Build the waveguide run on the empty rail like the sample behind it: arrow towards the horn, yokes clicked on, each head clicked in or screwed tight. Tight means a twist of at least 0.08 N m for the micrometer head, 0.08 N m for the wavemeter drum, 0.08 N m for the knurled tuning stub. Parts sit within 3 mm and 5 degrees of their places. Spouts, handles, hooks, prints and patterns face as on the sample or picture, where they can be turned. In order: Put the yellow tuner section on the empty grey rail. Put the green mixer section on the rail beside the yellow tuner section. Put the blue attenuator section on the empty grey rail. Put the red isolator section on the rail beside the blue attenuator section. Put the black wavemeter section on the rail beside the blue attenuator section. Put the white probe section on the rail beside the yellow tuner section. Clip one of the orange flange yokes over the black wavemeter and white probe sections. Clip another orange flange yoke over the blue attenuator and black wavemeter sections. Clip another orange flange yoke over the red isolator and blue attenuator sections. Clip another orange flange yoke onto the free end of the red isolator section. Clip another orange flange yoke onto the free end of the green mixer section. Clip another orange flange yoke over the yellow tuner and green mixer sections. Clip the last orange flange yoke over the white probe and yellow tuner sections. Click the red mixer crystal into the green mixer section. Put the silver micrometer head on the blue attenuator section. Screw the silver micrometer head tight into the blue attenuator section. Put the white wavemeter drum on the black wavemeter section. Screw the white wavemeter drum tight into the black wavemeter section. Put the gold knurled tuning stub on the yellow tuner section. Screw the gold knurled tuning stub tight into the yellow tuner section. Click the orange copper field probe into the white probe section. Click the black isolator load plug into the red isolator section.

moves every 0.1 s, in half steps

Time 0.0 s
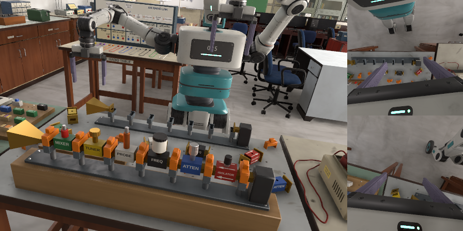C525 R405612547500600500600500496128e422539620 L557555510500600500600500497128e622504543

hold
R500502500 L500502500
Re499492499 Le503492497
Re499482499 Le507484496
Re497474497 Le509478494
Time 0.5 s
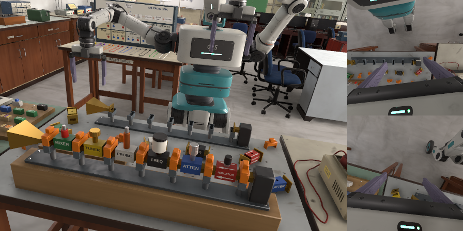C525 R405612547500600500600500496128e422537620 L557555510500600500600500497128e623502543

Re497472497 Le509474494
Re497470497 Le507472493
Re496472496 Le507474493
R500500500e497474497 L500500500e506476494
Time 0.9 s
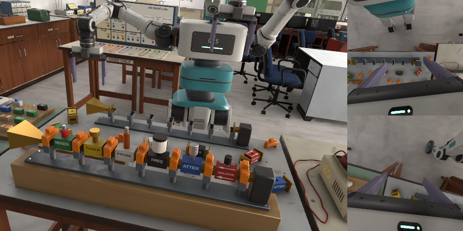C525 R405612547500600500600500497128e421531619 L557555510500600500600500497128e624496541

Re497480497 L500498500e504480496
R500498500 Le503488497
hold
hold
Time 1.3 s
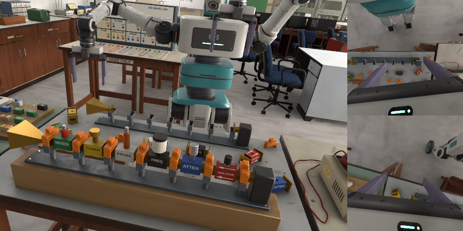C525 R405612547500600500600500497128e421528619 L557555510500600500600500497128e625493541

hold
hold
B500500497
B500500488
B500500475
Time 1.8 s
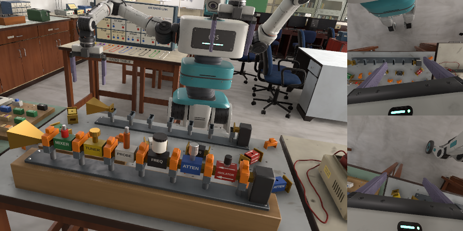C525 R405612549500600500600500495128e421528621 L555555509500600500600500495128e624493539

R499500501 B500500463
L497500500 B500500453
R500500503 B500500444
B500500436
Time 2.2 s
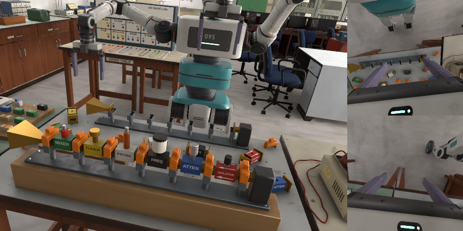C525 R399612567500600500599500483128e425528639 L544555510500600500599500484128e614493530

R499500501 B500500431
R499500501 L499500501 B500500427
B500500426
B500500426
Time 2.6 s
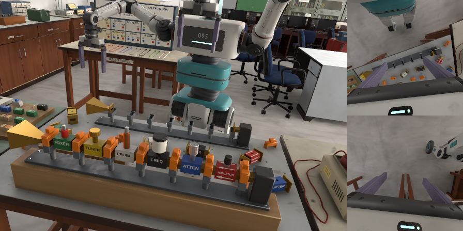C525 R395612605500600500591500460128e436528666 L521555514500600500592500460128e596493517

B500500428
B500500433
B500500440
B500500448
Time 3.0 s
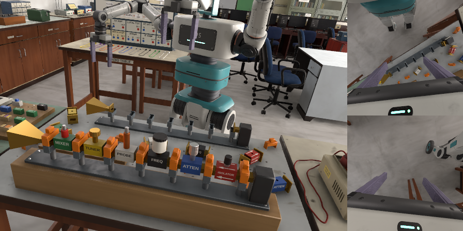C525 R398612635500600500582500443128e452528689 L505555521500600500582500443128e577493510

R501500499 B500500457
L501500499 B500500467
R500500497 B500500479
B501500492
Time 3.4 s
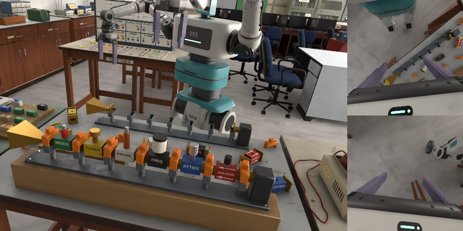C525 R404612653500600500574500433128e462528699 L495555528500600500574500433128e567493507

R499500499 L501500499 B507500499
B519500501
R497500497 B534500500
B547500500
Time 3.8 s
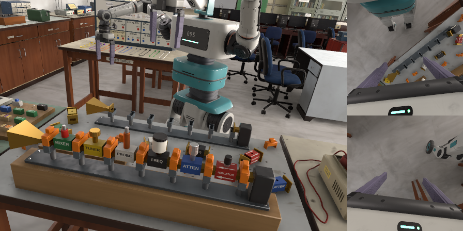C525 R400612650499600500574500433128e456528693 L492555524500600500574500433128e562493501

B555500500
B557500500
B555500499
B550500499
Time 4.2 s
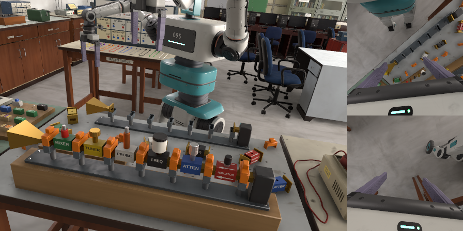C525 R381612629500600500574500433128e439528674 L473555503500600500574500433128e545493483

B541500500
L501498501 B528500500
B513500500
B502500505
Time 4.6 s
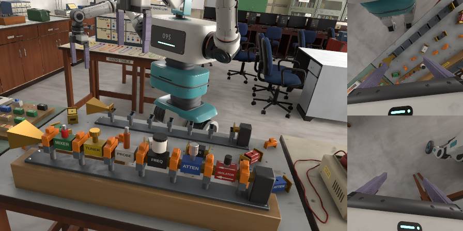C525 R372612619500600500574500433128e430528664 L463555492500600500574500433128e536493473

B498500516
B498500530
R499500496 B500500544
L501502496 B501500555
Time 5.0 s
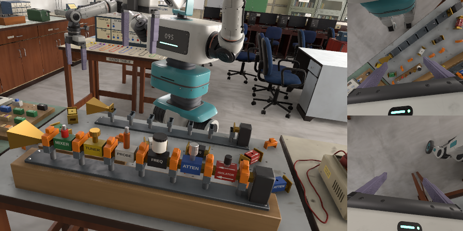C525 R369612607500600500580500440128e423528657 L471555489500600500580500440128e544493475

R500500497 B501500563
B500500568
B500500571
R500500500 B500500571
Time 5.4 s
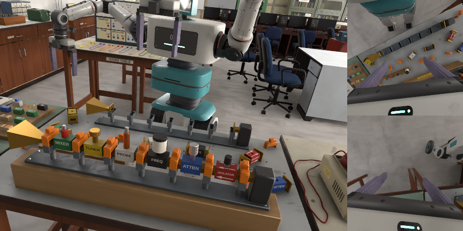C525 R364612574500600500590500457128e406528634 L489555481500600500591500458128e564493482

B500500567
B500500560
B500500551
B500500540
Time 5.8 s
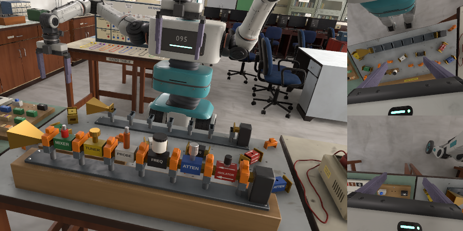C525 R366612545500600500597500475128e396528612 L506555476500600500597500475128e579493492

R500500503 B500500527
L499498501 B500500513
R500500503
hold
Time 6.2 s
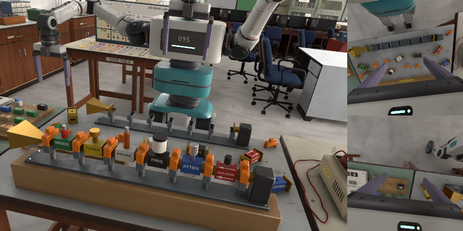C525 R368612537500600500598500480128e394528606 L511555476500600500598500481128e583493495

hold
hold
R500476500
R500448500
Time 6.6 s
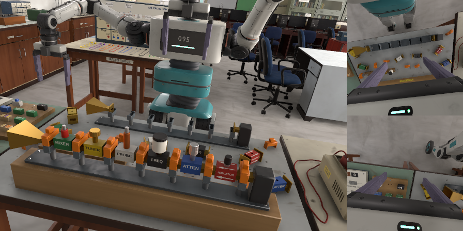C525 R368611538500600500598500480128e395527606 L511555476500600500598500480128e583493495

R500426500
R500414500
R500428500
R500450500
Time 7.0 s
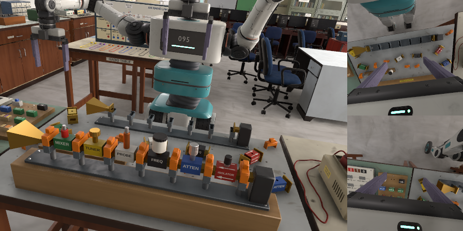C525 R368594538499600499598500480128e396525607 L511555476500600500598500480128e583493495

R500476500
R500494500
hold
hold
hold
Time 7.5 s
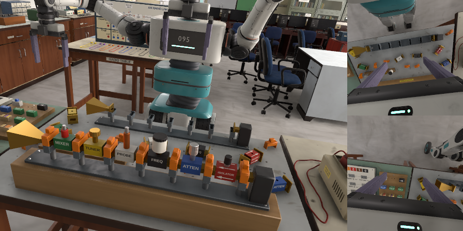C525 R368590538500600500598500480128e396525607 L511555476500600500598500480128e583493495

R501502496
R504504487500496500500
R506508475500494500500e482518481
R509514461500492500500e473528473
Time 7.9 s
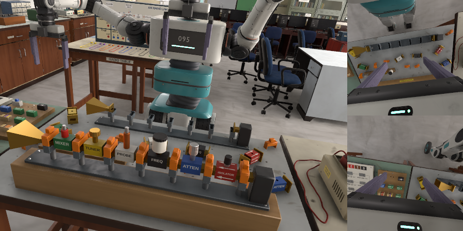C525 R369591533500600500599500483128e394527605 L511555476500600500598500480128e583493495

R512516449499488501500e469536466
R518518438497486500500e465548459
R525518428496486501500e464552449
R531518420494486500500e465556439
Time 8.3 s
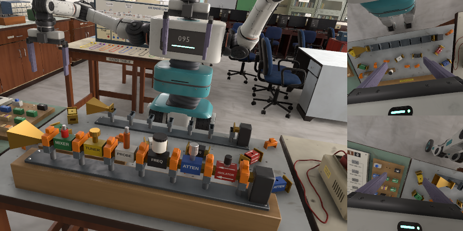C525 R373595519499600498600501494128e387537596 L511555476500600500598500480128e583493495

R537518414492486500500e470562435
R542516411492488500500e475564429
R546510410489488500500e483564425
R551510414487490498500e493564426
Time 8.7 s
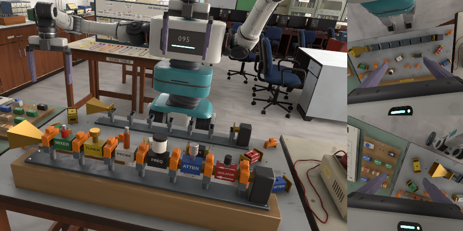C525 R382598501500600492600500503128e381551579 L511555476500600500598500480128e583493495

R552506419487492498500
R553502426487494496500
R550498434487496496500e508552436
R546498444490498496500e511550445
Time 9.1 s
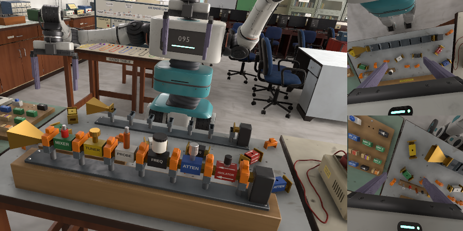C525 R395598483504598482600498507128e381564564 L511555476500600500598500480128e583493495

R540500455492498494500e512538452
R530496465493498496500e510528465
R522498476494500497500e509520475
R513498487e506512486
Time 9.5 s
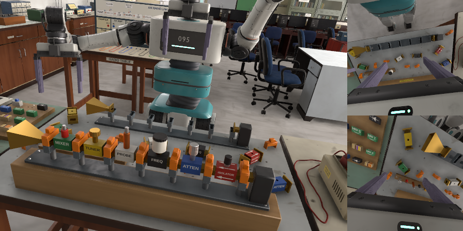C525 R401598476506597477600495508128e383571555 L511555476500600500598500480128e583493495

hold
hold
hold
hold
R497516528504494501460e488478539 L518512496
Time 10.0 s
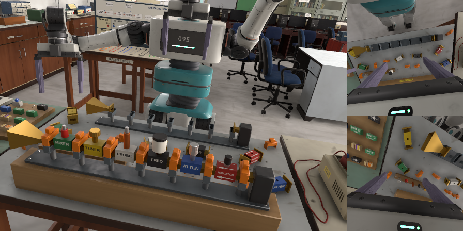C525 R401598477506597477599495509128e384572554 L511555476500600500598500480128e583493495

R494534559508488503460e482460570 L543526492
R492552586514482506460 L562540490
R492568600520476506500 L575550485
R489584595521474507460 L578558483e574528498
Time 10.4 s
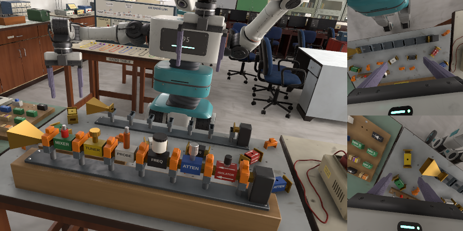C525 R399612496504599490597498524081e381560573 L526565473500600500598500481128e596497494

R490592579520476509460 L572558485e565528501
R494580551515482507475 L551548489e545524501
R495560524508490503500 L530536493e524516499
R497534508 L511520497
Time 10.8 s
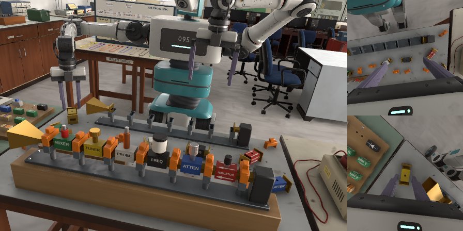C525 R398628506501600500594499535049e381553579 L535575471500600500598500480128e607503494

R499510501501498501500
R500500500
hold
hold
hold
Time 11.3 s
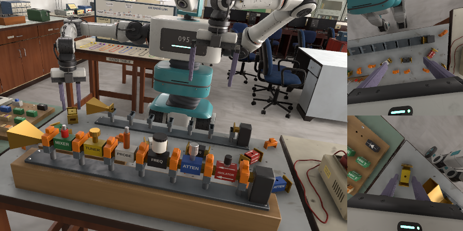C525 R397628506500600500594500535049e381554579 L535575471500600500598500480128e607503494

R500522500
R500544503
R501548501
R500540500
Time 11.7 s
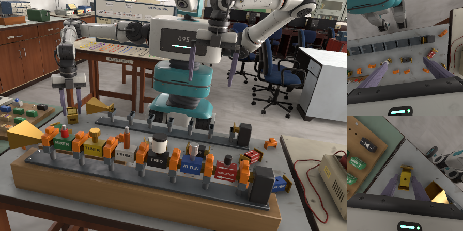C525 R398635506500600500594500535049e381556578 L535575471500600500598500480128e607503494

R500522500
R500506500
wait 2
R500500500500500500460
R500500500500500500460
R500500500500500500460
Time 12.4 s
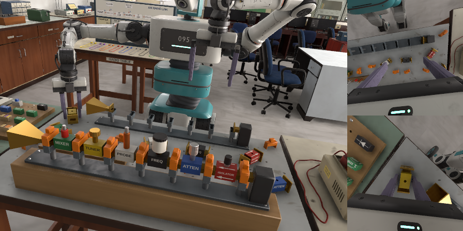C525 R398638506500600500594500535049e381557578 L535575471500600500598500480128e607503494

hold
R500500500500500500460
R500500500500500500490
R500500500500500500490
R500500500500500500490
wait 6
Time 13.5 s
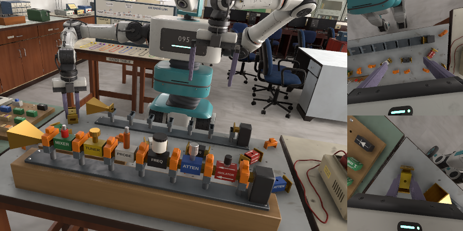C525 R398638506500600500594500535032e381557578 L535575471500600500598500480128e607503494

R500468500
R500432500
R500400500
R503386500
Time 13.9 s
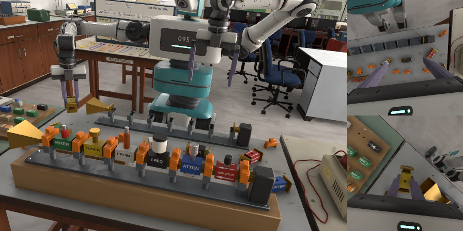C525 R398622506500600500594500535032e381553579 L535575471500600500598500480128e607503494

R513398499500498500500
R530422496500492500500
R567448491500478500500
R602470487500466500500e502572419
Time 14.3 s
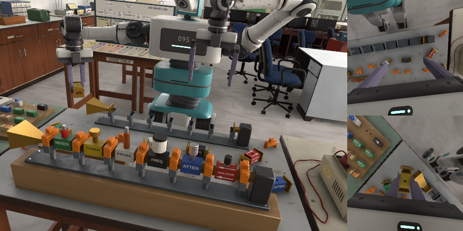C525 R408606505500600499589501546032e381560574 L535575471500600500598500480128e607503494

R622486485500454500500e507548407
R626498483501448499500e513526398
R627508485501444499500e518510396
R627514485500442497500e527496393
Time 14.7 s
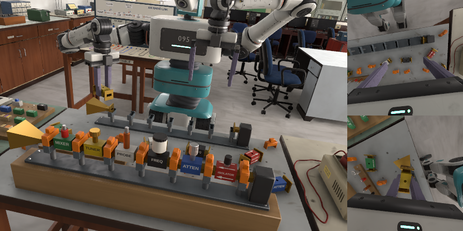C525 R436607501499600500563501578032e384567551 L535575471500600500598500480128e607503494

R627520485500444497500e534488394
R626526483500446497500e542478394
R623534483500450497500e551468397
R613542487500458497500e556484409
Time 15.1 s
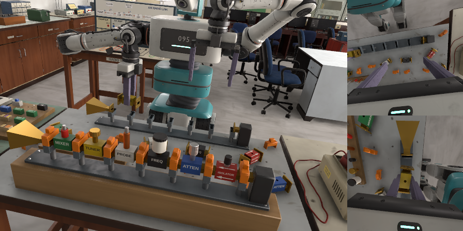C525 R460612498499600500532500595032e394562526 L535575471500600500598500480128e607503494

R585542490499474496500
R552540494499488496500
R525524498500496497500
hold
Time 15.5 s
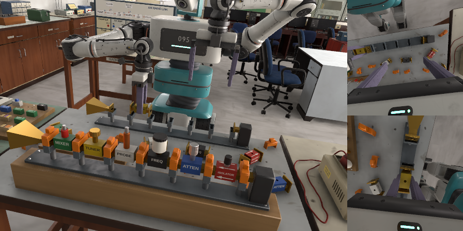C525 R473620497500600500519501598032e402565516 L535575471500600500598500480128e607503494

hold
R500500500
R500502500
R501506501
R501510501
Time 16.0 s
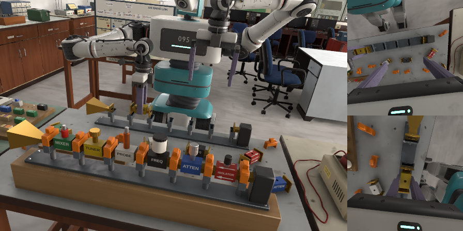C525 R473621497500600500519500598032e402566516 L535575471500600500598500480128e607503494

R501516501
R501518501
R500520500
R501520499
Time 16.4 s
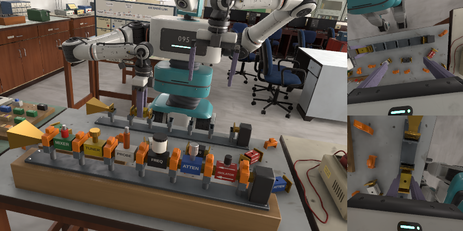C525 R473625497500600500519500598032e402568517 L535575471500600500598500480128e607503494

R500510500
hold
hold
R501506499500500500516
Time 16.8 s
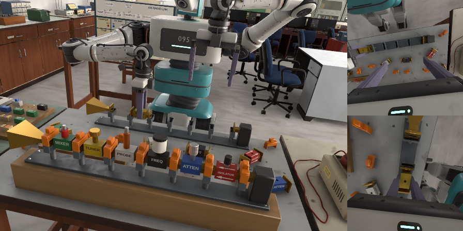C525 R473626497500600500519500598032e402568517 L535575471500600500598500480128e607503494

hold
hold
hold
hold
hold
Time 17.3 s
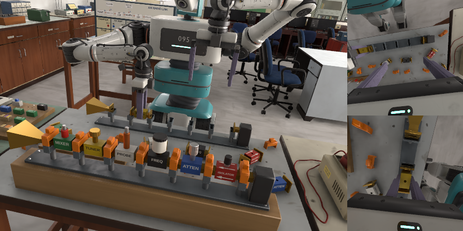C525 R473626497500600500519500598032e402568517 L535575471500600500598500480128e607503494

hold
hold
R500498503
hold
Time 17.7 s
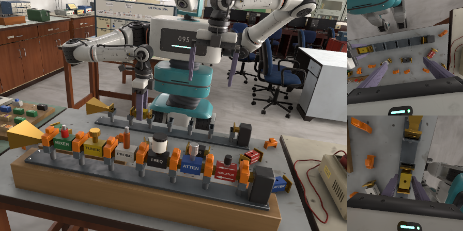C525 R473627497500600500519500598048e402569517 L535575471500600500598500480128e607503494

hold
hold
R500480500
R499460499
R494448497
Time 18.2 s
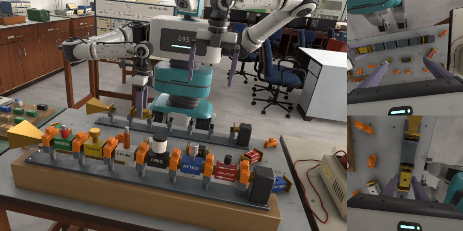C525 R473622497500600500519500598048e402566517 L535575471500600500598500480128e607503494

R485446493500502500500
R455460482500506500500
R423476472500512500500
R401490465500516500500
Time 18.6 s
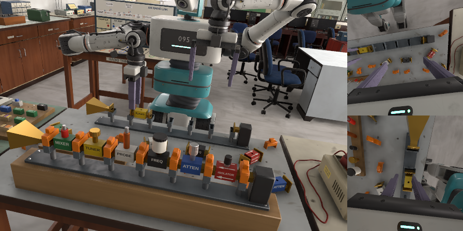C525 R464613494500600499524501597048e396561523 L535575471500600500598500480128e607503494

R394500460500518500500
R393510459500522500500
R393514459500522500500
R393518459500522500500e480490545
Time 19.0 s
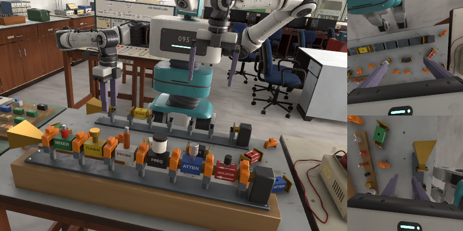C525 R443614486501600500537500593048e387561537 L535575471500600500598500480128e607503494

R394522460500524503500
R394524460499524501500
R394528460499522501500
R397532460499518501500
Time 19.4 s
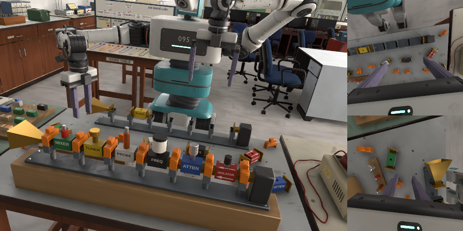C525 R416620476501600500554499584048e385560544 L535575471500600500598500480128e607503494

R407536465499514501500
R431536472500510503500
R458532482500506503500
R482518490
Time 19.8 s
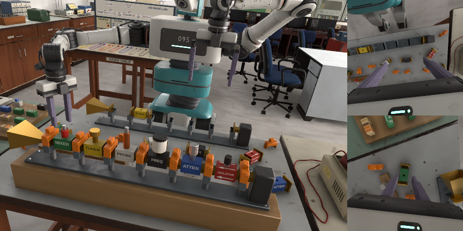C525 R401627470501600501561499579048e385563543 L535575471500600500598500480128e607503494

hold
hold
hold
R501524501
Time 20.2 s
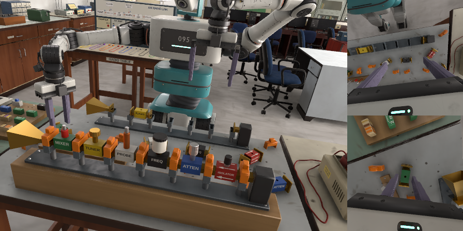C525 R399628470500600500561500579048e385563543 L535575471500600500598500480128e607503494

R501546501
R500548500 L500500500
R500538500
R503520500
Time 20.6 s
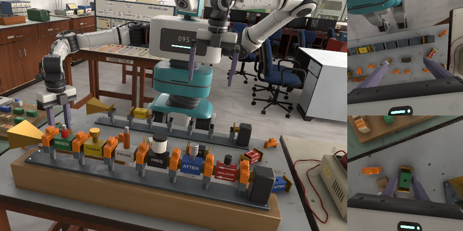C525 R399637470500600500561500579048e385566543 L535575471500600500598500480128e607503494

R501506499
hold
R500500500
R500500500499498499460
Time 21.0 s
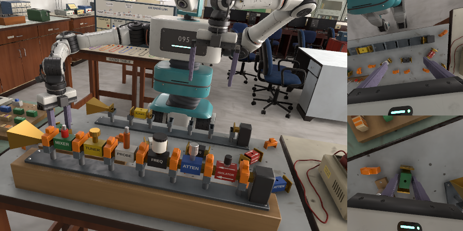C525 R399639470500600500561500579048e386566543 L535575471500600500598500480128e607503494

R500500500499500499460
R500500500500500500460
hold
hold
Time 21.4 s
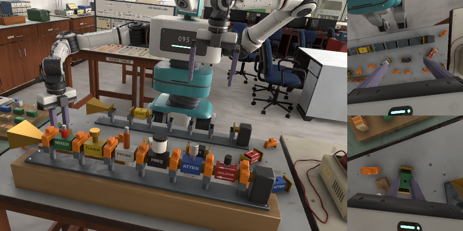C525 R399639470501600500561500579032e385566543 L535575471500600500598500480128e607503494

R500498500500500500469
hold
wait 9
R503468503
R508438506500496500500
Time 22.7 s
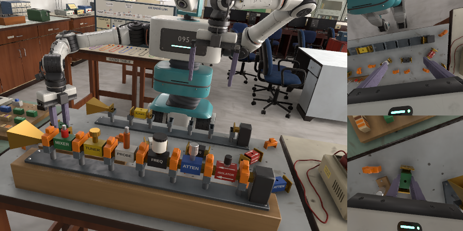C525 R400634470500600500560500580032e385565544 L535575471500600500598500480128e607503494

R522414514500488500500e493468507
R542402526500482500500
R565410538500480500500
R580430548500478500500
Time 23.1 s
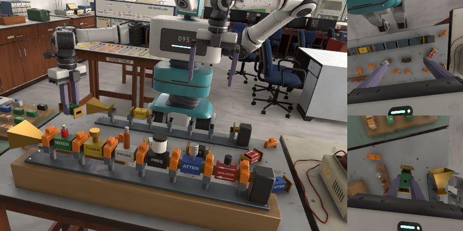C525 R411615476500600499549501587032e384559546 L535575471500600500598500480128e607503494

R591450556503474500500
R600464559503474500500
R604480561501474499500
R604494561501476499500
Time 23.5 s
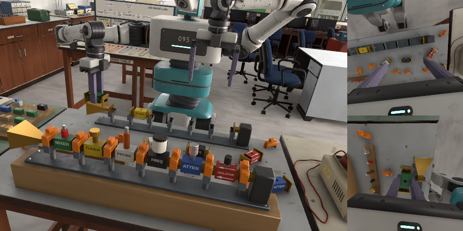C525 R433608489499600499531502595032e384558545 L535575471500600500598500480128e607503494

R602508562503478497500e512500469
R598518558503480497500
R573524543501488499500
R546528527501494499500
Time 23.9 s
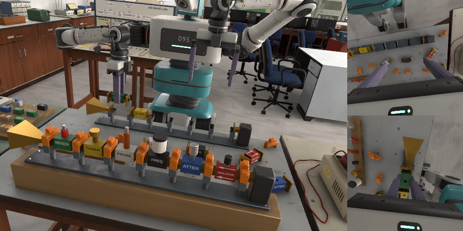C525 R451612500499600499519501598032e387559538 L536575471500600500598500480128e607503494

R524516513
hold
R501500501
R500500500
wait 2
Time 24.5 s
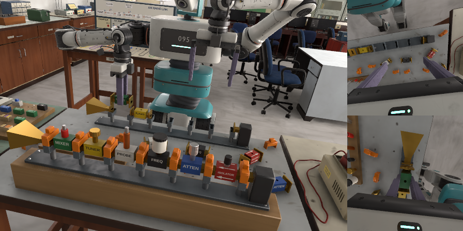C525 R452614501500600500519500598032e387560537 L535575471500600500598500480128e607503494

R500500500
hold
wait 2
R499506499
R499512499
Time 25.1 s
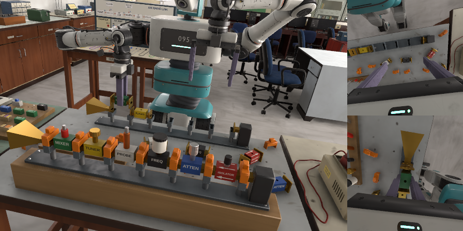C525 R452615501500600500519500598032e387560537 L535575471500600500598500480128e607503494

R500516500
R501520501
R501526501
R500530500
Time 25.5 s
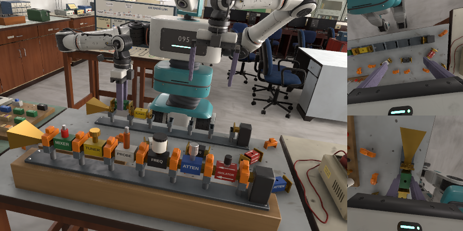C525 R452621501500600500519500598032e387563537 L535575471500600500598500480128e607503494

R500526500
R500520500
R500518497
R499516499
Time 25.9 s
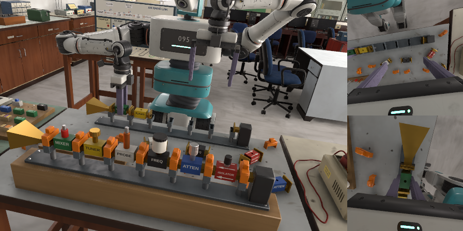C525 R452626501500600500519500598032e387565538 L535575471500600500598500480128e607503494

R501508499
R501502499
hold
hold
R499502499500500500516
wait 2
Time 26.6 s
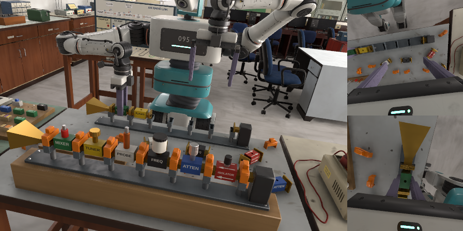C525 R452626501500600500519500598032e387565538 L536575471500600500598500480128e607503494

hold
hold
R501500501
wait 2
R500480500 L520510478500508500460
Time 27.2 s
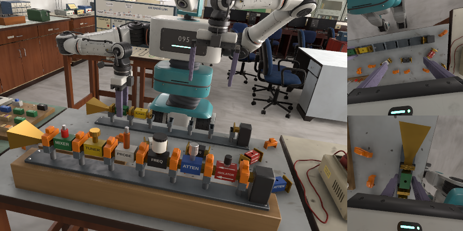C525 R452627501500600500519500598048e387566538 L535575471500600500598500480128e607503494

R497458500 L543520452500516500460
R489434500 L565532432500526500460
R475416502 L576542418500534500500e544548491
R452414505 L580546413500540500460e540548492
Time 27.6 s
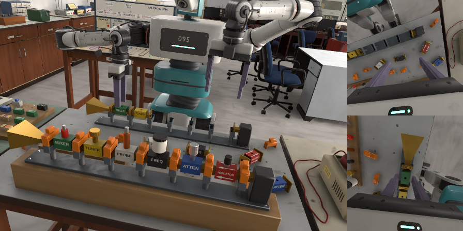C525 R449613501500600499519501598048e386560540 L549582457500600501592501462090e615512491

R431422506 L580548413497546500460e533548491
R418434507 L579552412497548500460e524546490
R418450507 L578556413499550499500e516544487
R435476505 L576560415499550499500e510544485
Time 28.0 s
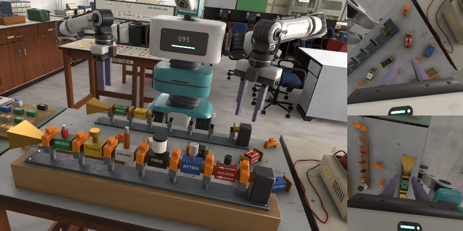C525 R435599503501600499519500598048e382554554 L564592440499600501576501435048e621523489

R459496501 L575564416497548500500e504540485
R482504501 L573570420497548500500
L568576423496546499500
L559586431496540499500
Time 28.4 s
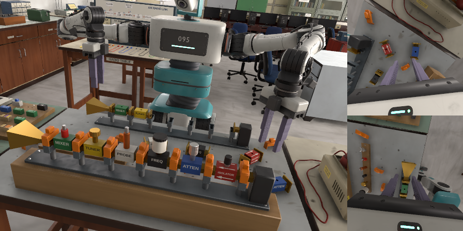C525 R427597503500600500519500598048e381553558 L583609421500600501543501410048e620532484

L549592441497534500500
L530582462497524500500e482534479
L512562480497512500500e487522487
R499500501 L502530490
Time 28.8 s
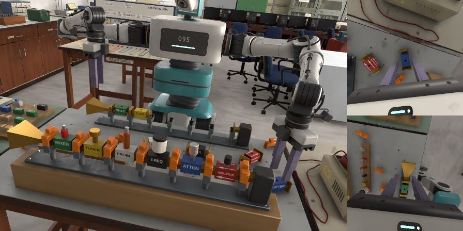C525 R427597503500600500519500598048e381553558 L590627412500600501526501403048e617541480

L500510497
hold
hold
hold
hold
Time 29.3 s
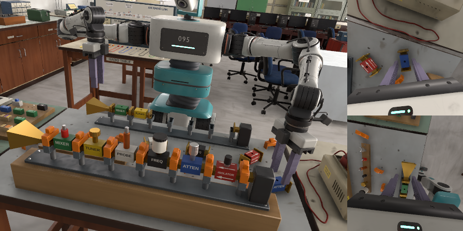C525 R427597503500600500519500598048e381553558 L590628412500600500526500403048e617542480

hold
L499498499
hold
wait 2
L497522503
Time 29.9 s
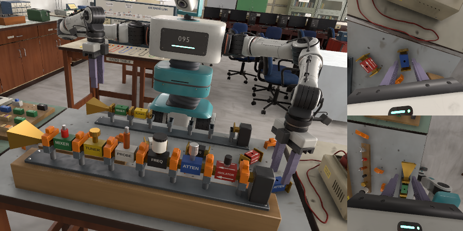C525 R427597503500600500519500598048e381553558 L590628412500600500526500403048e617542479

L497542506
L499550504
L500544500
L500528500
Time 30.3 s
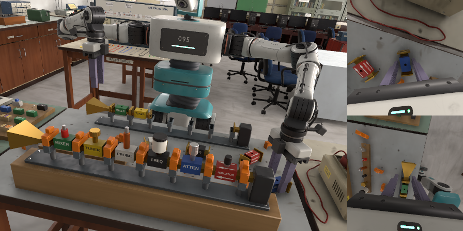C525 R427597503500600500519500598048e381553558 L590637412500600500526500403048e616546478

hold
hold
hold
L499500499500500500460
L500500500500500500460
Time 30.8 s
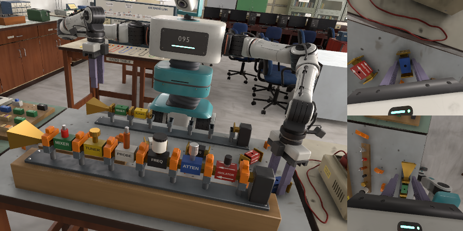C525 R427597503500600500519500598048e381553558 L590639412500600500526500403048e616547478

L500500500500500500460
L500500500500500500462
hold
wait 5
L500470500
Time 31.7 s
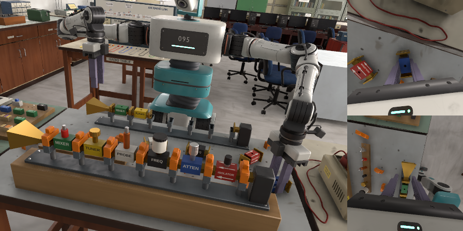C525 R427597503500600500519500598048e381553558 L590639412500600500526500403032e616547478

L500436500
L499408499e504458507
L497398503e504454510
L488412517501502499500e508460514
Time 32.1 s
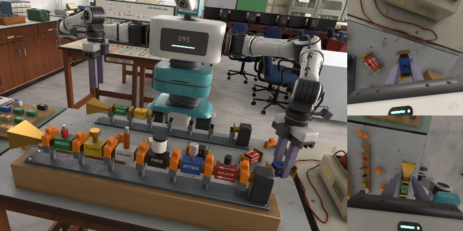C525 R427597503500600500519500598048e381553558 L590621412500600500526500403032e618539481

L475436535500504500500e517466520
R500500500 L455460563500508500500e527472527
L437472587500512500500e528476529
L428484598501516499500
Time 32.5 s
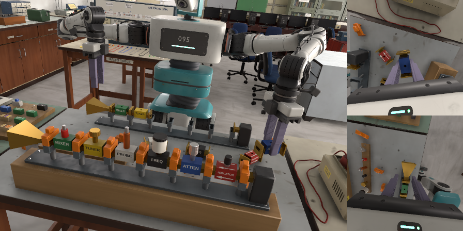C525 R427597503500600500519500598048e381553558 L580610425500600499520499402032e623532486

L427494599503520500500
L427502599503520503500
L427506599501520501500e501490504
L428510601503522500500e487484496
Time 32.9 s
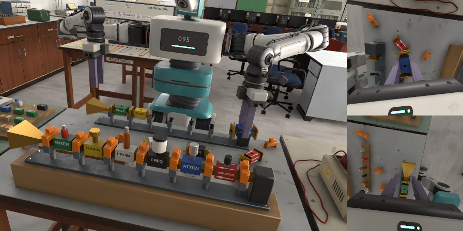C525 R427597503500600500519500598048e381553558 L566610445500600499507499400032e625530489

L427512599503522500500e479486487
L427516599501520501500e471488481
L428520598501520501500e459486475
L428524595501518501500e447488468
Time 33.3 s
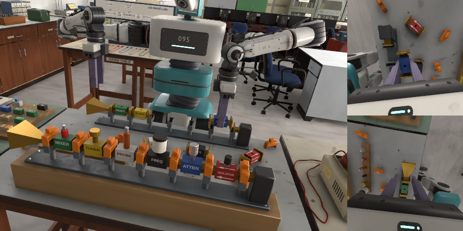C525 R427597503500600500519500598048e381553558 L550613467501600499491499400032e619527485

L431528590501514501500e437492464
L448530570501510501500e444498468
L467528546e458504477
L483516522e478504488
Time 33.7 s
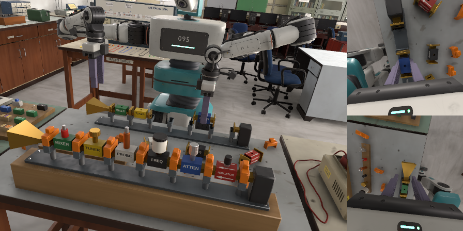C525 R427597503500600500519500598048e381553558 L537620485501600499481499402032e606526478

Le494502497
L497498500501500501500
hold
L500500500
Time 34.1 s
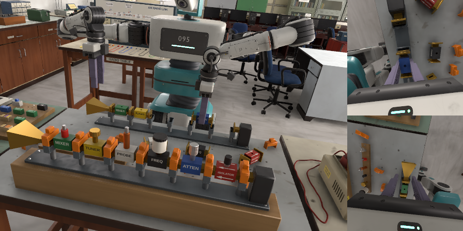C525 R427597503500600500519500598048e381553558 L536621486500600500481500402032e606526478

L500506500
L499512499
L499514499
L500516500
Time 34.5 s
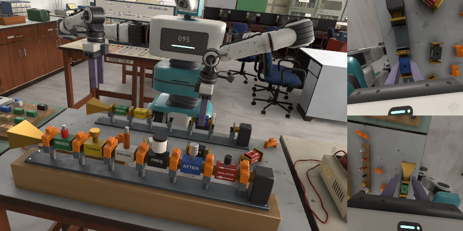C525 R427597503500600500519500598048e381553558 L536623485500600500481500402032e605527477

L500518500
L500516500
L500508500
L500502500
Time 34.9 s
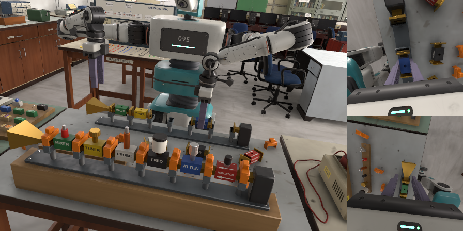C525 R427597503500600500519500598048e381553558 L536626485500600500481500402032e604529476

hold
hold
L500504500500500500516
hold
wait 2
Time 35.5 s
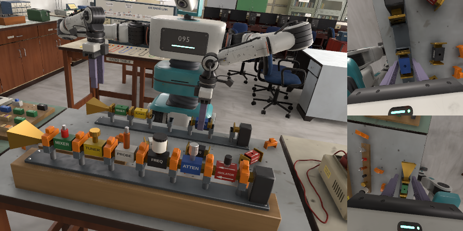C525 R427597503500600500519500598048e381553558 L536627485500600500481500402048e604529476

hold
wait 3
L500478500
L501456499500498500500
L511442492500496500500e522470523
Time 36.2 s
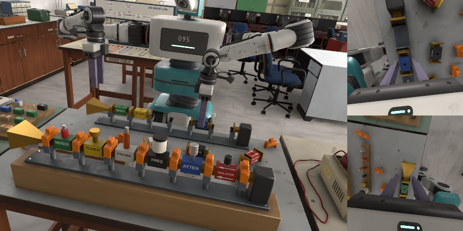C525 R427597503500600500519500598048e381553558 L536622485500600500482500402048e606527478

L524440479500492500500e539472532
L550456457500478500500e560492539
L576478435501462499500
L590498423501452499500
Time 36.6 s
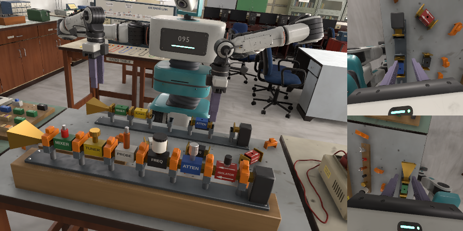C525 R427597503500600500519500598048e381553558 L547612476500600500499500400048e619525486

L592512422500446500500
L592524422499442499500
L590532423500444497500
L587542426500448497500
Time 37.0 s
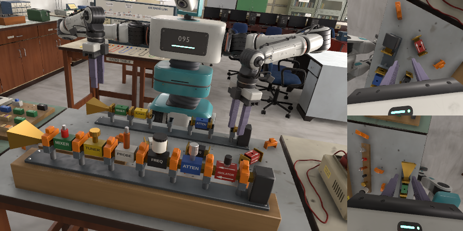C525 R427597503500600500519500598048e381553558 L567617459499600501540501408048e632533494

L577550433499454499500
L557550453499470499500
L534544472499486499500e503524497
L514526486497494497500e503522497
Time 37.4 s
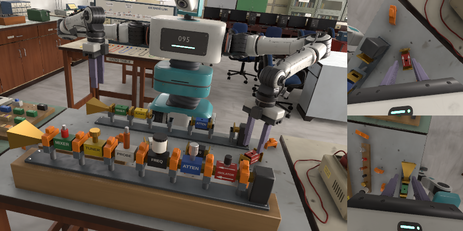C525 R427597503500600500519500598048e381553558 L579626449499600501561502420048e635540495

Le503510500
hold
hold
L497522500500502500500
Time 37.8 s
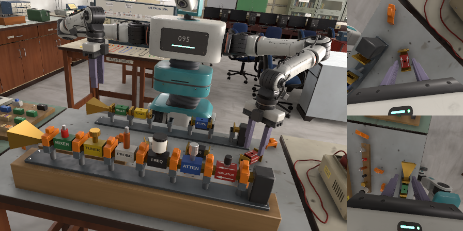C525 R427597503500600500519500598048e381553558 L580628448500600500562500421048e635541495

L496542501
L497546500
L499540501
L500524500
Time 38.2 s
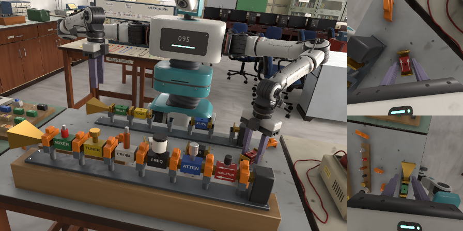C525 R427597503500600500519500598048e381553558 L580636448500600501561500421048e633544493

L500508500
hold
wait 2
L500500500500500500460
L500500500500500500460
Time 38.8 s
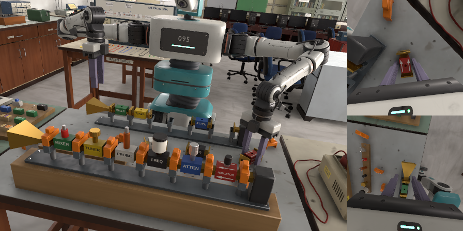C525 R427597503500600500519500598048e381553558 L580639448500600500561500421048e633544493

L500500500500500500460
hold
L500500500500500500467
hold
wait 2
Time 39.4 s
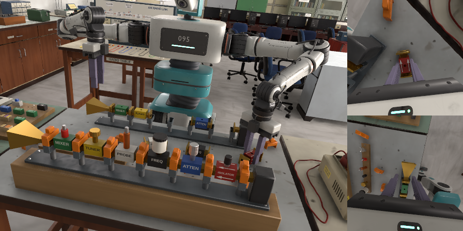C525 R427597503500600500519500598048e381553558 L580639448500600500561500421032e633544493

L500470500
L499440501500496500500
L494422506499472501500
L491418511500446500500
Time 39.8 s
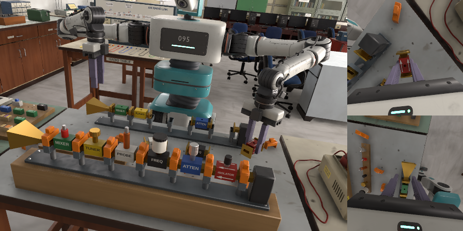C525 R427597503500600500519500598048e381553558 L579625449500600500573500431032e635542496

L488422517501428499500
L483430522500418500500e500474508
L480440528500414500500e500474508
L477450534501414501500e498478507
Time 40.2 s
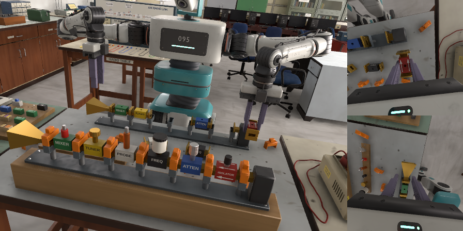C525 R427597503500600500519500598048e381553558 L576612454500600499598500479032e636537498

L474462539501414501500
L473472543503414500500
L467480546500414500500
L465490550500414500500
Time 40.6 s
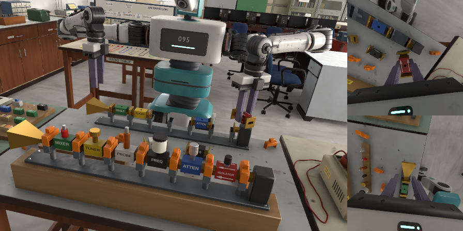C525 R427597503500600500519500598048e381553558 L569605464500600499586500551032e635533499

L465500553501414501500e490482496
L464510555501414501500e487480493
L461522555501416501500e483486486
L463530553501424501500e479490481
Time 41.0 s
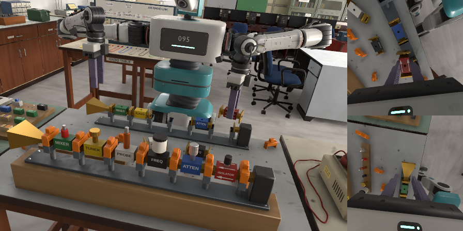C525 R427597503500600500519500598048e381553558 L560609477500600500539500592032e633530497

L471532542501446501500
L483528525500470500500
L493516513500486500500
hold
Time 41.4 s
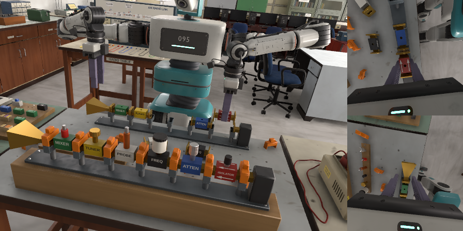C525 R427597503500600500519500598048e381553558 L557614482500600500519500598032e629529493

L500500500
hold
hold
L500504497
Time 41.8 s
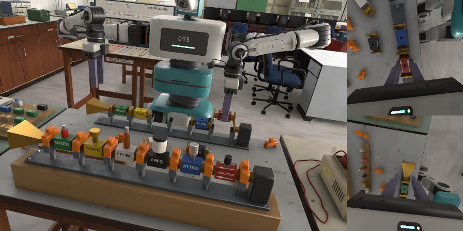C525 R427597503500600500519500598048e381553558 L557614482500600500519500598032e629529493

L500510497
L501516499
L500520500
L499526501
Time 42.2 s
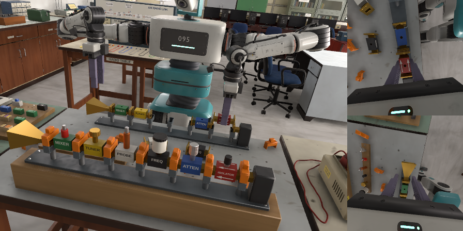C525 R427597503500600500519500598048e381553558 L557619481500600500519500598032e629531492

L500530500
L500526500
L500520500
L500518500
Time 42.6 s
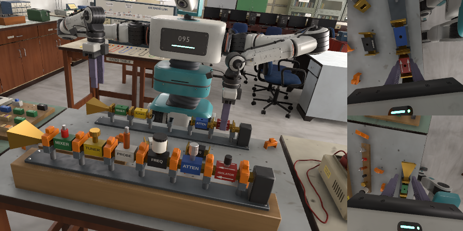C525 R427597503500600500519500598048e381553558 L557625481500600500519500598032e628533490

L500516500
L500508500
hold
L500500500
hold
L500502500500500500516
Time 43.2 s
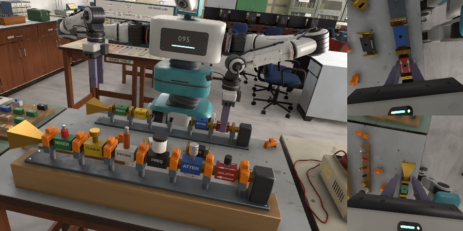C525 R427597503500600500519500598048e381553558 L557626481500600500519500598032e628534490

hold
hold
hold
hold
hold
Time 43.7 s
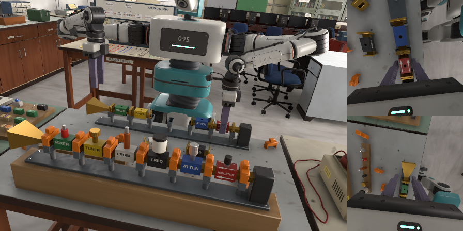C525 R427597503500600500519500598048e381553558 L557626481500600500519500598048e628534490

L500476500
L499454499e504476513
L496446496500506500500
L490448490500516500500
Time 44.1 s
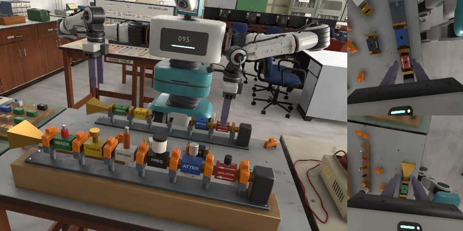C525 R427597503500600500519500598048e381553558 L557618481500600500520500598048e629531492

L483458480500542500500
L476472473501570499500
L472486471501584499500e472492477
L472496471500588500500e472496477
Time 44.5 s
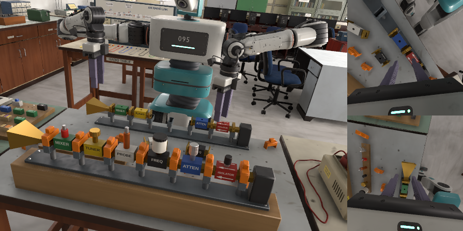C525 R427598503500600500519500598048e381553558 L551611475500600500569500572048e624528489

L474504470500588500500e475502477
L475508471500588500500e475506477
L476508473499590501500e479508481
L479508476499590501500e480510483
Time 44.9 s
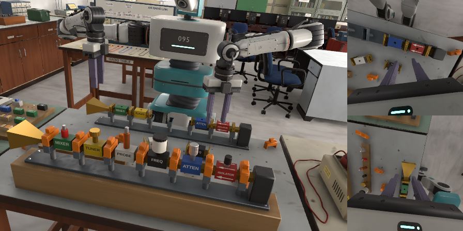C525 R427597503500600500519500598048e381553558 L546613468500600500599500512048e618529484

L479512476500588500500e479512481
L479512476500588500500e479512481
L478514477500590500500e480512483
L479516479499590501500e479514484
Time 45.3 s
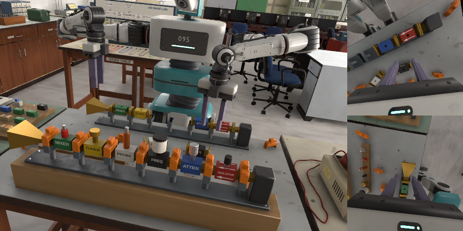C525 R427598503500600500519500598048e381553558 L541616463500600501584500447048e613532480

L481516477499588501500e480514486
L479516476500588500500e479514484
L478520477500590500500e479516484
L479522476499590501500e478518486
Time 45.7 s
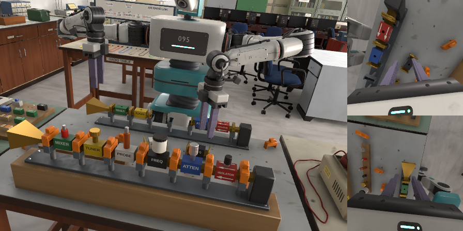C525 R427597503500600500519500598048e381553558 L537619459500600501540501408048e608535476

L478526474499588501500e478518486
L476528476499584501500
L479530479499564501500
L487528484500540500500
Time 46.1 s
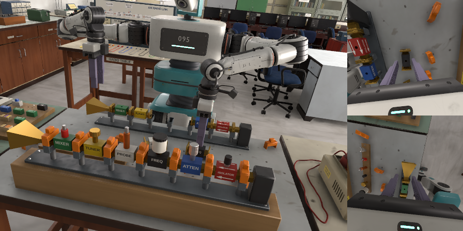C525 R427597503500600500519500598048e381553558 L532627453500600501477501403048e603540473

L494518491500518500500
hold
hold
hold
hold
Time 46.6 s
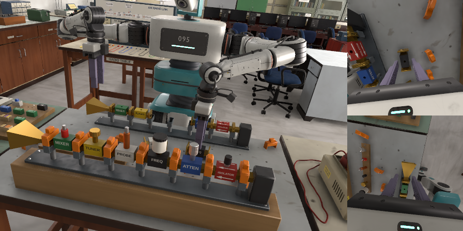C525 R427597503500600500519500598048e381553558 L531628452500600501473501404048e601542472

hold
L500520503
L499540504
L499548504
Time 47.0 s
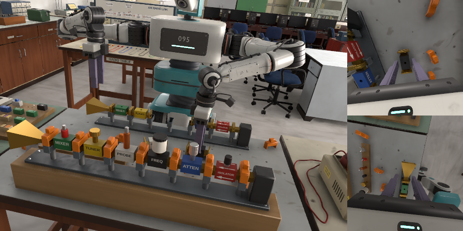C525 R427597503500600500519500598048e381553558 L531634453500600501473501404048e601544472

L499544501e493516496
L500526500
hold
hold
hold
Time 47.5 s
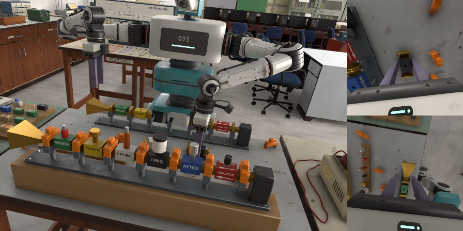C525 R427597503500600500519500598048e381553558 L531638453500600501473501404048e600546471

L500498500499500499460
L500500500499500499460
L500500500500500500460
L500500500501500501460
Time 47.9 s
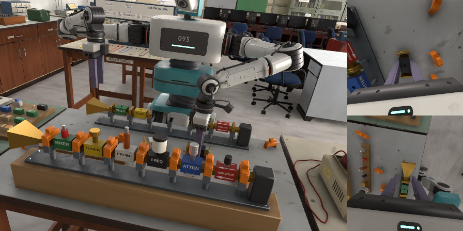C525 R427597503500600500519500598048e381553558 L531638453500600500473500404032e600546471

hold
hold
hold
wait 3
L497468503
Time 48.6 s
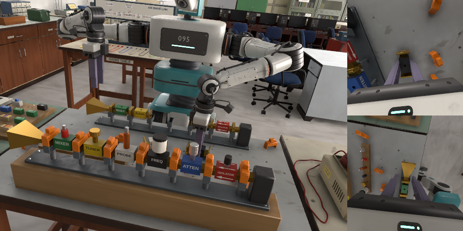C525 R427597503500600500519500598048e381553558 L531638453500600500473500404032e600546471

L496432510500498500500
L487404527
L478394549500496500500e496442510
L468408576500492500500e486442508
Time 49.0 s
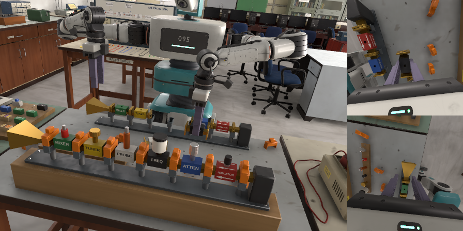C525 R427598503500600500519500598048e381553558 L527617461500600500476500403032e601537473

L458432597500492500500e470452504
L453462610501494499500e452466497
L452488611501494499500e442476492
L462512587e449490491
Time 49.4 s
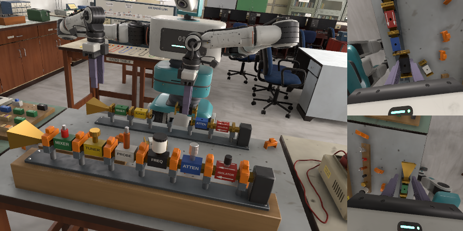C525 R427597503500600500519500598048e381553558 L518610482501600499480499402032e591528473

L477524556e462502492
L487520527e480506494
L496506507e497504497
L499500501501498501500e503500500
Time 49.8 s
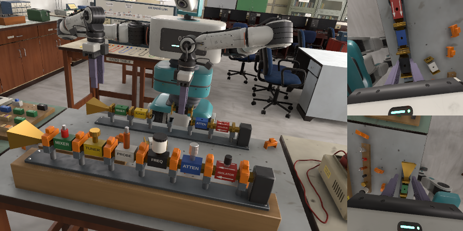C525 R427597503500600500519500598048e381553558 L515614490500600500481500402032e586529471

L500498500
hold
L500500500
L499504499
L499510499500502500500
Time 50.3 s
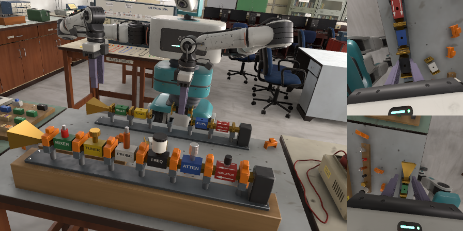C525 R427597503500600500519500598048e381553558 L515614490500600500482500402032e586529471

L499516499
L500522500
L500526500
L500530500
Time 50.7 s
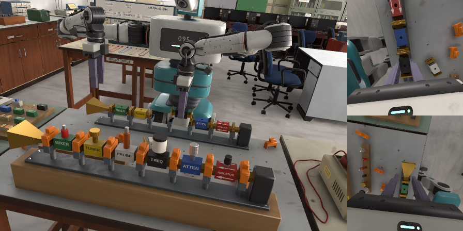C525 R427597503500600500519500598048e381553558 L515619489500600500481500402032e585532470

L500526500
L500520500
L501518499
L500516500
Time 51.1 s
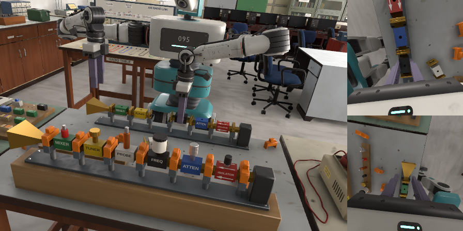C525 R427597503500600500519500598048e381553558 L515625489500600500481500402032e584535469

L500508500
hold
hold
L500500500500500500516
hold
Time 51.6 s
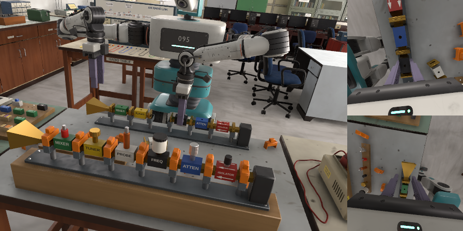C525 R427597503500600500519500598048e381553558 L515626489500600500481500402032e584535469

hold
hold
hold
hold
L500482500
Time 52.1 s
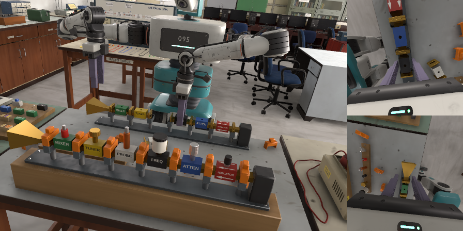C525 R427597503500600500519500598048e381553558 L515626489500600500481500402048e584535469

L499460499
L494444491500498500500e504466510
L485440479500494500500
L464458457500484500500
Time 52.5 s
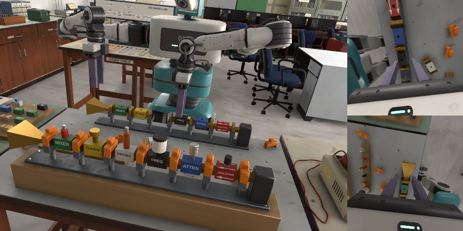C525 R427597503500600500519500598048e381553558 L512614486500600500484500401048e585529471

L447484437501476499500
L435510424501470499500
L432530421500464500500e435522493
L437546427499464501500
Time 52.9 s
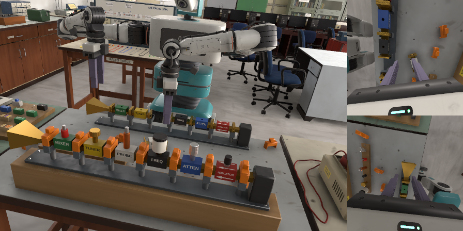C525 R427598503500600500519500598048e381553558 L498617469500600501509501400048e573532470

L447556434497470500500
L462554453497480500500
L478546474499490501500
L492526489497496503500
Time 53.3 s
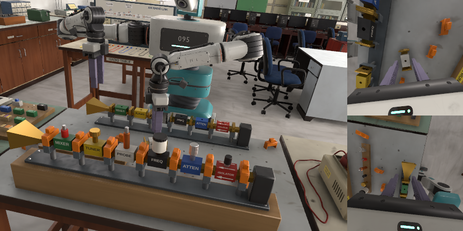C525 R427597503500600500519500598048e381553558 L491627461501600501522501402048e563540469

hold
hold
hold
L500526500
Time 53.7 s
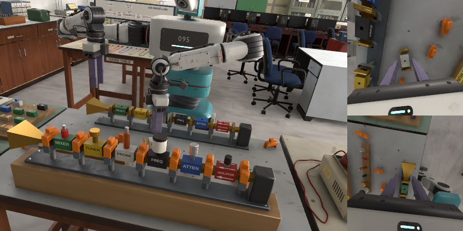C525 R427597503500600500519500598048e381553558 L491628460500600500522500402048e563541469

L499550501e490522498
L499552501e490524498
L499538499e494516500
L500522500e497510500
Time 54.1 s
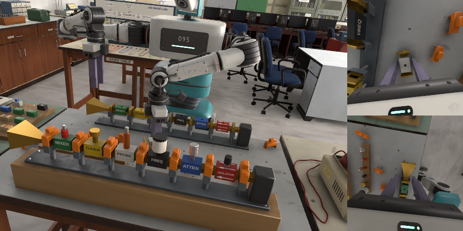C525 R427598503500600500519500598048e381553558 L491638461500600500522500402048e561546469

hold
hold
L501500501
L501500501500500500460
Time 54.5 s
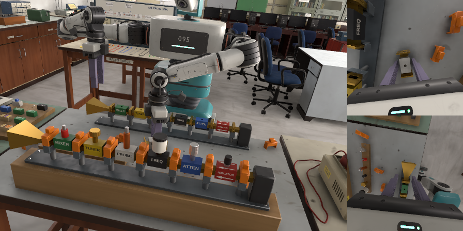C525 R427597503500600500519500598048e381553558 L491638461500600500522500402048e561546469

L500500500500500500460
L500500500500500500460
L500500500500500500460
L500500500500500500490
L500500500500500500490
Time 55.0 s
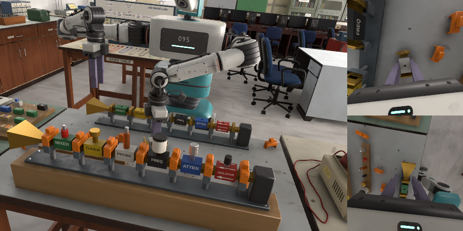C525 R427597503500600500519500598048e381553558 L491638461500600500522500402032e561546469

L500500500501500499490
hold
L500500500500500500500
hold
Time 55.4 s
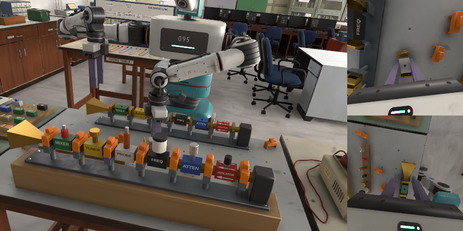C525 R427597503500600500519500598048e381553558 L491638461500600500522500402032e561546469

hold
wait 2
L500472503500502500500
L501442507500506500500
L501416521500516500500
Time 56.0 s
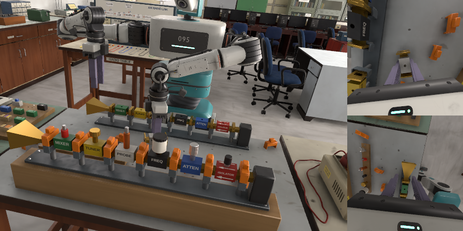C525 R427598503500600500519500598048e381553558 L491632461500600500520500402032e563543469

L504404541500526500500e515444507
L506410567500532500500e513442510
L509430586501534499500e510454510
L509458601501532499500e503468509
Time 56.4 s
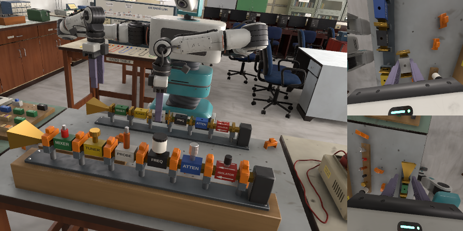C525 R427597503500600500519500598048e381553558 L492615473499600499500499400032e566531471

L509480603501528499500e493480507
L507502579501520499500e487492504
L504518550503510500500e490500501
L501516524e494506500
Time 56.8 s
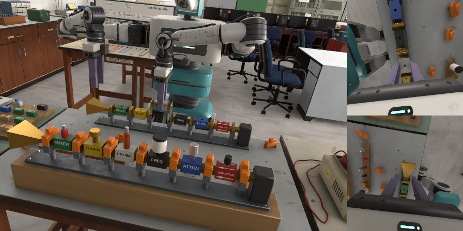C525 R427597503500600500519500598048e381553558 L494613493500600500482500402032e564529472

L501504507500502500500
L500498500
L499498499500500500500
L500500500
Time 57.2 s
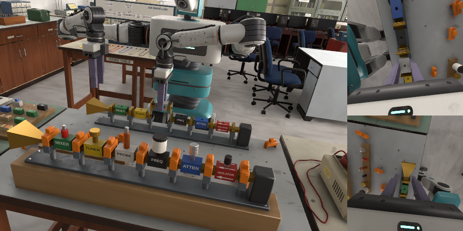C525 R427597503500600500519500598048e381553558 L494614493500600500481500402032e564529472

L500506500500498500500
L499512499
L499518499500498500500
L500520500
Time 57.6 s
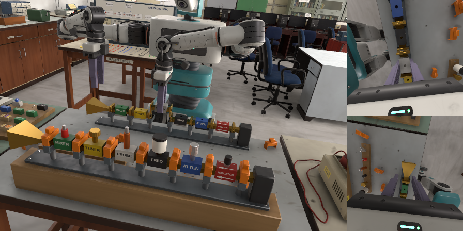C525 R427597503500600500519500598048e381553558 L494617493500600500482500402032e563530471

L500526500
L500530500
L500526500
L500520500
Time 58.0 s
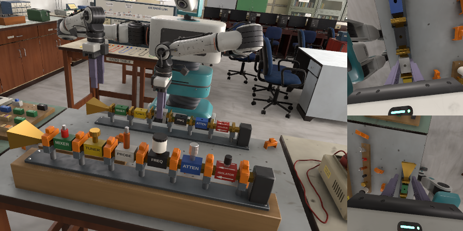C525 R427597503500600500519500598048e381553558 L494623493500600500482500402032e562534471

L501520499
L500516500
L500508500
hold
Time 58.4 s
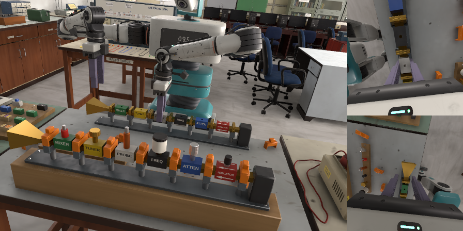C525 R427597503500600500519500598048e381553558 L494626493500600500482500402032e561536470

hold
L500502500501500501516
hold
hold
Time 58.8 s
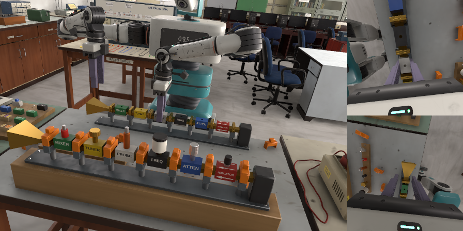C525 R427597503500600500519500598048e381553558 L494626493500600500482500402032e561536470

hold
hold
L500500500500500500500
L500500500
hold
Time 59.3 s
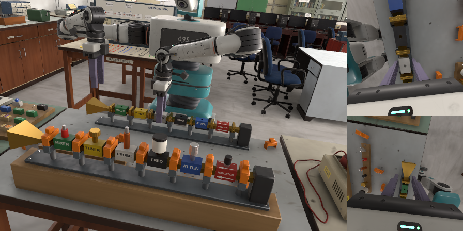C525 R427597503500600500519500598048e381553558 L494626493500600500482500402048e561536470

hold
L500480500
L500458497e506472506
L502444490500496500500
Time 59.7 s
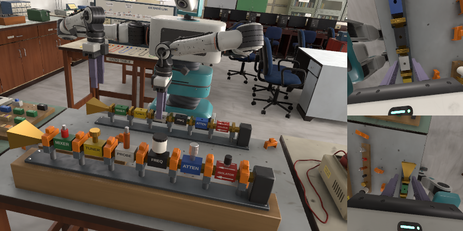C525 R427597503500600500519500598048e381553558 L494620493500600500483500402048e562533471

L505444476500486500500
L508458445500464500500
L510476415500442500500
L511494405501428499500
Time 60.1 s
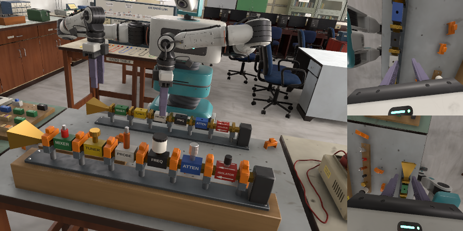C525 R427597503500600500519500598048e381553558 L496612479500600500516500401048e568529471

L513506404501422499500e516500499
L511514408500418500500
L510518410497418500500
L511524411499418499500
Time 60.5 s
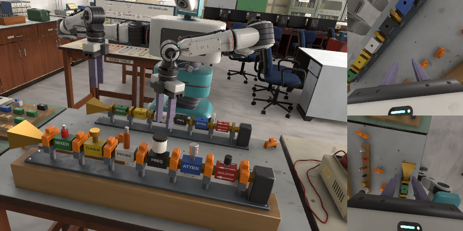C525 R427597503500600500519500598048e381553558 L498616458500600501571500430048e570531470

L511528408500418500500e492514497
L511536408499422501500e487522496
L511540411497432500500e483532494
L508540434499454499500
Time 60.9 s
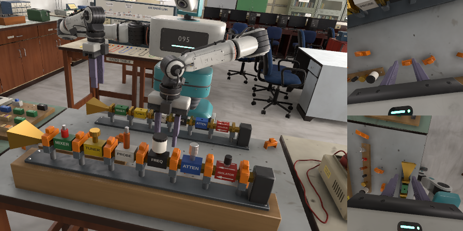C525 R427597503500600500519500598048e381553558 L501624439500600501598500479048e567537469

L505534459497476500500
L502520482497492500500
hold
hold
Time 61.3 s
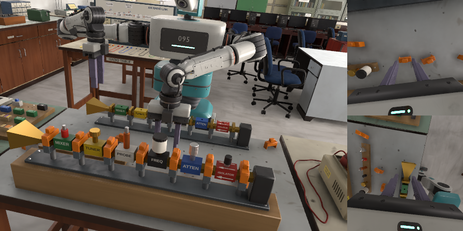C525 R427597503500600500519500598048e381553558 L501627435500600500599500485048e565541469

hold
L499514499500502500483
L499528499
L500530500
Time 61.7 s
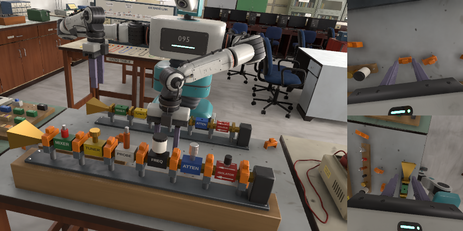C525 R427597503500600500519500598048e381553558 L501630435500600500599500485048e565542468

L500524500
L500512500
hold
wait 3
L499500501499500501469
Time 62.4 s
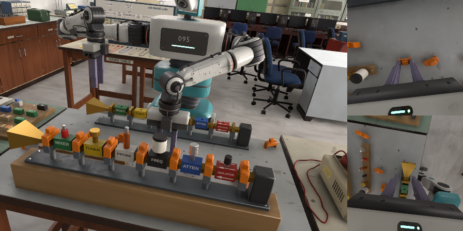C525 R427597503500600500519500598048e381553558 L501633435500600500599500484031e564544468

hold
hold
L501500499
hold
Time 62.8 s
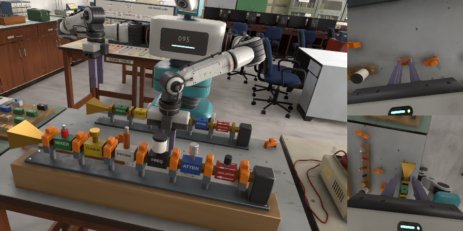C525 R427597503500600500519500598048e381553558 L501633435500600500599500484021e565544468

hold
hold
hold
L500476503
L501450507500502500500
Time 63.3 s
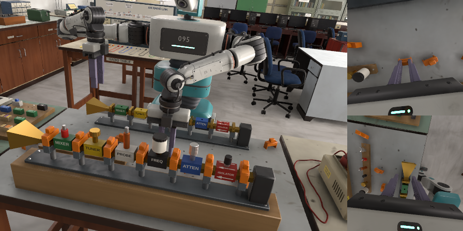C525 R427597503500600500519500598048e381553558 L501630435500600499599500484021e565543468

L501438524500508500500e514454506
L502440545501518499500
L505444565501542499500
L505452579501564499500
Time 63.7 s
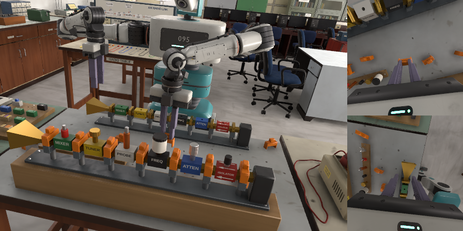C525 R427597503500600500519500598048e381553558 L502617447500600499592500461021e570533470

L506460581501576499500e527470507
L505468579503580500500e523478506
L505474579503580500500e518484504
L506478578500578500500e513488504
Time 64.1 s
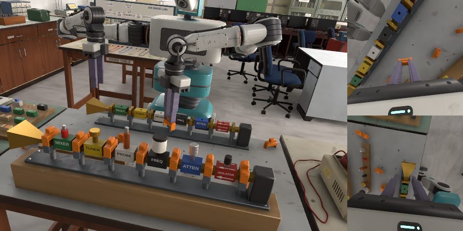C525 R427597503500600500519500598048e381553558 L503611462500600500559500419021e576528471

L505480579500578500500e510490504
L505484582501578499500e503494503
L504490588501574499500e499494501
L506496586501566499500e493496501
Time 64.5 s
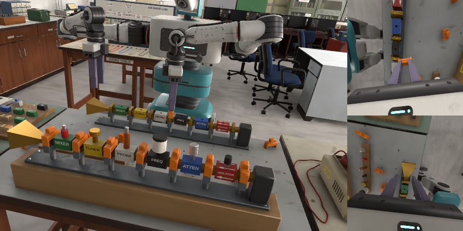C525 R427597503500600500519500598048e381553558 L504607481500600499504499400021e577526472

L503506567501544499500e493500498
L502516542503522500500
L501512521501508501500
hold
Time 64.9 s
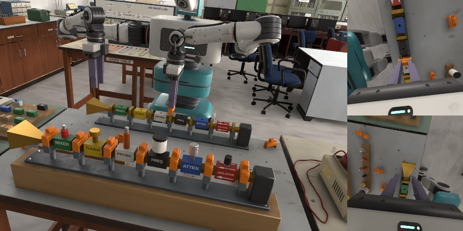C525 R427597503500600500519500598048e381553558 L504609491500600500481500402021e576526472

hold
hold
L500508500
L499518501
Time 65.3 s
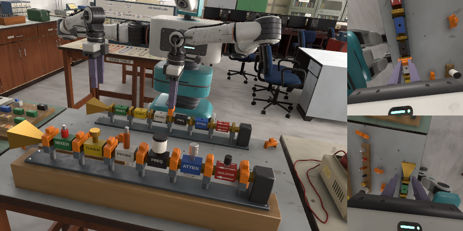C525 R427597503500600500519500598048e381553558 L504610491500600500481500402021e576527471

L499524501
L500526500
L500526500
L500522500
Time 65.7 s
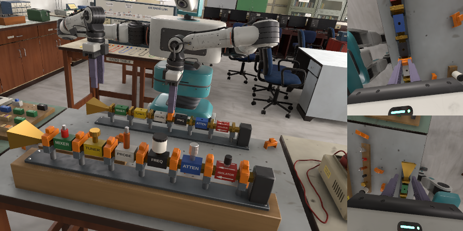C525 R427597503500600500519500598048e381553558 L504615492500600500481500402021e574529471

L500516500
hold
hold
hold
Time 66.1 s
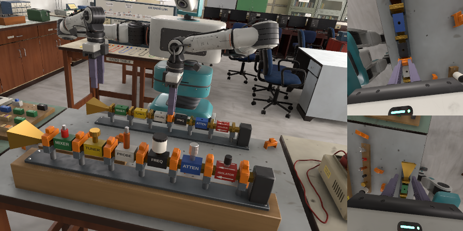C525 R427598503500600500519500598048e381553558 L504617492500600500481500402021e574530470

L500510500
L500518500
L500526500
L500532500
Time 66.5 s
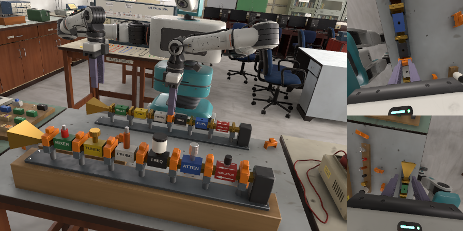C525 R427597504500600500519500598048e381553558 L504617491499600500482499402021e574531470

hold
hold
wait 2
L499514501
L499500501e497492503
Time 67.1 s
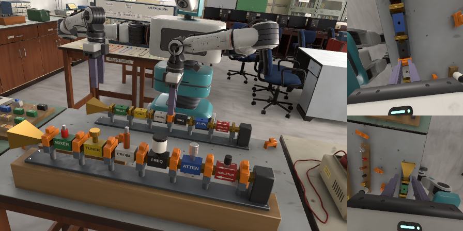C525 R427598504500600500519500598048e381553558 L504617491499600499481499402021e574531470

L499496501
hold
hold
hold
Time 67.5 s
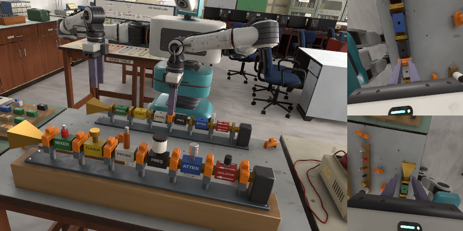C525 R427597503500600500519500598048e381553558 L504617491500600499481499402021e574530470

L499496501501500499510
hold
hold
hold
hold
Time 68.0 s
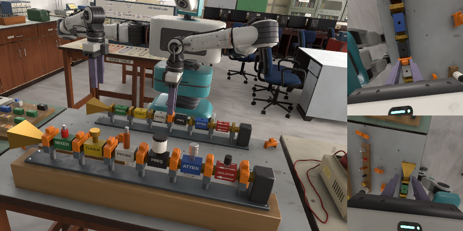C525 R427597503500600500519500598048e381553558 L504616492500600500481500402031e574529470

hold
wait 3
L501502501
hold
hold
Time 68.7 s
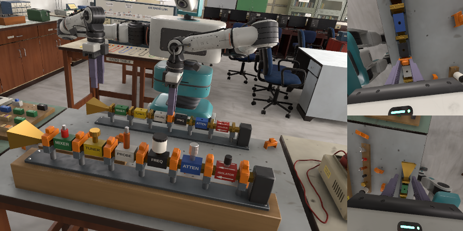C525 R427597503500600500519500598048e381553558 L504617492500600500481500402031e574530470

hold
L501478496
L503458489500502500500
L512458461500514500500
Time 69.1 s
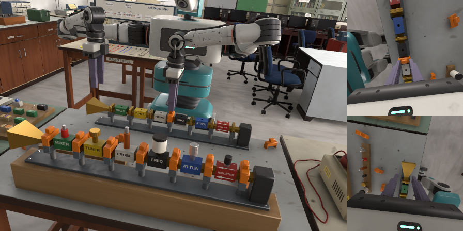C525 R427597503500600500519500598048e381553558 L505612491500600500481500402031e575528471

L521470430500530500500
L531490403500550500500
L535508387500564500500e547528496
L537520383500572500500e535532496
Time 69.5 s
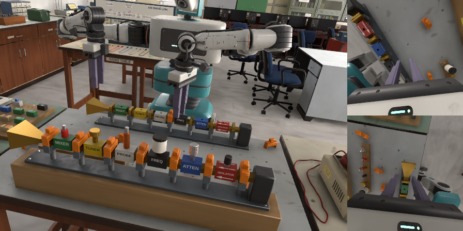C525 R427597503500600500519500598048e381553558 L511609471500600501448501414031e586532470

L535528385499576501500e526536495
L534536386497576500500e517536495
L534542386497574500500e504540493
L533546390497568500500e496540493
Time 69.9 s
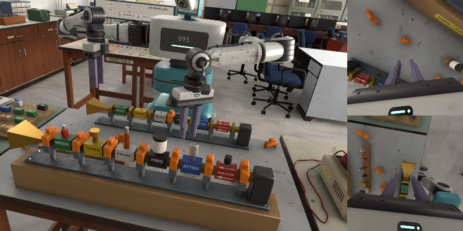C525 R427597503500600500519500598048e381553558 L520618442500600501408501462031e589540469

L530550399497560500500e489534494
L522548425497540500500
L512540455497520500500
L503522477497508500500
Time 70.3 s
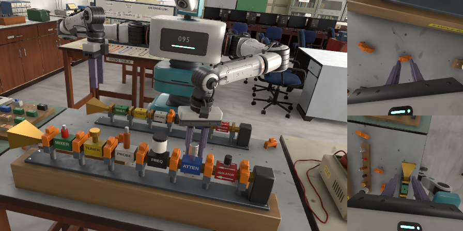C525 R427597503500600500519500598048e381553558 L525627428500600501401501487031e587547468

hold
hold
hold
L500500500
hold
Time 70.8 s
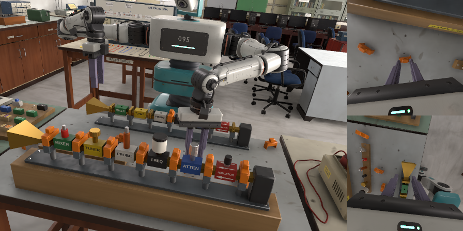C525 R427597503500600500519500598048e381553558 L524627428500600500401500487031e586548468

L500508500
L499522501
L499528501
L499526501
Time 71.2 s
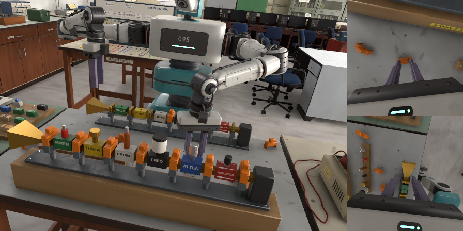C525 R427597503500600500519500598048e381553558 L524631428500600500401501487031e586550468

L500518500
L500508500
L500502500
hold
hold
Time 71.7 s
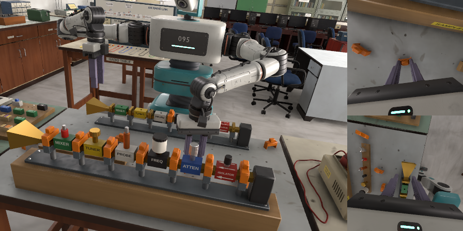C525 R427597503500600500519500598048e381553558 L524634428500600500401500487031e586551468

L500500500500502500469
hold
hold
hold
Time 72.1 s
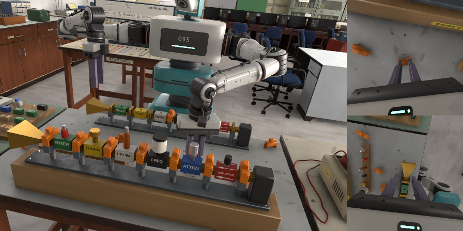C525 R427597503500600500519500598048e381553558 L524634428500600500401500488021e586551468

hold
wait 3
L500474500
L500444500
L500428503e506464503
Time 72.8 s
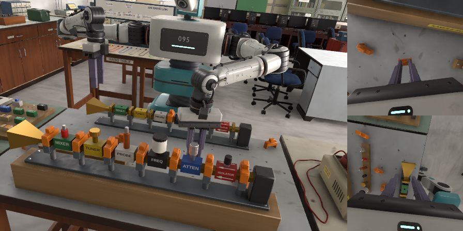C525 R427597503500600500519500598048e381553558 L524627428500600500401500488021e587549468

L500428511500498500500e511460506
L501434535500492500500e521464507
L502444562500482500500e534464512
L503456586503460500500e535466513
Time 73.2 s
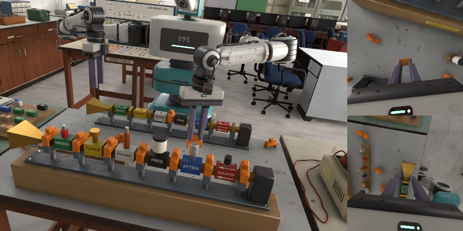C525 R427597503500600500519500598048e381553558 L524612438500600499403499476021e592540470

L503466600503440500500e534468515
L503476606503426500500e531470515
L503482606503420500500e525472514
L503488603503418500500e515474513
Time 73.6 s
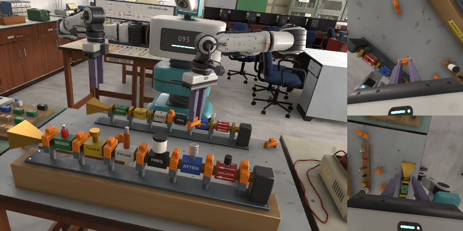C525 R427598503500600500519500598048e381553558 L525606461499600499431499428021e599533473

L503494603503420500500e508474511
L503500606503426500500
L503506603503436500500
L502514576503458500500
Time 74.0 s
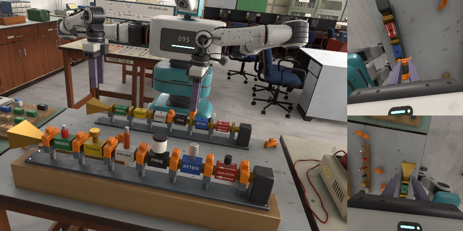C525 R427597503500600500519500598048e381553558 L526607483500600499475499403021e600528475

L499520548503480500500
L500514523503492500500
hold
hold
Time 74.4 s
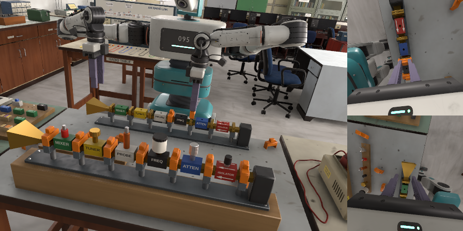C525 R427597503500600500519500598048e381553558 L526609487500600500481500402021e599528475

hold
hold
L497500500
hold
L499500499
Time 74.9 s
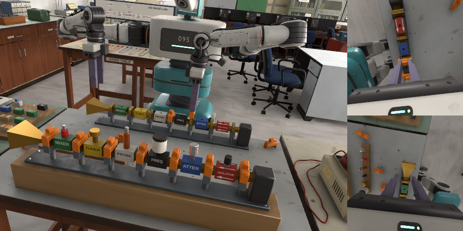C525 R427597503500600500519500598048e381553558 L526609487500600500481500402021e599528475

hold
hold
hold
L499506501
L500512503
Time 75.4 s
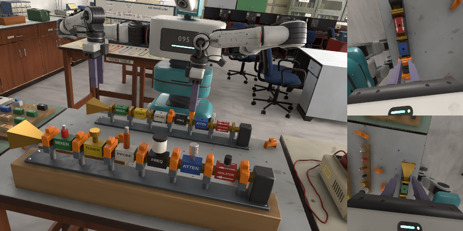C525 R427597503500600500519500598048e381553558 L525610487500600500481500402021e598528474

L500516503
L500516500
L500520500
L500522500e494504497
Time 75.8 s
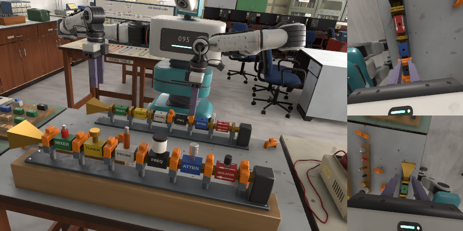C525 R427597503500600500519500598048e381553558 L526613488500600500481500402021e598530474

L500520500
L500518500
hold
L500502500
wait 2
L500512500
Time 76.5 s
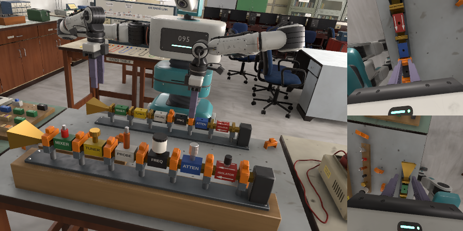C525 R427597503500600500519500598048e381553558 L526617488500600500481500402021e597531473

L500520500
L500526500
L500534500
hold
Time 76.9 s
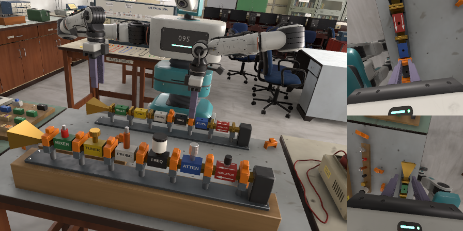C525 R427597504500600500519500598048e381553558 L526617487500600499481499402021e597531473

hold
hold
L500514503
L500500503
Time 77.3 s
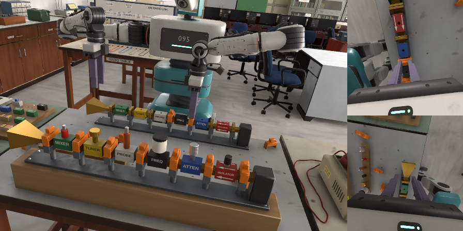C525 R427598504500600500519500598048e381553558 L526617487500600499481499402021e597531473

L500496503
hold
hold
hold
L500496503501500499510
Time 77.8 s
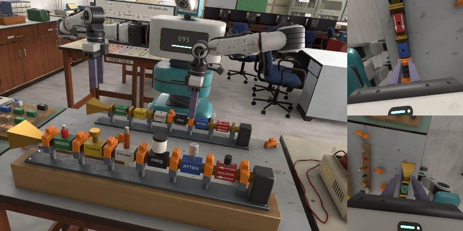C525 R427597503500600500519500598048e381553558 L526617487500600500481499402021e597531473

hold
hold
hold
hold
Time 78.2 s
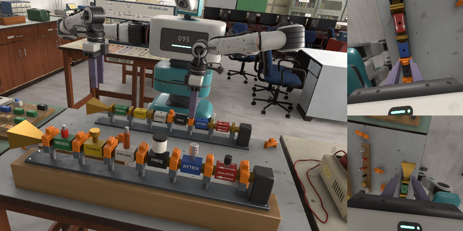C525 R427597503500600500519500598048e381553558 L526616488500600500481500402031e597531473

hold
L501480499
L504458490500498500500
L520456461500488500500
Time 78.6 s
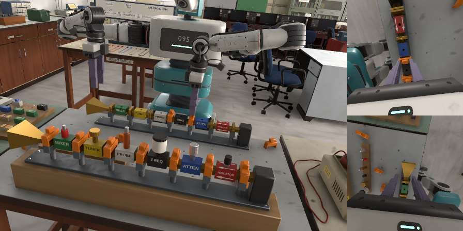C525 R427597503500600500519500598048e381553558 L526613487500600500481500402031e598529474

L538464430500476500500e551490523
L549480407500464500500e556500523
L554496395500456500500e549512519
L558508390500450500500e539516515
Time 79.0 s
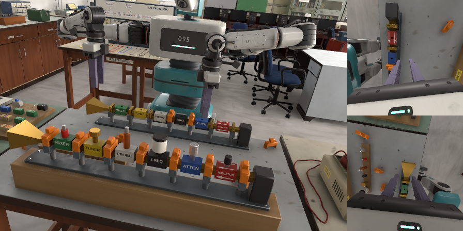C525 R427597503500600500519500598048e381553558 L536607468500600501508501400031e610530479

L558514390499448499500
L558520390499446499500
L557528392499444499500
L555532393499446499500
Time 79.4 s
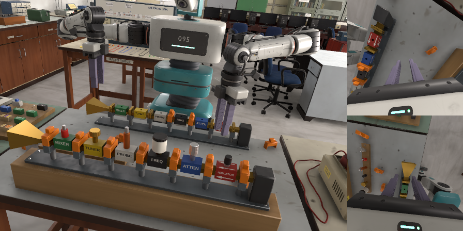C525 R427597503500600500519500598048e381553558 L549611444500600501547501412031e614534479

L555538393499450499500e485516487
L551546397499454499500
L545552406496460499500
L533554434496474499500
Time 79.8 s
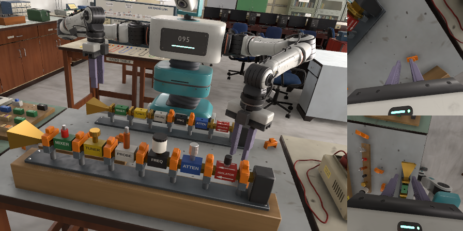C525 R427597503500600500519500598048e381553558 L561621421500600501575501434031e610540476

L519546462497488500500
L506526483
hold
L497500497499500499500
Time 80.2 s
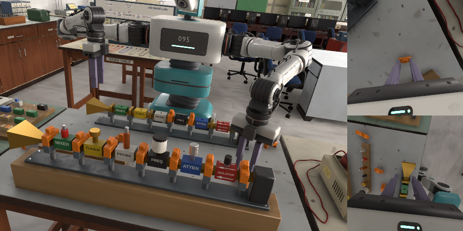C525 R427597503500600500519500598048e381553558 L563627416500600501579501438031e608544474

hold
hold
L499516501
L499530501499498501500
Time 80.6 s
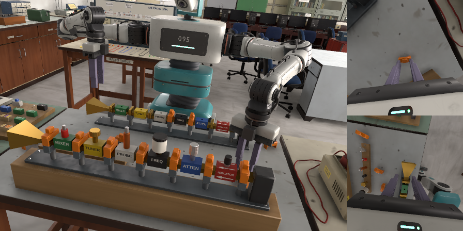C525 R427597503500600500519500598048e381553558 L563628416500600500579500438031e607544474

L500532500
L500524500
L500514500
hold
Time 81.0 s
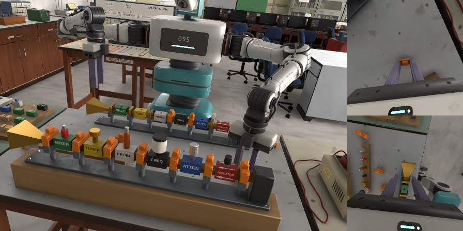C525 R427597503500600500519500598048e381553558 L563634416500600500579500439031e608547474

hold
L500500500500500500469
hold
hold
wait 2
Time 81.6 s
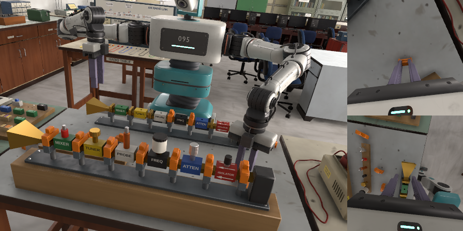C525 R427597503500600500519500598048e381553558 L563634416500600500579500439021e607547474

hold
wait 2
L500468500e501482501
L500436500e501464504
L500418500
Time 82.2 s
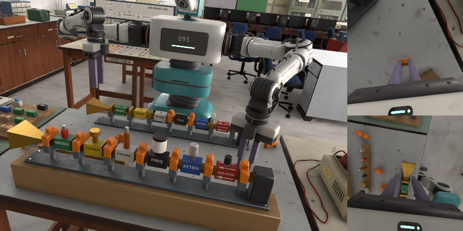C525 R427598503500600500519500598048e381553558 L563627416500600499579500439021e608543475

L498418507501502499500
L491430531501510499500
L485448562500522500500
L479462590500540500500
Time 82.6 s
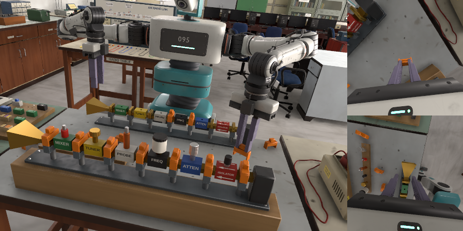C525 R427597503500600500519500598048e381553558 L561610426500600499571499430021e612536478

L472470611503554500500e542476532
L470478621503562500500
L470486624503568500500
L470494624503570500500
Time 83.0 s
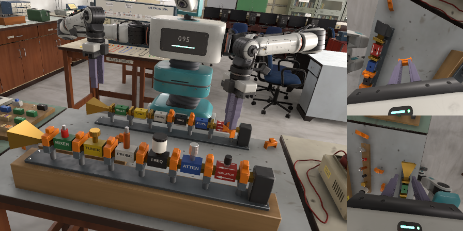C525 R427597503500600500519500598048e381553558 L554606452500600499529499404021e621533485

L470498624503568500500e513492513
L470502624503562500500
L472508617503552500500
L478518589503534500500
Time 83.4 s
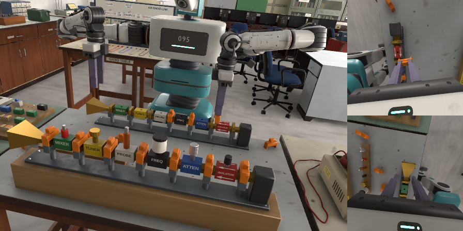C525 R427597503500600500519500598048e381553558 L549606476500600499490499401021e623531486

L485524559503518500500
L490516530501508501500
hold
hold
L500500500
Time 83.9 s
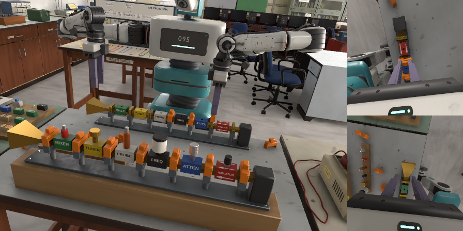C525 R427597503500600500519500598048e381553558 L547609483500600500482499402021e621532485

L500502500
L501508501
L501516501
L500522500e497504497
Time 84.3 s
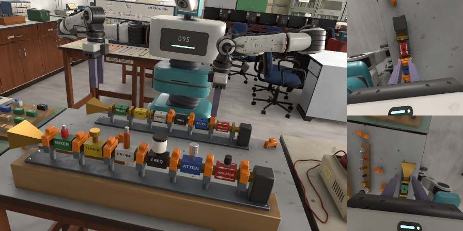C525 R427597503500600500519500598048e381553558 L547612484500600499482499402021e621533485

L499526499e496504496
L500526500
L500522500
L500512500
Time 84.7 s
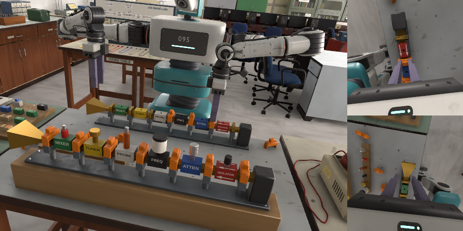C525 R427597503500600500519500598048e381553558 L547617484500600500482500402021e620535484

L500504500
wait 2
L500510500
L500518500
L500526500
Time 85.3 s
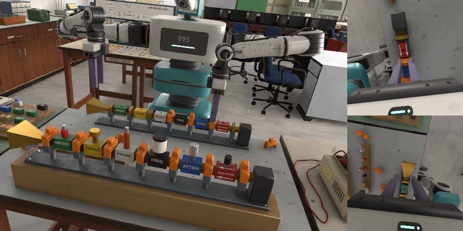C525 R427597504500600500519500598048e381553558 L547617484500600499482499402021e620535483

L500532500
L500532500
hold
hold
L500516500
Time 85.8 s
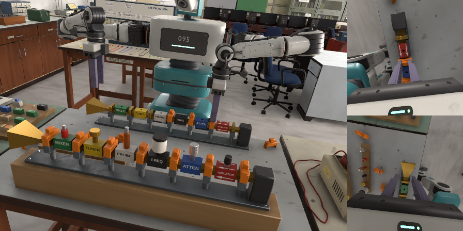C525 R427598504500600500519500598048e381553558 L547617483500600499482500402021e620535483

L501500501
L501496501
hold
hold
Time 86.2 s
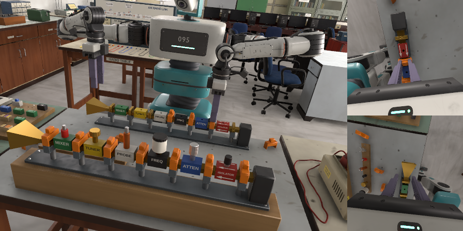C525 R427597503500600500519500598048e381553558 L547617483500600500482500402021e621535484

hold
L499496501500500500510
hold
hold
hold
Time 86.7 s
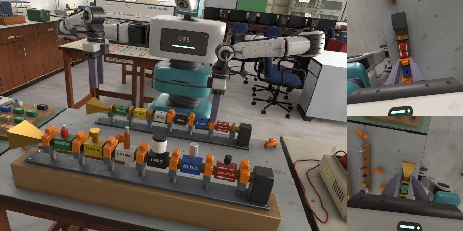C525 R427597503500600500519500598048e381553558 L547617484500600500482500402031e621535484

hold
hold
L503480500
L513458499500502500500
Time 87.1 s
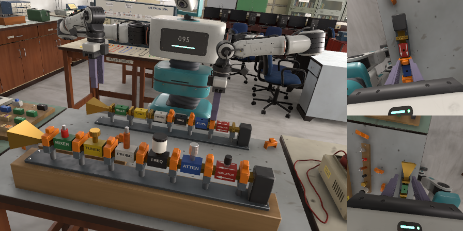C525 R427597503500600500519500598048e381553558 L547615484500600500482500402031e621534484

L540452495500514500500
L574458493500528500500e571504565
L602474490500542500500
L616492487501552499500
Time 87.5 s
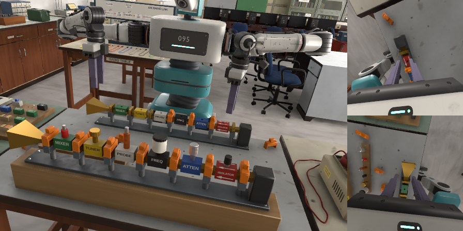C525 R427597503500600500519500598048e381553558 L565606482499600500458499409031e636536498

L622510487501558499500
L622522487500562497500
L620532489500562497500
L616542487499560499500
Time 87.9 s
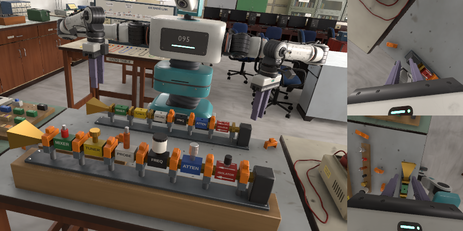C525 R427597503500600500519500598048e381553558 L591611479499600501421499438031e650551522

L606558489499556499500
L593568490500548497500e509534567
L564566494499532496500e502524540
L533554496497516497500
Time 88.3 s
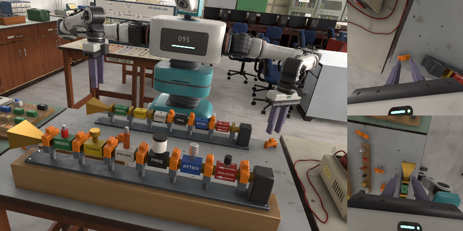C525 R427597503500600500519500598048e381553558 L608625478499600501406500465031e653558537

L513530499499506499500
hold
hold
L500500500
L500502500
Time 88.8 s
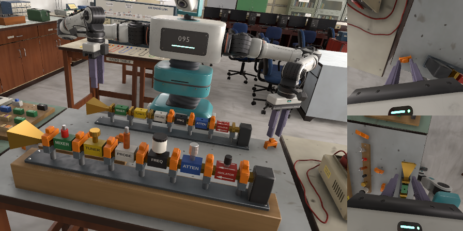C525 R427597503500600500519500598048e381553558 L609627478500600500406500466031e653559539

L499514499
L497526500
L499530499
L500526500
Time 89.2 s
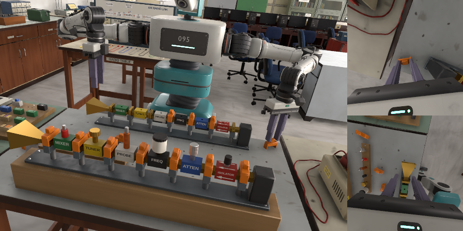C525 R427597503500600500519500598048e381553558 L609632477500600500406500466031e653558538

L500514500
hold
hold
L500500500500500500469
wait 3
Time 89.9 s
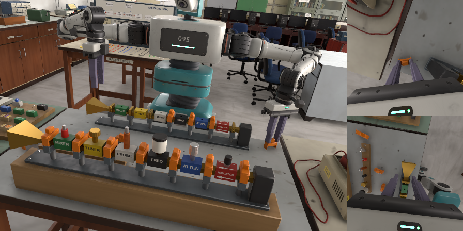C525 R427597503500600500519500598048e381553558 L609634477500600500406500466030e653558538

hold
hold
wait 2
L497472500500494500500
L494442500500486500500
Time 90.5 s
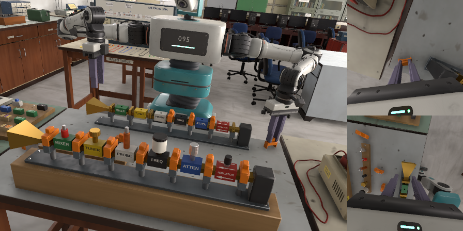C525 R427597503500600500519500598048e381553558 L609631477500600500407500464021e653558538

L484416501501470499500
L470400501501452499500
L449404502501440499500
L425418503500434500500
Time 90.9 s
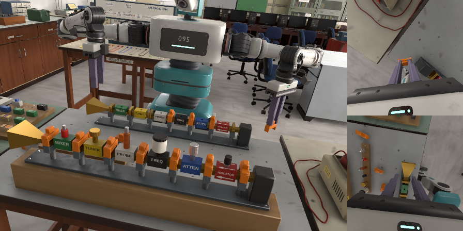C525 R427597503500600500519500598048e381553558 L602611478500600500424500435021e652555532

L405442503500432500500
L392470504501434501500
L388500506501438501500e457444405
L397520506501446501500
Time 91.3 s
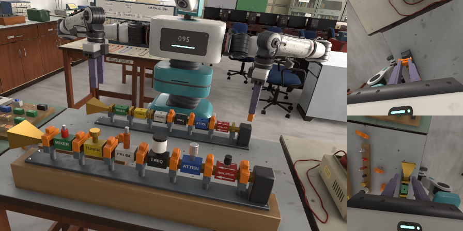C525 R427597503500600500519500598048e381553558 L582603478501600500459500409021e645544511

L425530503500464503500
L453534504500482503500
L479522501500492503500
L494508500
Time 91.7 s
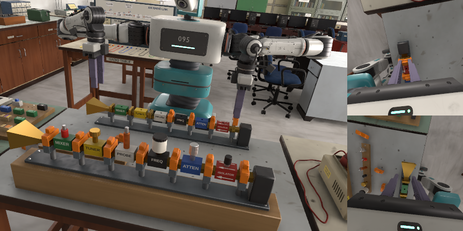C525 R427597503500600500519500598048e381553558 L568609479501600500481500402021e639540501

hold
hold
L497506500
L497510500
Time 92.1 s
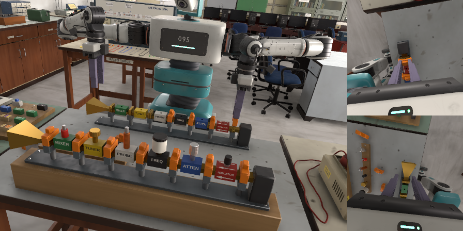C525 R427597503500600500519500598048e381553558 L568610479500600500481500402021e639541501

L499514501
L500518500
L500520500
L500522500
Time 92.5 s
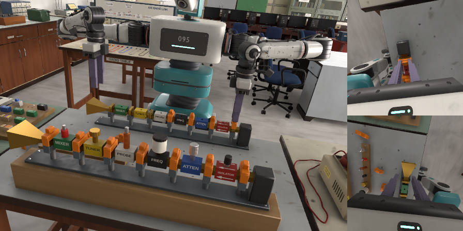C525 R427597503500600500519500598048e381553558 L567614479500600500481500402021e639542501

L500520500
L500518500
L500520500
hold
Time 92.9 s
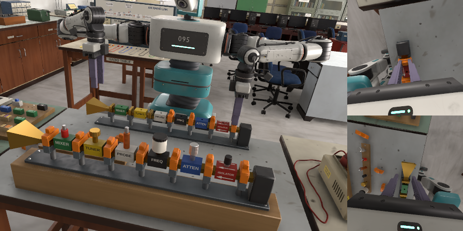C525 R427598503500600500519500598048e381553558 L568617479501600500481500402021e639543500

hold
hold
L497510500
L497518500
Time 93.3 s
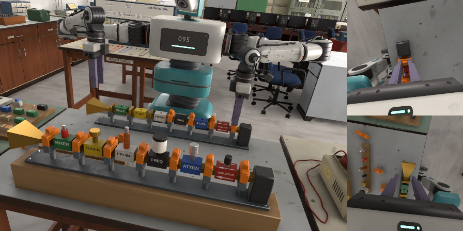C525 R427597503500600500519500598048e381553558 L568617479500600500481500402021e639543501

L497526500
L497532500
L497534500
hold
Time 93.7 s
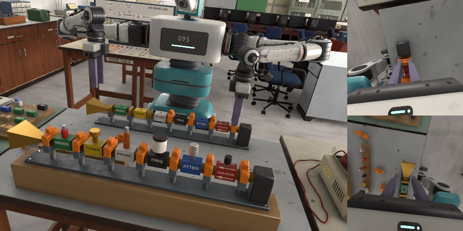C525 R427597504500600500519500598048e381553558 L568617479501600500481500402021e639543500

hold
L499516501
L499500501
L499496501
hold
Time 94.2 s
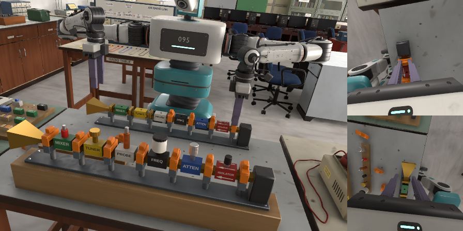C525 R427598503500600500519500598048e381554558 L568617479501600500481500402021e639543501

hold
hold
L499496501501500501510
hold
hold
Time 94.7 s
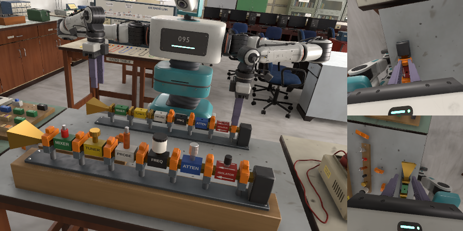C525 R427597503500600500519500598048e381553558 L568617479501600500481500402021e639543501

hold
hold
hold
hold
hold
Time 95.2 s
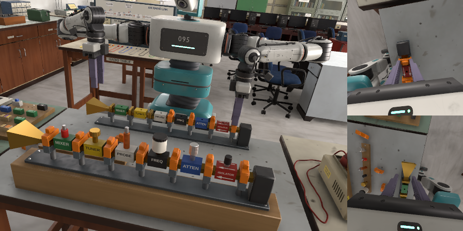C525 R427597503500600500519500598048e381553558 L568617480500600500481500402031e639543501

R482508479500502500483 L500480500e500486503
R462518456500504500500 L504460499
R446528436500508500500 L523446492
R432534421500512500500 L545440484
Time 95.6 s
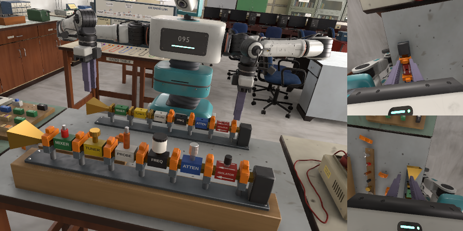C525 R420601495500600500522500598031e381555555 L570609479500600500481500402031e641541504

R428538414500514500500 L572444474
R426540413499514501500e509506461 L591450467
R426540413497514503500 L599460465
R425538414497516503500 L597474467
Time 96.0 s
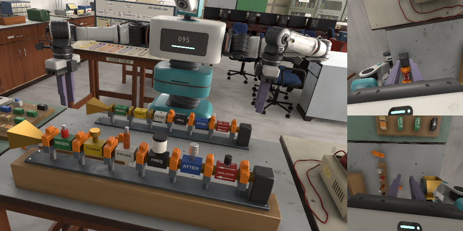C525 R403610476501600501532499595031e384557546 L588597472499600500481500402031e648546516

R425542414499516501500 L575494474
R426544413499514501500 L547508482
R429548416497512503500 L523508492
R433548423497512503500 L507504496
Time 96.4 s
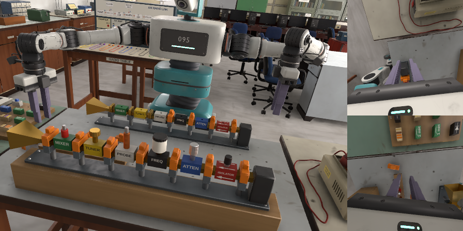C525 R389618459501600501542498591031e390560531 L600597469499600501481501402031e650549521

R448544441497508503500
R468536461497504503500
R486520480
hold
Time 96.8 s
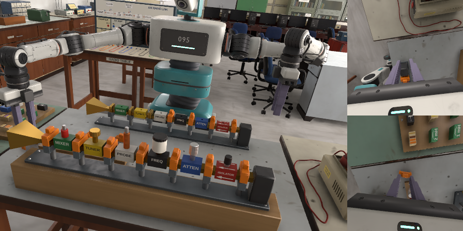C525 R380627448501600501546499589031e397562521 L600597468500600501481501402031e650549521

hold
hold
R499512501 L500500500
R496524504
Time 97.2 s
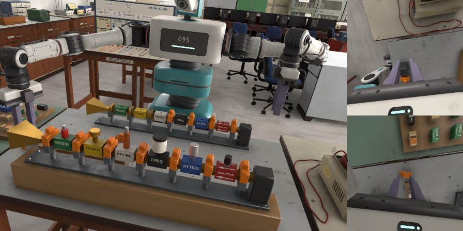C525 R379628448500600500546500589031e397562521 L600597468500600501481501402031e650549521

R497530503
R499528501
R503516500
hold
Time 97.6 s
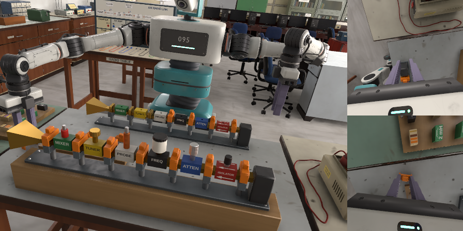C525 R379633449500600500546500589031e397565521 L600597468500600501481501402031e650549521

R500502500
R499502501500502500500
hold
R500502500500500500500
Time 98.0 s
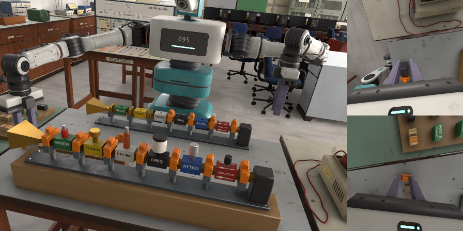C525 R379633449500600500547500588031e397565522 L600597468500600500481500402031e650549521

R500502500500500500469
hold
hold
hold
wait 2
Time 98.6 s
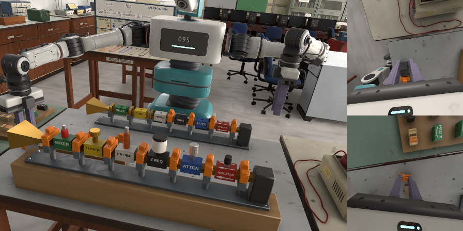C525 R379633449500600500547500588021e397565522 L600597468500600500481500402031e650549521

R501474501
R508448509500498500500e486474514
R532432527500496500500
R555430547500494500500
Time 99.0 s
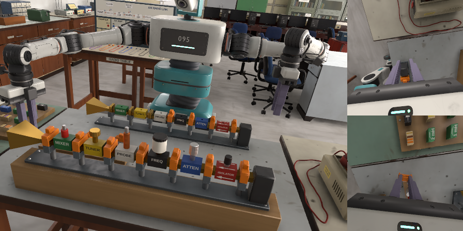C525 R382624451499600499546501589021e393561526 L600597468500600501481501402031e650549521

R571438565501490499500
R582448573501488496500
R588456579503486497500
R591462582501486499500
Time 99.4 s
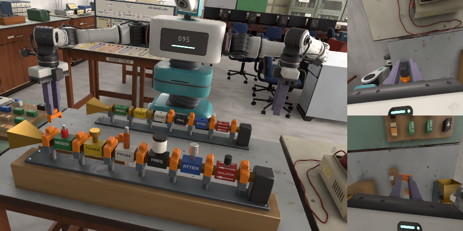C525 R400612467499600499538501593021e386559540 L600597468500600501481501402031e650549521

R594468582501486499500e482484545
R594472582503484497500e488488534
R594476582503486497500e493496524
R595484583503486497500e496494515
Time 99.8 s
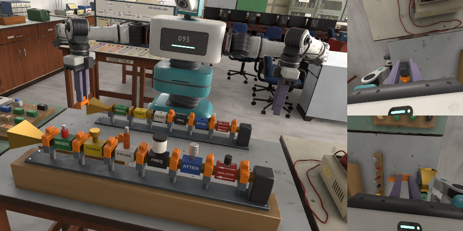C525 R418606483499600498528502596021e383556548 L600597468500600501481501402031e650549521

R594494582503488497500
R589504578501490499500
R569516559501492499500
R543526539
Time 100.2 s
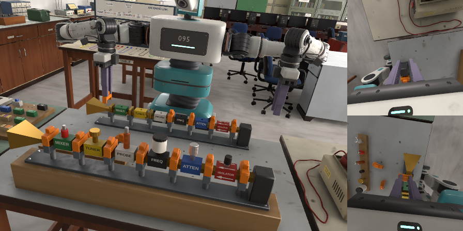C525 R437606500499600498520502598021e383556549 L600597468500600501481501402031e650549521

R522522517503498497500
hold
hold
hold
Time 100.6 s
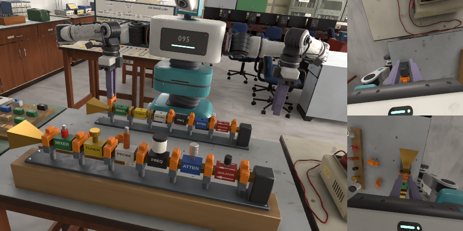C525 R441609503500600500519500598021e383557548 L600597468500600501481501402031e650549521

R501508501
R503516500
R501522499
R500526500
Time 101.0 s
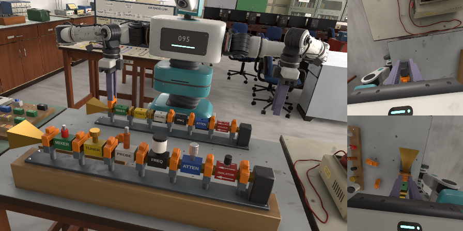C525 R441612503500600500519500598021e383558549 L600597468500600500481500402031e650549521

R500526500
R500522500
R500514500
hold
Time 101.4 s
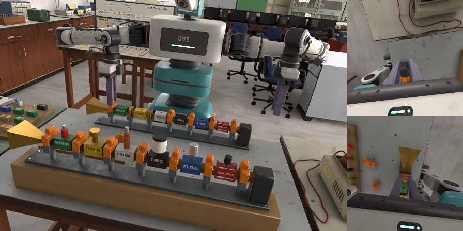C525 R441617503500600500519500598021e383560549 L600597468500600500481500402031e650549521

hold
R500510500
R500518500
R500526500
R500532500
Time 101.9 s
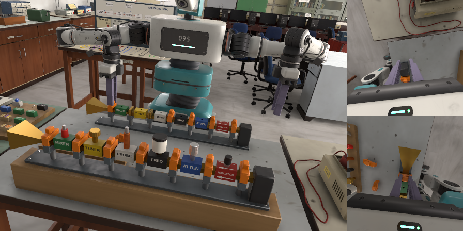C525 R441617504500600499518501598021e383560550 L600597469500600500481500402031e650549521

R500532500
hold
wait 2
R503514500
R503500500
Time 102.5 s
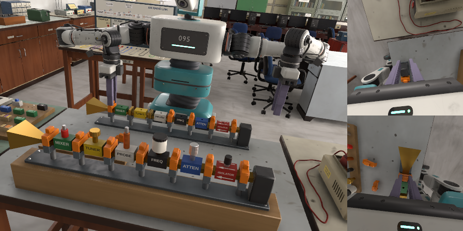C525 R441617504500600500519500598021e383560549 L600598469500600500481500402031e650549521

R503496500
hold
hold
hold
R503496500500500500510
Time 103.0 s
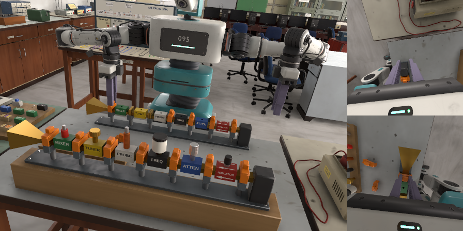C525 R441617504500600500519500598021e383560549 L600597468500600501481501402031e650549521

hold
hold
hold
R500498500
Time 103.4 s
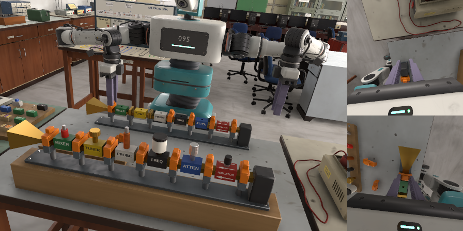C525 R442616504500600500518500598031e383560549 L600597468500600500481500402031e650549521

hold
hold
hold
R499482499
R497466494
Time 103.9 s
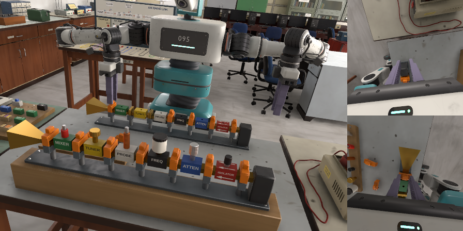C525 R441613503500600500519500598031e383560549 L600597468500600501481501402031e650549521

R493466473500504500500
R485474450500508500500
R477492422500512500500e510496465
R470514403500518500500e515504458
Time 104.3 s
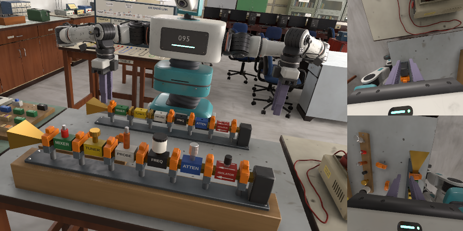C525 R437610490500600500526500597031e385558543 L600597468500600500481500402031e650548521

R469530396500520500500e519514454
R469542399499522501500e522518454
R472552405499522501500e525516454
R474556416497518500500
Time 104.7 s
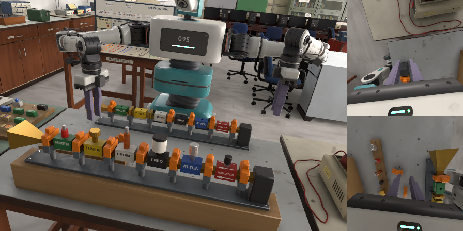C525 R431619468501600501541499591031e390561532 L600597468500600500481500402031e650549521

R482552442497512500500
R491544470
R496526487497502503500
R499510496
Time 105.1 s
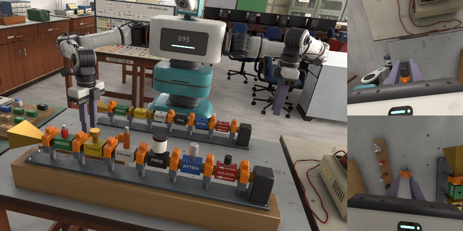C525 R429627462500600500545500589031e393565528 L600597468500600500481500402031e650549521

hold
hold
R499512501
R497526503500498500500
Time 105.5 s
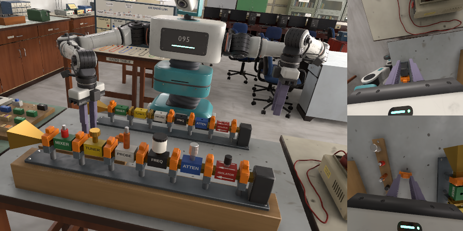C525 R429629462500600500545500589031e393565528 L600597468500600500481500402031e650549521

R499530501
R499526501
R500516500
R500506500
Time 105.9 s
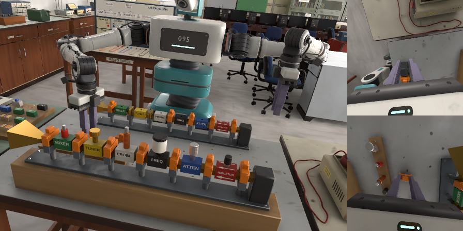C525 R429633463500600500544500590031e393567529 L600597468500600501481501402031e650549521

hold
hold
R500500500500500500469
hold
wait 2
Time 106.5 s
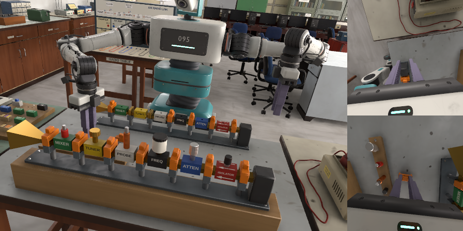C525 R429633463500600500544500590021e393567529 L600597468500600500481501402031e650549521

hold
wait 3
R503474503
R510446510500496500500
R525426529500492500500
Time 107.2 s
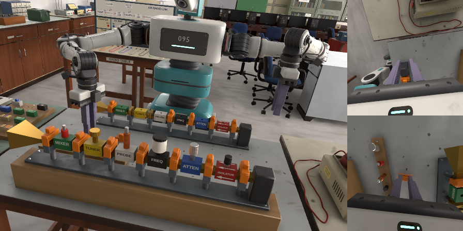C525 R430627464500600499543501590021e392565529 L600597468500600501481501402031e650549521

R543420547501488499500
R557428562501484499500
R565442573501482499500
R571454579503482500500e499480496
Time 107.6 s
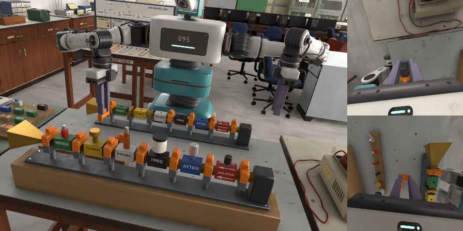C525 R442612477500600499533501595021e391561530 L600597468500600501481501402031e650549521

R574464582503482500500e504482490 Le501502501
R577478584501484499500e509478486
R572490580501486499500e509472483
R554508562
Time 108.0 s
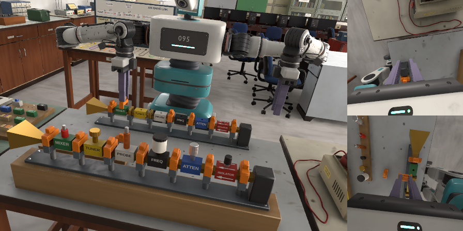C525 R458606494500600498521502598021e392555527 L600597468500600501481501402031e650549521

R536518537504496499500
R518514519
R507504507501498499500
R501500501
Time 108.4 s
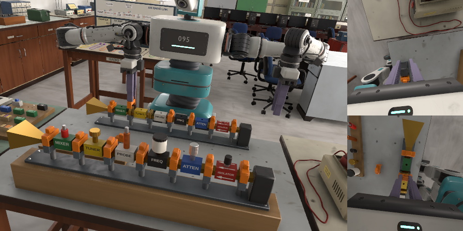C525 R462609500500600500519500598021e393556525 L600597468500600501481501402031e650549521

hold
hold
R501508499
R501516499
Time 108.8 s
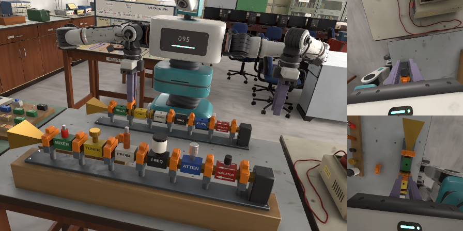C525 R463610499500600500519500598021e393557525 L600597468500600500481500402031e650549521

R499524499
R499526499
R500526500
R500522500
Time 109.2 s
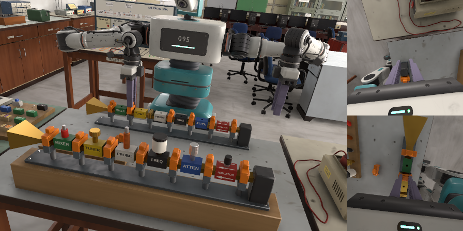C525 R462616499500600500519500598021e393560526 L600597468500600500481500402031e650549521

R500512500
R500504500
hold
hold
R500508500
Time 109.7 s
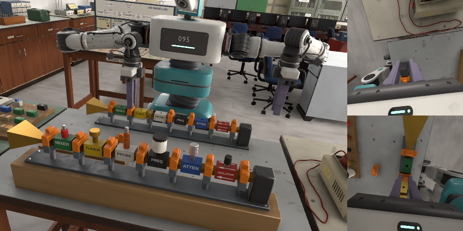C525 R462617499500600500519500598021e393560526 L600597468500600500481500402031e650549521

R500516500
R500524500
R500532500500500500500
hold
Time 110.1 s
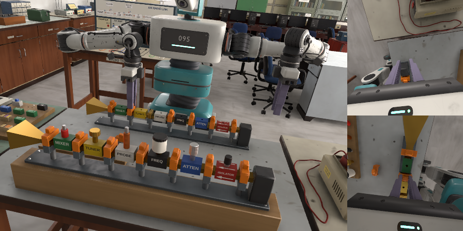C525 R463617499500600499519501598021e393561526 L600597469500600500481500402031e650549521

hold
hold
hold
R501514499
R501500499
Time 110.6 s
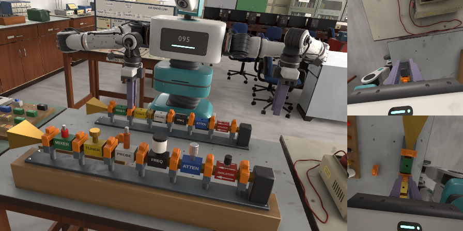C525 R462617499500600499519501598021e393561526 L600598469500600500481500402031e650549521

R501496499
hold
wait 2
R501496499500500500510
hold
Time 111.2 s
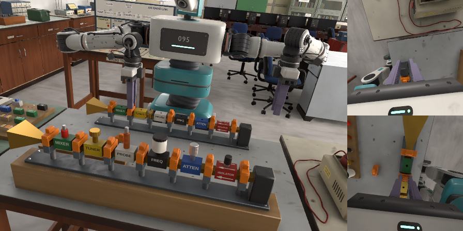C525 R463617499500600499519501598021e393561526 L600597468500600500481500402031e650549521

hold
hold
hold
hold
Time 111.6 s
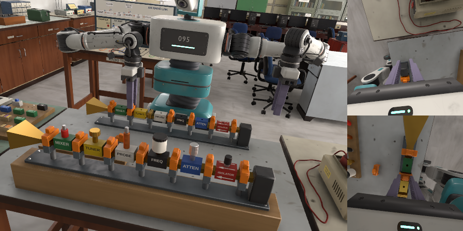C525 R463616499500600499519501598031e393560526 L600597468500600500481501402031e650549521

hold
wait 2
R500482500
R501466496500498500500
R499464479500486500500
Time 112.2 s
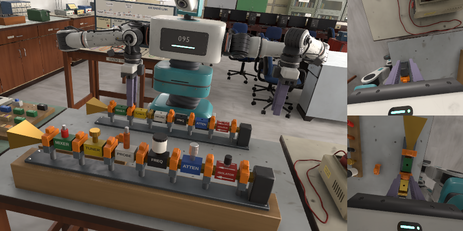C525 R463612499500600499518501598031e394559525 L600597468500600501481501402031e650549521

R495474460500470500500
R494490442501448499500
R492504429500430500500e516498479
R492516429499422501500
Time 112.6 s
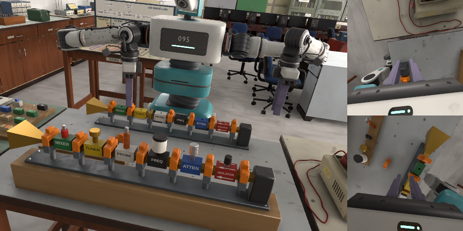C525 R461610487501600500481500598031e396557521 L600597468500600500481500402031e650549521

R494522433497420500500
R495530438499420499500
R494536439499420501500
R495544441499420501500
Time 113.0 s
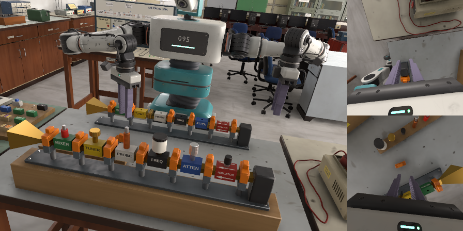C525 R460615474501600501433500574031e401560517 L600597468500600500481500402031e650549521

R495550443497426500500
R496548462497446500500
R497540480497468500500
R497524491499486499500
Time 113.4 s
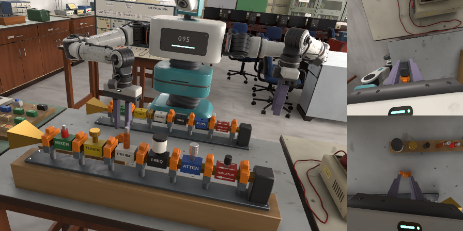C525 R459626464500600500406500533031e404564514 L600597468500600500481500402031e650549521

R500508497499496499500
hold
R500500500
R500502500
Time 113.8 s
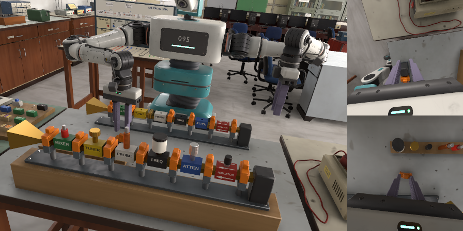C525 R459627463501600500405501532031e404565514 L600597468500600500481501402031e650549521

R500514503
R499524504e499502501
R499528504
R499526501
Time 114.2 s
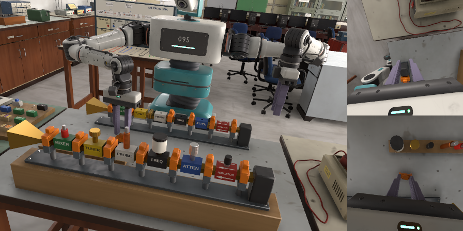C525 R459631464500600500405501532031e403566515 L600597468500600501481501402031e650549521

R500518500
R500506500501500501500
hold
hold
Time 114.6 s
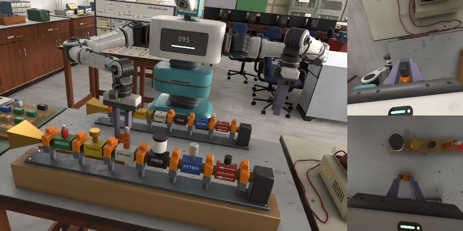C525 R459633464500600500405500532031e404566515 L600597468500600500481500402031e650549521

R500500500500500500469
hold
hold
hold
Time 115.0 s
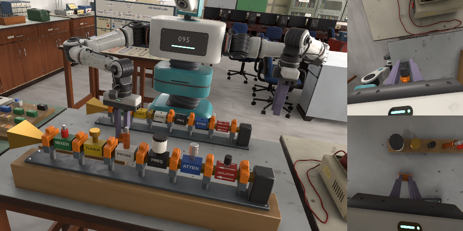C525 R459633464500600500405500532021e404566515 L600597468500600501481501402031e650549521

hold
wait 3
R500472503500510500500
R504442507500522500500
R517422520500548500500
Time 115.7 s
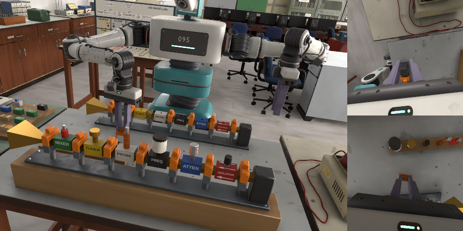C525 R460625465500600500410500544021e403564514 L600597468500600501481501402031e650549521

R529416536500572500500
R539426549500582500500
R544442557503586500500
R549456564503586500500e510468487
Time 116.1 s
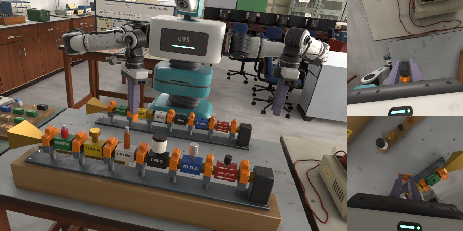C525 R467611475500600499447501585021e404559513 L600597468500600501481501402031e650549521

R554470570501586499500e510452487
R558482574501584499500e519468482
R558494574503576500500e527488476
R544508557501552499500e521496482
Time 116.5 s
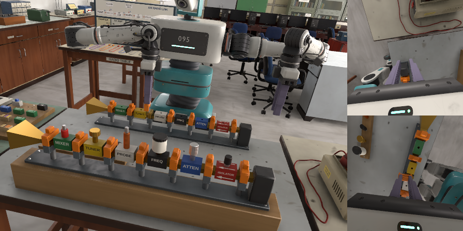C525 R480606491500600499506501600021e408552509 L600597468500600501481501402031e650549521

R528520537501528499500
R515514519501512499500
hold
hold
hold
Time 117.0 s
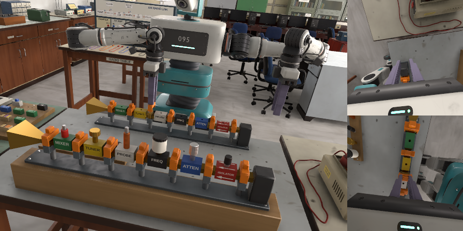C525 R484609496500600500519500598021e410553507 L600597468500600501481501402031e650549521

R497506497
R497512497
R499516499
R500516500
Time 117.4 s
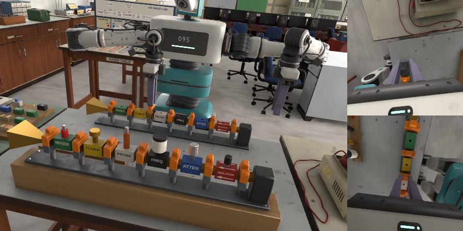C525 R483611495500600500519500598021e410554508 L600597468500600500481501402031e650549521

R500520500
R500522500
R500520500
R500516500
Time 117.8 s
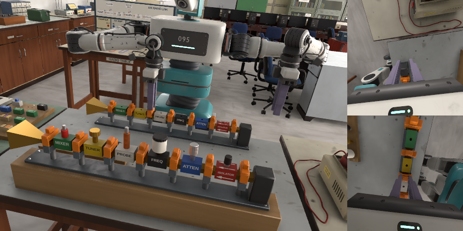C525 R483615495500600500519500598021e410556508 L600597468500600500481501402031e650549521

R500510500
hold
R500502500
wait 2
R500510500
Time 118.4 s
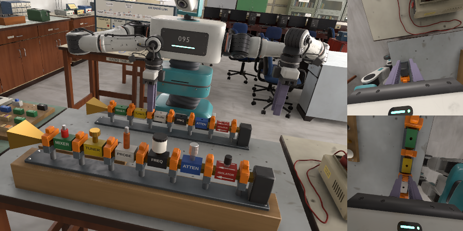C525 R483617495500600500519500598021e410557508 L600597468500600500481500402031e650549521

R500518500
R500526500
R499530499
R499532499
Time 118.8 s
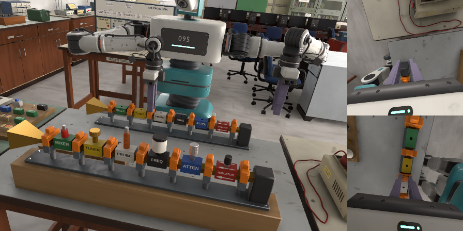C525 R483617495500600499519501598021e410557508 L600597469500600500481500402031e650549521

hold
hold
R500514500
R500500500
R501496499
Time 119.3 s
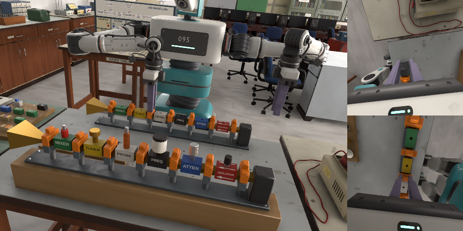C525 R483617495500600500519500598021e410557508 L600598468500600501481501402031e650549521

hold
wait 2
R501496499500500500510
hold
hold
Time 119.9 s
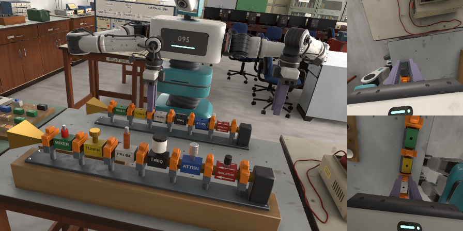C525 R483617495500600500519500598021e410557508 L600597468500600500481500402031e650549521

hold
hold
hold
hold
hold
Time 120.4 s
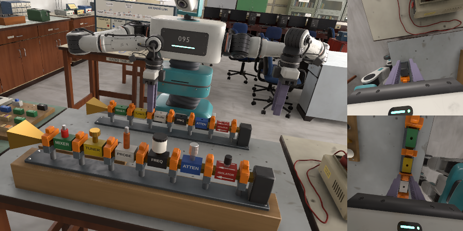C525 R484616495500600500519500598031e410557508 L600597468500600501481501402031e650549521

R497482500
R493464496
R471460478
R444464462
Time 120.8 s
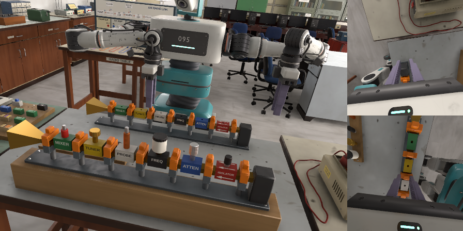C525 R481610493500600499519501598031e408554509 L600597468500600501481501402031e650549521

R421476448
R409492438
R406502435
R405508434e467498538
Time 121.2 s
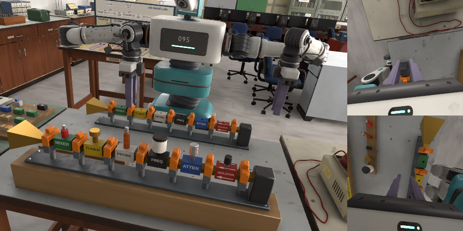C525 R462607480501600500519500598031e398554519 L600597468500600500481500402031e650549521

R405514434
R405518434
R406524435
R406526435
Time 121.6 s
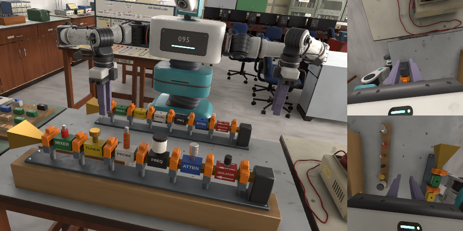C525 R440611466501600500519499598031e394555524 L600597468500600500481500402031e650549521

R406528435
R409532435
R413540437
R419544442
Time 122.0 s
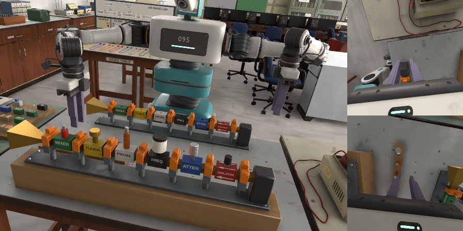C525 R420618452501600501519499598031e395557522 L600597468500600500481500402031e650549521

R441542457
R466536474e510506487
R487522487
R497506494499500501500
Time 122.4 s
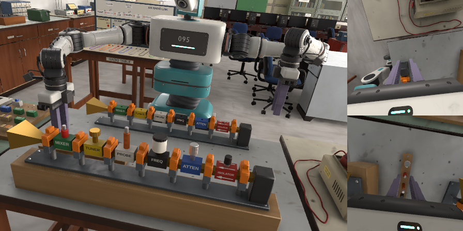C525 R410625446501600500519499598031e398559520 L600597468500600500481500402031e650549521

hold
hold
R504520501500500500496
R503540503
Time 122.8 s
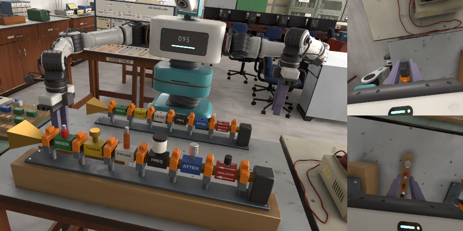C525 R411628446500600500519500598031e398560519 L600597468500600500481500402031e650549521

R503548503
R501542501
R500524500
hold
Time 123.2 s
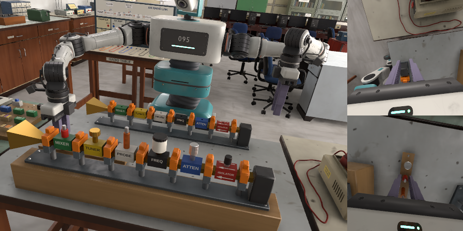C525 R411635446500600500519500598027e398563520 L600597468500600501481501402031e650549521

hold
hold
hold
R500500500500500500473
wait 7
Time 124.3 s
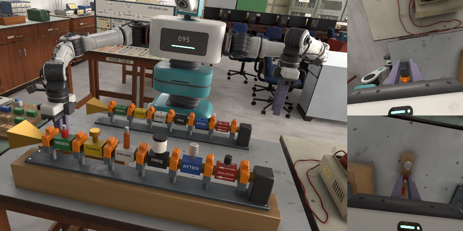C525 R411635446500600500519500598017e398563520 L600597468500600501481501402031e650549521

R500480500
R500456500
R500428500
R501410501
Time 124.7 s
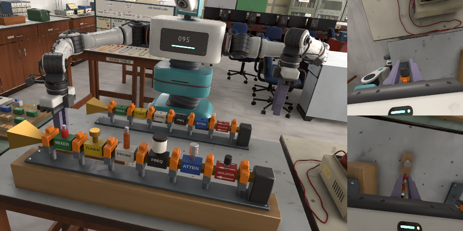C525 R411626446500600500519500598017e398560520 L600597468500600501481501402031e650549521

R508412511e493456504
R518426524e489462511
R538442550
R556454574
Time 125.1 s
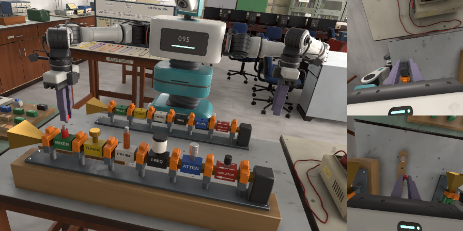C525 R416609452500600500519500598017e395553523 L600597468500600501481501402031e650549521

R565466587
R569476591
R569488594
R571496596
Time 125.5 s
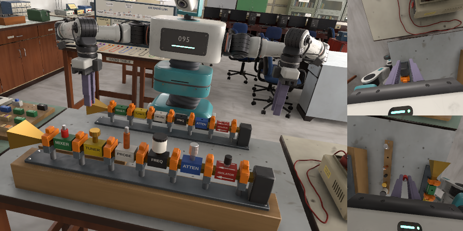C525 R430604472499600499519501598017e389552533 L600597468500600501481501402031e650549521

R572504594e490494524
R571510593
R569520591
R564530586
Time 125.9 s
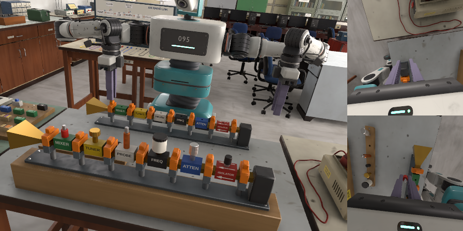C525 R446606492499600499519501598017e387552537 L600597468500600501481501402031e650549521

R544536560
R526538533
R514524514
R506508503
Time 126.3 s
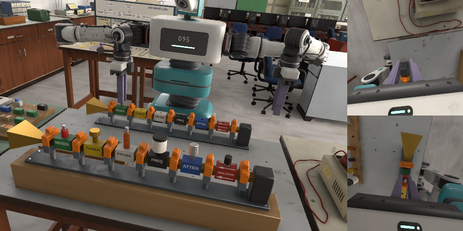C525 R452613501500600500519500598017e387555537 L600597468500600501481501402031e650549521

hold
hold
R497508500
R497514500
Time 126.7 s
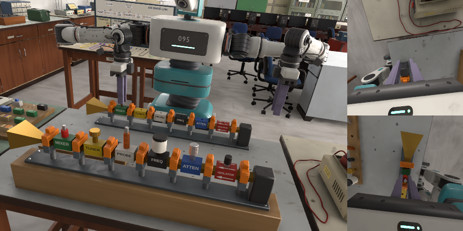C525 R452614501500600500519500598017e387555537 L600597468500600501481501402031e650549521

R497518500
R500520500
R500514500
hold
hold
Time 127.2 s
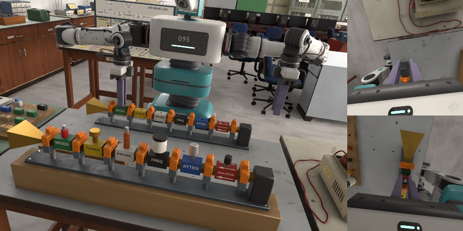C525 R452617501500600500519500598017e387557537 L600597468500600500481500402031e650549521

R500514500
R500522500
R500524500500500500500
hold
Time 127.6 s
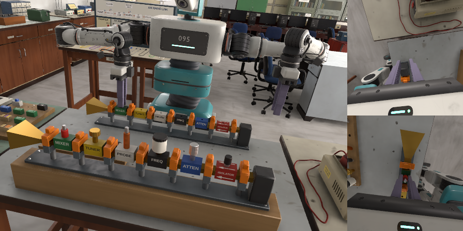C525 R452617501500600499519501598017e387557538 L600597469500600500481500402031e650549521

hold
hold
R500506500
R501496499
R501494499
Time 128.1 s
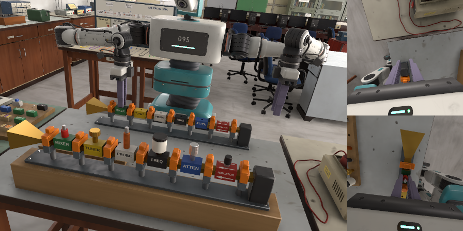C525 R452617501500600500519500598017e387557537 L600598468500600501481501402031e650549521

hold
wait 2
R501494499500500500510
R501494499500500500509
hold
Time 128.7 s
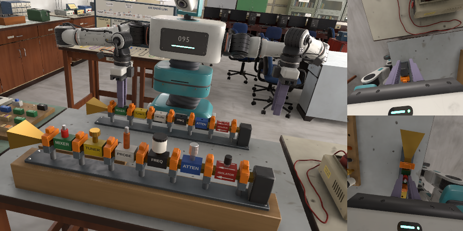C525 R452617501500600500519500598017e387557537 L600597468500600500481501402031e650549521

hold
hold
R500500503
hold
hold
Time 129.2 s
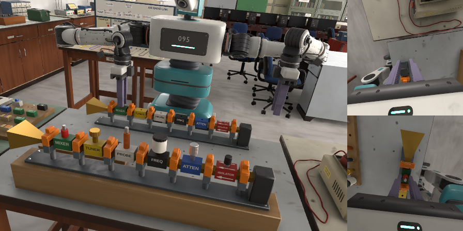C525 R452616501500600500519500598026e387557537 L600597468500600501481501402031e650549521

hold
hold
R500478500500500500506
R497456497
R486446486
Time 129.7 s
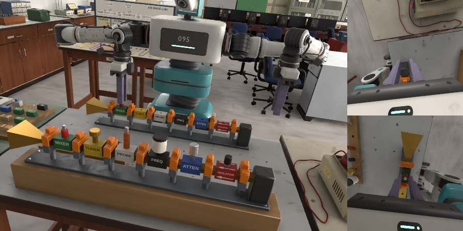C525 R452612501500600500519500598026e387555537 L600597468500600501481501402031e650549521

R469446468
R443464444e496482513
R422486423
R413502414
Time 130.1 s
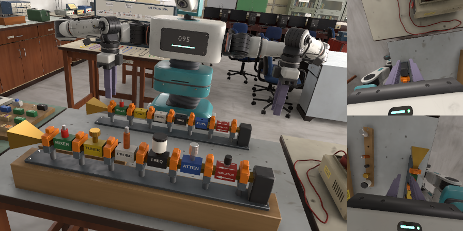C525 R441603489500600500519500598032e386551539 L600597468500600500481500402031e650549521

R413516414
R413524414
R413530414
R413536414
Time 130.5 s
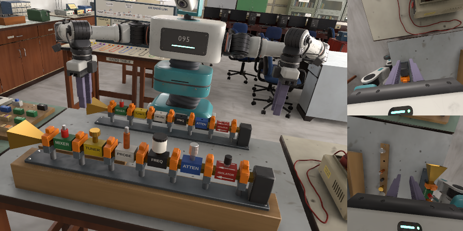C525 R421608470501600501519499598032e387554536 L600597468500600500481500402031e650549521

R415540415e517508466
R418546418e522506462
R423548424
R444548443
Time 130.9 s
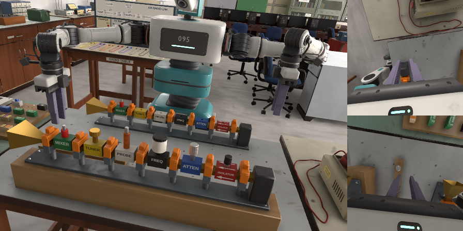C525 R403617453501600501519499598032e393556526 L600597468500600500481500402031e650549521

R464540463
R482524481
hold
R500502500
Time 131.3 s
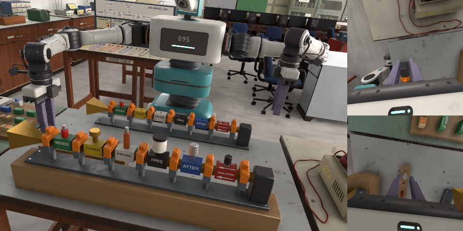C525 R398622448500600500519500598032e395558523 L600597468500600500481500402031e650549521

hold
R500504500
R500522500
R500538500
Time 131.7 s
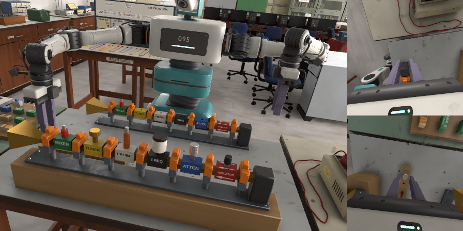C525 R398624448500600500519500598032e395559523 L600597468500600500481500402031e650549521

R500540500
R501532499
R501516499
R500504500
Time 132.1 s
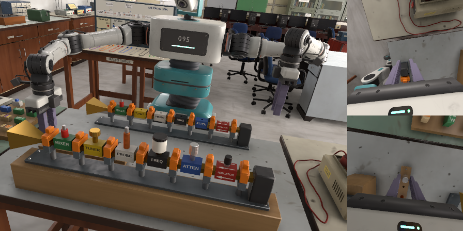C525 R398631448500600500519500598032e396561523 L600597468500600501481501402031e650549521

hold
hold
R500500500500500500469
hold
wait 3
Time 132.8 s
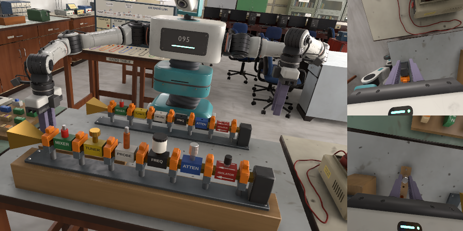C525 R398631448500600500519500598021e396561523 L600597468500600501481501402031e650549521

hold
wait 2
R500478500
R500454500
R501432501
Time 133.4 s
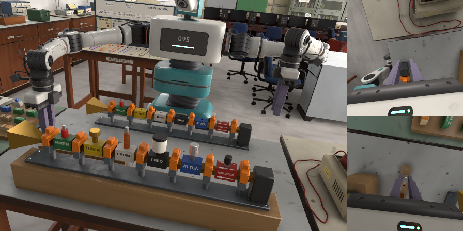C525 R398626448500600500519500598021e395560523 L600597468500600501481501402031e650549521

R507420502500498500500e497460500
R530420507500488500500e497466503
R558430516500478500500e496478504
R585446524500466500500e499482501
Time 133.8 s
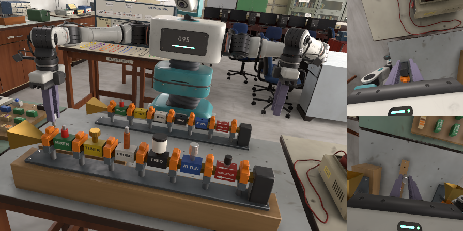C525 R405609450500600499510501600021e394553524 L600597468500600501481501402031e650549521

R603458528501454499500e504484493
R613466530501446499500e507490490
R616474530501442499500e514494480
R614480531501440499500e519494476
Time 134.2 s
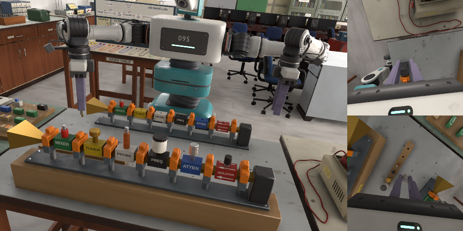C525 R429601456499600499471501596021e396550522 L600597468500600500481500402031e650549521

R614482531501438499500e524492471
R616484530501434499500e532492464
R617486531501432499500e539490460
R616490533501430499500e540480461
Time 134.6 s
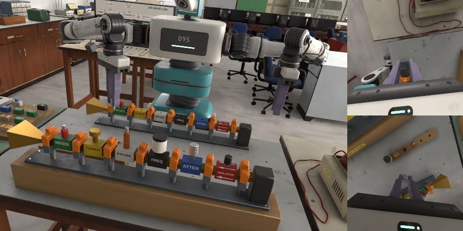C525 R455598463500600500428500569021e403548514 L600597468500600501481501402031e650549521

R614492531501430499500e549476458
R617494531500432500500e557480456
R617498531500432500500e564494454
R616498530500432497500e573498454
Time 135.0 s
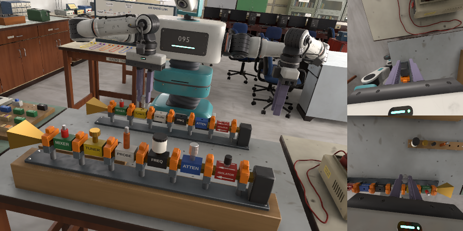C525 R481597470499600500402499522021e416544504 L600597468500600501481501402031e650549521

R614502531500434497500e577496459
R614504531501438499500
R616508530500440500500
R616512530499444499500
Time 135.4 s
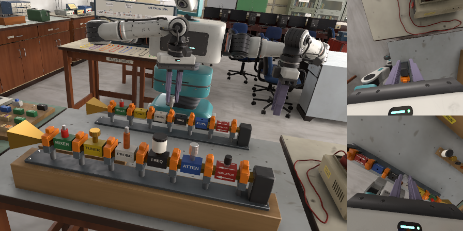C525 R507598477499600500404499473021e436544495 L600597468500600501481501402031e650549521

R614516531500448497500
R608526531501454499500
R599534527499460499500e591510493
R570538518499476499500e559512498
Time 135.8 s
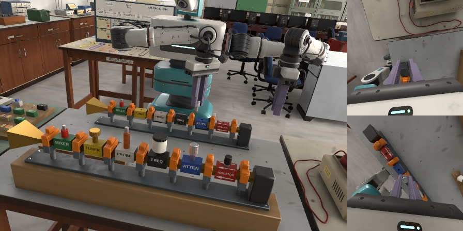C525 R528602483499600500418499443021e457546491 L600597468500600501481501402031e650549521

R539536509500492497500e533518499
R515524504e508510500
Re500502500
hold
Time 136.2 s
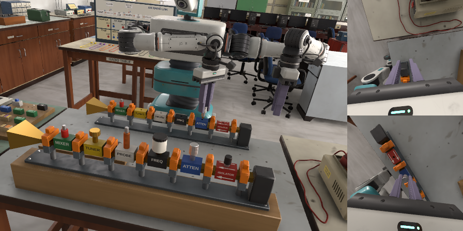C525 R536609485500600500422500437021e462548491 L600598468500600501481501402031e650549521

hold
R497506500
R497512500
R499516501
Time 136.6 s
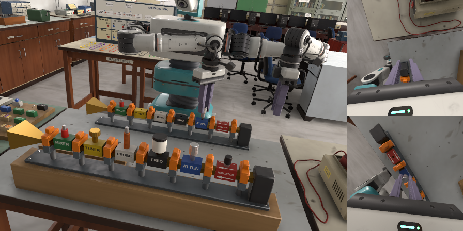C525 R536610485500600500422500437021e461549491 L600597468500600500481501402031e650549521

R499518501
hold
R500504500
hold
hold
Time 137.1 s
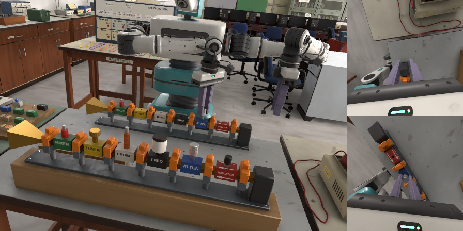C525 R536612486500600500422500437021e461550491 L600597468500600500481500402031e650549521

R500504500500544500500
R500504500500588500500
R500504500500604500500
R500504500500606500500e503494500
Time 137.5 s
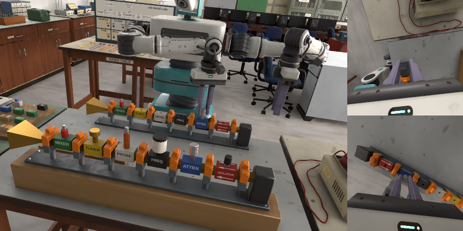C525 R536612486500600500400500495021e461550491 L600597468500600500481501402031e650549521

R500504500500606500500
R500504500500606500500
R500504500501606501500
R500504500501604501500
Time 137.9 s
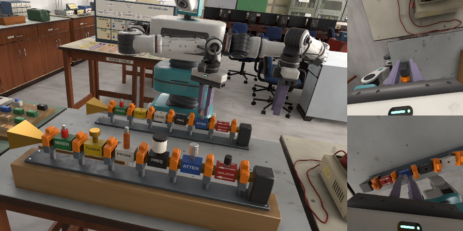C525 R536612485500600500427500568021e461550491 L600597468500600500481500402031e650549521

R500504500500604500500e503494500
R500504500500606500500
R499504499501606501500
R497504500501606501500
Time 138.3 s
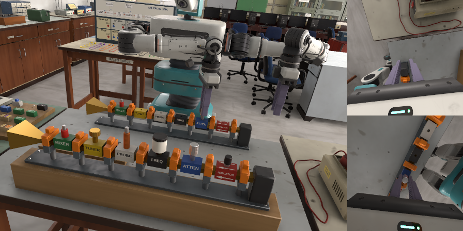C525 R536612485500600500498500600021e461549491 L600597468500600500481500402031e650549521

R499504501500606500500e503494500
R499502501500606500500
R499502501501606501500
R499502501501606501500
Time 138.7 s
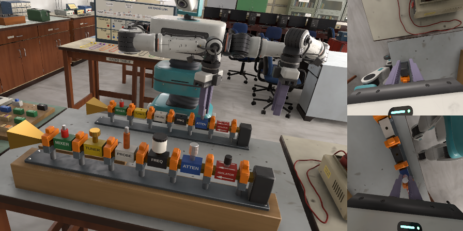C525 R536612485500600500571500570021e461548491 L600597468500600501481501402031e650549521

R499502501500604500500e500494500
R499502501500604500500
R499502501500604500500
R499502501500604500500e499490501
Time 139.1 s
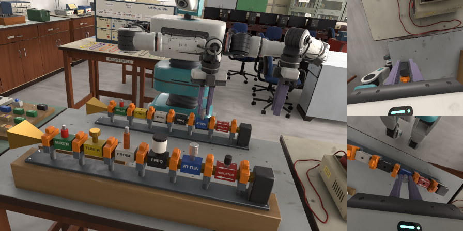C525 R536612485500600500600500498021e461547491 L600597468500600501481501402031e650549521

R499502501500604500500
R499502501500604500500
R499502501500604500500
R499502501500596500500
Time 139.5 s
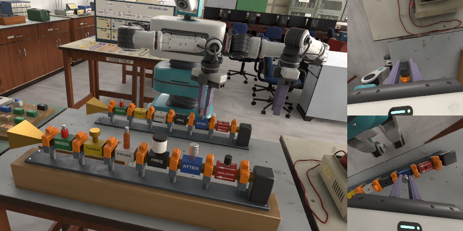C525 R536612485500600500569500427021e461545491 L600597468500600501481501402031e650549521

R500502500500560500500
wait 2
R500502500500500500500
hold
R500502500500500500510
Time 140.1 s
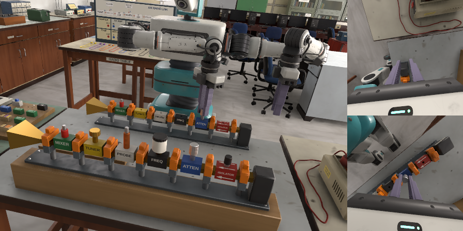C525 R536612485500600500554500416021e461545491 L600597468500600500481501402031e650549521

R500502500500498500507
hold
R500502500
hold
hold
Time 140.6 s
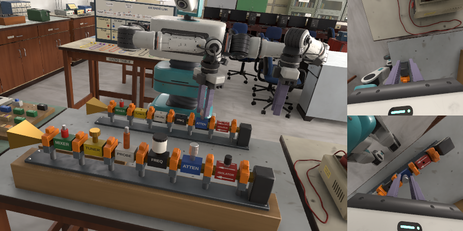C525 R536613485500600500555500417031e461545491 L600597468500600501481501402031e650549521

hold
hold
hold
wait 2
R500500500500456500500e500496500
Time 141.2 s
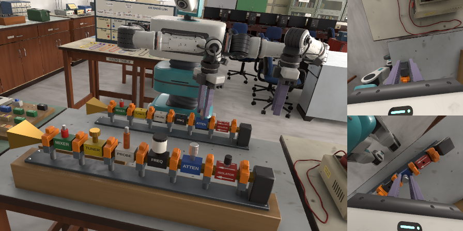C525 R536612485500600500555500417028e461545491 L600597468500600500481501402031e650549521

R500500500500412500500
R500500500500398500500
R500500500500396500500
R500498500500396500500
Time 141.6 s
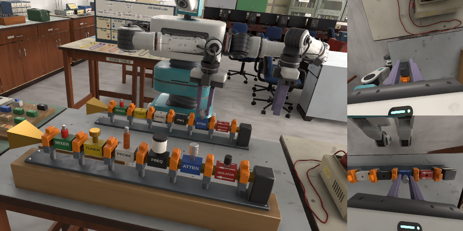C525 R536612485500600500597500475028e461547491 L600597468500600501481501402031e650549521

R500500500500396500500e503500500
R500500500500396500500
R500500500500396500500
R500500500500396500500
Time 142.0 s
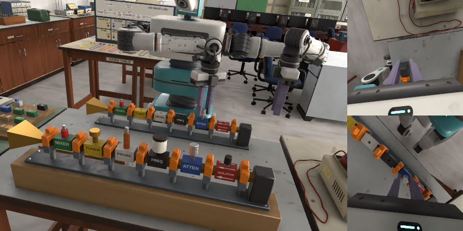C525 R536612485500600500585500552028e461548491 L600597468500600501481501402031e650549521

R500500500500396500500
R500498500500396500500e503498500
R500498500500396500500
R500500500500396500500
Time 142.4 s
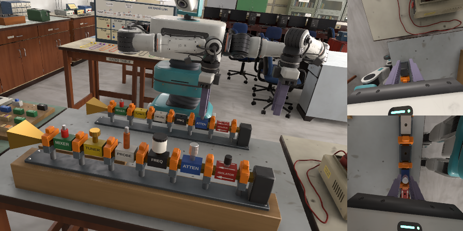C525 R536612485500600500522500598028e461548491 L600597468500600500481500402031e650549521

R500500500500396500500
R500500500500396500500e503498500
R500500500500396500500
R500500500499396499500
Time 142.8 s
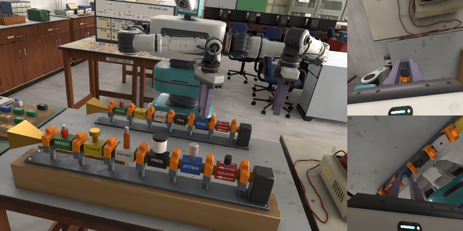C525 R536612485500600500445499584028e461549491 L600597468500600500481500402031e650549521

R500500500499396499500
R500500500500396500500
R500500500500396500500e503498500
R500500500500396500500
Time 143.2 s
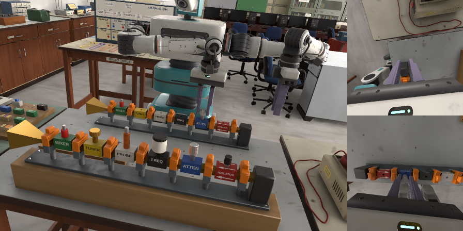C525 R536612485500600500402500519028e461550491 L600597468500600501481501402031e650549521

R500498500500396500500
R500498500500396500500
R500500500500402500500
R500500500500440500500
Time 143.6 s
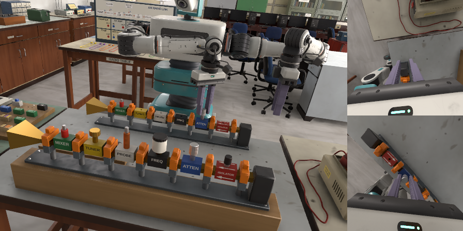C525 R536612485500600500417500444028e461551491 L600597468500600501481501402031e650549521

R500500500500480500500
hold
hold
R500500500500500500472
hold
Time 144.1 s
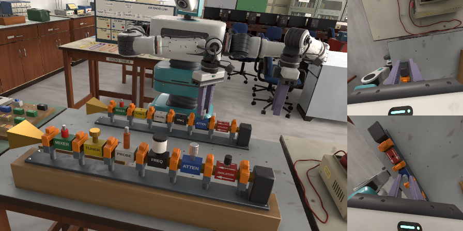C525 R536612485500600500423500437028e461551491 L600597468500600500481501402031e650549521

hold
hold
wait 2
R500500500500546500500e500494500
R500502500500590500500
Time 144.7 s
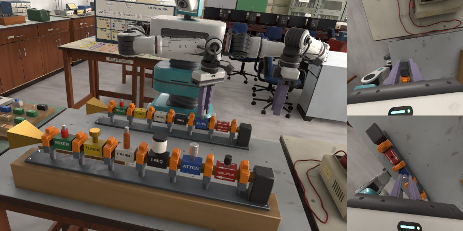C525 R536612485500600500414500448021e461550491 L600597468500600500481500402031e650549521

R500502500500602500500
R500502500500604500500e500498500
R500502500500604500500
R499502499500604500500
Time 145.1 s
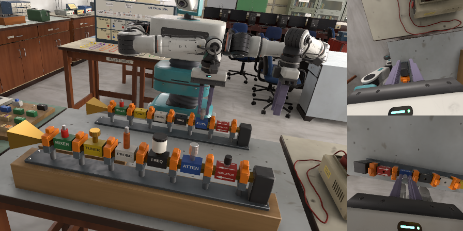C525 R536612485500600500403500525021e461550491 L600597468500600500481500402031e650549521

R499502499500604500500e500496500
R499502499500604500500
R499502499500604500500
R497502500500604500500e500496500
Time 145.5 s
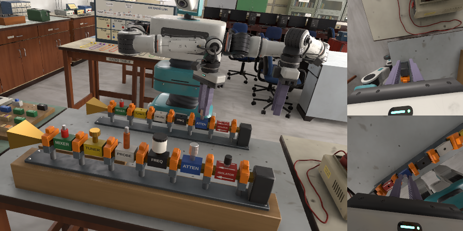C525 R536612485500600500450500587021e461550491 L600597468500600501481501402031e650549521

R497502500499606501500
R497502500499606501500
R497504500500604500500e500494500
R497504500500604500500
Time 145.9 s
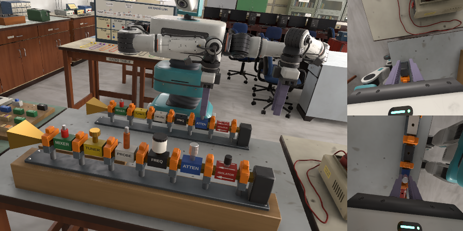C525 R536612485500600500519500598021e461548491 L600597468500600501481501402031e650549521

R497504500501604501500
R499504501501604501500
R499504501499604501500e499490501
R499504501500604500500
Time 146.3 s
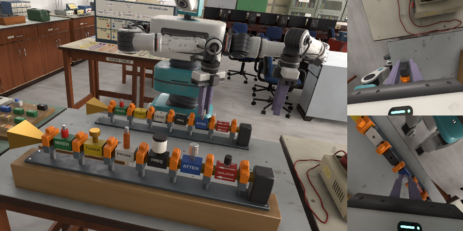C525 R536612485500600499589500546021e461547491 L600597468500600501481501402031e650549521

R499504501501604501500
R499504501501604501500
R499504501500604500500
R499504501500604500500
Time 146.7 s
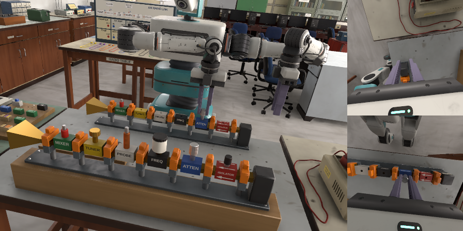C525 R536612485500600500595500468021e461546491 L600597468500600500481500402031e650550521

R499504501501604501500e503492500
R499504501500596500500
R499504501500560500500
hold
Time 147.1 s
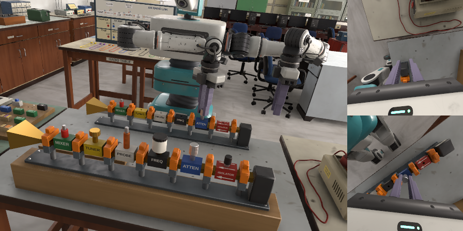C525 R536612485500600500556500417021e461545491 L600597468500600500481500402031e650549521

hold
hold
R500504500500500500510
R500504500500500500507
hold
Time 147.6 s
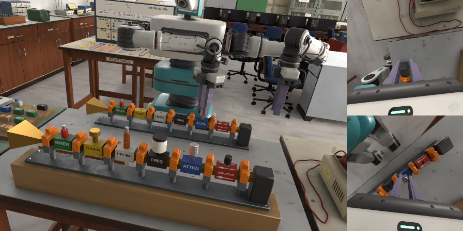C525 R536612485500600500554500416029e461545491 L600597468500600500481500402031e650549521

hold
R501500501
hold
hold
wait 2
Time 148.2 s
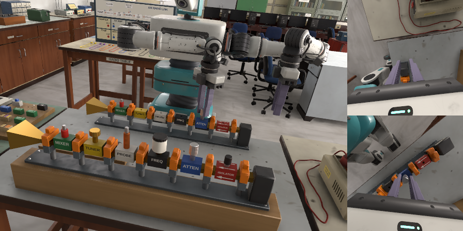C525 R536612485500600500555500416028e461545491 L600597468500600500481501402031e650549521

hold
R500500500500454500500
R500500500500410500500
R500500500500398500500e500502500
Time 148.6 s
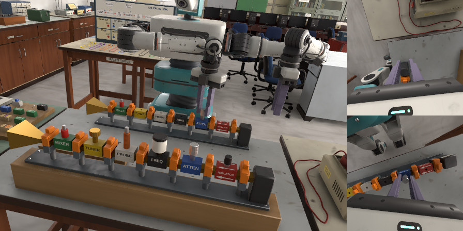C525 R536612486500600500585500448028e461546491 L600597468500600501481501402031e650549521

R500500500501396501500
R499500499501396501500
R500500500500396500500
R500500500500396500500e500502500
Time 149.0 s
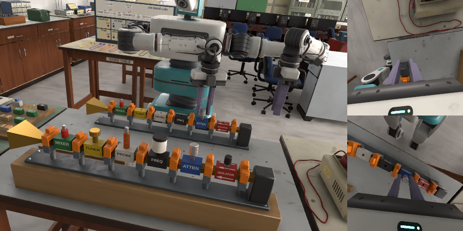C525 R536612485500600500599500515028e461547491 L600597468500600501481501402031e650549521

R500500500500396500500
R500500500500396500500
R500500500500396500500
R500500500500396500500e500500500
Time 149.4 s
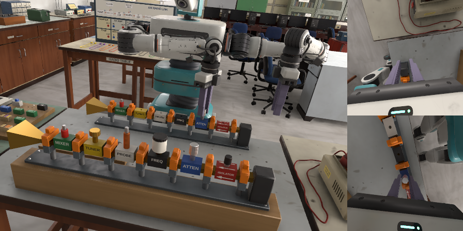C525 R536612485500600500550500587028e461549491 L600597468500600501481501402031e650549521

R500500500500396500500
R500500500500396500500
R500500500500396500500
R500500500500396500500
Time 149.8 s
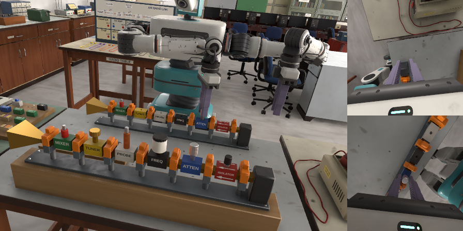C525 R536612485500600500482500598028e461549491 L600597468500600500481500402031e650549521

R500500500500396500500e503498500
R500500500500396500500
R500500500500396500500
R500500500500396500500
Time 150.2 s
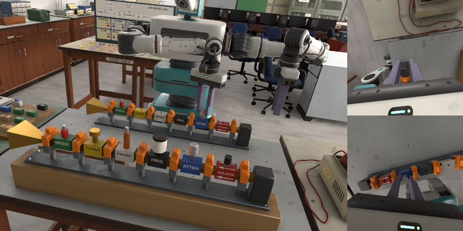C525 R536612485500600500417500555028e461550491 L600597468500600501481501402031e650549521

R500500500500396500500
R501498501500396500500e503496500
R501498501500396500500
R500500500501396499500
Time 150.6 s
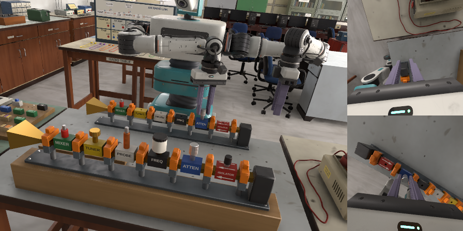C525 R536612485499600500402499479028e462550491 L600597468500600500481500402031e650549521

R500502500501402499500
R499500499500440500500
hold
R500500500500498500500
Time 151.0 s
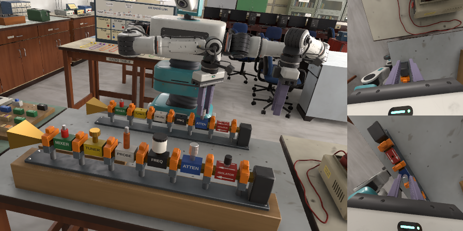C525 R536612485500600500423500437028e461551491 L600597468500600501481501402031e650549521

hold
R500500500500500500472
hold
hold
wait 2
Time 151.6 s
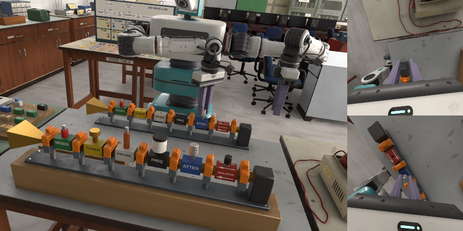C525 R536612485500600500423500437021e461551491 L600597468500600501481501402031e650549521

hold
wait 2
R500500500500544500500e500496500
R500502500500590500500
R500502500500604500500
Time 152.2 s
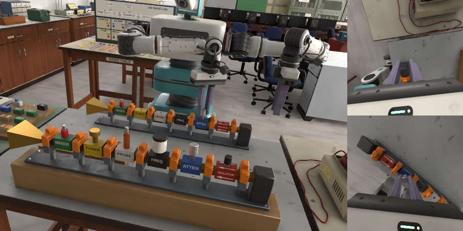C525 R536612486500600500403500476021e461551491 L600597468500600500481500402031e650549521

R499502499500604500500e503494500
R499502499500604500500
R499502499499604501500
R499502499499604501500
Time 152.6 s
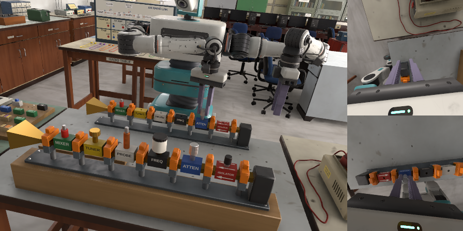C525 R536612485500600500415500553021e461550491 L600597468500600501481501402031e650549521

R499502499500604500500e500494500
R499502499499604501500
R497502500499604501500
R497502500500604500500
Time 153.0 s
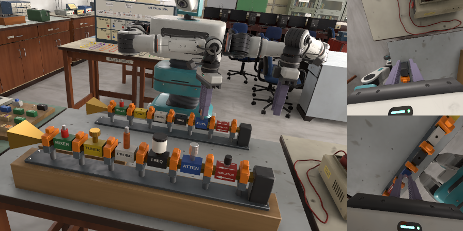C525 R536612485500600500469500595021e461549491 L600597468500600500481500402031e650549521

R497502500501604501500
R497502500501604501500e503494500
R497502500499604501500
R499502501501604501500
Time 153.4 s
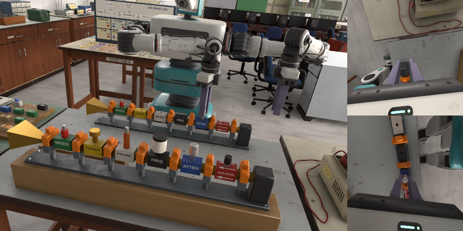C525 R536612485500600499555500583021e461548491 L600597468500600500481500402031e650549521

R499502501501604501500e501492501
R499502501501604501500 Le500504500
R499502501501604501500
R499502501500604500500
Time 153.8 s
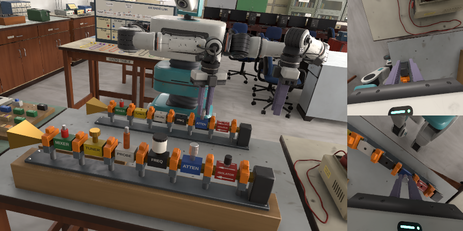C525 R536612485500600500598500518021e461547491 L600597468500600500481500402031e650549521

R499502501500604500500
R499502501501606501500
R499502501501606501500
R499504501500604500500
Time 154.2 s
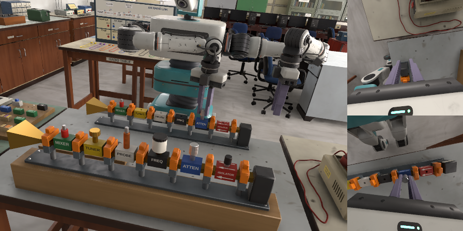C525 R536612485500600500581500442021e461546491 L600597468500600501481501402031e650549521

R499504501500596500500e500494500
R500502500500560500500
hold
hold
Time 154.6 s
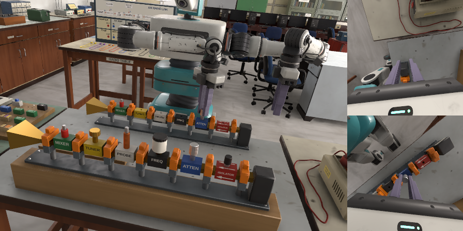C525 R536612485500600500555500416021e461545491 L600597468500600500481500402031e650549521

hold
R500502500500500500510
R500502500500500500508
hold
hold
R500502500
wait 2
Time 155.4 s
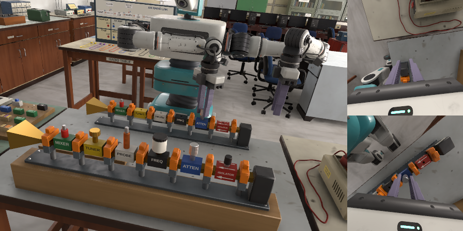C525 R536613485500600500555500416029e461545491 L600597468500600501481501402031e650549521

hold
R500500500500454500500
R500500500500410500500
R500500500500398500500
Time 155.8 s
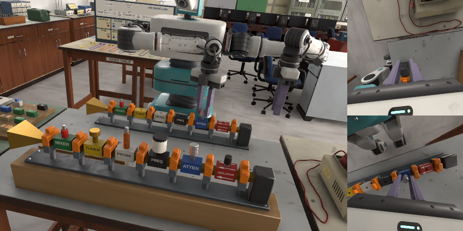C525 R536613485500600499585500447029e461546491 L600597468500600500481500402031e650549521

R500500500501396501500e503504500
R500500500501396501500
R500500500500396500500
R501500501500396500500e503500500
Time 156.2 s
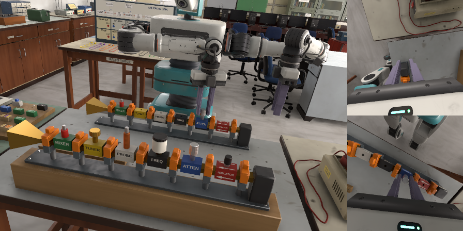C525 R536613485500600500599500515029e461548491 L600597468500600501481501402031e650549521

R500500500500396500500
R500500500500396500500
R500500500500396500500
R500498500500396500500
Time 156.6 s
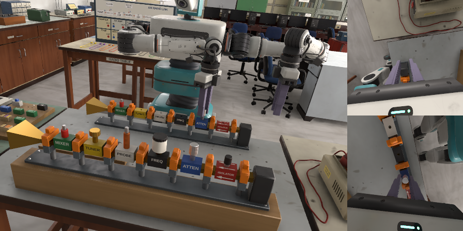C525 R536613485500600500550500587029e461549491 L600597468500600500481501402031e650549521

R500500500500396500500e503498500
R500500500500396500500
R500500500500396500500
R500500500500396500500
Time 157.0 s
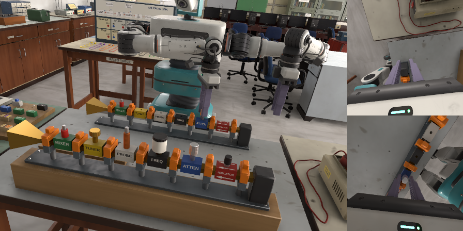C525 R536612485500600500472500596029e461549491 L600597468500600501481501402031e650549521

R500500500500396500500
R500500500500396500500e503498500
R500500500500396500500
R500500500500396500500
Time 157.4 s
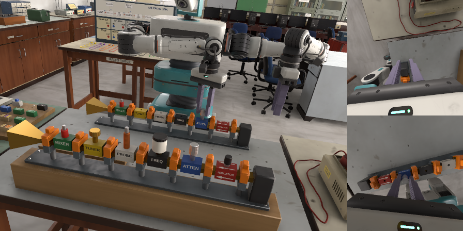C525 R536612485500600500412500547029e461550491 L600597468500600501481501402031e650549521

R500500500500396500500
R500500500500396500500
R500500500500396500500e503496500
R500500500500396500500
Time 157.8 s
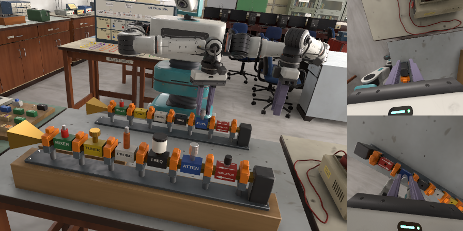C525 R536612485499600500405499469029e461550491 L600597468500600500481501402031e650549521

R500498500501402499500
R500500500501440499500
R500500500500480500500
R500500500
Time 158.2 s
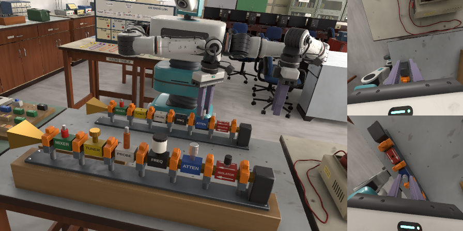C525 R536612485500600500423500437029e461551491 L600597468500600500481501402031e650549521

hold
R500500500500502500472
hold
hold
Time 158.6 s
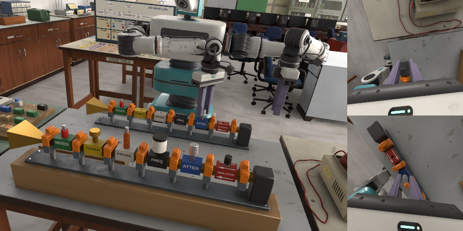C525 R536612485500600500422500437025e461551491 L600597468500600501481501402031e650549521

hold
hold
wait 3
R500500500500544500500
R500502500500588500500e500496500
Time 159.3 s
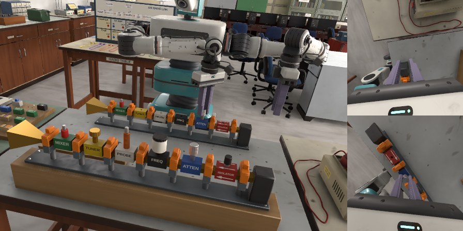C525 R536612486500600500414500448021e461551491 L600597468500600501481501402031e650549521

R499502499500602500500
R499502499500604500500
R499502499500604500500
R499502499500604500500e500496500
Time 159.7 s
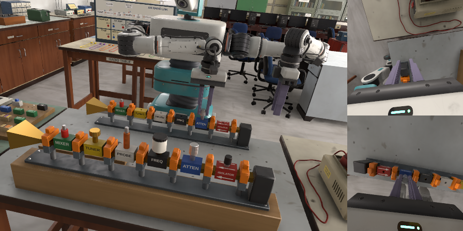C525 R536612486500600500401500515021e461551491 L600597468500600500481500402031e650549521

R499502499499604501500
R499502499499606501500
R499502499500604500500
R497502500500604500500e500494500
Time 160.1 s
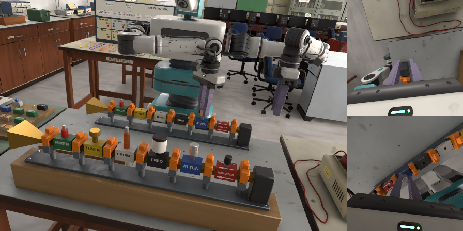C525 R536612485500600500450500587021e461550491 L600597468500600501481501402031e650549521

R497502500499604501500
R497502500500604500500
R497502500500604500500
R497502500501604501500e503494500
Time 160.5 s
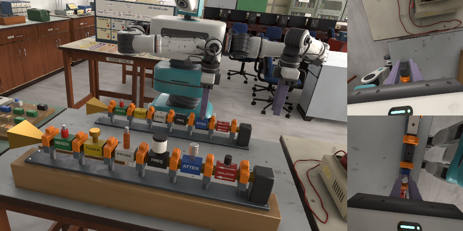C525 R536612485501600500528500596021e461549491 L600597468500600501481501402031e650549521

R497502500500604503500
R499502501499604501500
R499502501500604500500
R499504501501604501500e499490501
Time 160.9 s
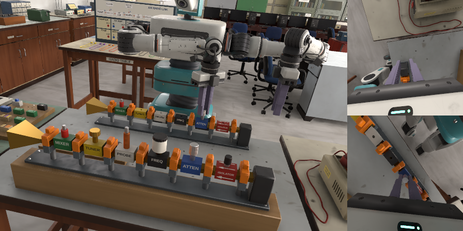C525 R536612485500600499583500555021e461549491 L600597468500600500481500402031e650549521

R499504501501604501500
R499502501500604500500
R499502501500604500500
R499504501501604501500
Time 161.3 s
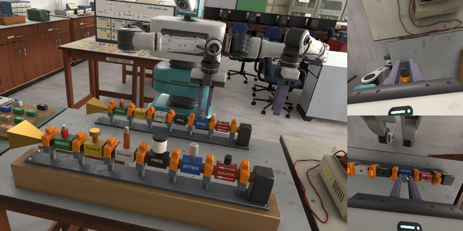C525 R536613485500600500595500469021e461547491 L600597468500600501481501402031e650550521

R499504501500606500500
R499504501500598500500
R499502499501562501500e500494500
hold
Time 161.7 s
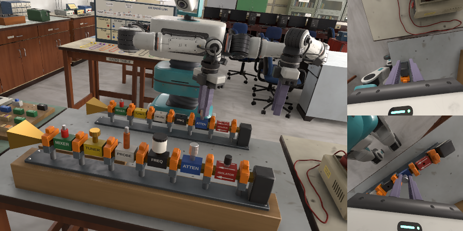C525 R536613485500600500559500419022e461546491 L600597468500600500481500402031e650549521

R499502501500506500500
hold
hold
R497502500500500500510
R497502500500500500508
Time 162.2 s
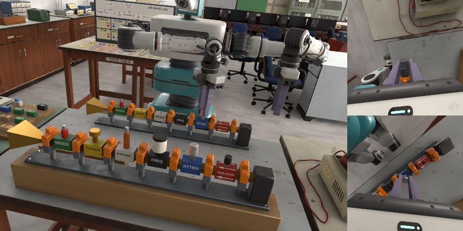C525 R536613485500600500555500417021e461546491 L600597468500600501481501402031e650549521

hold
hold
hold
R503500500
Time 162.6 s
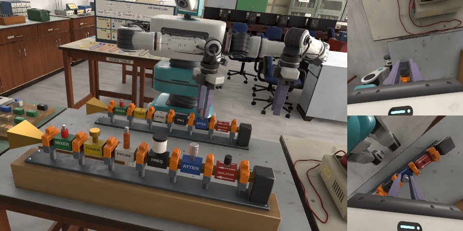C525 R535613485500600500555500416029e461546491 L600597468500600501481501402031e650549521

hold
hold
hold
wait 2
R500478500500500500517
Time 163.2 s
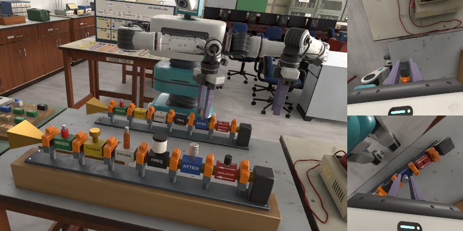C525 R536613485500600500555500416029e461546491 L600597468500600500481500402031e650549521

R497456497500498500500
R483450488500492500500
R465454478500480500500
R437468461500458500500
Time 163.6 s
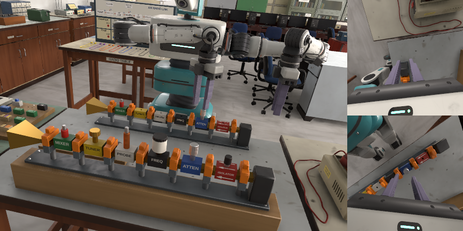C525 R530602482500600499565499424046e457542492 L600597468500600500481500402031e650549521

R413484445501436501500
R405498439501422501500
R407506439500414500500
R412510444499412501500e438508513
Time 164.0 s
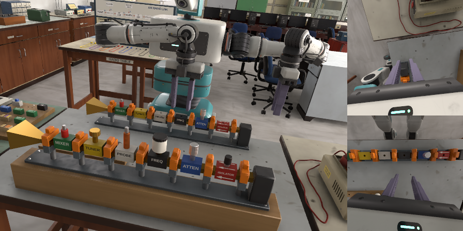C525 R509602469501600500597499474046e441544493 L600597468500600500481500402031e650549521

R416514445499412501500
R419516448500412500500
R420518449501412501500
R419520448499414501500
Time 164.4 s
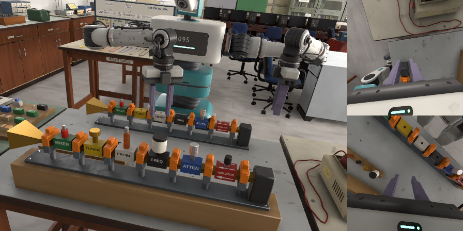C525 R493605458500600500595499532046e429548496 L600597468500600500481500402031e650549521

R419524448499412501500e466508514
R416526445499412501500
R413530442499414501500
R410538442500418500500
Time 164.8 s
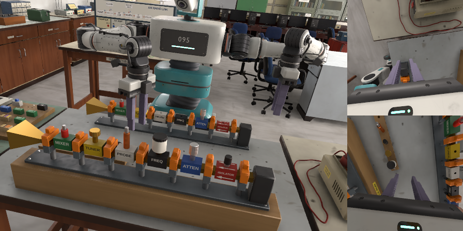C525 R472612445500600501548499588046e422551500 L600597468500600500481500402031e650550521

R414544444500428500500
R437544458499452501500
R462538475499476501500
R483522488497490500500
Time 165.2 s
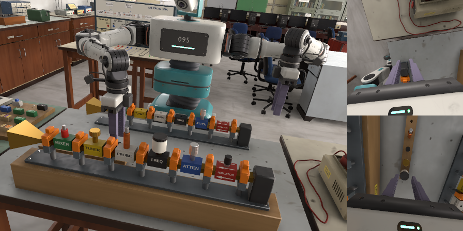C525 R459621437500600501519499598046e421555500 L600597468500600500481500402031e650550521

hold
hold
hold
hold
hold
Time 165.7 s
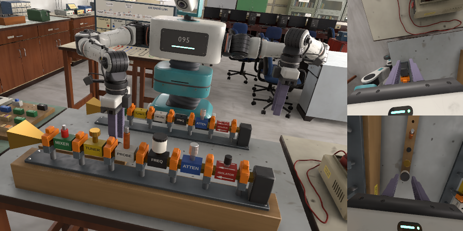C525 R459621437500600500518500598046e420556501 L600597468500600501481501402031e650550521

R501518499e503502497
R504538499e504510499 Le500496503
R503542500
R500536500
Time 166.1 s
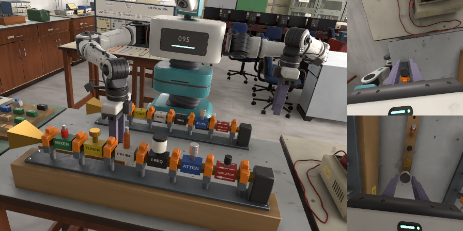C525 R460627436500600500519500598046e421558501 L600597468500600500481500402031e650549521

R500524500
hold
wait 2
R500500500500500500460
R500500500500500500460
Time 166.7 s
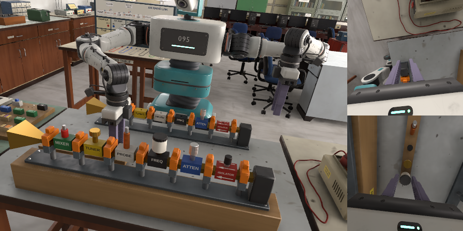C525 R460630436500600500519500598046e421559501 L600597468500600501481501402031e650549521

R500500500500500500460
hold
R500500500500500500460
R500500500500500500490
R500500500500500500490
R500500500500500500490
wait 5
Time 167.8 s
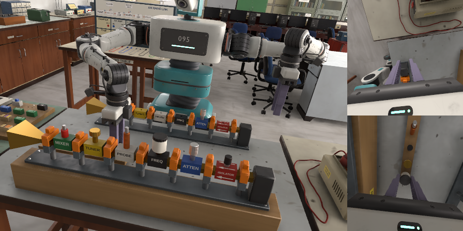C525 R460630436500600500519500598036e421559501 L600597468500600501481501402031e650549521

R500478500
R500454500
R500434500
R503426503500498500500
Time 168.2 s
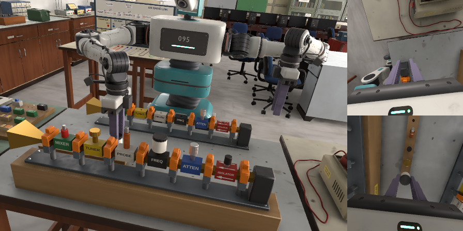C525 R460619436500600500518500598036e420556501 L600597468500600501481501402031e650549521

R515434516500488500500
R534448532500472500500
R550458549501448501500e497476503
R563464562501426501500e499480501
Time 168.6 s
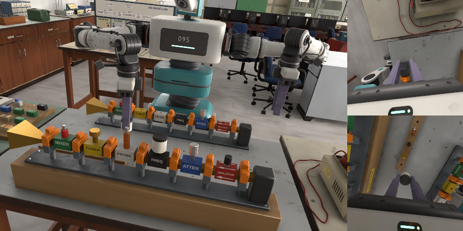C525 R468608445499600499488501599036e420550501 L600597468500600501481501402031e650549521

R567470563501416499500e504484499
R564476560501416499500
R560480556503416500500
R559482555501414499500
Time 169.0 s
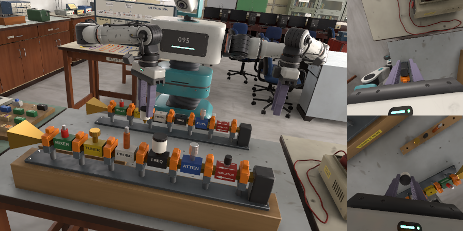C525 R482603458499600500430500571036e421547500 L600597468500600501481501402031e650550521

R557488556501414499500
R557490556500414500500e523490489
R557490556500416500500
R559492557501416499500
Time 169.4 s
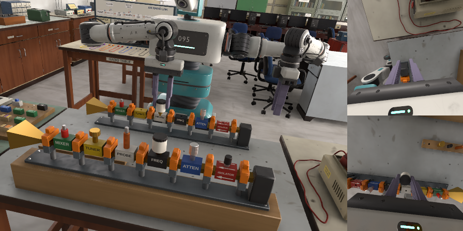C525 R495600470500600499401500512036e426546498 L600597468500600501481501402031e650549521

R560498559503414500500
R564500560501416499500
R568510565501420499500
R564522563500428500500
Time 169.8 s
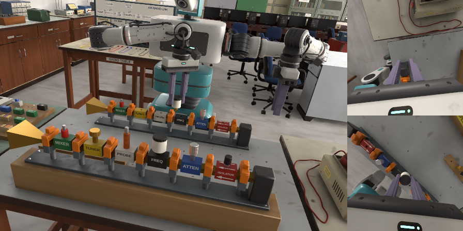C525 R510602484500600500413500451036e435548494 L600597468500600501481501402031e650549521

R546530544500452500500e540510489
R527534524501476499500e523512495
R511522511
hold
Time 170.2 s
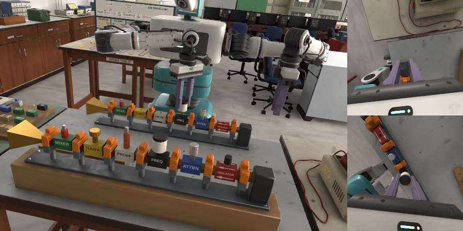C525 R515608490500600500423500436036e441550493 L600597468500600501481501402031e650549521

hold
R500500497500500500500
hold
R500500500
hold
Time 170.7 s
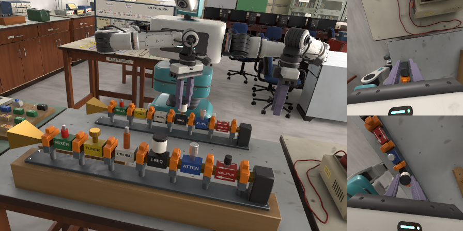C525 R515608489500600500423500436036e441550493 L600597468500600501481501402031e650549521

R499506501
R497512503
R499516501
R500518500
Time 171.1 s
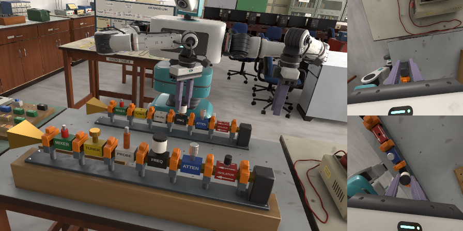C525 R515610490500600500423500437036e440552493 L600597468500600501481501402031e650549521

R500512500
hold
hold
R501506501500544500500
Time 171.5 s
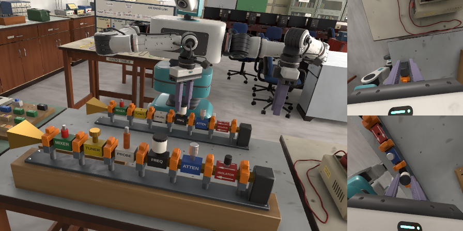C525 R515611490500600500420500440036e440552493 L600597468500600500481500402031e650549521

R501506501500590500500
R501506501500604500500
R501506501500604500500
R501506501501604501500e500494500
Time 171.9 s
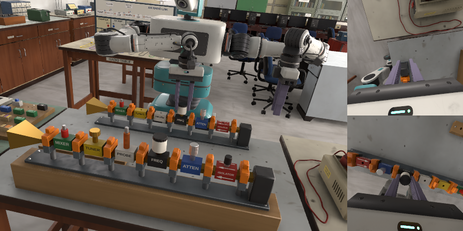C525 R515611490500600500401500514036e440552493 L600597468500600500481500402031e650549521

R501506501501604501500
R501506501501606501500
R500506503501606501500
R499506501501606501500
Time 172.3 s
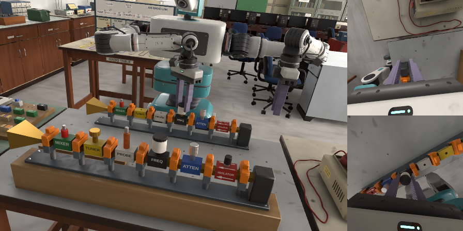C525 R515611490500600500442501581036e440551493 L600597468500600501481501402031e650549521

R499506501501604501500
R499506501501604501500e500496500
R499506501501606501500
R499506501501606501500
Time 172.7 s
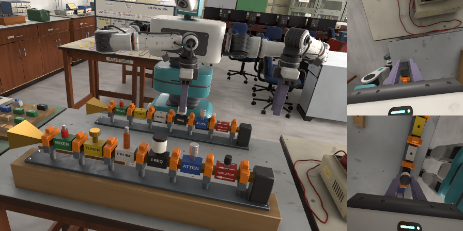C525 R515611489500600499518501598036e441550493 L600597468500600501481501402031e650549521

R499506501501606501500
R499506501500606500500e500496500
R499506501501604499500
R499506501501604499500e499492501
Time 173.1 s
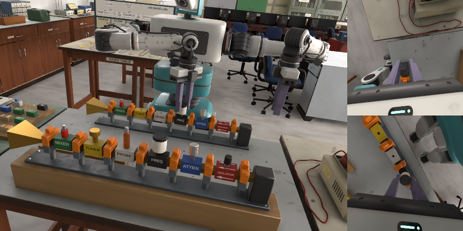C525 R515611489500600499583500556036e440549493 L600597468500600500481500402031e650548521

R499506504501606499500
R499506504501606499500
R500506503501604499500
R500506503501606499500
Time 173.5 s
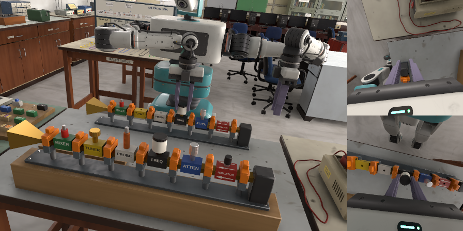C525 R515611489500600499599500489036e440548493 L600597468500600500481500402031e650549521

R500506503501606499500
R500506503500604500500
R500506503500598500500e496492501
R500506503501562499500
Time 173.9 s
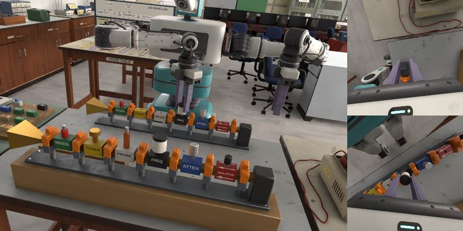C525 R515611489500600500559500419036e440547493 L600597468500600501481501402031e650549521

hold
hold
hold
R500506503500500500510
R500506503500500500507
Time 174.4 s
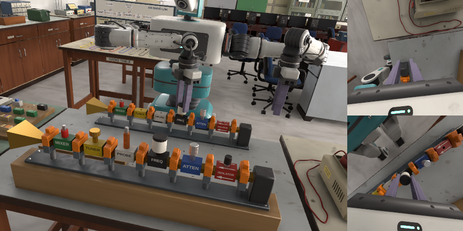C525 R515611489500600500555500417036e440546493 L600597468500600500481500402031e650549521

hold
hold
hold
hold
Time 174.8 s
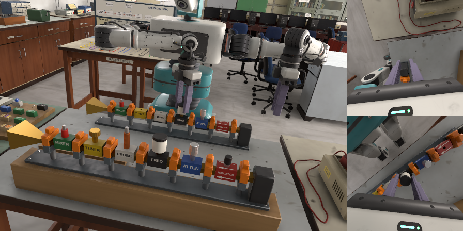C525 R515612490500600500556500417043e440547493 L600597468500600501481501402031e650550521

hold
hold
R500500500500456500500
R500500500500412500500
R501500501500398500500
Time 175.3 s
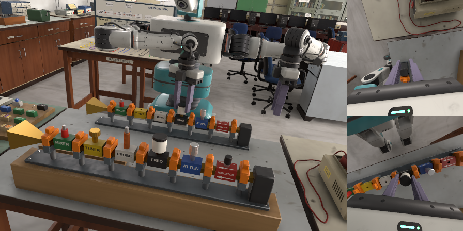C525 R515612490500600500580500439043e440548493 L600597468500600500481500402031e650549521

R501500501500396500500
R500500500500396500500e497500500
R499498499500396500500
R500500500500396500500
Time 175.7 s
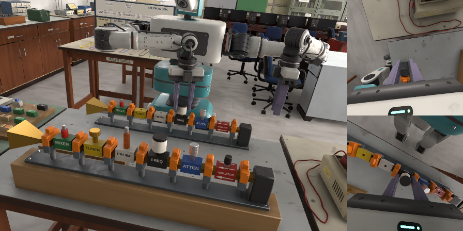C525 R515612490500600500597500525043e440548493 L600597468500600500481500402031e650549521

R500500500500396500500
R500500500500396500500
R500500500500396500500
R501500499500396500500
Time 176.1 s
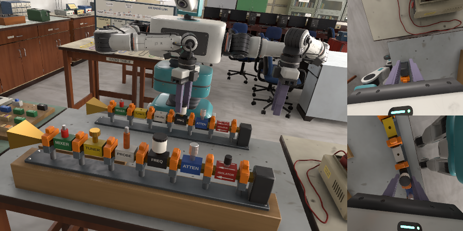C525 R515612490500600500550500587043e440550493 L600597468500600501481501402031e650549521

R501500499500396500500e500498500
R500500500500396500500
R500498500500396500500
R500498500500396500500
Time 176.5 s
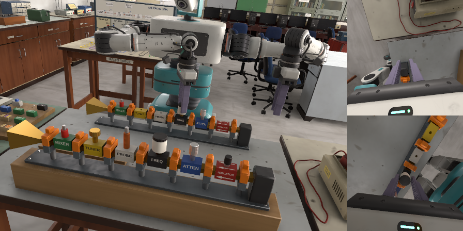C525 R515611490500600500472500596043e440551493 L600597468500600500481501402031e650549521

R500500500500396500500
R500500500499396499500
R500500500499396499500e503498500
R500500500500396500500
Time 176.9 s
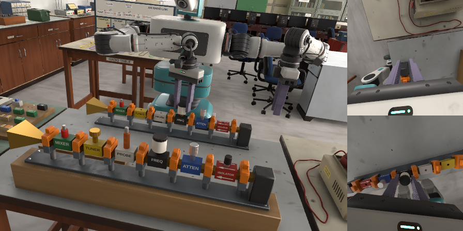C525 R515611490500600500411500547043e440552493 L600597468500600500481500402031e650549521

R501500501500396500500
R500500500500396500500
R500500500500396500500
R500500500500396500500
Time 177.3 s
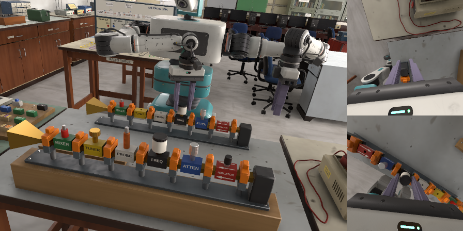C525 R515611490500600500405500469043e441553493 L600597468500600501481501402031e650549521

R500500500500402500500e497498500
R500500500500440500500
R500500500500480500500
hold
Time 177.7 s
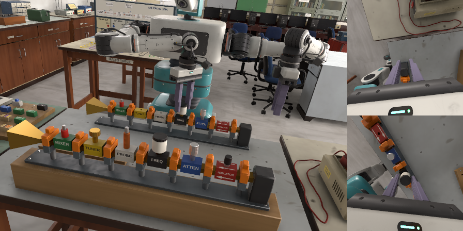C525 R515611490500600500423500436043e441553493 L600597468500600500481501402031e650549521

hold
R500500500500502500460
R500500500500502500460
R500500500500500500460
hold
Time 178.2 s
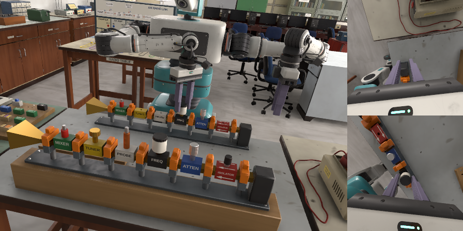C525 R515611490500600500423500437043e441553493 L600597468500600501481501402031e650549521

R500500500500500500463
hold
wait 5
R500500500500544500500
R500500500500588500500
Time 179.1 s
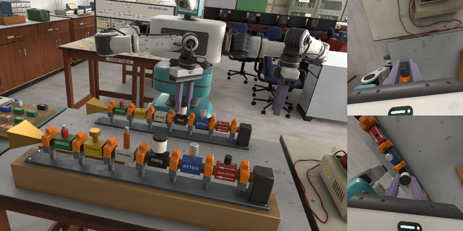C525 R515611490500600500420500440036e441553493 L600597468500600501481501402031e650549521

R500502500500602500500
R500502500500604500500e501492501
R500502500500604500500
R500502500499604501500
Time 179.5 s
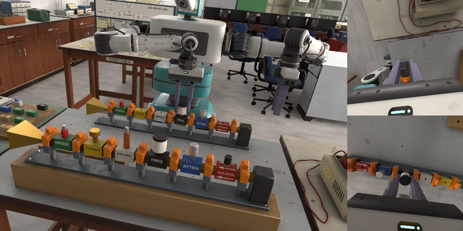C525 R515611490501600500403500524036e440552493 L600597468500600501481501402031e650549521

R499502501499604501500
R499502501500604500500
R499502501501604501500
R500502500501604501500e500492500
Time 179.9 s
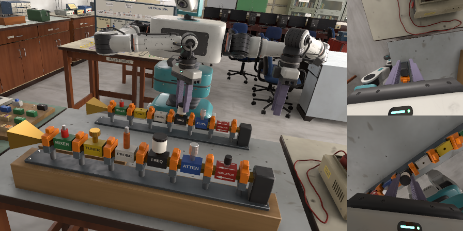C525 R515611490500600500450501587036e440552493 L600597468500600501481501402031e650549521

R500502503501604501500
R500502503501604501500
R500502503501604501500
R500502503501604501500
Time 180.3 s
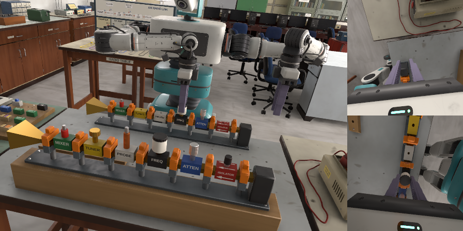C525 R515611489500600499518501598036e440550493 L600597468500600501481501402031e650549521

R500502503501604501500
R500502503503604500500
R500502503501604499500e496492501
R500502503500604500500
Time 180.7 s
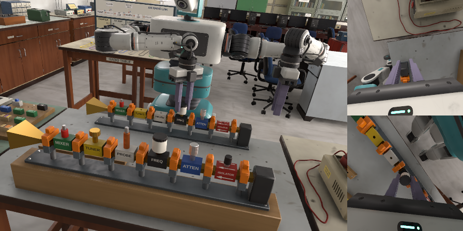C525 R515611489500600499588500547036e440549493 L600597468500600501481501402031e650550521

R500502503500604500500
R500502503501604499500
R500502503501604499500
R501502501501604499500
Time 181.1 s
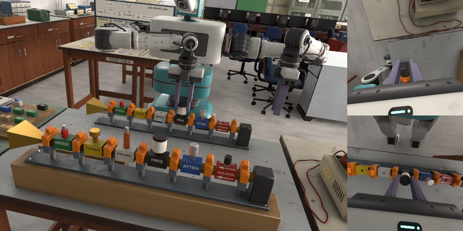C525 R515611489500600499595500469036e440548493 L600597468500600501481501402031e650550521

R501502501501604499500
R501502501500596500500e500490500
R501502501500560500500
hold
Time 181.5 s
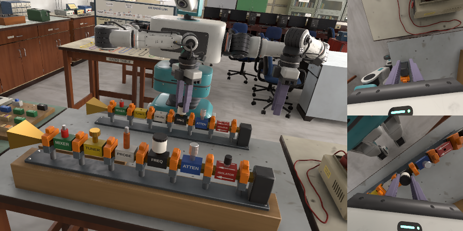C525 R515611490500600500559500419036e440547493 L600597468500600500481500402031e650549521

hold
hold
R501502501500500500510
R501502501500500500507
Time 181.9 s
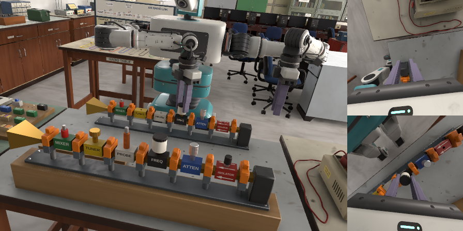C525 R515611490500600500555500416036e440547493 L600597468500600501481501402031e650549521

hold
hold
hold
hold
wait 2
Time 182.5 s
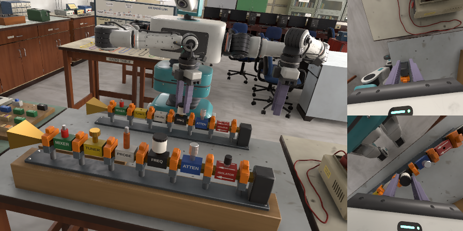C525 R515612490500600500555500417043e440547493 L600597468500600501481501402031e650549521

R500500500500454500500
R500500500500410500500
R500500500500398500500
R500500500500396500500
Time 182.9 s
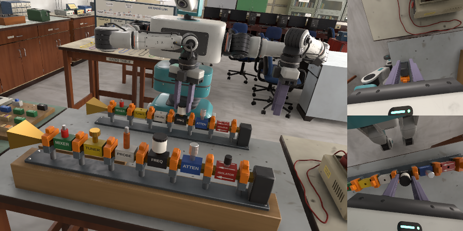C525 R515612490500600500585500448043e440548493 L600597468500600500481500402031e650549521

R500500500500396500500
R500500500500396500500e500502500
R500500500501396501500
R500500500501396501500
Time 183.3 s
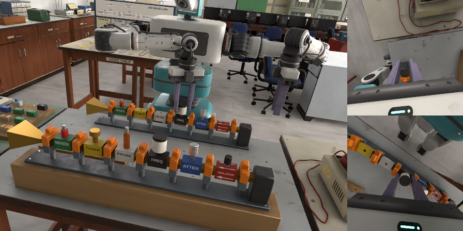C525 R515612490500600500597500525043e440549493 L600597468500600501481501402031e650549521

R500500500500396500500
R500500500499396499500
R500500500500396500500e500498500
R500500500500396500500
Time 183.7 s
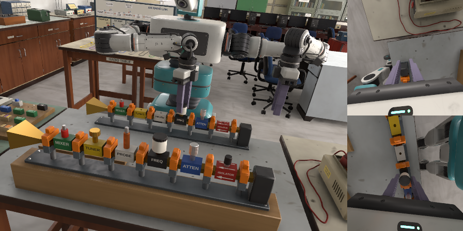C525 R515612490500600500549500587043e440550493 L600597468500600501481501402031e650549521

R500498500500396500500
R499500499500396500500
R500500500500396500500
R500500500500396500500
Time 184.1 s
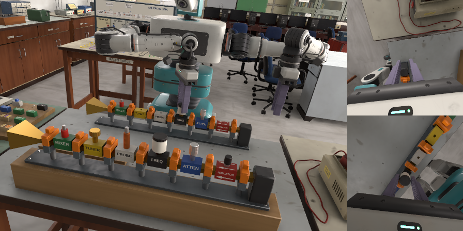C525 R515612490500600500462500593043e440552493 L600597468500600500481501402031e650549521

R500500500500396500500
R500500500500396500500e500498500
R500500500499396499500
R500500500499396499500
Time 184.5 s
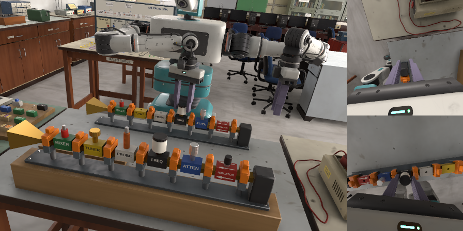C525 R515612490500600500411500546043e440552493 L600597468500600500481500402031e650549521

R500500500500396500500
R500498500500396500500
R500500500500396500500
R500500500500404500500
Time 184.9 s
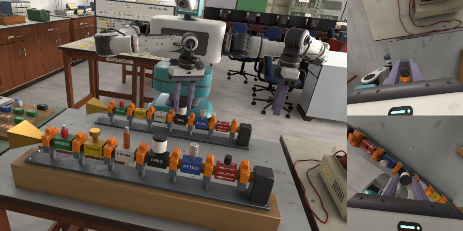C525 R515611490500600500405500468043e440553493 L600597468500600501481501402031e650549521

R500500500500440500500
hold
R500500500500498500500
hold
R500500500500500500460
R500500500500500500460
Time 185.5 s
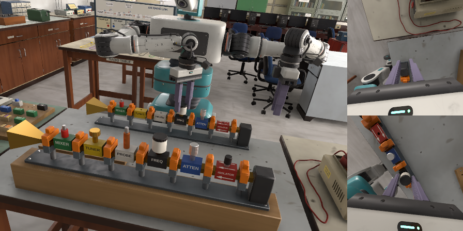C525 R515611490500600500423500436043e441553493 L600597468500600501481501402031e650549521

R500500500500500500460
hold
R500500500500500500490
R500500500500500500490
R500500500500500500490
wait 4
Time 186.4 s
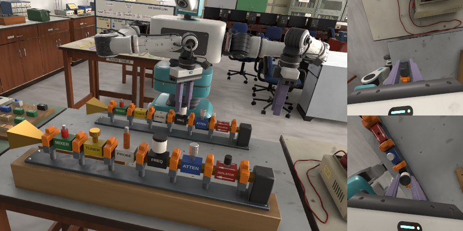C525 R515611490500600500423500436036e441553493 L600597468500600501481501402031e650549521

R500502500500546500500e501492499
R500502500500590500500
R500502500500602500500
R500502500500604500500
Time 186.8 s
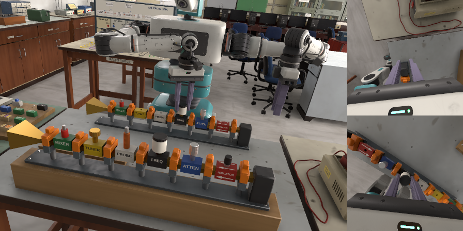C525 R515611490500600500403500475036e440553493 L600597468500600501481501402031e650549521

R500502500499604501500
R500502500499604501500e500492500
R499502501500604500500
R499502501501604501500
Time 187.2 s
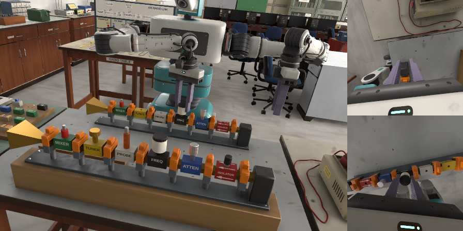C525 R515611490500600500420501561036e440552493 L600597468500600500481500402031e650549521

R499502501501604501500
R500502503500604500500
R500502503501604501500e500492500
R499502501501604501500
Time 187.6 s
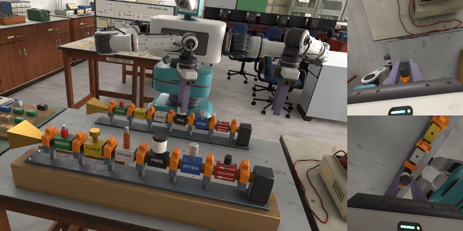C525 R515612490500600499478501598036e440551493 L600597468500600501481501402031e650549521

R499502501501604501500
R500502503500604500500
R500502503500604500500
R500504503503604500500
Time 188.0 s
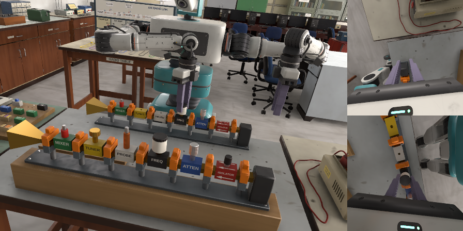C525 R515612489500600499563501577036e440550493 L600597468500600501481501402031e650549521

R500504503501604499500e496494501
R500504503501604499500
R500504503501604499500
R500504503501604499500
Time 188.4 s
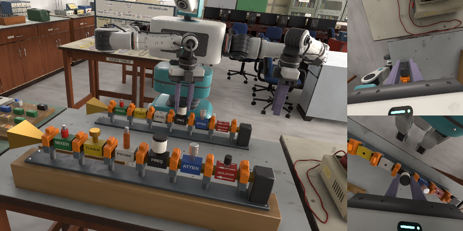C525 R515612489500600499600500508036e440549493 L600597468500600501481501402031e650550521

R500504503500604500500
R500504503500604500500
R501504501501602499500
R501504501501596499500e503492500
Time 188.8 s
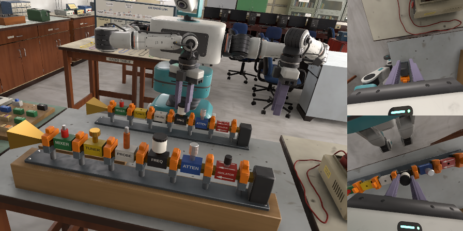C525 R515612489500600500575500434036e440548493 L600597468500600500481500402031e650550521

R501504501500560500500
R501504501500520500500
hold
hold
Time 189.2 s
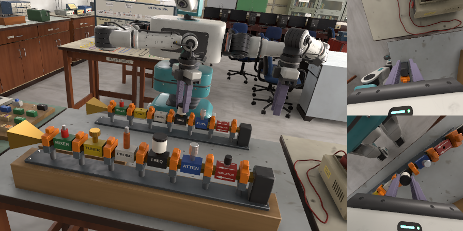C525 R515612489500600500555500416036e440547493 L600597468500600501481501402031e650549521

R501504501500498500510
R501504501500498500507
hold
R501502501
hold
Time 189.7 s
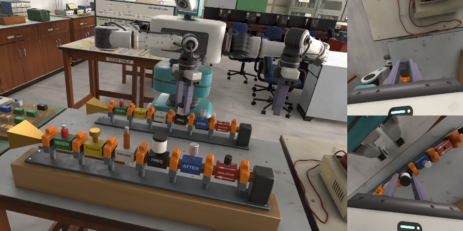C525 R515612490500600500555500417046e440547493 L600597468500600501481501402031e650549521

hold
hold
hold
hold
R500500500500456500500
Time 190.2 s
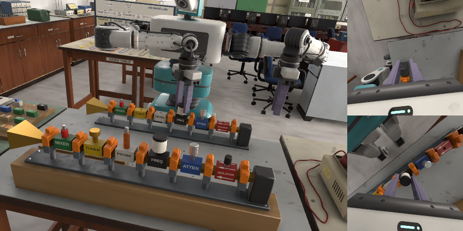C525 R515612490500600500560500420043e440547493 L600597468500600500481500402031e650549521

R500500500500412500500
R500500500500398500500
R500500500500396500500
R500500500500396500500
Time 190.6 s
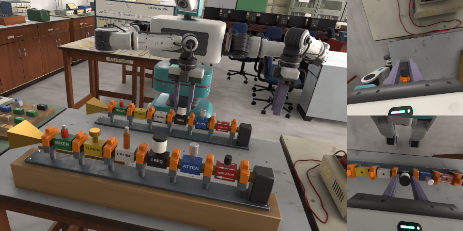C525 R515612490500600500599500485043e440549493 L600597468500600500481501402031e650549521

R500500500500396500500
R500500500500396500500e500502500
R500500500500396500500
R500500500500396500500
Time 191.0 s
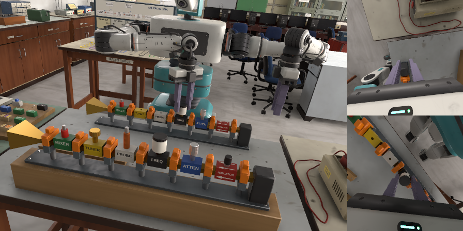C525 R515612490500600500579500561043e440550493 L600597468500600500481500402031e650549521

R500500500500396500500
R500500500500396500500
R500500500500396500500e503496500
R500500500500396500500
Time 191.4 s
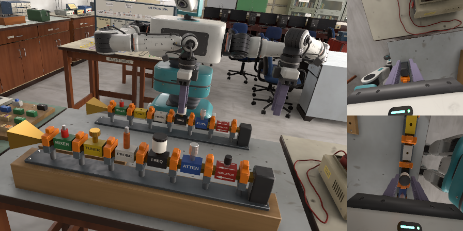C525 R515612490500600500512500599043e440551493 L600597468500600501481501402031e650549521

R500500500499396501500
R500500500500396500500
R500500500500396500500
R499500499500396500500
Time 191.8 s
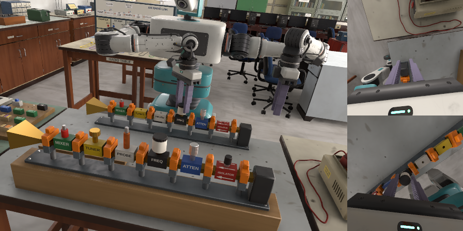C525 R515612490500600500445500583043e441552493 L600597468500600500481500402031e650549521

R500500500500396500500
R500500500500396500500e500498500
R500500500500396500500
R500500500500396500500
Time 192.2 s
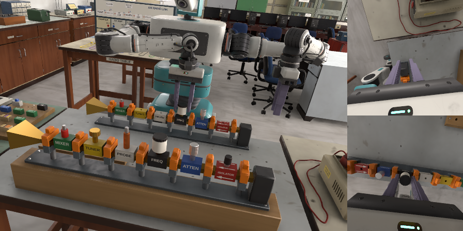C525 R515612490499600500400499508043e441552493 L600597468500600500481500402031e650549521

R500500500501396499500
R500498500501396499500
R500500500500404500500
R500500500499440499500
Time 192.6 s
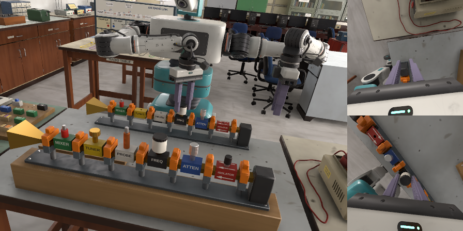C525 R515612490500600500420500439043e441553493 L600597468500600501481501402031e650549521

hold
R500500500500498500500
Re501492499
hold
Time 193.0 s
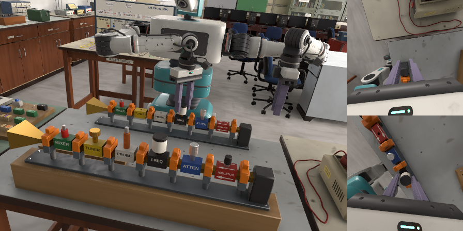C525 R515612490500600500423500437043e441553493 L600597468500600501481501402031e650549521

hold
R499500499500500500487
hold
R500500500
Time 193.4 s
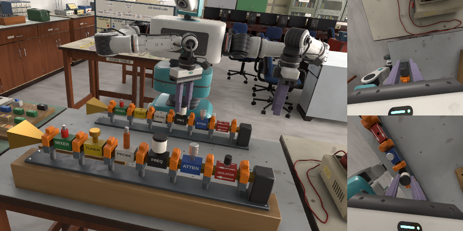C525 R515612490500600500423500437036e440553493 L600597468500600501481501402031e650549521

hold
hold
R501500501500500500493
hold
R501500501500500500504
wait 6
R500500500500544500500
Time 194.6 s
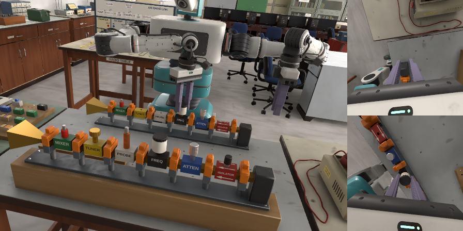C525 R515612490500600500420500440036e441553493 L600597468500600501481501402031e650549521

R500502500500588500500
R500502500500604500500
R500502500500604500500
R500502500500604500500e500496500
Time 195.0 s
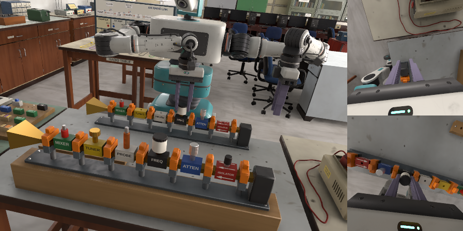C525 R515612490500600500401500515036e440553493 L600597468500600500481501402031e650549521

R500502500500604500500
R500502500500604500500
R500502500500604500500
R500502503500604500500e503494500
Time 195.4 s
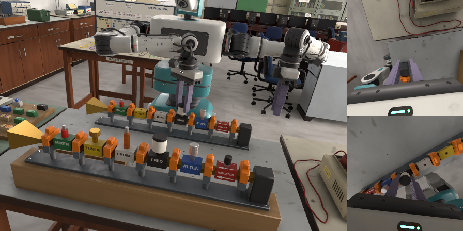C525 R515612490500600500442500581036e440552493 L600597468500600501481501402031e650549521

R500502503500604500500
R499502501501604501500
R499502501503604500500
R500502503500604500500e503494500
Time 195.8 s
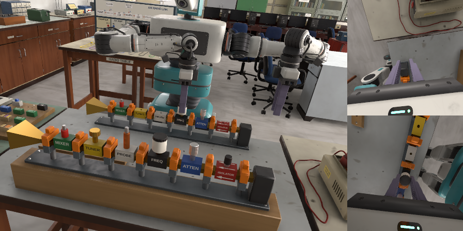C525 R515612490500600500518500598036e440552493 L600597468500600501481501402031e650549521

R500502503500604500500
R500502503500604500500
R499504501503604500500
R500504503503604500500e503494500
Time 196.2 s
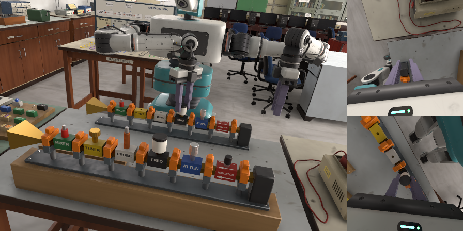C525 R515612489500600500583500555036e440551493 L600597468500600501481501402031e650549521

R500502503500604500500
R500502503500604500500
R500504503500604500500
R501504501500604500500
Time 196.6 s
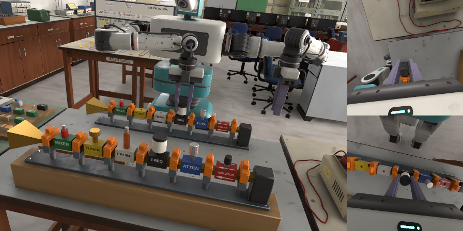C525 R515612490500600499598500479036e440549493 L600597468500600501481501402031e650549521

R501504501501604499500
R501504501500604500500e503492500
R500504503500598500500
R499502501500562500500
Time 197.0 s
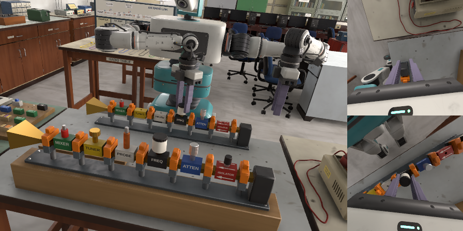C525 R515612490500600499560499420037e440548493 L600597468500600501481501402031e650549521

R497502500501524501490
hold
hold
R497502500500502500500
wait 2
R497502500500502500510
R497502500500502500508
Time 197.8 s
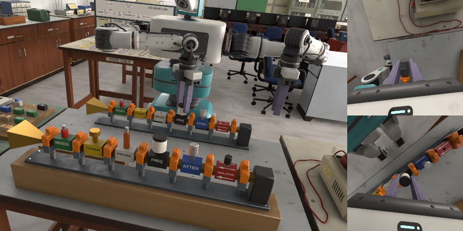C525 R515612490500600500556500417036e440548493 L600597468500600500481500402031e650549521

hold
hold
hold
hold
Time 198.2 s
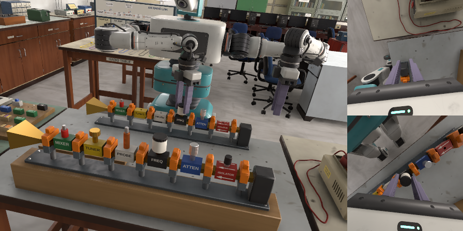C525 R515612490500600500555500417044e440548493 L600597468500600501481501402031e650549521

hold
hold
R500476500
R499454499
R489450491500496500500
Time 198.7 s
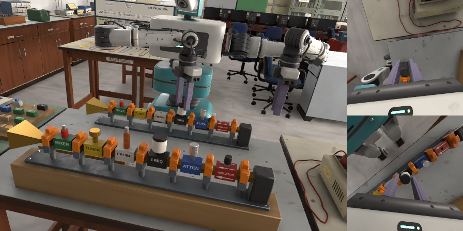C525 R515607490500600500555500417044e440546493 L600597468500600501481501402031e650549521

R476458481500486500500
R448474461500464500500
R424490442500440500500
R415504435501424501500
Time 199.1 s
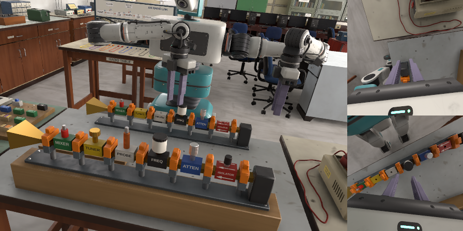C525 R504601482500600500576499435044e431545496 L600597468500600500481500402031e650549521

R416514437501416501500
R420518441500412500500e446512525
R423518444499410501500
R426520444499410501500
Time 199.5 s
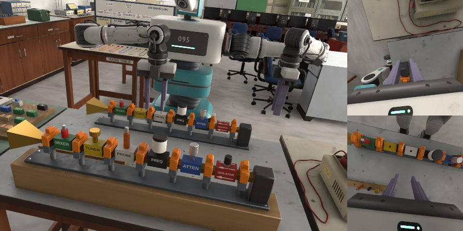C525 R486604468500600500600500495044e419548501 L600597468500600500481500402031e650549521

R427524445500412500500
R427526445500412500500
R427526445497412500500
R426530444497412500500
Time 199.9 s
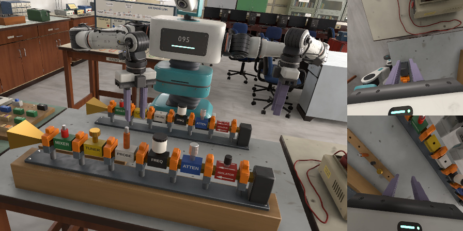C525 R470610456501600501581499559044e413553505 L600597468500600500481500402031e650549521

R422536440499412501500e487508510
R419544440499416501500e494506503
R422548442499424501500 Le501500501
R441546457497448500500
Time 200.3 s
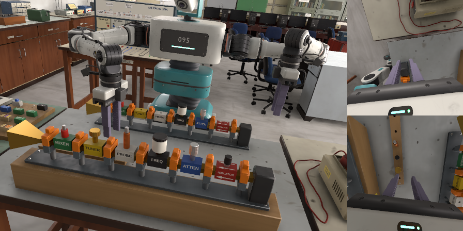C525 R452619443500600501531499595044e412555506 L600597468500600501481501402031e650549521

R465540473497474500500
R485524487499490501500
R499506496
R501500499
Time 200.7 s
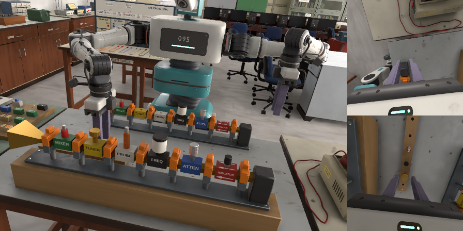C525 R447625439500600501519499598044e412557506 L600597468500600501481501402031e650549521

hold
R500502500500500500493
R503512497
R504524496500498500500
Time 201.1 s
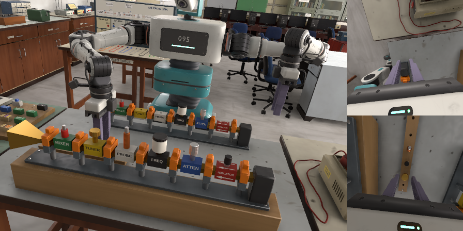C525 R447626439500600500519500598044e413558506 L600597468500600500481500402031e650549521

R503530497
R501528499
R500518500
hold
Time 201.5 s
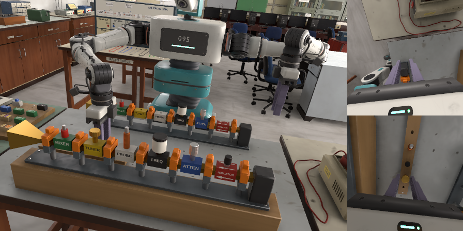C525 R447632439500600500519500598037e414561505 L600597468500600500481501402031e650549521

hold
hold
R500500500500500500463
hold
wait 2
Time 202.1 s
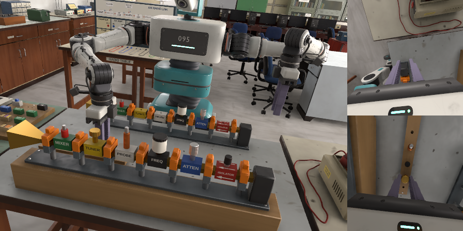C525 R447632439500600500518500598027e413561505 L600597468500600500481501402031e650549521

hold
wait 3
R500478500
R500452500
R501424501
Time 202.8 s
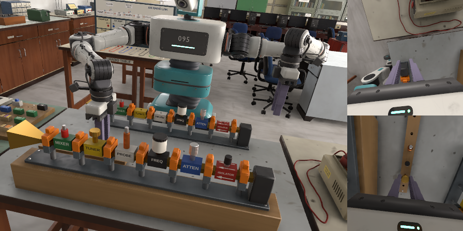C525 R447627439500600500519500598027e413558505 L600597468500600501481501402031e650549521

R503412506500498500500
R511418523500480500500
R518434544500458500500
R526448561500438500500
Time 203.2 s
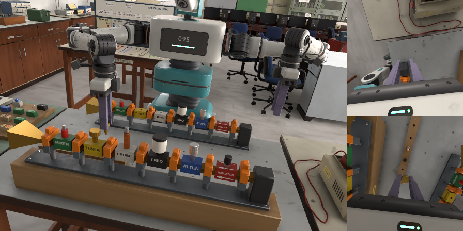C525 R450609444500600499502501600027e410551507 L600597468500600501481501402031e650549521

R532460573501422499500e471480525
R532472575503414500500
R533480574503414500500
R533486571501414499500
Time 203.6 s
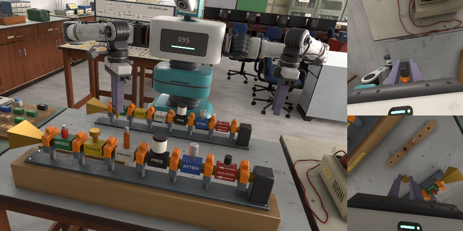C525 R456603458500600499450500586027e404549512 L600597468500600501481501402031e650550521

R530492571501414499500
R532494570500414500500e487498513
R532498570501414501500e491496508
R533502574503414500500
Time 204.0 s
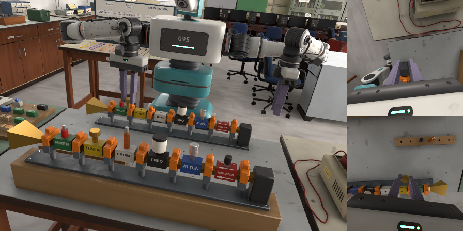C525 R464601476500600499404500529027e402549515 L600597468500600501481501402031e650549521

R533508577503414500500
R534516578501418499500
R533526577501428499500
R526532556501452499500
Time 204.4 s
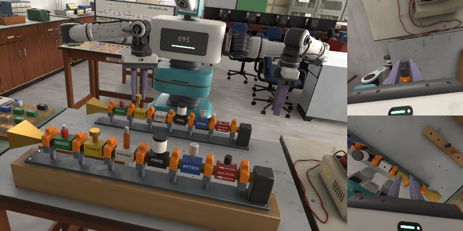C525 R470604491500600499404500473027e401552516 L600597468500600501481501402031e650549521

R514534531503474500500
R505522514
hold
hold
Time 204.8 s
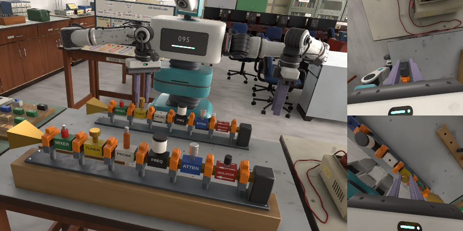C525 R473609497500600500410500456027e401555515 L600597468500600501481501402031e650549521

hold
R499506499
R497514497
R499518499
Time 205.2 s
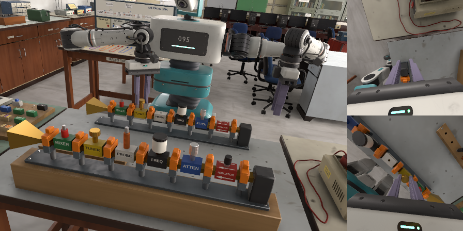C525 R473611497500600500410500457027e401555515 L600597468500600500481500402031e650549521

R500518500
hold
hold
hold
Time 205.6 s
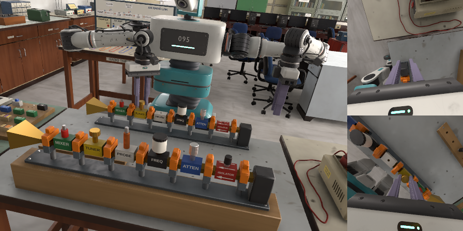C525 R473613497500600500410500457027e401556516 L600597468500600500481500402031e650549521

R500504500500544500500e499494501
R500506500500588500500
R500504500500604500500
R501504499500606500500
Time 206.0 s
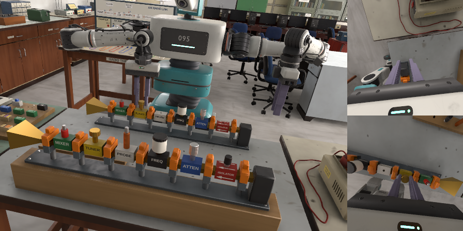C525 R473613497500600500400500508027e401555516 L600597468500600500481500402031e650549521

R500504500500606500500
R499504499500606500500e499494501
R499504499500606500500
R499504499500606500500
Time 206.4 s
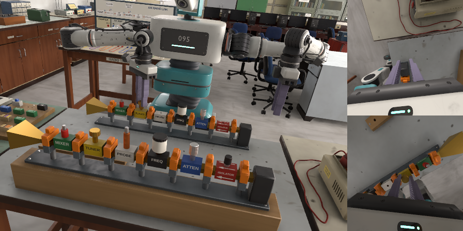C525 R473613497500600500445500583027e401555516 L600597468500600500481500402031e650549521

R499504499500604500500
R499504499500606500500
R499504499500606500500e499494501
R499504499500606500500
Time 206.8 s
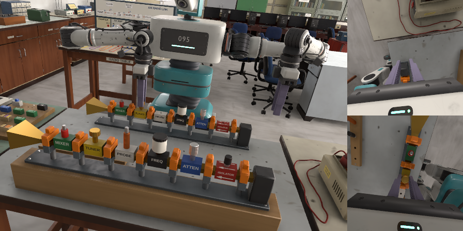C525 R473613497500600500521500598027e401554516 L600597468500600500481500402031e650549521

R499504499500606500500
R499504499500606500500
R500504500500606500500
R499504501500606500500e499494501
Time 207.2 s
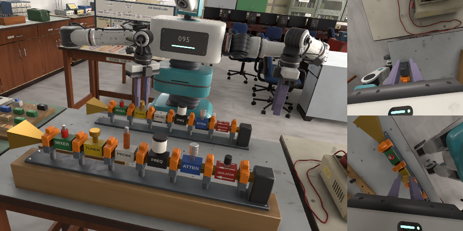C525 R473613497500600500585500553027e401554516 L600597468500600500481500402031e650549521

R499504501500604500500
R499504501500604500500
R499504501500606500500
R500504500500606500500
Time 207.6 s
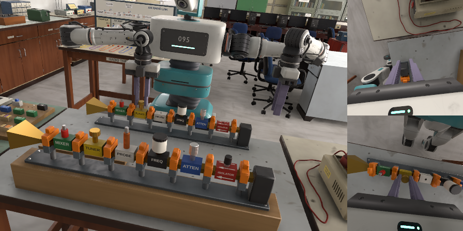C525 R473613497500600499597500476027e400553516 L600597468500600500481500402031e650549521

R500504500500606500500e500496500
R500504500500606500500
R500504500500606500500
R500504500500598500500e499492501
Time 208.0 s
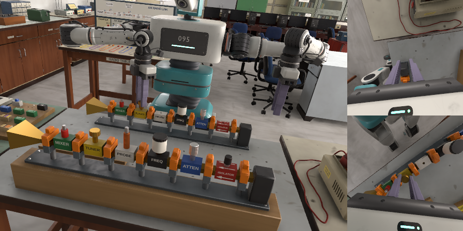C525 R473613497500600500550500414027e400552516 L600597468500600500481500402031e650549521

R500504500500560500500
R500504500500522500500
hold
hold
R500504500500500500510
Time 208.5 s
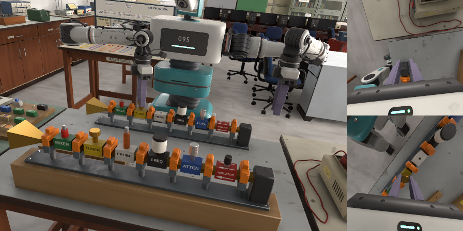C525 R473613497500600500534500406027e400551516 L600597468500600500481500402031e650549521

R500504500500500500507
hold
hold
hold
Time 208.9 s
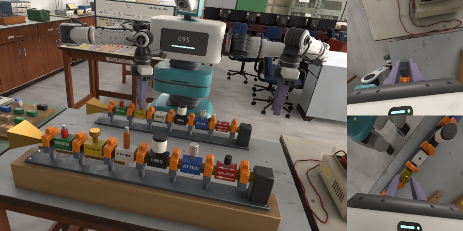C525 R473613497500600500534500406037e400551516 L600597468500600501481501402031e650549521

hold
hold
hold
R500500500500456500500
R500500500500410500500
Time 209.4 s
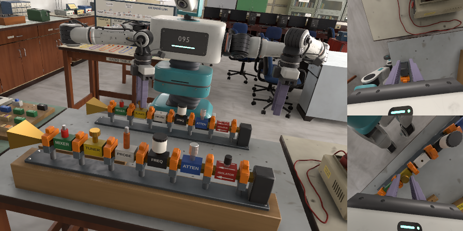C525 R473613497500600500555500417034e400551516 L600597468500600500481500402031e650549521

R500500500500396500500
R500500500500396500500
R500500500500396500500
R500498500500396500500
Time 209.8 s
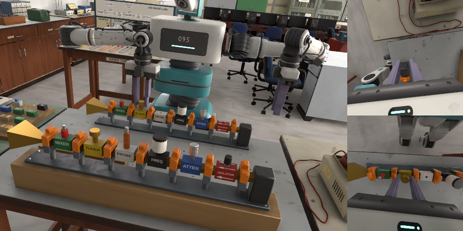C525 R473613497501600500598499482034e400553516 L600597468500600500481501402031e650549521

R500498500500396500500e501498499
R500500500500396500500
R500500500500396500500
R500500500500396500500
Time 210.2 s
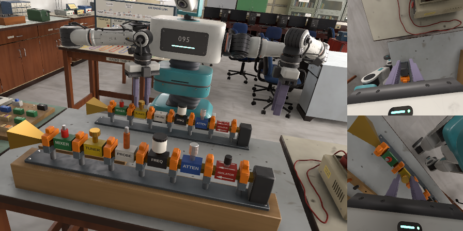C525 R473613497501600500581499558034e400554516 L600597468500600500481500402031e650549521

R500500500499396501500
R500500500499396501500e503498497
R501500501500396500500
R500500500500396500500
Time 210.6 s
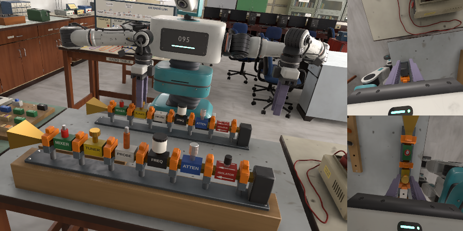C525 R473613497500600500515500599034e401554516 L600597468500600501481501402031e650549521

R500500500500396500500
R500500500500396500500
R500500500500396500500e500498500
R500500500500396500500
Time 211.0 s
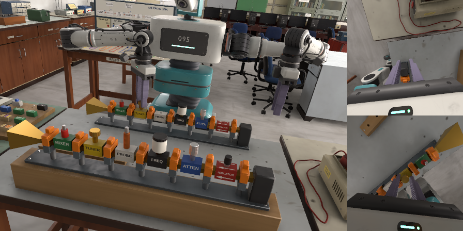C525 R473613497500600500439500579034e401555516 L600597468500600500481500402031e650549521

R500500500499396499500
R500500500499396499500
R500498500500396500500
R500498500500396500500
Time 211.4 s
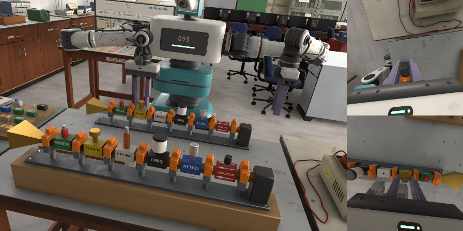C525 R473613497500600500402500521034e401556516 L600597468500600501481501402031e650549521

R500500500500396500500e500498500
R499500499500404500500
R500500500500440500500
hold
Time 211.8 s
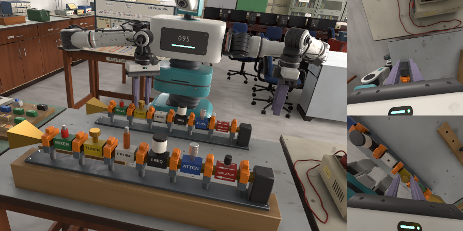C525 R473613497500600500410500456034e401556516 L600597468500600501481501402031e650549521

R500500500
hold
R500500500499500499466
hold
R500500500500500500500
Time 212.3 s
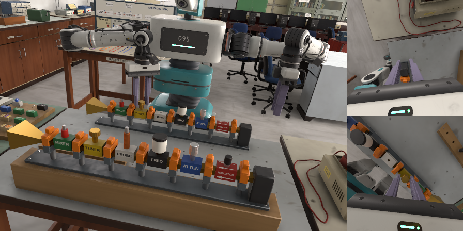C525 R473613497501600500410500456034e401556516 L600597468500600501481501402031e650549521

hold
hold
hold
hold
hold
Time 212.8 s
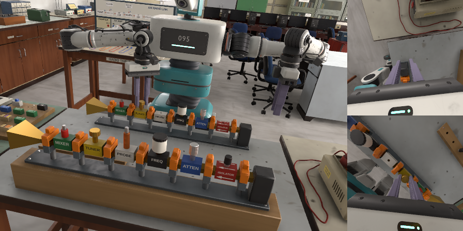C525 R473613497500600500410500456027e401556516 L600597468500600500481501402031e650549521

R500500500500544500500
R500502500500590500500
R500502500500604500500
R500502500500604500500e500492500
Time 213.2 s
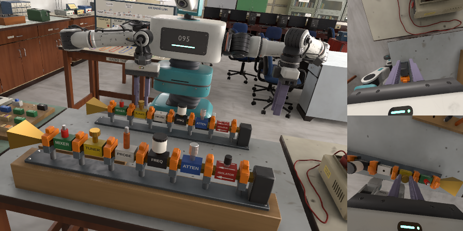C525 R473613497500600499402500519027e401556516 L600597468500600500481500402031e650549521

R500502500500604500500
R500502500500604500500
R500502500500604500500
R500502500500604500500
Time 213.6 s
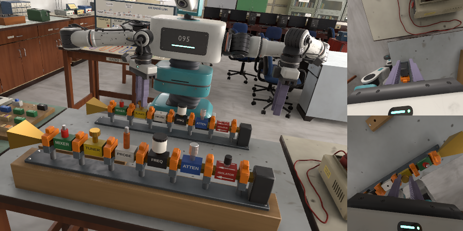C525 R473613497500600499445501584027e401555516 L600597468500600501481501402031e650549521

R500502500501604499500e499494501
R500502500501604499500
R500502500500604500500
R499502501500604500500
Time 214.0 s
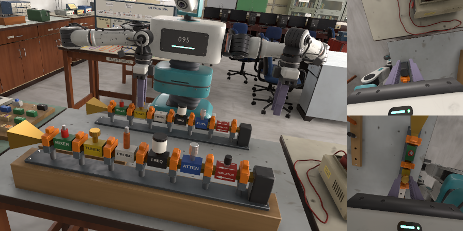C525 R473613497500600499522501598027e401554516 L600597468500600500481500402031e650549521

R500502500501604499500
R500502500501604499500
R500502500500604500500e500494500
R500502500500604500500
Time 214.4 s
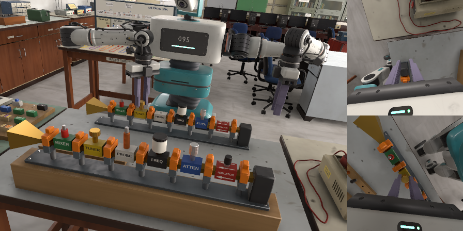C525 R473613497500600499585501552027e401553516 L600597468500600500481500402031e650549521

R500502500501604499500
R500502500501604499500
R500502500500604500500e496496501
R500502500500604500500
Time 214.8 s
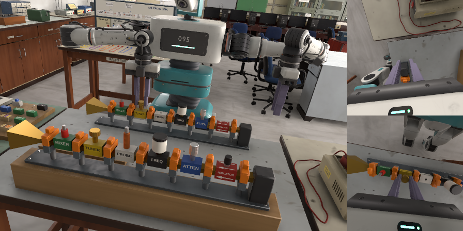C525 R473613497500600500597500475027e401553516 L600597468500600500481501402031e650549521

R500502500501604499500
R500502500500604500500
R500502500500604500500e499494501
R500502500499598499500
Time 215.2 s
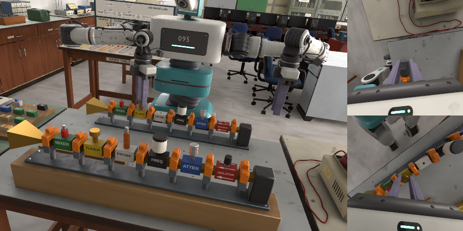C525 R473613497500600500550500413027e401552516 L600597468500600500481500402031e650549521

R500502500500560500500
R500502500500520500500
hold
hold
R500502500500498500510
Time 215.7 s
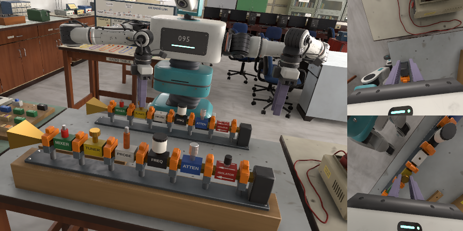C525 R473613497500600500534500406027e401552516 L600597468500600501481501402031e650549521

R500502500500498500507
hold
hold
hold
hold
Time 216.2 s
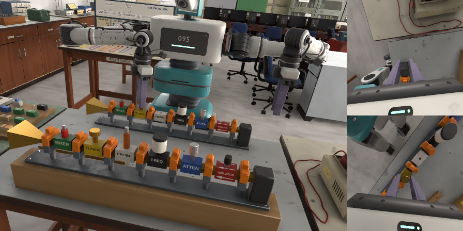C525 R473613497500600500534500406034e401552516 L600597468500600501481501402031e650549521

hold
hold
R500500500500456500500
R500500500500412500500
R500500500500396500500e499498501
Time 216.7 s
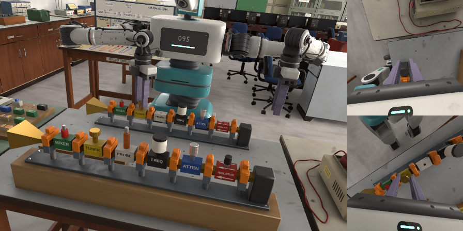C525 R473613497500600500563500422034e401552516 L600597468500600500481500402031e650549521

R500500500500396500500
R500500500500396500500
R500500500500396500500
R500500500500396500500
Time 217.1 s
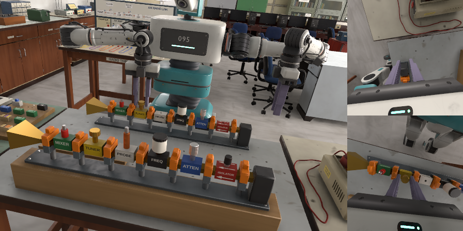C525 R473613497500600500600500491034e401553516 L600597468500600500481501402031e650549521

R500500500500396500500
R500500500500396500500
R500500500500396500500e500500500
R500500500500396500500
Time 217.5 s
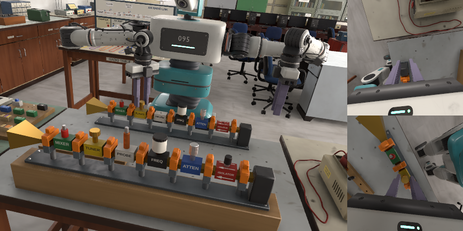C525 R473613497500600500568500573034e401554516 L600597468500600500481500402031e650549521

R500500500500396500500
R500500500500396500500
R500500500500396500500
R500500500500396500500e501498499
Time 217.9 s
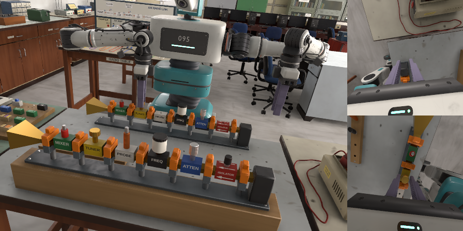C525 R473613498500600500495500600034e401555516 L600597468500600501481501402031e650549521

R500500500499396499500
R500498500499396499500
R500498500500396500500
R500500500500396500500
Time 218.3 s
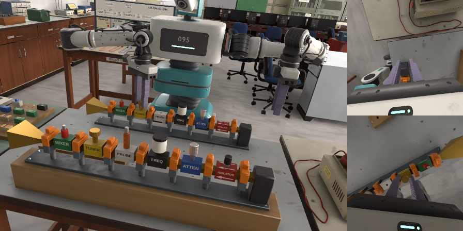C525 R473613497500600500432500573034e401556516 L600597468500600500481500402031e650549521

R500500500500396500500e500498500
R500500500500396500500
R500500500499396499500
R500500500499396499500
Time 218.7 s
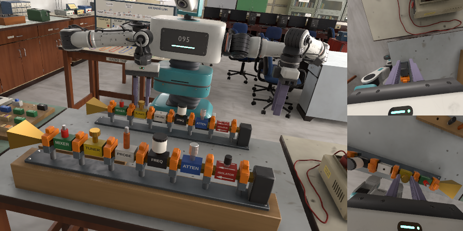C525 R473613498501600500400501492034e401556516 L600597468500600501481501402031e650549521

R500500500500402500500
R500500500500440500500
R499500499500480500500
hold
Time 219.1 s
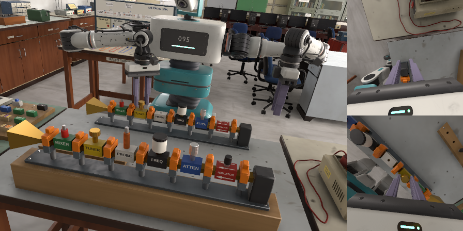C525 R473613497500600500410500456034e401557516 L600597468500600501481501402031e650549521

R500500500
R500500500500502500466
hold
hold
hold
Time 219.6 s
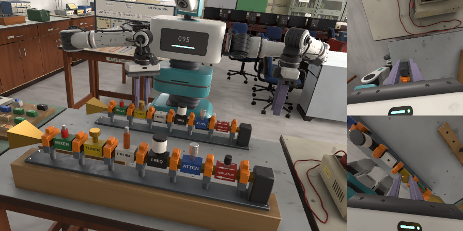C525 R473613497500600500410500457027e401557516 L600597468500600500481500402031e650549521

hold
hold
R500502500500544500500e499494501
R500502500500588500500
R500502500500602500500
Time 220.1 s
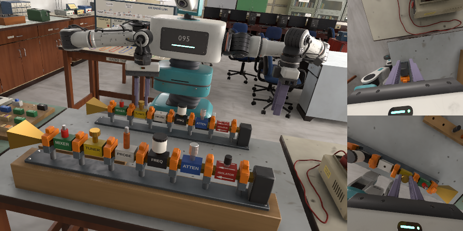C525 R473613497500600500400500498027e401556516 L600597468500600500481500402031e650549521

R500502500500604500500
R500502500500604500500e500494500
R500502500500604500500
R500502500500604500500
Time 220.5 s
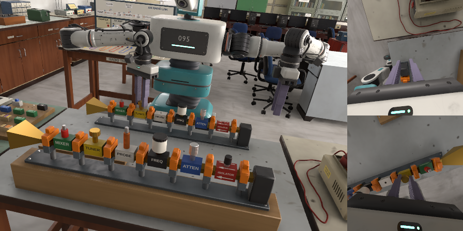C525 R473613497500600499429501571027e400555516 L600597468500600501481501402031e650549521

R500502500500604500500
R500504500500604500500
R500504500500604500500e501494499
R500504500501604499500
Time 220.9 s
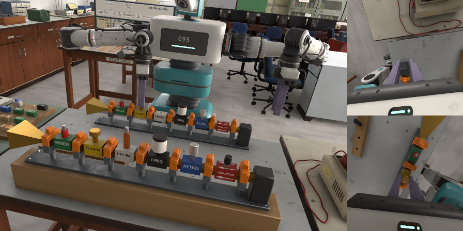C525 R473613497500600499491501600027e401555516 L600597468500600500481500402031e650549521

R500504500501604499500
R500504500500604500500
R500504500500604500500
R500504500501604499500e497494503
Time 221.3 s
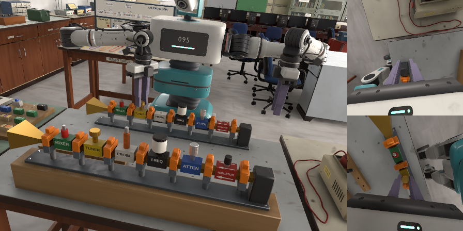C525 R473613497500600499573500569027e401554516 L600597468500600500481500402031e650549521

R500504500501606499500
R500504500500606500500
R500504500501604499500
R500504500501604499500
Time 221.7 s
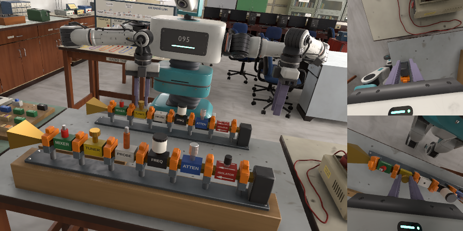C525 R473613497500600500600500495027e401553516 L600597468500600501481501402031e650549521

R501504501500604500500
R501504501500604500500e497496500
R500504500501604499500
R500504500501604499500
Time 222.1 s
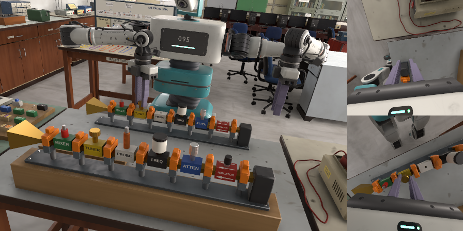C525 R473613497500600500573500431027e401552516 L600597468500600501481501402031e650549521

R501504501500596500500
R501504501500560500500
hold
hold
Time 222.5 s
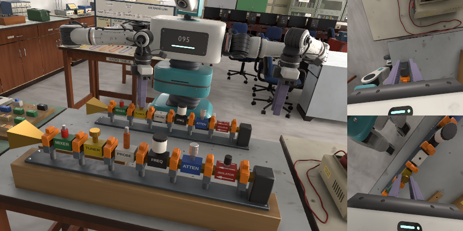C525 R473613497500600500534500406027e401552516 L600597468500600500481500402031e650549521

hold
R500504500500500500510
R500504500500500500507
hold
hold
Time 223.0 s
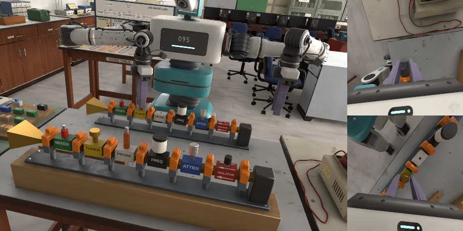C525 R473614497500600500534500406034e401553516 L600597468500600501481501402031e650549521

hold
hold
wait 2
R500500500500454500500e499494501
R500498500500410500500
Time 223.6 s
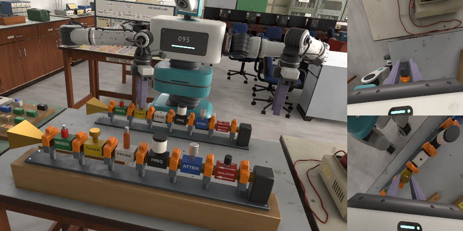C525 R473614497500600500547500412034e400552516 L600597468500600501481501402031e650549521

R501498501500398500500
R501500501501396499500
R500502500500396500500
R499500499500396500500
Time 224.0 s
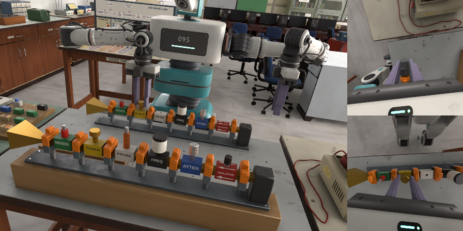C525 R473613497500600500596500472034e400553516 L600597468500600500481501402031e650549521

R500500500500396500500e500498500
R500500500500396500500
R500500500500396500500
R500500500500396500500
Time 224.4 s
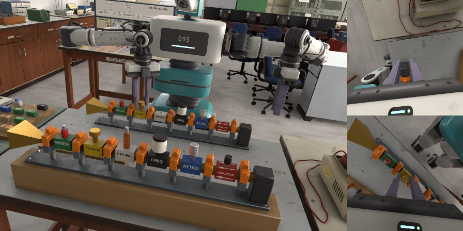C525 R473613497500600500587500549034e400554516 L600597468500600500481500402031e650549521

R500500500500396500500
R500500500500396500500
R500500500500396500500e501496499
R500500500500396500500
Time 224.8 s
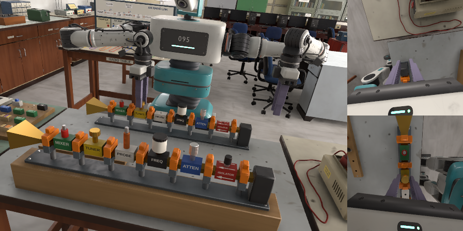C525 R473613497500600500525500597034e401554516 L600597468500600501481501402031e650549521

R500500500499396499500
R500500500499396499500
R500500500499396501500
R500500500499396501500
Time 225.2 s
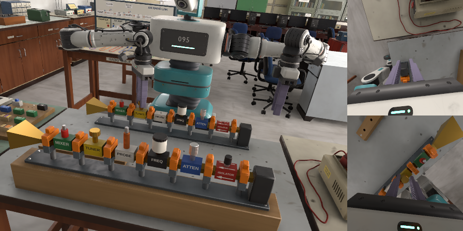C525 R473613497500600500457500590034e401556516 L600597468500600500481500402031e650549521

R500500500500396500500e499498501
R500500500500396500500
R501500499500396500500
R500500500500396500500
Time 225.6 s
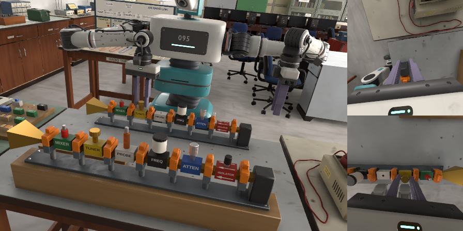C525 R473613497500600500402500522034e401556516 L600597468500600501481501402031e650548521

R500498500500396500500
R500500500500402500500
R500500500500440500500
hold
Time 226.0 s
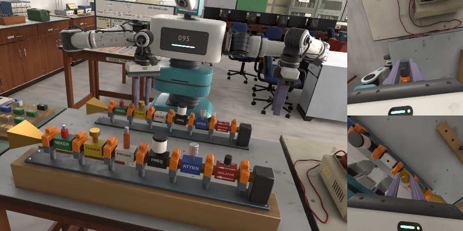C525 R473613497500600500410500457034e401557516 L600597468500600501481501402031e650548521

R500500500500498500500
hold
R500500500500500500485
hold
hold
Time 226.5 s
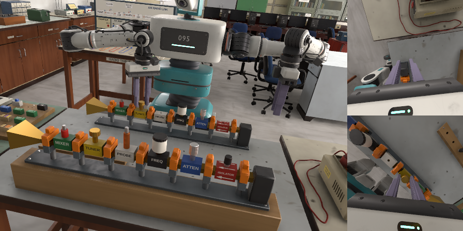C525 R473613497500600500410500456027e401557516 L600597468500600500481500402031e650548521

hold
hold
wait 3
R500502500500544500500
R500502500500590500500e496494501
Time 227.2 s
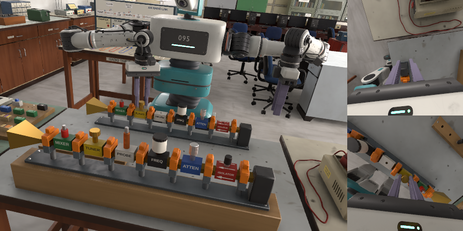C525 R473613497500600500402500478027e401557516 L600597468500600500481501402031e650548521

R500502500500604500500
R500502500500604500500
R500502500500604500500
R500502500500604500500
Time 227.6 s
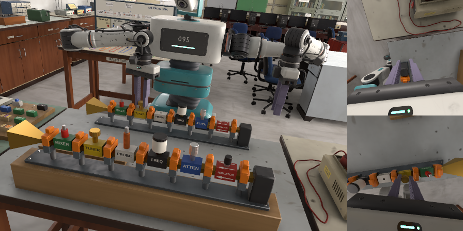C525 R473613497500600500417500555027e401556516 L600597468500600500481500402031e650549521

R500502500500604500500e494494503
R500504500500604500500
R500504500500604500500
R500504500500604500500
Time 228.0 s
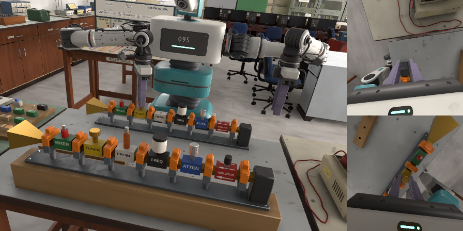C525 R473613497500600500481500598027e401555516 L600597468500600500481500402031e650549521

R500504500500606500500
R500504500500604500500
R500504500500604500500e499492501
R500504500500604500500
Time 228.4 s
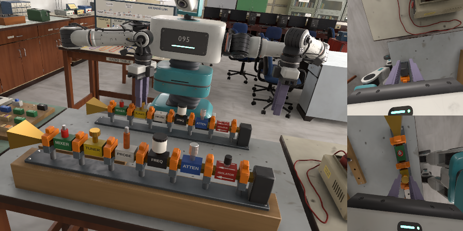C525 R473613497500600500550500587027e401554516 L600597468500600500481500402031e650549521

R500504500500604500500
R500504500500604500500
R500504500500604500500
R500504500500604500500
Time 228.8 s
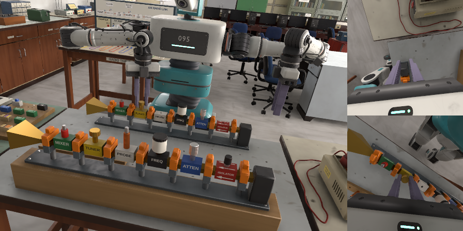C525 R473613497500600500599500515027e401554516 L600597468500600501481501402031e650549521

R500504500500604500500e500494500
R500504500500604500500
R500504500500604500500
R500504500500604500500
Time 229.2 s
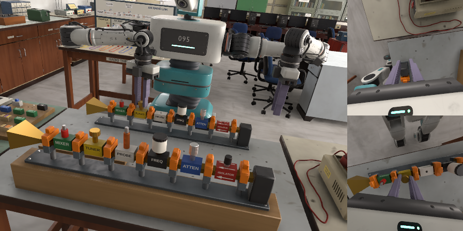C525 R473613497500600500580500440027e400553516 L600597468500600500481500402031e650549521

R500504500500604500500
R499504499500598500500e497496500
R499504499500564500500
hold
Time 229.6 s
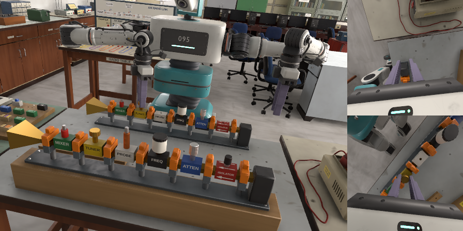C525 R473613497500600500536500407028e400552516 L600597468500600500481500402031e650549521

R500502500
hold
R500502500500502500510
R500502500500502500508
hold
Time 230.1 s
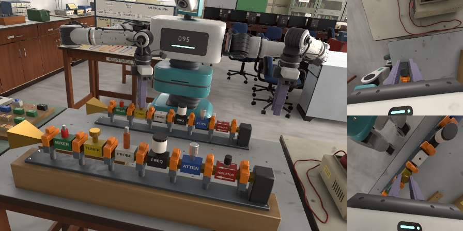C525 R473613497500600500534500406027e400552516 L600597468500600500481500402031e650549521

hold
hold
hold
hold
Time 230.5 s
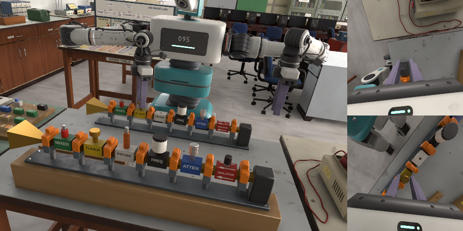C525 R473614497500600500534500406035e400553516 L600597468500600501481501402031e650549521

hold
R500480500
R497462497500498500500
R487460484500490500500
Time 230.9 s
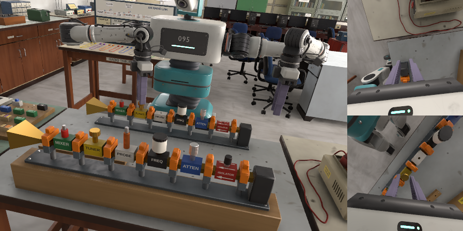C525 R472608497500600500536500407035e400550516 L600597468500600500481500402031e650549521

R474466470500476500500
R453476451500454500500
R440488436500434500500
R439500434500422500500
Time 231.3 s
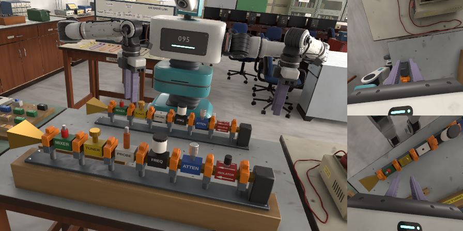C525 R462604485501600500569500428035e397550520 L600597468500600500481500402031e650549521

R441506437500418500500e487506515
R444508440499418501500e493502510
R447510443499418501500
R448512444499416501500
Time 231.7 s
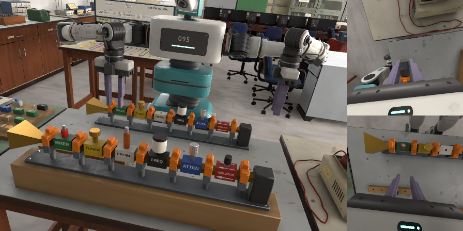C525 R451606474501600501597499474035e395551523 L600598468500600501481501402031e650549521

R448512444499416501500
R450516446499418501500
R448518444497418500500
R447520443497416500500e506502492
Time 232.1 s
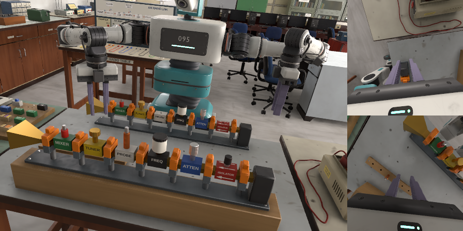C525 R437609460501600500590499544035e396554522 L600597468500600500481500402031e650549521

R446522438499418501500e512500486
R443526436499422501500e516504482
R443534438499430501500
R457534453499452501500
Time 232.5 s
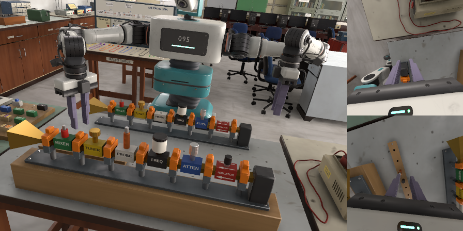C525 R426615448501600501557499582035e400554517 L600597468500600500481500402031e650549521

R475528469497474500500
R487516484
R496506496499498501500
hold
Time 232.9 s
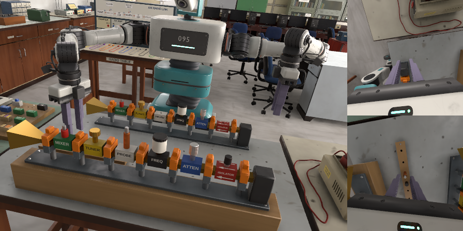C525 R422619444500600500547499588035e401556515 L600597468500600500481500402031e650549521

hold
R501514499499500501490
R503530497
R503546500
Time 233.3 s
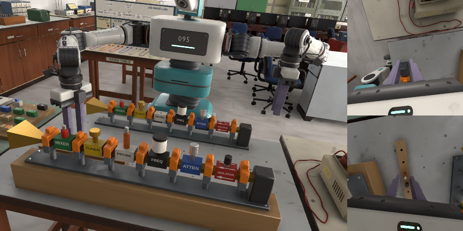C525 R423623443500600500547500588027e401557515 L600597468500600501481501402031e650549521

R500554500
R500546500
R500532500
R500516500
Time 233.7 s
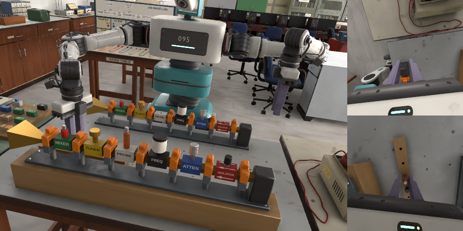C525 R423632443500600500547500588025e402562515 L600597468500600501481501402031e650549521

hold
hold
R501498499500500500475
hold
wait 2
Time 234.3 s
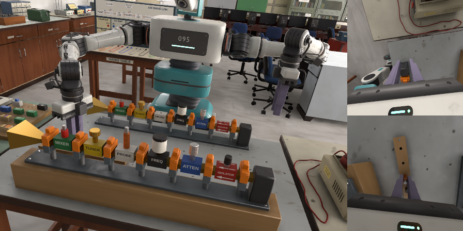C525 R423632443500600500547500588015e402562515 L600597468500600500481501402031e650549521

hold
hold
R500478500
R500454500
R501430501e496466501
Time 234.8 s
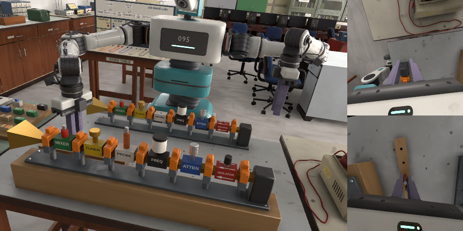C525 R423627443500600500547500588015e402560515 L600597468500600501481501402031e650549521

R503418503e496456501
R511428511e497466500
R529444522
R557454539
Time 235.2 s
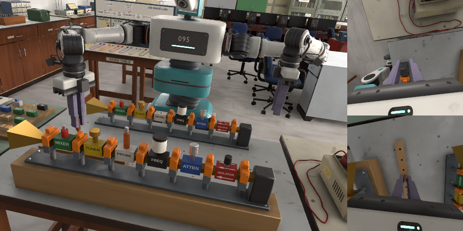C525 R426612446500600499547501588015e401553516 L600597468500600500481500402031e650549521

R581462558
R594468565
R598474569
R601480569e507486493
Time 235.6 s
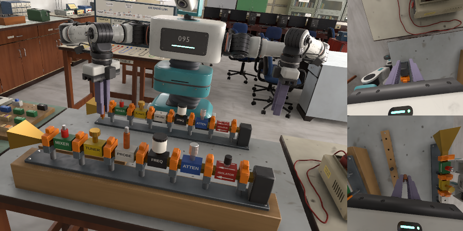C525 R443605457499600499547502588015e400551517 L600597468500600501481501402031e650549521

R599484571e516486485
R601488569 Le500496503
R601492569
R602498571
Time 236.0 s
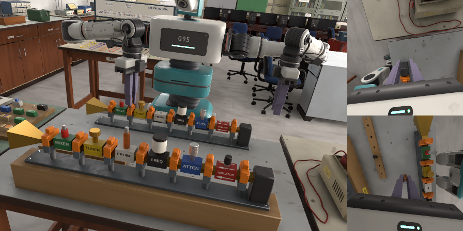C525 R465602473499600499547501588015e405548512 L600597468500600500481500402031e650549521

R602504571
R600512568
R591524562
R563534545
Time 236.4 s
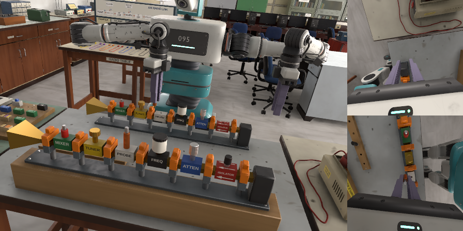C525 R490605490499600499547501588015e417548503 L600597468500600501481501402031e650549521

R535536525
R515524510
hold
R500500500
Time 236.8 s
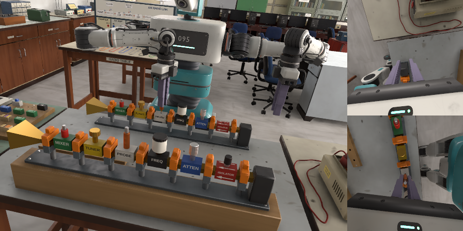C525 R494610493500600500547500588015e420551501 L600597468500600501481501402031e650549521

hold
R499502499
R499508499
R499514501
R499518501
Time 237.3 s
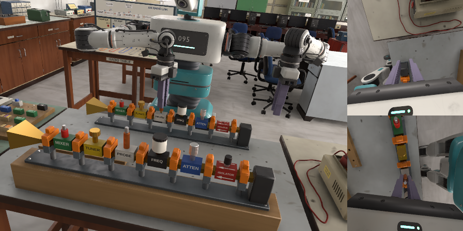C525 R494612493500600500547500588015e420552501 L600597468500600500481500402031e650549521

R499518501
R500514500
hold
hold
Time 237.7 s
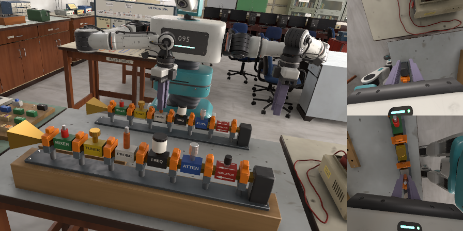C525 R494613493500600500547500588015e420553501 L600597468500600500481500402031e650549521

R499514499
R499518499
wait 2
R500516500
R500520500
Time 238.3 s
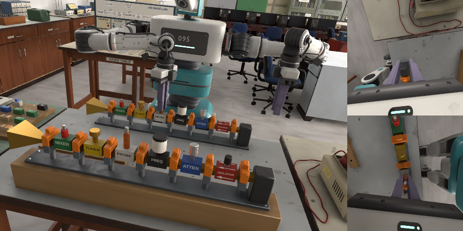C525 R494614493500600500547500588015e420553501 L600597469500600500481500402031e650549521

hold
R499522499
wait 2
R500508500
R501498499
R501496499
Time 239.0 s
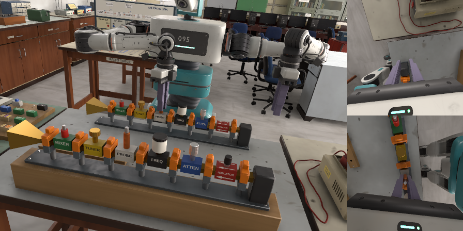C525 R494614493500600500547500588015e420553501 L600598468500600501481501402031e650549521

hold
hold
hold
R500496500499500499510
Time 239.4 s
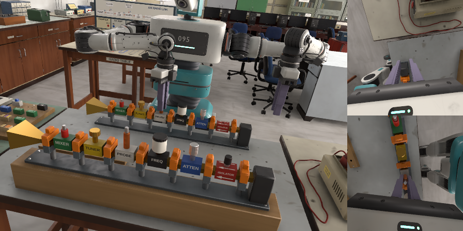C525 R494614493500600500547500588015e420553501 L600597468500600500481500402031e650549521

R500496500499500499509
hold
hold
hold
R500502500
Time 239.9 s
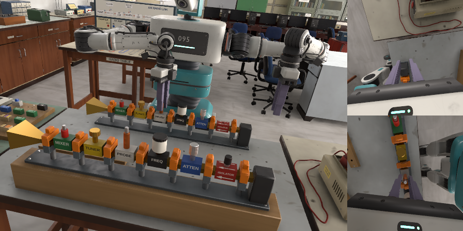C525 R494613493500600499547500588024e420553501 L600597468500600500481501402031e650549521

hold
hold
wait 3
R500470500
R500440500
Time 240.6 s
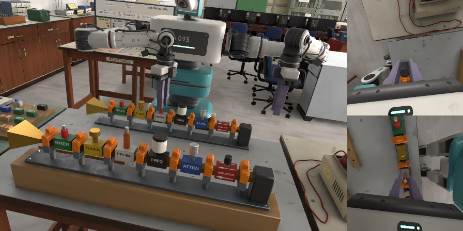C525 R494609493500600499547500588024e420552501 L600597468500600501481501402031e650549521

R500436500
R500446500
R500468500
R500490500
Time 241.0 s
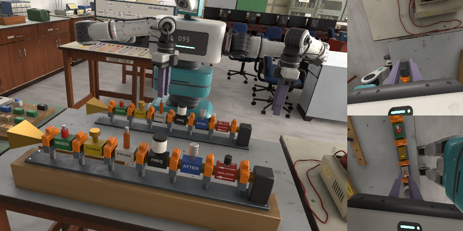C525 R494599493500600499547500588024e421546501 L600597468500600501481501402031e650549521

hold
hold
B500500504
B500500517
B500500534
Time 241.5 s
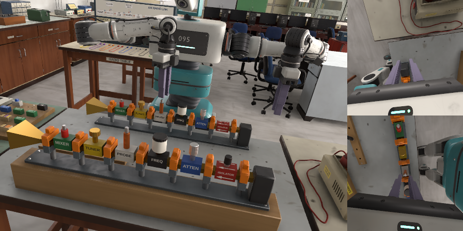C525 R496599492500600500545500589024e422546499 L602597470500600501484501401031e651549524

L504500501 B500500549
R503500500 B500500559
L501500501 B500500562
B500500559
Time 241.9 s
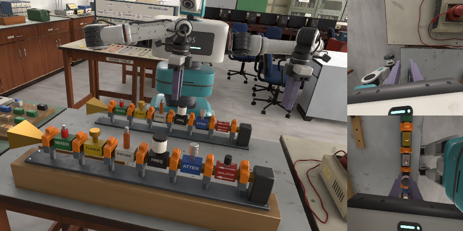C525 R510599490500600500529500596024e436546483 L618597486500600500501500400031e657549547

B500500551
B500500538
L499500499 B500500520
hold
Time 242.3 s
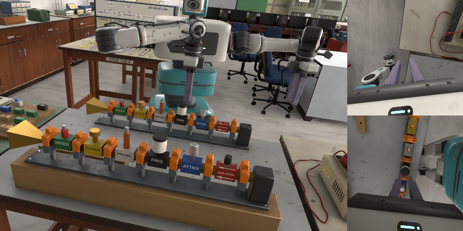C525 R519599489500600500517500598024e447546474 L628597498500600500513500401031e658549564

R497500500 L497500497
hold
R500500500
hold
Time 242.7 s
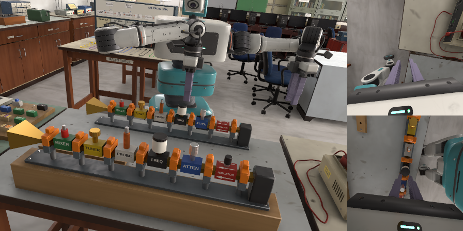C525 R519599489500600500518500598024e446546474 L627597498500600500512500401031e658549563

hold
R480500488500500500504
R456500475
R430506459
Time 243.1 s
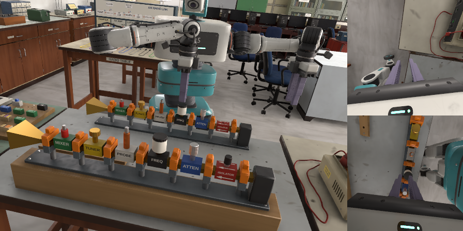C525 R512600485501600500518500598027e441546475 L627597498500600501512501401031e658549563

R410514448
R402518445
R400520443
R402522442
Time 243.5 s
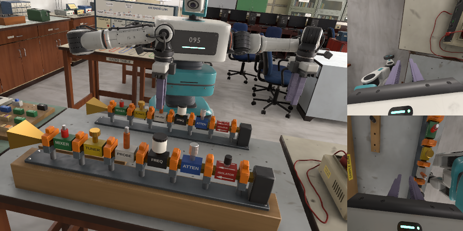C525 R490604473501600500518500598028e420551484 L627597498500600500512500401031e658549563

R402524442
R402526442e437508553
R402526442e444504552
R403528444
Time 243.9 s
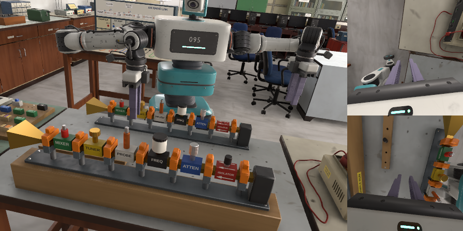C525 R471609461501600500518500598028e405554496 L627597498500600500512500401031e658549563

R403532444
R403534444
R405536445499502501500
R410542448
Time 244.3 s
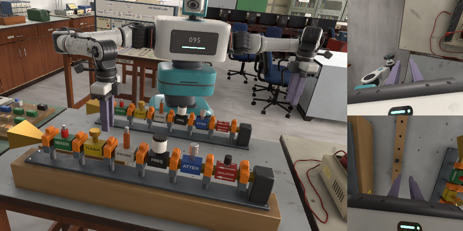C525 R447617448501600500519500598028e398556504 L627597498500600500512500401031e658549563

R419548451
R440546464
R466538480
R487522490
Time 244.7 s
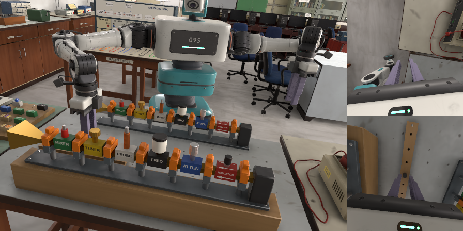C525 R435626441501600500519500598028e397559506 L627597498500600500512500401031e658549563

hold
hold
R501500501
R501504501
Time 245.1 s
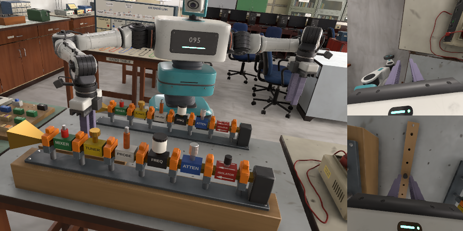C525 R435627441500600500519500598028e397559506 L627597498500600501512501401031e658549563

R501518501
R501530501e501504499
R501532501e501504499
R501526499e501504499
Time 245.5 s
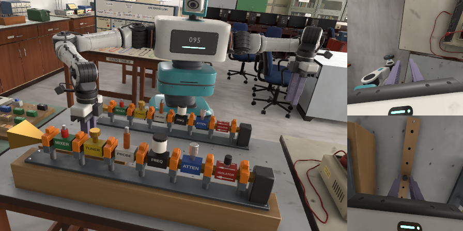C525 R435633441500600500519500598028e397560506 L627597498500600500512500401031e658549563

R500516500
hold
R500500500
hold
R500500500500500500473
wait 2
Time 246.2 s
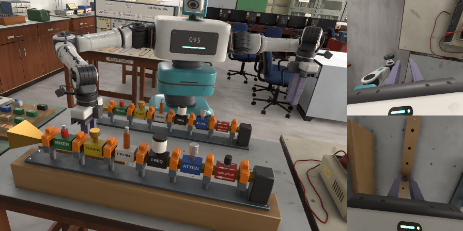C525 R435634441500600500519500598028e397561506 L627597498500600501512501401031e658549563

hold
hold
hold
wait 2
R500478500
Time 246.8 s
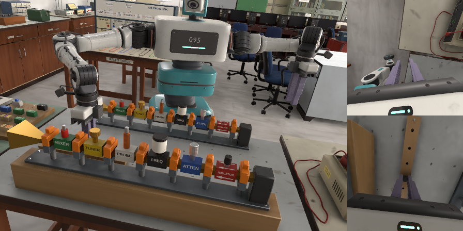C525 R435634441500600500519500598017e397561506 L627597498500600501512501401031e658549563

R500454500
R500426500
R504410501
R521412507
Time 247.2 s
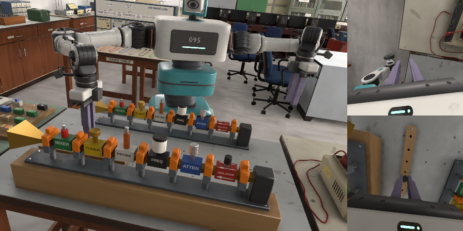C525 R436617441500600499519501598017e397557506 L627597498500600501512501401031e658549563

R546426516
R576440524e519480473
R599452532e526482464
R608464537e536484459
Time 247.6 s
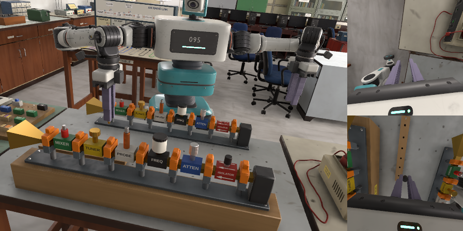C525 R454604447500600499519501598017e401553500 L627598498500600501512501401031e658549563

R611472537
R614478537
R615484538
R615486538
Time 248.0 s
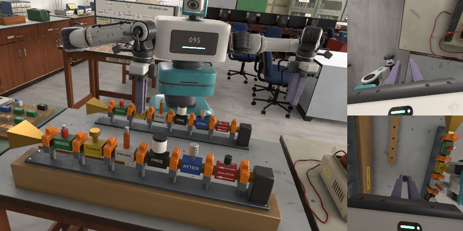C525 R480600456500600499519501598017e412551489 L627597498500600501512501401031e658549563

R614490537
R614492540e578484454
R614496540
R615498538
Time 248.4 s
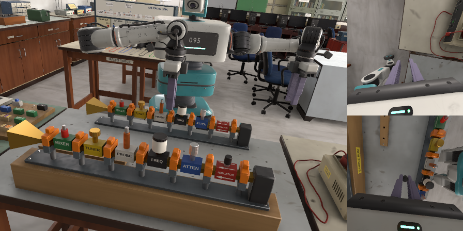C525 R505598465500600500519501598017e431548478 L627597498500600501512501401031e658549563

R615502538
R614504537
R614508537
R614512537
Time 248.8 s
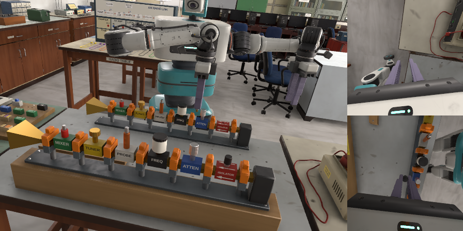C525 R528599472500600500519500598017e455547473 L627597498500600501512501401031e658549563

R614518537e605496501
R610528535
R600538534
R570544524
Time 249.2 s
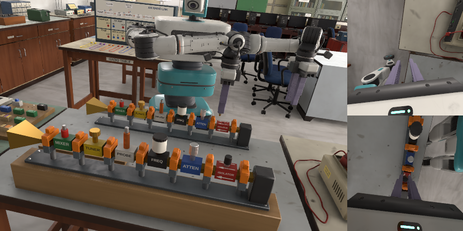C525 R554607481499600500518500598017e478548474 L627597498500600501512501401031e658549563

R539540512
R514524503
R503508500
hold
hold
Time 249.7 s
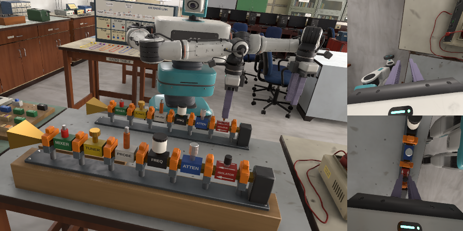C525 R558611482500600500519500598017e483551475 L627597498500600500512500401031e658549563

hold
R499504499
R497510497
R499514499
R500514500
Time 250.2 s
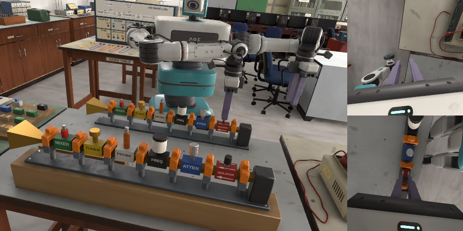C525 R557613481500600500519500598017e482552475 L627597498500600501512501401031e658549563

R500516500
R500516500
hold
hold
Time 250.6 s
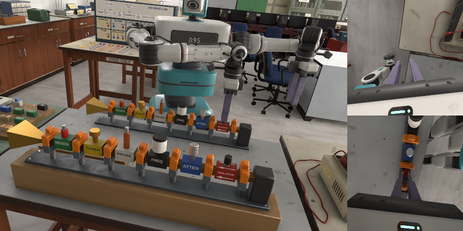C525 R557615481500600500519500598017e482553475 L627597498500600500512500401031e658549563

R500516500
R500520500
hold
hold
R500508500
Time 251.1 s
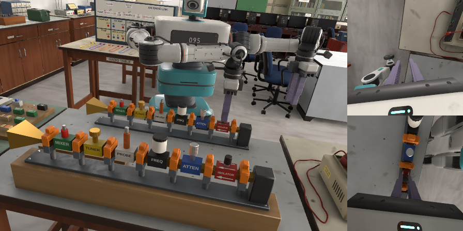C525 R557615481500600499519501598017e482553475 L627597498500600500512500401031e658549563

R501502499
R501500499
hold
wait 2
R500500500500500500511
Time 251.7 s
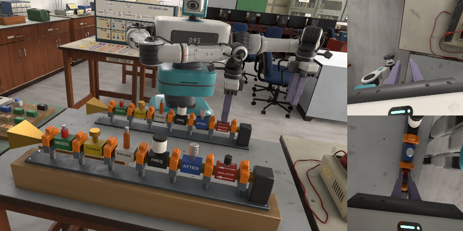C525 R557615481500600500519500598017e483553475 L627597498500600500512500401031e658549563

hold
hold
hold
hold
hold
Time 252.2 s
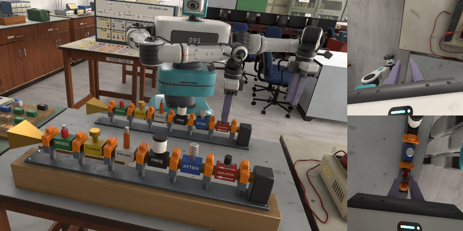C525 R557615481500600500518500598028e483553475 L627597498500600500512500401031e658549563

R500474500
R499454499
R499466499
hold
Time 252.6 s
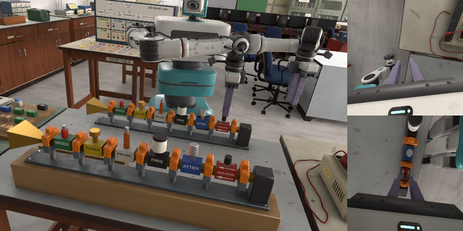C525 R557608481500600500519500598028e483550475 L627597498500600500512500401031e658549563

hold
hold
R499502501500500500473
hold
R500500500
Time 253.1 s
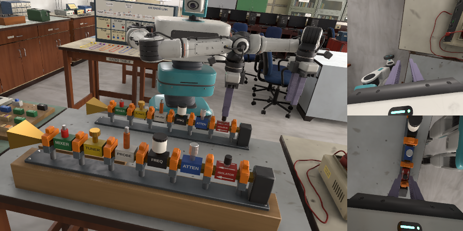C525 R557609481500600500518500598015e483550475 L627597498500600501512501401031e658549563

hold
hold
hold
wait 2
R500508500
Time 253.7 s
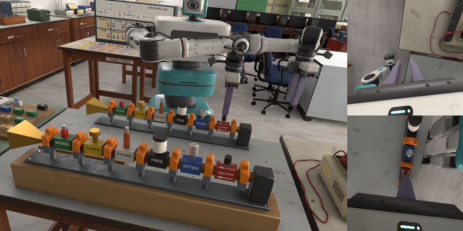C525 R557608481500600500519500598000e483550475 L627597498500600500512501401031e658549563

R500516500e500500500
R500512500
hold
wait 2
R500508500
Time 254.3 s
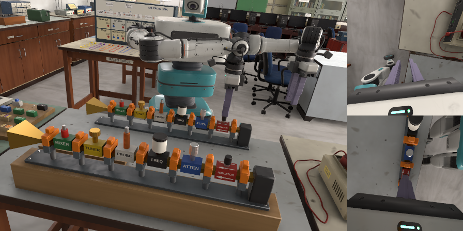C525 R557610481500600500519500598000e483550475 L627597498500600500512500401031e658550563

R500514500
R500520500
R501526499
R501530499
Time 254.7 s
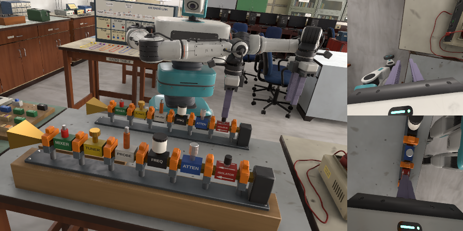C525 R557611481500600500519500598000e483551475 L627597498500600500512500401031e658550563

R501528499
hold
hold
R500510500
R500492500
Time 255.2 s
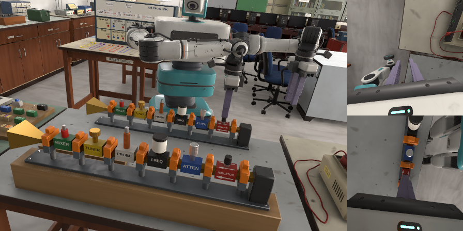C525 R557611481500600500519500598000e483551475 L627597498500600500512500401031e658550563

R500490500
R501492501
hold
hold
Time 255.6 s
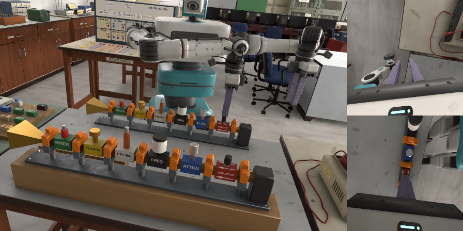C525 R557610481500600500519500598000e483550475 L627597498500600500512500401031e658550563

R501476499500500500540 L500500500500500500539
R497454500500500500540
R484450498500500500540
R465454495500500500540 L500502500
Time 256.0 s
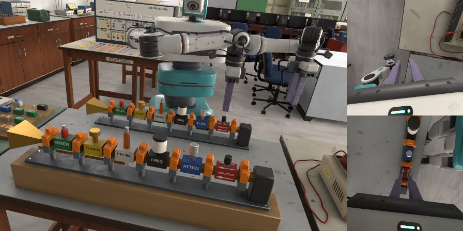C525 R556602481500600500519500598032e482546475 L627597498500600500512500401039e658550563

R428456489500500500538e432474488
R396458487e397460489
R379462487e381464496
R376468487e378480504
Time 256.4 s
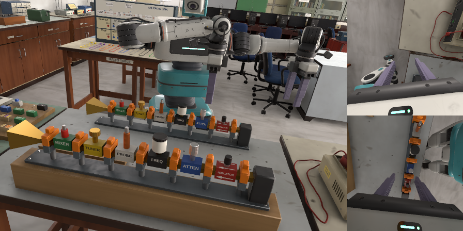C525 R539594479501600499519501598070e461539473 L627597498500600500512500401070e658550563

R374474486e377476517
R371480486e374480528
R370486487e379496537
R379492487e389510541 L500500500
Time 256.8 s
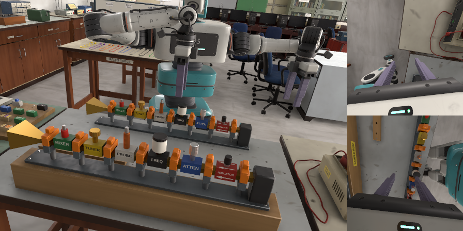C525 R511588476501600499519500598070e433537479 L627597498500600500512500401070e658550563

R405504489
R438514494
R469512497
R490504498
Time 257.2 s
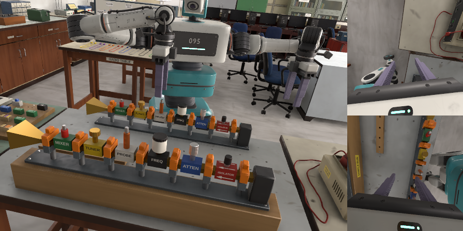C525 R492589474501600500519500598070e420540485 L627597498500600500512500401070e658550563

hold
hold
hold
hold
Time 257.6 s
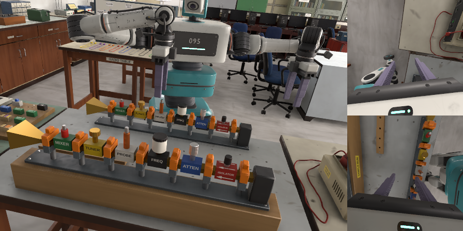C525 R492589474500600500519500598070e420540485 L627597498500600500512500401070e658550563

hold
hold
hold
hold
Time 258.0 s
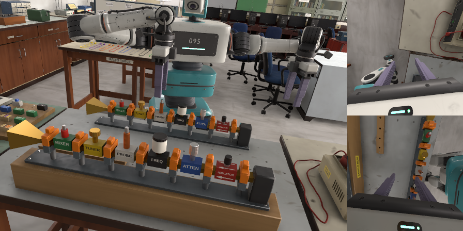C525 R492589474500600500519500598070e420540485 L627597498500600500512500401070e658550563

hold
hold
hold
hold
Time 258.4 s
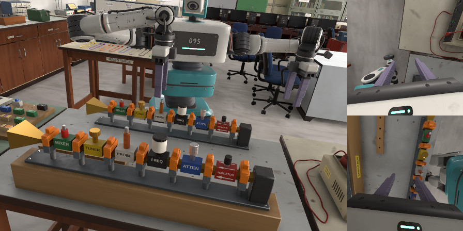C525 R492589474500600500519500598070e420540485 L627597498500600500512500401070e658550563

done
